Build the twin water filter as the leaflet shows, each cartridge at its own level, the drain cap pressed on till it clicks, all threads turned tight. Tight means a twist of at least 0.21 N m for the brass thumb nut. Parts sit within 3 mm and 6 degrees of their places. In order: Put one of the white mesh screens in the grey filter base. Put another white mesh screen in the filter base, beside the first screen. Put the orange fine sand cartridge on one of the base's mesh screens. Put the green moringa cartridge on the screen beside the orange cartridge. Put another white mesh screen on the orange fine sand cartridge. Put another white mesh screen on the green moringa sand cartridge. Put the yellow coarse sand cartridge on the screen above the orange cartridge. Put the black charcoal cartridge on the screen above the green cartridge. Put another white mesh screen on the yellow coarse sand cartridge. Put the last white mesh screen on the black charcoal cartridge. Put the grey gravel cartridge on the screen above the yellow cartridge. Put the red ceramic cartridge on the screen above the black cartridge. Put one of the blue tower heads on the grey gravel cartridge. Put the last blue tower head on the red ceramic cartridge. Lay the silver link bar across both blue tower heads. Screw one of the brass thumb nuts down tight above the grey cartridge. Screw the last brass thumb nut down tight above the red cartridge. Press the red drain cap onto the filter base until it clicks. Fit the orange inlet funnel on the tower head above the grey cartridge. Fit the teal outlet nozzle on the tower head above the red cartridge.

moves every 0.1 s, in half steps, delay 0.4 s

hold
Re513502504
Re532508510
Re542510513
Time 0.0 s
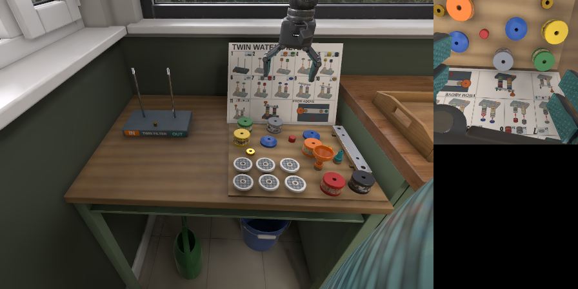C539 R552570409500600499404500529112e594445318

Re533508511
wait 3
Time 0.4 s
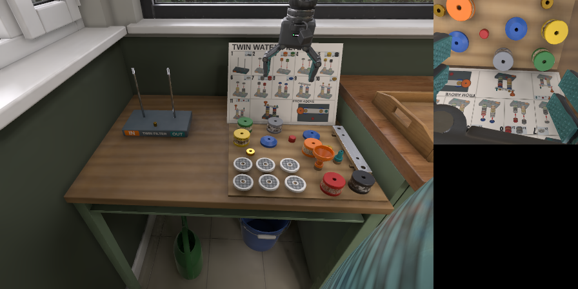C539 R551570409500600499404500529112e597446319

hold
hold
B501500504
B502500514
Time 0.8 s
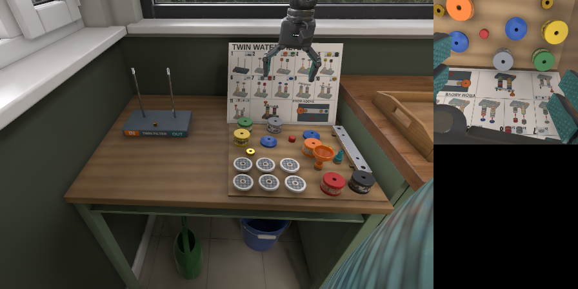C539 R551570409500600499404500529112e601447321

B503500527
R496500502 B505500539
R494500500 B508500551
B509500561
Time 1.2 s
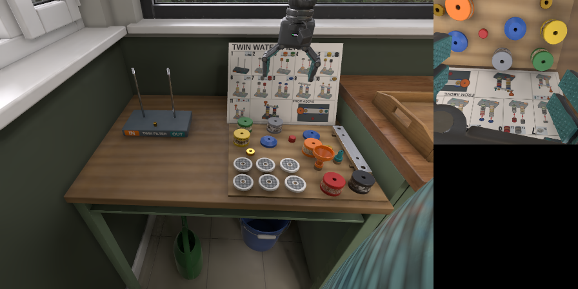C539 R550570410500600499404500529112e601447321

R497502500 B509501568
B510501572
B511501574
B511501574
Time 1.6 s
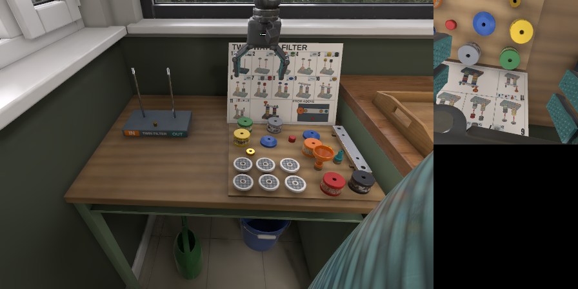C539 R526570411500600499401500516112e590447329

B510501571
B509501565
B508501557
B507500547
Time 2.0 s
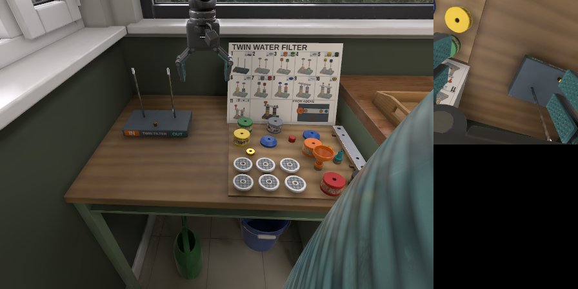C539 R487570406501600499400500494112e568447340

B505500535
R504498501 B503500523
hold
R504498501
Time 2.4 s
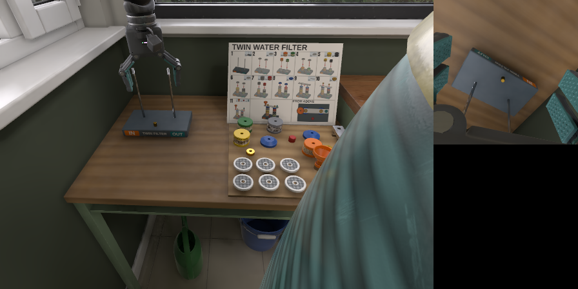C539 R458570397501600499403501477112e545447346

hold
hold
hold
hold
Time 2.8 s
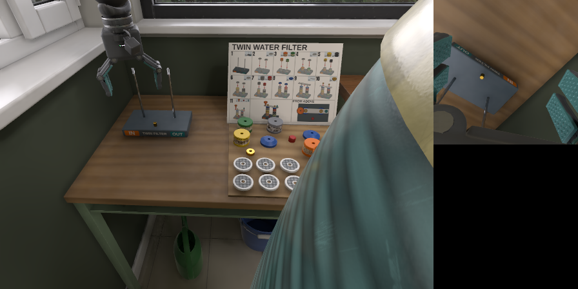C539 R446570391501600500405501470112e537447347

hold
R521508495493510499460
R542518489489520498500
R557526487483524498500
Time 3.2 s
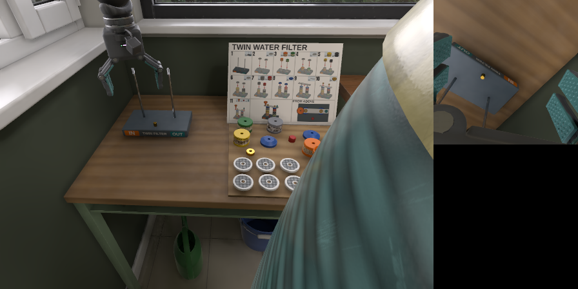C539 R446570392501600499405500470112e538447347

R564528485480528498500
R569530487480530498500
R569530484480530498500
R567530482479530500500
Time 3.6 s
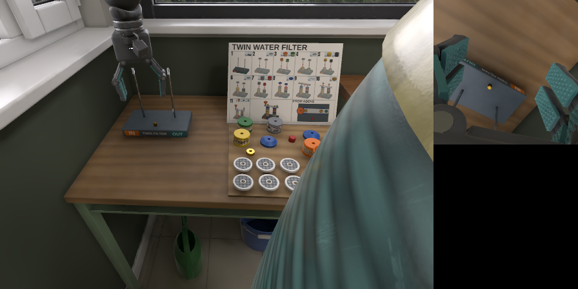C539 R453572390501600494402500479075e540447348

R569530484479530500500e563508538
R567530485479530503500
R567528485480530504500
R567528485480530504500
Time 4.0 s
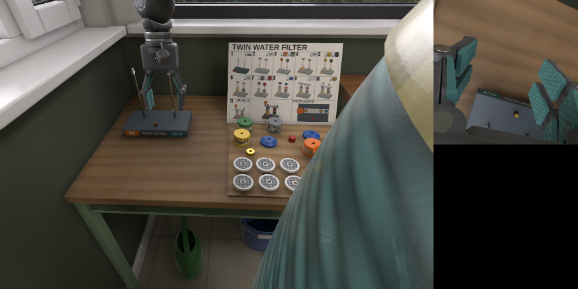C539 R468579387499598478400500502072e549447354

R566528484481530507500
R566530484481530507500
R567530485481530507500
R567530485481530510500
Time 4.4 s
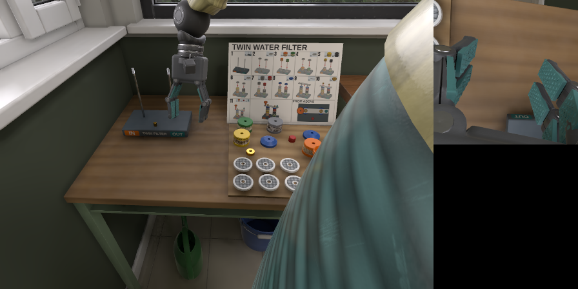C539 R483585384490593465403500525072e564448362

R567530485482530511500
R567528485484530512500e613538529
R564528485484530512500e617542525
R560526487485528511500e609544520
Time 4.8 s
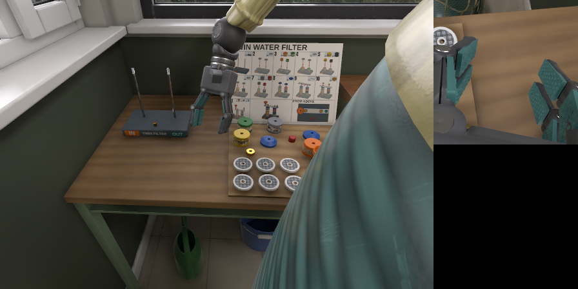C539 R497592380476586456412500547072e581452370

R552522487488524511500
R535516491493516507500
R518508495497508503500
R504502498
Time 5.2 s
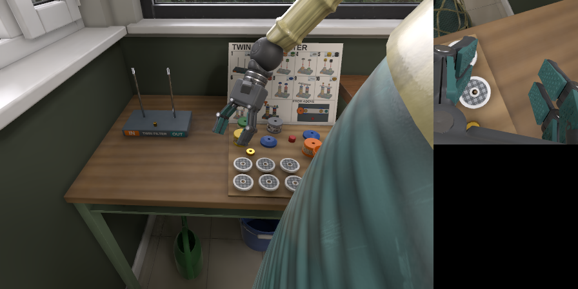C539 R510598377460579453423500564072e606460377

hold
R500500500
hold
R500504500
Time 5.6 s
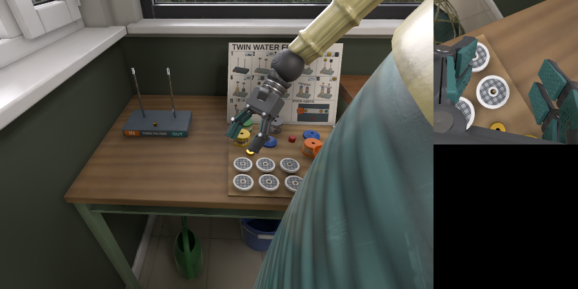C539 R518601376450573454432500574072e621467378

R499526499
R501552499499500501500
R503568500
R503570500
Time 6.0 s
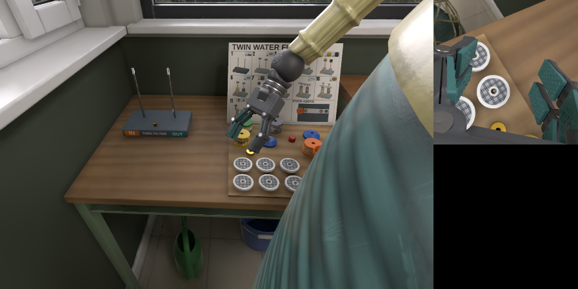C539 R518601376450573454432500574072e621467378

R501556499
R499538499
R499520499501500499500
R500506500
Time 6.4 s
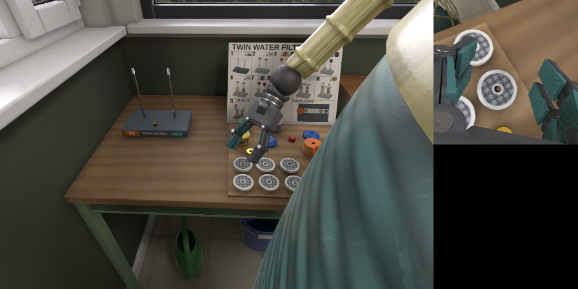C539 R519613376449573453432500574072e620474383

hold
hold
hold
R500500500500500500460
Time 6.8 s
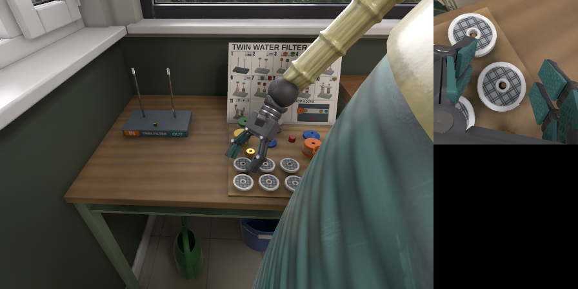C539 R519620376450573454432500573072e618481388

R500500500500500500460
R499500499500500500460
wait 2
R501498499500500500460
R501494499500500500490
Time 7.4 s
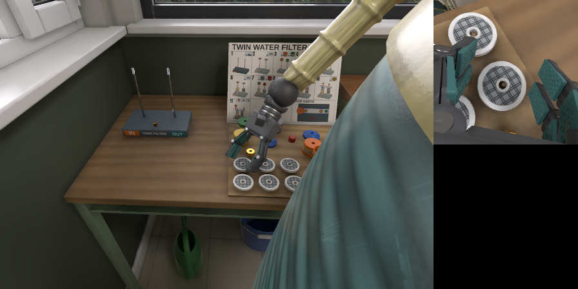C539 R519620376450573454432500573072e618481388

R501476499499500499490
R497452500499500499490
R482428508e500452473
R463420518
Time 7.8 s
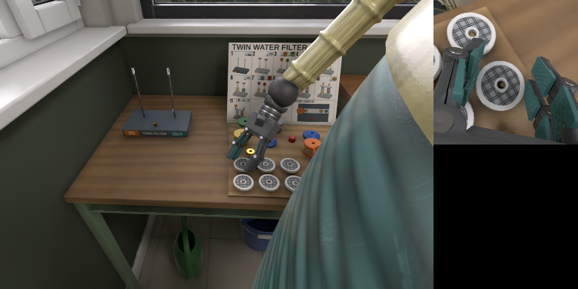C539 R519620376450573454432500574056e618481388

R439430534
R419446545
R410454549
R412456550
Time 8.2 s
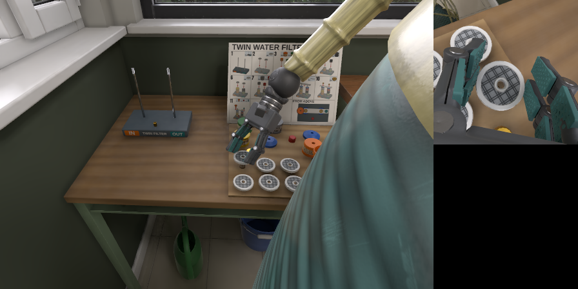C539 R517611376450573454432500574056e619474384

R413454548
R412454547
R410456549
R412456550e441506503
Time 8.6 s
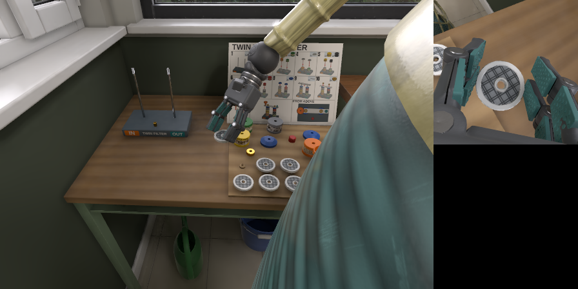C539 R504599384451573453432501573056e606467381

R413456548
R413456548
R412454547
R412456547
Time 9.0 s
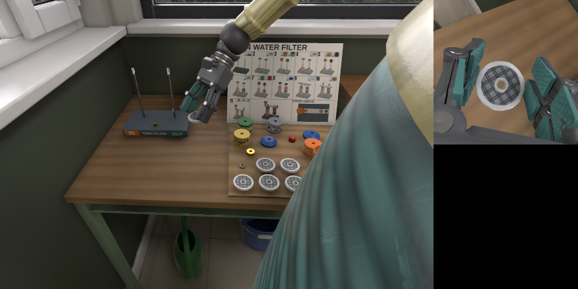C539 R482588396451573453432501573056e591466381

R412456547
R412456550
R413456548
R415456547
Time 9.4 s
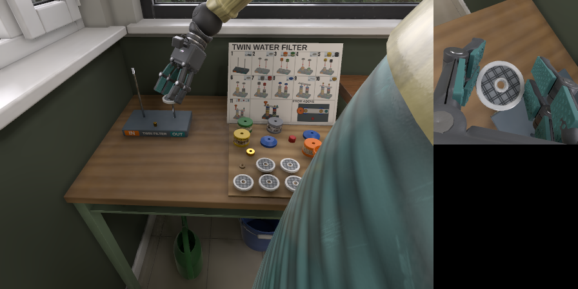C539 R463578406451573453432501573056e576468381

R420460544
R431466538
R453476525
R477488514
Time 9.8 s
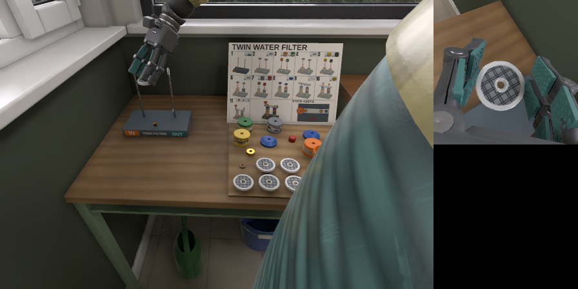C539 R443568417451573453432501573056e559473380

R492496506
R499498501
hold
hold
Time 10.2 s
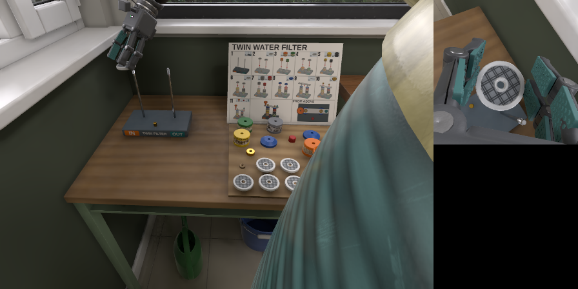C539 R428561425451573453432501573056e546481379

hold
R503506527
R504510552
R504516558
R504520549
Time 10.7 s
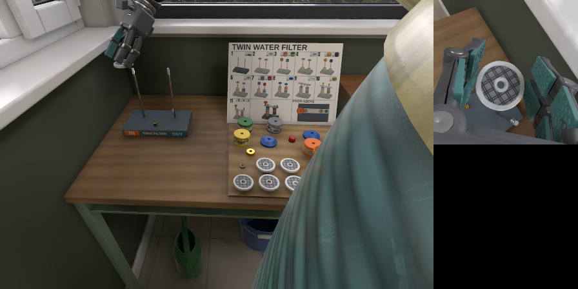C539 R427560426450573454432500574056e545482379

R502522531
R499522516
R499522507501500501500
R500520503
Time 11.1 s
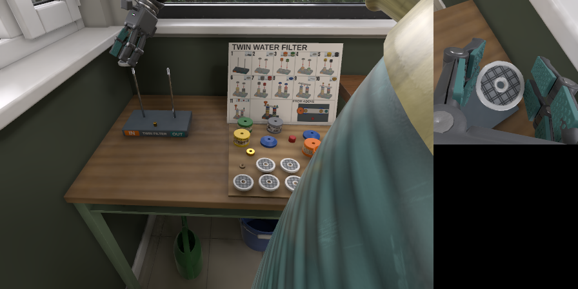C539 R428562434450573453432501573056e542490381

R501524501
R501530499
R500550500
R500570500
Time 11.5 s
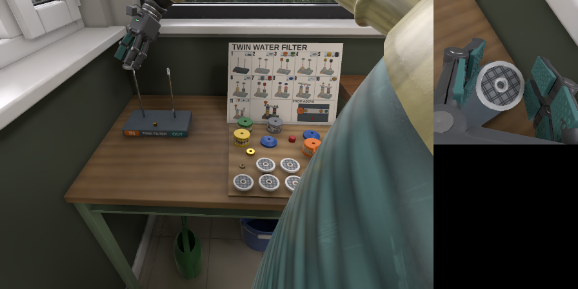C539 R428567439450573453432500573056e540496383

R500588500e499550516
R500598500
R500602500
R500602500
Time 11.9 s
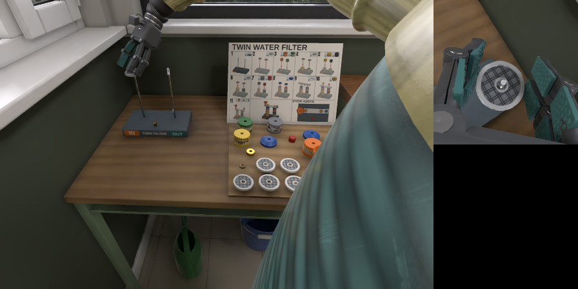C539 R428575439450573454432500573056e540500384

R500596500
R500586500
R500564500
R500538500
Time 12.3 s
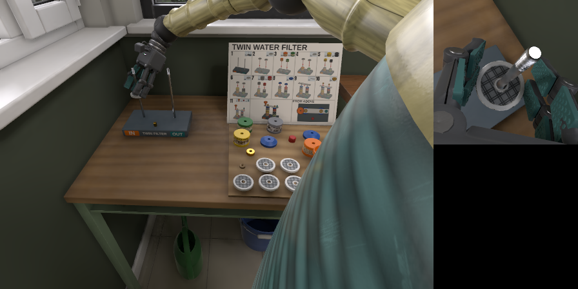C539 R428596439450572453432500573056e538513387

R500516500
hold
hold
R500500500
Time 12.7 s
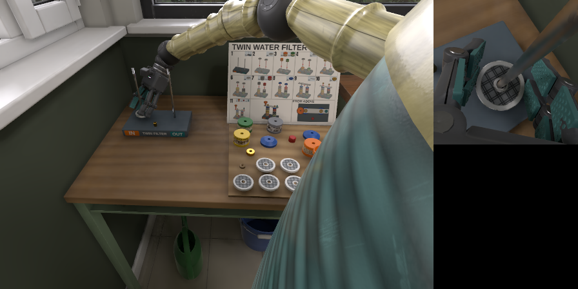C539 R428614439450573453432500573056e536525388

hold
hold
hold
hold
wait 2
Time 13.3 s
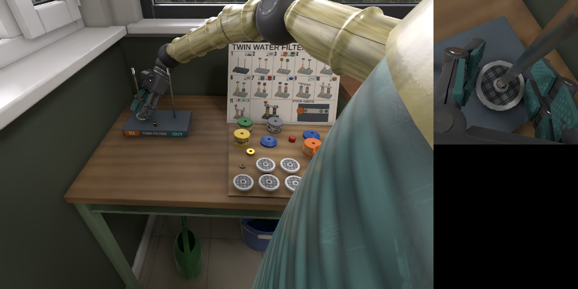C539 R428616439450573453432500573056e536526388

hold
R500500500500500500516
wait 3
R500490500
R501464501
R504436504
R509410505
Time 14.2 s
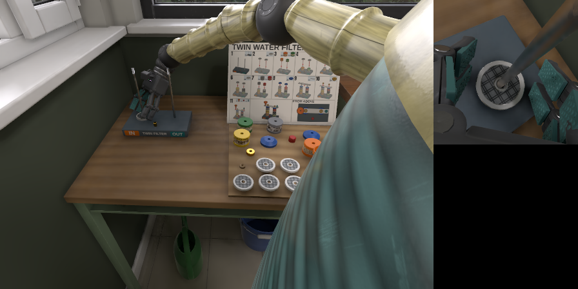C539 R428616439450573453432500574072e536526388

R510396507
R509392508
R507392507
R507392507
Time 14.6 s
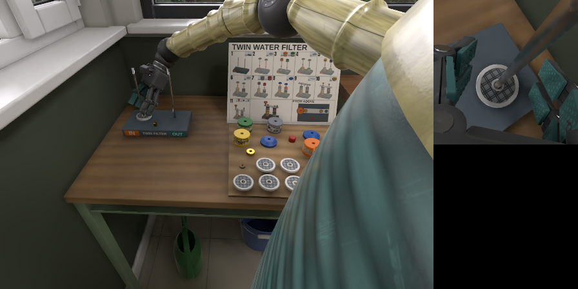C539 R429609440450573454432500574072e537521388

R513396504
R524406492
R540424474
R557466452
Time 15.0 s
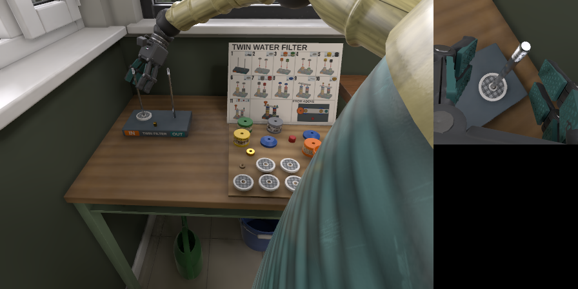C539 R431586442450573454432500574072e540506387

R566508433e585422493
R571532427e586438497
R571536427
R570536426
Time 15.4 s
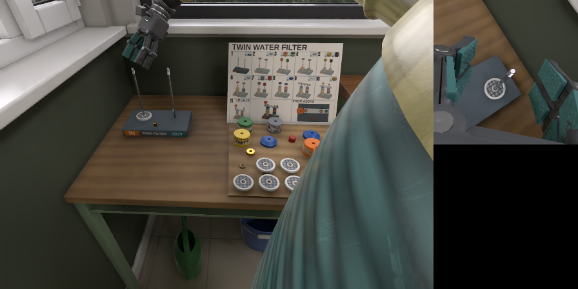C539 R436565440450573454432500574072e547490384

R571536424
R573538425
R571538427
R571538427
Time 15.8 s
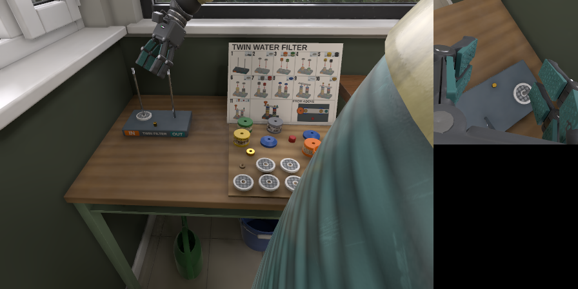C539 R449569427449573454433500574072e565475383

R570536426e562482494
R570536426e562486494
R571536427e559490494
R571536427e556492494
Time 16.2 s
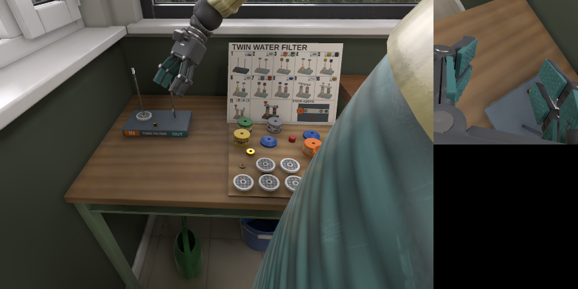C539 R467577409449573454433499574072e579467381

R568536427e555492493
R570536426e552496493
R570536426e554500494
R570536428
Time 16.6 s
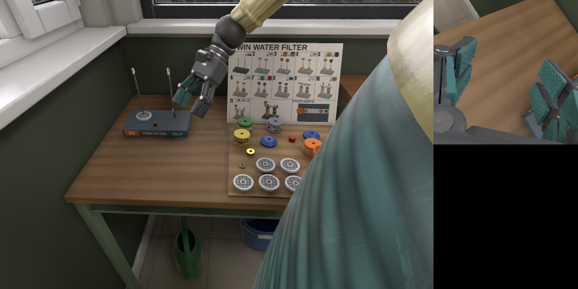C539 R482585392449573454432500574072e594464380

R570536428
R568540427
R562546432
R546558452
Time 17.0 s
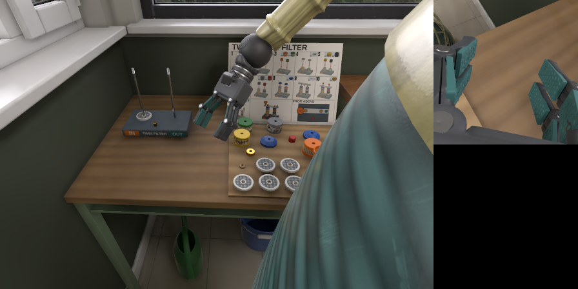C539 R498593376449573454432499574072e606463379

R528562472
R511548488
R501526496
R499510499
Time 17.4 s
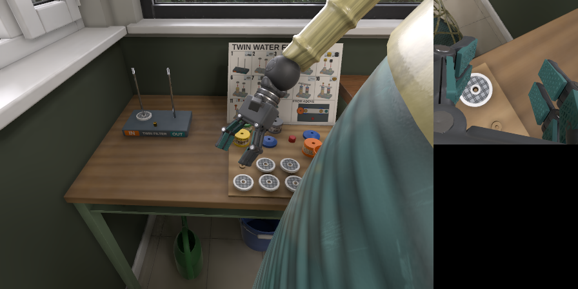C539 R513602361449573454432499574072e617466379

R500502500501500499500
hold
hold
R501518501
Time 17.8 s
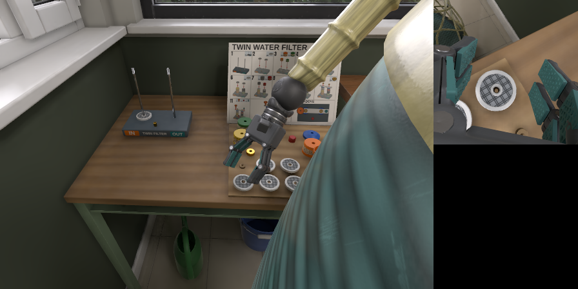C539 R517612357449573453432500573072e618474383

R503536500
R501538501
R501526501
R500512500
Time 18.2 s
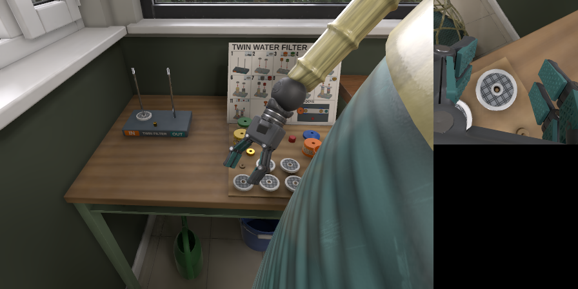C539 R517613357450573454432500574072e617473383

R499504499
hold
hold
R500498500500500500460
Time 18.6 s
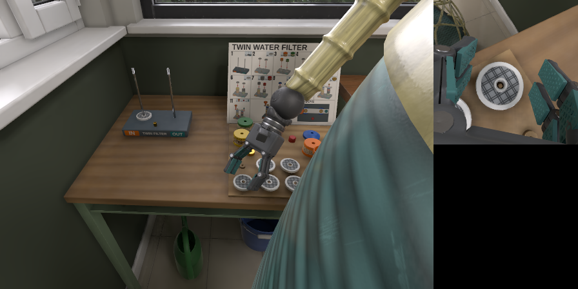C539 R517620358450573453432500573072e616479387

R500498500500500500460
R500500500500500500460
R500500500500500500460
R500496500500500500490
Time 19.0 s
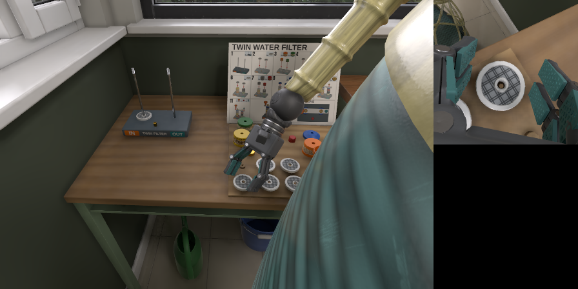C539 R517620358450573454432500573072e616480387

R499476499500500500490
R497452500500500500490e510462477
R488430513500498500500e504446469
R475420531500496500500e490440467
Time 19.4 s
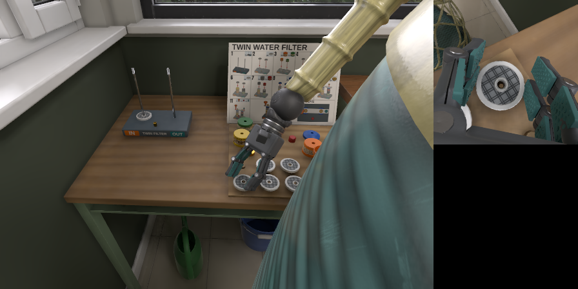C539 R517620358450573454432500573056e616480387

R456430552500492500500e469452478
R444444568500490500500e456474490
R439450577500488500500e450486498
R439452577500490500500
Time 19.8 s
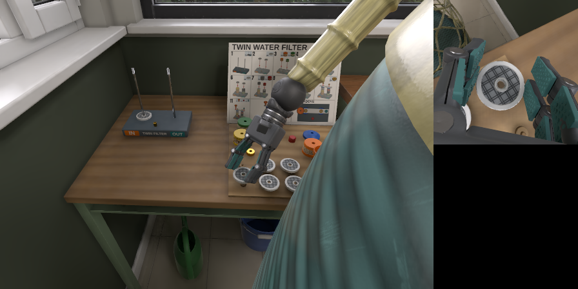C539 R516611359450573454432500573056e618472383

R437452575500490500500
R437454575499490501500
R437454575499490501500
R440454575501490501500
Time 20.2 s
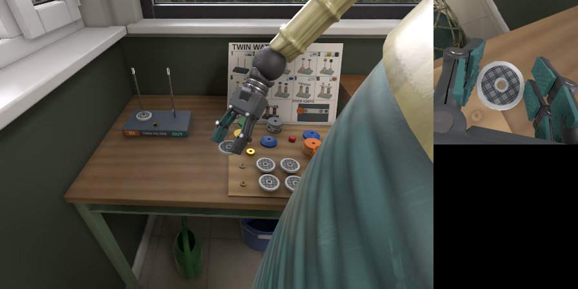C539 R505597373454573450427500568056e609464379

R440454575501490501500
R437452575500490500500
R437454575500490500500e443526513
R437454575501490501500
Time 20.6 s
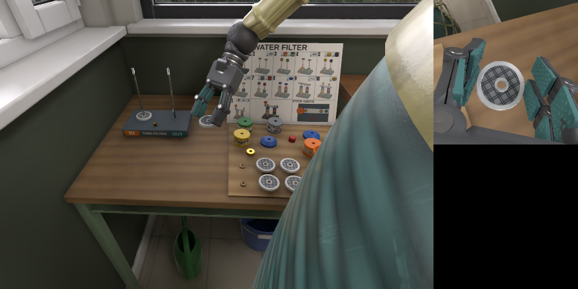C539 R492587389458573446421501562056e596464380

R440454575501490501500
R440454575500490500500
R443460567500492500500
R451466558501492501500
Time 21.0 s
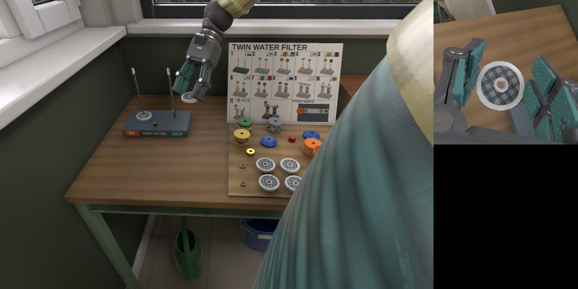C539 R478576406463573443417501555056e583468382

R468476538
R483488519500498500500
R493496507
R499500501
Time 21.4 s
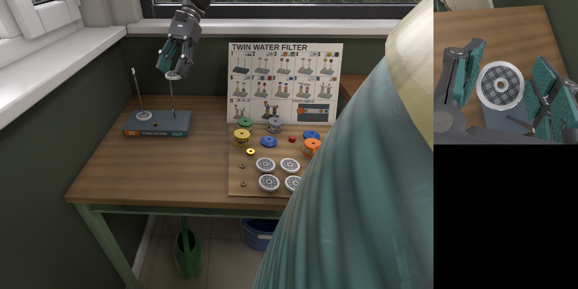C539 R465566422468573440413501548056e568476384

hold
hold
R497502519
R493506537
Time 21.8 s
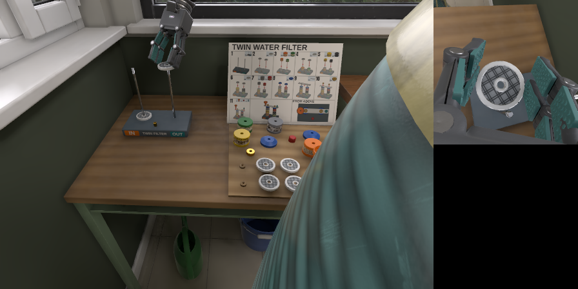C539 R460563428469573439411500546056e561481385

R494510540
R493510534
R495510520
R496514510501500501500
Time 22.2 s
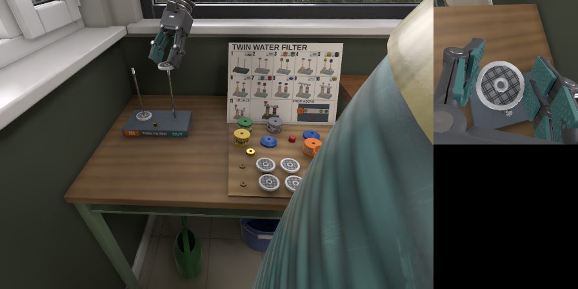C539 R460563429469573440411500546056e560482385

R499518504
R500518503
R500520500
R500530497
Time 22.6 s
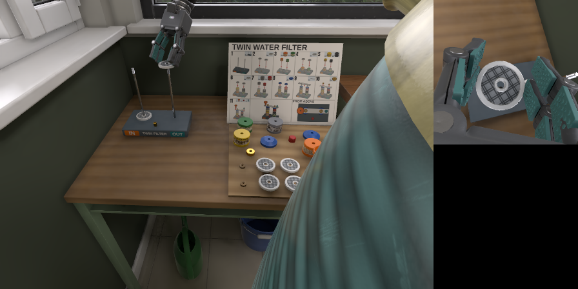C539 R459565436469573439411501546056e556489387

R500552500
R500572500e498542517
R500590500
R500598500
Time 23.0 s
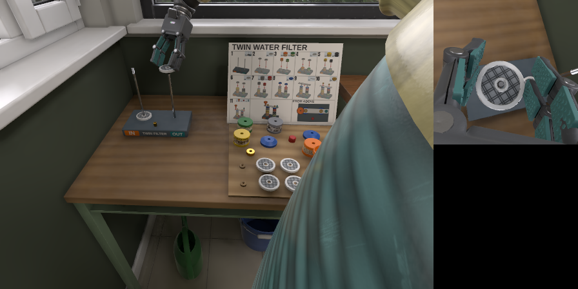C539 R459569438468573440411500546056e555492388

R500600500
R500600500
R500598500
R500588500
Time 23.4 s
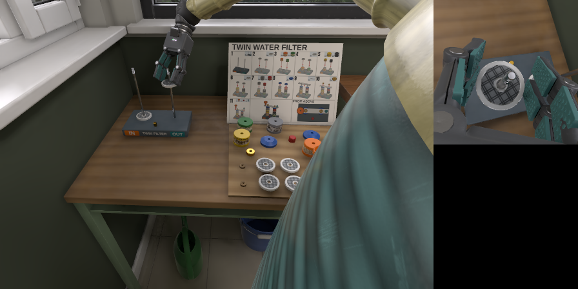C539 R459584437469573439411500546056e555500391

R500564500
R500538500
R500514500
hold
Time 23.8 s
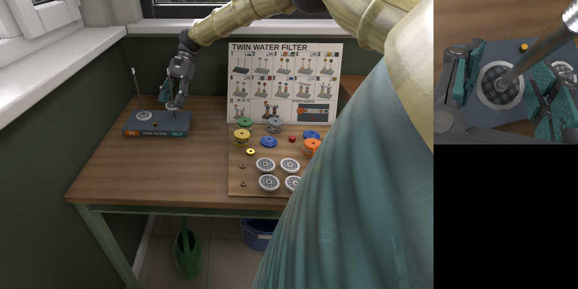C539 R459606437469573439411500546056e552513393

hold
R500500500
hold
hold
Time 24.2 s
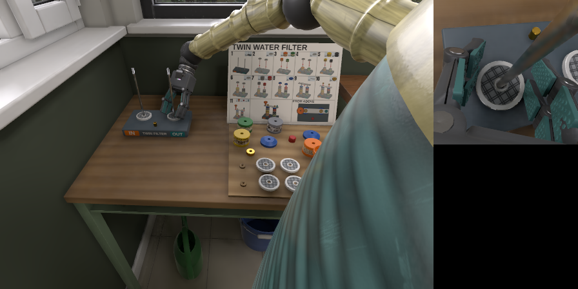C539 R459615438469573440411500546056e550520394

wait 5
R500500500500500500516
hold
hold
hold
R499492499
R499466499
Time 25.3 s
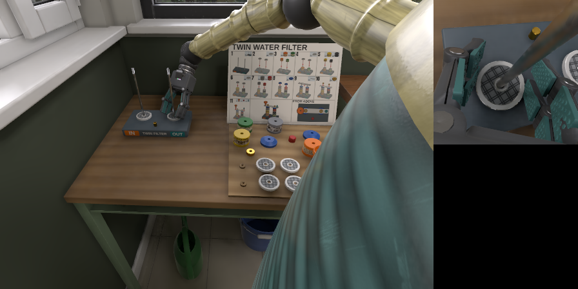C539 R459615438469573439411500546056e550519394

R500436497
R501408499
R501396499
R500392500
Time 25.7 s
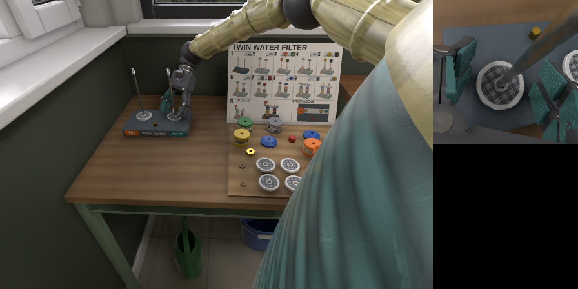C539 R459615438469573439411500546072e550519394

R499392499
R500392500
R504394498
R518402492e530444487
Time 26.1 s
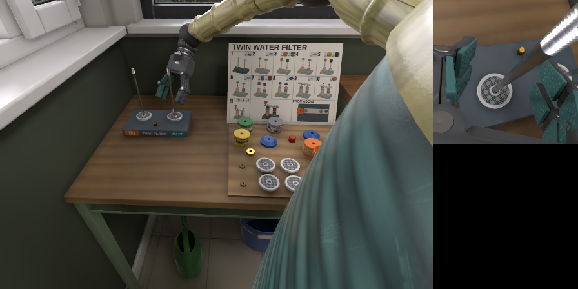C539 R459597437468573440411500546072e553506392

R539420484
R569466474499498501500
R589510467499496501500
R596534462
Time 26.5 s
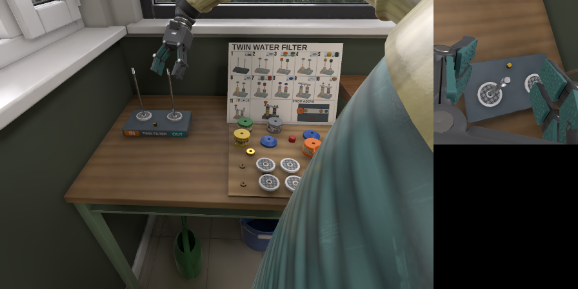C539 R459574437469573440411500546072e555493388

R594538464499498499500
R596538462
R596538462499496499500
R596540462
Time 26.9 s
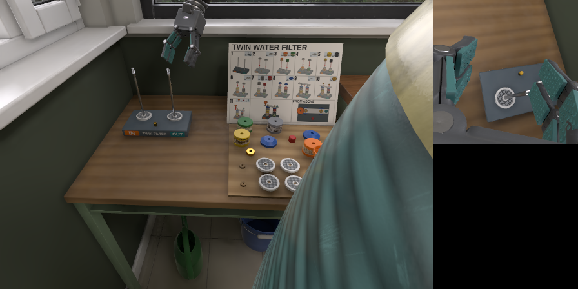C539 R472565432469573440411499545072e570480387

R594540464501496499500e576486493
R594538464
R594536464
R594538464499498499500
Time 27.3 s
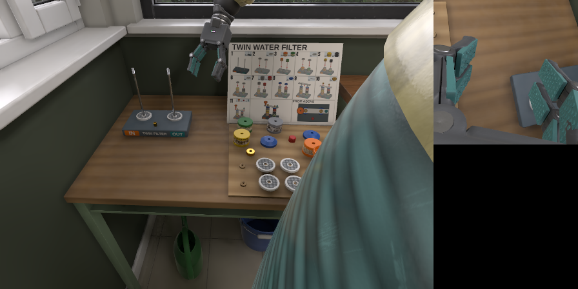C539 R493573424469573439410500544072e587474386

R596538462499496499500
R594538464
R593538463e570502488
R593538463500496500500e569506487
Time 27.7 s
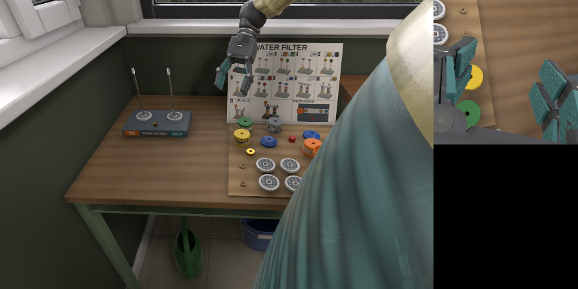C539 R514582416470573439410499543072e604471384

R594536464e566504484
R593536463500496497500e561504483
R593536463
R593538463
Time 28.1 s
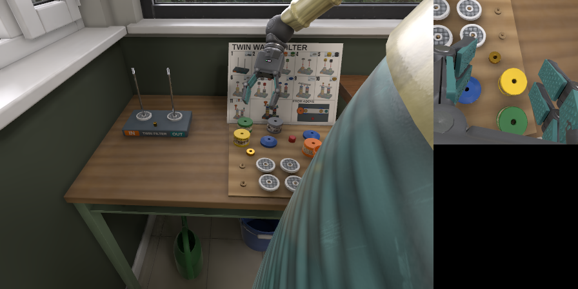C539 R535590408471573438409499542072e619470381

R592538464500498500500
R585534466500496500500
R571526472
R546518482500498497500e528506490
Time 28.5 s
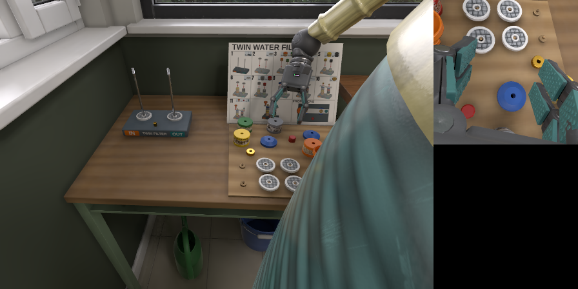C539 R556598400473573437408500540072e634471377

R522508490
R508504497
hold
hold
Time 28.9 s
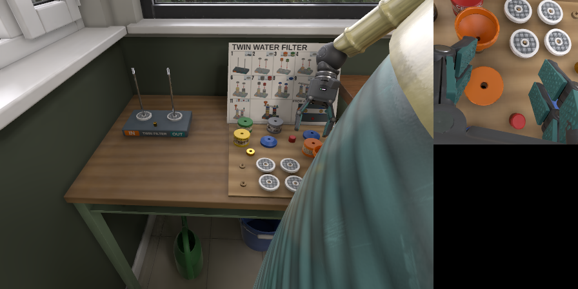C539 R574606393473573437408499539072e646473373

hold
hold
R496514499
R494532497
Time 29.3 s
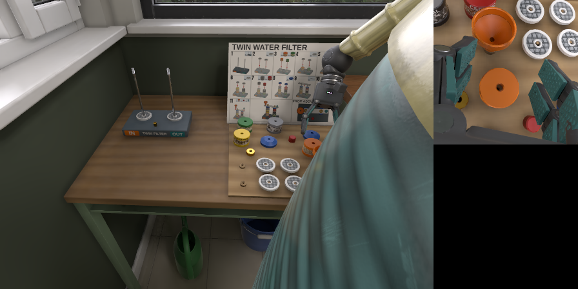C539 R578607392474573437408500538072e649474372

R496542499
R499540501
R500532500
R500520500
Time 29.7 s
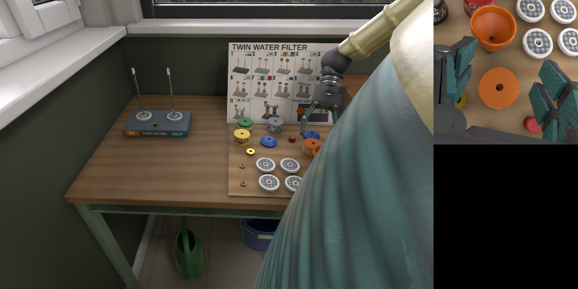C539 R577609392474573437408500538072e648474373

R500510497
hold
hold
hold
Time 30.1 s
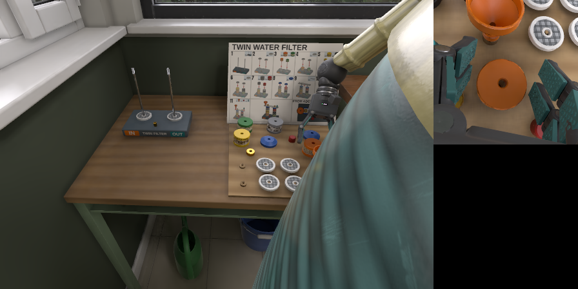C539 R577617392474573437408500538072e646479377

hold
R499498501500500500460
R500498500500500500460
R499500499500500500460
R499500499500500500460
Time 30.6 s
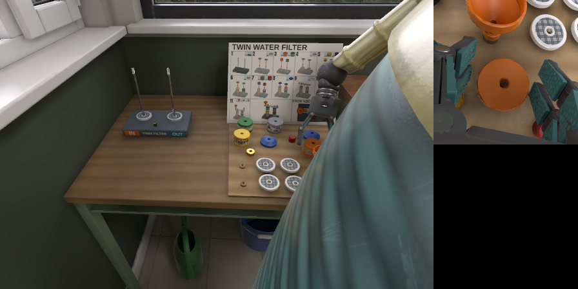C539 R577618392474573437408500538072e645480378

R499496499500500500490
R499476499500500500490e508488488
R497452500500500500490e510474480
R480432504e502462477
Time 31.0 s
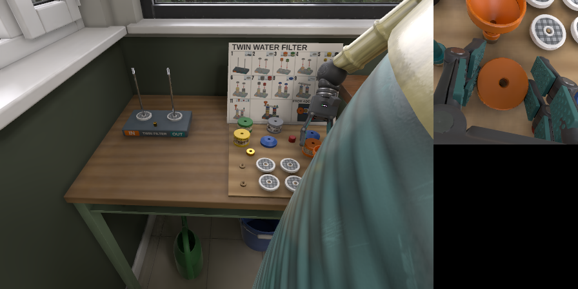C539 R577618392474573437408500538055e645480378

R455424511500504500500e486460482
R427438518499506499500e464470498
R408456522500508500500e450484514
R399466525500508500500e443490519
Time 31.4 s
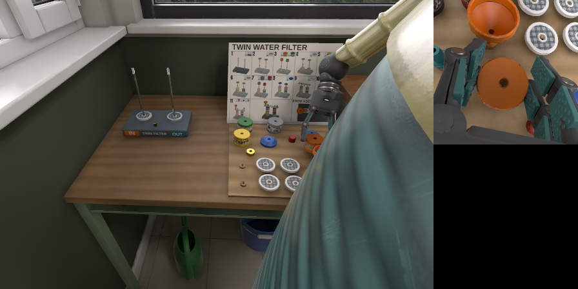C539 R576611392474573437408500538055e647477375

R398468527500508500500
R399468525500510503500
R397468525500510503500
R397468525501510501500
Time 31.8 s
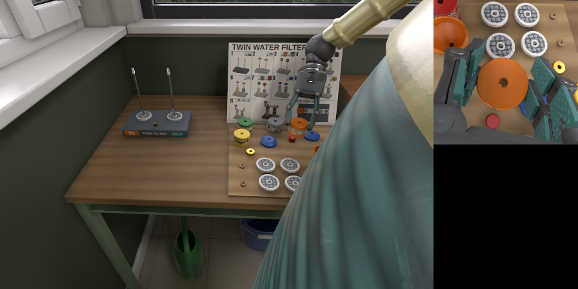C539 R560599396472573438409500542055e640470374

R398468524500510500500e441498514
R399468525499510501500
R399468525500510503500
R398468527501510501500
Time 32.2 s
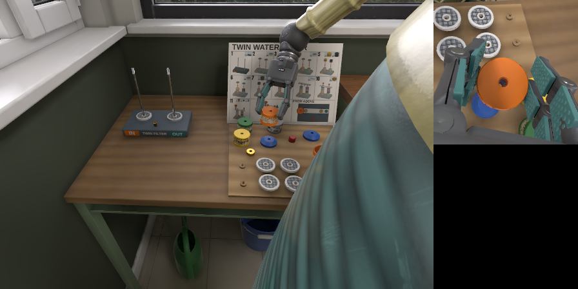C539 R537592402468573440412500548055e626468378

R397468525501510501500
R397468525501510501500
R399468525501508501500
R401470526500508500500e437510508
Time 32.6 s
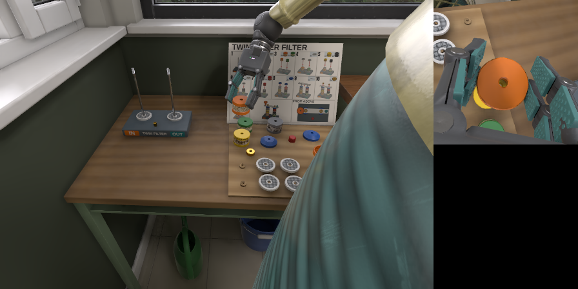C539 R515585407464573442416500554055e612468381

R399470525499510501500e438512509
R398468527500510503500e434510505
R397468525501510501500e429510501
R397470525501510501500
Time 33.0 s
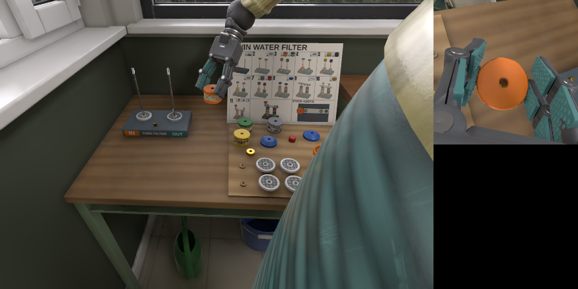C539 R493578412461573445419500559055e595467382

R398468527501510501500
R401468526501510501500
R399468525500510503500
R398468527501510501500
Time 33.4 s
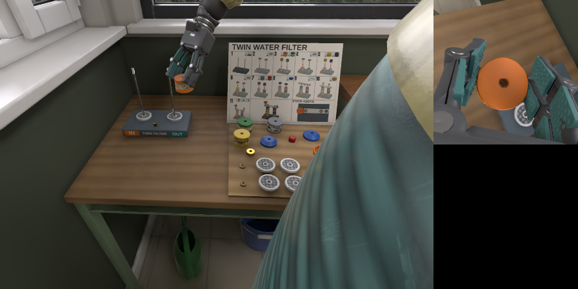C539 R471571417457573447423501564055e580470383

R399470525500510500500
R406472523501510501500
R422476521501508501500
R448482515
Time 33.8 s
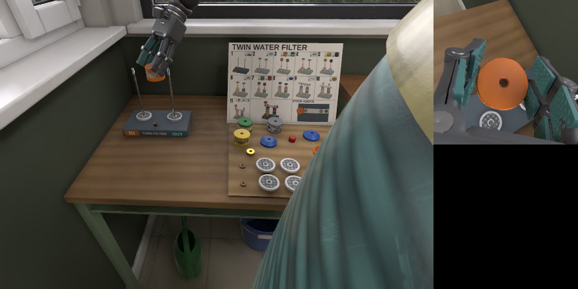C539 R448564423453573450427500569055e563474382

R472490510500504503500
R489496503
hold
hold
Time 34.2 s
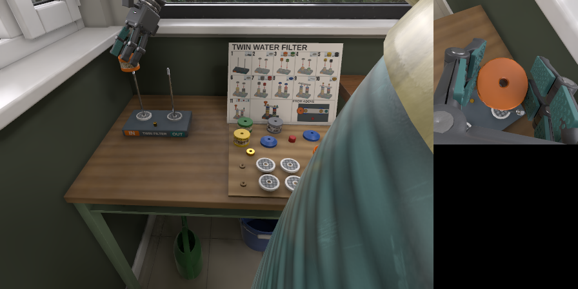C539 R430559427451574453431501573055e547480379

R503502521
R504504544
R504508549
R502512540
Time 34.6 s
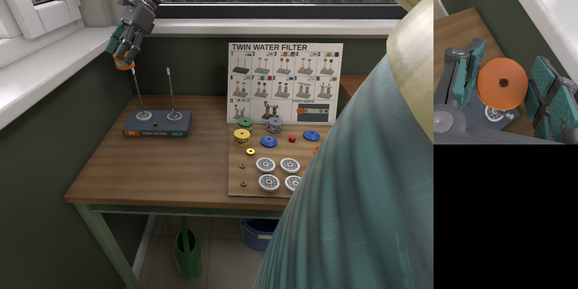C539 R427558428450573454432500574055e544482379

R500510524
R501510514
R502514507
R501520501
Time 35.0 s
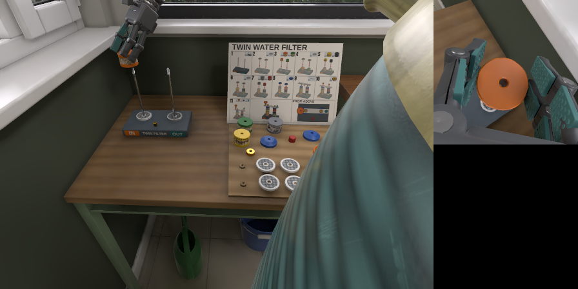C539 R428560436450573453432500573055e542489381

R500522500
R500528500
R500548500
R500568500
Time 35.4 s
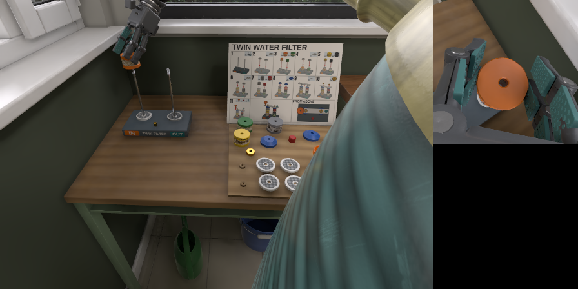C539 R428563439450573454432500573055e540494382

R500586500
R500594500
R499600499e495558514
R500598500e496560513
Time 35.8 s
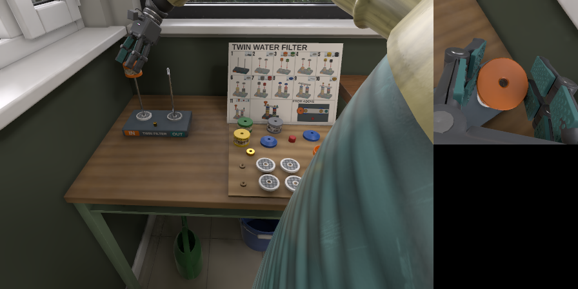C539 R428572439450573454432500573055e539497383

R500592500e493558510
R500582500e493554507
R500560500
R500536500
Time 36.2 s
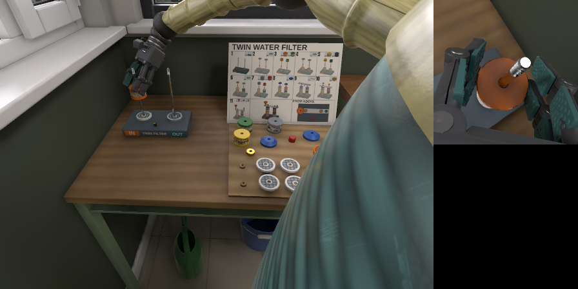C539 R428593439450573453432500573055e538509386

R500514500501500499500
hold
hold
R500500500500500500517
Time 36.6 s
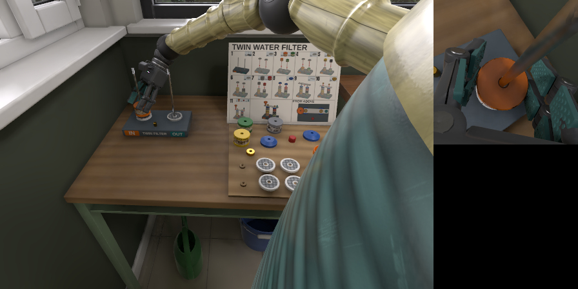C539 R428609439449573453432500573055e537520388

hold
hold
hold
R501480499
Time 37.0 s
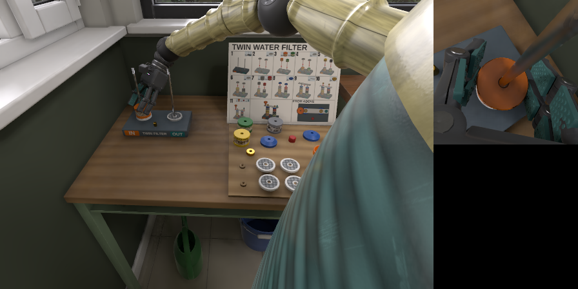C539 R428610439450573454432500573055e536522388

R504448501
R507418507
R509400508
R510392509
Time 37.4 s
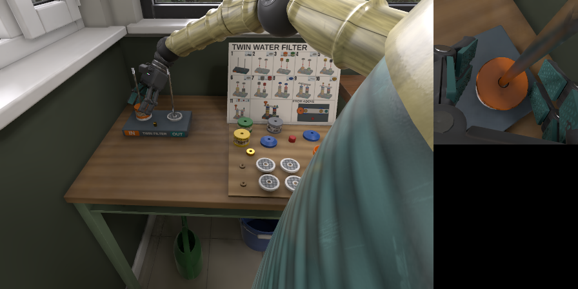C539 R428610439450573454432500573072e536522388

R512390508
R513390506
R514392505
R533406503
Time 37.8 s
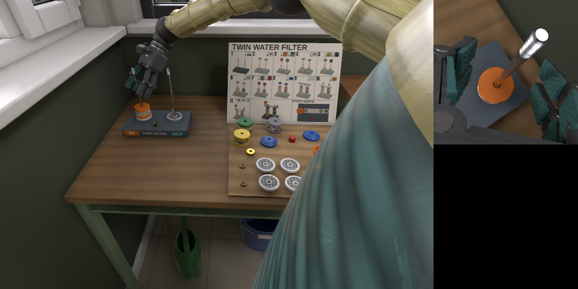C539 R430591441450573454432500574072e539511387

R563428495
R590458487499502501500
R604488480e603430502
R606514477500502500500e605446503
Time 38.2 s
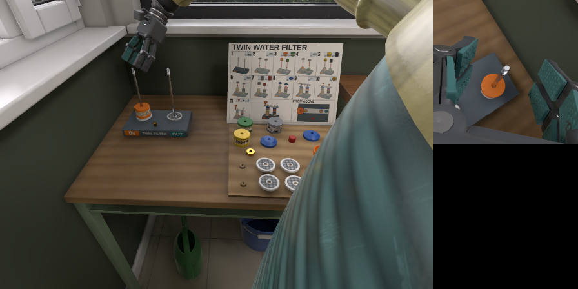C539 R432570442450573454432500574072e542498385

R604530478499502499500
R601540478499502499500
R597548479
R595556481499502499500
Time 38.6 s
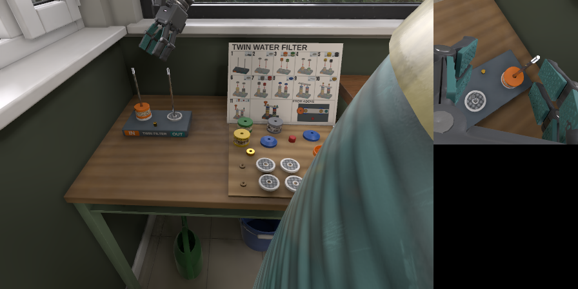C539 R453561439449573455433499575072e559481384

R591562482
R588564483501502499500
R588564483501502499500
R588562480499502499500
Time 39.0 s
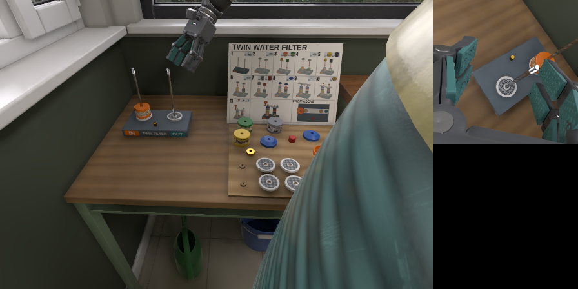C539 R472568435448573456435499576072e579474385

R588564480499502499500e568516505
R587564481e568518505
R588564483501502499500e564518504
R584558481
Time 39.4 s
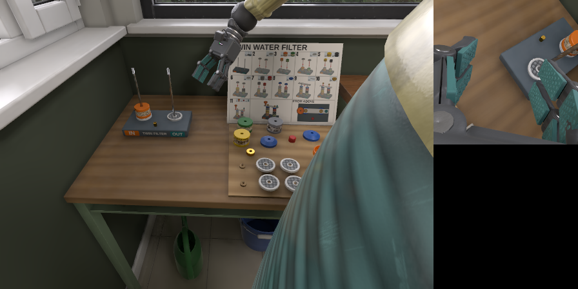C539 R494584431447573457437499577072e595474386

R576552482499502499500
R557542487
R534526493
R515512495
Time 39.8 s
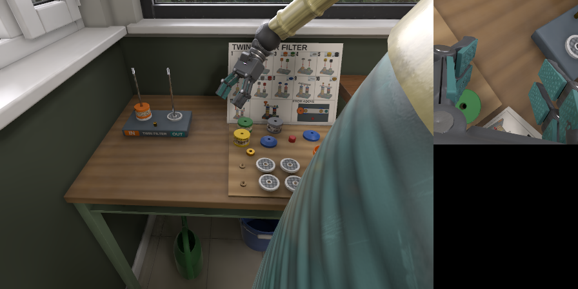C539 R514598427446573458438499578072e610478387

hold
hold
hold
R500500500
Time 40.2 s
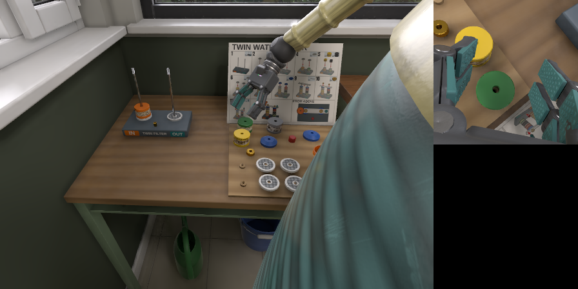C539 R524606425446573458439500579072e618481387

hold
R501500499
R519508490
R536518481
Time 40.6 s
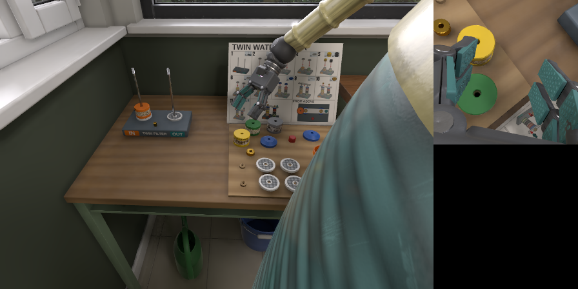C539 R525606425446573458439500579072e619481387

R533534484
R518550492
R506550497
R500536497
R500518497
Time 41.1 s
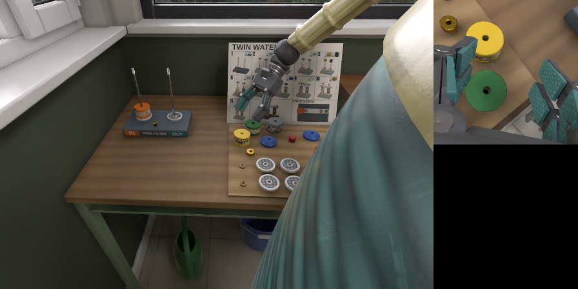C539 R529608423446573458439500579072e622482387

hold
hold
hold
R500498500
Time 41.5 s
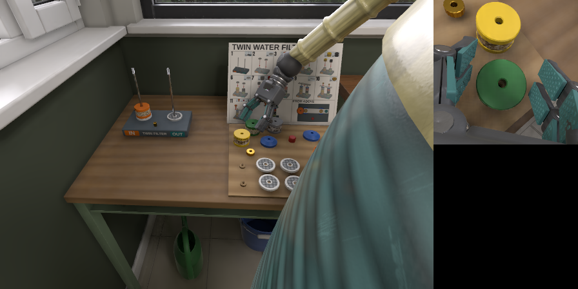C539 R531617422446573458438500579072e622487389

hold
hold
R499498499
hold
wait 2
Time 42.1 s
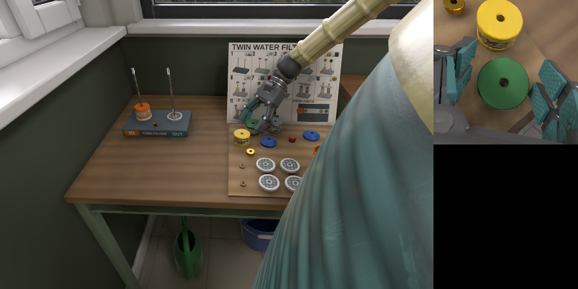C539 R531618422446573458439500579072e622488390

R500500500500500500460
R500500500500500500460
R500498500500500500460
R499498499500500500460
R499498499500500500490
R500498500500500500490
R500488500500500500490
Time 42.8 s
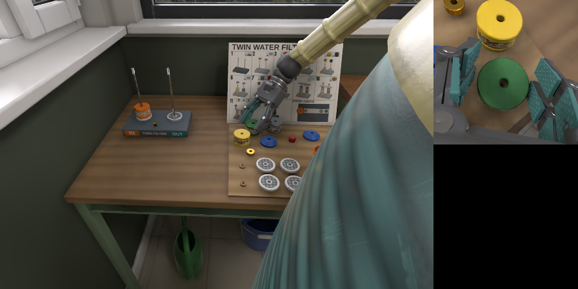C539 R531618422446573458439500579064e622488390

R500466500
R493442502e509464481
R480420504501502499500e502454477
R459412509e483452480
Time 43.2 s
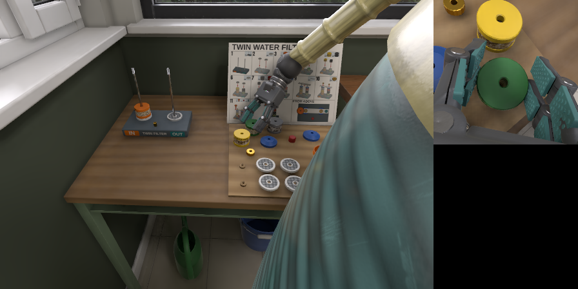C539 R531618422446573458439500579055e622488390

R437420516500502500500e463460488
R420428523
R415432523499504501500
R416434521
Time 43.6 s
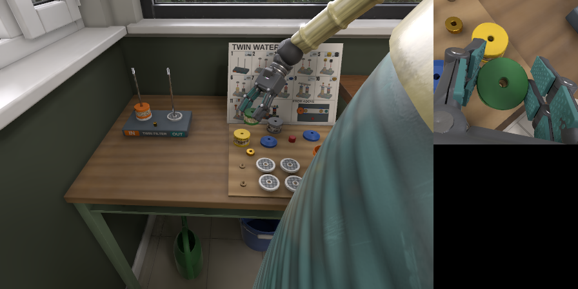C539 R529604423446573459440500580055e623480386

R417432520501504501500
R418430523501504501500
R418432523501504501500
R418432523500504500500
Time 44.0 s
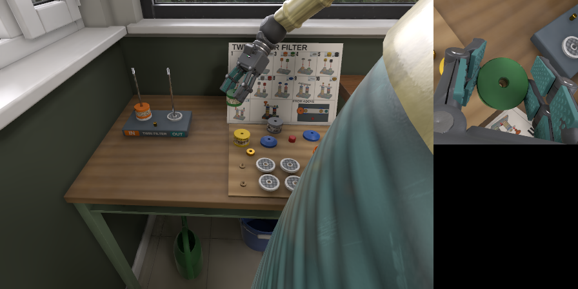C539 R512589427445573459441501581055e613473384

R418432523500506500500
R419436521
R427442518501504501500
R444454514
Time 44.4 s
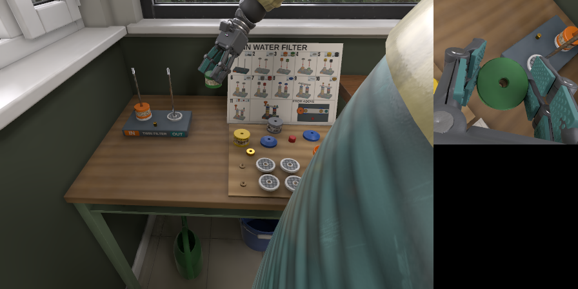C539 R493574432444573461443500582055e600468382

R466470507
R483486504
hold
hold
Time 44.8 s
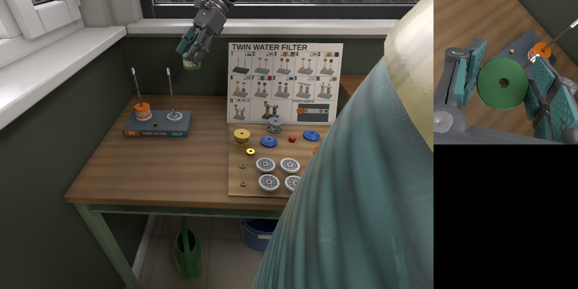C539 R478562436444574463445500584055e586465380

R500498500
hold
R486500501e496508504
R458502502
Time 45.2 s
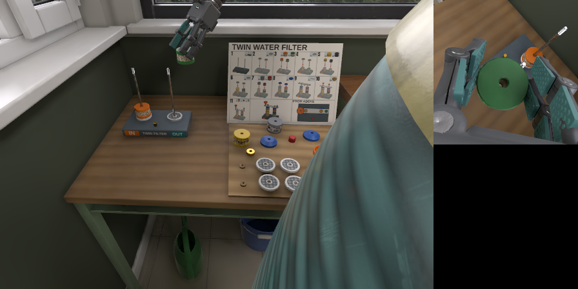C539 R474558437443573463446500584055e583465380

R439506502
R435508501
R449510500
R470510500
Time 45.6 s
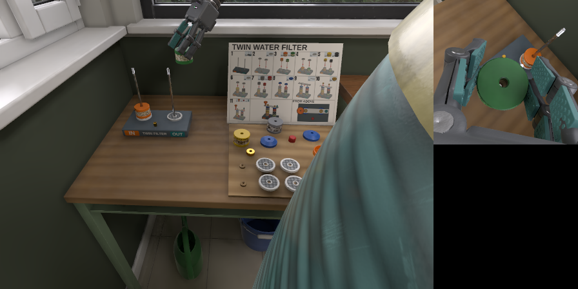C539 R471558438443573463446500584055e582465380

R486512501
R494516500
R499520499
R500524500
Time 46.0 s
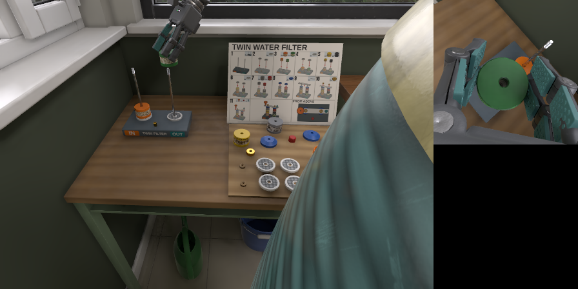C539 R460560438443574463445500584055e572470381

R500536500
R500556500
R500576500
R500590500
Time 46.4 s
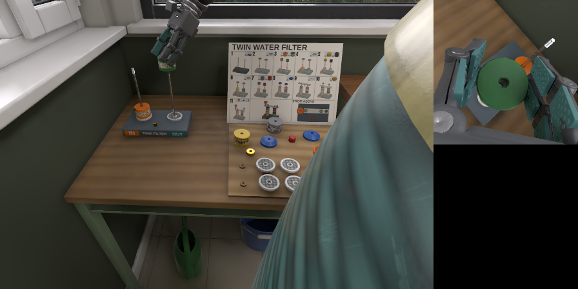C539 R458564438443573463446500584055e570472382

R500596500
R500598500
R500596500500502500500
R500592500
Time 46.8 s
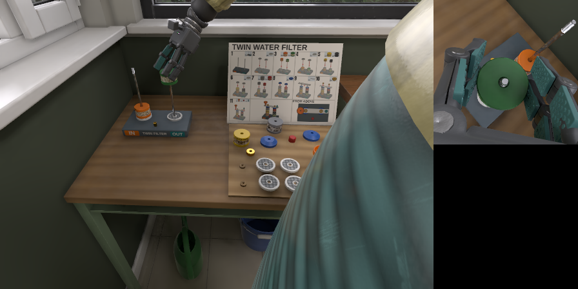C539 R458578438443573463446500584055e569478385

R501574499e498552520
R501550499
R500526500
R500508500
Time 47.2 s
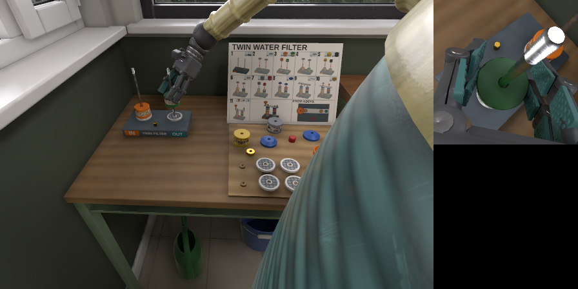C539 R458600438443573463446500584055e566491391

hold
hold
hold
R500500500500500500517
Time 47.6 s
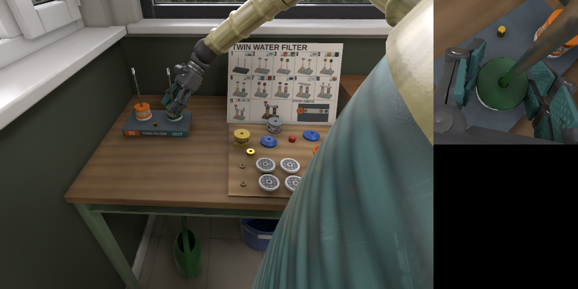C539 R458609438442573463446500584055e566499394

hold
hold
hold
R512492505
R532478518
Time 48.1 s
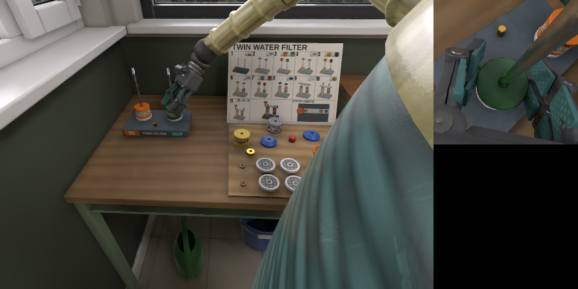C539 R458610438443573463446500584060e566499394

R558468517500498500500
R579466493500496500500
R588470469500494500500
R587472452500492500500
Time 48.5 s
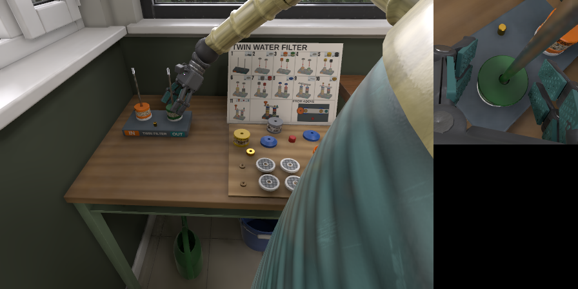C539 R460608439443573463446500584072e567499394

R583478440499492499500
R581484433499492499500
R577490427499492499500
R574496421499492499500
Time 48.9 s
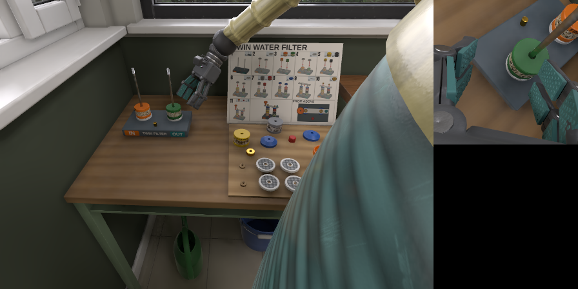C539 R477601437443573462444499583072e579490393

R568502419499490499500e566472481
R564510415499490499500
R558516412499492499500
R553520408499492499500
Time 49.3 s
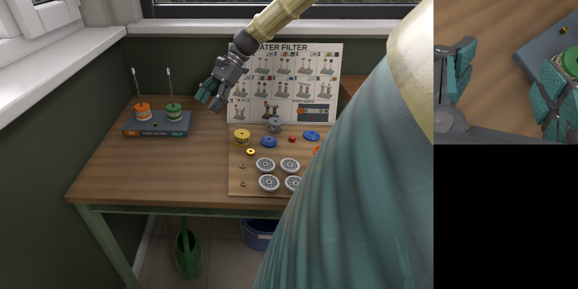C539 R492598424445573460440499580072e596479389

R550520408499490499500
R550520408499492499500
R552522409500492500500
R552522409500492500500e540496488
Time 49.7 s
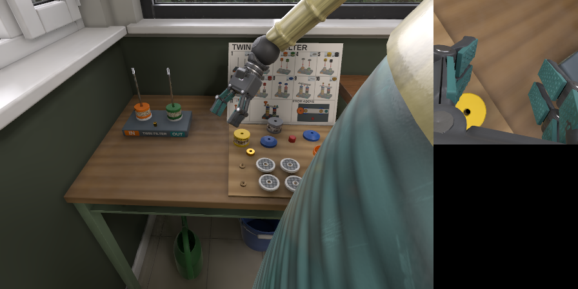C539 R508601404447573456436499577072e609473385

R552520409499492499500e538496488
R550520408499492499500e532496488
R546520413499492499500e528498490
R543518423500492497500e524500492
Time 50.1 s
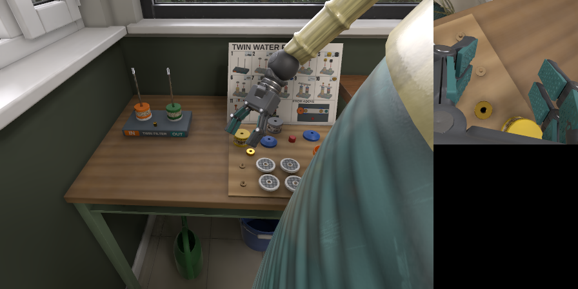C539 R520605384450573454431499573072e619470381

R534514442e517498493
R521508462500496500500e508498497
R509504481e503500500
hold
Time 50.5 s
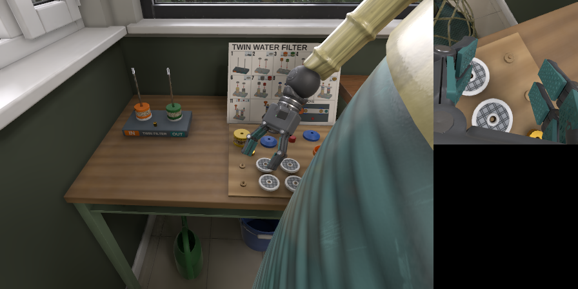C539 R531610364452573451428500569072e627470379

R501500499499500499500
hold
hold
hold
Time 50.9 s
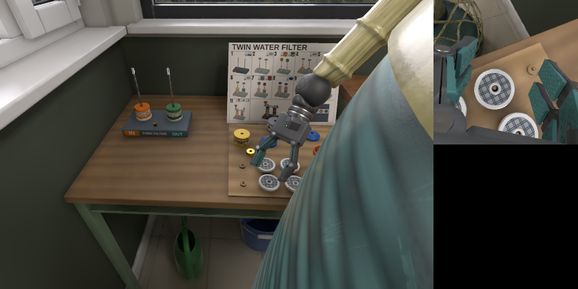C539 R535611357454573450426499567072e630470378

hold
R497502500
hold
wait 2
R501522499
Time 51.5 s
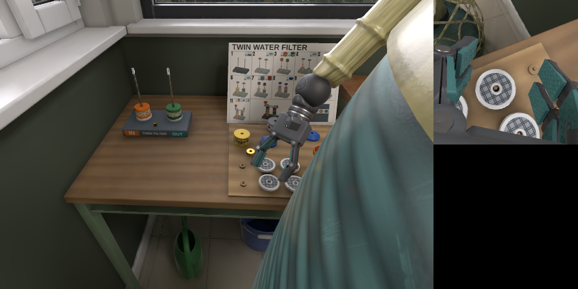C539 R535611357454573450426500567072e630470378

R501542499
R500544500
R500530500
R500514497
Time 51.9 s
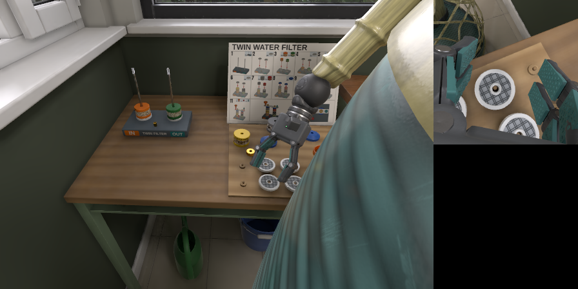C539 R535611357454573450426500567072e630470378

hold
R500500500
hold
R500500500500500500460
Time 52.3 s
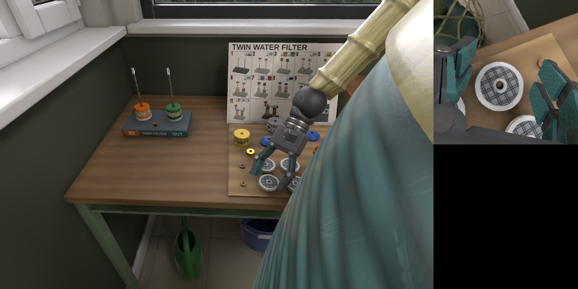C539 R535620357454573449426500567072e628477383

R499500499500500500460
R499500499500500500460
R500500500500500500460
R500496500500500500490
R500476500500500500490
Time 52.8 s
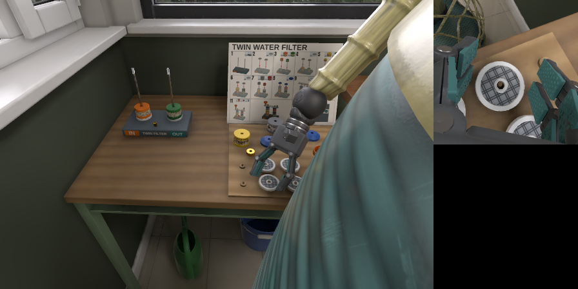C539 R535620357454573450426500567070e628477383

R496454502500500500490
R482432511
R464424522
R441436538500500500500e469462483
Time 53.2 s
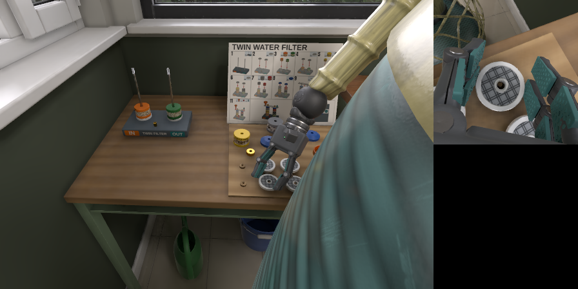C539 R535619357454573449426500567056e628477383

R425454551500502500500e456482501
R417462557e447492508
R415464558e444496511
R414464557500504500500
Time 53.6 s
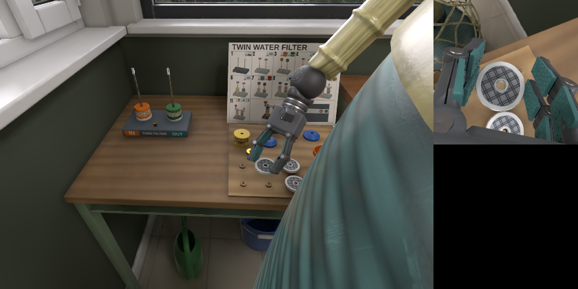C539 R530605361454573450426500567056e627467377

R415464555
R417466557500504503500
R415466558
R417464557
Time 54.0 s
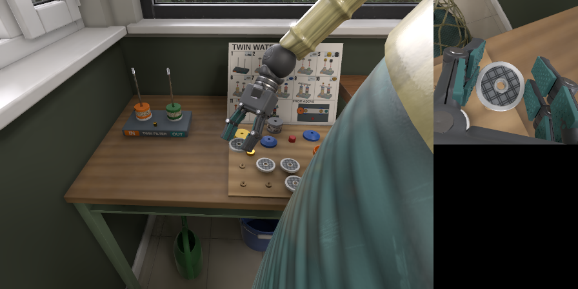C539 R512597373454573450427501568056e615463377

R417464557501502501500
R417464557501504501500
R417464557e441512506
R417466557500504500500e439516507
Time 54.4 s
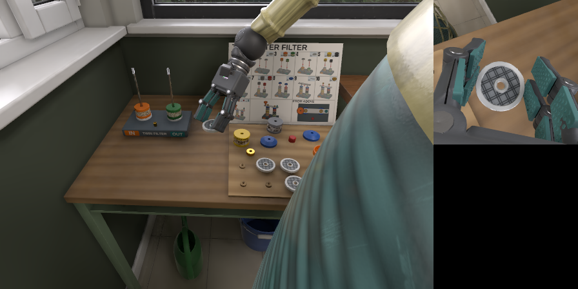C539 R493589385453573451428501569056e601463379

R417466557
R415464555
R415464555501504501500
R417464557
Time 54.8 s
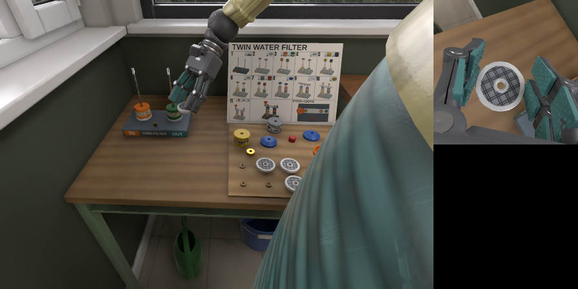C539 R477582396452573451429500570056e587464379

R417466557
R415464558501502501500
R418466555501504501500
R425468551
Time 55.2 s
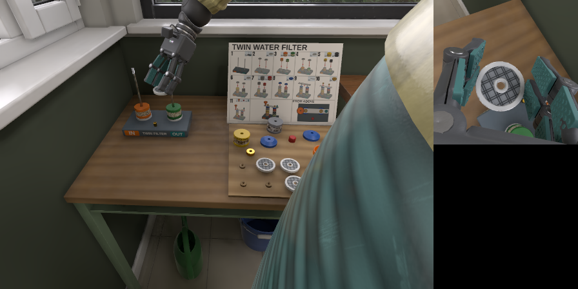C539 R458574409452573452430501572056e572468380

R437474543
R456482531
R475490515
R492496506499502501500
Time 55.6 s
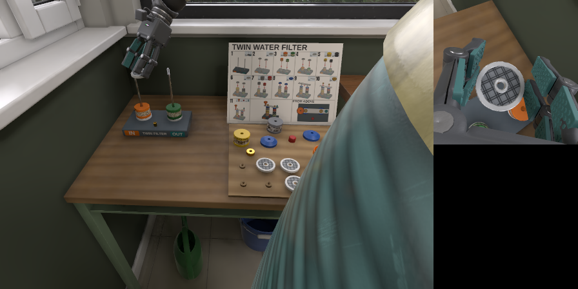C539 R440566421451574453431501572056e555476380

hold
hold
hold
R498502520
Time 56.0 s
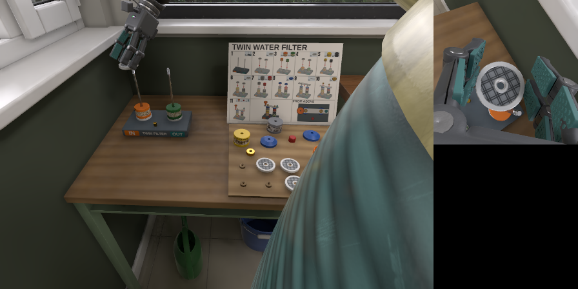C539 R429562428451573453432500573056e545483380

R496506540
R494512546
R494512540
R496512526
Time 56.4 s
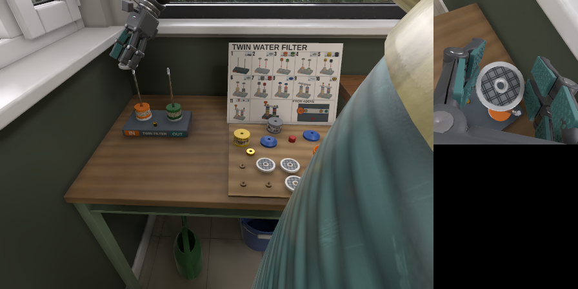C539 R429562429450573453432500573056e545483380

R498512511
R500516506
R500518503
R500524500
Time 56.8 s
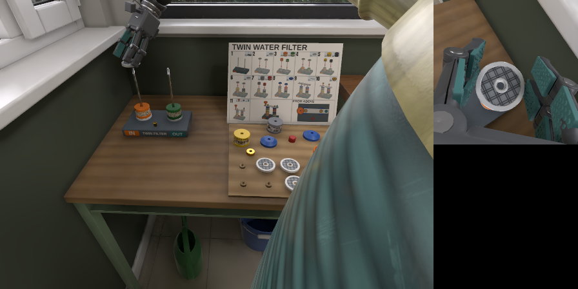C539 R428564438450573453432501573056e541493382

R500530500
R500550500
R500572500
R500590500
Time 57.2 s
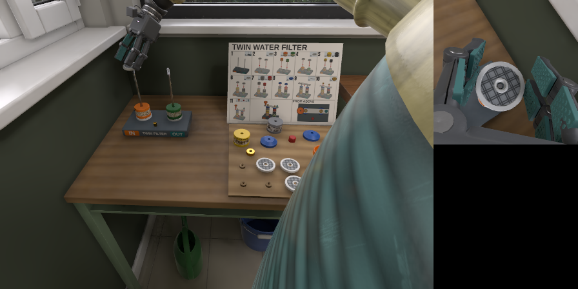C539 R428568439450573453432500573056e539496383

R500598500
R499596499
R499586499503502500500e498552514
R500562500e501538511
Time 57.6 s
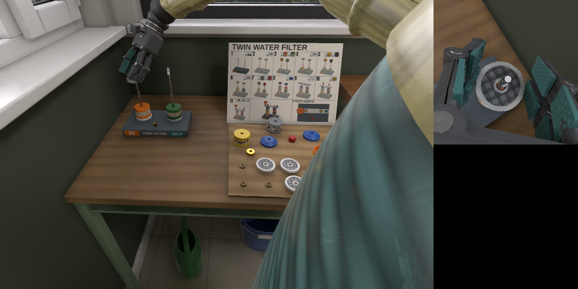C539 R428581439450573453432500573056e539502385

R503536500e496520504
R503514500e496508502
R499504499
hold
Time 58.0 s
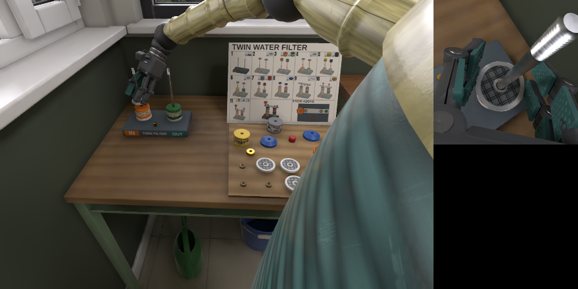C539 R428601439450573454432500573056e537514387

hold
R501500499500500500516
hold
hold
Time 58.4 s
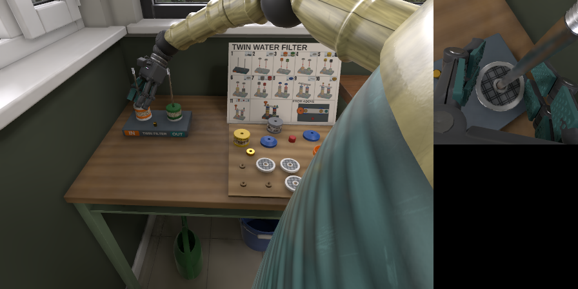C539 R428604439450573454432500574056e537517387

hold
R500494500
R503466503
R506434505
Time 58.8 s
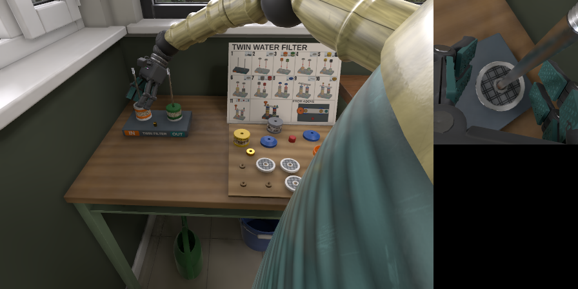C539 R428604439450573454433500574072e537517387

R510408507500498500500
R512398508
R510394509
R513394506
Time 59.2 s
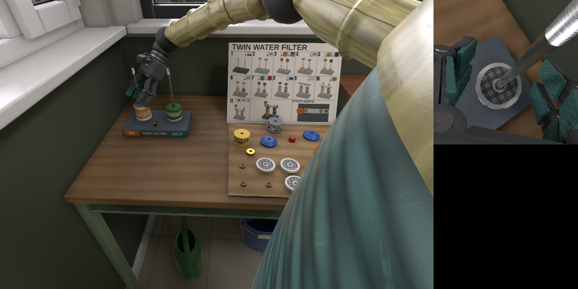C539 R428599440450573454433500574072e538515387

R521400495500502500500
R533418478
R550462453499504501500
R562508432497506500500e586416494
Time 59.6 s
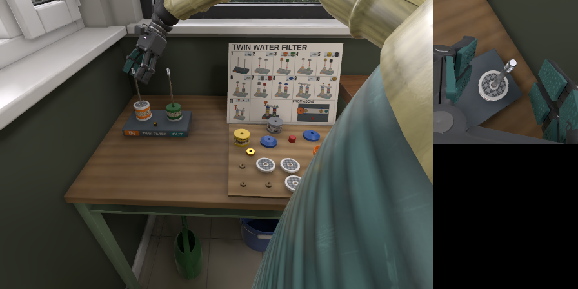C539 R431577442450573454432500573072e540503386

R567534423499504499500e585430496
R567540426500504500500
R568542427500506500500
R573542431499506499500
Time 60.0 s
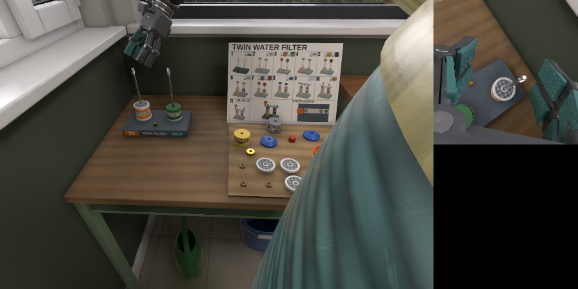C539 R439565435448573456434499575072e550485383

R579542436499504499500
R582544442499504499500
R584542446499506499500
R585542450
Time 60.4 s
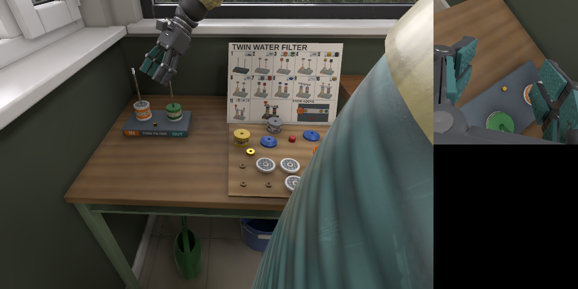C539 R452572420446573458437499578072e568471382

R588542453501504499500
R588544456500506497500
R588542456499506499500e576504499
R588540456499504499500e579508499
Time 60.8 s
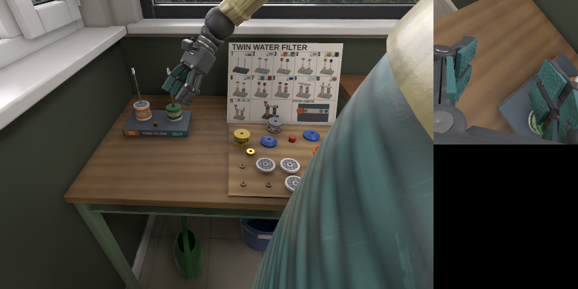C539 R473582406444573460442500581072e584466381

R590542454499504499500
R588542456500506500500
R587542454500506500500
R590542454500504497500
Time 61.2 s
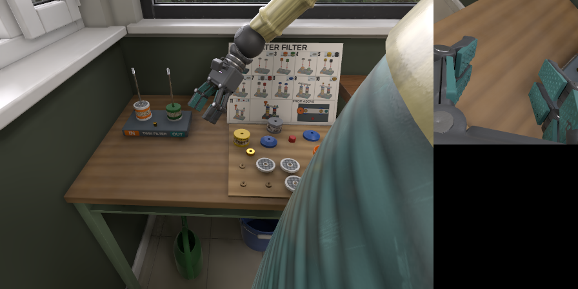C539 R492592396443573463445500584072e601465380

R588540456500504497500
R585540456499506499500
R580538459
R569532465499504499500
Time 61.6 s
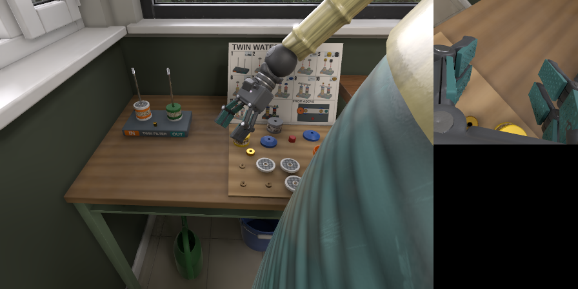C539 R512601386441573466449499586072e619468380

R546522476
R522512488
R507504495
R501500499501500499500
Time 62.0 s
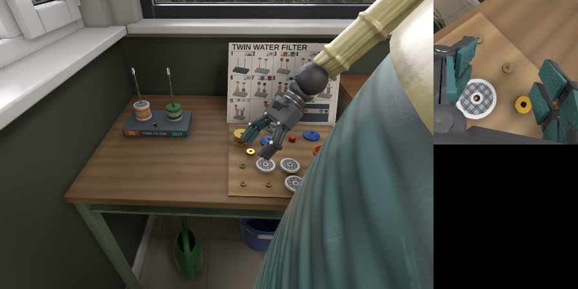C539 R531609378439573468453500588072e635472377

R500500500
hold
R499504501
R500522500
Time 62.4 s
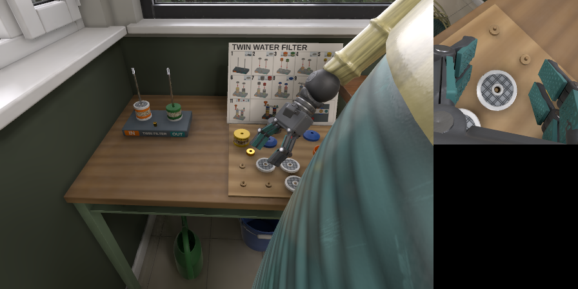C539 R535611375440573468453500589072e641473376

R500540500
R500542500
R500530500
R499514499
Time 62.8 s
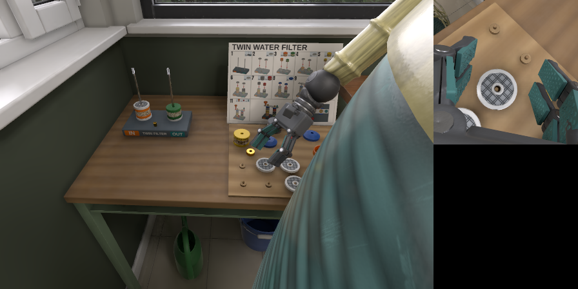C539 R535612375440573469454500589072e641473376

hold
hold
hold
R500500500500500500460
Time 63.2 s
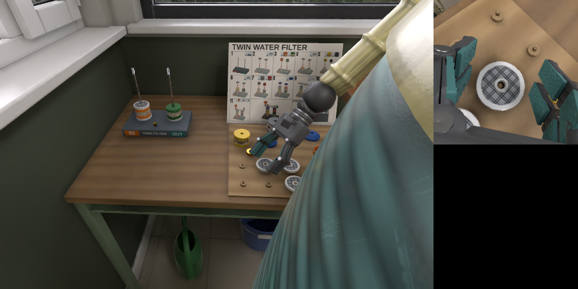C539 R536620375440573468453500589073e640480380

R500500500500500500460
R500500500500500500460
R499500499500500500460
R499500499500500500490
R500500500500500500490
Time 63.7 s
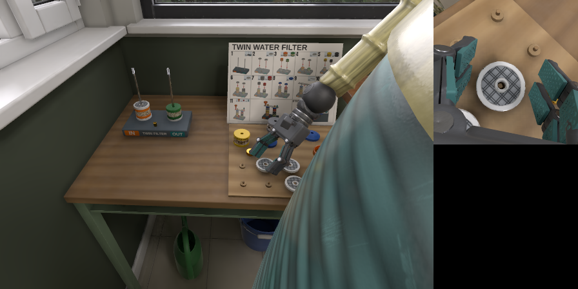C539 R535620375440573468454500589071e640481380

R500486500500500500490
R500462500
R489438503
R471420514e484440470
R451422531500498500500
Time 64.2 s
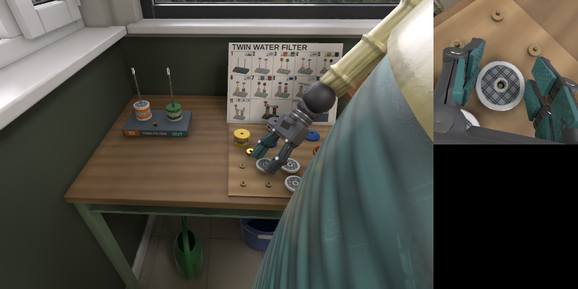C539 R535620375440573468454500589057e640481380

R432436546500496500500
R419450554
R414452557499498501500
R415452555499498501500
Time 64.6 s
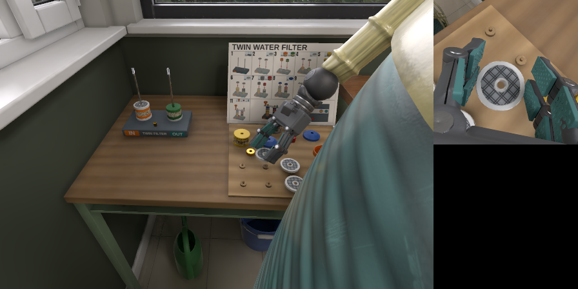C539 R534611376439573469454500589057e639471375

R418452555501498501500
R418452555501498501500
R417452557
R417452557500498500500e435500509
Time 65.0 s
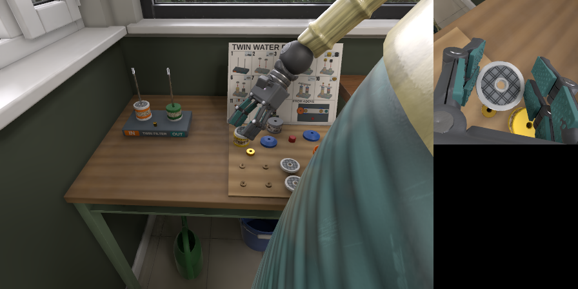C539 R516596388441573467451500587057e624463375

R417452557e437502508
R418452555501498501500e435502506
R416450554500498503500e432504506
R415452555500498503500e430510507
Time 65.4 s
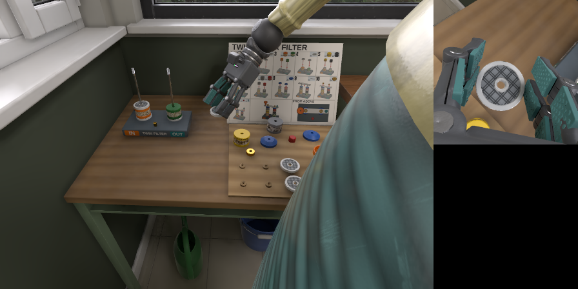C539 R498585400441573466450500587057e608460376

R417454557501498501500e428514505
R421454552e432516506
R427458548501498501500
R444466536
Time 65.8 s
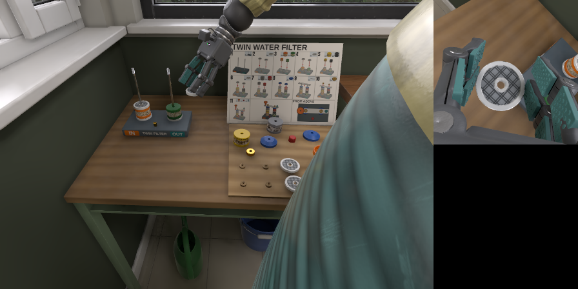C539 R480575412442573464448501585057e593461377

R467480522
R485492511
hold
hold
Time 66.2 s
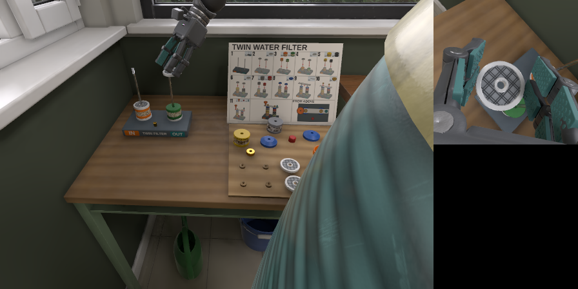C539 R462565424443573463446500584057e577464378

hold
hold
R501500520
R501504541
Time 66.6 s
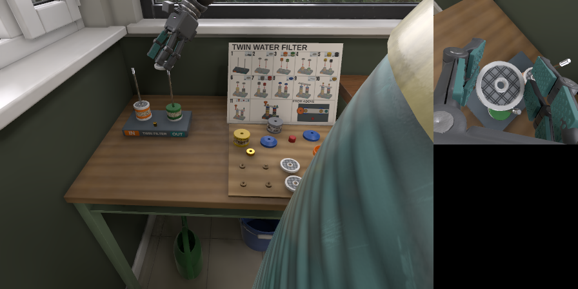C539 R457562427443573463446500584057e573465379

R501510547
R502514540
R501512525
R499514513
R500516506
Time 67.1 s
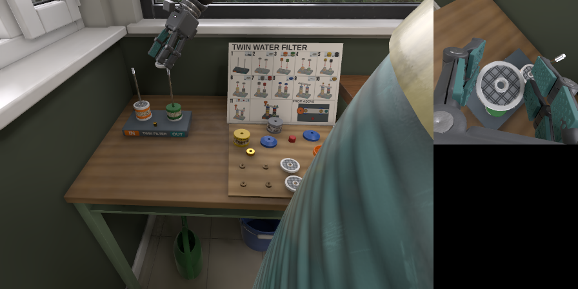C539 R458562431443573463446500584057e572468380

R500518503
R500522500
R499530499
R499550499
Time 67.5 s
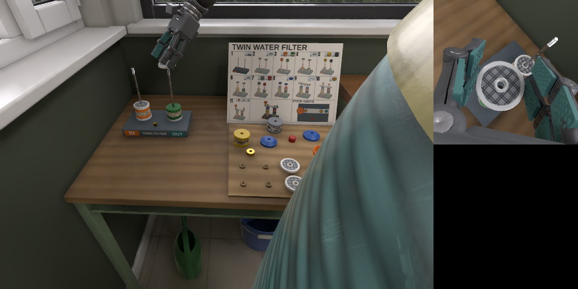C539 R458566437443573463446500584057e570473383

R500572500
R500588500
R500596500
R500596500
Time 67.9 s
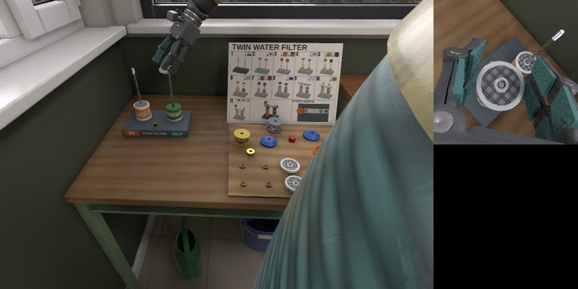C539 R458570438443573463446500584057e569476384

R500588500
R500564500
R500538500
R500516500
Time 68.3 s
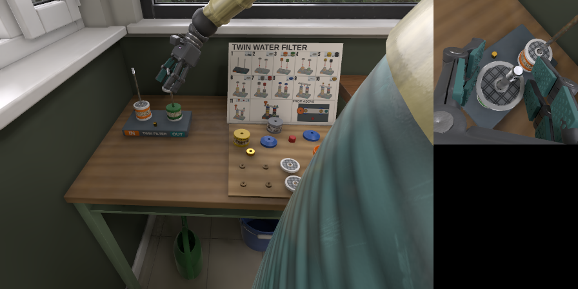C539 R458586438443573463446500584057e567486389

hold
hold
R500500500499500499515
hold
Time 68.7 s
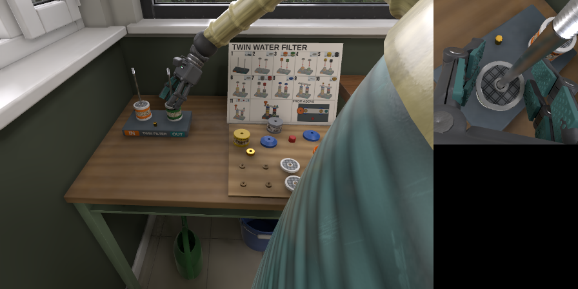C539 R458604438442573463446500584057e566494392

R499500499500500500500
hold
R504496501
R523486513e524496503
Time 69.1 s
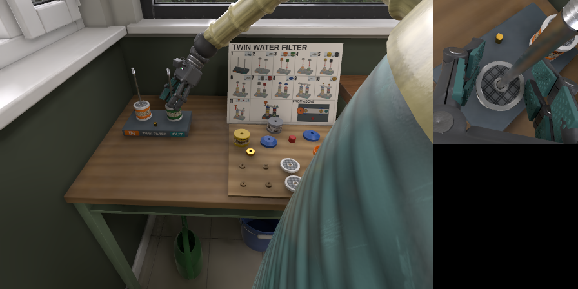C539 R458604438443573463446500584061e565495392

R548476522
R573478506
R584490476
R587500454
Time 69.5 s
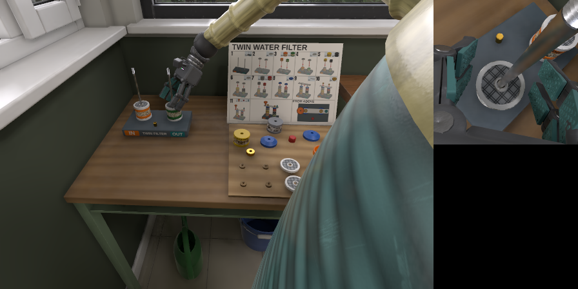C539 R458604438443573463446500584072e565495392

R585506445
R583510440
R583510440
R583510440
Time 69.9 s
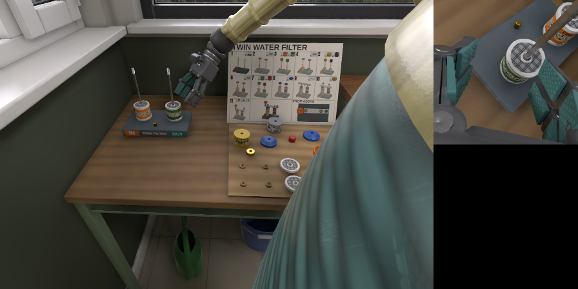C539 R474600437442573464446500584072e578489392

R583510440
R585512439
R583510440e576482482
R572508447e567486482
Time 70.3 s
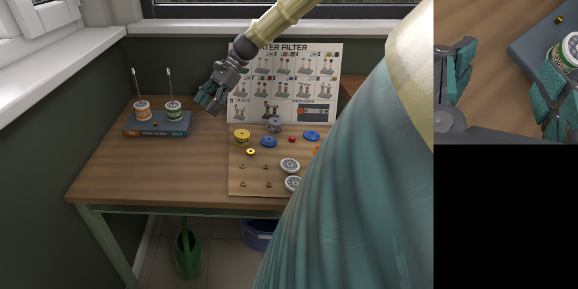C539 R493602425442573464447499585072e595481390

R561508456e553490483
R540506471
R522502482
R507500493
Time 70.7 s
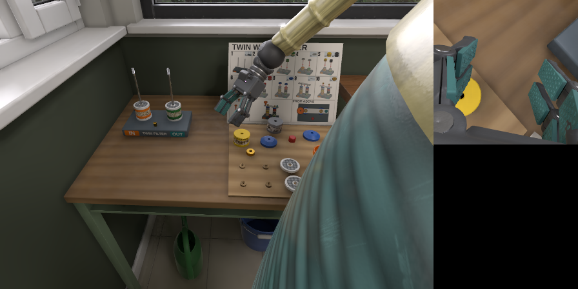C539 R511604412442573464447499584072e612476386

R501500499
hold
hold
R501518501
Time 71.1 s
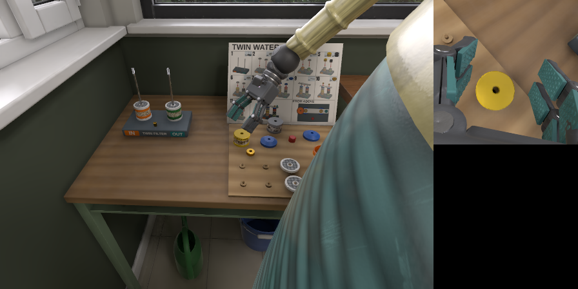C539 R519605406442573463446500584072e621474383

R501538501
R501548501
R500546500
R500536497
R500524497
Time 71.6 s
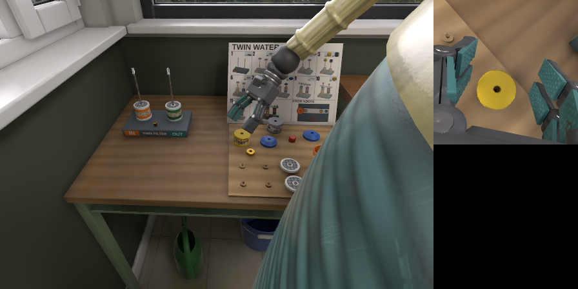C539 R519607406443573463446500584072e620475384

R500512500
hold
hold
hold
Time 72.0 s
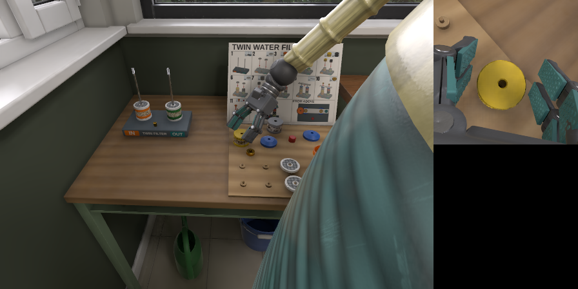C539 R520617406443573463446500584072e619482388

R499500499500500500460
R499500499500500500460
R500500500500500500460
R500500500500500500490
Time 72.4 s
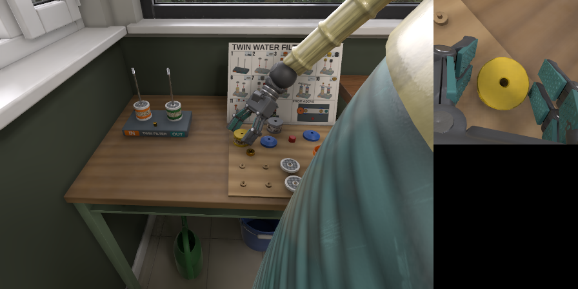C539 R520618406443573463446500584072e619483388

R500486500501500499490
R500464500501500499490
R492440500
R479420505
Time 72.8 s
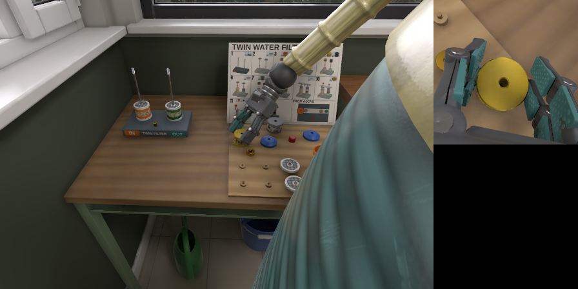C539 R520618406442573463446500584054e619483388

R461414516e482454478
R442422526e465466488
R427430531e449474494
R422434532e443478494
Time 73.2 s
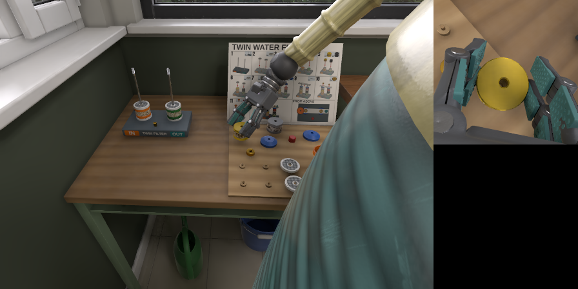C539 R519609407443573464446500584054e619478385

R422434532e443480494
R422432532e443482494
R422432532e443484494
R422434532e443488494
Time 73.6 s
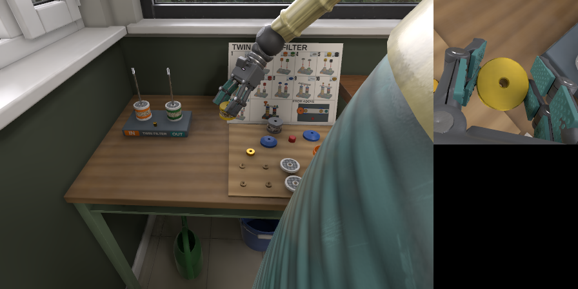C539 R508594412443574463446501584054e611469382

R422436532500500503500e442492496
R421438534e439496496
R417442535e435502498
R414448536e432510501
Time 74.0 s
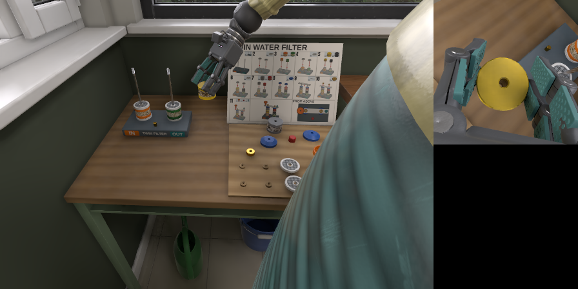C539 R488578420444574463446501584054e598464380

R410458537
R407468540
R410478537
R418488534
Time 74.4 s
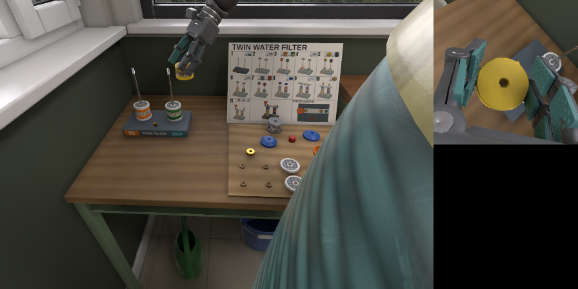C539 R470565427443573463445501584054e584463379

R439494526
R464498516
R485498508
hold
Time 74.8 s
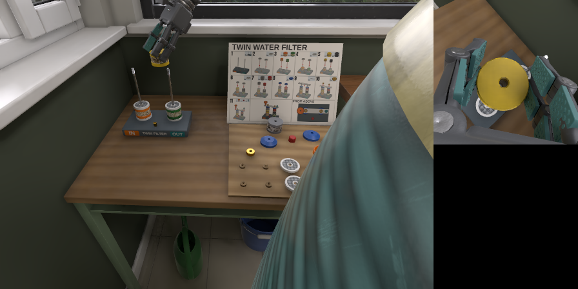C539 R451559435443573462445501584054e567470380

R500500500
hold
hold
R469502502
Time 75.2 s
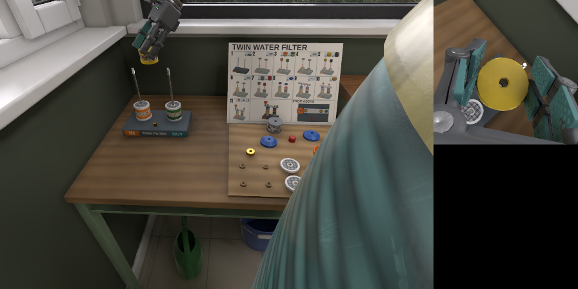C539 R443558439443573463446500584054e558475381

R441504503
R431510502
R441510500
R462508501
R480512501
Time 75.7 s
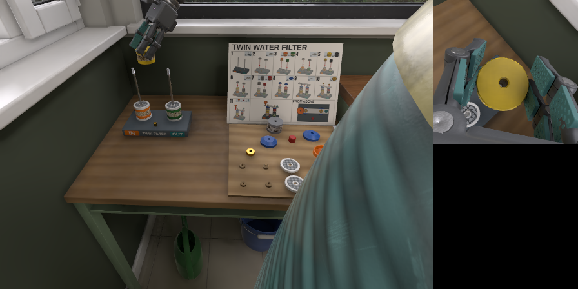C539 R439558439443573463446500584054e556477381

R492516500
R497518500
R500522500
R500528500
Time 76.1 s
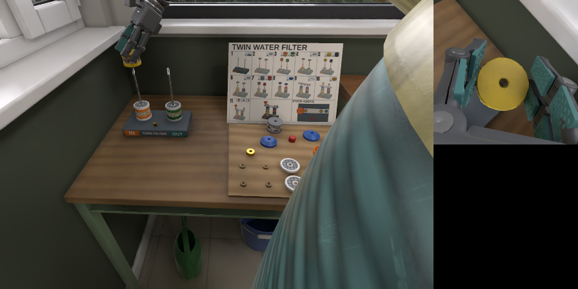C539 R428561439443573463446500584054e545484380

R500548500
R500566500
R500584500
R500592500
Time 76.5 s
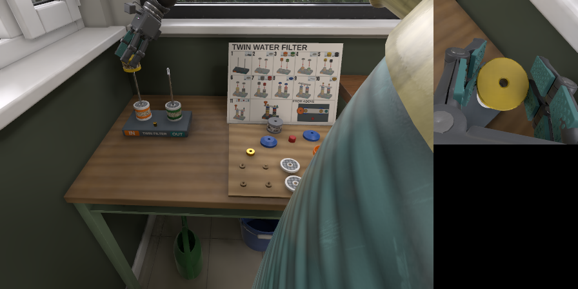C539 R428566439443573463446500584054e544487381

R500592500
R500580500
R501556499
R500532497
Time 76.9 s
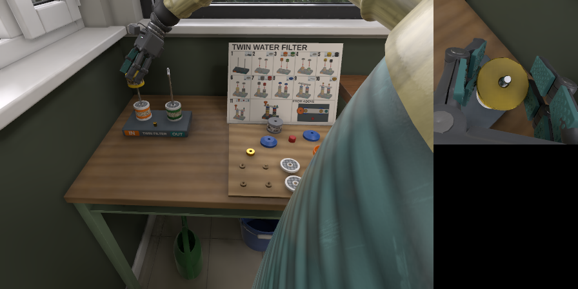C539 R428581439443573463446500584054e543494384

R499514499
hold
hold
R500500500500500500517
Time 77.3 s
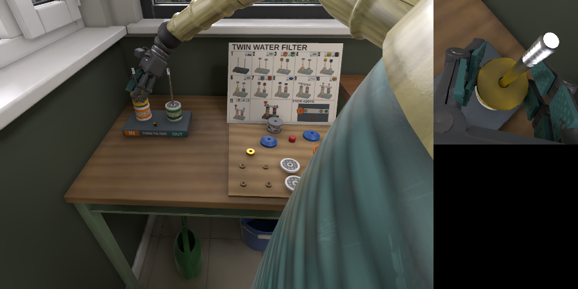C539 R428596439443573463446500584054e541504386

hold
hold
hold
R501494499
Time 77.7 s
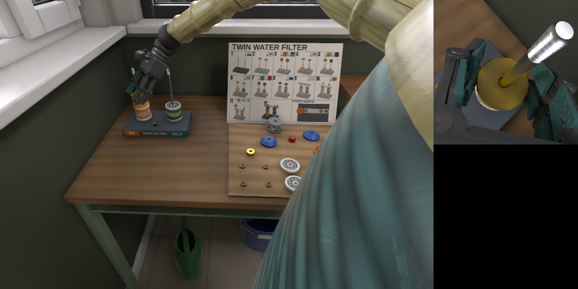C539 R428598439443573463446500584054e541505387

R504468501
R509436505
R513410506e518450492
R514398505e521444489
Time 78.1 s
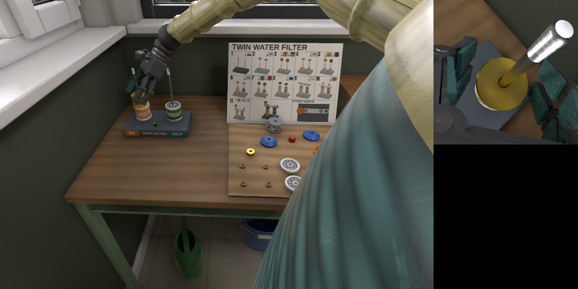C539 R428598439443573463446500584072e541505387

R515394508e519444488
R520400505e521444486
R540420488500496500500e540436485
R565444470500494500500e563428487
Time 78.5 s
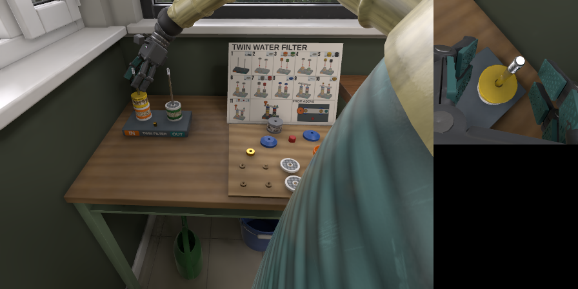C539 R429586440443573463446500584072e543497385

R581474455499494499500e576432490
R586502446499492499500
R588518442499490499500
R588520442499490499500
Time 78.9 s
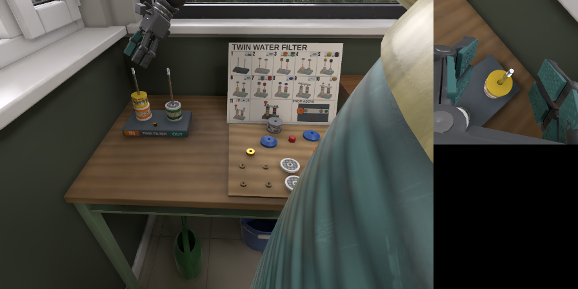C539 R437564439443573463445499583072e550484382

R590520441500490500500
R590520441500490500500
R590520441499490499500
R588520442499490499500
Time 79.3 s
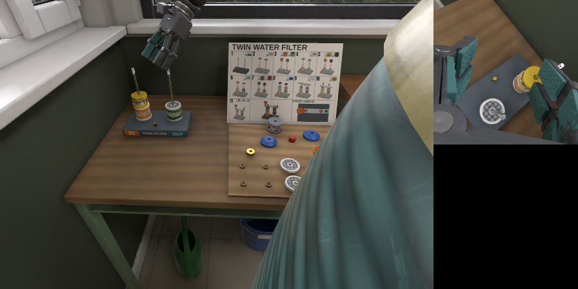C539 R455564428445573460440500580072e567470380

R589520440499490499500
R589520440499490499500e572482486
R589520440500490497500e572484486
R588520442500490497500e569484484
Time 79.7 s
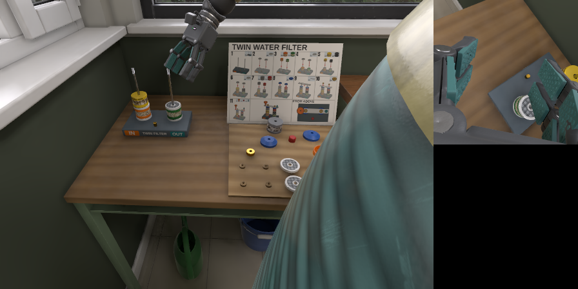C539 R475568416447573456435499576072e584462378

R588518442499490499500
R589520440499490499500
R590520441499490499500
R589520443499492499500
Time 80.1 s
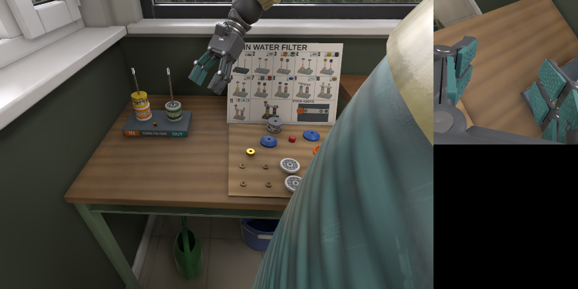C539 R495572403451573453431499572072e601458375

R588520442499492499500
R588520442501490499500
R589520443500490497500
R591522444499490499500e564500474
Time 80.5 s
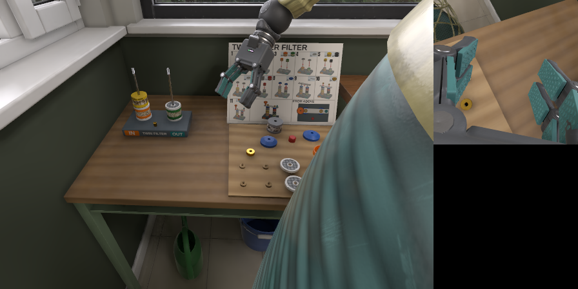C539 R514576390454573450426500568072e616455371

R591526447499490499500e567506474
R592528451499490499500
R594530455500490497500
R594534458500490497500
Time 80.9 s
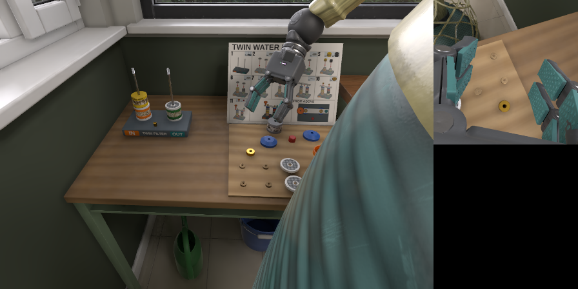C539 R534580378457573447423500563072e630453365

R593538463500490497500
R595542467499490499500e551516482
R596542471499490499500e551518482
R596544471500490497500e546516482
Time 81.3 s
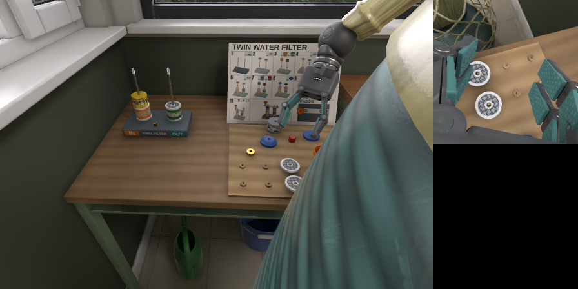C539 R552585369460573445419499559072e645454359

R595542472501490499500
R593542471500490497500
R586540473500492497500
R573534479500492497500
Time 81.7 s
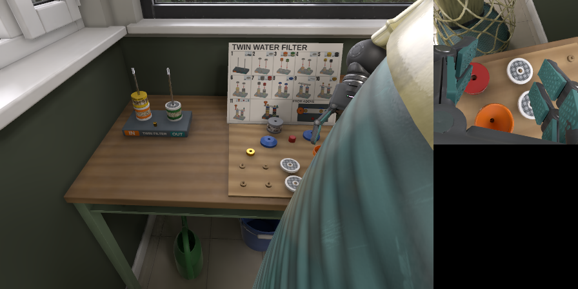C539 R575595361463573442415499553072e657458354

R549522485e515508492
R526512492500496497500
R511506497
hold
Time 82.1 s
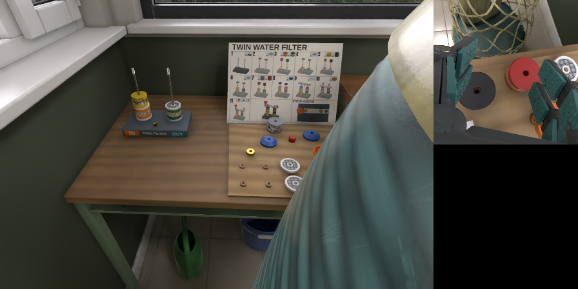C539 R594603356467573440412499548072e666461350

hold
hold
R497522500
R496544502
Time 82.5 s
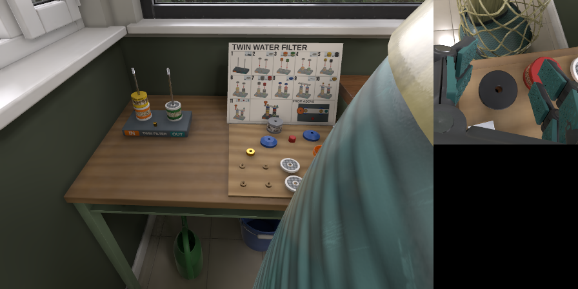C539 R599606354469573439411500546072e669463348

R499546501
R501532501
R500516500
hold
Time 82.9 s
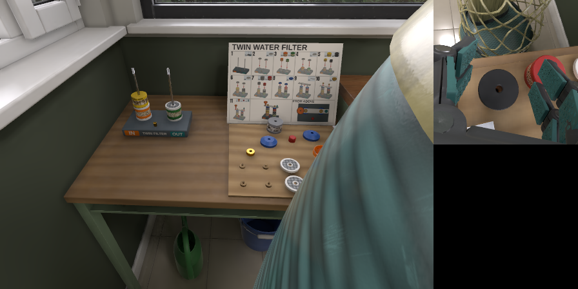C539 R599609354469573439411500546072e668464350

hold
hold
R499500499500500500460
R499500499500500500460
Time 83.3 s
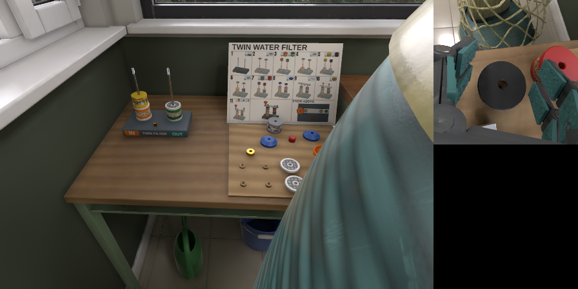C539 R599615355469573439411500546072e667469356

R499498499500500500460
R500498500500500500490
R500496500500500500490
R500476500500500500490e509486481
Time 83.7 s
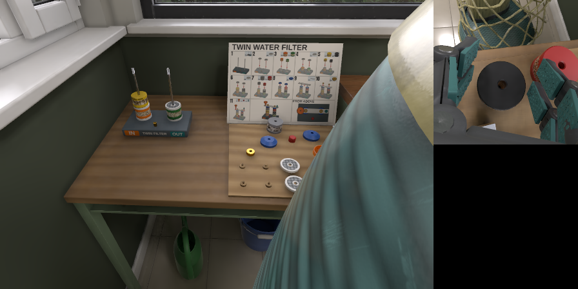C539 R599615355469573439411500546060e667469356

R494452500e508468467
R479432508e497456465
R459424519500502500500
R434438535
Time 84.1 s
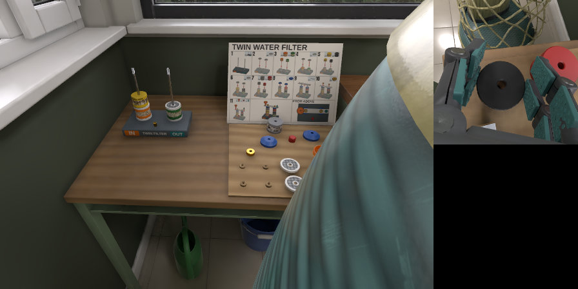C539 R599614355469573439411500546054e667469355

R415458544500502500500
R406468550499504501500e452496538
R405468552499506501500e455500538
R405468549e451500537
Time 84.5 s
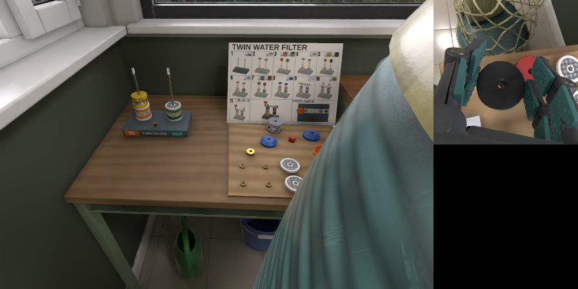C539 R593600358469574440412500547054e667460348

R405468549500504503500e447498535
R403468550500506503500e444496533
R405470552501506501500e442496531
R406470550501504501500
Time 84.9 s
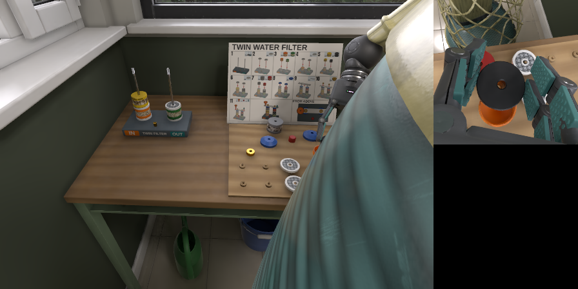C539 R573592368468573440412501548055e655458356

R405468549500504503500
R405468549500506503500
R406470550
R406470550500504500500
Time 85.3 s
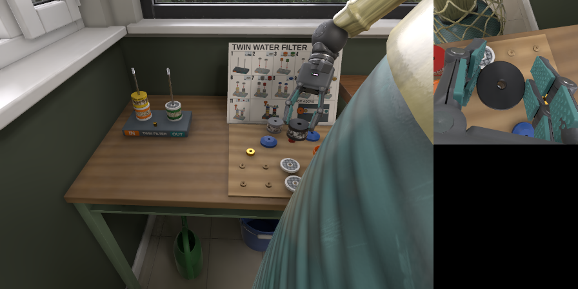C539 R555586378466574441414501550055e641456363

R403468550500506500500e435506525
R403468550
R405470549500504503500
R405470549500504503500
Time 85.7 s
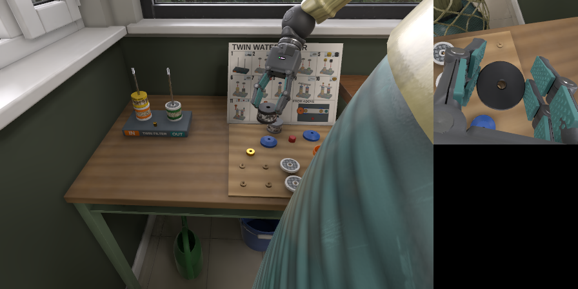C539 R532579390465573442415500552055e626456369

R405470549501506501500
R405470549
R405468549501504501500
R406470550499504501500
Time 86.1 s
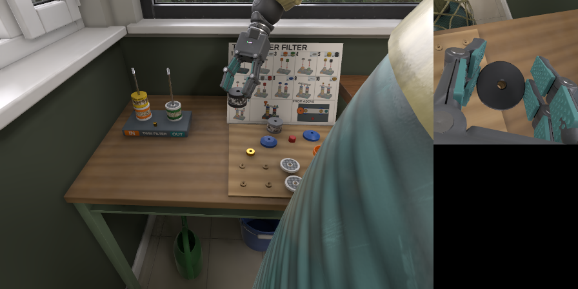C539 R514573399463573443416501554055e611457373

R405470552499506501500
R403470550e429530516
R406470547501504501500
R415472544501504501500
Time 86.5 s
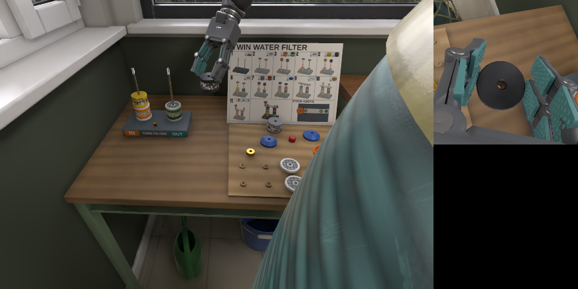C539 R491565411462574444418500557055e594459376

R427478539501504501500
R449484527
R472492513
R490496505
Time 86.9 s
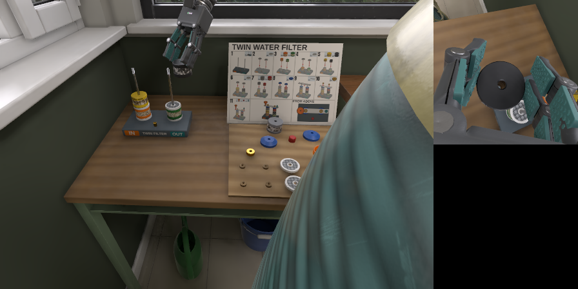C539 R473559420461573445419501559055e577465380

R499498501500502500500
R500500500
hold
R499500501
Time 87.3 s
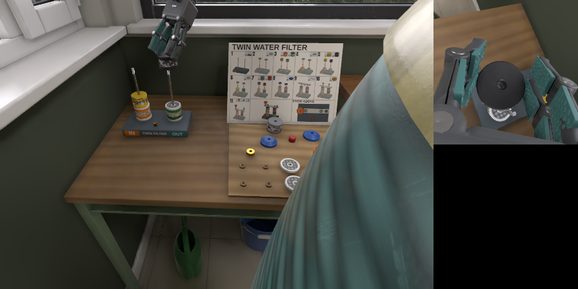C539 R461556426460574446420500560055e567470380

R495502520
R491506540
R488510546
R491510540
R493510526
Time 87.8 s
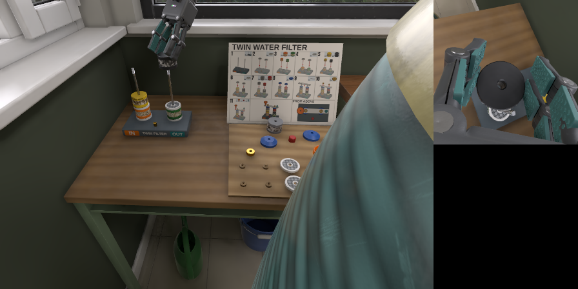C539 R461555426459573446420500561055e567470381

R496512513
R497516506
R500518503
R500522500
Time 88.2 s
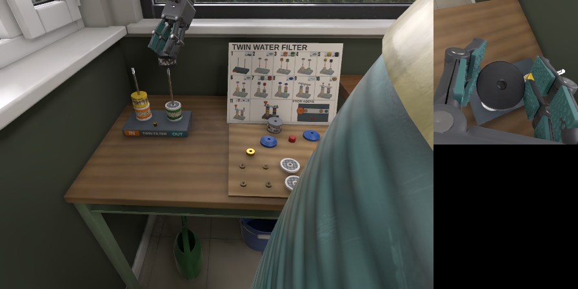C539 R459557435459573446420501560055e562478384

R500530500
R500550500500500500500
R500568500
R500584500
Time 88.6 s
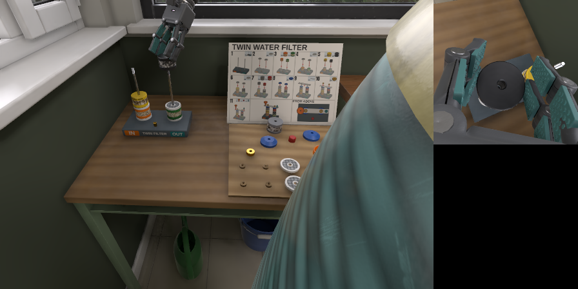C539 R458560437459573446420500560055e560481385

R500592500
R500590500e497550519
R500580500
R501558499
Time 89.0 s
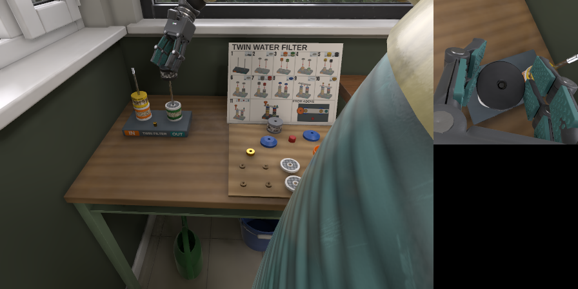C539 R458571437459573446420500560055e560486387

R501534499
R500512500
hold
hold
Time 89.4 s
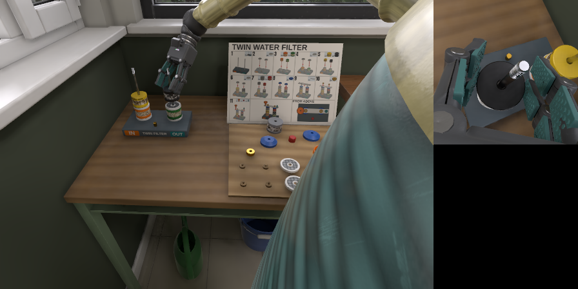C539 R458589437459573445420500560055e558497391

R500500500500500500517
hold
hold
hold
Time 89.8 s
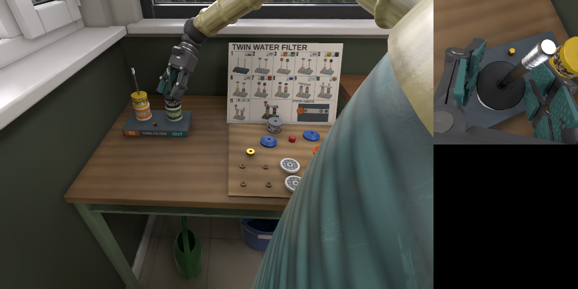C539 R458595437459573446420500561055e558499391

R506484505
R514458518
R523432529
R529414534
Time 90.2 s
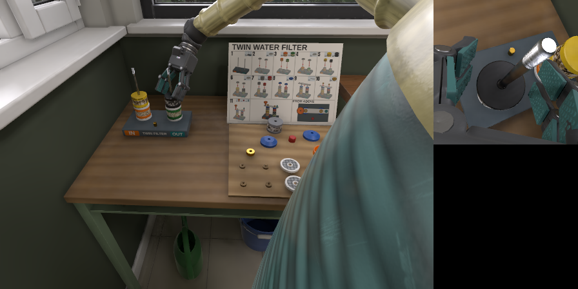C539 R458595437459573446420500561072e558499391

R538414526500498500500
R552424511500494500500
R563454481500490500500
R568494451500486500500
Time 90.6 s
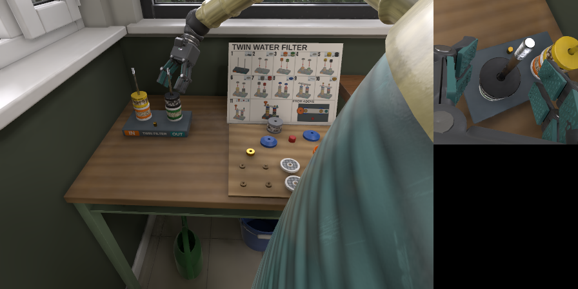C539 R460589440459573446420500561072e560496391

R569522430499484499500e563460492
R568534424499484499500
R568536424499484499500
R568534424499482499500
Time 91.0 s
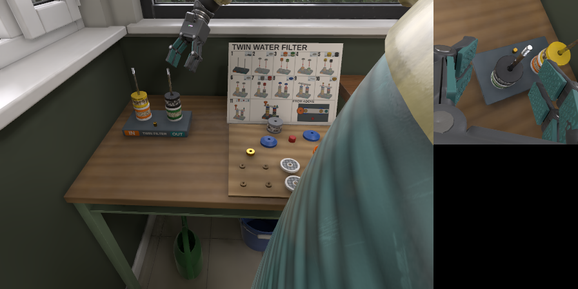C539 R470572444460573445419500558072e567486389

R567534423499482499500
R568536424500484500500
R568536424500484500500
R568536424499482499500e545486492
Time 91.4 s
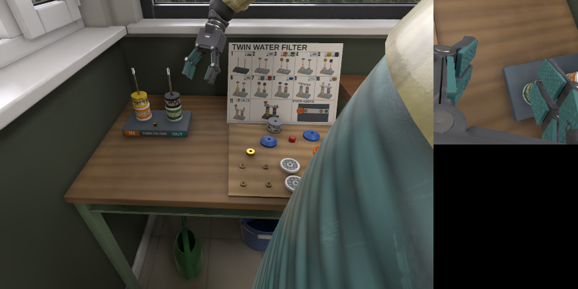C539 R487578428467573441412500548072e581477387

R568536424500482497500e542488492
R568536424500482497500
R567534423499484499500
R567534423500484500500
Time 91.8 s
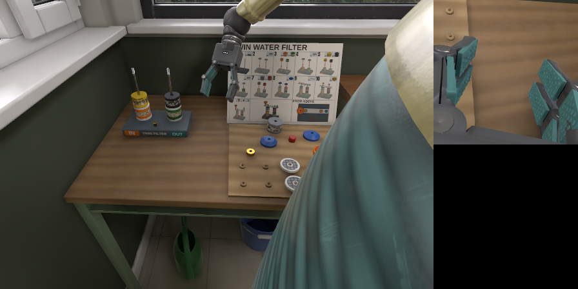C539 R503585411474573437407499537072e592472385

R568536424500482500500
R568536424499482499500e529496494
R568536424500484497500e529496494
R567534426501484499500e525494493
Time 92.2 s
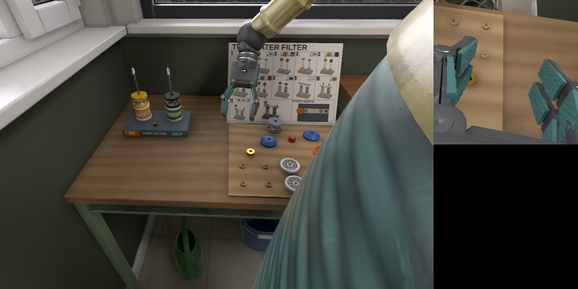C539 R518593395483573434403500525072e601469383

R565534424500484500500e522496493
R568534424499484499500e518498495
R564532429500484497500e514498496
R556528438501486499500
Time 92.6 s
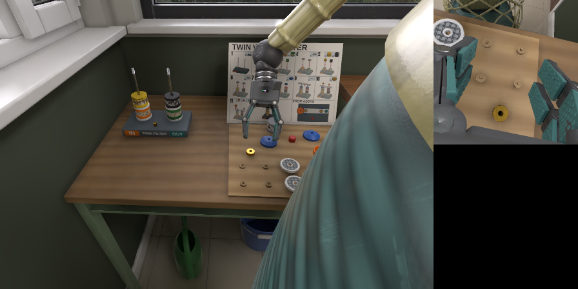C539 R531600381490573433401500514072e608467381

R541522451500488500500
R525512472
R511506488
R504502496
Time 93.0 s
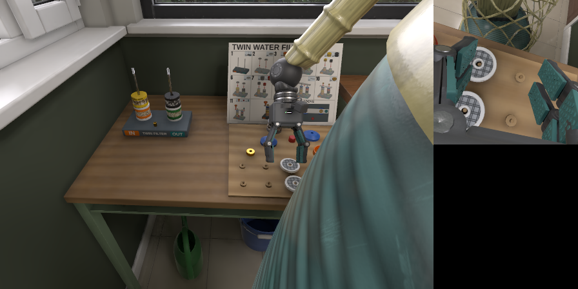C539 R548608362499573432400500501072e613467380

R501500499499498499500
hold
hold
R503522500
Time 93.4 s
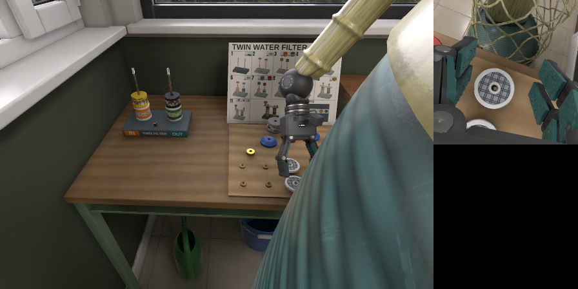C539 R554611355502573432400499496072e615467380

R506542500
R503542500
R501530501
R500514500503500500500
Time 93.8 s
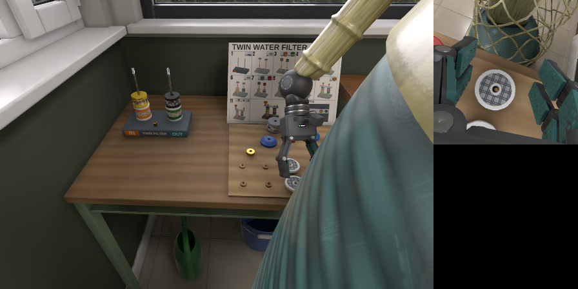C539 R555612355503573432400500495072e614467380

hold
R499500499
hold
R500500500500500500460
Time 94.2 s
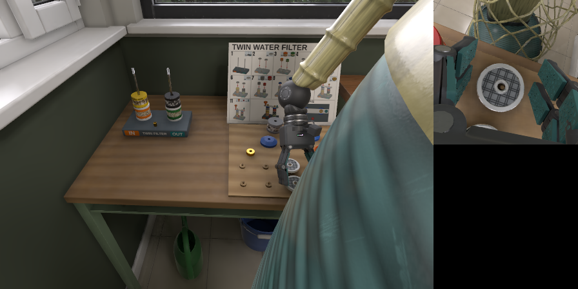C539 R555620355503573431400500495072e612473384

R500498500500500500460
R499498499500500500460
R499500499500500500460
R500496500500500500490
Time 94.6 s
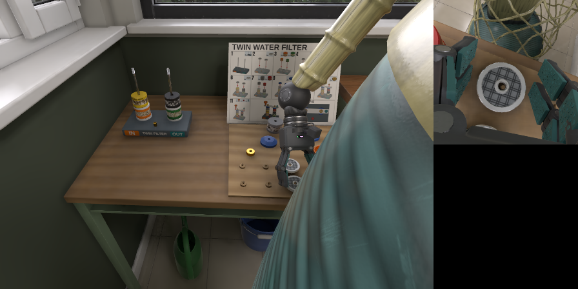C539 R555620355503573432400500495072e611472384

R500476500500500500490e514486488
R496452502500500500490e520470478
R481432510500504500500
R461424522500508500500
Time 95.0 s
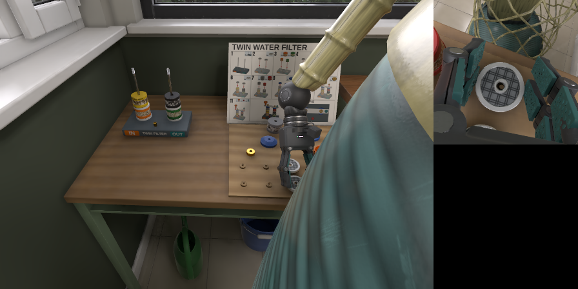C539 R555620355503573432400500495057e611472384

R435438536499512499500
R416456548497516500500
R408468554499518501500e472508510
R407468556499520501500e472508510
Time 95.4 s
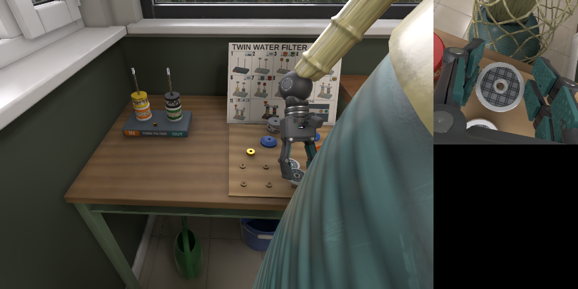C539 R554611356502574432400500496057e614466380

R408468554499520501500e467508510
R406468553500520500500e462506509
R405470555501520501500
R405468555500520503500
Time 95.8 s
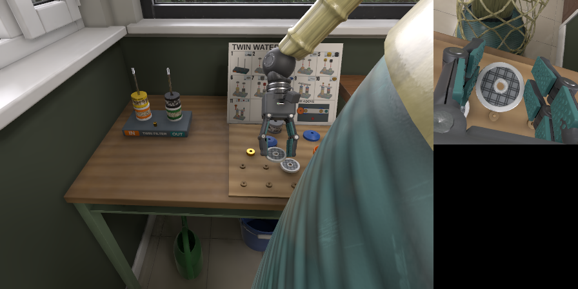C539 R537600366496573432400500507057e609463378

R406468553499520501500
R408470554500520500500
R406468553501520501500
R406468553501520501500
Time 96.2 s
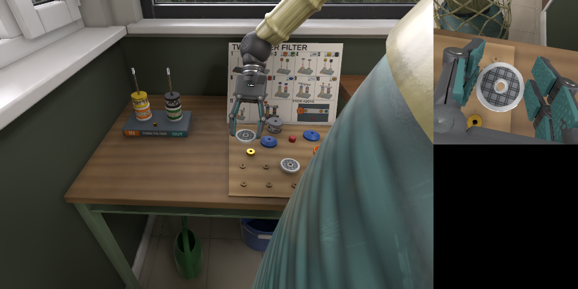C539 R517593377486573434402501521057e601463379

R408468554500520503500
R407468556500520503500e452520508
R407470556500520500500e451520507
R408470554500520500500
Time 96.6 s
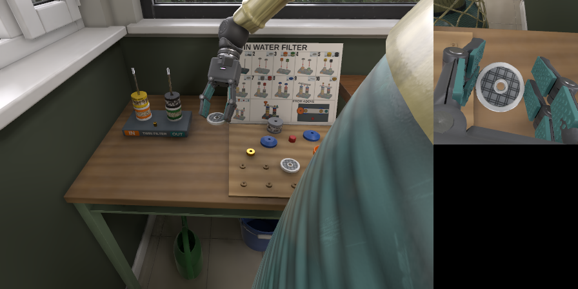C539 R499587388478573436406501533057e590465380

R406468553500520503500
R406468553501520501500
R408468554501520501500
R405470555501520501500
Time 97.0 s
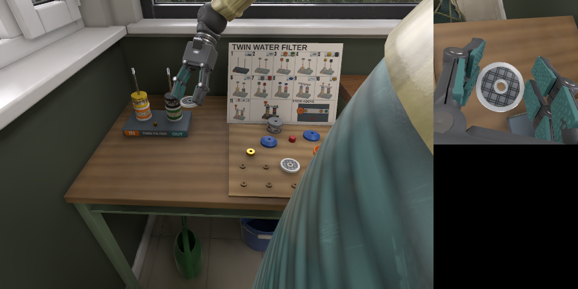C539 R477578401468573440412501548057e578468381

R405470555500520503500
R408470552500518503500
R416472548501518501500
R426476544501516501500
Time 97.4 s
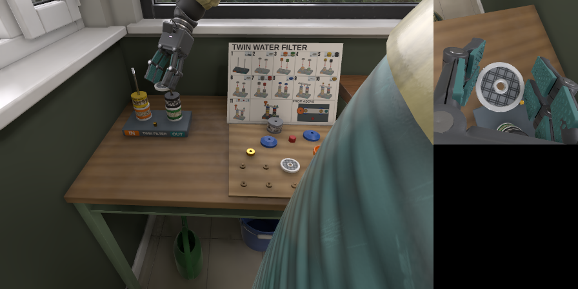C539 R457571413460573445420501559057e565472381

R449484530501512501500
R472492516
R489498506499504501500
hold
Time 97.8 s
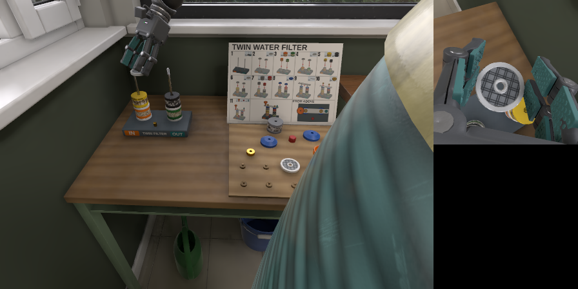C539 R437564424453573451428501569057e550479380

hold
hold
R497502519
R494506540
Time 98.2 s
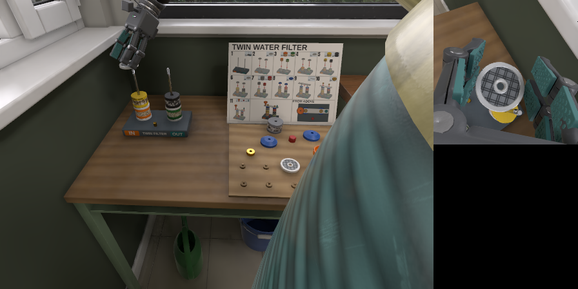C539 R430562428450573453432500573057e545482379

R494510546
R494512540
R494512524
R496514513
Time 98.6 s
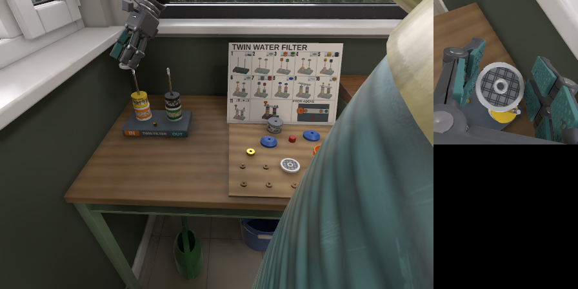C539 R429562430450573454432500574057e544484380

R499516504
R500518500
R500522500
R500530500
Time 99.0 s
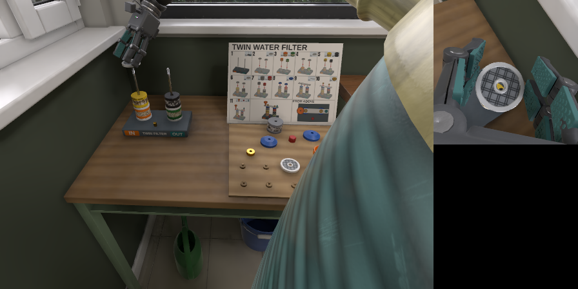C539 R428565438450573453432501573057e539494382

R500550500
R500568500
R500580500
R500582500
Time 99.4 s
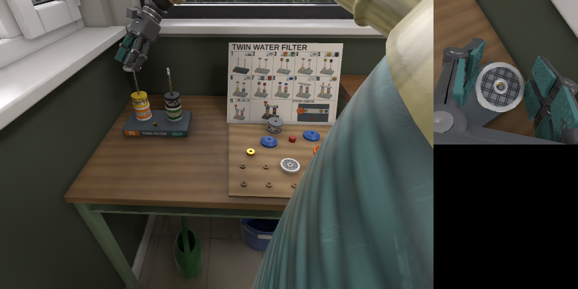C539 R428569439450573453432500573057e539496383

R500562500503500500500
R501536499
R501512499
hold
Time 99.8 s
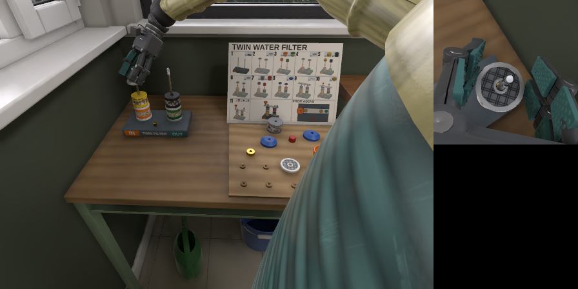C539 R428583439450573453432501573057e538504385

hold
R499500499500500500515
hold
hold
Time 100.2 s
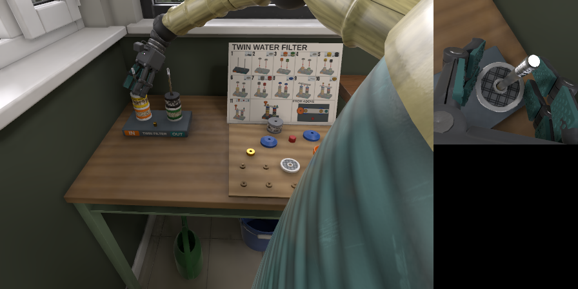C539 R428592439450573454432500573057e537508386

hold
R507484507
R518456516
R528428525
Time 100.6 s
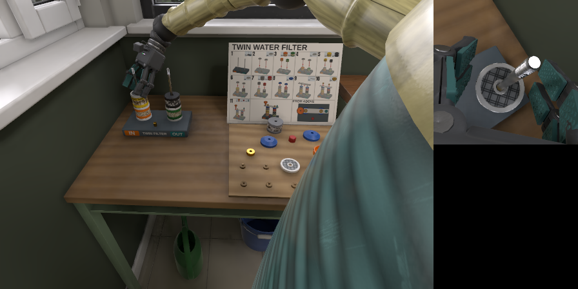C539 R428592439450573454432500573072e537508386

R537412531
R545410522499500499500e538454502
R554414506499502499500
R565436478501504499500
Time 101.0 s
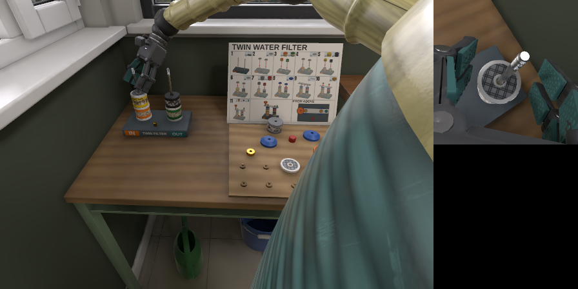C539 R429588440450573454432500573072e538506386

R571464445503508497500
R574488424503508497500
R575500420501508496500
R575508422501508496500
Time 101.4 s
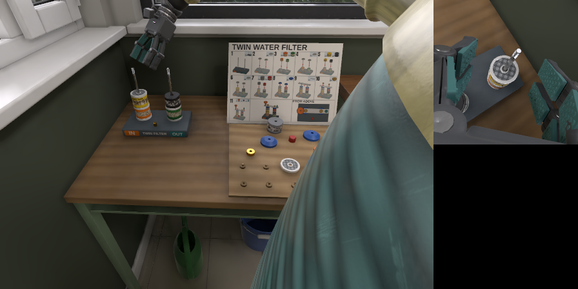C539 R441567445450574455433500575072e547494386

R577512427501508496500
R581518431501508496500
R584526436501508496500
R585536442501508496500
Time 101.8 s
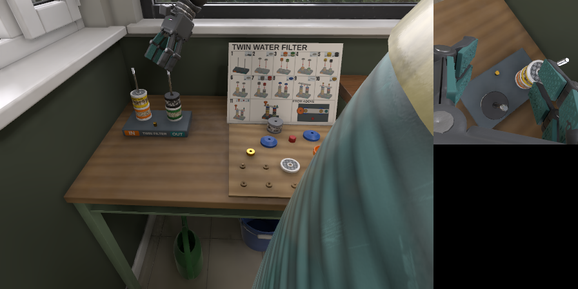C539 R457565429448576460439499579072e566471381

R585542447501508496500
R587546452501508496500e564482485
R587546454500508494500e562488488
R588548456501508493500e559490488
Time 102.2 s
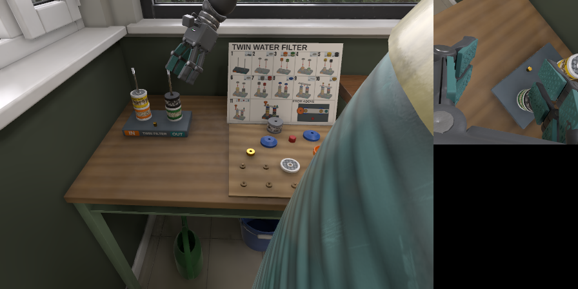C539 R475570414447577465444499583072e582457374

R587548457503508494500e556492489
R585548456501508496500
R587548454501508496500
R587548457501510496500
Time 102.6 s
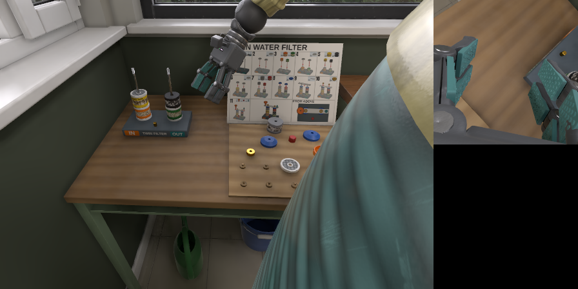C539 R492578405447579469449500586072e597453371

R587546457500510494500
R587548454501508493500
R585548456503508494500
R585548456501508496500
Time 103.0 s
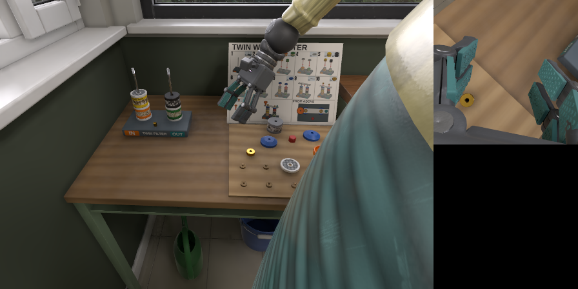C539 R512589395447581474455499589072e611452369

R588548456500508494500
R583546459500508494500
R573540461501508496500
R557532470501506496500
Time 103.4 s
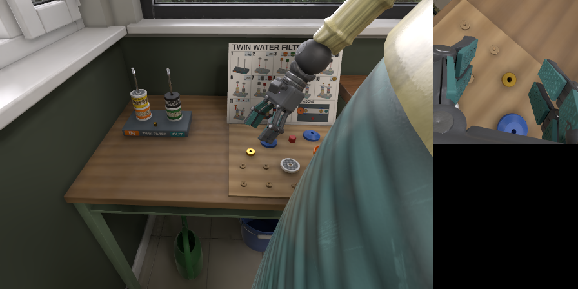C539 R533601385448583480463499593072e624454367

R534520483
R515508492
hold
hold
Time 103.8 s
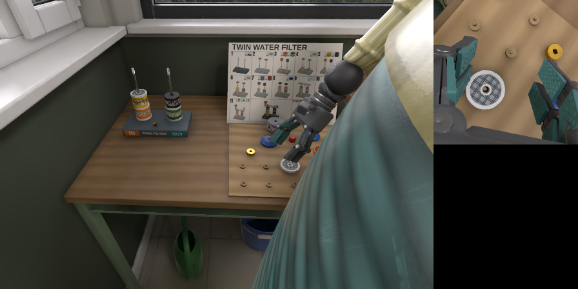C539 R551610376448584483469500595072e637458366

hold
hold
R496522499
R491542498
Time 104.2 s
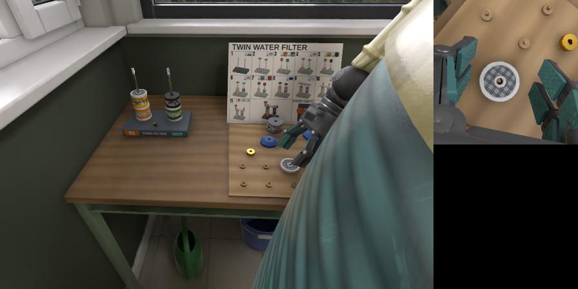C539 R554612375449585484469500595072e640459365

R494544500
R499532501
R500514497
R500504497
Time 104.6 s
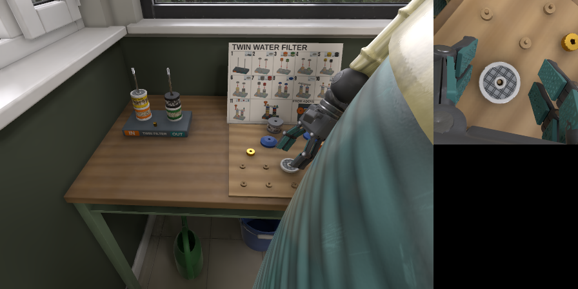C539 R553615374449585484469500595072e640460367

hold
hold
R499498501500500500460
R500498500500500500460
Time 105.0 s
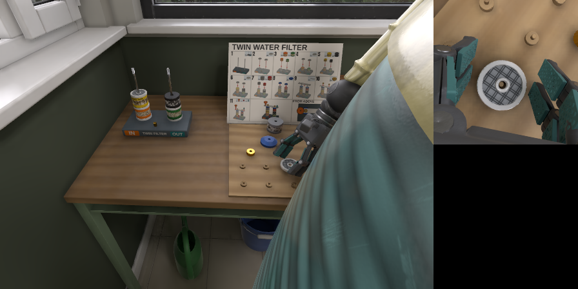C539 R553621374449585484469500595072e639467372

R499500499500500500460
R499500499500500500490
R500496500500500500490
R500476500500500500490
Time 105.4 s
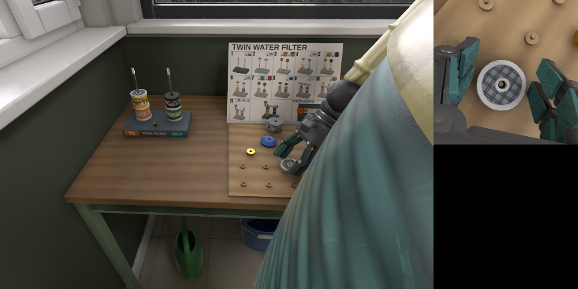C539 R553621375449585484469500595067e639467372

R496452502
R482430511
R464422522500498497500e464434462
R443432540499494499500e446450479
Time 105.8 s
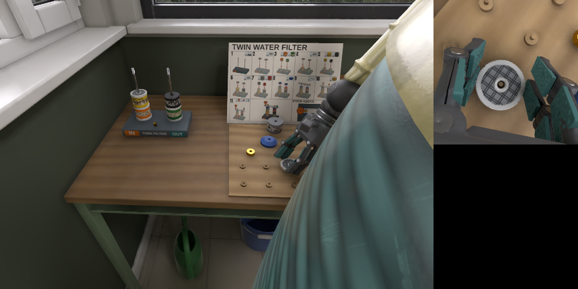C539 R553620375449585484469500595056e640466372

R425448553500492500500e433470499
R420456559499492501500e431480508
R420456559500494503500e434486508
R418456558501494501500e437490508
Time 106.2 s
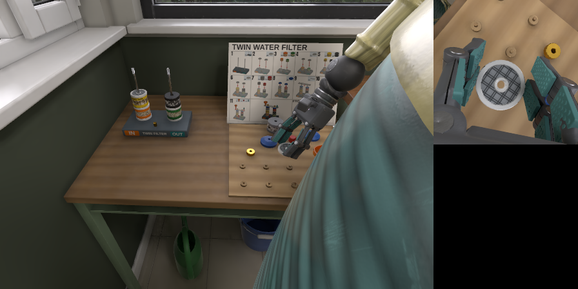C539 R548605378450585483468500595056e635454364

R418456558501494501500
R417458560501494501500
R417458560501492501500
R418456558500492500500
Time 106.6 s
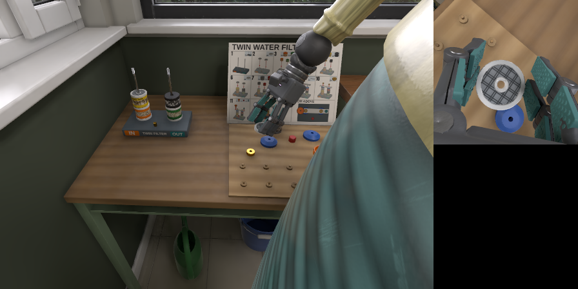C539 R533596389451585480464501593056e619448364

R418456558499494501500
R420458559501494501500
R420458559501494501500
R419456557501494501500
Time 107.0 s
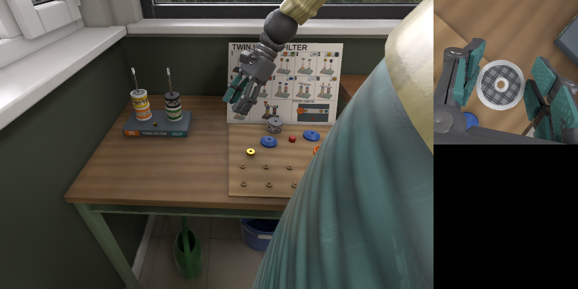C539 R512586404453585477457500590056e604447365

R418456558501494501500
R420458559501494501500e443528519
R421458558500494503500
R428462553500494503500
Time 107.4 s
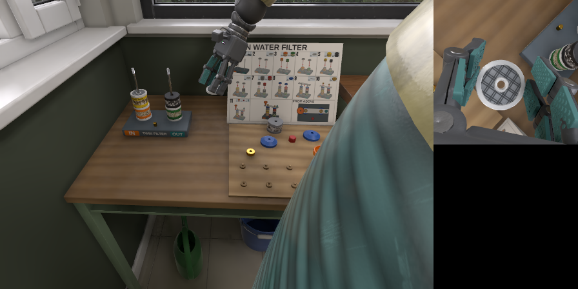C539 R494577417454585475453501588056e589449367

R436466544501494501500
R455478529
R477488517
R495494506500500500500
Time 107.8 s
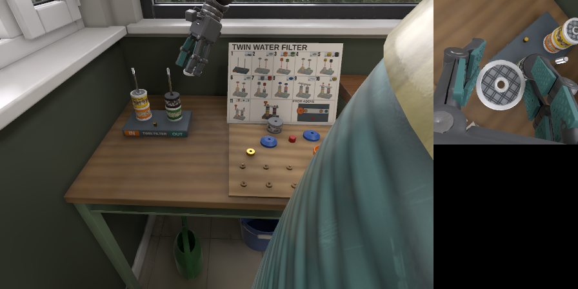C539 R477567429455585472448501586056e576454371

R500498500
R499500499
hold
R497500500
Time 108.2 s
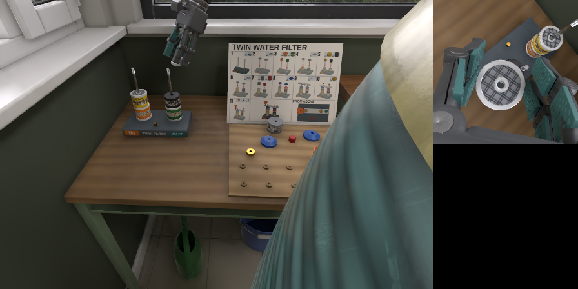C539 R468563435455585472446500584056e567459372

R479502505
R458504508
R451510510
R458512508
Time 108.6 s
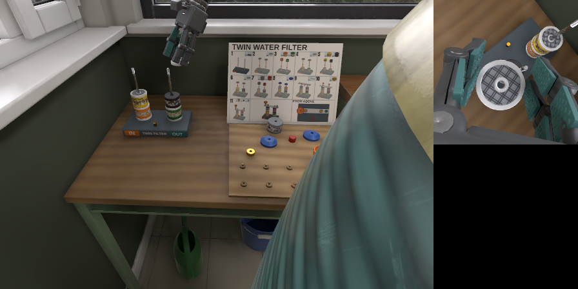C539 R468563435456585471446500584056e567459372

R473512506
R486512504
R493516502
R497518500
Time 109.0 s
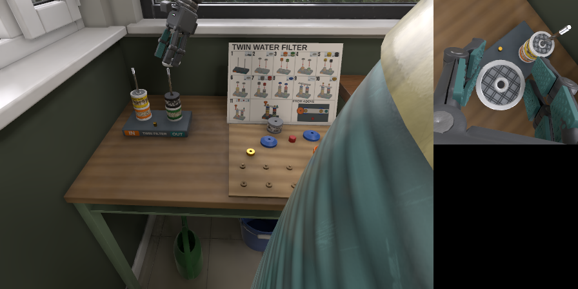C539 R460565437456585471446501584056e560463373

R500522497
R501528499
R500550500
R500570500
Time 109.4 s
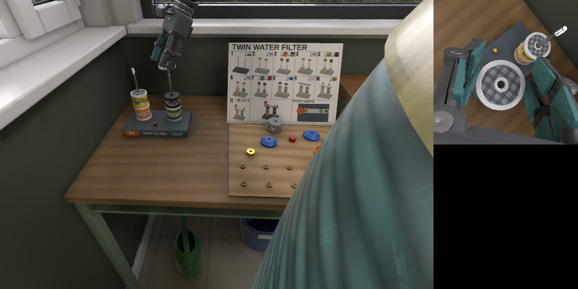C539 R457568437456585471446500584056e557466375

R500582500
R500580500
R500560500501500501500
R500536500
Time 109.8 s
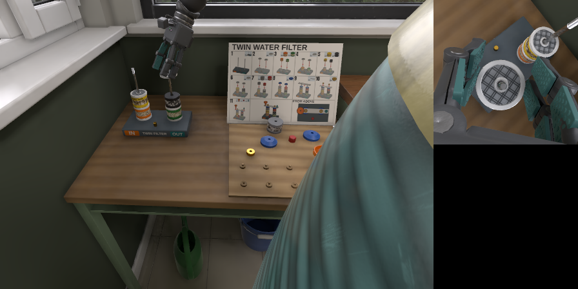C539 R457577437456585471446500584056e556469377

R500514500
hold
R499500499
hold
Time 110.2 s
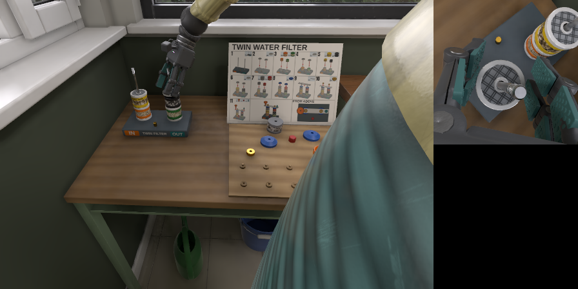C539 R457591437456585471446500584056e555478381

R500500500500500500516
hold
hold
hold
R504496501
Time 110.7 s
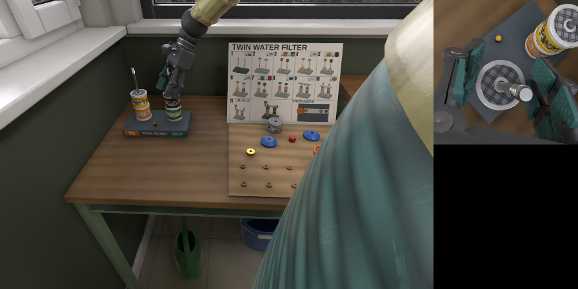C539 R457593437455585472446500584056e554479381

R523486513
R549476523
R577482516499500501500e566482511
R595496502497500503500e586482513
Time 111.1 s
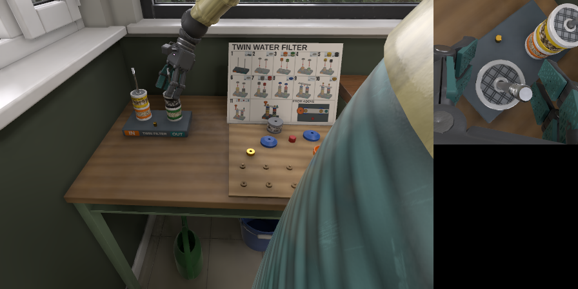C539 R457593437455585472446500584072e554479382

R601510489496500504500e588482510
R601518481496500504500
R602520476496498504500
R602520476496498504500
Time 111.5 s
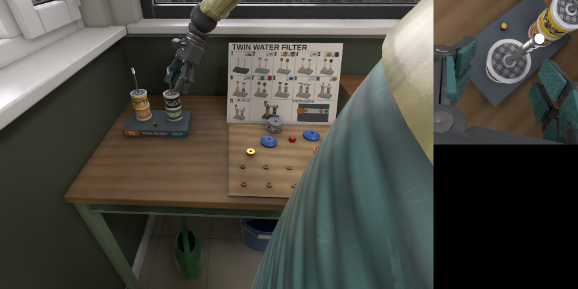C539 R467590441455585472446500584072e563476383

R601522478495500506500
R601522478495500506500
R601520478496500504500
R602518476496498504500
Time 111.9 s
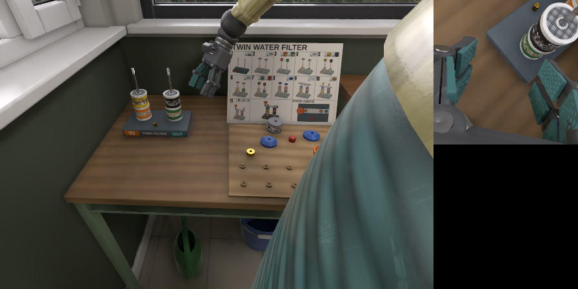C539 R489593438452582470446500584072e582472384

R601520478496498504500
R601522478496500504500
R601522478496500504500e589512488
R599520476496498504500e586514486
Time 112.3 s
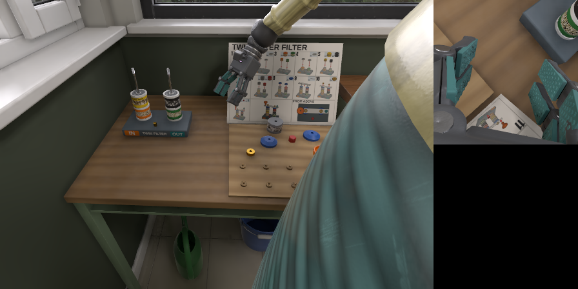C539 R512597433448579467447499585072e603472385

R590518478e576514485
R576516482496500502500e562512485
R550510489496500502500e538508491
R525504493
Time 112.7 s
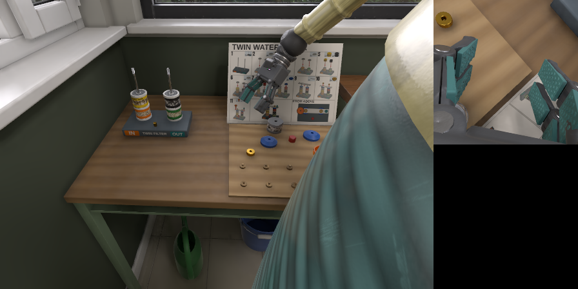C539 R534602428444576465446499584072e622474383

R508500497
R501500499
hold
hold
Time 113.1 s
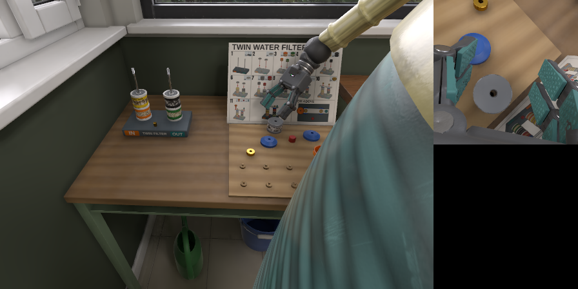C539 R551605425442573464446500584072e636477380

R499518504
R500538506
R499548504
R500546503
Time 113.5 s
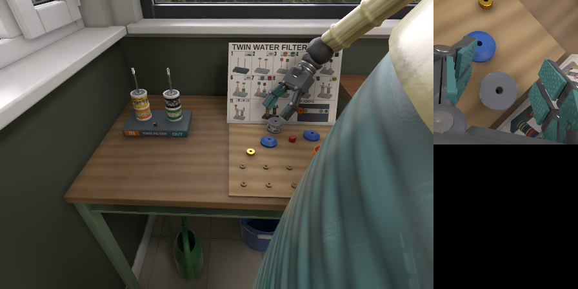C539 R552605424443573463446500584072e637477379

R501536499
R500524497
R499512499
hold
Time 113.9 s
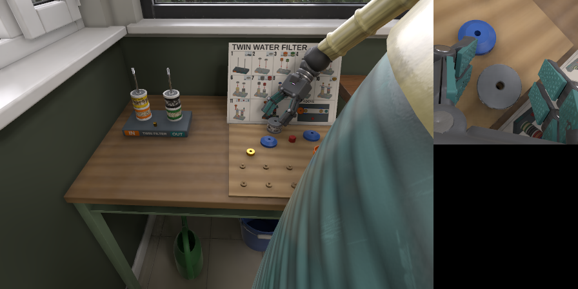C539 R552614425443573463446500584072e636481382

hold
hold
hold
R499500499500500500460
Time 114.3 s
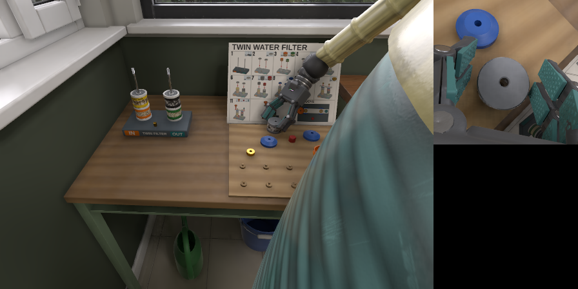C539 R552618425443573463446500584072e635485385

R499500499500500500460
R499498499500500500460
R500498500500500500460
R500494500500500500490
R499476499500500500490
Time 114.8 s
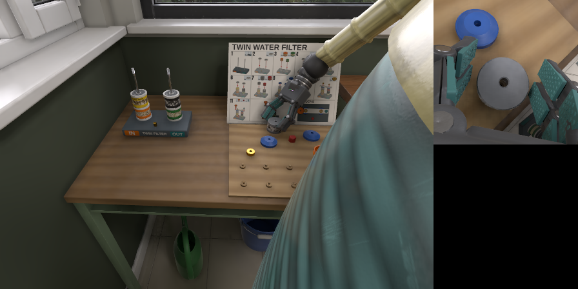C539 R552618425443573463446500584066e635485385

R496452499500500500490
R482430502
R462418509
R436426518
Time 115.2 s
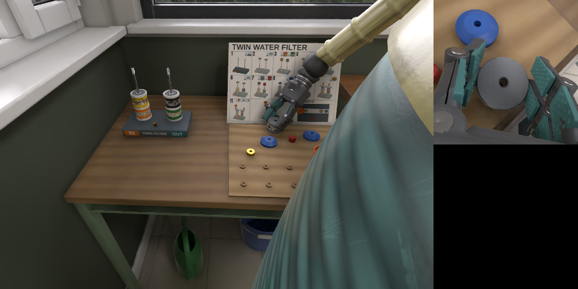C539 R552618425443573463446500584055e635485385

R416440524e451480504
R406450526e444488509
R408452525
R406450523
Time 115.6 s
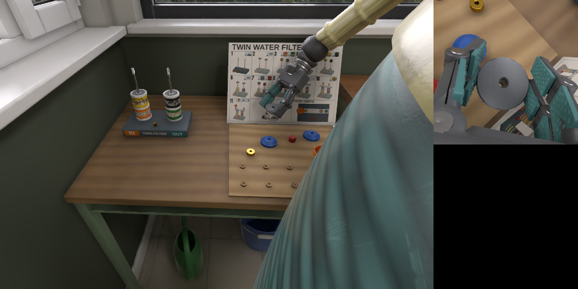C539 R548604426443573463446500584055e633476381

R404450523
R405450525
R406450526
R408450525
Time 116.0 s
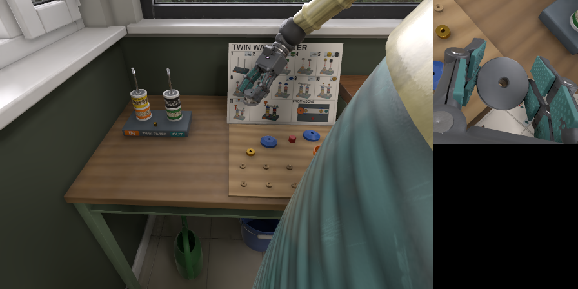C539 R526591432443573463446501584055e620472382

R406452523
R406452523
R405450525
R406450526
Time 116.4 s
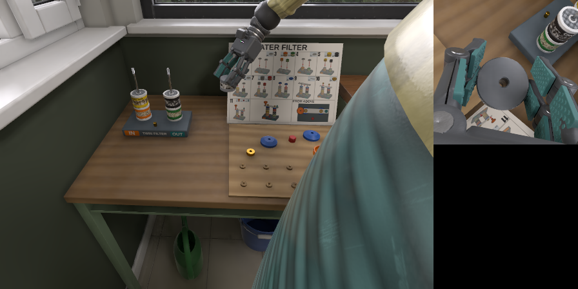C539 R508582437443573463446501584055e604470383

R408452525
R405452522
R405454519e434520502
R401464505
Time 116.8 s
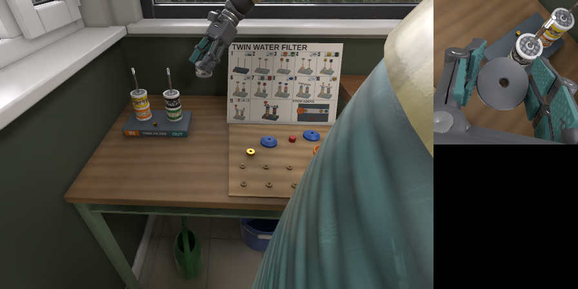C539 R487571442443573463446501584055e588470383

R400474491
R409488475
R424498464
R453502471
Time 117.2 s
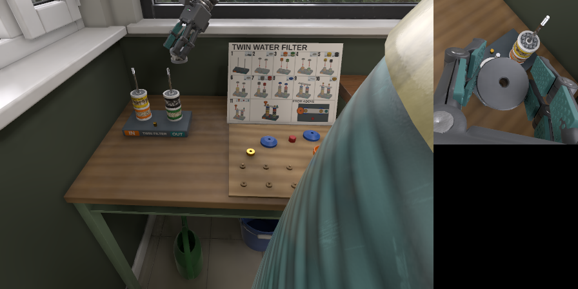C539 R464560447444574463446501584055e572473383

R477502484
R493500493
R500500497501500501500
hold
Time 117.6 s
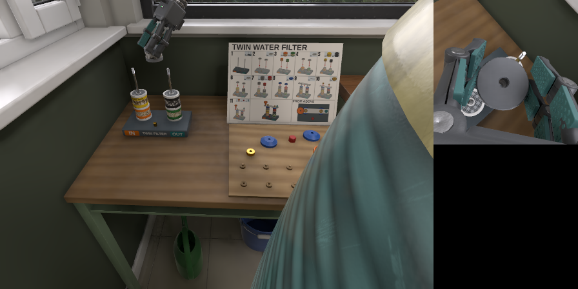C539 R447558442443574463446501584055e558476381

R500498500
R494500500
R469502499
R442504496
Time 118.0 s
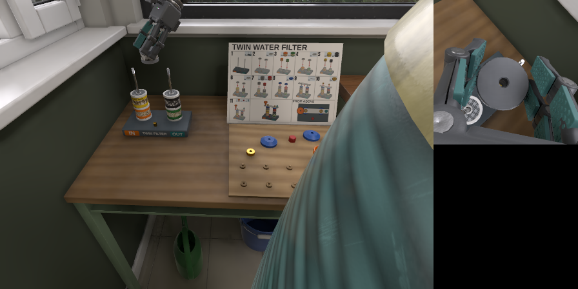C539 R444558440443573463446500584055e557475380

R432510495
R440512497
R460510499
R479512500
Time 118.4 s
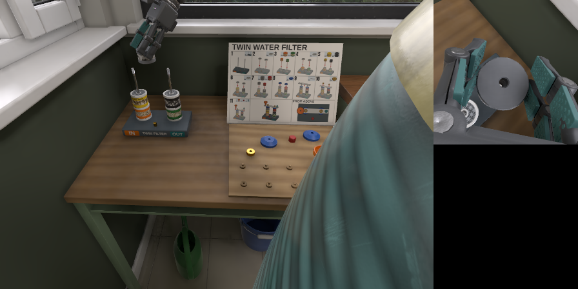C539 R439559440443573463446500584055e554476380

R493514499
R499518499
R500522500
R500528500
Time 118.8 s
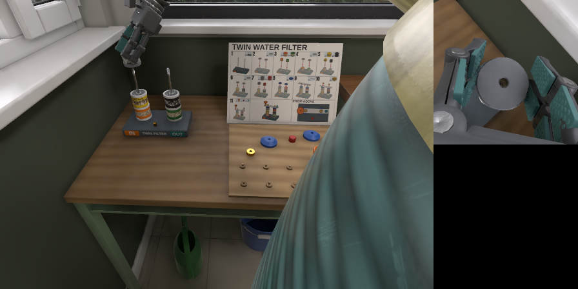C539 R428561439443574463446500584055e544483380

R500546500
R500564500
R500574500
R500572500
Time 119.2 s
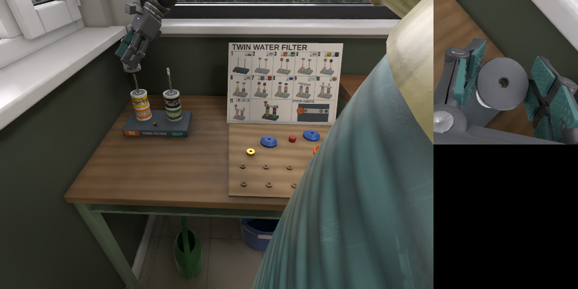C539 R428566440443573463446500584055e543486380

R499554499
R500532497
R500512500
R500502500
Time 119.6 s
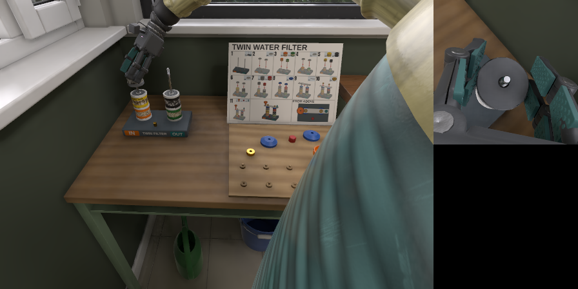C539 R428580440443573463446500584055e542492383

hold
hold
R499502499500500500517
hold
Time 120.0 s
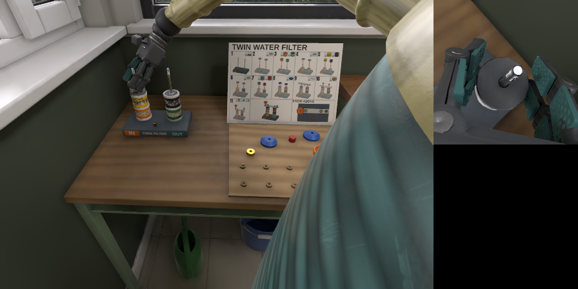C539 R428586439443573463446500584055e541497384

R500500500
hold
R501480499
R500450497
R501420499
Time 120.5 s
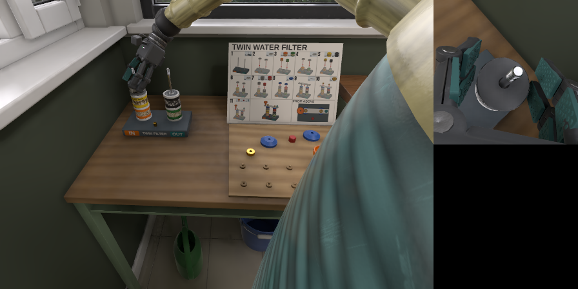C539 R428587439443573463446500584065e541497384

R504400496
R523410486500496500500
R555442469500488500500
R580478453499484501500e574444499
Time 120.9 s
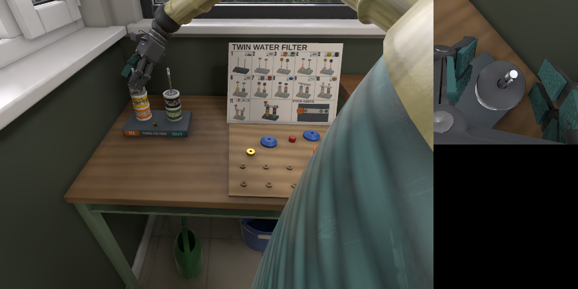C539 R428582439443573463446500584072e542494383

R589506449497484500500e580456504
R592524446499482499500
R592528446499482499500
R592530446499482499500
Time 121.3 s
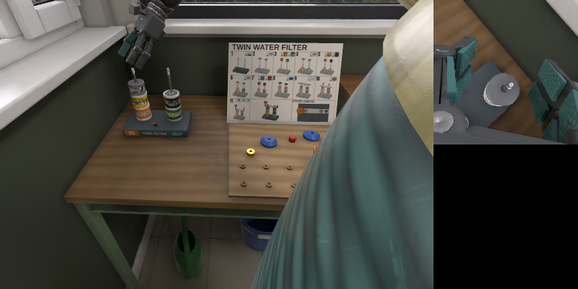C539 R433564436444574462443499582072e548480380

R594530447499482499500
R595530445499482499500
R593528444500480497500
R593528444500480497500
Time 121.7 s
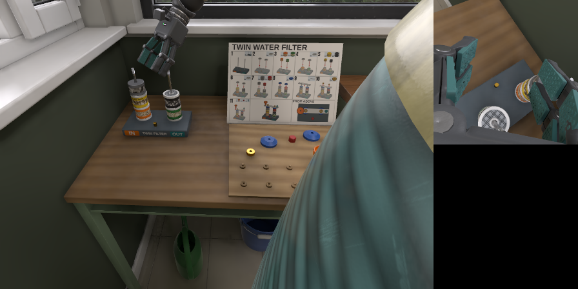C539 R451567426448573456435499576072e565471380

R592530446499482499500
R592532446499482499500
R594530447500482500500e562492497
R594528447500482500500e563494495
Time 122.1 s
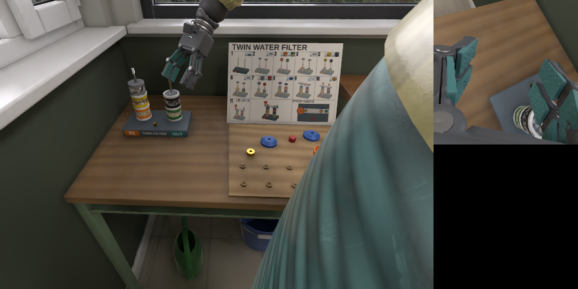C539 R474574413455573449425500566072e579466380

R595530445500482497500e556494494
R593530444500480497500
R591528444499480499500
R593530444499482499500
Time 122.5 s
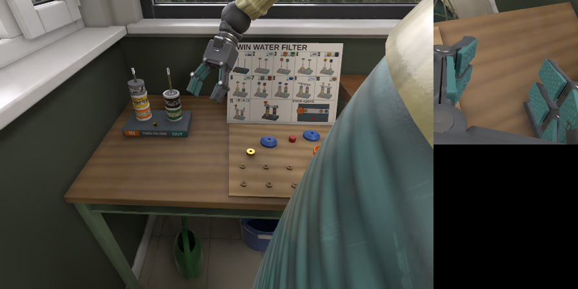C539 R494580401462573444417499556072e593462379

R594530447499482499500
R594528447500482497500
R593530444500482497500
R593528444499482499500e549500488
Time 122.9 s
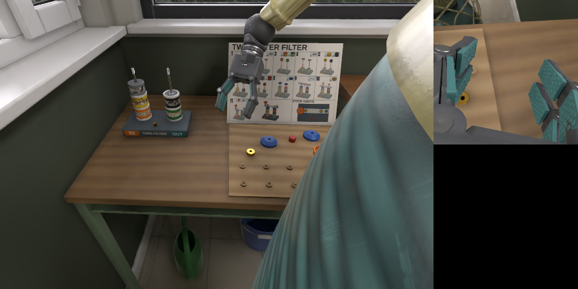C539 R512585391469573440411499545072e606461377

R594528447499482499500e549502488
R594530447501482499500e543500485
R592530446501482499500e540498485
R593528444500480497500e536498487
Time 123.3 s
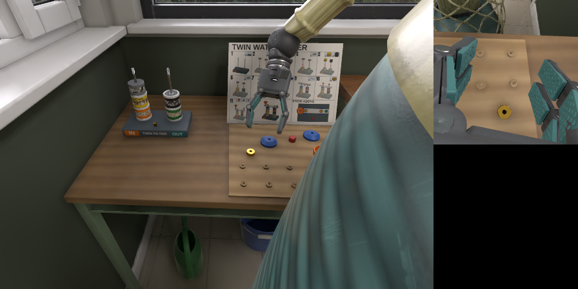C539 R535592378478573436405500533072e617459374

R593528444500480497500
R589528449499482499500
R580526453499484499500
R562520464501488499500
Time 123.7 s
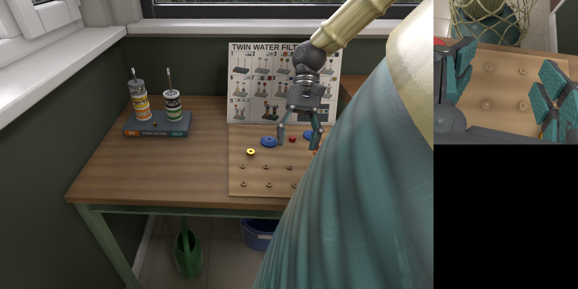C539 R555598366485573434402499520072e628460371

R536512478501492499500
R518506489
hold
hold
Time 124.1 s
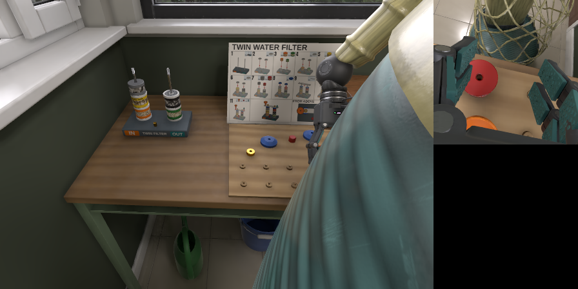C539 R575604355494573432400499508072e636459368

hold
R499524501
R497546503e486536533
R499546504e489536530
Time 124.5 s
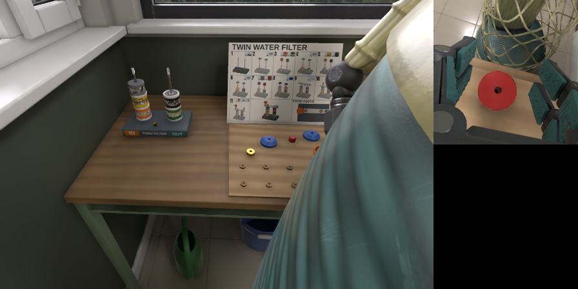C539 R580605353496573432400500505072e638459367

R500534503e491526522
R499518499e495514512
Re499504504
hold
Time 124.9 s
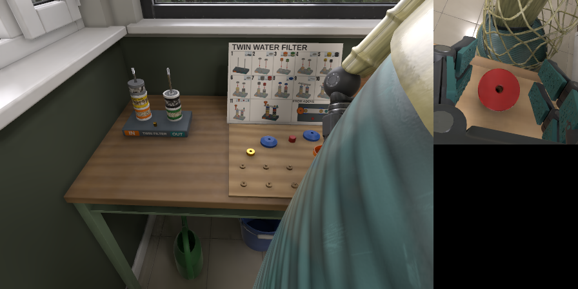C539 R580610353497573432400500504072e636463371

hold
R500498500500498500460
R500498500500498500460
R499500499500500500460
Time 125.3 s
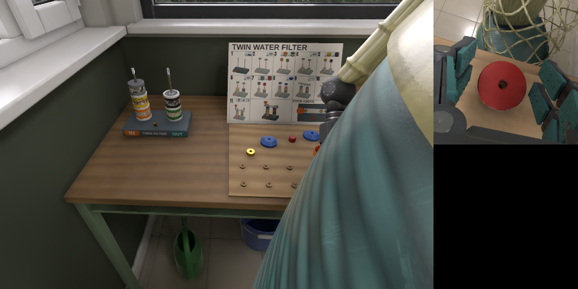C539 R580615353497573432400500505072e634466374

R499500499500500500490
R500496500500500500490
R500478500500500500490
R497454500
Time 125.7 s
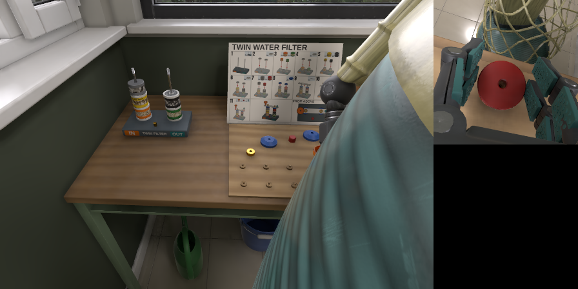C539 R580615353497573432400500504055e634466374

R482432508501502499500e509458463
R466424520499504499500
R442436537499506499500
R423454549497508500500
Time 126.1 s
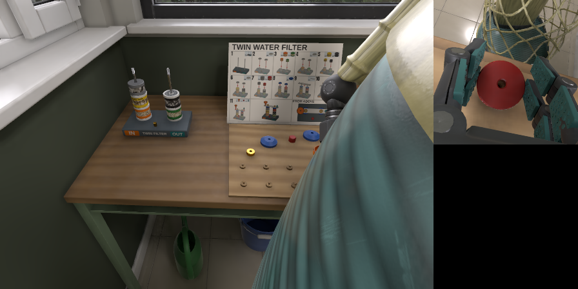C539 R580613353497573432400500504054e635465373

R414464554499510501500
R412466556499510501500e461502516
R415466555500510500500e461504516
R414466557501512501500
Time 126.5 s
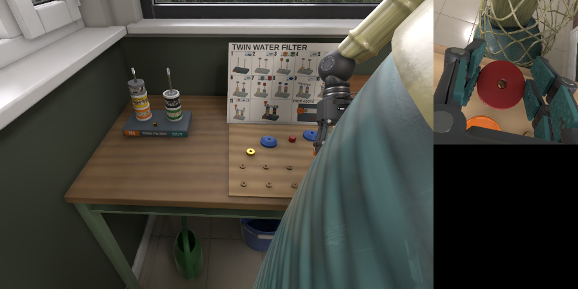C539 R575600356496573432400500506054e634456366

R412466556500512503500
R412468556499510501500
R414466557500510500500
R412466556501510501500
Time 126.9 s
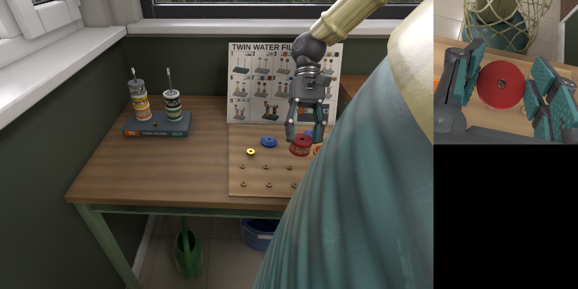C539 R554591369492573432401501513054e624456369

R414466554501510501500
R415466555499510501500e453514517
R415468555499510501500e454516518
R414468557501512501500e448514515
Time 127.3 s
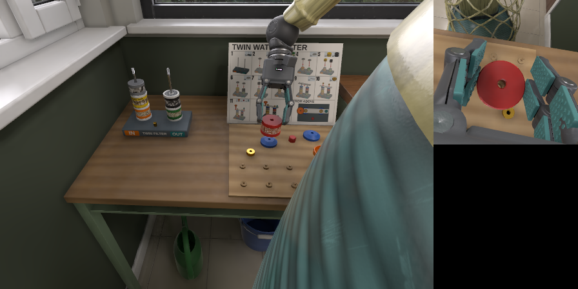C539 R535584382487573433402501520054e613456372

R412466556501512501500
R414466554500510500500
R415466555500510500500
R415468555501510501500
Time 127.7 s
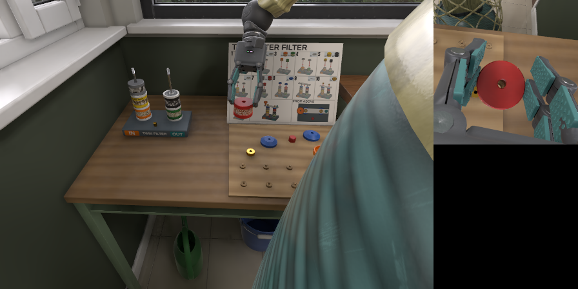C539 R516576393482573434404501527054e601458375

R415466555500510503500
R414466554499510501500
R414468557500510500500
R415468555501510501500
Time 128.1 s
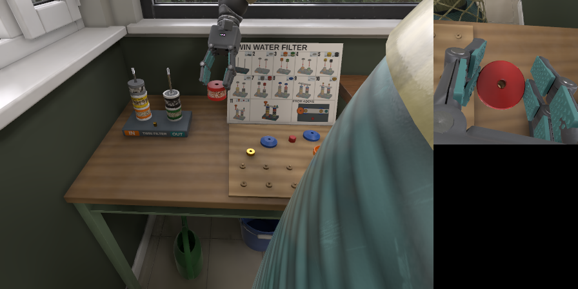C539 R497569405478573436406501534054e588461377

R423470549501510501500
R434474540501510501500
R455484529
R475492515
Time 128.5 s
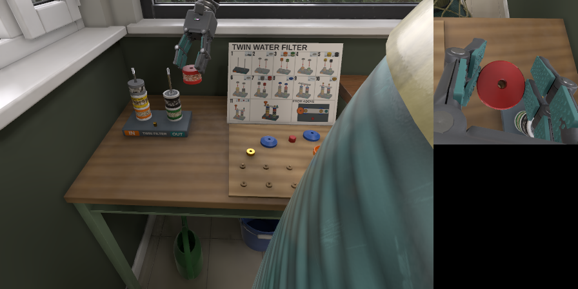C539 R481562416474573437408501539054e573467380

R492496506499502501500
hold
hold
hold
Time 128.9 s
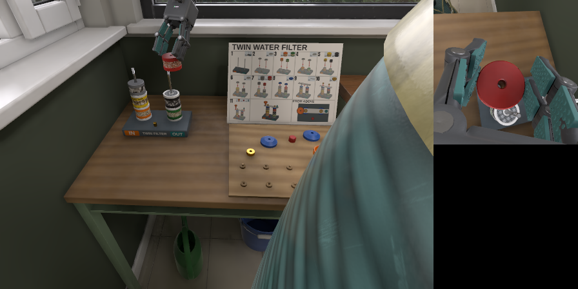C539 R464556426470573439411500545054e562473381

R490502520
R484504539
R481510545
R484510539
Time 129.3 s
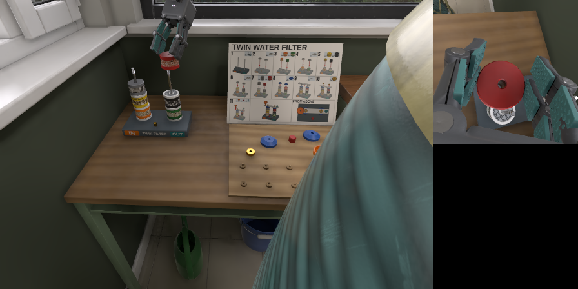C539 R463556427469573439411500546054e561474381

R490508523
R495510512
R496516504
R499520501
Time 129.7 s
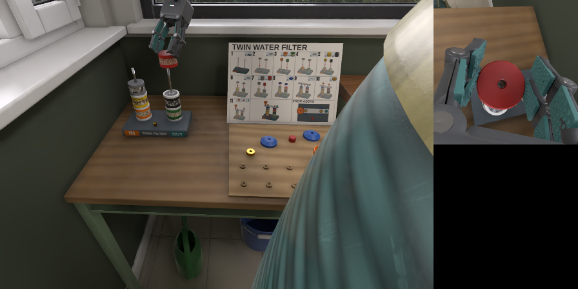C539 R460557434469573439411500545054e556481383

R500522500
R500526500
R499544499e502522510
R499564499e502530513
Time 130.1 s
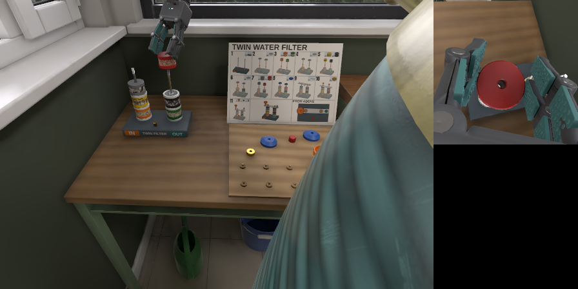C539 R459560438469573439411500546054e553486385

R500574500e499534513
R501572501e498536511
R501554499
R499530499
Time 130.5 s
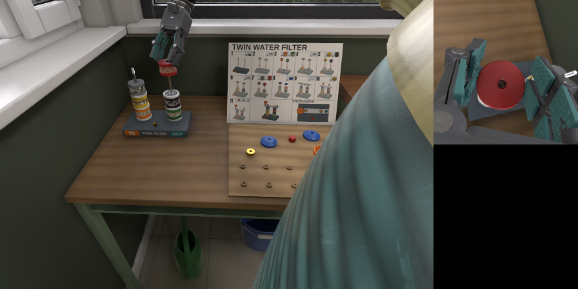C539 R458567437469573439411500546054e553490386

R499512499
hold
hold
R500500500500500500517
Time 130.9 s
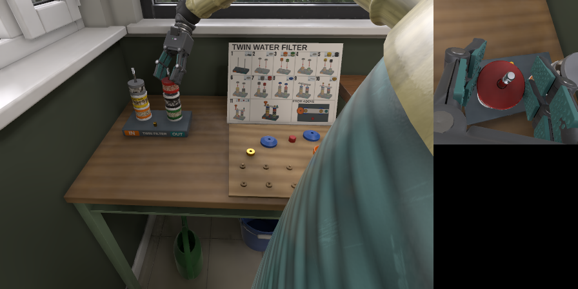C539 R459582438469573439411500546054e552497389

hold
hold
hold
R503484503
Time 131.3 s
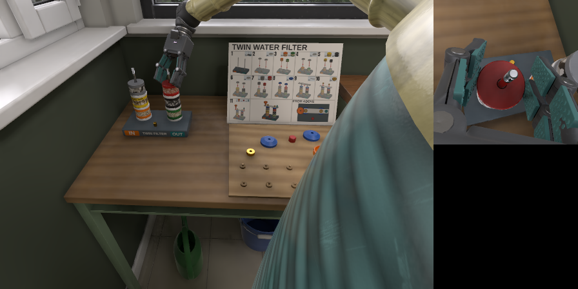C539 R458583437469573439411500546054e552498389

R506454508
R511426515
R516410518
R537428507
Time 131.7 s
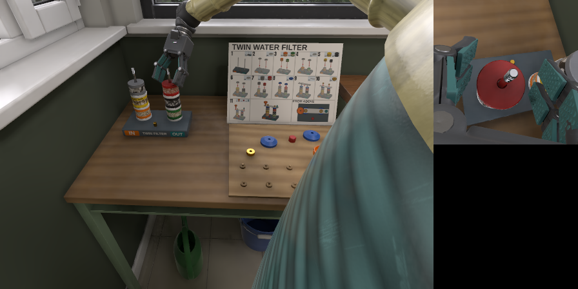C539 R458583438469573439411500546072e552498389

R566472487
R584512473
R586538464
R583550462
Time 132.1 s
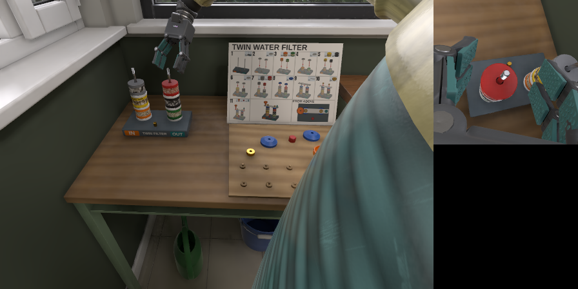C539 R461569441469573439411500546072e554492388

R580552462e572476500
R583550462e571480499
R584552460e566484498
R583550462e564488498
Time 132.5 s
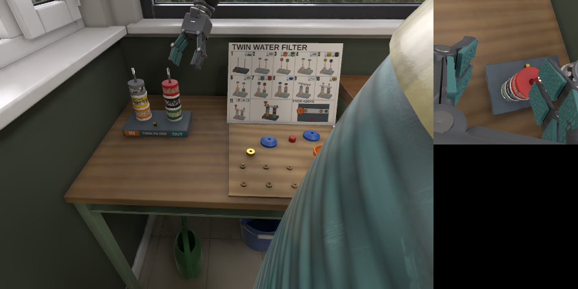C539 R477569436468573439411500546072e568481387

R580550462e561490498
R580552462e559494497
R582550463e558496496
R583550462e558498496
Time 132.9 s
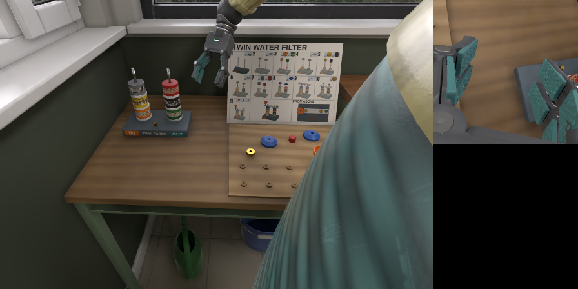C539 R495581427468573439411500546072e584476387

R581550460e556500497
R581550460e556504497
R580550462e555506496
R576548463e549506496
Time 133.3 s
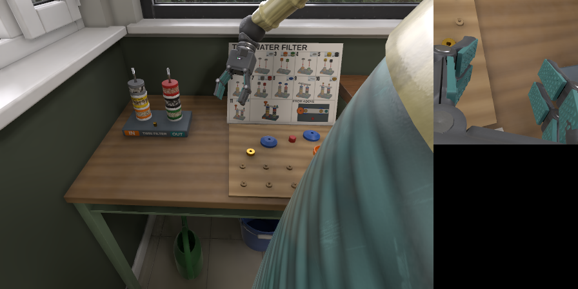C539 R511591420468573439411499546072e598475387

R568542467e544506496
R552532475e532506497
R529518486e518504498
R514508494500500497500e507500498
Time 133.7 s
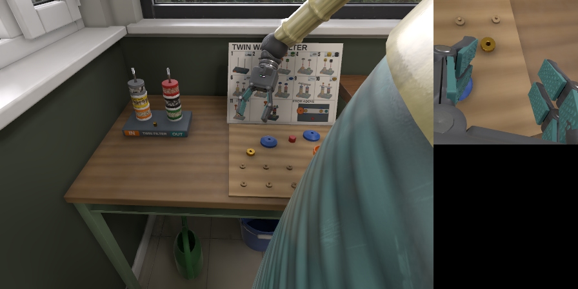C539 R531603411468573439411499546072e611476386

hold
hold
hold
R501524499
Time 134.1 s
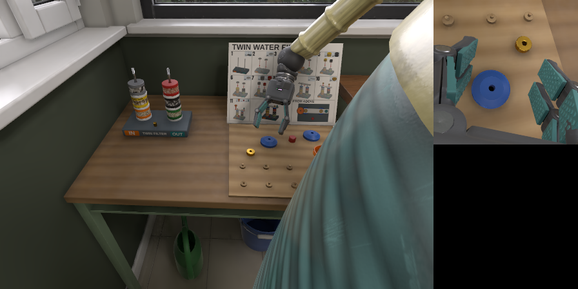C539 R543611405468573439411499546072e618478386

R503548497
R503550497
R501536501
R501518499
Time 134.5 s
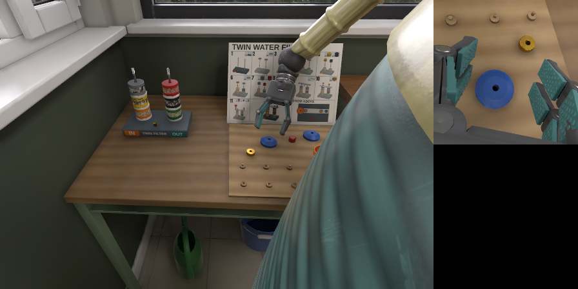C539 R544611405469573439411500546072e619477385

hold
hold
hold
R499500499500500500460
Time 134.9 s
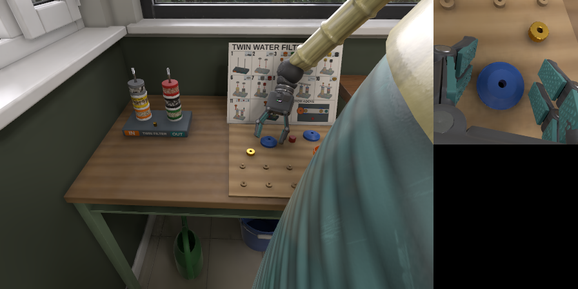C539 R544621405469573439411500546072e617484389

R499500499500500500460
R499498499500500500460
R500498500500500500490
R500496500500500500490
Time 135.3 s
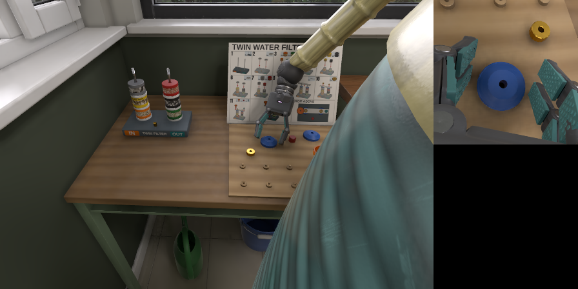C539 R544621405469573439411500546071e617484389

R500478500501500501490
R497454500
R483430504500502500500
R468418509
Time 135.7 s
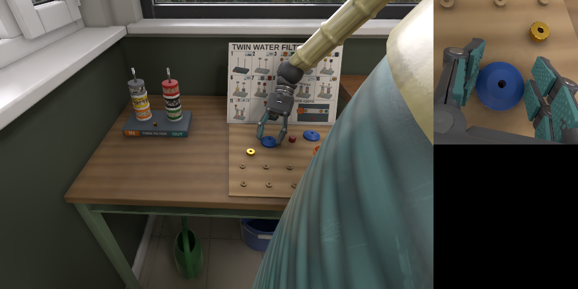C539 R544621405469573439411500546056e617484389

R443424519500504500500e478466486
R423438525500508500500e466478493
R415446529500510500500e456484498
R412446529500510500500e453486498
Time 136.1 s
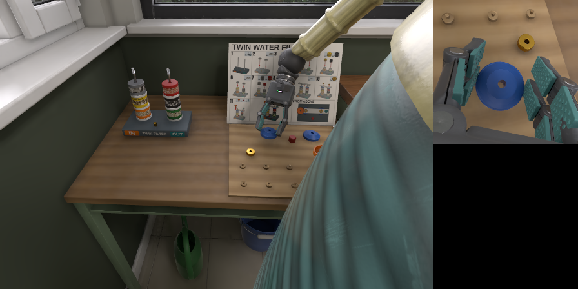C539 R543612405468573440412499547056e618478386

R412444529499508501500
R414444530499508501500
R414446530501510501500
R414448530501510501500
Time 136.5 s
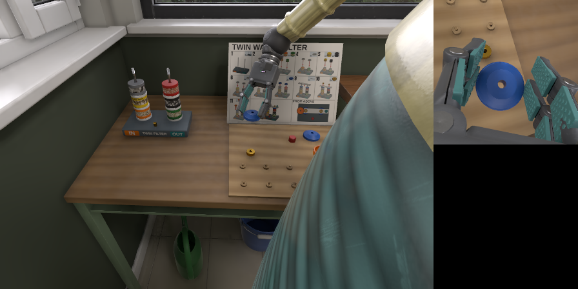C539 R528597410466574442414500551056e610471383

R414446527500510500500
R414446527500510500500
R412446529500510503500
R412448529500510503500
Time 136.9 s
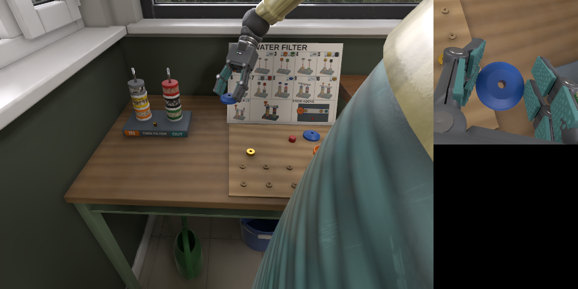C539 R507584417462574444418500557056e599469383

R411454530501510501500
R407458532500510500500
R404466532500510500500
R404474532501510501500
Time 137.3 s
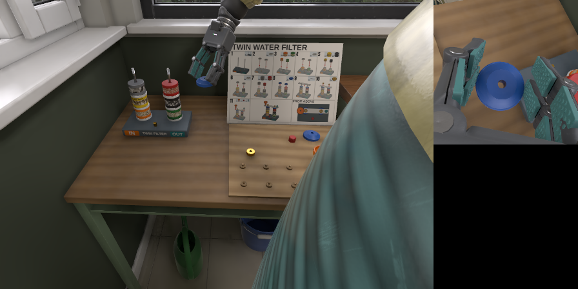C539 R487572424458573447422500562056e586467382

R401482532500510503500e434538508
R403488533500510503500e433546509
R411496530501508501500e432546506
R423500525501508501500
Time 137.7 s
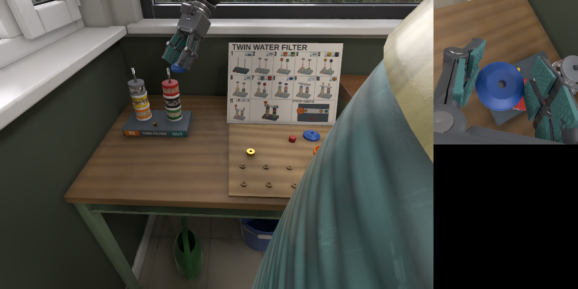C539 R470564430455574449426501567056e571470381

R448500515
R474500508501504501500
R493500505
R499500501
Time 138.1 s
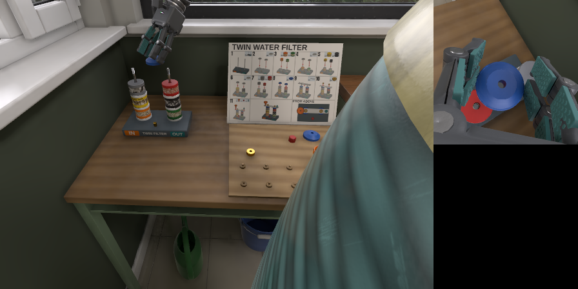C539 R447561437452573452430501572056e556479382

R500500500
hold
R497500500
R475502501
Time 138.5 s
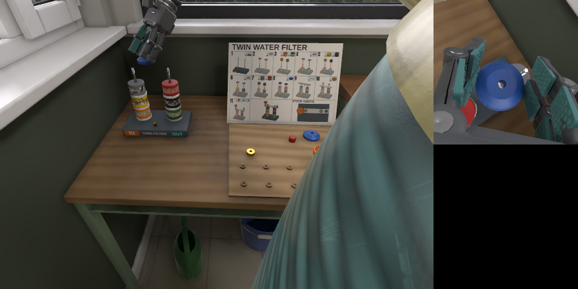C539 R441561439450573454432500573056e550483382

R452506503
R443510500
R452510500
R470510500
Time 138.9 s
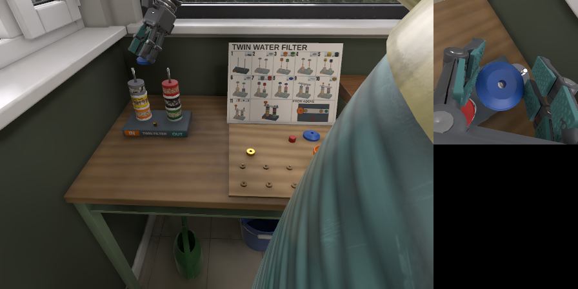C539 R440561439450573454432500573056e549483382

R483512501
R492516500
R496520499
R499524499
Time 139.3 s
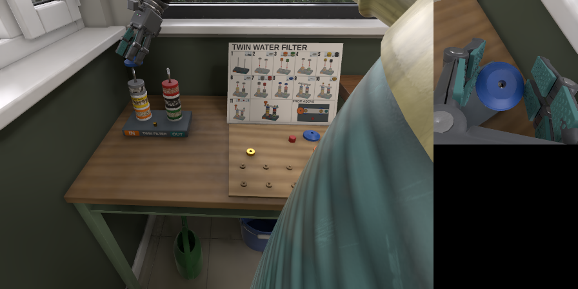C539 R429563439451574454432500573056e540491381

R501528499
R500540500
R500550500
R500544500
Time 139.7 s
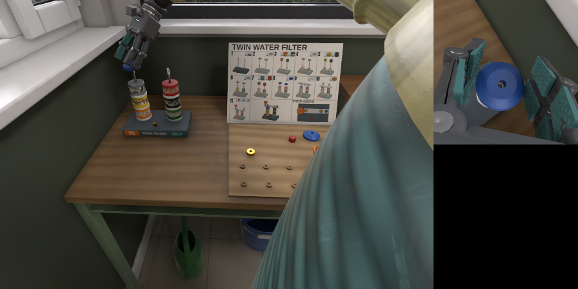C539 R428567439450573454432500573056e538495382

R500528500
R500512500
hold
hold
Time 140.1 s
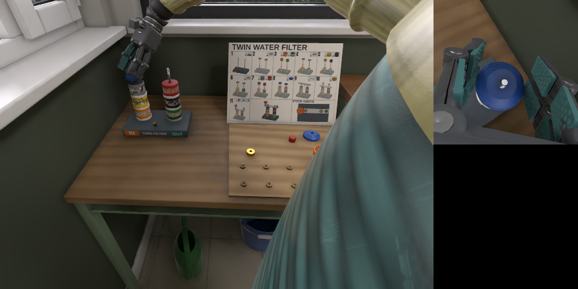C539 R428577439450573454432500573056e537499383

R501500499500500500516
hold
R500500500
hold
R503498503
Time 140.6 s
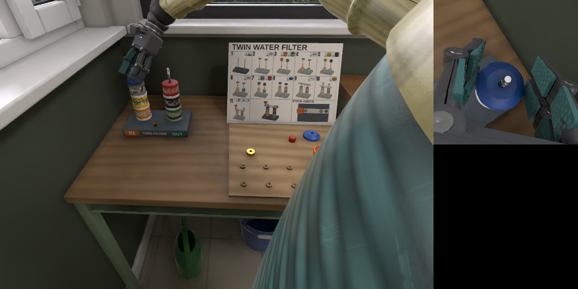C539 R428579439450573454432500573056e537501383

R521482519
R540464536
R559450551
R571448553
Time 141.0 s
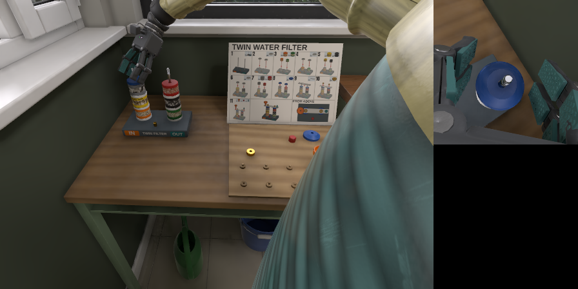C539 R428579439450573454432500573072e537501383

R584460541
R595480523
R600504499
R601522481
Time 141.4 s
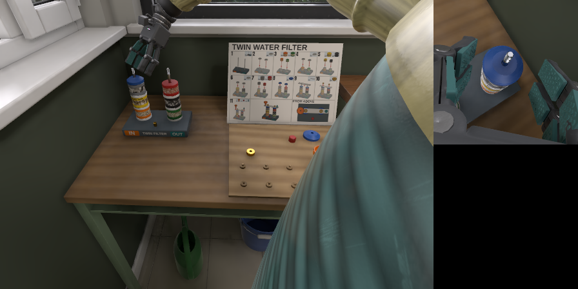C539 R436573446450573454432500574072e541499385

R600530469499500499500
R599532468e588460501
R598534469
R599534471
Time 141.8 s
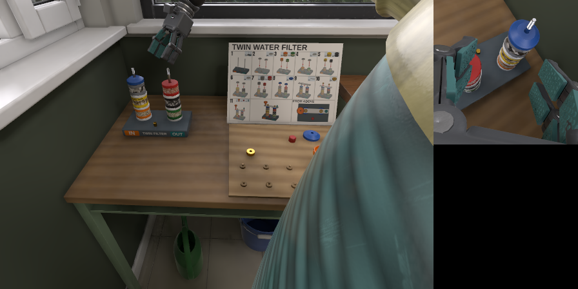C539 R456568452450573454432499574072e556490388

R600532469
R599532468
R598534469
R599536471
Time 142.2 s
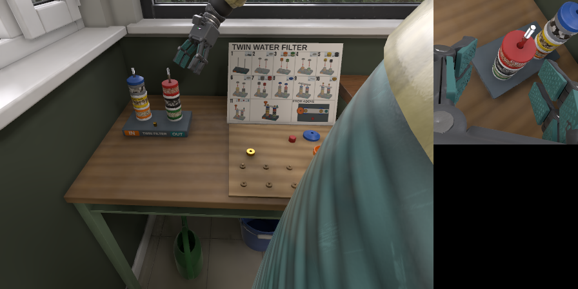C539 R478575446449573454433500574072e576481388

R599534471
R599532471
R598532469
R598534469e574498489
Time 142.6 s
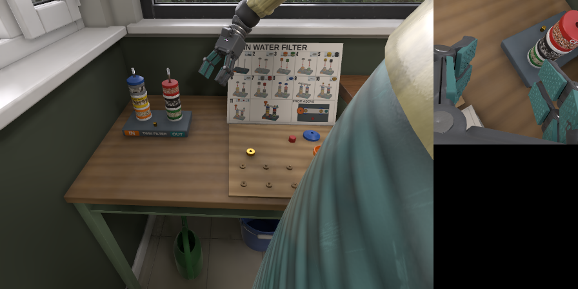C539 R500583439449573454433499574072e593475387

R600534469e574502489
R600534469e572502486
R598532469e569504484
R598532469
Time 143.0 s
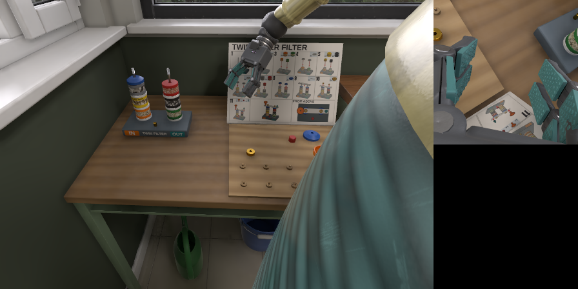C539 R521590433449573454433500574072e609473385

R598534469
R598534469
R599534471
R596532471
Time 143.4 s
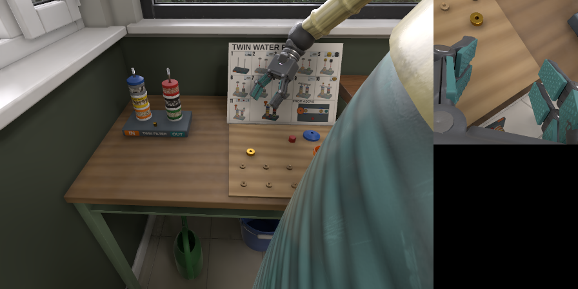C539 R543598426449573454433499574072e626474382

R589530473
R577526475e549512482
R550516483e533508487
R526508492e514504494
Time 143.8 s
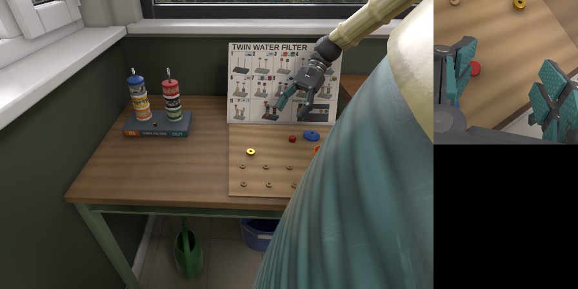C539 R565605420449573454433499574072e641476377

R508502497e501500499
Re497498500
hold
R500500500
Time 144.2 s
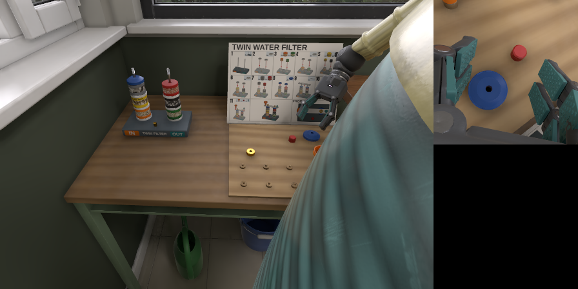C539 R581610415449573454433499574072e652478373

R500504500
R500524494
R500542492
R501546493
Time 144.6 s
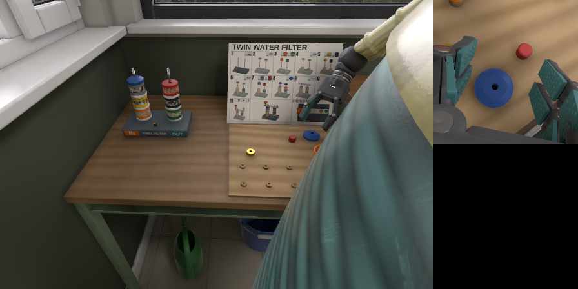C539 R583611415450573454432500574072e652478373

R501536499
R500518500
hold
R499498499
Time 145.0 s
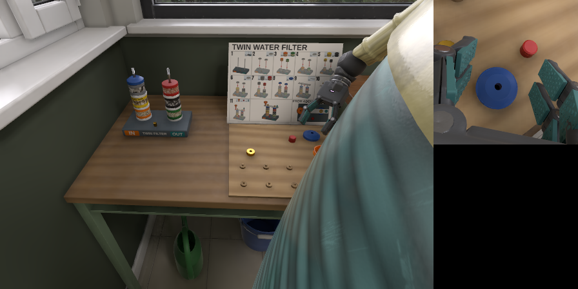C539 R583616414450573454432500574072e652481375

hold
R499500499500500500460
R499500499500500500460
R499498499500500500460
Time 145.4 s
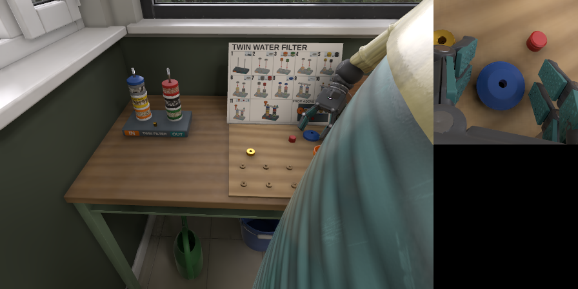C539 R584621414450573454432500574072e651484377

R500498500500500500460
R500496500500500500490
R499476499500500500490
R496452499501500499490
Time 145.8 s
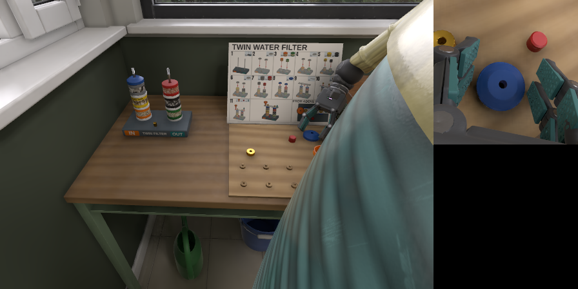C539 R583621413450573454432500574068e651484377

R479430503e496458478
R458420508
R433432515
R412450520
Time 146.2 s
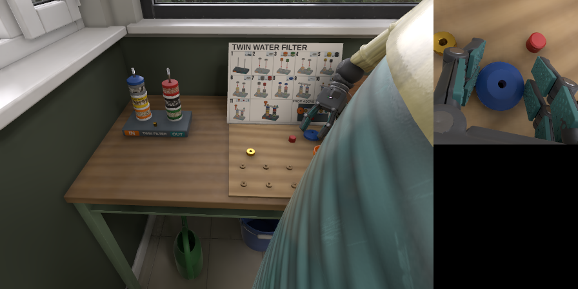C539 R584620414450573454432500574056e652483376

R402458522
R401458521499500501500
R402458519
R401460521e446490516
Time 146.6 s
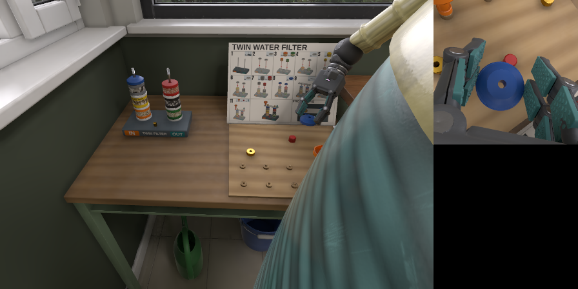C539 R577605415450574455432500574056e647473372

R401460521
R402460522
R402460522
R401460521
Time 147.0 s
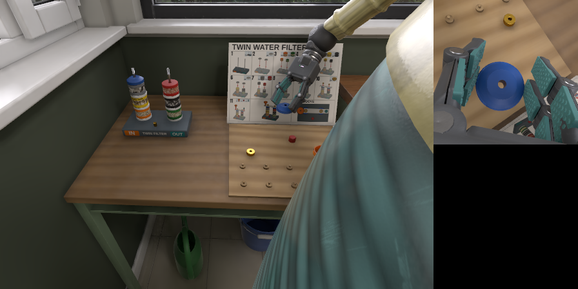C539 R554595420451573453432501573056e633469376

R401458521
R401458521
R403460521
R403460521
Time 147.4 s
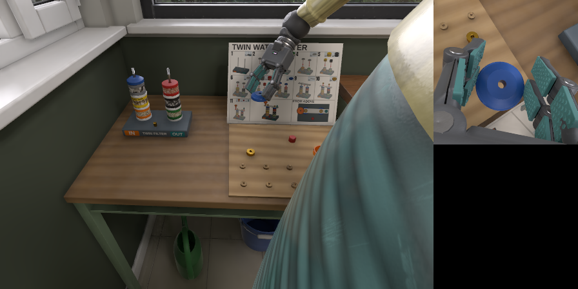C539 R535587424451573453432501573056e619467379

R402460522e437506508
R401460521e437510508
R401460521
R403460521
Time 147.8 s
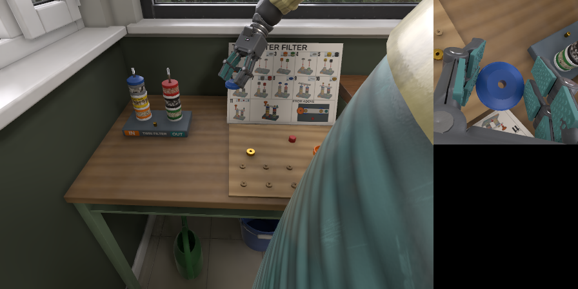C539 R513578428451573453432501573056e603466381

R412462517
R424468515
R450480511
R473488506
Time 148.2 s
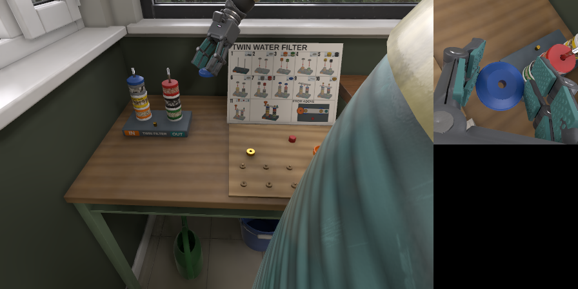C539 R489569434451573453432501573056e587467382

R490494502
hold
hold
R475504501
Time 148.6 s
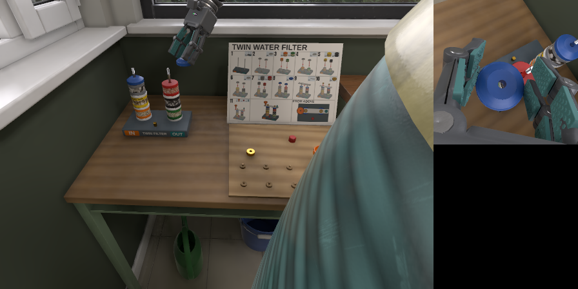C539 R472562437451573453432501573056e574470382

R450504501
R443508500
R452510503
R469510502
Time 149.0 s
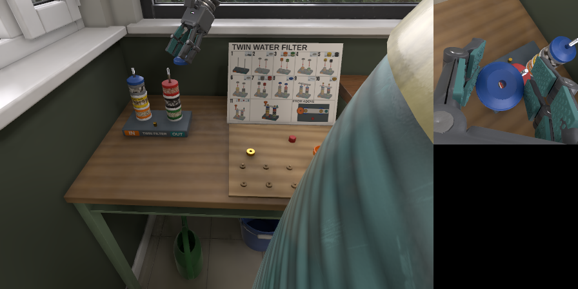C539 R471561437450573454432500573056e573470382

R483512501
R493514499
R499518499
R500522500
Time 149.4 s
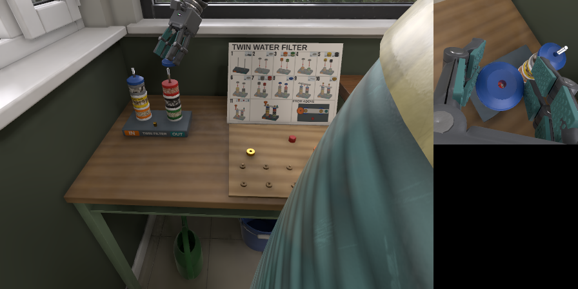C539 R460563437451573453432501573056e565475383

R500528500
R499542499
R499552499
R500544500
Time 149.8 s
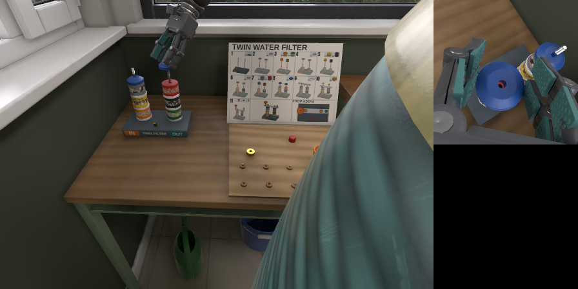C539 R458566438450573454432500573056e563477383

R500528500
R501512499
hold
hold
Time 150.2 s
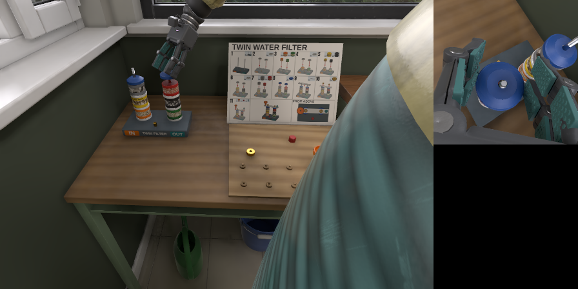C539 R458575437450573453432500573056e562481385

hold
R500500500500500500516
hold
hold
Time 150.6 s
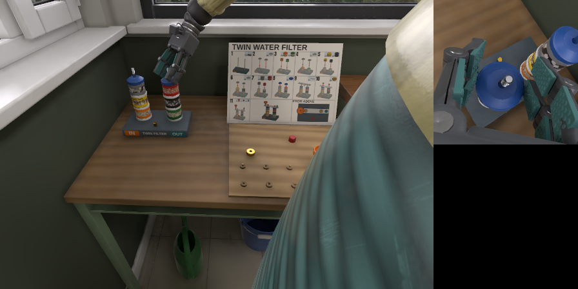C539 R458579437450573454432500573056e562483386

hold
R503496503
R522484517
R547474532501498499500
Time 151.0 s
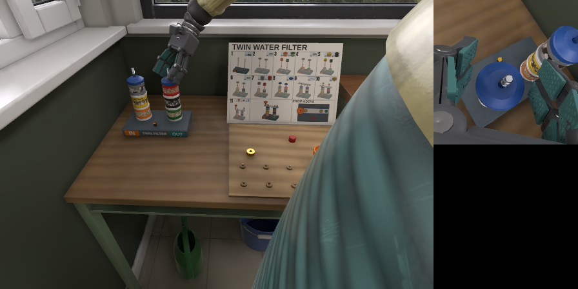C539 R458579438450573454432500573073e562483386

R575482519506494497500
R595496494507490493500
R602506471509486490500e559452486
R601510462511484488500
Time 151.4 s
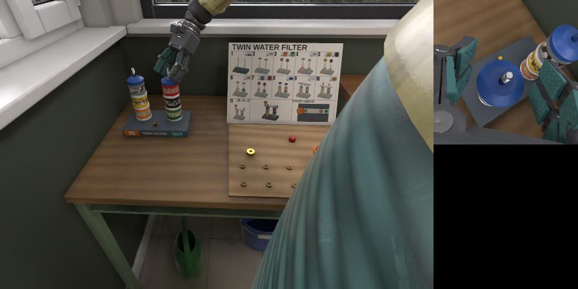C539 R460578439450573454432500573072e563483386

R601514459511484488500
R601514462512484489500
R603514461512482489500
R603514461511482488500
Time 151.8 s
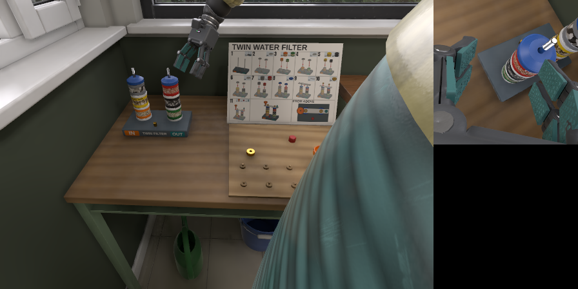C539 R479576439457578455427500569072e574475385

R601516459511484488500
R601516459512484489500
R603514461514484491500e548458468
R603514461514484491500e546460466
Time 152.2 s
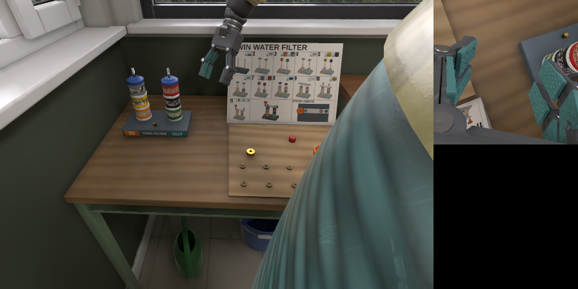C539 R502579431467584458420499560072e585464379

R601514462514484491500e542462465
R600514461514482491500e539464463
R600514461514482491500e538464461
R601514459514484491500e539466460
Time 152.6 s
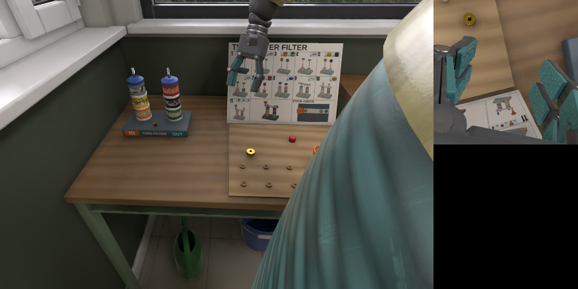C539 R521582424476589462414499551072e596454372

R603514461514484491500
R603514461514484494500
R601514462514484494500
R600514461515484492500
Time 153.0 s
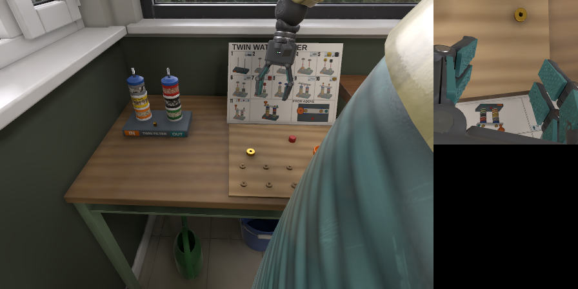C539 R546586415486595470408499538072e606446364

R600514461515484492500e536474457
R603514461515484495500e542478457
R604514462515484495500e537478456
R600514461515484495500
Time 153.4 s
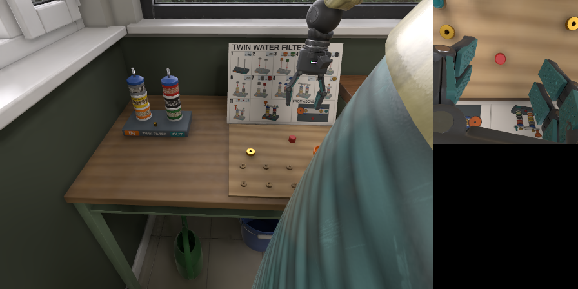C539 R569589407493598480404499527072e616440355

R592512464514486496500
R579510469511488497500
R554508479508492497500
R528504490506496497500
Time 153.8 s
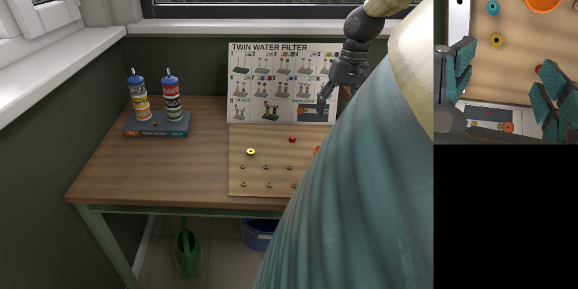C539 R589592399497599489401499517072e626435346

R511500497
hold
hold
hold
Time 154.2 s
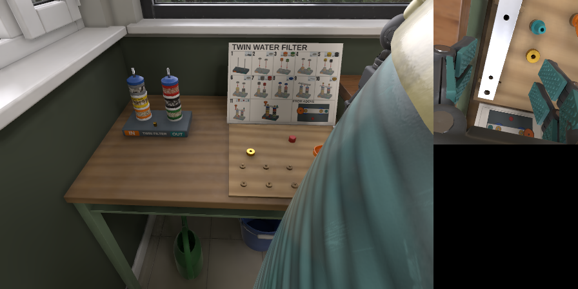C539 R608595392499600499400499506072e633432339

R497500500500500500476
hold
hold
hold
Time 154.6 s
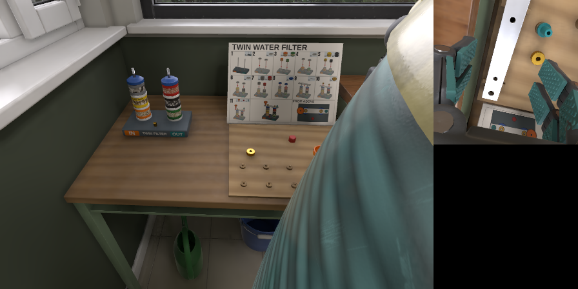C539 R610595392500600500400500506072e632432338

R500504500
R500526500
R499552501
R497570503500498500500
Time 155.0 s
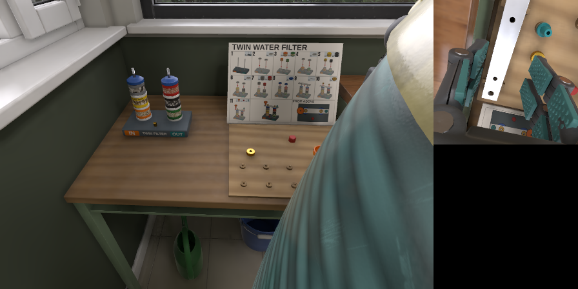C539 R609595392500600500400500506050e632432338

R497574503
R497572500
R497568500
R497556500
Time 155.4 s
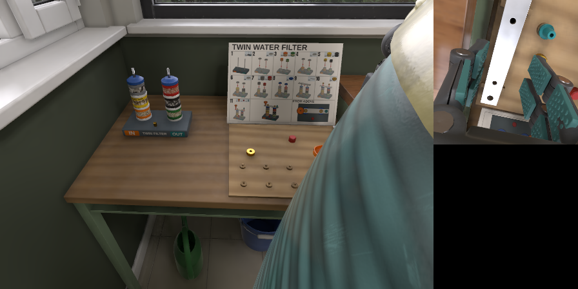C539 R609601392500600500400500506048e630435344

R499540499
R499518499
R500504500
hold
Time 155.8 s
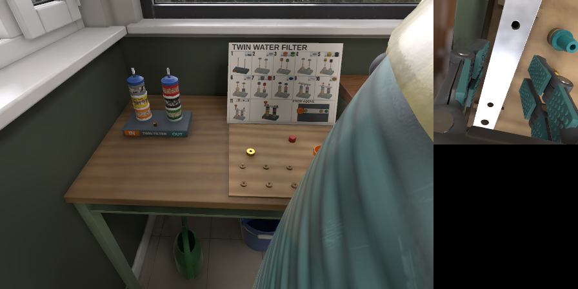C539 R609615392500600500400500505048e622444359

hold
R500498500500500500460
R499498499500500500460
R499498499500500500460
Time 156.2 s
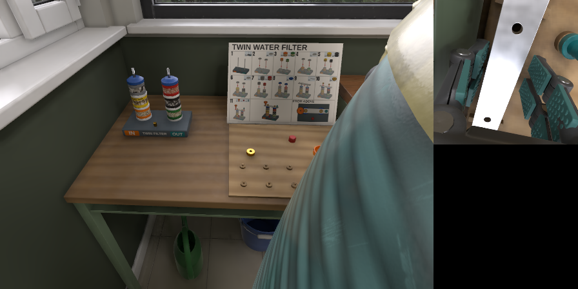C539 R609623392500600500400500505048e619448364

R499500499500500500490
R500496500500500500490
R500476500500500500490e514484478
R496450502e525466458
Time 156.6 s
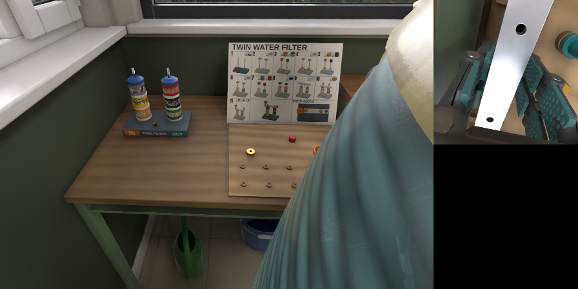C539 R609623392500600500400500505035e620448364

R479426505500494500500e522454442
R457416512500488500500e517452440
R432428522500480497500e499466459
R412444531500474500500e486482482
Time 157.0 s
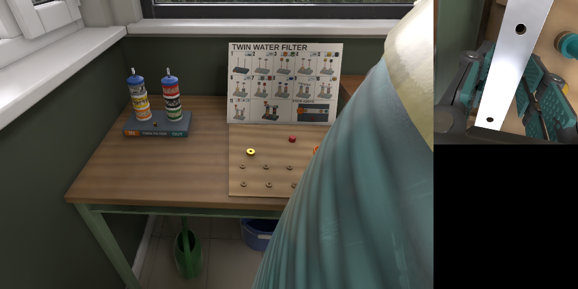C539 R609621392500600500400500505035e621447362

R403454536500472500500e480492495
R403454536500472500500
R403454533501472501500
R401454535500472503500
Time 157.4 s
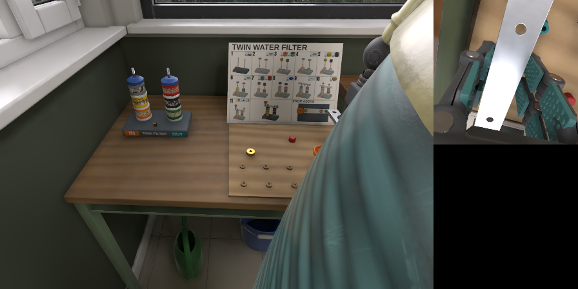C539 R600605395500600500400500496035e623438351

R403456536500472503500
R403456536501472501500
R404454535501472501500e480510517
R403454533500472500500e481512518
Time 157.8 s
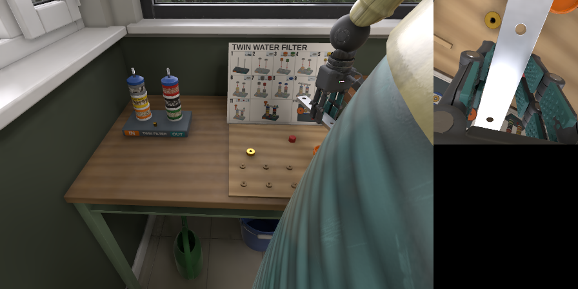C539 R579595402501600500403501475035e618436351

R404454535501472501500
R404456535501472501500
R403456533500472503500
R403456533500472503500
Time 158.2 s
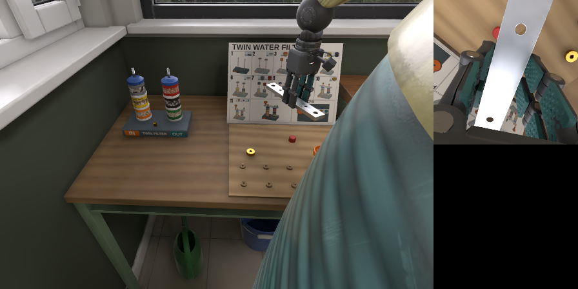C539 R558586410501600500411501455035e613437353

R404456535501472501500e463518526
R404454535500472500500e460520526
R403456533500472500500e455522526
R403460533501472501500e450524525
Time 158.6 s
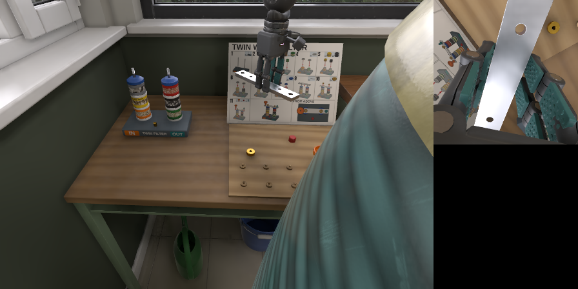C539 R537576417500600500423500437035e606440358

R401466535501472501500e446528527
R400472536501472501500
R397482537501472501500
R396492535501470501500
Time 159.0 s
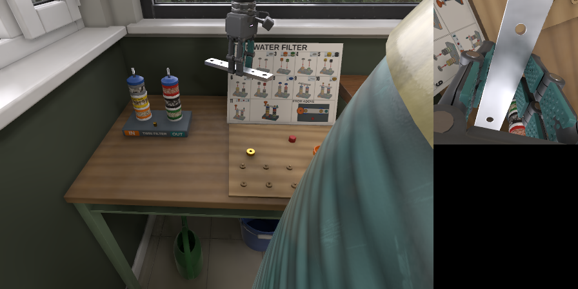C539 R518568424501600499436500423035e596445363

R394502537501470501500
R396510538501472501500
R399516538501472501500e421568531
R400518536501472501500e421572528
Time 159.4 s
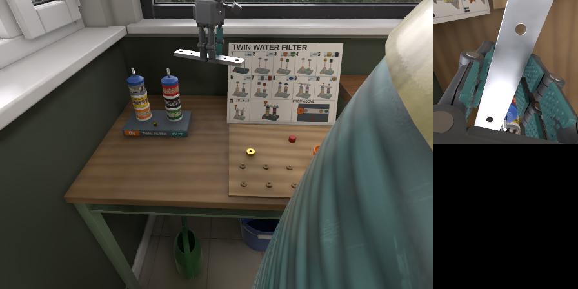C539 R493561433501600499457500410035e582452370

R408518533503476503500e422566518
R419516530504480501500e428562511
R446510518503486500500e451546507
R472506510501492501500e473522503
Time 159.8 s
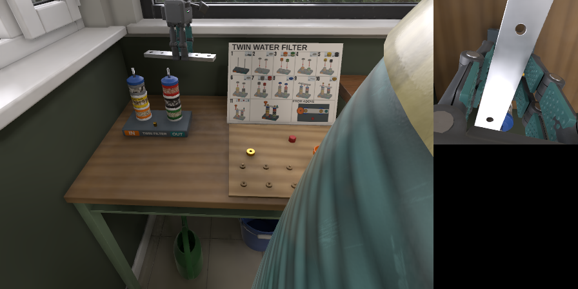C539 R470562441501600499478499402035e564465376

R490500505
hold
hold
hold
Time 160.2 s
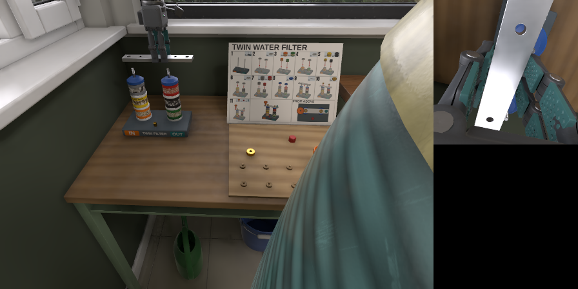C539 R453566446501600500493500400035e548479379

R492500485
R484500470
R481502467
R484502472
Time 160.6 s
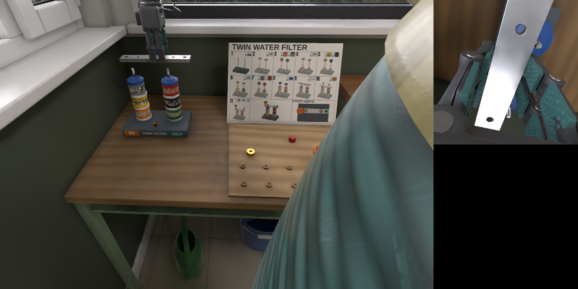C539 R452566447500600500495500400035e547480379

R490506481
R495506488
R497510494
R499514499
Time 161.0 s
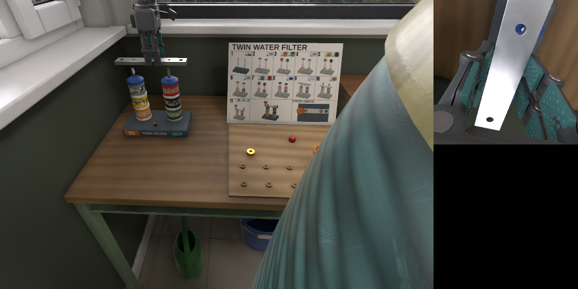C539 R449567442500600500495500400035e546478378

R500518500
R501520499
R501518499
R500516500
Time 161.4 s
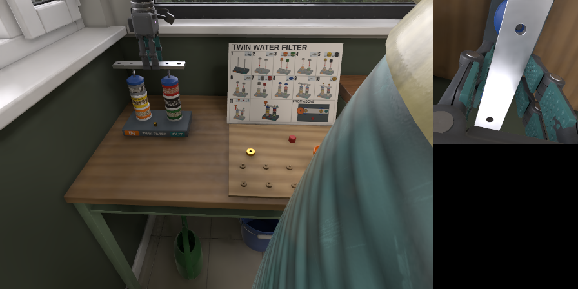C539 R448569439500600500495500400035e545478377

R500512500
R500508500
hold
hold
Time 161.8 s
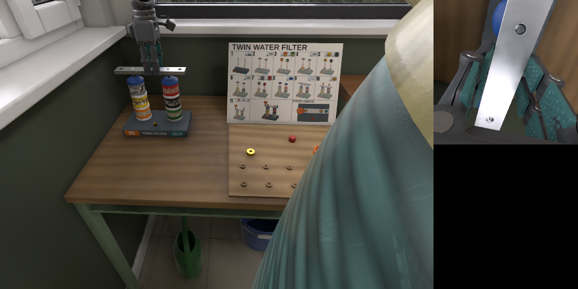C539 R448574439500600500495500400035e545479378

hold
hold
R500504500
R500508500
R501508499
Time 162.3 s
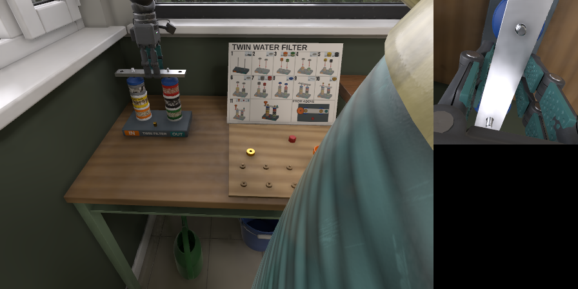C539 R448576439500600500495500400035e544480378

R500504497
hold
R500498500
hold
hold
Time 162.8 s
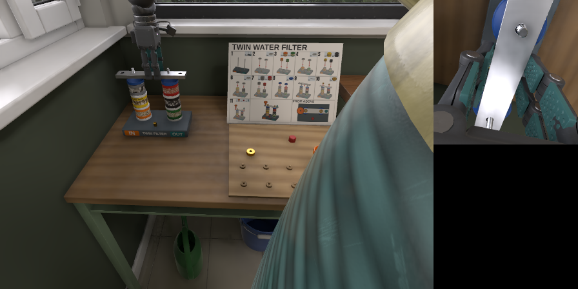C539 R448578440500600500495500400035e544481379

R499500499500500500510
R499500499500500500508
hold
hold
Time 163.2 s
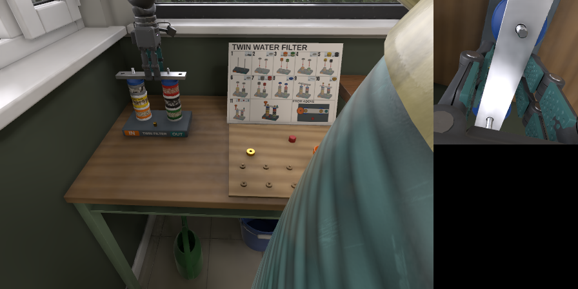C539 R448578439500600500495500400035e544481379

R501494499
R503466497
R505438491e517470491
R526444462e540446485
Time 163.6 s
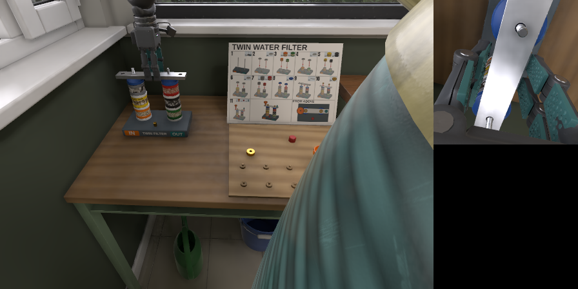C539 R447578439500600500495500400044e544481379

R550468432e561428480
R565492419e570426479
R572508417e571436481
R577524424
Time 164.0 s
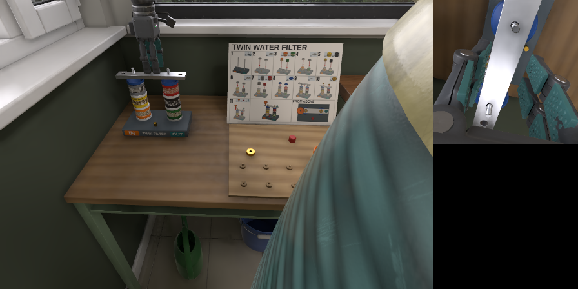C539 R449570438500600500495500400044e546478378

R581536433499498499500
R585544442
R584552449
R584560457e551490503
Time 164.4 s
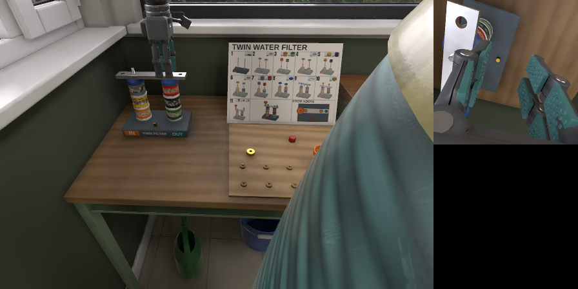C539 R463569421500600501495501400044e560462373

R584564463
R585566466
R582564466
R580562465
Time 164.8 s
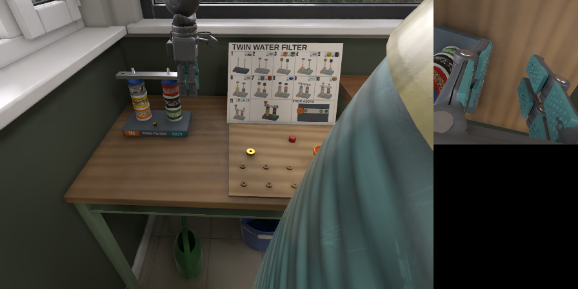C539 R482579409500600501496501400044e573454370

R583562465e531502504
R585564466
R583564467
R575556468
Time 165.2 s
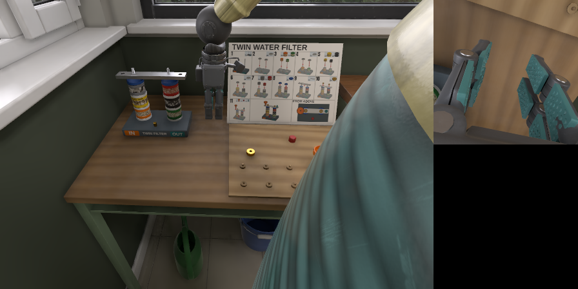C539 R500594401500600500496500400044e582453371

R564548471
R544534481
R525518490
R510506495
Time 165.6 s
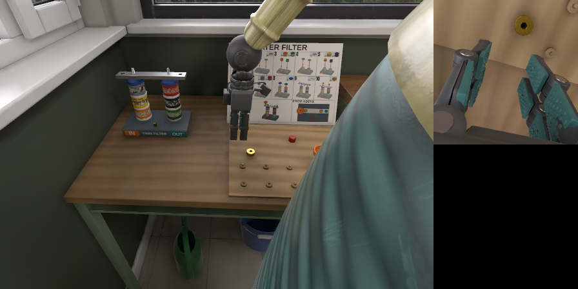C539 R519608394500600500496500400044e587453372

R501500499
hold
hold
R501524501500498500500
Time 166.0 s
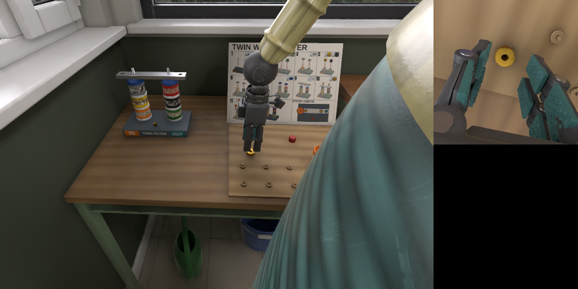C539 R527614391500600500496500400044e587453372

R504544504
R502546504e477528520
R501532501
R501516499
hold
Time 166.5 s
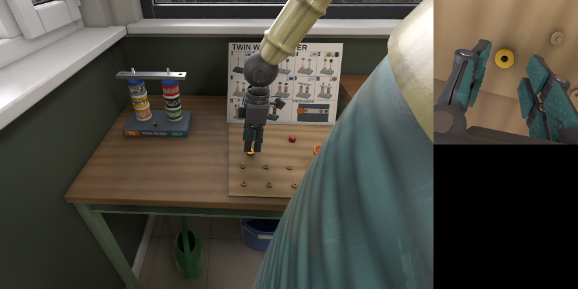C539 R528616391500600500496500400044e586454372

hold
hold
R500500500500500500460
R499500499500500500460
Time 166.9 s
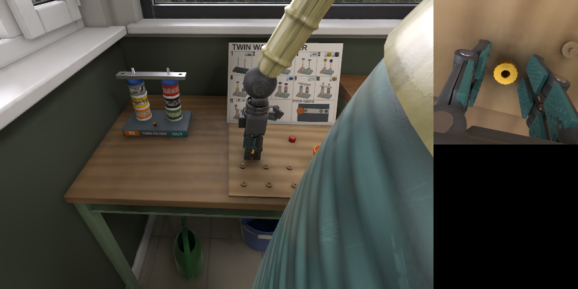C539 R528623391500600500496500400044e582459375

R499498499500500500461
hold
R500496500
R500478500
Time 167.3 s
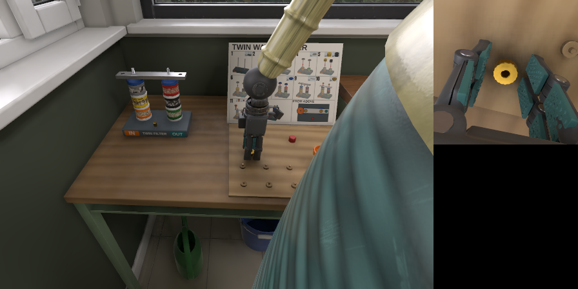C539 R528623391500600500496500400039e582459375

R497454500
R486432506500496500500
R471420514500492500500
R446426524499484499500
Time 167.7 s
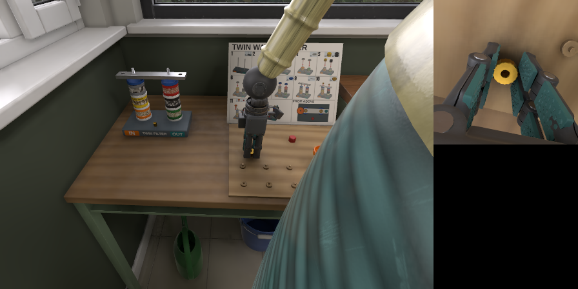C539 R528623391500600500496500400025e582459375

R427440534499478499500e513512512
R417450541500476500500e498522520
R414452541500476500500
R416450540501476501500
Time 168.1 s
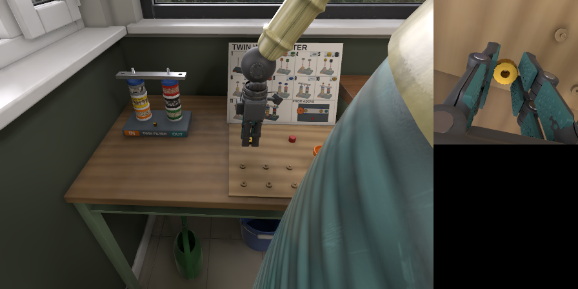C539 R525610393500600501499501400025e590453371

R414450538501476501500
R416450540501476501500
R416452540500476500500
R416450540500474500500e467528516
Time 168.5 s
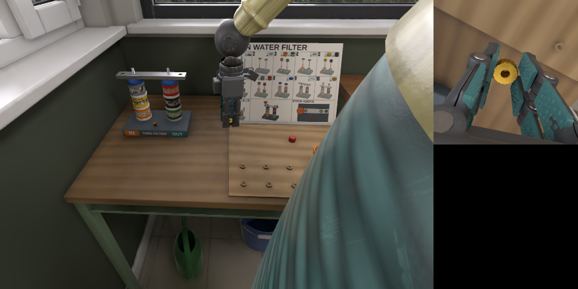C539 R508598401501600500517500401025e590456374

R416450540501474501500
R417452538501476501500
R416452540501476501500
R413456540501476501500
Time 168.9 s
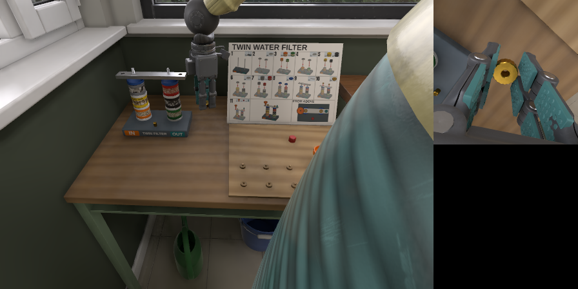C539 R491588408501600500532500405025e582460376

R413462543500476500500
R410468543500474500500
R409472542501474501500e425550508
R407478543501476501500e419556503
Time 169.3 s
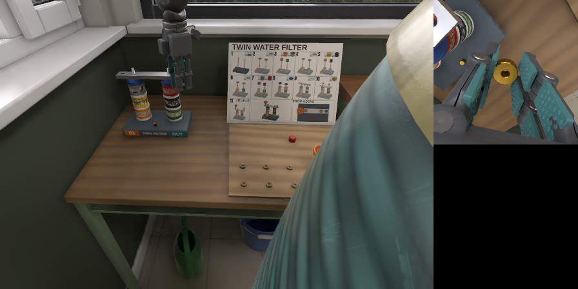C539 R473577417501600500550500413025e572466379

R409482544501476501500e412560496
R416490540503478500500e413564492
R430494533504482501500e422554489
R452496521503488503500
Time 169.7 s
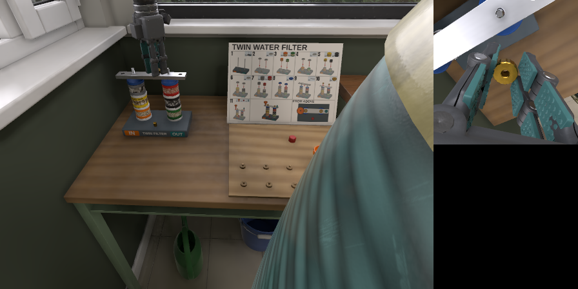C539 R450568427501600499568499426025e556476381

R474496511501494501500
R490498505
hold
hold
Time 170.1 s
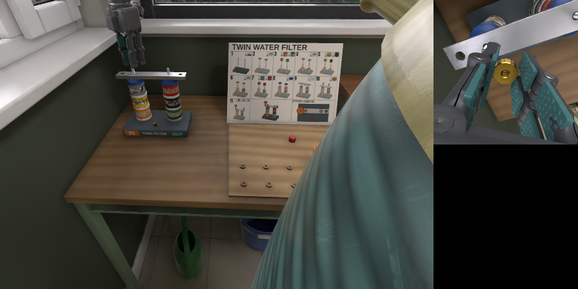C539 R432565436501600499579499438025e537490379

hold
R500498500
R500500506
R502502510
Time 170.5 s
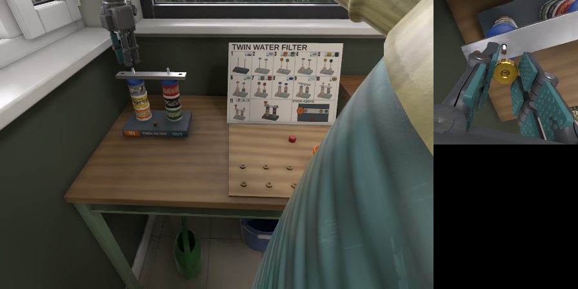C539 R429565437500600500580500441025e532492378

R502504510
R503504508
R503504508
R502506507
R502510504
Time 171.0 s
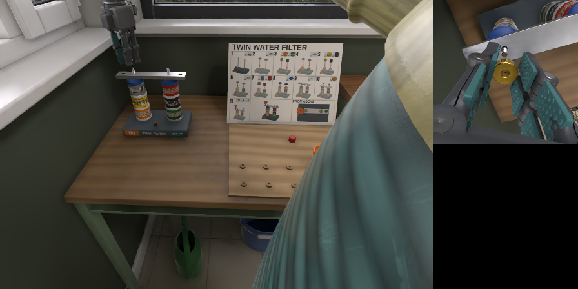C539 R429565439500600500580500441025e532493378

R500510503
R501510501
R500510500
R500512500
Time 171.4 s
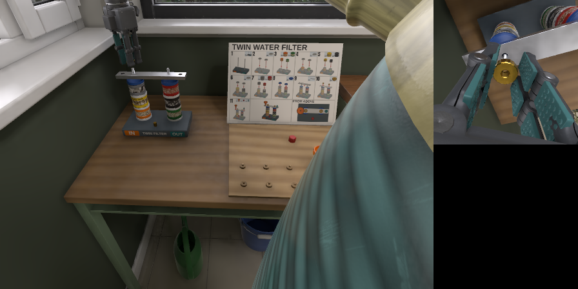C539 R429566440500600500580500441025e532495378

R500510500
R500498500
hold
hold
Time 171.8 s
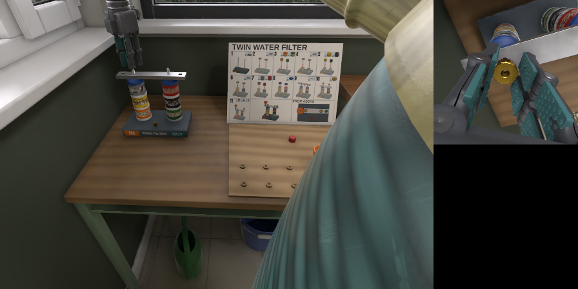C539 R430569441500600500580500441025e532496379

hold
hold
hold
hold
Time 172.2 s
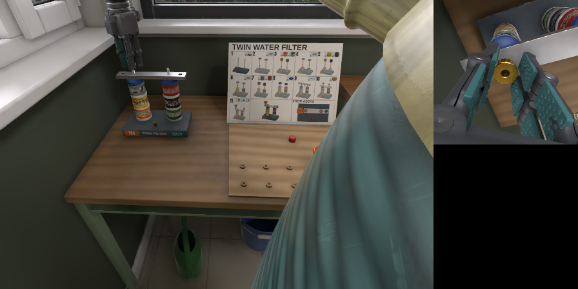C539 R429569441500600499580500441025e531496379

R500504500
R500508500
R500512500
R500512500503498500500
R501510499
R501508499500500500500
R500510500
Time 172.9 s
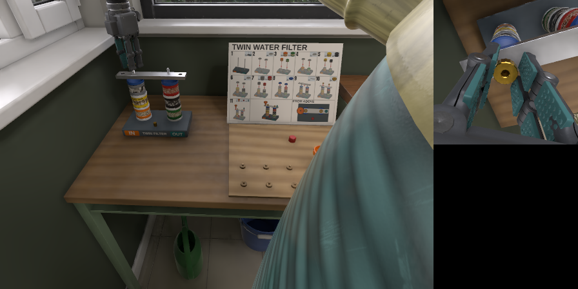C539 R429570441500600500580500441025e531496379

R500512500
R500512500
R499500501
R501500501
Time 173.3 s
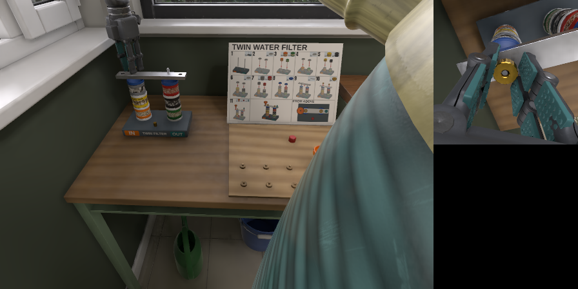C539 R430573441500600501581500441025e532497379

hold
R501500501
hold
hold
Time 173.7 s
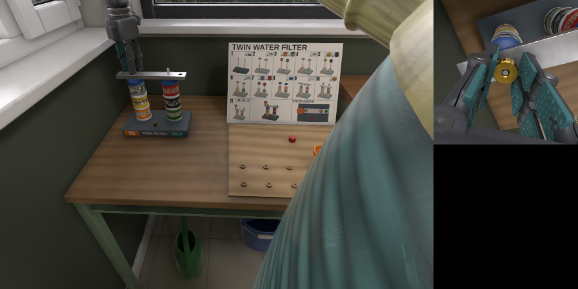C539 R429573441500600500581500441025e531497379

R501500501500524500500
R501500501500550500500
R501500501500576500500
R501500501500596500500
R501500501500606500500e488488489
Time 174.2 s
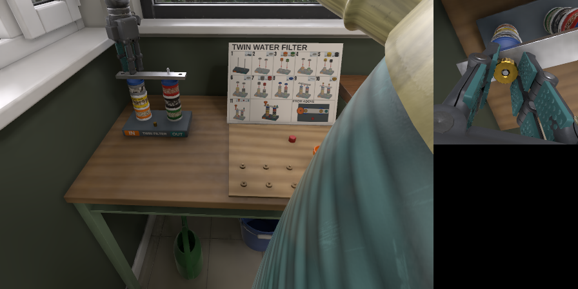C539 R429573441500600500581500441025e531497379

R501500501500608500500
R501500501500608500500
R501500501500608500500
R501500501499608499500e485492487
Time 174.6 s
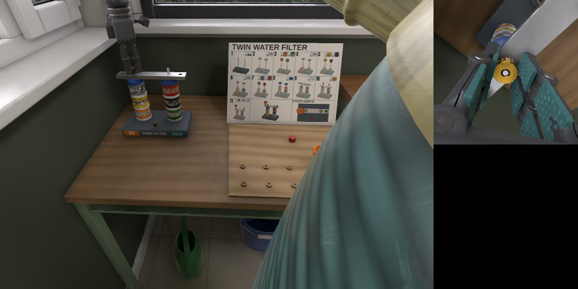C539 R429573441500600500530500405025e530494377

R500500503499608499500
R501500501500608500500
R501500501501608501500
R501500501500606500500
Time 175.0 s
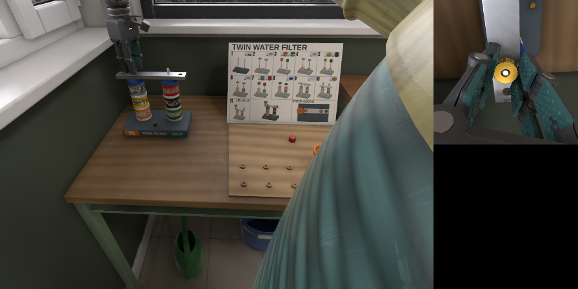C539 R429573440500600500451500413025e527491373

R501500501500606500500e486492485
R501500501500608500500
R501500501499608501500
R501500501501606501500
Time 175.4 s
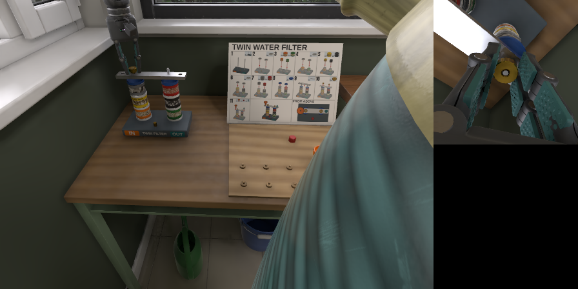C539 R429573440500600500403500476025e523489370

R501500501501606501500
R501500501500600500500
R501500501500592500500e493498493
R501500501500588500500e501498501
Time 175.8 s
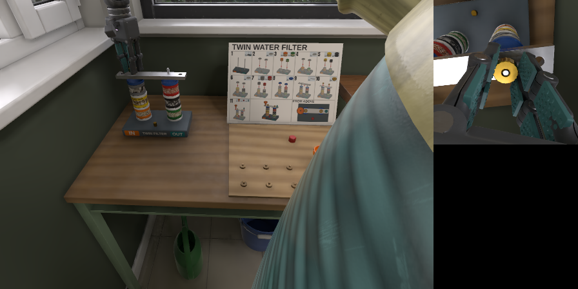C539 R429573440500600499416500554025e520487366

R501500501500588500500e501500501
R501500501500578500500e501500501
R501500501500544500500
hold
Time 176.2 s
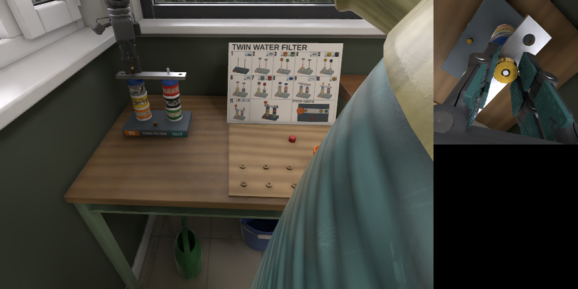C539 R429573441499600500474500597025e516485363

hold
R500500500500500500500
hold
hold
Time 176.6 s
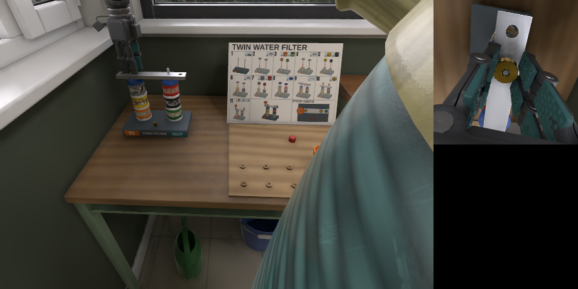C539 R429573441500600500519500598025e516485363

hold
hold
R500500500500500500500
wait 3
R501500501500476500511
R501500501500448500500
R500500500500422500500e527510527
R500500500501402499500e533516535
R501500501501392499500
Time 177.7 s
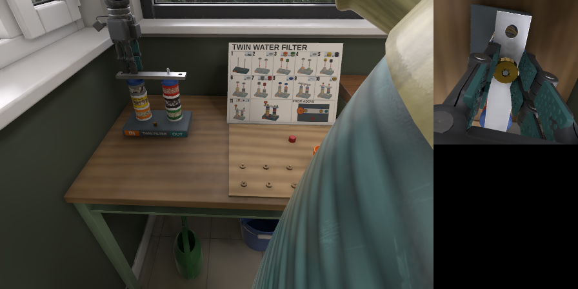C539 R429573441500600500520500598025e516485362

R500500500500390500500
R500500497500392500500
R500500500500392500500e519516520
R501500501501390499500
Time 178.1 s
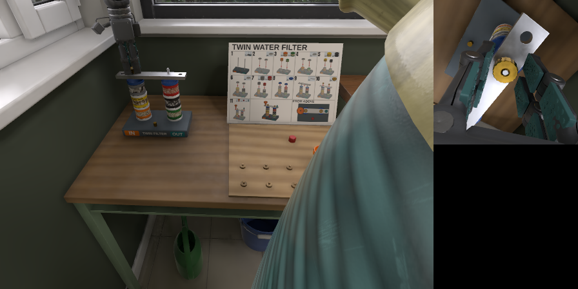C539 R429573441500600500475500597036e521487367

R501500501501390499500
R499500499500392500500e514518518
R500500497499392499500
R501500501501394499500
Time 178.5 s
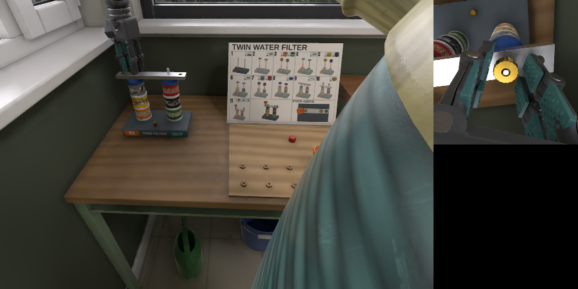C539 R429573441500600500407500537036e525490372

R501500501501396499500e514516515
R500500497500396500500
R500500500500396500500
R500500500500396500500
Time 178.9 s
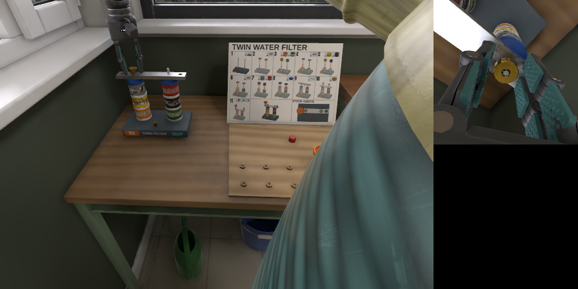C539 R429573441500600499410500456036e528493375

R499500499501396499500e511518512
R500500500501398499500
R500500500500396500500
R500500500500396500500
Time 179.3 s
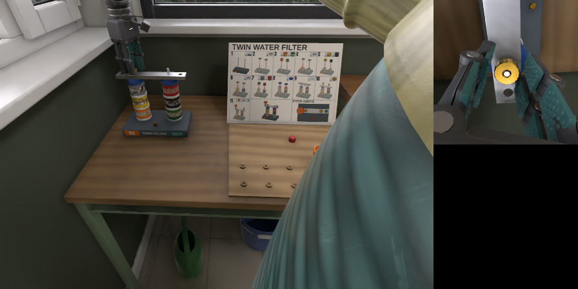C539 R430573441500600500459500409036e530496378

R500500497500398500500e511516512
R500500500500396500500
R501500501500396500500
R500500500501396499500e507514507
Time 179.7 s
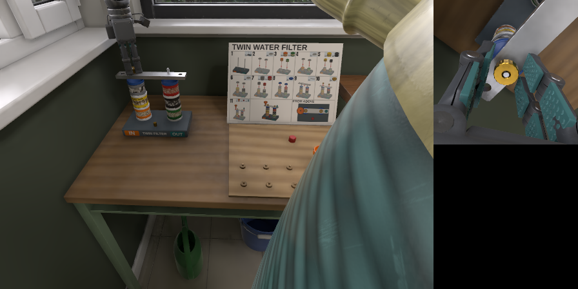C539 R429573441500600500546500411036e532499380

R499500499501396499500
R499500499500396500500
R500500500500396500500e510518509
R501500499500410500500e514532515
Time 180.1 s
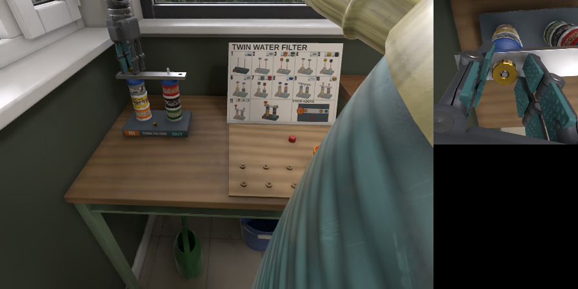C539 R430573441500600500595500470036e534502382

R501502499500450500500
hold
R499500499500498500500
hold
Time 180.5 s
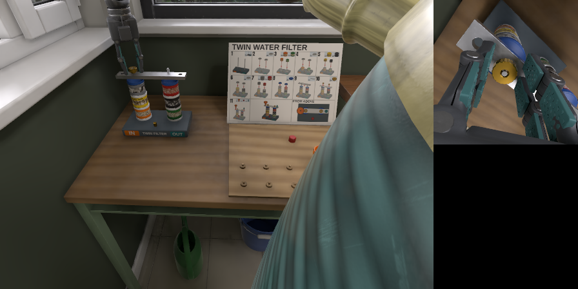C539 R429573441500600500588500547036e535506384

R500500500
R500500500500508500464
R500498500500528500500
R499498499500552500500e499498499
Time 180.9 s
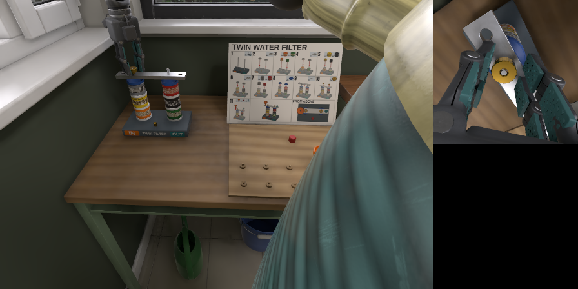C539 R429573441500600500576500565036e537508385

R501498501500578500500
R501498501500594500500
R501498501500600500500e497490494
R501498501500602500500
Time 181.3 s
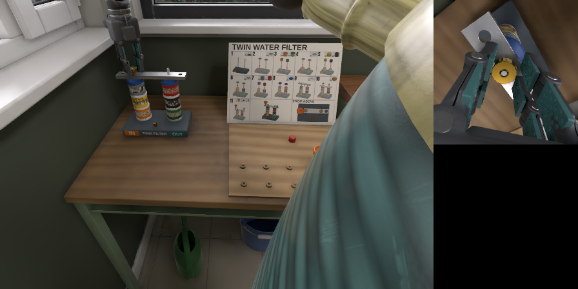C539 R429573441500600500579500561030e536508385

R501498501500602500500
R501498501500600500500e497488494
R501498501500602500500
R501498501500606500500
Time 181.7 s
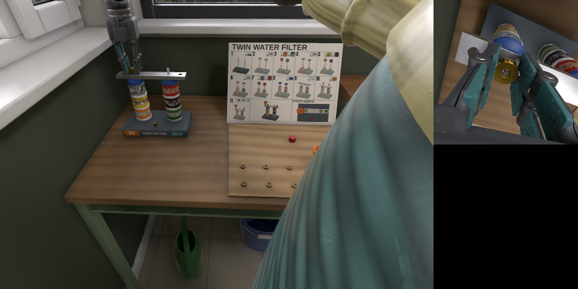C539 R429573441500600500600500496024e536506384

R501498501500606500500e495488493
R501498501500606500500
R501498501500606500500
R501498501500606500500e492486490
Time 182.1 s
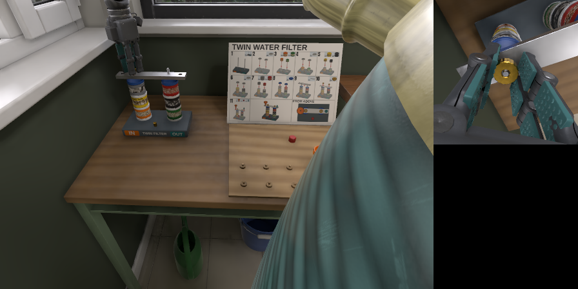C539 R429573441500600500569500427024e534504383

R501498501500606500500
R501498501500606500500
R501498501500606500500e495488490
R501498501500604500500
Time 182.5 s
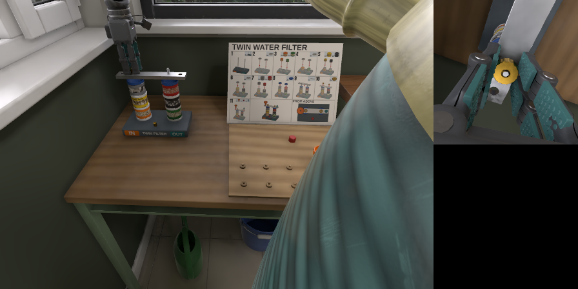C539 R429574441500600500495500400024e533500381

R501498501499606501500
R501498501500606500500
R501498501500606500500e494484486
R501498501501606501500
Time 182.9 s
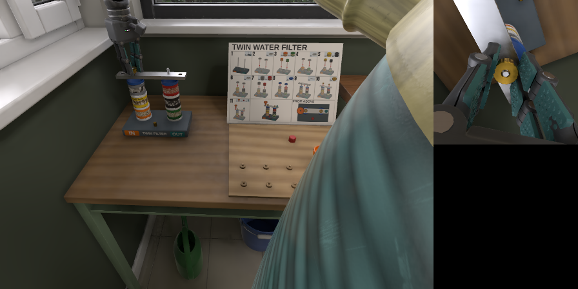C539 R429574440500600500424500434024e531498379

R501498501500606500500
R501498501500606500500e489488488
R501496501501606501500
R501496501501606501500
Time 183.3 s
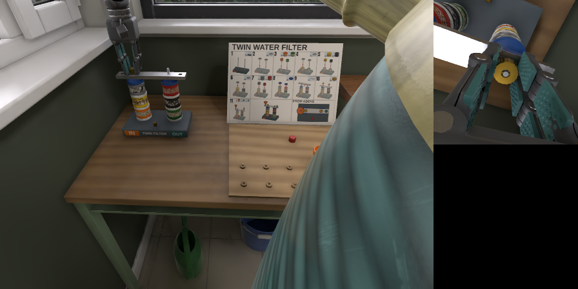C539 R429574441500600499400500509024e529494376

R501496501500606500500
R501496501500606500500e486488485
R501496501500606500500
R501496501500600500500
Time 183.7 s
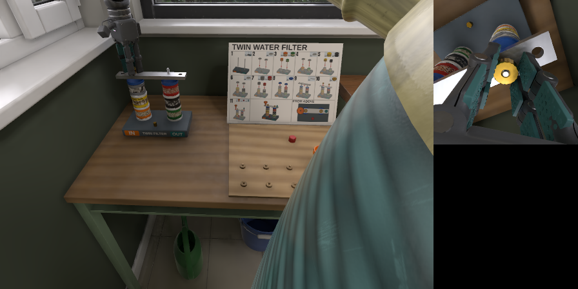C539 R429574441500600499430500571024e526491373

R501496501500564500500
R501496501500524500500
hold
hold
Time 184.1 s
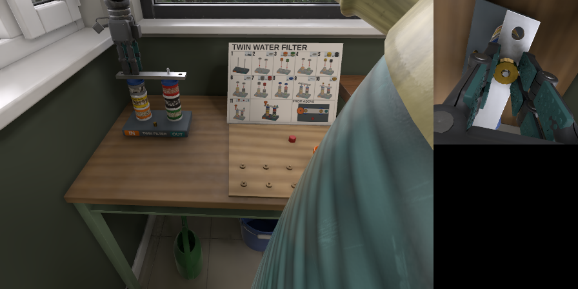C539 R429574441500600500513501599024e523488369

R500500500
hold
hold
hold
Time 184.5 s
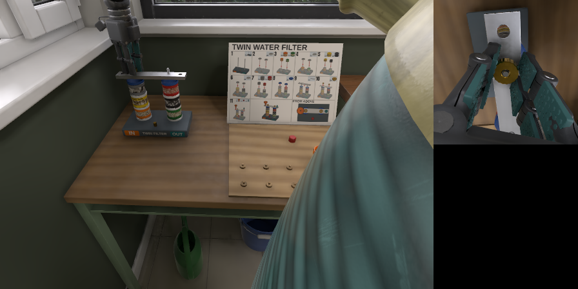C539 R429574441500600500541501591024e521487367

R500500500500500500500
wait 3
R500498500501476499512
R501496501501450499500
R501498501500424500500
R500500500500404500500e519512520
R500500500500396500500
R500500500500396500500
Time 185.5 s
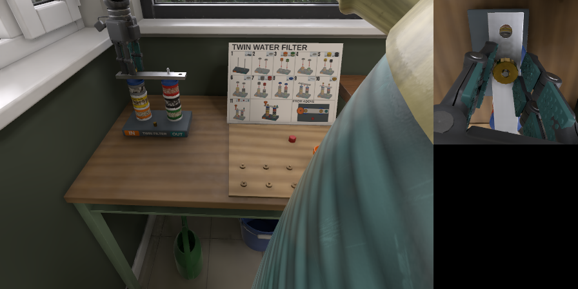C539 R429574441500600500529500596036e521487368

R500500497500396500500
R501500499501394499500e518516519
R501500501501394499500
R500500500500394500500
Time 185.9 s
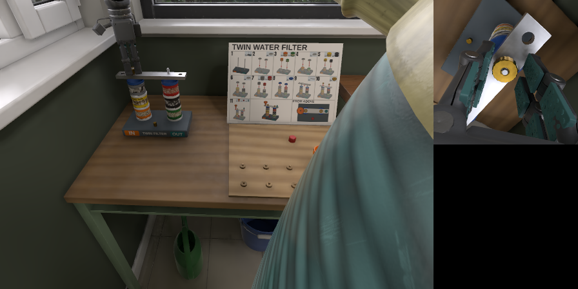C539 R429574441500600500459500591036e524489371

R499498499500394500500
R500500500500396500500e512518516
R500500500500396500500
R501500501501394499500
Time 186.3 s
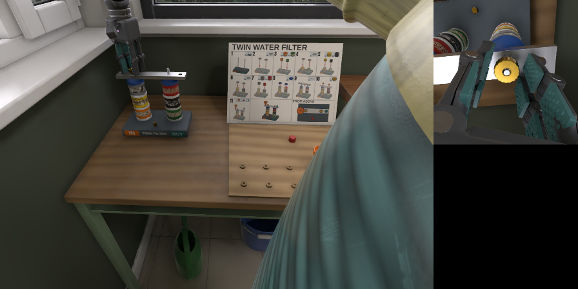C539 R430574441500600500406500534036e528492375

R501500499501394499500e509518514
R500500497500396500500
R500502500500394500500
R500500500501394499500e508516510
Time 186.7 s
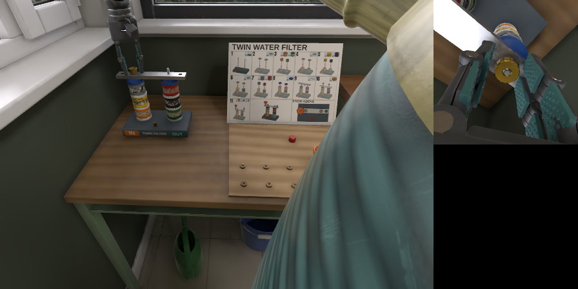C539 R429573441500600500410500456036e530495378

R499500499501396499500
R500500500500394500500
R500500500500394500500e508516510
R500500500501394499500
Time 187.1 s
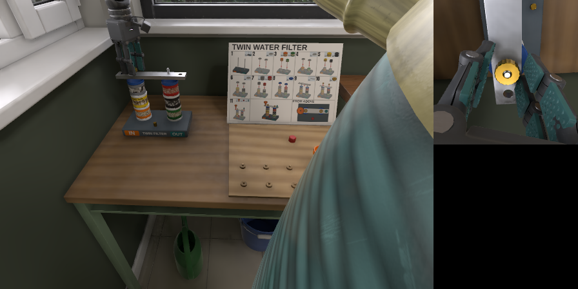C539 R430574441500600500470500405036e532499380

R500500500501394499500
R499498499500396500500e508514510
R500500497500398500500
R503502500500398500500
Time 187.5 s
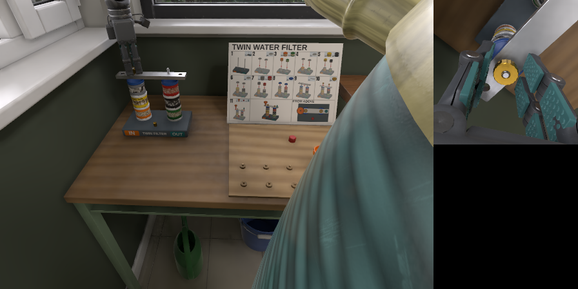C539 R429574441500600500548500412036e534502382

R500500500500400500500e505516507
R499498499500400500500
R500500500501400499500
R500500500501400499500e506516505
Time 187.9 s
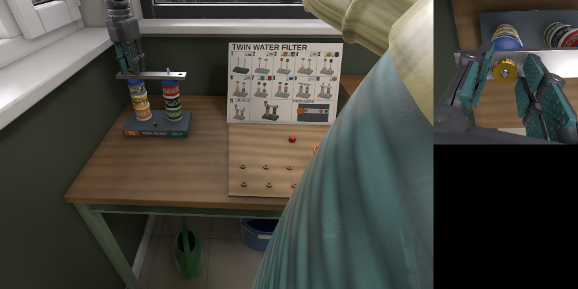C539 R429574441500600500596500473036e535505384

R500500497500430500500
R500502500500472500500
R500500500500494500500
hold
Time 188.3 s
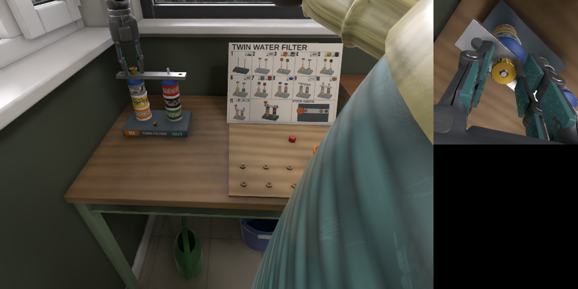C539 R429573441500600500592500538036e536507385

R500498500500502500464
R500498500500516500500
R499498499500540500500
R501500501500566500500
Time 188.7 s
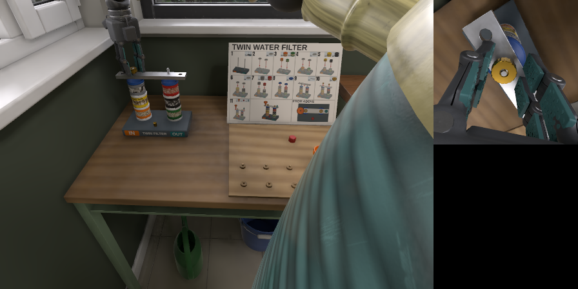C539 R430574441500600500576500565036e537509386

R501500501500588500500
R501498501500598500500e498490496
R501498501500600500500
R501498501500600500500
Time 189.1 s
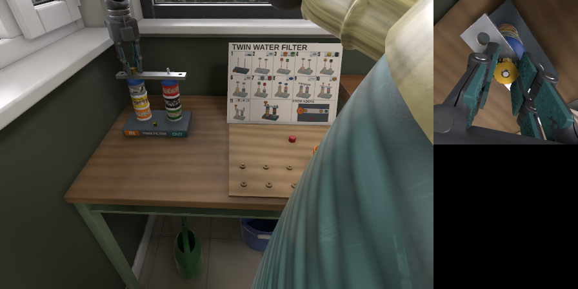C539 R429574441500600500588500548025e536509385

R501498501500602500500e495488493
R501498501500602500500
R501498501500604500500
R501498501500606500500e498490493
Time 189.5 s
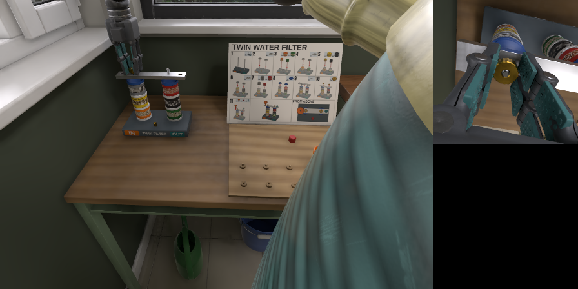C539 R429574441500600500599500486024e535506384

R501498501500606500500
R501498501500606500500
R501498501500606500500
R501498501500606500500e494486492
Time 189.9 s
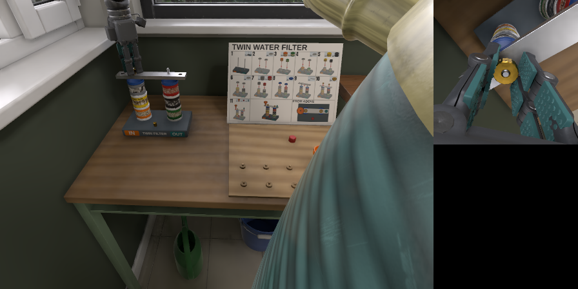C539 R429574441500600500561500421024e534503382

R501498501500606500500
R501498501500606500500
R501498501500604500500e495488490
R501498501500606500500
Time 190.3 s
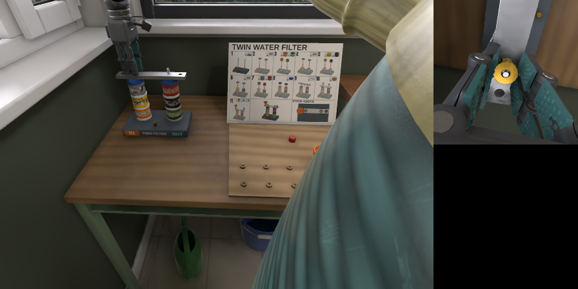C539 R429574441500600500475500403024e532500381

R501498501499606501500
R501498501500606500500
R501498501500606500500e494484486
R501498501501606501500
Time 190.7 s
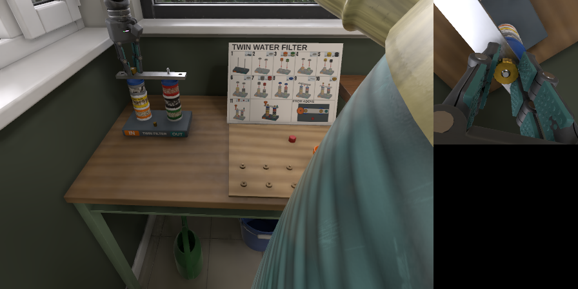C539 R429574441500600500413500451024e531497379

R501498501501606501500
R501498501500604500500e489486485
R501498501500606500500
R501498501500606500500
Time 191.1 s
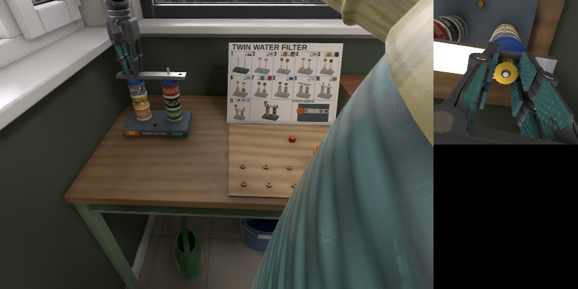C539 R429574441500600499404500529024e528494376

R501498501500606500500e488486484
R501498501500606500500
R501496501500606500500
R501496501500586500500e486490485
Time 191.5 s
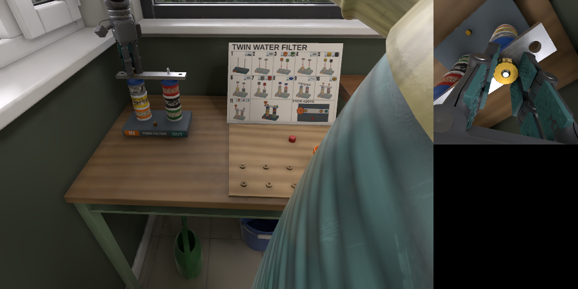C539 R429574441500600499454500589024e525491372

R501496501500544500500
hold
R501496501
hold
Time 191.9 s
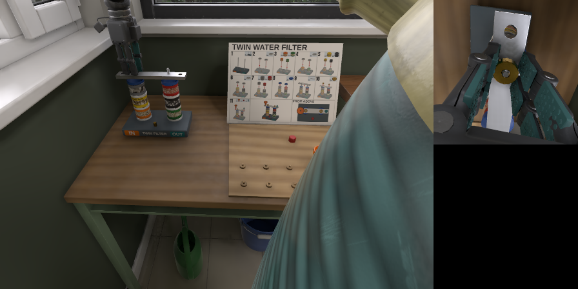C539 R429574441500600500531500595024e522488368

R500500500500500500500
hold
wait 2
R500500500500500500500
hold
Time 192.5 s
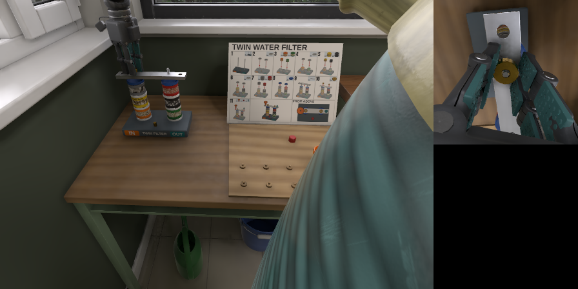C539 R429574441500600500542500591024e521487368

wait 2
R500498500500474500511
R501498501501448499500
R501498501501424499500
R499498499500404500500e518512519
R500500500500396500500
R501500501500396500500
R500500497500394500500e518514519
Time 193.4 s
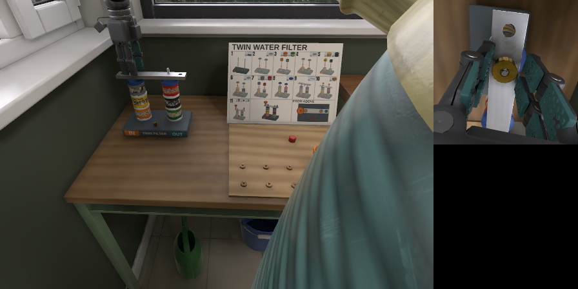C539 R430574441500600500517500599035e522488368

R500500497500394500500
R501500501500394500500
R500500500501394499500e514516515
R500500500501396499500
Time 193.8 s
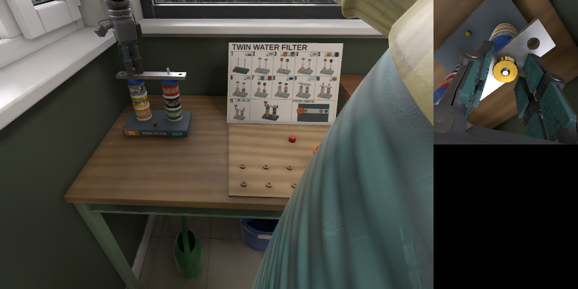C539 R429574441500600500442500581035e525490372

R500500500500396500500
R500498500500394500500e512516514
R501500499501394499500
R501502499501394499500
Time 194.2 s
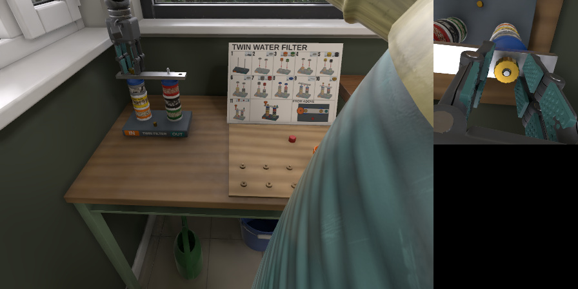C539 R429574441500600500403500524035e528493376

R499500499500394500500e509518514
R499500499500396500500
R500500500500396500500
R500500500501394499500e508518510
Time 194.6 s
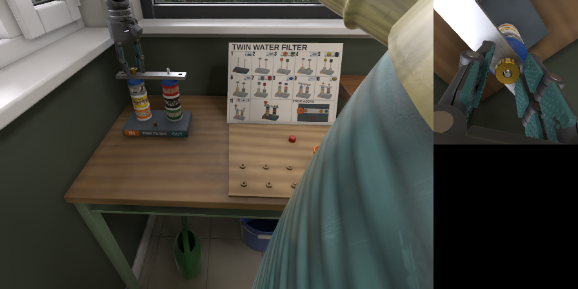C539 R430574441500600500421500438036e531496379

R500498500501394499500
R500500500500394500500
R501500499500394500500e506514511
R501500499501394499500
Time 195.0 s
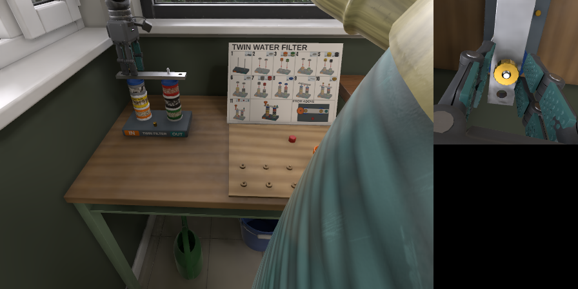C539 R429574441500600500489500401035e533500381

R500500500501396499500
R499500499500398500500e506518508
R499500499500398500500
R501502501500400500500
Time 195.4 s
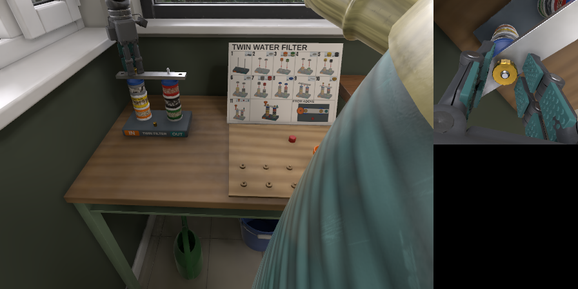C539 R430574441500600500565500424035e534503383

R500500500500400500500e506512505
R499498499500400500500
R500500500501400499500e503514506
R500500500501430499500
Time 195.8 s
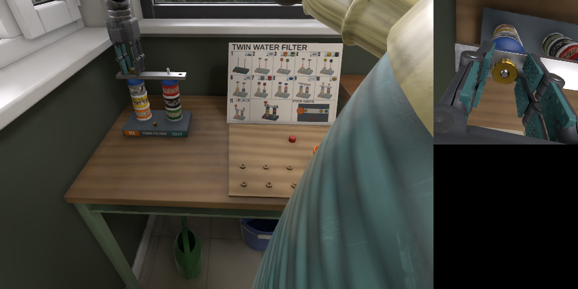C539 R429574441500600500600500492035e536506384

R501502499500470500500
hold
hold
R499498499500524500464
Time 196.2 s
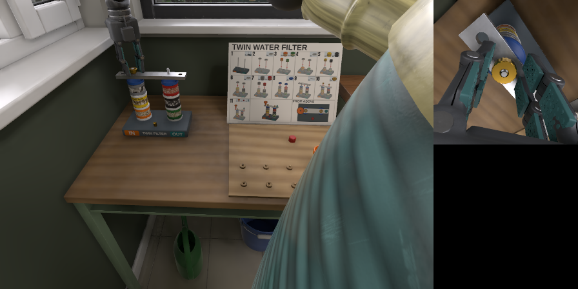C539 R429574441500600500580500561035e536509385

R499498499500550500500
R500498500500574500500
R501500501500592500500e498494496
R501500501500600500500
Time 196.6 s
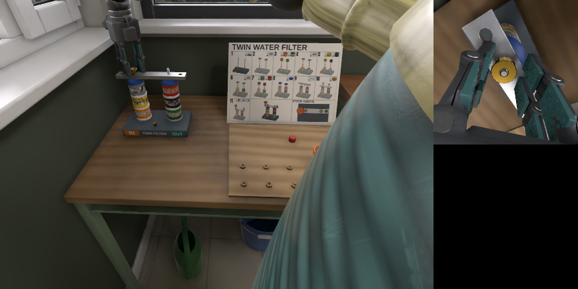C539 R430574441500600500577500564035e537509386

R501500501499602501500
R501500501500602500500e500490494
R501500501500602500500
R501500501500602500500
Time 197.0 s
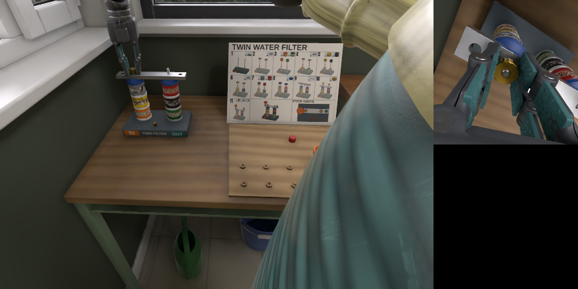C539 R429574441500600500598500519024e536507385

R501500501500604500500e498488493
R501498501500606500500
R503498500500606500500
R503498500500606500500e495484493
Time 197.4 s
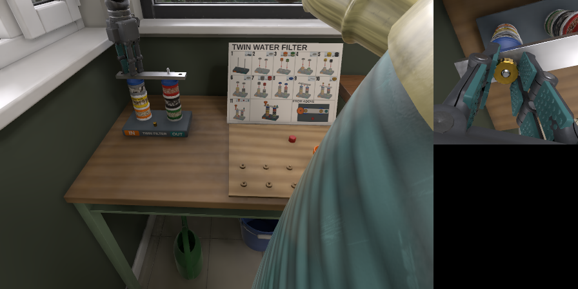C539 R429574441500600500578500437024e535505384

R501498501500606500500
R503498500500606500500
R501498501500606500500e492488490
R501498501500606500500
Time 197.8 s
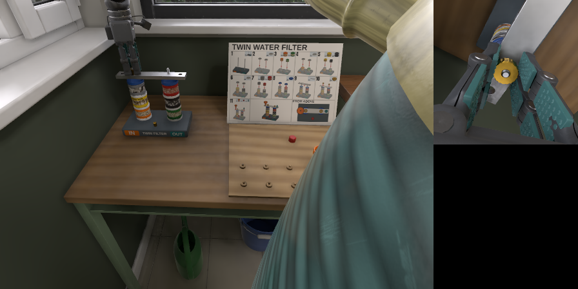C539 R429574441500600500519500402024e533501382

R501498501500606500500
R501498501500606500500
R501498501499604501500e492486490
R501498501499604501500
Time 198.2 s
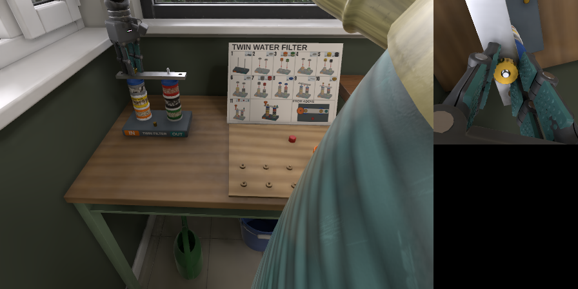C539 R429574441500600500442500418024e532499380

R501498501500606500500
R501498501500606500500e492486488
R501498501500606500500
R501498501500606500500
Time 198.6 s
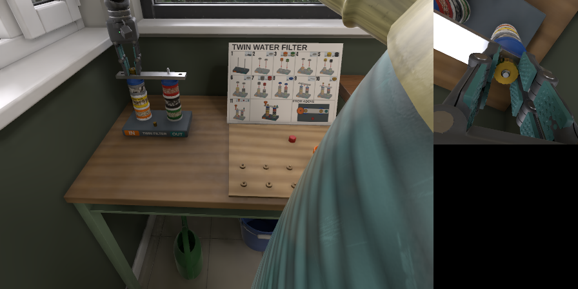C539 R429574441500600499400500495024e529495377

R501498501500606500500e488484484
R500498500500606500500
R501498501500606500500
R500498500500606500500e484488482
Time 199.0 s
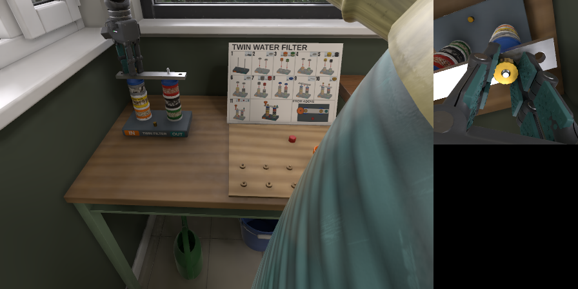C539 R429574441500600499427500568024e527492374

R500498500500604500500
R501498501500574500500
R501498501500530500500
hold
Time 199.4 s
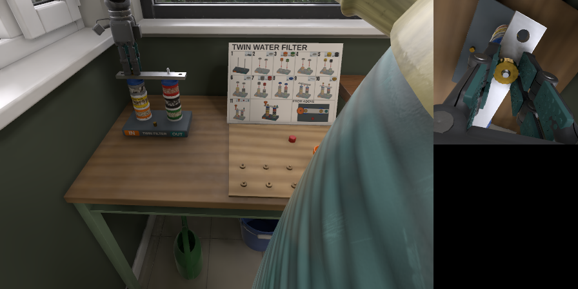C539 R429574441499600500499500600024e523489370

hold
R500498500501476499512
R500498500501450499500
R501498501500422500500e516510518
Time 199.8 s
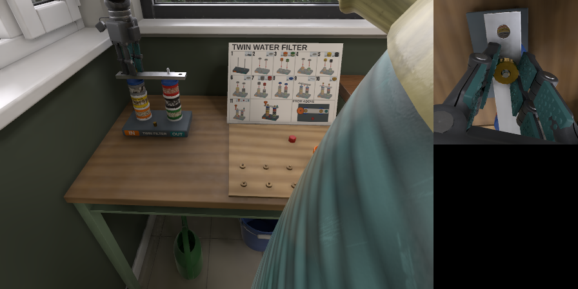C539 R429575441499600500541500591024e521487368

R501500499500402500500
R500500500500392500500e519516520
R499500499501390499500
R500500500501390499500
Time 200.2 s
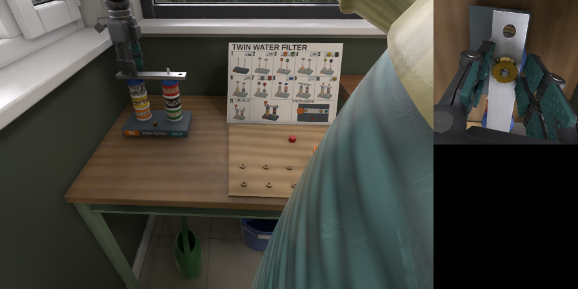C539 R429574441500600500517500599036e521487368

R500500500500392500500e517516520
R500500500500394500500
R500500500500396500500
R500500497501396499500e512516514
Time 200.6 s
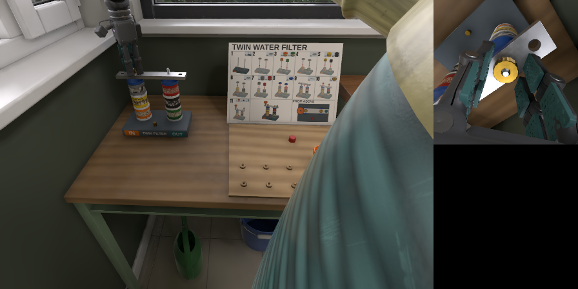C539 R429574441500600500439500580036e525490372

R500500497501396499500
R500500500500396500500
R501500501500396500500e511518515
R500500500501396499500
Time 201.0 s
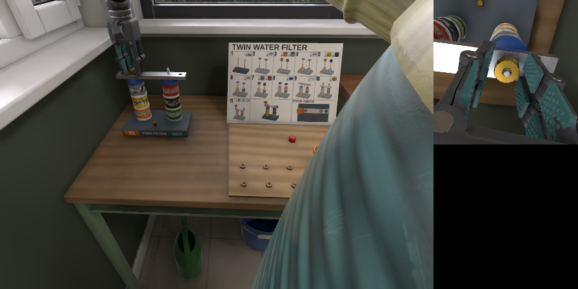C539 R429574441500600500401500511036e528493376

R500500500501396499500
R499500499500396500500e508518512
R500500497500396500500
R503502500501396499500
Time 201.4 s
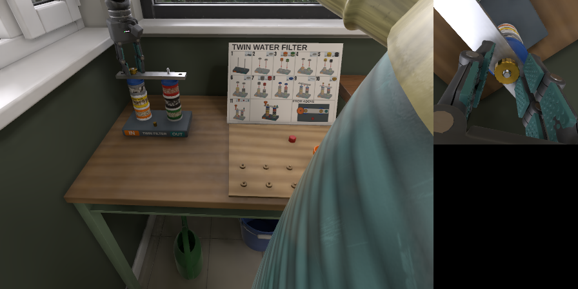C539 R430574441500600500422500437036e531497379

R501500501501396499500e508518510
R499498499500396500500
R500500500500398500500
R500500500501396499500e506516508
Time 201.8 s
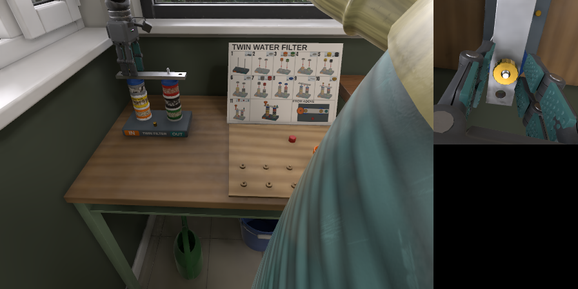C539 R429574441500600500481500402036e533500381

R499500499501396499500
R500500500500396500500
R501502499500396500500
R501500499500406500500e505512507
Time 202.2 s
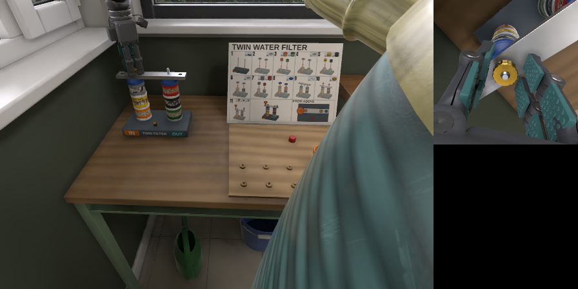C539 R430574441500600500556500417036e535503383

R500498500500446500500
R499500501500482500500
R499500499
hold
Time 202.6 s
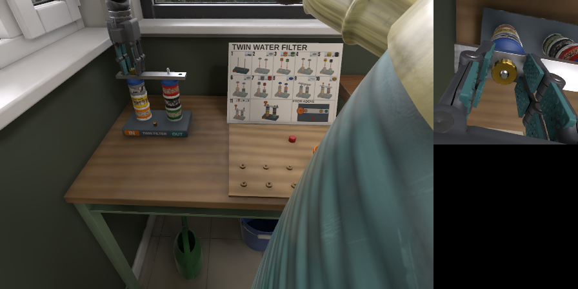C539 R430574441500600500600500491036e536506384

hold
R500500500500506500464
R500500500500524500500
R500498500500548500500e501498499
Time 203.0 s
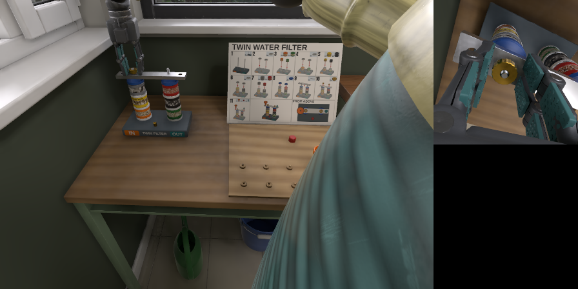C539 R429574441500600500600500507036e536507385

R503498500500574500500
R503498500500594500500
R503498500500604500500e497486494
R501498501500606500500
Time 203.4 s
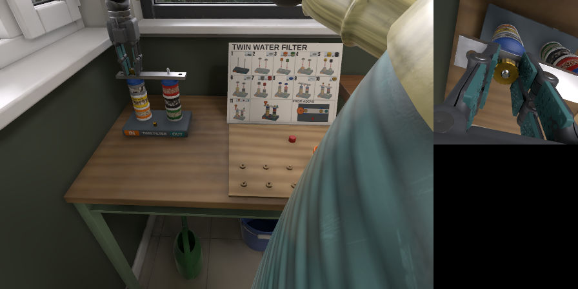C539 R429574441500600500600500494025e536507385

R501498501500606500500
R501498501500604500500e495488493
R501498501500604500500
R501498501500606500500
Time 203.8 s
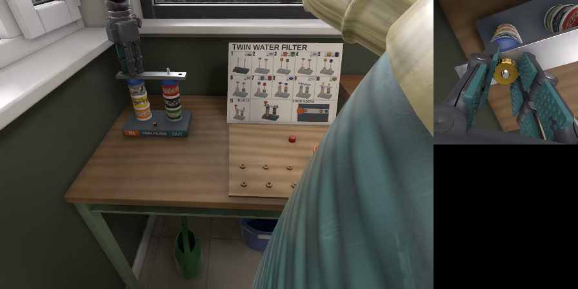C539 R429574441500600500579500438024e535505384

R501498501500606500500e492486490
R501498501500606500500
R501498501500604500500
R501498501499604501500e494486492
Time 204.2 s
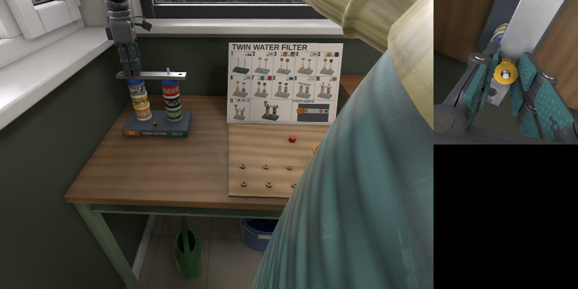C539 R429574441500600500501500400024e534502382

R501498501499604501500
R501498501499604501500
R501498501500604500500e491486489
R501498501500606500500
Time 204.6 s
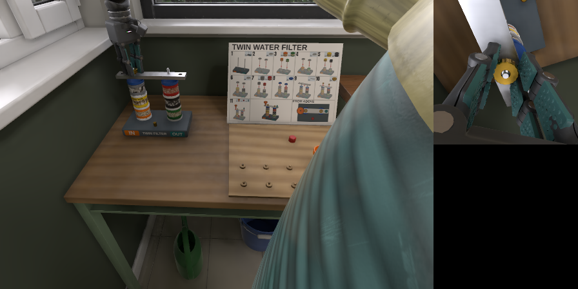C539 R429575441500600500429500429024e531498380

R501498501500606500500
R501498501500604500500e488488486
R501498501500604500500
R501498501500602500500
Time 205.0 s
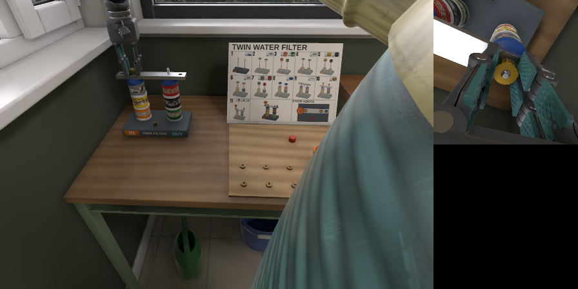C539 R429575441500600500400500501024e529495377

R501498501500586500500
R501496501501566501500e494488492
R501496501501558501500
R501496501500552500500
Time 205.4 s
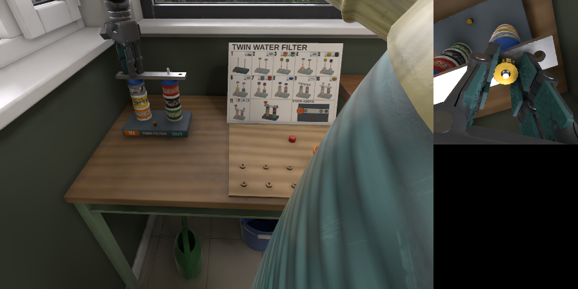C539 R429575441500600499430500572024e527492374

R501496501501534499500
hold
hold
R501496501500502500520
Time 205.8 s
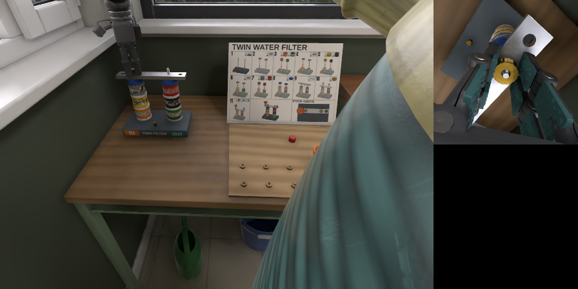C539 R429575441499600500473500596024e525490372

hold
R500498500
hold
R499496499
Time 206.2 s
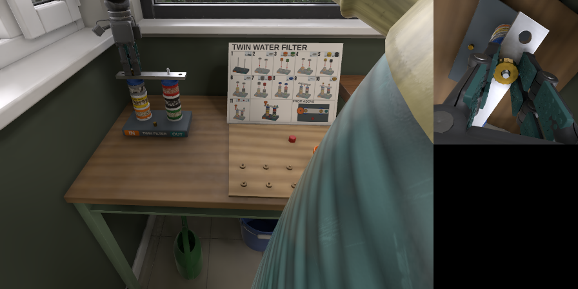C539 R429575441500600500483500598024e524490371

R501466499
R508440494500496500500
R540448477500488500500e551432497
R573476458500478500500e585410504
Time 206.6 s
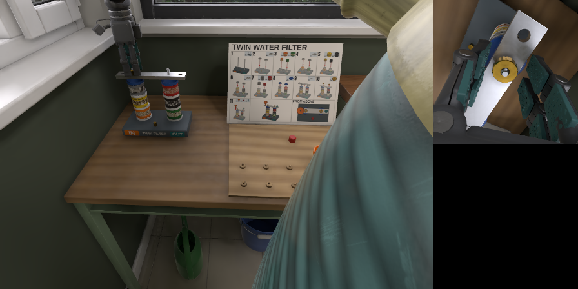C539 R430574441500600500483500599044e524490371

R592494451500472500500e601408502
R596504447500470500500
R596510447499470499500
R596512447499470499500
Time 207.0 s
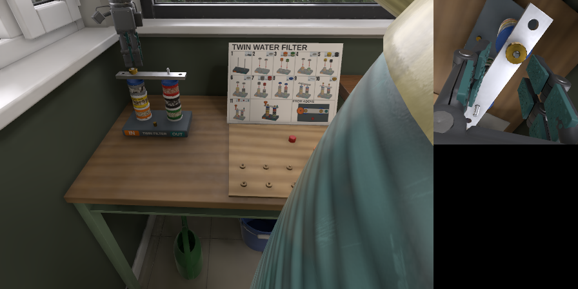C539 R435565438500600500477500597044e528481370

R599516452497470500500e595458502
R601518456497470500500e597468506
R601522459499468499500e592476505
R601526462499468499500e589480505
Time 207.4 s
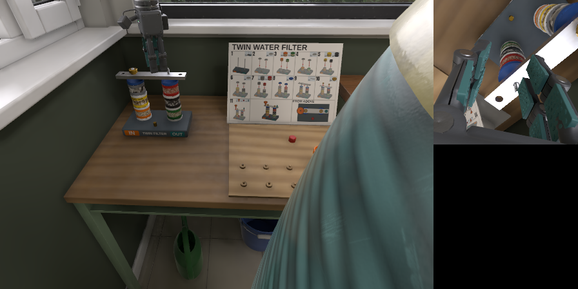C539 R456566426500600501456499590044e549463370

R600530466499470499500e587488505
R602534473499470499500e585494507
R602538476499470499500e585502507
R602538479500470497500e585504507
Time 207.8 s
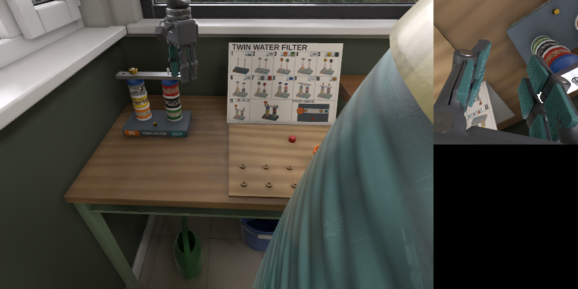C539 R478571417499600501436499577044e570454370

R601540481500470497500e583508507
R599540479499470499500e582510504
R599540479499470499500e584512500
R601538481499470499500e583514497
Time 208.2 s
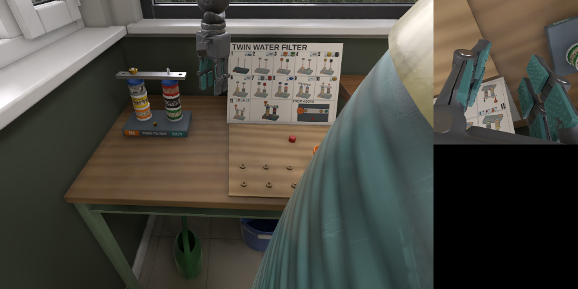C539 R500578412499600500420499561044e589452371

R600538482499472499500e585516496
R598538481500472497500e585518496
R599538479501470499500e583520491
R601538481500470500500e584520487
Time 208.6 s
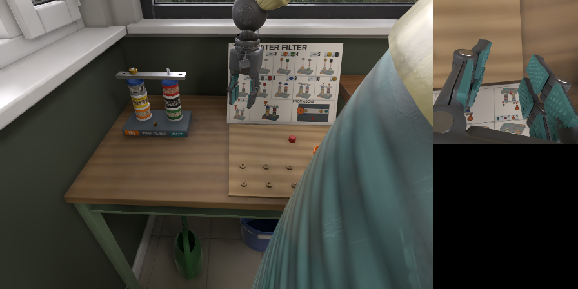C539 R523587408499600500409499540044e608454372

R599538479499470499500e586524486
R599538479500470497500e585528483
R600538482501472499500e585528477
R601538481501472499500e584530473
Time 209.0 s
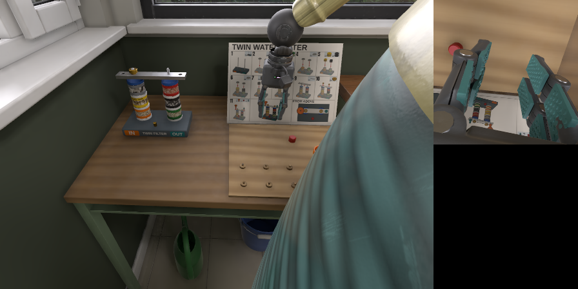C539 R545595404499600500402499519044e627458371

R599538479500470497500e583532470
R598538481500470497500e582534466
R591536482500474497500e575532465
R577530486499478499500e563528468
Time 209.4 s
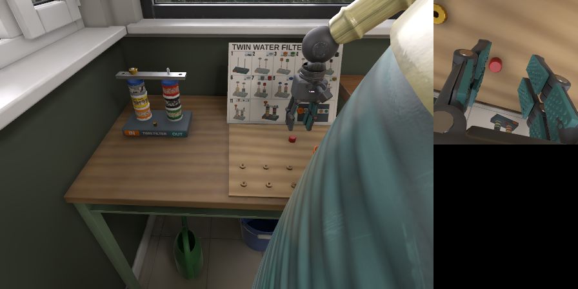C539 R564603401499600500400499499044e647464367

R550520489499484499500e541518478
R527510494501492499500e519506488
R510502498e504500496
hold
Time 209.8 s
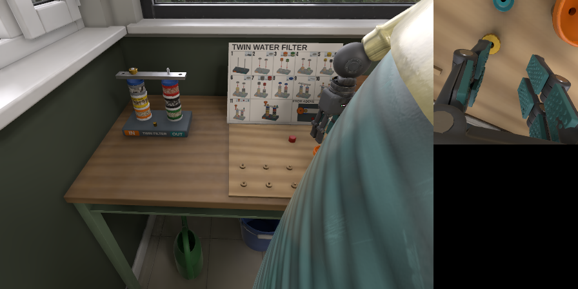C539 R586611397499600500403499477044e666472359

hold
hold
R496522502
R492544500
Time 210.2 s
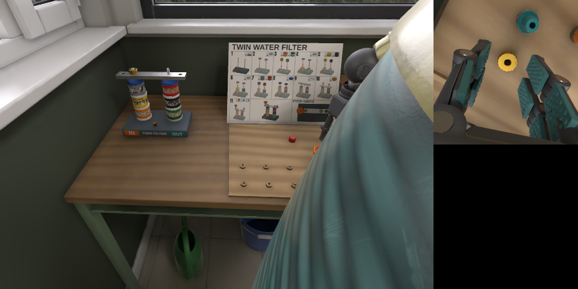C539 R593614395499600500405499470044e673475356

R494544500e480520531
R497532500e493518520
R500516497e498510509
Re499502501
hold
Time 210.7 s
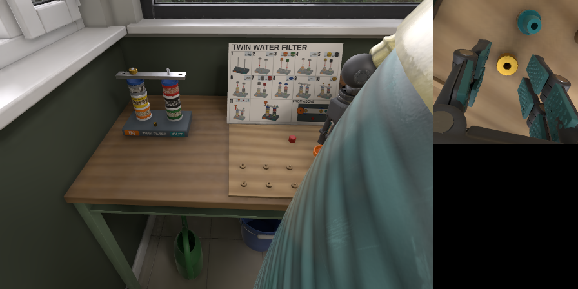C539 R593619395500600500405500470044e670476359

hold
R500500500500500500460
R500500500500500500460
R500498500500500500460
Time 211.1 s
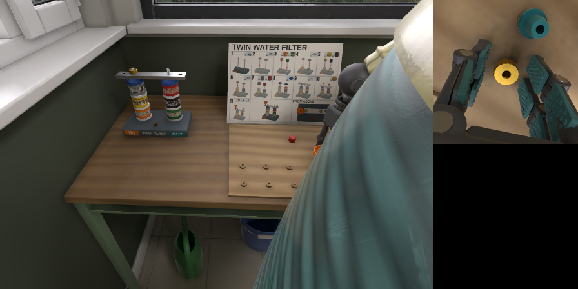C539 R592624395500600500405500470044e668478362

R499498499500500500467
hold
hold
R500496500
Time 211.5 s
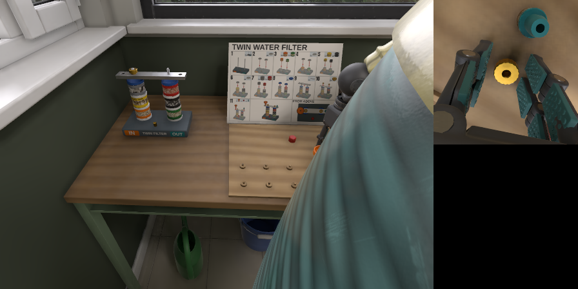C539 R592624395500600500405500470041e668478362

R500476500
R497452500500498500500e513480474
R480428504500490500500e510474471
R461418511500482497500e492468482
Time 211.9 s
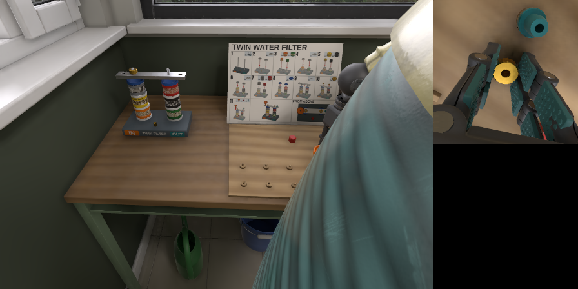C539 R592623395500600500405500470025e668478362

R436430520500470497500
R414446527500460500500
R405452530499456501500e440484537
R404452532500454500500e442490537
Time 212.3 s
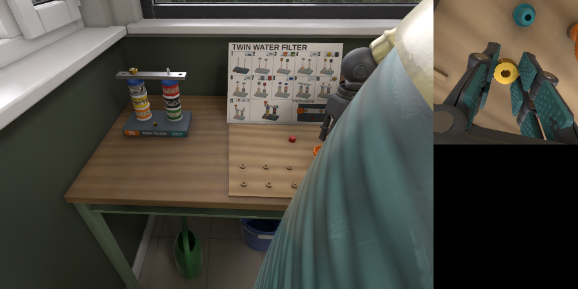C539 R591614396499600500406499467025e671474357

R405454530500454500500e442494537
R404454529500454503500e441494533
R404454529500454503500e442494531
R405454530501456501500e439498531
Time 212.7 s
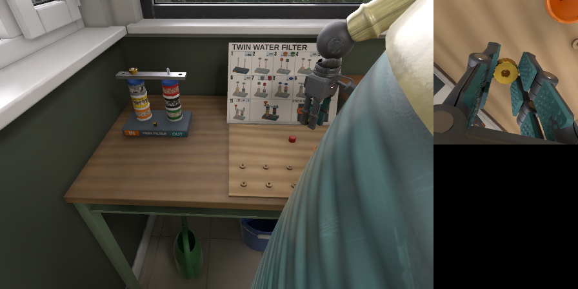C539 R572599402501600500421500439025e660468362

R405456530501456501500e438500530
R405456530500454500500e438504530
R405460530500454500500e435506530
R402462531501456501500e432508530
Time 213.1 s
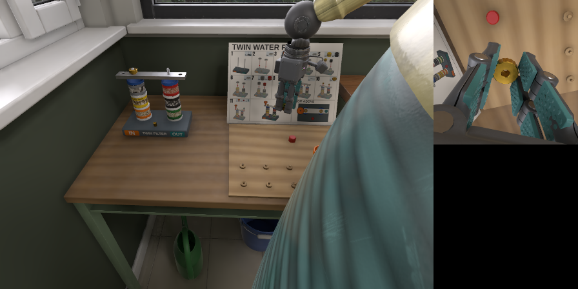C539 R551589408501600500447500415025e646467369

R401466532501456501500
R400470531501454501500
R400474531501454501500e424520531
R398478532501456501500e422524530
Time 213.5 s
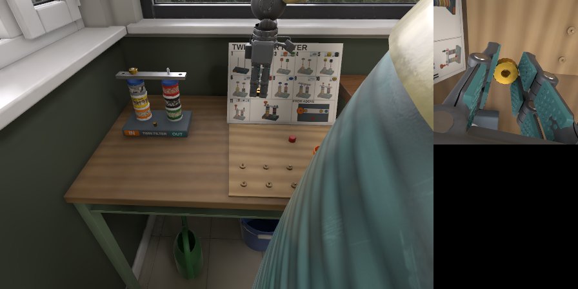C539 R532581414501600500475500403025e631467376

R400480534500456500500e419526527
R398482532500454500500e416528524
R398482532501454501500e415528520
R398480532501456501500e413528516
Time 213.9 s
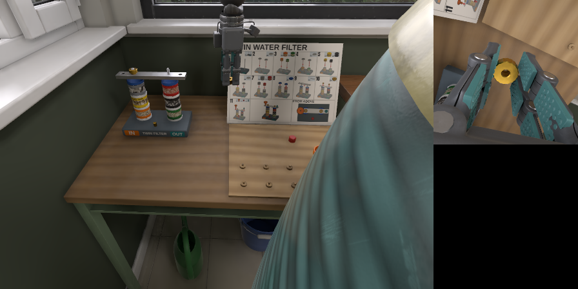C539 R510574420501600500509500400025e615470382

R398480532501456501500e412534515
R400482531501456501500
R409484529503460500500
R422484524504464501500
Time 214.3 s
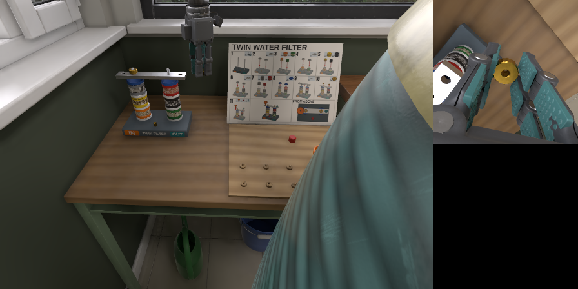C539 R485570428501600499547499412025e595476388

R447490517503476503500
R472494510501488501500
R490498505
hold
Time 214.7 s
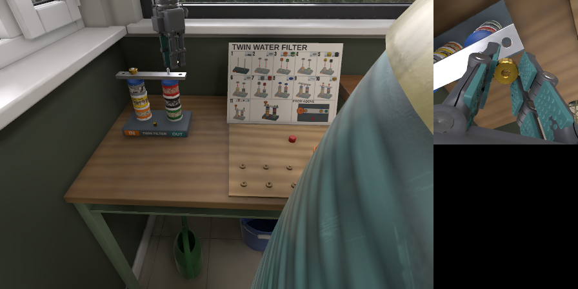C539 R464566435501600499572499431025e575483389

hold
hold
R502500504
R503502508
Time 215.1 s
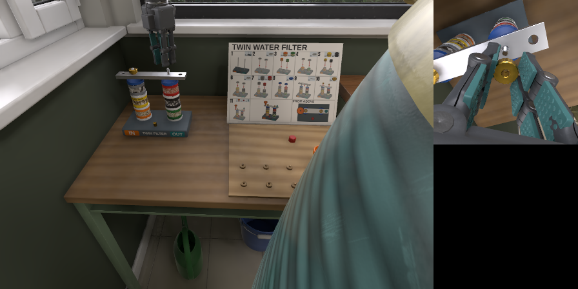C539 R458565436500600500578500437025e567486389

R503504508e503512506
R503506508
R503508508
R502508507
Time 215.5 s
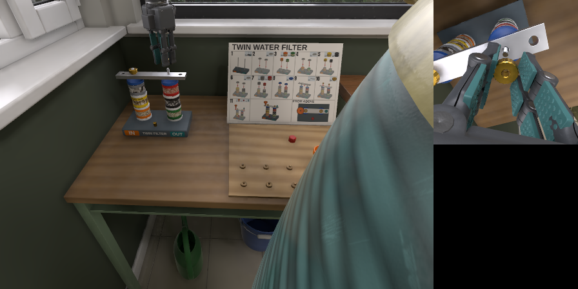C539 R458565437500600500578500437025e567486389

R500510503
R501510501
R500512500
R500510500
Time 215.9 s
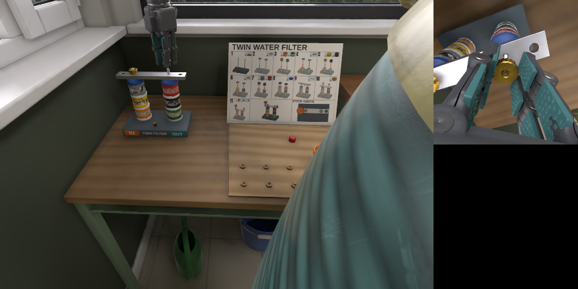C539 R459567439500600500578500437025e568488390

R499510499
R500512500
R500516500
R500512500
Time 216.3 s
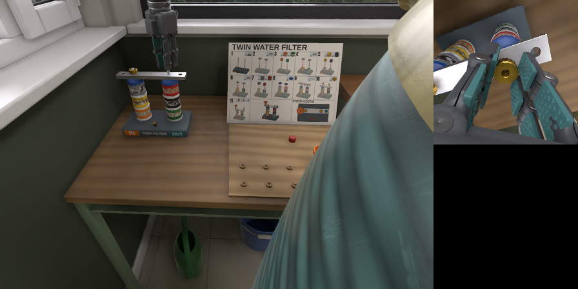C539 R459569439500600500578500437025e567489390

R500508500
R500510500
R499512501
R500512503
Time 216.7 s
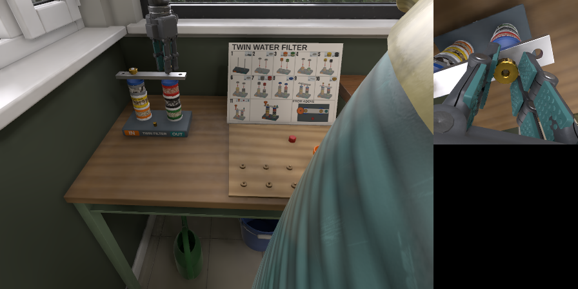C539 R459572439500600500578500437025e567490391

R500500500
hold
hold
hold
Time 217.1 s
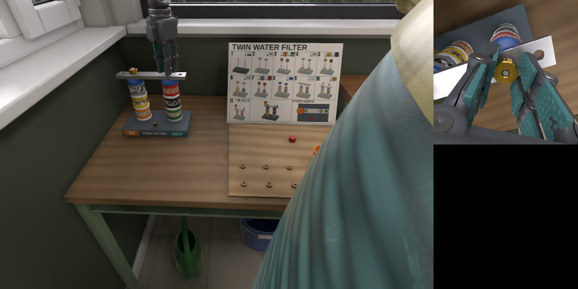C539 R459573439500600500578500437025e567491391

hold
hold
R500500503500522500500
R500500503500550500500
R500500503500574500500e490482491
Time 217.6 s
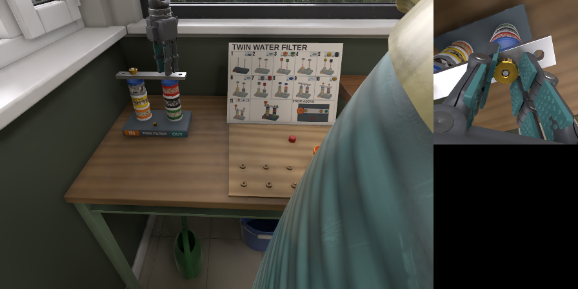C539 R459573439500600500578500437025e567491391

R500500503500592500500
R500500503500602500500e486474485
R500500503500604500500
R500500503500602500500e481474483
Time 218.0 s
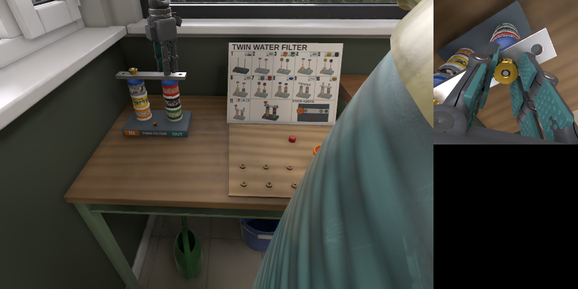C539 R459573439500600500560500420025e566489390

R500500503500602500500
R500498503500604500500e478472480
R500498503500604500500
R500498503500602500500e476472479
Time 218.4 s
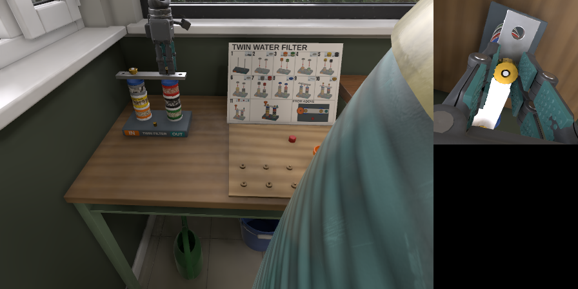C539 R459573439500600500489500401024e563484387

R500498503500604500500
R500498503500604500500e472474475
R500498503500602500500
R500498503500602500500
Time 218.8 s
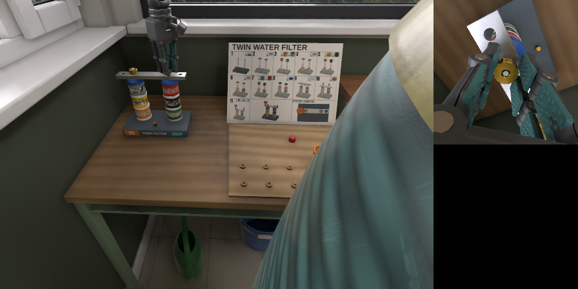C539 R459573439500600500422500437024e559478382

R500498503500604500500e469476472
R500498503500604500500
R500498503500604500500
R499498501501604499500e462480468
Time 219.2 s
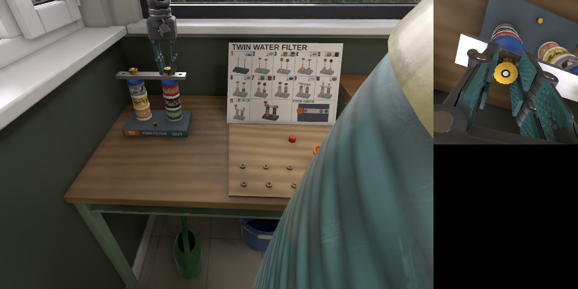C539 R459573439500600499400500509024e553472377

R499498501501602499500
R500498503500602500500
R500498503500596500500
R499498501500560500500
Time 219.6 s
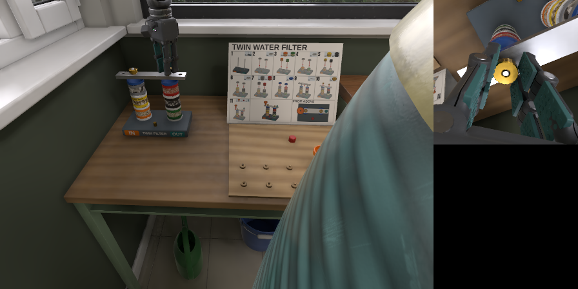C539 R459573439500600499436500577024e545467370

R499498501501522499500
hold
hold
R500500500500500500500
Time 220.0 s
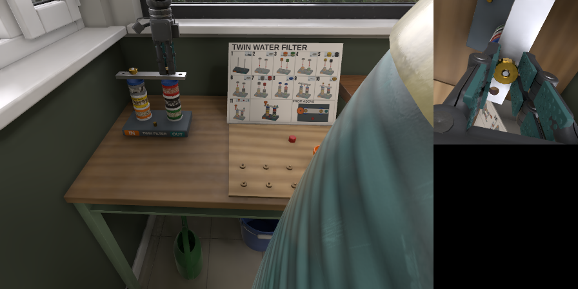C539 R459574439500600499501501600024e537463363

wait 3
R499498501500476500511
R499498501500450500500
R499498501501424501500
R500500500500404500500e540514533
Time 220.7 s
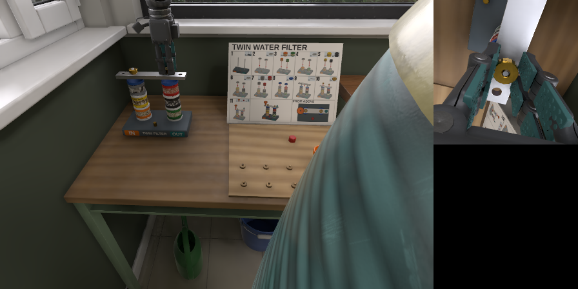C539 R459574439500600500505500600024e535463362

R500498500501396499500
R500500500500396500500e543520536
R500500497500396500500
R501500499500396500500e537524533
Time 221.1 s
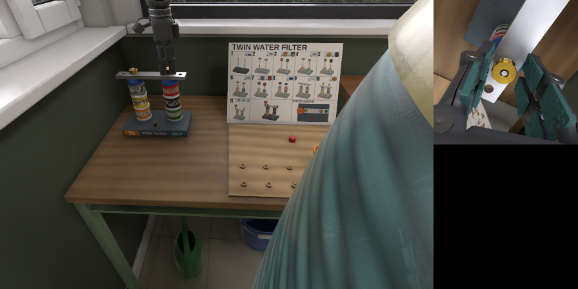C539 R459573439500600500471500596036e539464365

R500502500500396500500
R499500501501396499500e533528529
R500500500501396499500
R501500499500394500500
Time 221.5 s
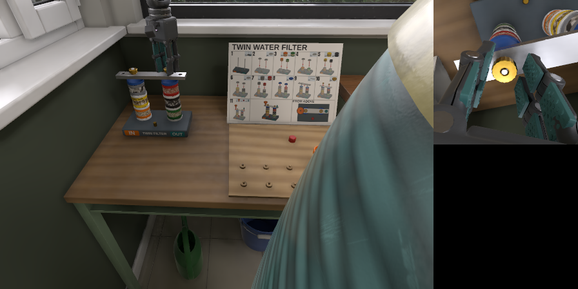C539 R459573439500600500416500555036e548468373

R501502499500394500500e527530527
R500500500500396500500
R500500500500396500500e525532526
R499500499501396499500
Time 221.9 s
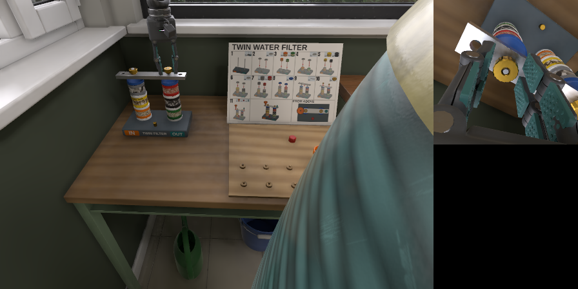C539 R459573439500600500405500469036e555474379

R499502499501396499500e519530520
R499500499500396500500
R501500501500396500500
R500500500500394500500e515530516
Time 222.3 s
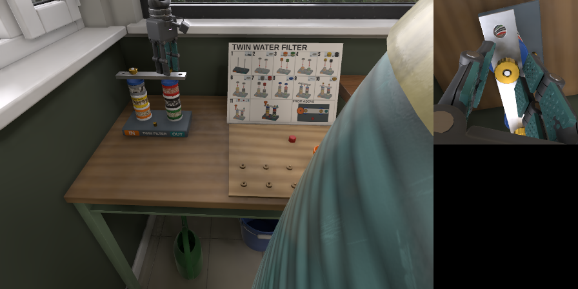C539 R459573439500600500457500410036e561480385

R500500497501394499500
R500502500501396499500e514530515
R500500500500396500500
R500500500500396500500e512528514
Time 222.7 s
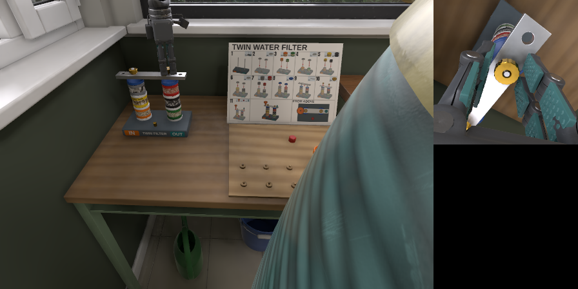C539 R459573439500600500534500406036e565486388

R500500500500396500500
R500502497500394500500e508528512
R499500499500394500500
R500500500501402499500e506524508
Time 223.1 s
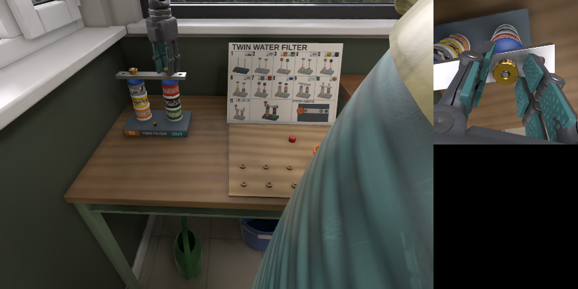C539 R459573439500600500591500459036e568492392

R500498500500440500500
R501500499500480500500
hold
R499500499500500500500
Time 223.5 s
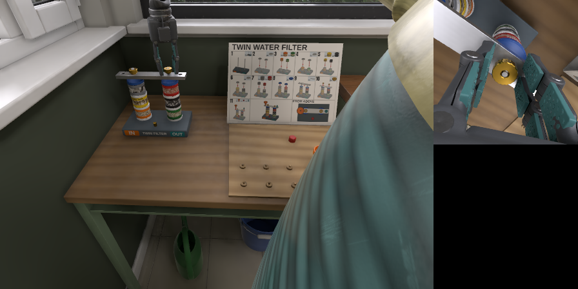C539 R459573439500600500596500528036e570498394

hold
R500500500500504500464
R500500500500524500500
R500498500500548500500
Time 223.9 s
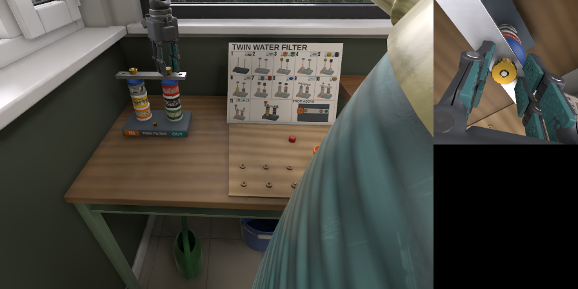C539 R459573439500600500579500561036e571500395

R501498501500576500500e496486496
R501498501500596500500
R501498501500604500500
R500498500500606500500e491474489
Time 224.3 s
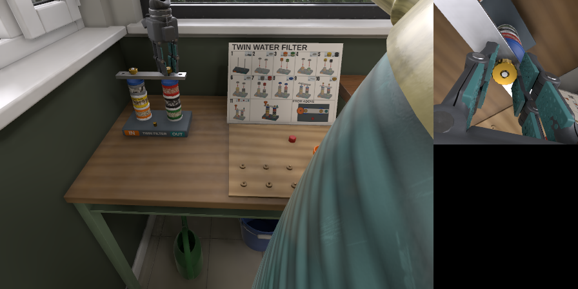C539 R459573439500600500581500558028e570499395

R500498500500608500500
R500498500500606500500e489474488
R501498501500606500500
R501498501500606500500e486472485
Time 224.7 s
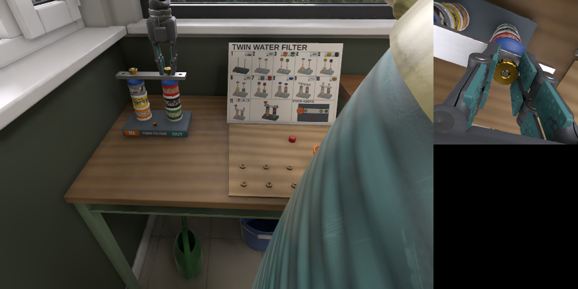C539 R459573439500600500600500492024e568495393

R501498501500606500500
R501498501500606500500e482472484
R500498503500606500500
R500498503500604500500e479472481
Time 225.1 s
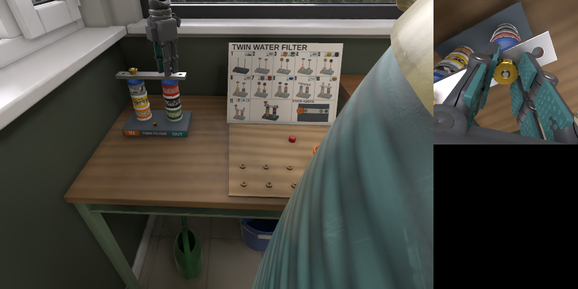C539 R459574439500600500570500429024e566489390

R500498503500604500500
R500498503500606500500e476470479
R500498503500606500500
R500498503500606500500e475474477
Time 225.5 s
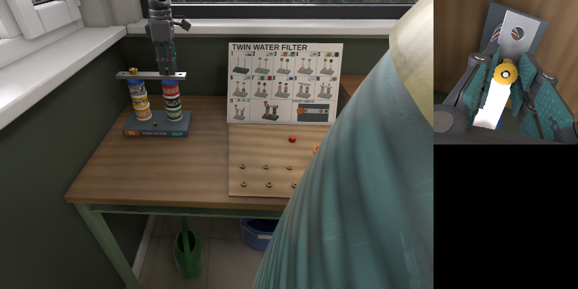C539 R459574439500600500487500401024e563483387

R500498503500606500500
R500498503500606500500
R501496501500606500500e469472472
R501496501500606500500
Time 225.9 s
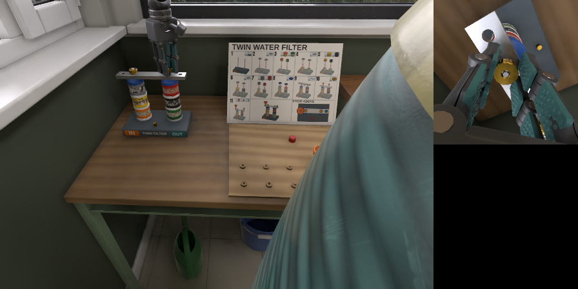C539 R459574439500600500426500433024e558476382

R501496501500606500500
R501496501500606500500e463476467
R501496501501604499500
R501496501500606500500e460480464
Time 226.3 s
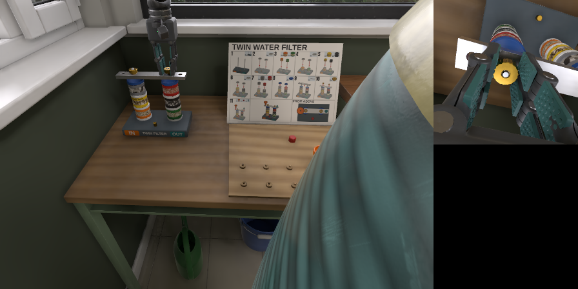C539 R459574439500600499401500517024e552471376

R501496501500606500500
R501496501500606500500e457486464
R501496501500606500500
R501496501500598500500
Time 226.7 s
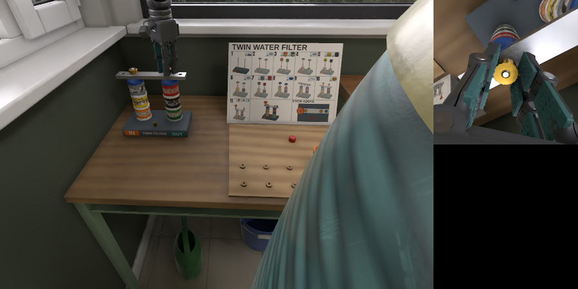C539 R459574439500600499444500583024e543466369

R501496501500560500500e475496480
hold
hold
R501496501500500500500
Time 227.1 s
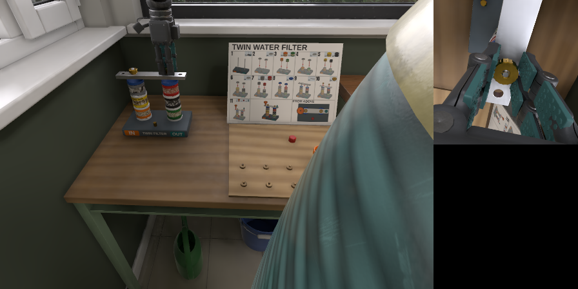C539 R459574439499600500521500598024e534463361

hold
R500500500
hold
hold
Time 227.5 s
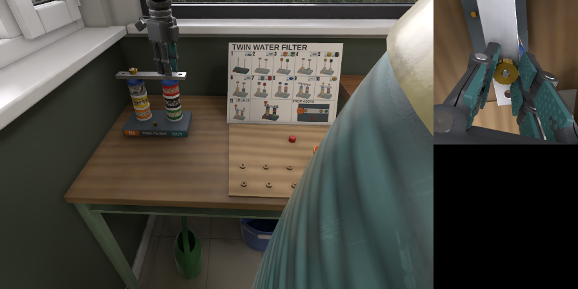C539 R459574439499600500547500588024e531462358

hold
R500500500500500500500
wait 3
R500500500500494500511
R501498501500474500500
R501496501501450499500
R501498499500426497500
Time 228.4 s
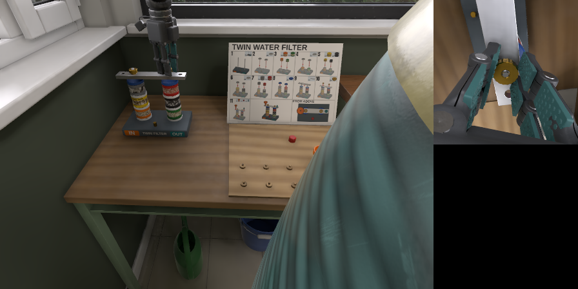C539 R459574439499600500547500588024e531462358

R500500497499406499500e543510536
R500500500500396500500
R501500501500396500500
R500500500500396500500e543520536
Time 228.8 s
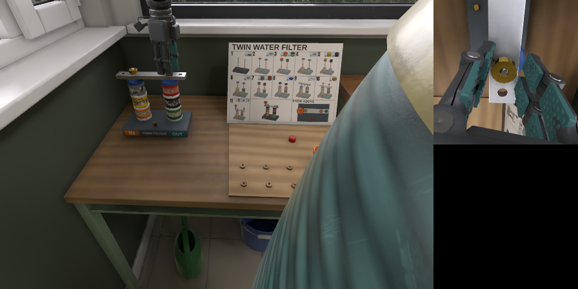C539 R460574439500600500523500597036e533462359

R499500499500396500500
R500500500500396500500e540524536
R500500500500396500500
R500502500501396499500
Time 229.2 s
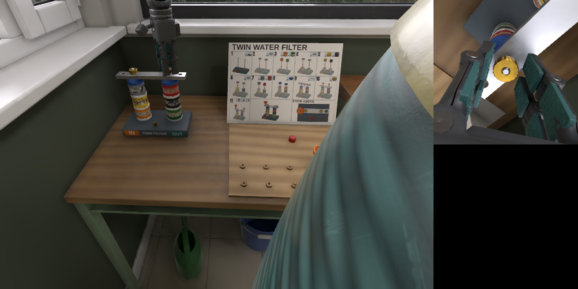C539 R460574439500600500456500590036e541465367

R499500499501396499500e533526529
R499500499500396500500
R501500501500396500500
R500502500500396500500e527530527
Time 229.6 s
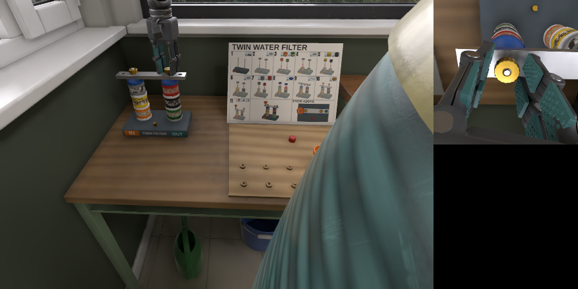C539 R460574439500600500402500522036e550470375

R499500499500396500500
R499500499501396499500e522532523
R500500500501396499500
R501502499500396500500
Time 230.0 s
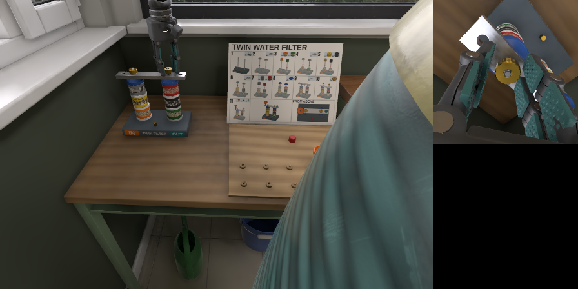C539 R460574439500600500411500454035e557475381

R500498500500396500500e519530520
R499500499501396499500
R499502499500396500500e515530516
R499500499500396500500
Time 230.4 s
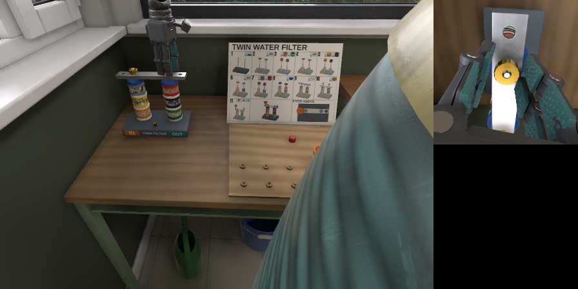C539 R459574439500600500471500404036e562482386

R500500500500396500500e514528515
R500500500501396499500
R500502500501396499500e512530514
R499500499500396500500
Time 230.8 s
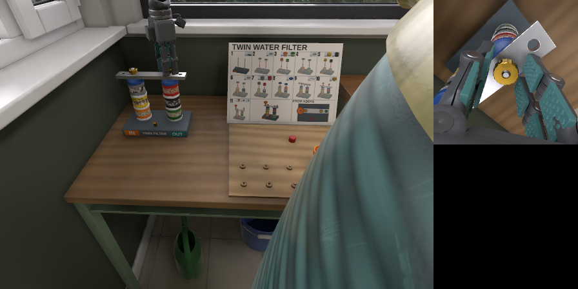C539 R459574439500600500556500417036e566488390

R500500500500396500500
R500498500500396500500e508524510
R500500497500404500500
R500502500500440500500
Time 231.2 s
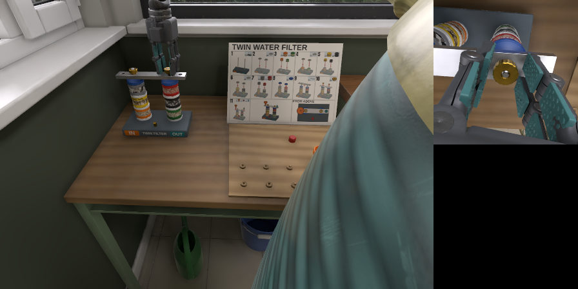C539 R459574439500600500598500482036e568494392

hold
hold
R499500499500500500500
hold
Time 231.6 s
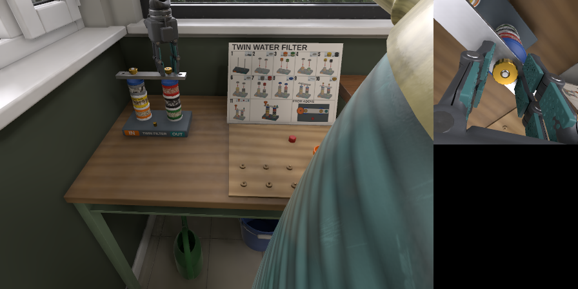C539 R459574439500600500585500552035e570499395

R500500500500504500464
R501498499500524500500e499500501
R500498497500548500500
R501500501500574500500
R501500501500596500500e494480492
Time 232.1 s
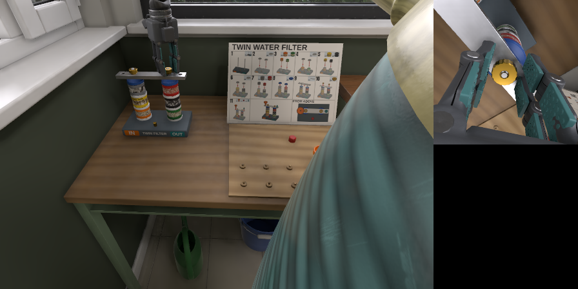C539 R459574439500600500583500555036e570499395

R501500501500606500500
R501498501500606500500e490476491
R501498501500606500500
R501498501500606500500e489474488
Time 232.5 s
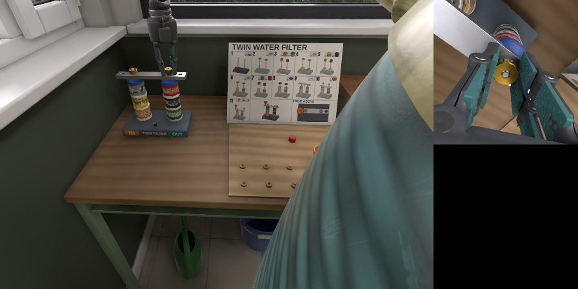C539 R459574439500600500597500524024e569497394

R501498501500606500500
R501498501500606500500e484470485
R501498501500606500500
R501498501500606500500e482472484
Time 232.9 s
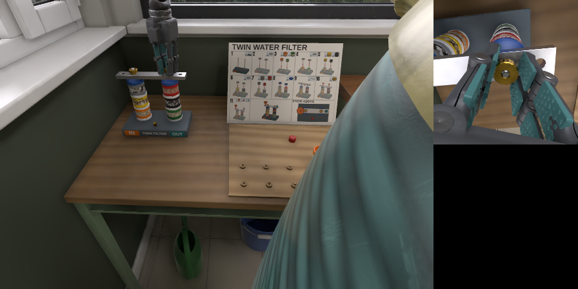C539 R459574439500600500585500447024e568492392

R501498501500606500500
R500498503500606500500e479472481
R500498503500606500500
R500498503500606500500e476472479
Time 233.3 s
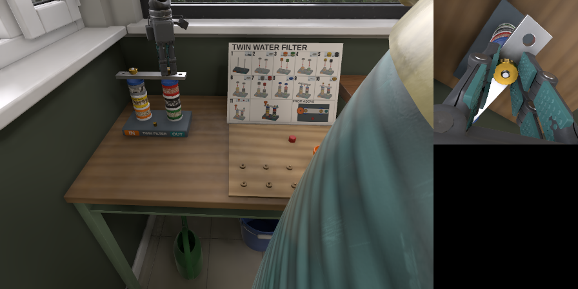C539 R459574439500600500521500402024e565486388

R500498503500606500500
R500498503500606500500
R501498501500606500500e472472475
R501498501500606500500
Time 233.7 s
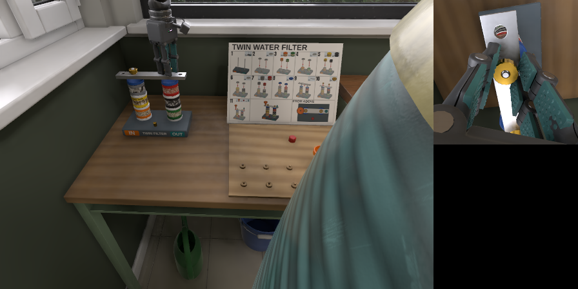C539 R459574439500600500444500417024e560480384

R501498501500606500500
R501498501500606500500e467474471
R501498501500606500500
R501498501500606500500
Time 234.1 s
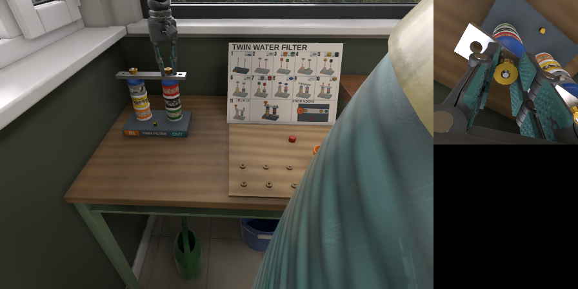C539 R459574439500600500401500483024e555474379

R501496501500606500500e461478465
R501496501501606499500
R501496501500606500500e456484465
R501496501500606500500
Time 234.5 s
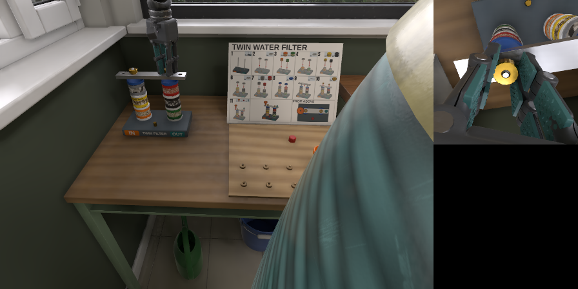C539 R459574439500600499419500559024e548468373

R501496501500606500500e454490464
R501496501499598499500
R501496501500560497500
R501496501501522499500
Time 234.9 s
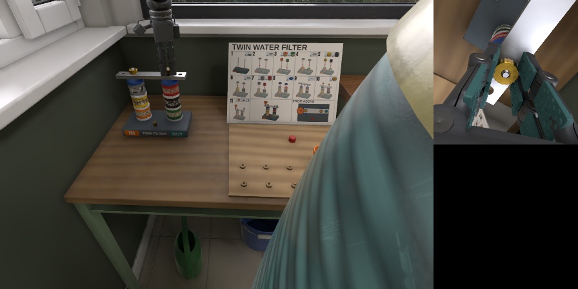C539 R459574439499600500487500599024e539464365

hold
hold
R500500500500500500500
hold
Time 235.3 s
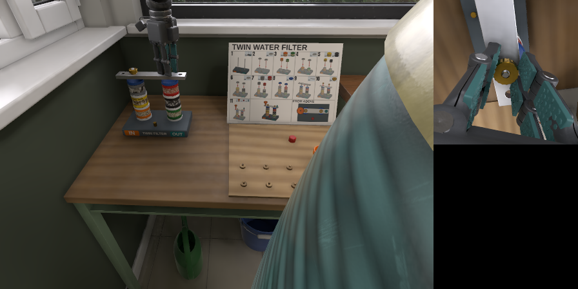C539 R459574439499600500549501587024e531463358

hold
hold
R500500500500500500500
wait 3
R500500500500496500512
R500498500501474499500
R501496501501450499500
R501498501500424500500
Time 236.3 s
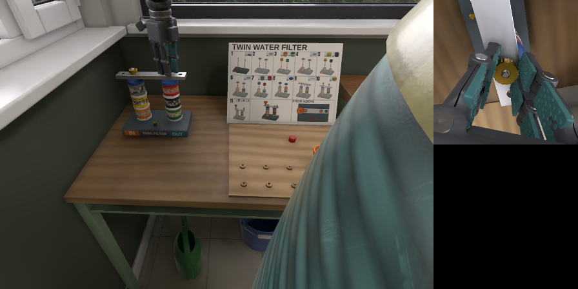C539 R459574439500600500553501585024e530463358

R501500501500404500500e546508536
R500500500500396500500
R500500500500396500500e546514539
R500500500500396500500
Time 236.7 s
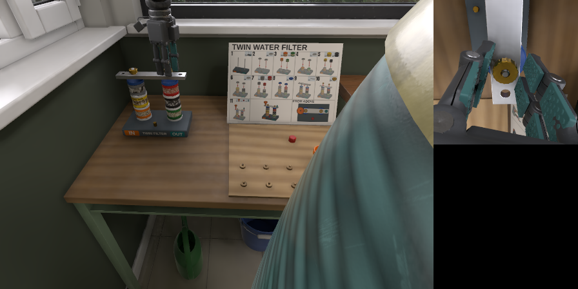C539 R459574439500600500528500596036e532463359

R501500499500394500500e541520535
R500500500500394500500
R500500500501396499500e537526533
R499500499501396499500
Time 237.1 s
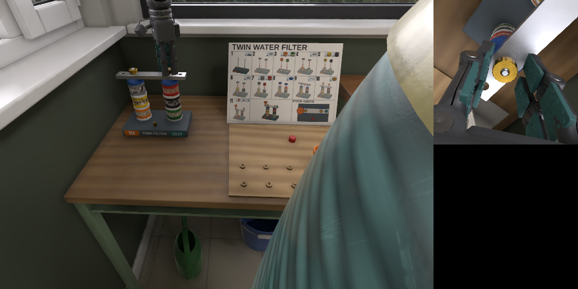C539 R459574439500600500461500592036e541465367

R499500499500394500500
R500502500500394500500e531528531
R500500500500396500500
R500500500500396500500e526532528
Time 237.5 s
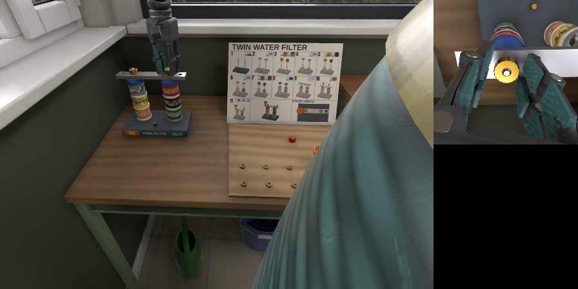C539 R459574439500600500404500527036e550470374

R500500500501394499500
R501502499501394499500e524532524
R499500499500396500500
R500500500500396500500
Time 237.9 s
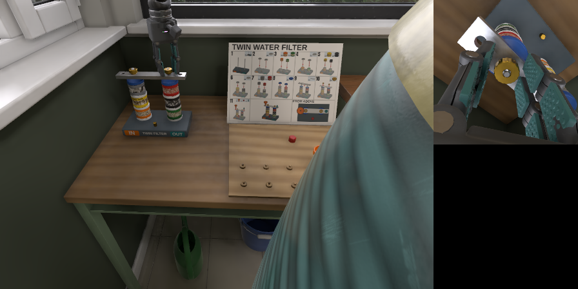C539 R459574439500600500414500449036e557475381

R500500500500394500500e518530519
R500500497500394500500
R500500500501396499500e516532518
R500500500501394499500
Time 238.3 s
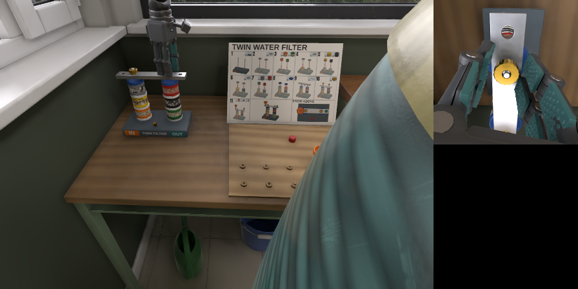C539 R459574439500600500477500403036e562482386

R499502499500394500500
R499500499500396500500e512528514
R500500500500396500500
R500500500500394500500e511528512
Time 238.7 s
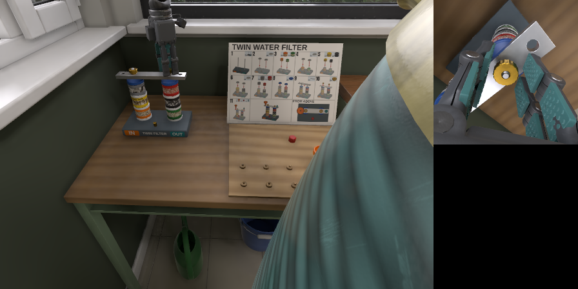C539 R459574439500600500554500416036e566488390

R499500499501394499500
R499500499501394499500e508524510
R499500499500402500500
R500502500500440500500
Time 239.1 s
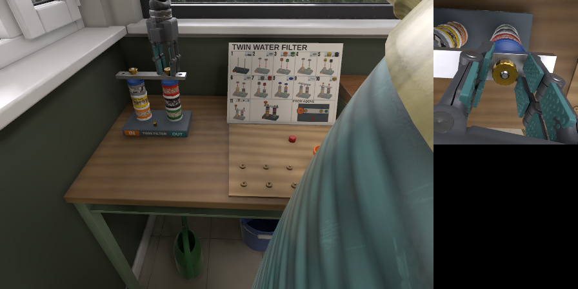C539 R459574439500600500598500481036e568494392

R501500501500478500500
hold
hold
R500500500500526500464e500500500
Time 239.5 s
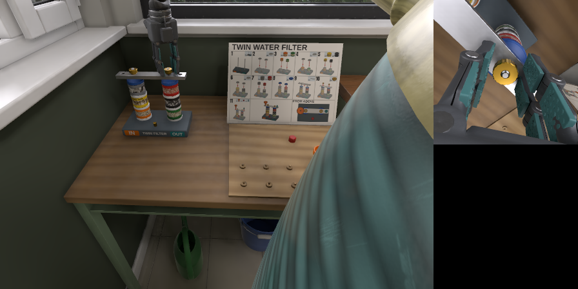C539 R459574439500600500585500552036e570499395

R499500499500552500500
R500500497500576500500
R501498499500596500500e494480492
R501498501500604500500
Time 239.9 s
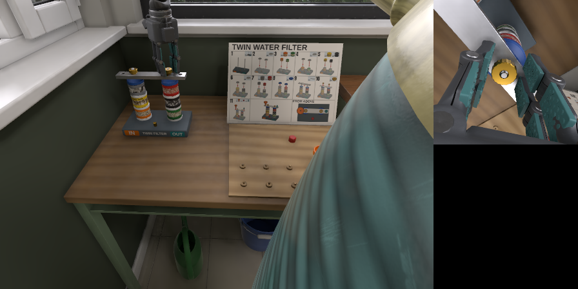C539 R459574439500600500584500554036e570500395

R501498501500606500500e491476489
R500498500500606500500
R500498500500606500500e489472488
R501498501500606500500
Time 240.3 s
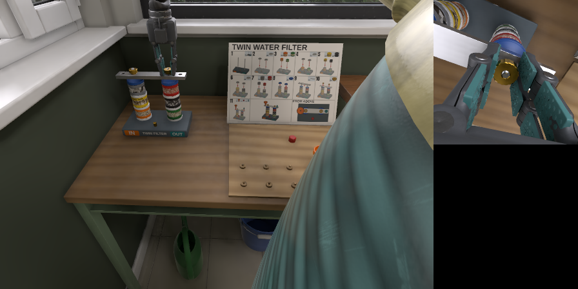C539 R459574439500600500600500494024e569497394

R501498501500606500500e488472486
R501498501500606500500
R501498501500604500500e482472484
R500498503500606500500
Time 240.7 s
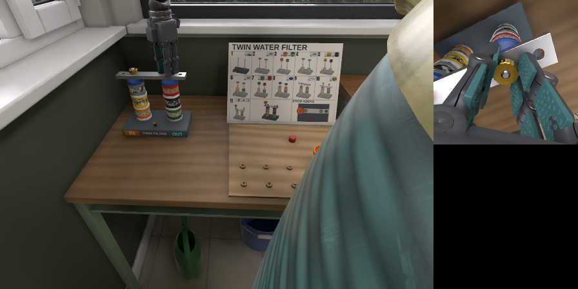C539 R459574439500600500565500424024e567491391

R500498503500606500500e481470480
R500498503500606500500
R500498503500606500500e478472480
R500498503500606500500
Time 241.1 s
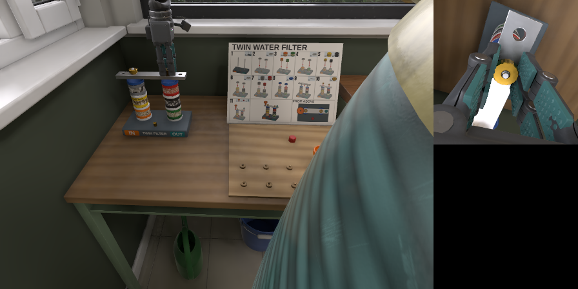C539 R459574439500600500490500400024e564485388

R500498503500606500500
R500498503500606500500e472472475
R501498501500604500500
R501498501500604500500e469474472
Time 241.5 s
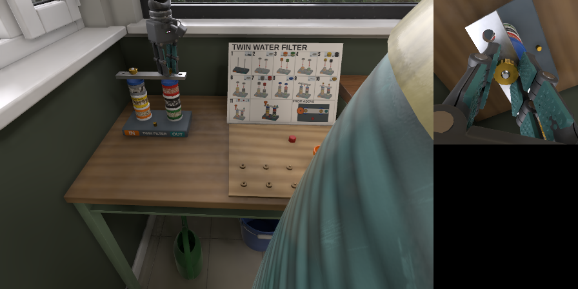C539 R459574439500600500421500438024e559479383

R501496501500606500500
R501496501500606500500e464474468
R501496501500606500500
R501496501501606499500e460478467
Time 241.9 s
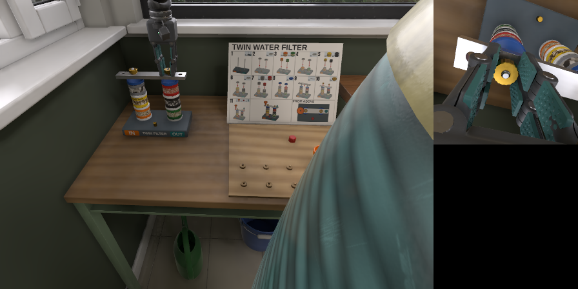C539 R459575439500600499401500513024e553473378

R501496501501606499500
R501496501500606500500
R501496501500606500500
R501496501500604500500e456490463
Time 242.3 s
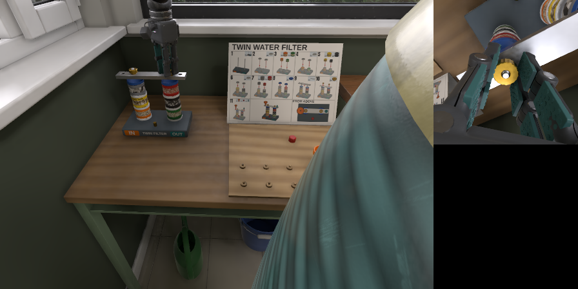C539 R459575439499600499441500581024e546467371

R501496501499598499500
R501496501499562499500
hold
R501496501501502499500
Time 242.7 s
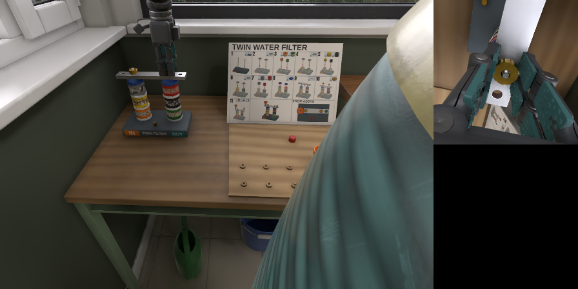C539 R459575439499600500518500598024e537464363

hold
R500500500500500500500
hold
hold
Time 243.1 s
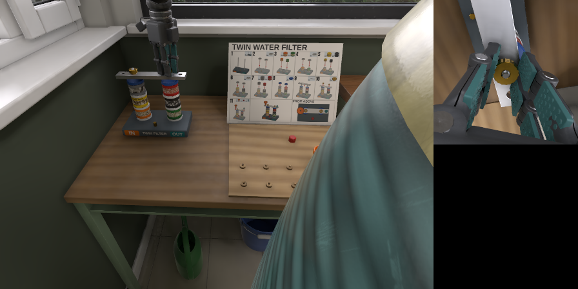C539 R459575439500600500553501585024e531463358

hold
R500500500500500500500
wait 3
R500500500500496500512
R500498500501474499500
R501496501501450499500
R501498501500424500500
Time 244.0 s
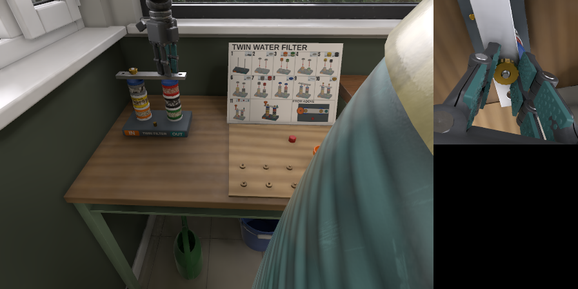C539 R459575439500600500553501585024e531463358

R501500501500406500500e546508536
R500500500500398500500
R500500500500396500500
R499500499501396499500e543518536
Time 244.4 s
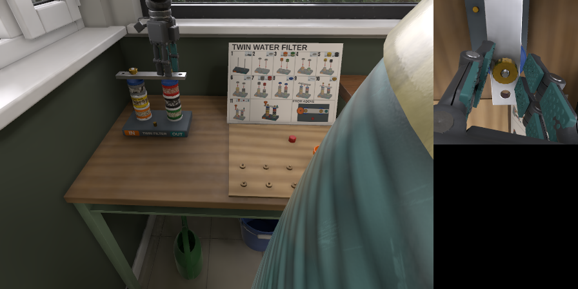C539 R460574439500600500529500596036e532463359

R500500497501396499500
R501500501500396500500
R500500500500396500500e537524533
R499500499500396500500
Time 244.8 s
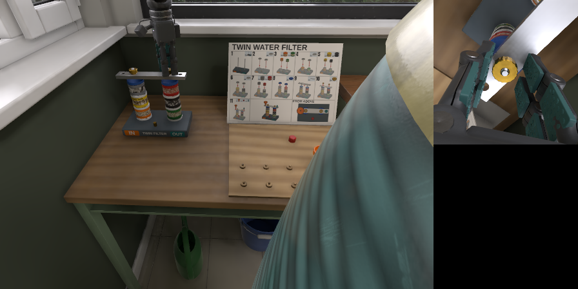C539 R459574439500600500453500588036e541465367

R500500500500396500500
R500500500499396499500e531530528
R500500500501396499500
R500502500501396499500e530530527
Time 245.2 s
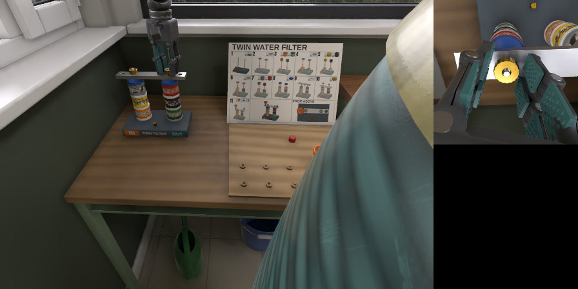C539 R460574439500600500407500538036e550470374

R500500500500396500500
R500500500500396500500
R500500500500396500500e522530520
R498502496500396500500
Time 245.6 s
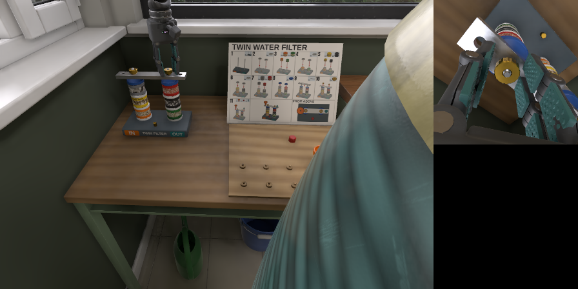C539 R459574439500600500413500451036e556476380

R499500499500396500500e519532520
R500500500501396499500
R500500500501396499500e515528516
R500500497500396500500
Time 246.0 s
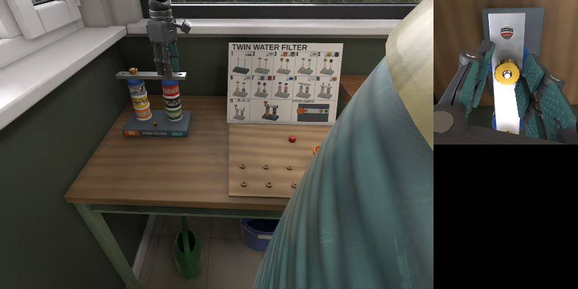C539 R459574439500600500474500403036e562482386

R500500500500396500500e514530515
R500502500500396500500
R500502500500396500500e511526512
R499500499501396499500
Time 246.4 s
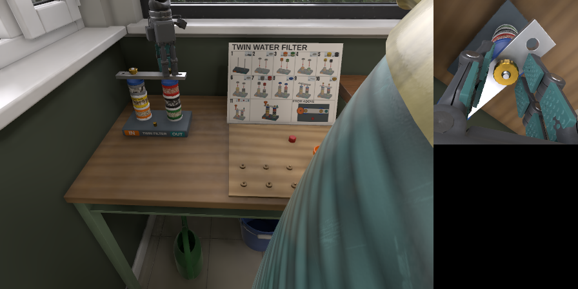C539 R459574439500600500551500414036e566489390

R499500499501404499500e508524510
R499498499500440500500
R500500500
hold
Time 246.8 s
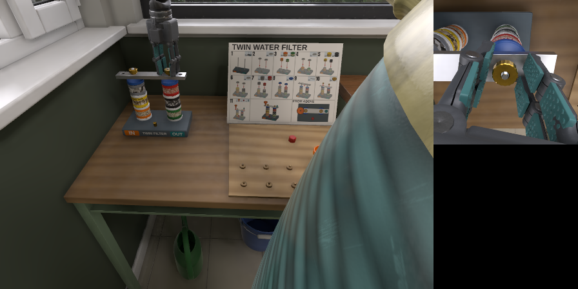C539 R459574439500600500597500476036e568494392

R499500499500500500500
hold
hold
R500498500500524500464
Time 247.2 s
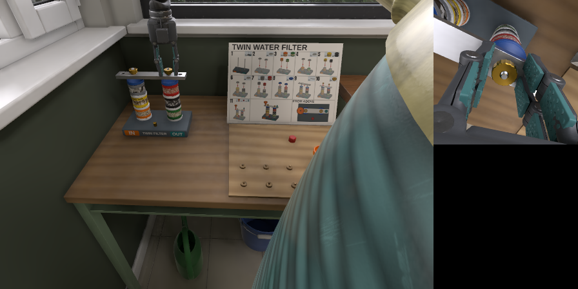C539 R459574439500600500599500512036e569498394

R501498499500550500500
R501498499500576500500e495484493
R500500500500594500500
R501500501500602500500e491476489
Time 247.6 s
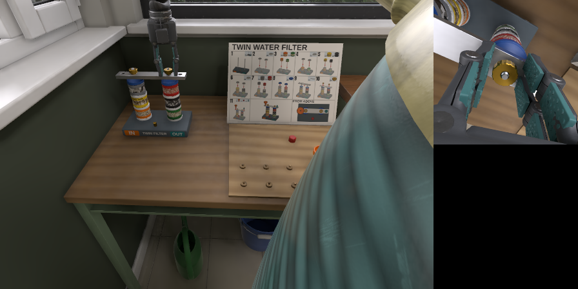C539 R459575439500600500599500510036e569498394

R501500501500604500500
R501500501500604500500e489474488
R501500501500604500500
R501500501500606500500e485472484
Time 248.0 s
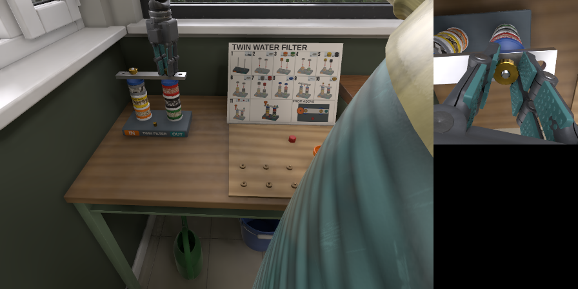C539 R459574439500600500587500451024e568494392

R501500501500608500500
R500500503500610500500e482472484
R500500503500610500500
R500498503500608500500e478470480
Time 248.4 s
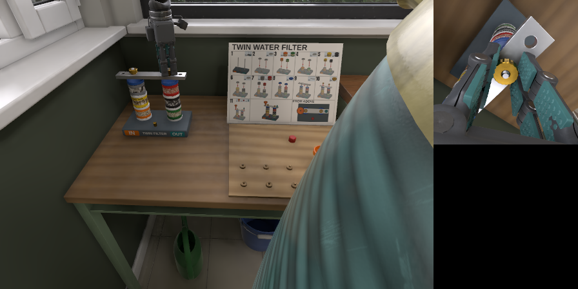C539 R459574439500600500526500403024e565488389

R500498503500608500500
R500498503500610500500e473470476
R501498501500610500500
R501498501500610500500
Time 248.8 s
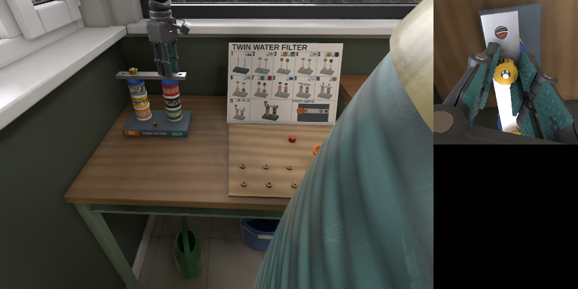C539 R459575439500600500455500411024e561482385

R501498501500610500500e469474472
R501498501500610500500
R501498501500608500500
R501498501500610500500e462476468
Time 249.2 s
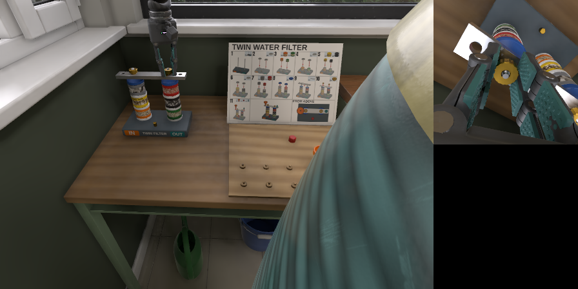C539 R459575439500600500401500483024e556475380

R501498501500610500500
R501498501500594500500
R501498501501572499500e472488477
R501498501501558499500
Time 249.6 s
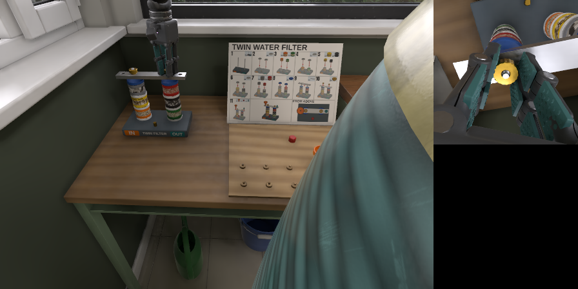C539 R459575439500600500421500561024e549469373

R501498501500554500500
R501498501500540500500
hold
hold
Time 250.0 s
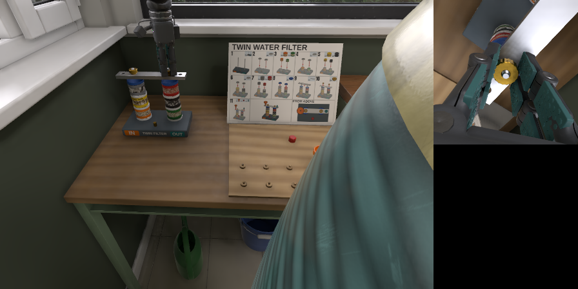C539 R459575439500600500473500596024e542466367

R501498501500504500516
hold
R500498500
hold
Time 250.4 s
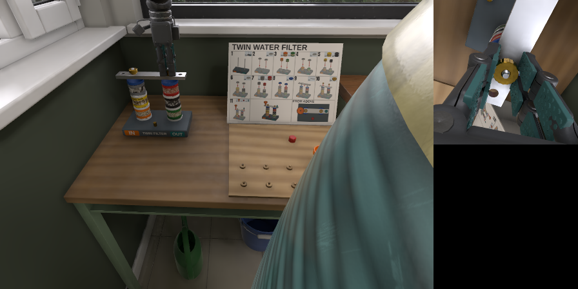C539 R459575439500600500495500600024e539465365

R499498499
R501476499
R504444498
R532450488501496499500
R570488477500494497500e552452487
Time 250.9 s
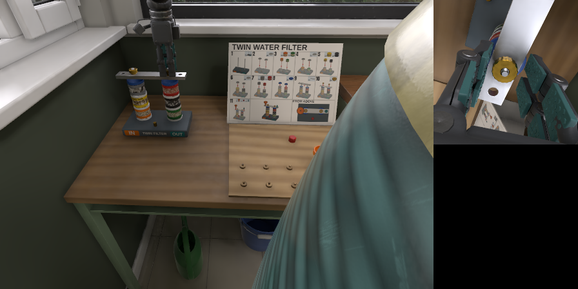C539 R460575439500600500496500600040e538465364

R595520470500494497500e563454492
R602534471500492497500e562460494
R599538468500492497500e556466494
R597538467498492496500e554470494
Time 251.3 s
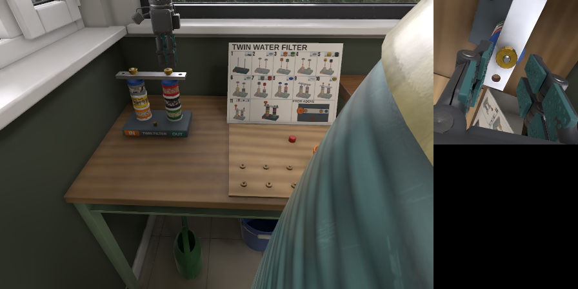C539 R462567438500600500495500600040e541459362

R599538468498492496500e551474495
R599538471500492497500e551478495
R599538468501494496500e549480493
R597538467500494494500
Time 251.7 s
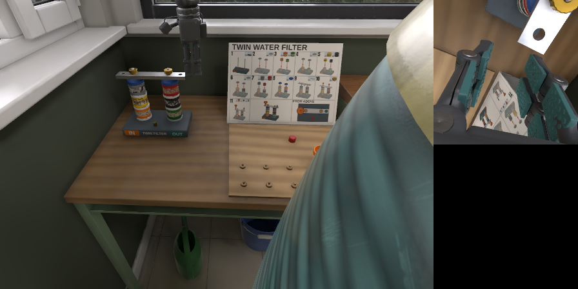C539 R484573432502600501490499599040e555450360

R599538468498492496500
R598538469500492497500
R600538469501492496500e542488498
R599536468500492494500e541490499
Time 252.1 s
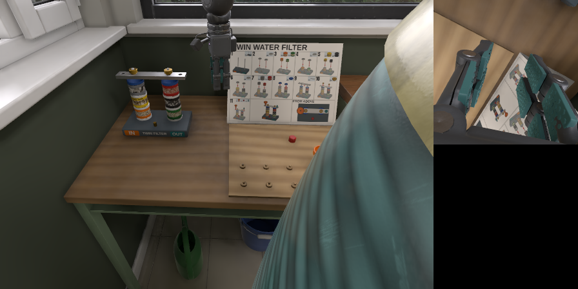C539 R506581425504600501484499599040e566444359

R598536469500494494500e537492498
R599540468501494496500
R599542468500492497500
R596542468500492497500
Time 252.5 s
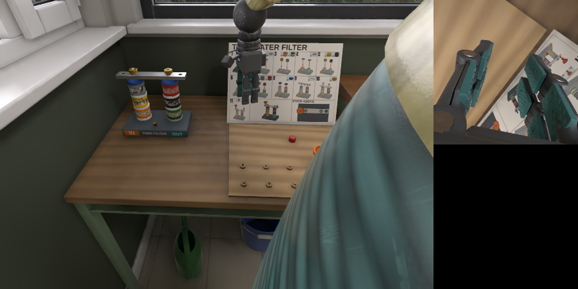C539 R528590419506600502478499598040e576441358

R577552475501494496500e508512515
R550566483
R525558493
R507536498
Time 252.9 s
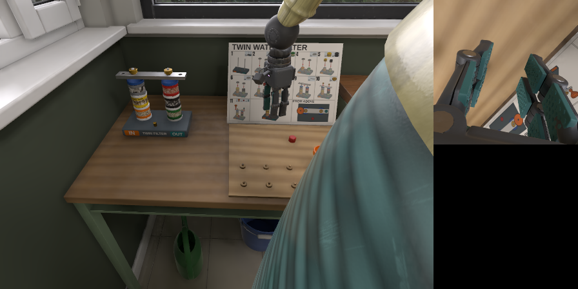C539 R549599412508600503472500596040e584440358

R501514499
hold
hold
hold
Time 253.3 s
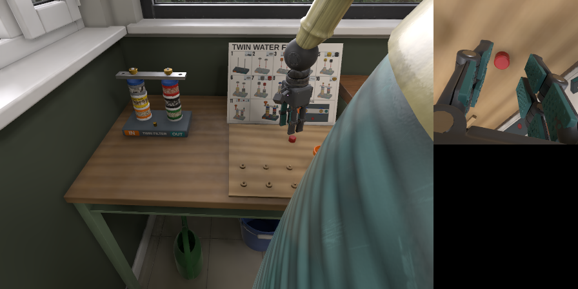C539 R562611408509600503470500595040e584445363

R499526499
R498550496
R499552499
R500536500
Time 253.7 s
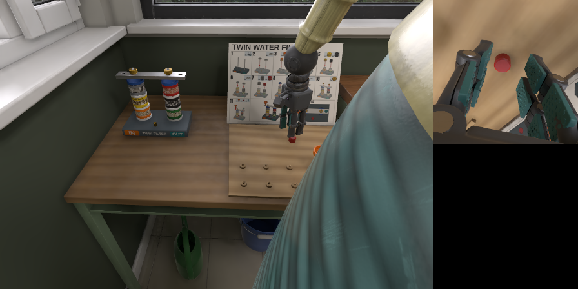C539 R562613408510599503470500595040e582446364

R501518499
hold
hold
hold
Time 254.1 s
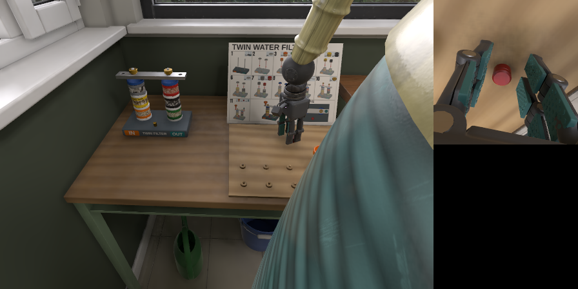C539 R562621408510599503470500595040e577451368

R499498499500498500460
hold
R500500500
hold
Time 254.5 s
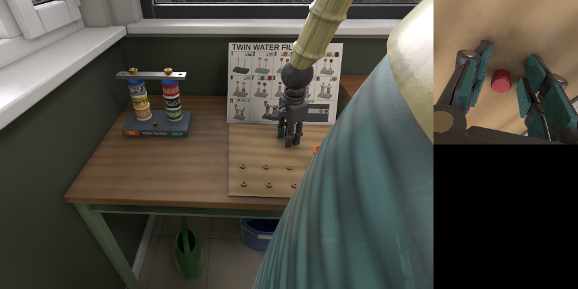C539 R562624408510599503470500595040e576453370

R501488499
R501466499e526476483
R486444501500498500500e531466471
R463432505500490500500e524462465
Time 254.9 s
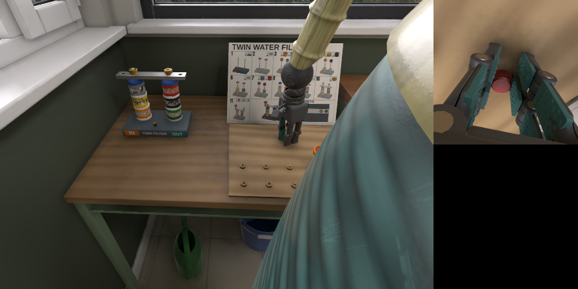C539 R562624408510599503469500595023e576453370

R435442509499482499500e504474474
R410468513499474499500e480496493
R396490514500470500500e465510506
R393496514500468500500e461516511
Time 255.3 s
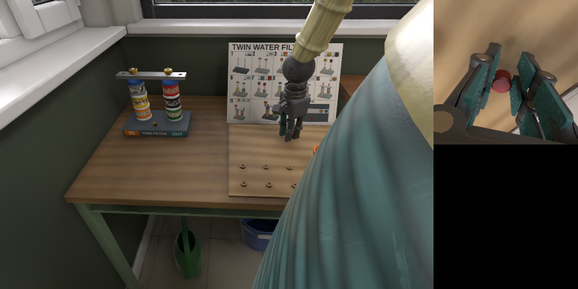C539 R561617408510599504469500595022e580448366

R392494513500468500500e462518512
R392492513501468501500
R393492514500470503500
R393494514499470501500e467528516
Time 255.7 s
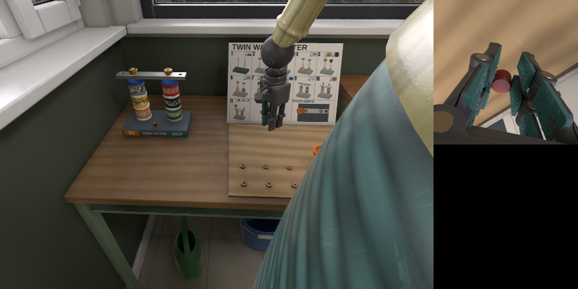C539 R543609410510599505452500588022e576446363

R393494514500468500500e467530516
R393494514501468501500e464532516
R393494514501470501500e464532516
R394494513501470501500
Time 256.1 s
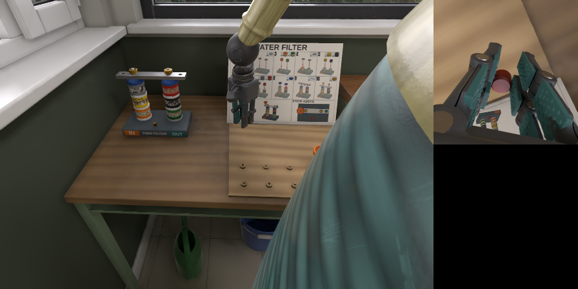C539 R522607413509599507434500575022e567450365

R393494514501468501500
R393494514500468503500
R394494513499470501500e463546518
R395492515500470500500e461548516
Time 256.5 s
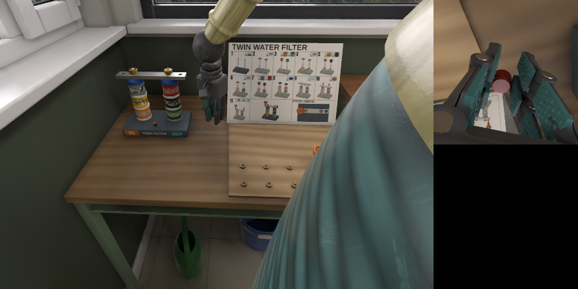C539 R499606416507599508418501558022e559458369

R393494514501468501500e455550514
R393494511501468501500e451552510
R406506512501472501500e452554508
R426528511501478501500e455556508
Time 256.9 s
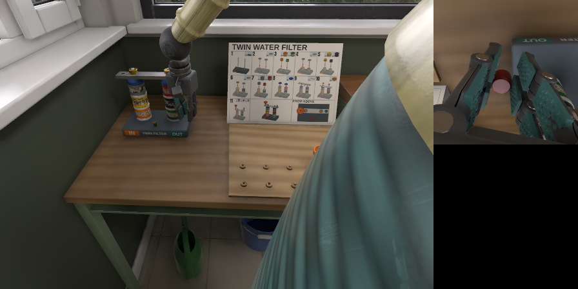C539 R472605419504600509406501534022e550467372

R452536508501486501500e466546507
R480530504501494501500
R497516500
R503506497
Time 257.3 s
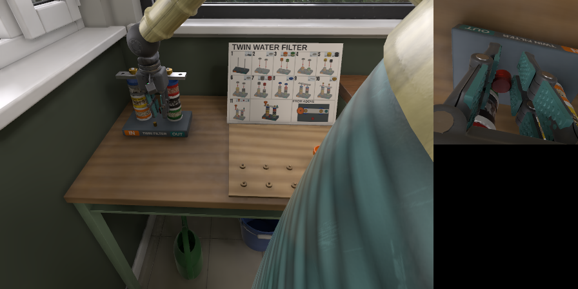C539 R450604421502600510401501512022e539478374

hold
hold
hold
hold
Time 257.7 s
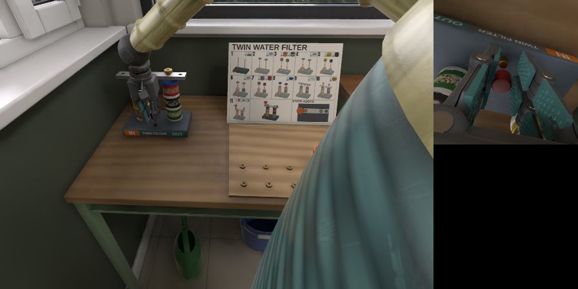C539 R443610422501599510400500505022e534485376

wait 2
R501502496
R501504493
R500504492
R500506492
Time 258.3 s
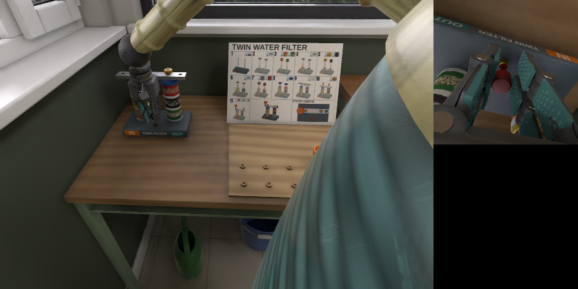C539 R443610422501599510400500505022e534485375

R501508493
R501508496
R501508499
R500510500
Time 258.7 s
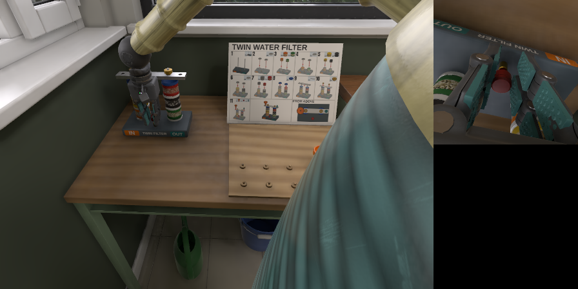C539 R443611421501599510400500505022e534485375

R500512500
R499512499
R500512500
R500512500
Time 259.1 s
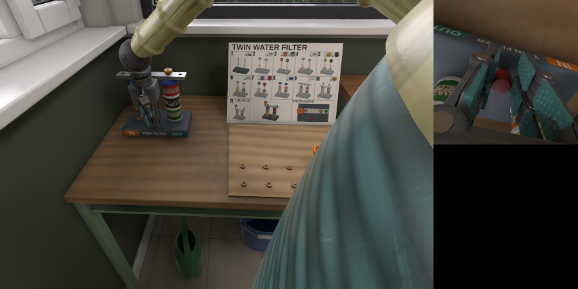C539 R444613420501599510400500505022e533486375

R500510500
R500510500
R500510500
hold
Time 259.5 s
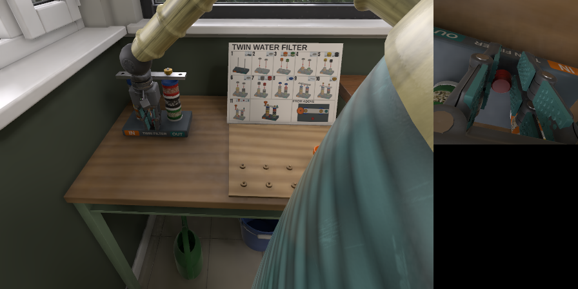C539 R443616420501599510400500505022e532487375

hold
R500502500
hold
hold
hold
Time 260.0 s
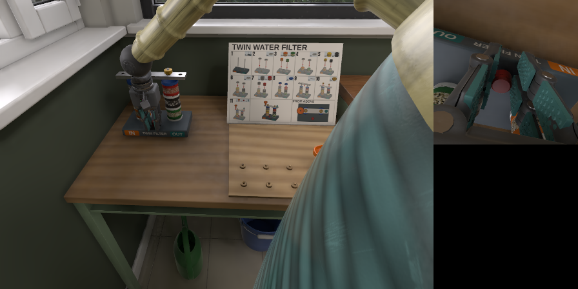C539 R443616420501599511400500506022e532488375

hold
hold
R500500500
hold
R500498500
R500496500
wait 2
R500496500500500500540
R500496500500500500540
R500496500500500500540
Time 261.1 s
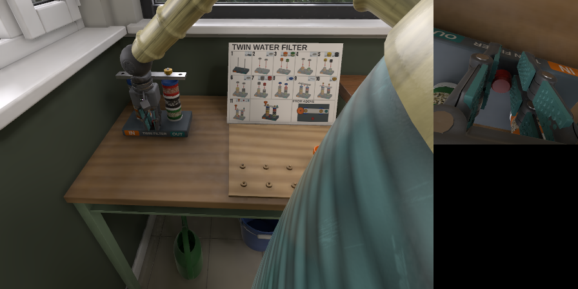C539 R443616420501599510400500505022e532487375

R500500500500500500536
hold
hold
R501482499
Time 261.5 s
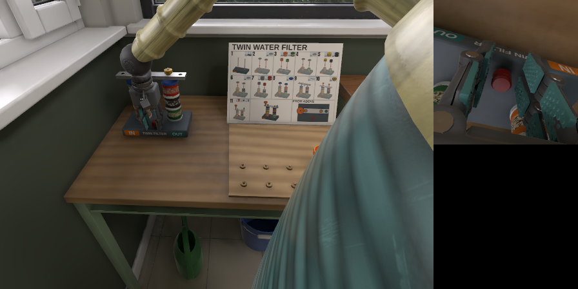C539 R443616420501600510400500505037e532487375

R503448497
R525436490500506500500
R563452478494514500500e554442497
R592474470490518502500e573444506
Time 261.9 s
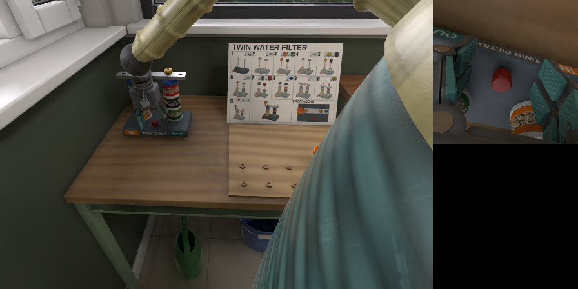C539 R443616420501600510400500505072e532488375

R605490468489522501500e578448506
R606496466489524501500e577454504
R604496465490522502500e581458503
R607496465489522503500
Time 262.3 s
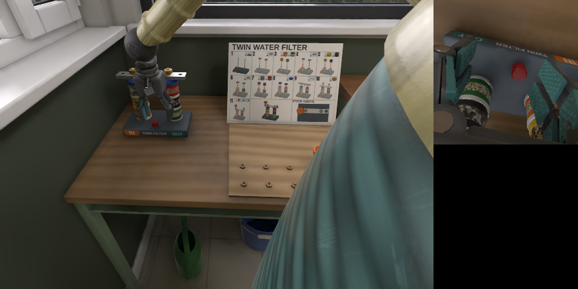C539 R452605417501600508401500512072e539477374

R609498463487522502500
R609498466487524502500
R604496465489524503500e589470497
R607496465489522503500e592474497
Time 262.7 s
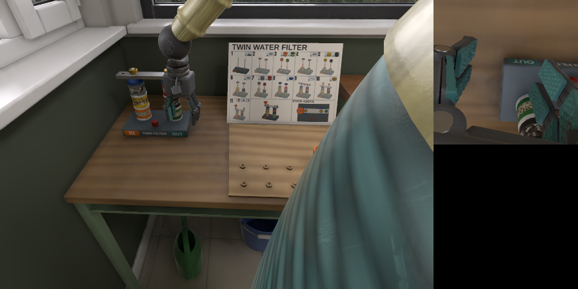C539 R475603410499600501404499528072e556466374

R609496466489522503500e593476492
R606498466490522505500e596478489
R606498463492522503500e598482486
R606496463490524505500e600484482
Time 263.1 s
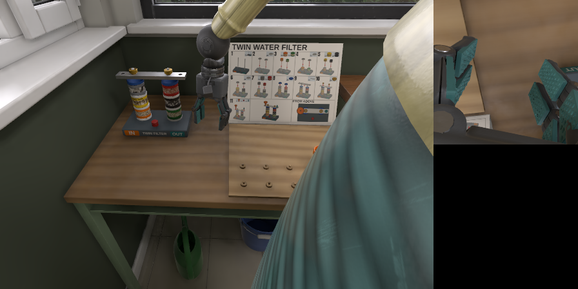C539 R499602403496600494411499545072e574458373

R606496466490524505500e602486479
R606496466490522505500
R606496466492522506500
R604496465492522506500e609494463
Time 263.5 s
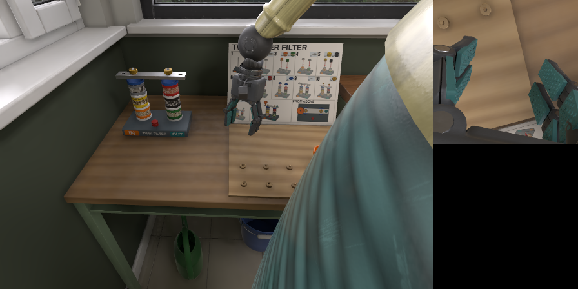C539 R522602395490599488420499559072e596452371

R604496465492522506500e613500459
R606496466493522505500e614502452
R606496466495522506500
R599496468495520506500
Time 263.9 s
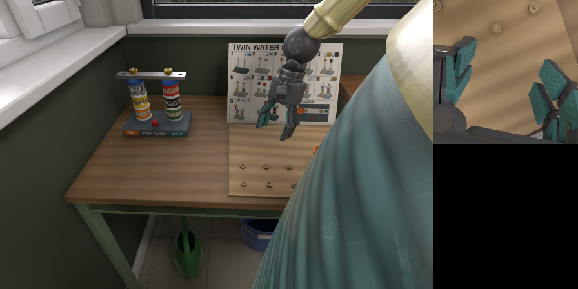C539 R546601388483597485431499573072e619449365

R591496471495520506500
R571498478496516504500
R542500486496508502500e545508468
R518500495e519504488
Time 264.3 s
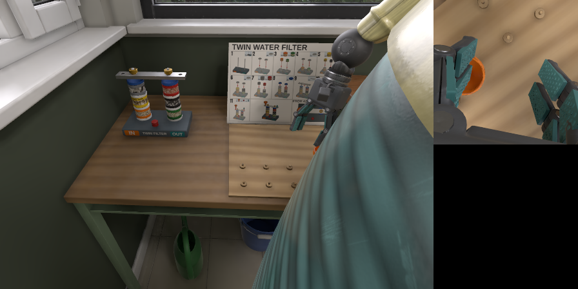C539 R568600381474595484445499583072e645450355

R506500500500502497500e501498496
Re494496500
hold
hold
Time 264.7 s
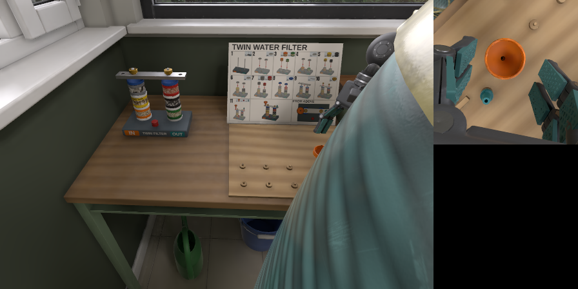C539 R581599377469594484453500588072e662452344

hold
R499518501
R497536503
R497546503
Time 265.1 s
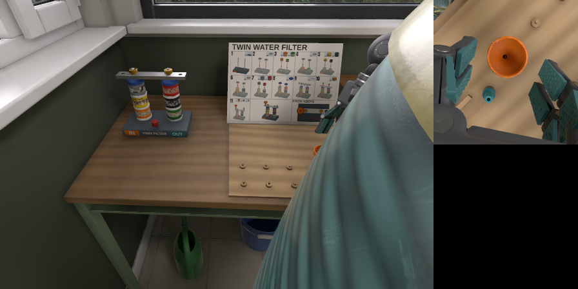C539 R582599377470594484454500589072e663452343

R499544501
R499534499
R499522499
R499510499
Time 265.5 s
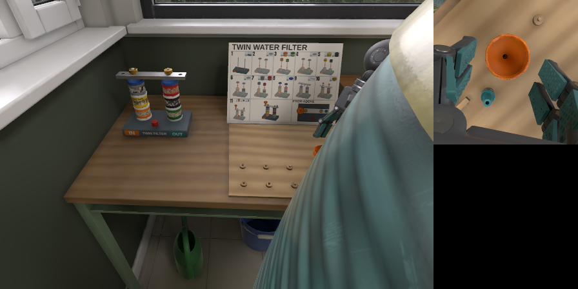C539 R582605377470594484454500589072e661454347

hold
hold
R500500500500500500460
R500500500500498500460
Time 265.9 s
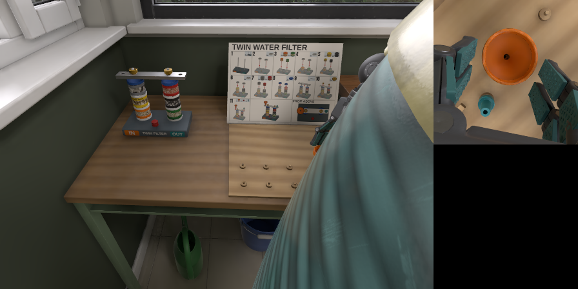C539 R582612377470594484454500589072e657457353

R500500500500500500460
R499500499500500500460
R499496499500500500490
R499476499500500500490e515492481
R496452502500500500490e518480465
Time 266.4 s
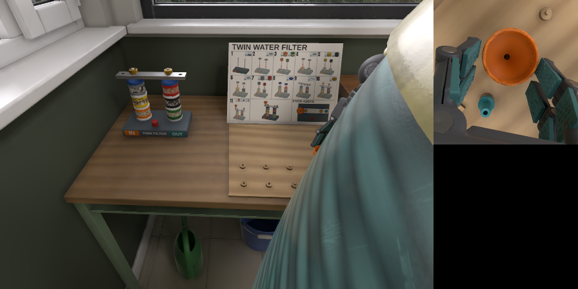C539 R582612377470594484453500588057e657457353

R481434507500502500500e505470461
R457426515500504500500e489466471
R432442528500506500500e463472499
R413462537500510500500e441480527
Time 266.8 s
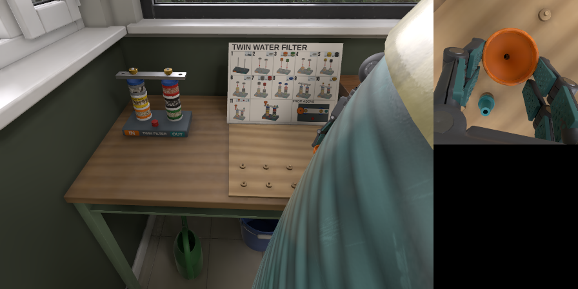C539 R581610377470594484453500588056e659457352

R402474541499510501500
R402474541499510501500
R402472541500512503500
R402472541501512501500e429492528
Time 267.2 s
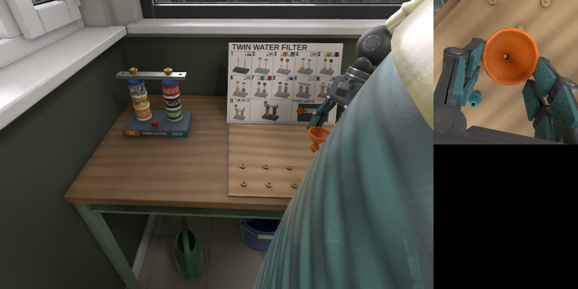C539 R573595380470594485456500590056e655449346

R402474541501510501500e428494526
R402474541500510503500e428494524
R402474541500512503500e426494522
R402472541501512501500e426496519
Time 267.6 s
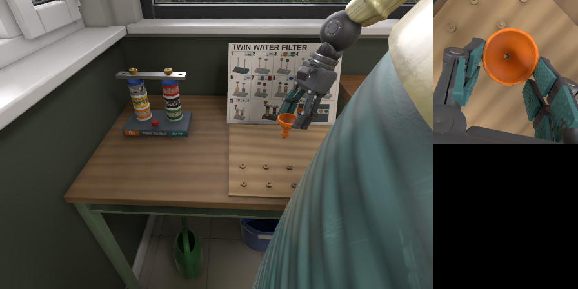C539 R552590389469594487463501593056e638446354

R402474541501510501500
R402474541501510501500
R402474541501512501500
R402472541501512501500
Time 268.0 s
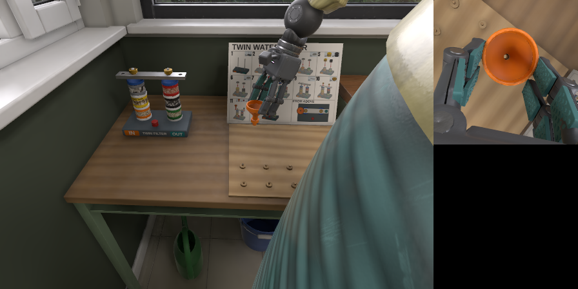C539 R530584397468594490471501596056e621444359

R403474542500510503500e428508514
R403474542500510503500e431512513
R404474540501510501500e427512509
R403474539501510501500
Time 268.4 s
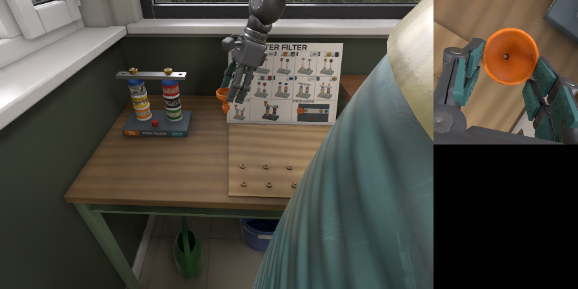C539 R509578406467594493479500598056e603443362

R403472539501512501500
R402474541501512501500
R404474540501510501500e422522503
R404474540501510501500e427526504
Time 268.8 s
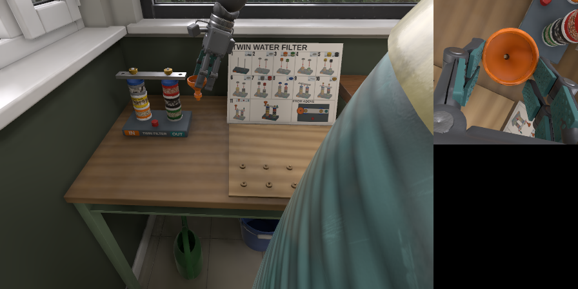C539 R487572415467594495486501599056e586445364

R404474540501512501500e422528503
R406472539501510501500e422530500
R411476536501510501500e428532500
R424480531501508501500e439532499
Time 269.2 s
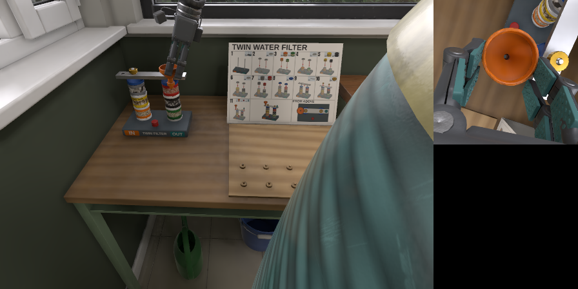C539 R468567422466594497494501600056e568449364

R450486520501506501500e460522499
R474492511
hold
hold
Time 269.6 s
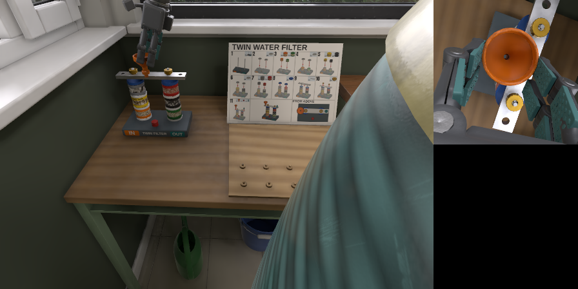C539 R445561431466594500502501600056e551456364

hold
R500498500
hold
hold
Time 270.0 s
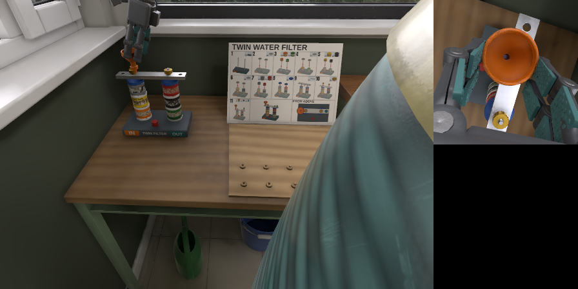C539 R438559434466594501505500600056e545459364

hold
R496500502
R492500503
R489500503
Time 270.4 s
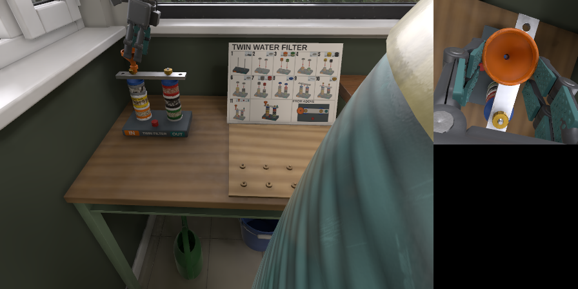C539 R438559434466594502505500600056e545459364

R489502503
R490500505
R490500505
R490502505
R489502506
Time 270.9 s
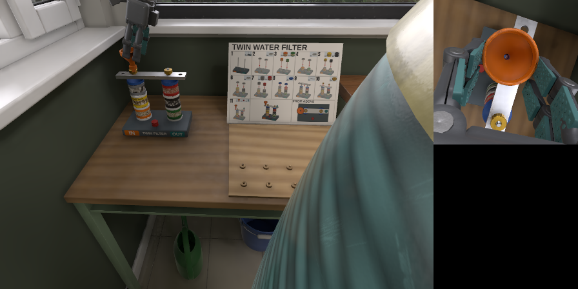C539 R436559435466594501505500600056e544460364

R503500500
R507502498
hold
hold
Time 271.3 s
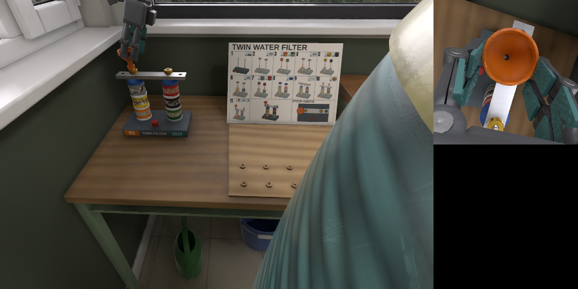C539 R434559436466594501505501600056e542462365

hold
hold
R499498501
R494498503
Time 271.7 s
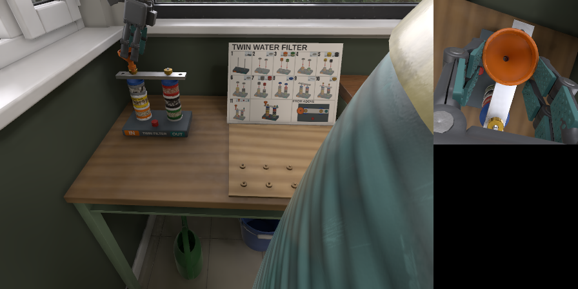C539 R435559436466594502505500600056e542462365

R490500505
R489500503
R503502500
hold
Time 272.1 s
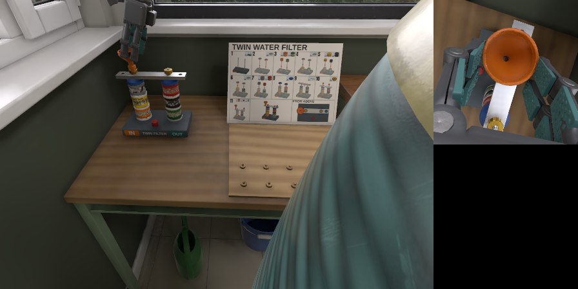C539 R435559436466594501505500600056e542462365

hold
R500500500
hold
hold
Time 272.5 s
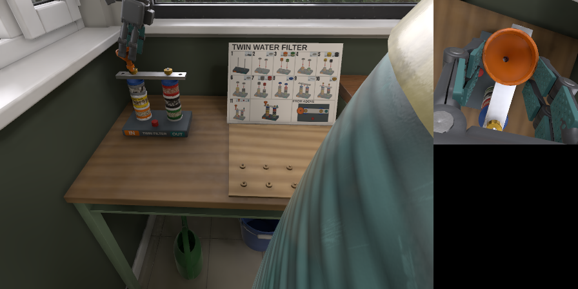C539 R433559436466594501505501600056e541462365

R459502519501502501500
R425504535
R440508524
hold
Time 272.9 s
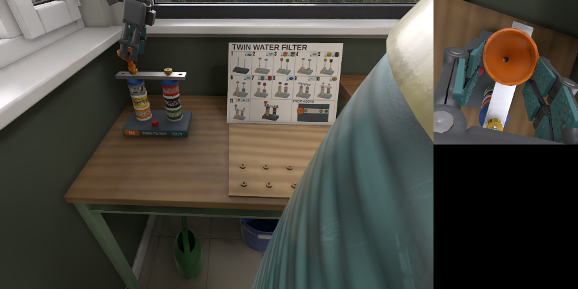C539 R434559436466594501505500600056e542462365

R506492497
R510494498
R500502503
R496504504
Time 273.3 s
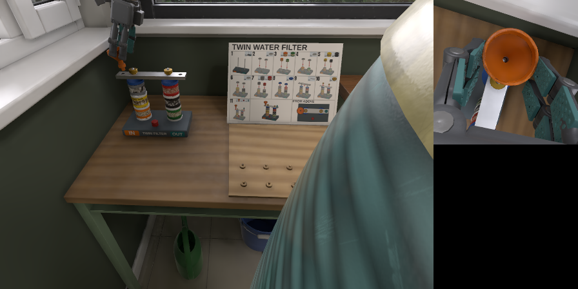C539 R423560441466594501506501600056e533471366

R496500502501500499500
R499496499
hold
R501500499
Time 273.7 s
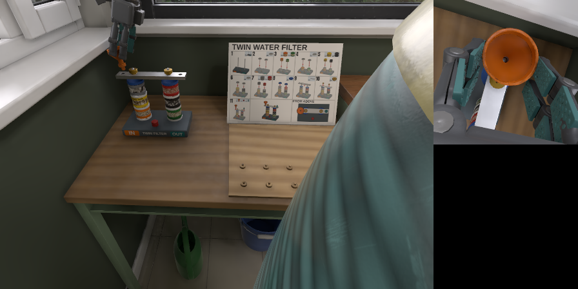C539 R425559441465594502506500600056e533470366

hold
hold
hold
hold
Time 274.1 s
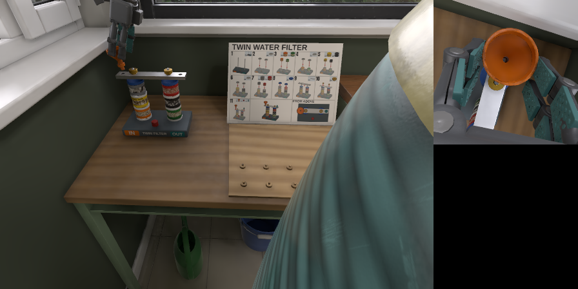C539 R424559441466594503506499600056e532471366

R500502500
R500504500
R499508499
R499510499
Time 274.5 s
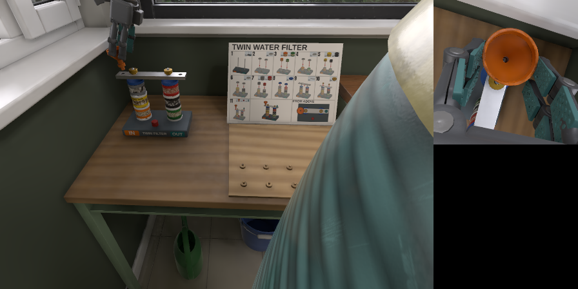C539 R424559441466594503506499600056e532471365

R501512499
R501510499
R500510500
R500510500
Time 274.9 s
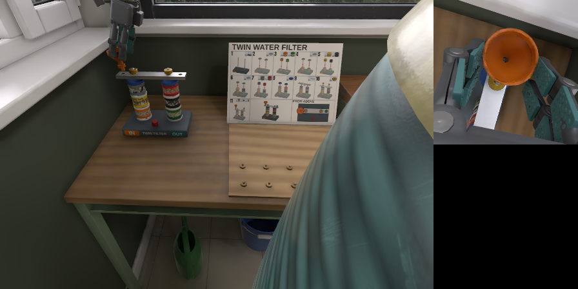C539 R424560441466594503506499600056e532471366

R500500500
hold
hold
hold
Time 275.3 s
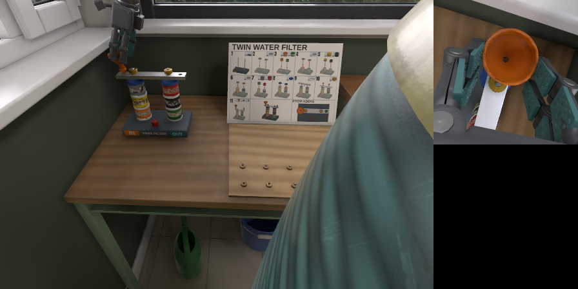C539 R424563441466594503506499600056e532472366

hold
hold
hold
R500498500499500501500
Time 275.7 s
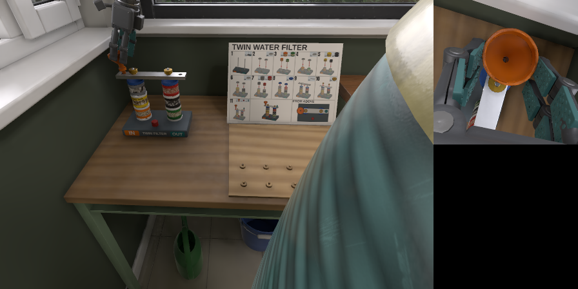C539 R424563441466594503506499600056e532472366

R500496500497500503500
R500496503499500507500
R500498503501500511500
R500500500499500513500
R501500499501500511500
R500500500500500508500
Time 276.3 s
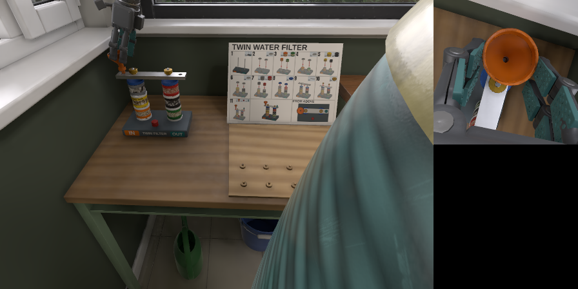C539 R424562441464593502506500600056e533472366

R500502500
R500506500
R500510500
R500512500
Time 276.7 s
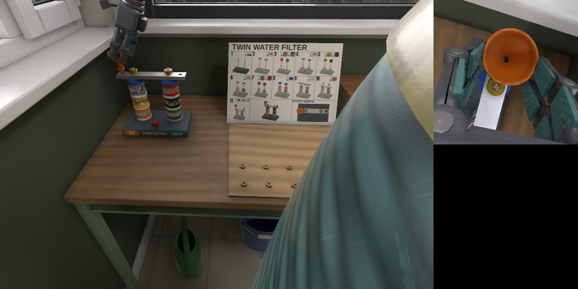C539 R424562441457590502506500600056e538471369

R500510500
R500510500
R500512500
R500512500
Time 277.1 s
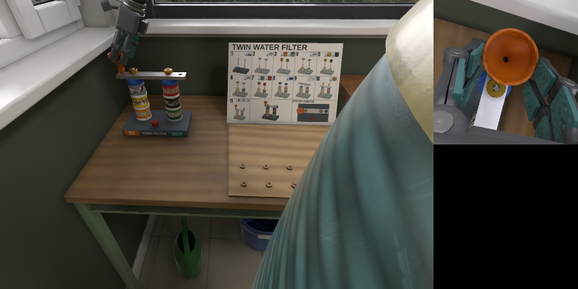C539 R424564441456590502506501600056e538471370

R501512499
R500500500
hold
hold
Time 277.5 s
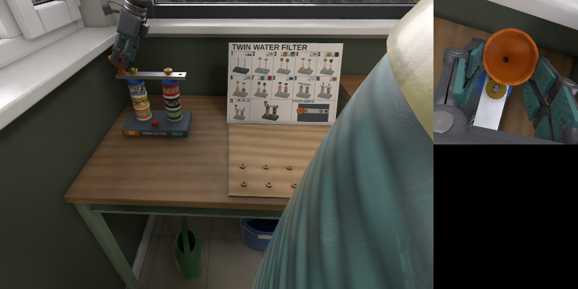C539 R424566441456590502506501600056e538472370

hold
hold
hold
R499500499500500500516
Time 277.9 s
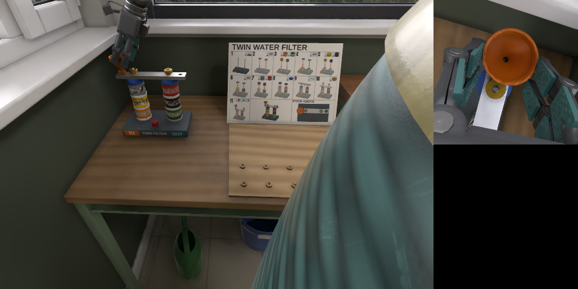C539 R424566442456590502506501600056e538472370

hold
hold
hold
R511492499
R538476497503500500500
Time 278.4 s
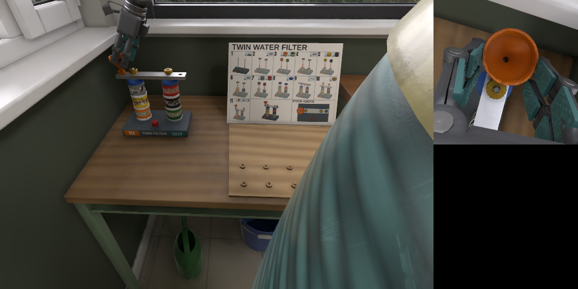C539 R424566441456590502506501600061e538472370

R566462492
R589458488501498499500
R598472481498498496500
R599500471498496493500e576452490
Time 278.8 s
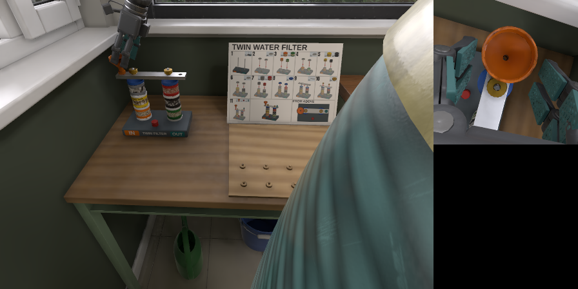C539 R426565441456590502506500600072e539471370

R599520465498494490500
R599530462498494490500
R598532459498494490500
R598532459498496490500
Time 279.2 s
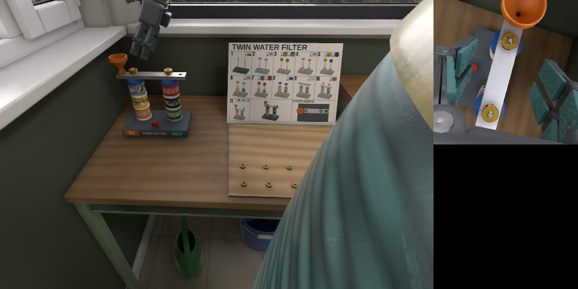C539 R445558438457590503505499600072e553458367

R598532459498494490500e556472489
R598534459498494490500e555476490
R598534459498494490500e550476486
R600534461499494489500e547478483
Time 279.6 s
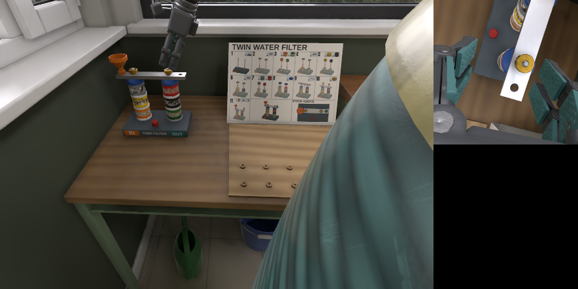C539 R467565430462593501501499600072e567450365

R598532459499494489500e544480484
R598532459499496489500e543480482
R597532461499496489500e539480481
R599534462501494490500
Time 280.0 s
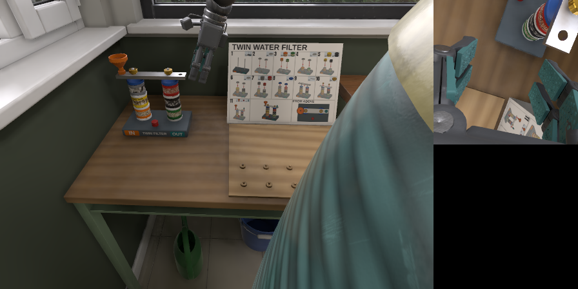C539 R489572422468595499497500600072e579444362

R600534461501494490500
R598532459498494490500
R597532461498494490500
R597532461501496490500e529488483
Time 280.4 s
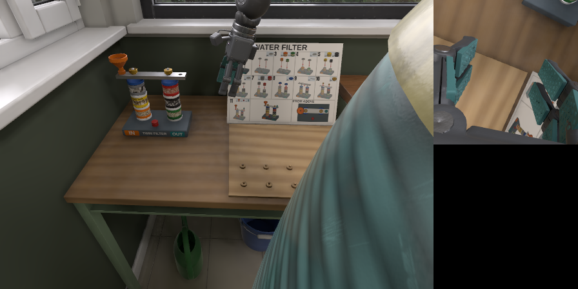C539 R510579413475597499493499600072e590440358

R597532461501496490500e528488484
R598532459499494489500e523490483
R600534461499494489500e519490485
R599532462501494490500e518490486
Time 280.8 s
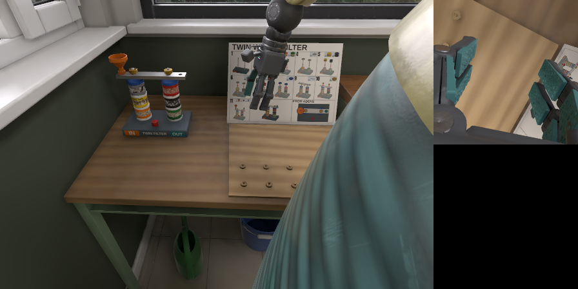C539 R532586405481598498489500599072e598436355

R597530461501496490500e514490488
R598532459502496489500e509494490
R598532459502494489500e505496491
R597532461501494490500
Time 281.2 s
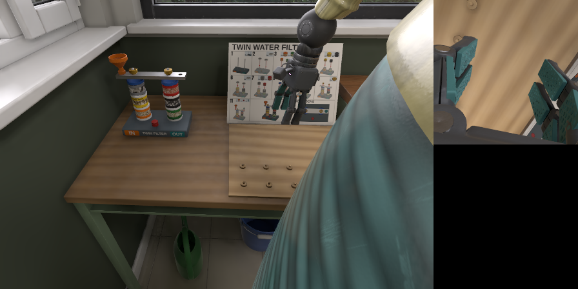C539 R554593397487599498485500599072e605434351

R594532464501496490500
R588528469501496490500
R571522472501496490500
R544514481
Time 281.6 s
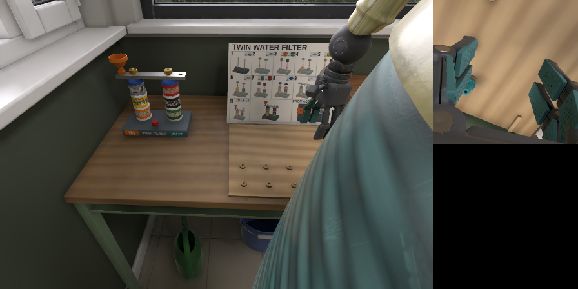C539 R576600388493600499481499598072e609433349

R522506493
R508502500
hold
hold
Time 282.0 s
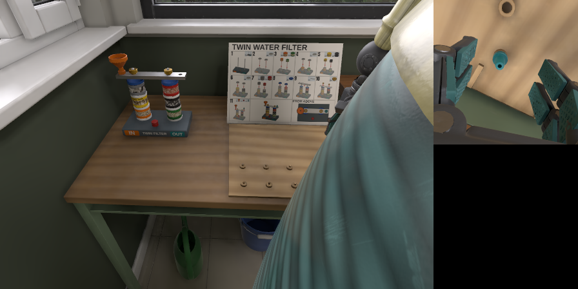C539 R593606381499600500478500598072e610433349

R497520500501500499468
R499542501
R499552501
R499550501
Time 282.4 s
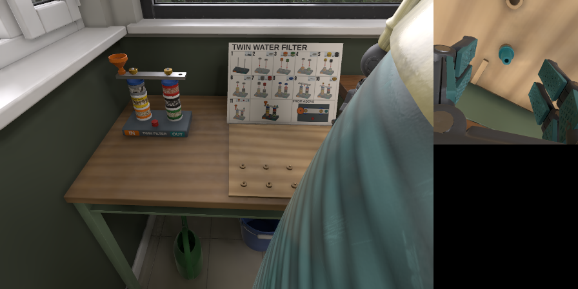C539 R595606381500600500478500598072e609433349

R500540500500498500500
R500528500
R499514499500500500500
hold
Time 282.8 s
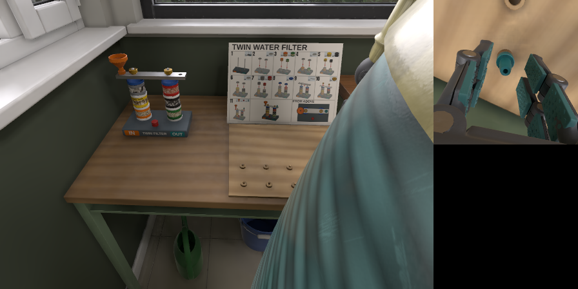C539 R594614381500600500478500598040e603438357

hold
hold
R500500500500500500460
hold
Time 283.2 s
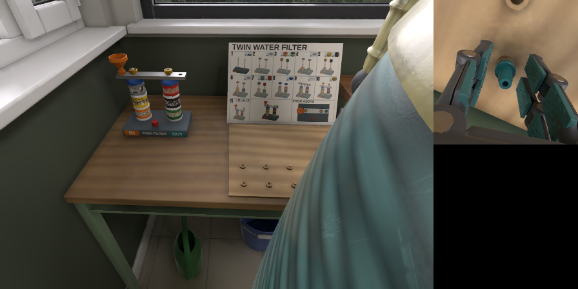C539 R594621381500600500478500597040e600444363

hold
hold
R500494500
R500476500
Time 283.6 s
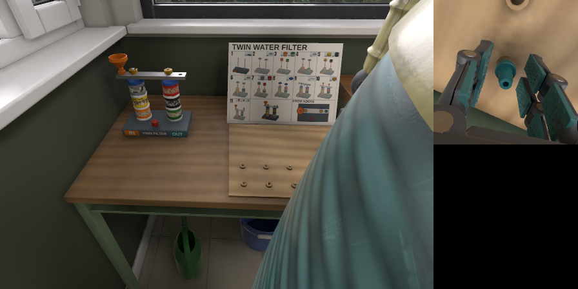C539 R594621381500600500478500597040e600444363

R497454500e529466459
R483434507500502500500e534454442
R467426516e526452438
R442436531500504500500e502466456
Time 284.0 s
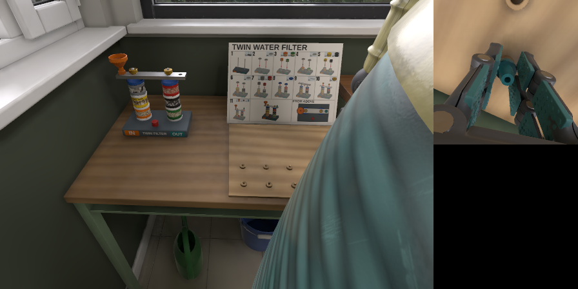C539 R594620381500600500478500597020e600443363

R421454542500506500500e481482480
R412464547500506500500
R412464547499506501500
R413464546500508503500
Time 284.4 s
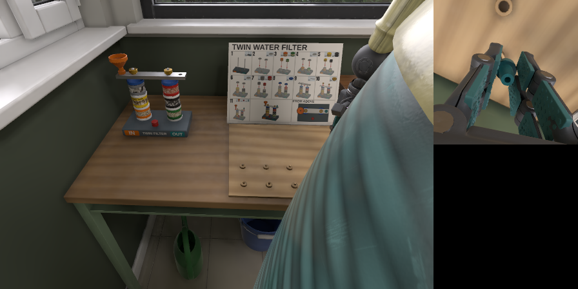C539 R589605384500600500479500598020e606434351

R413466546500508503500
R412466547500506500500
R413466548500506500500e463504505
R413466546501506501500e469506507
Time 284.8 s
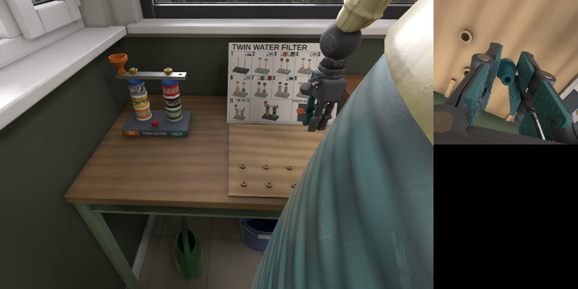C539 R573598392501600500483500599020e599431348

R415466547500508503500
R415464547500508503500
R412464547501506501500
R410466546500506500500
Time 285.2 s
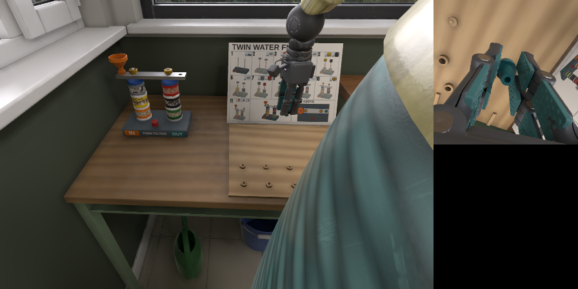C539 R551590404501600500489500599020e590432348

R413466546500506500500e454516509
R415466547501506501500e458516511
R415466547501506501500e455518511
R412464547501508501500e452520511
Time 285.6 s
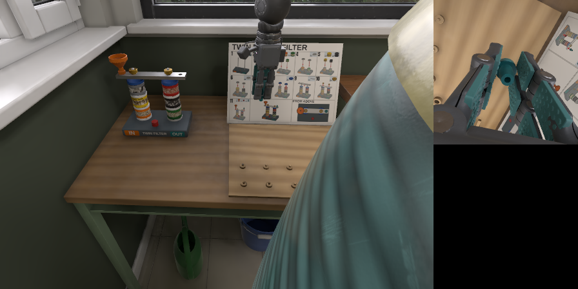C539 R532582414501600500494500600020e580433349

R412466544501508501500
R412468544501506501500
R412470544500504500500
R406478536500504500500
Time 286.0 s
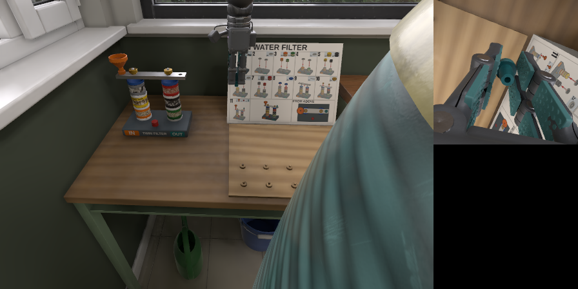C539 R515575423501600500499500600020e570437352

R402488528501504501500e444538514
R410498516
R424504510
R448504504
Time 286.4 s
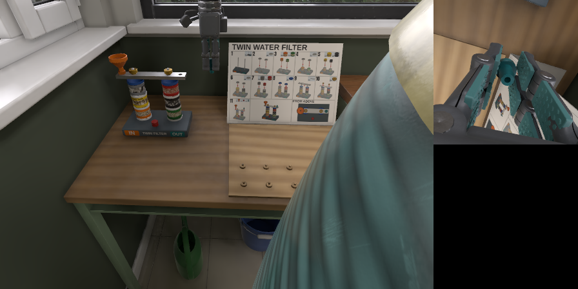C539 R493567434501600499504501600020e557443354

R472502501
hold
R500500500
hold
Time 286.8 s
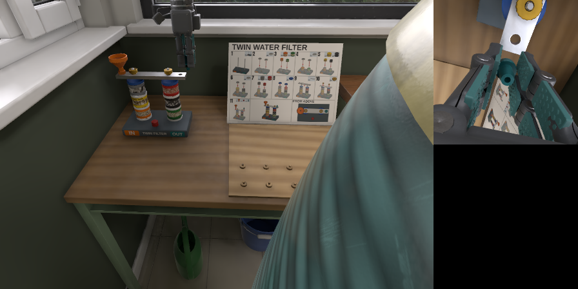C539 R475567437501600500505500600020e545451356

hold
R499500499
R496502502500500503500
R492502503499500507500
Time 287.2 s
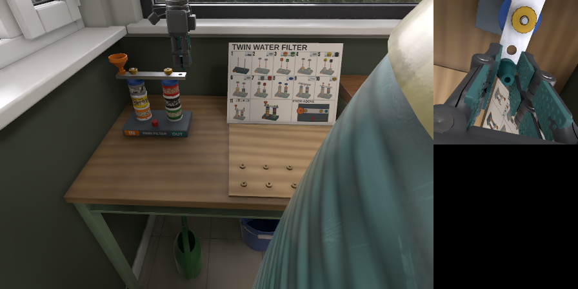C539 R473567437500600500505500600020e542453357

R490504505500500508500
R493506505500500508500
R492506503500502508500
R493508502
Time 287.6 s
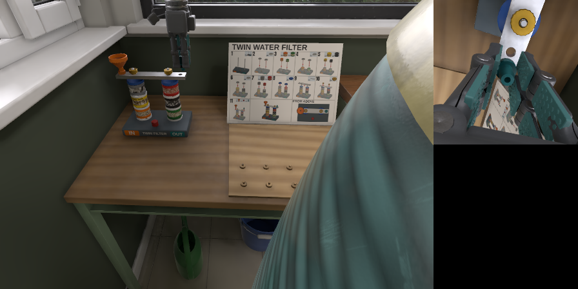C539 R472568437499600500505500600020e543453357

R496510502502500504500
R497510500
R500510500
R500510500
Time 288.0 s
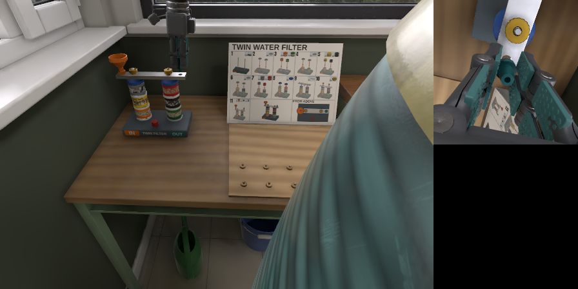C539 R470569438493600500506500600020e545454359

R500512500
R500512500
R500510500
R500510500e503506508
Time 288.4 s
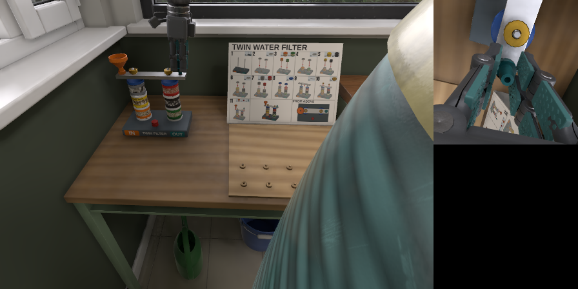C539 R470572438491600501506500600020e545455360

R501512499
R501512499
R500500500
hold
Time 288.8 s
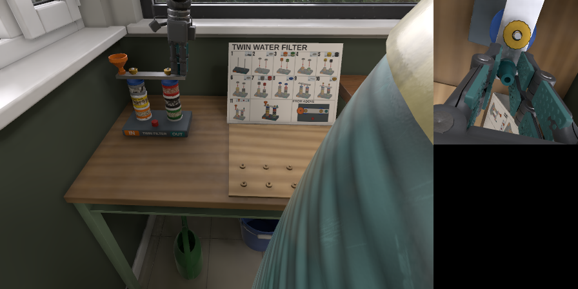C539 R469574438491600501506500600020e544456361

hold
hold
hold
hold
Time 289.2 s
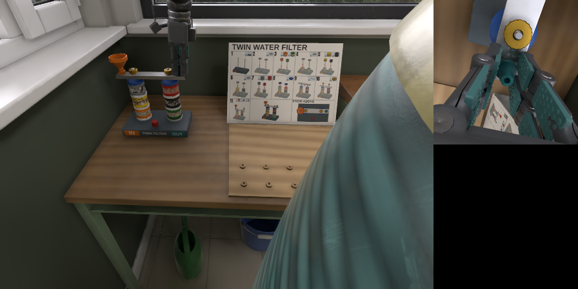C539 R470575439491600501506500600020e545456361

R499500499500500500519
hold
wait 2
R501492499
R501464499
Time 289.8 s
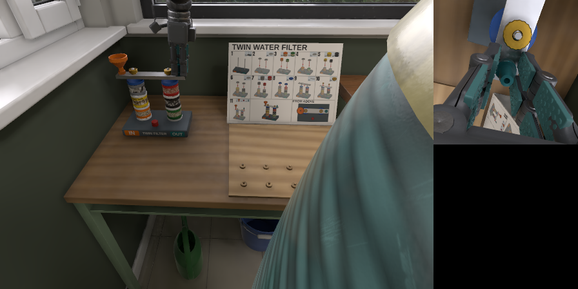C539 R469575438491600501506500600030e545456361

R497436494500496500500
R482422478500478500500
R465422461499460499500
R451432447499446499500e514484491
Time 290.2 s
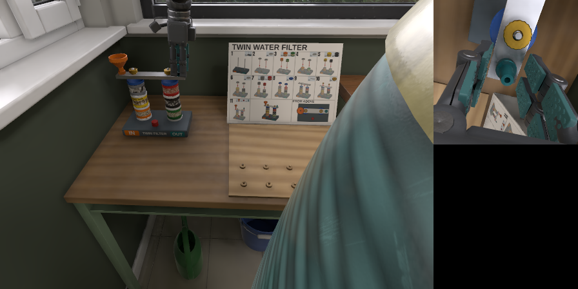C539 R470573438491600501506500600040e545456361

R444438439500436500500
R449446440500438500500
R455452449499446499500
R467470465499464499500
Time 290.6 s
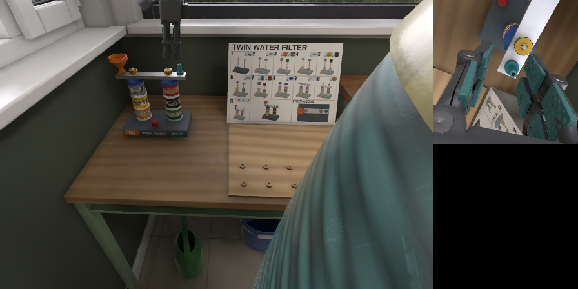C539 R466559434491600499490500599040e547450357

R484486482500482500500
R494494495499492501500
hold
R500500500
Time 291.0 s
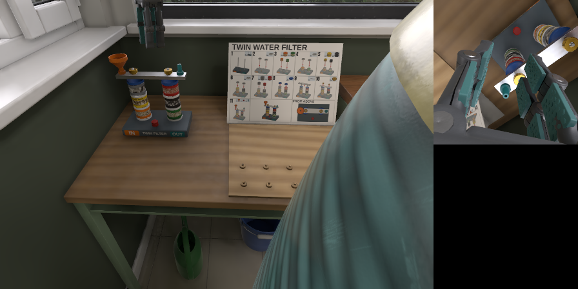C539 R454546420493600495444500583040e548447354

hold
hold
hold
hold
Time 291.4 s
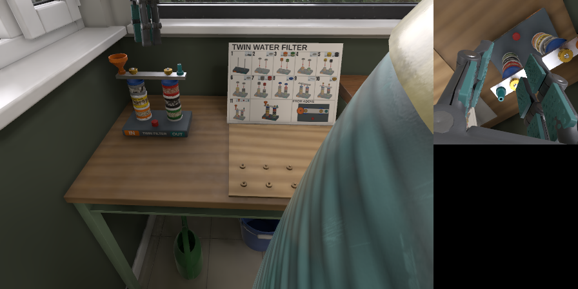C539 R453544419493600495440500580040e548447354

hold
hold
hold
hold
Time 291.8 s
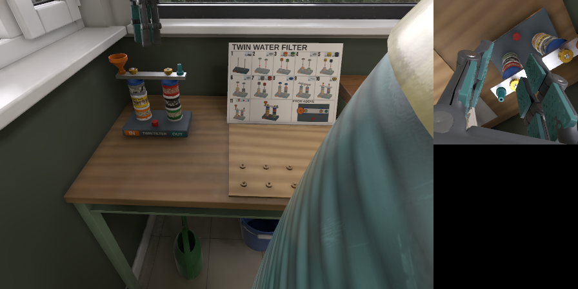C539 R453545419493600495440500580040e548447354

hold
hold
hold
hold
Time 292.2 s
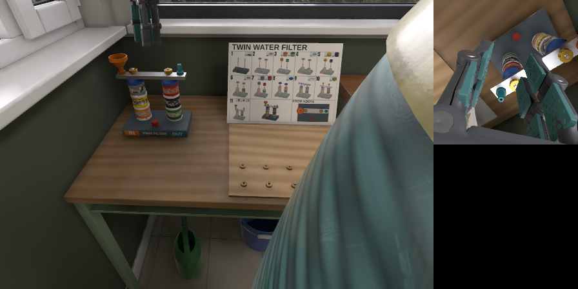C539 R453545419493600495440500580040e548447354

done
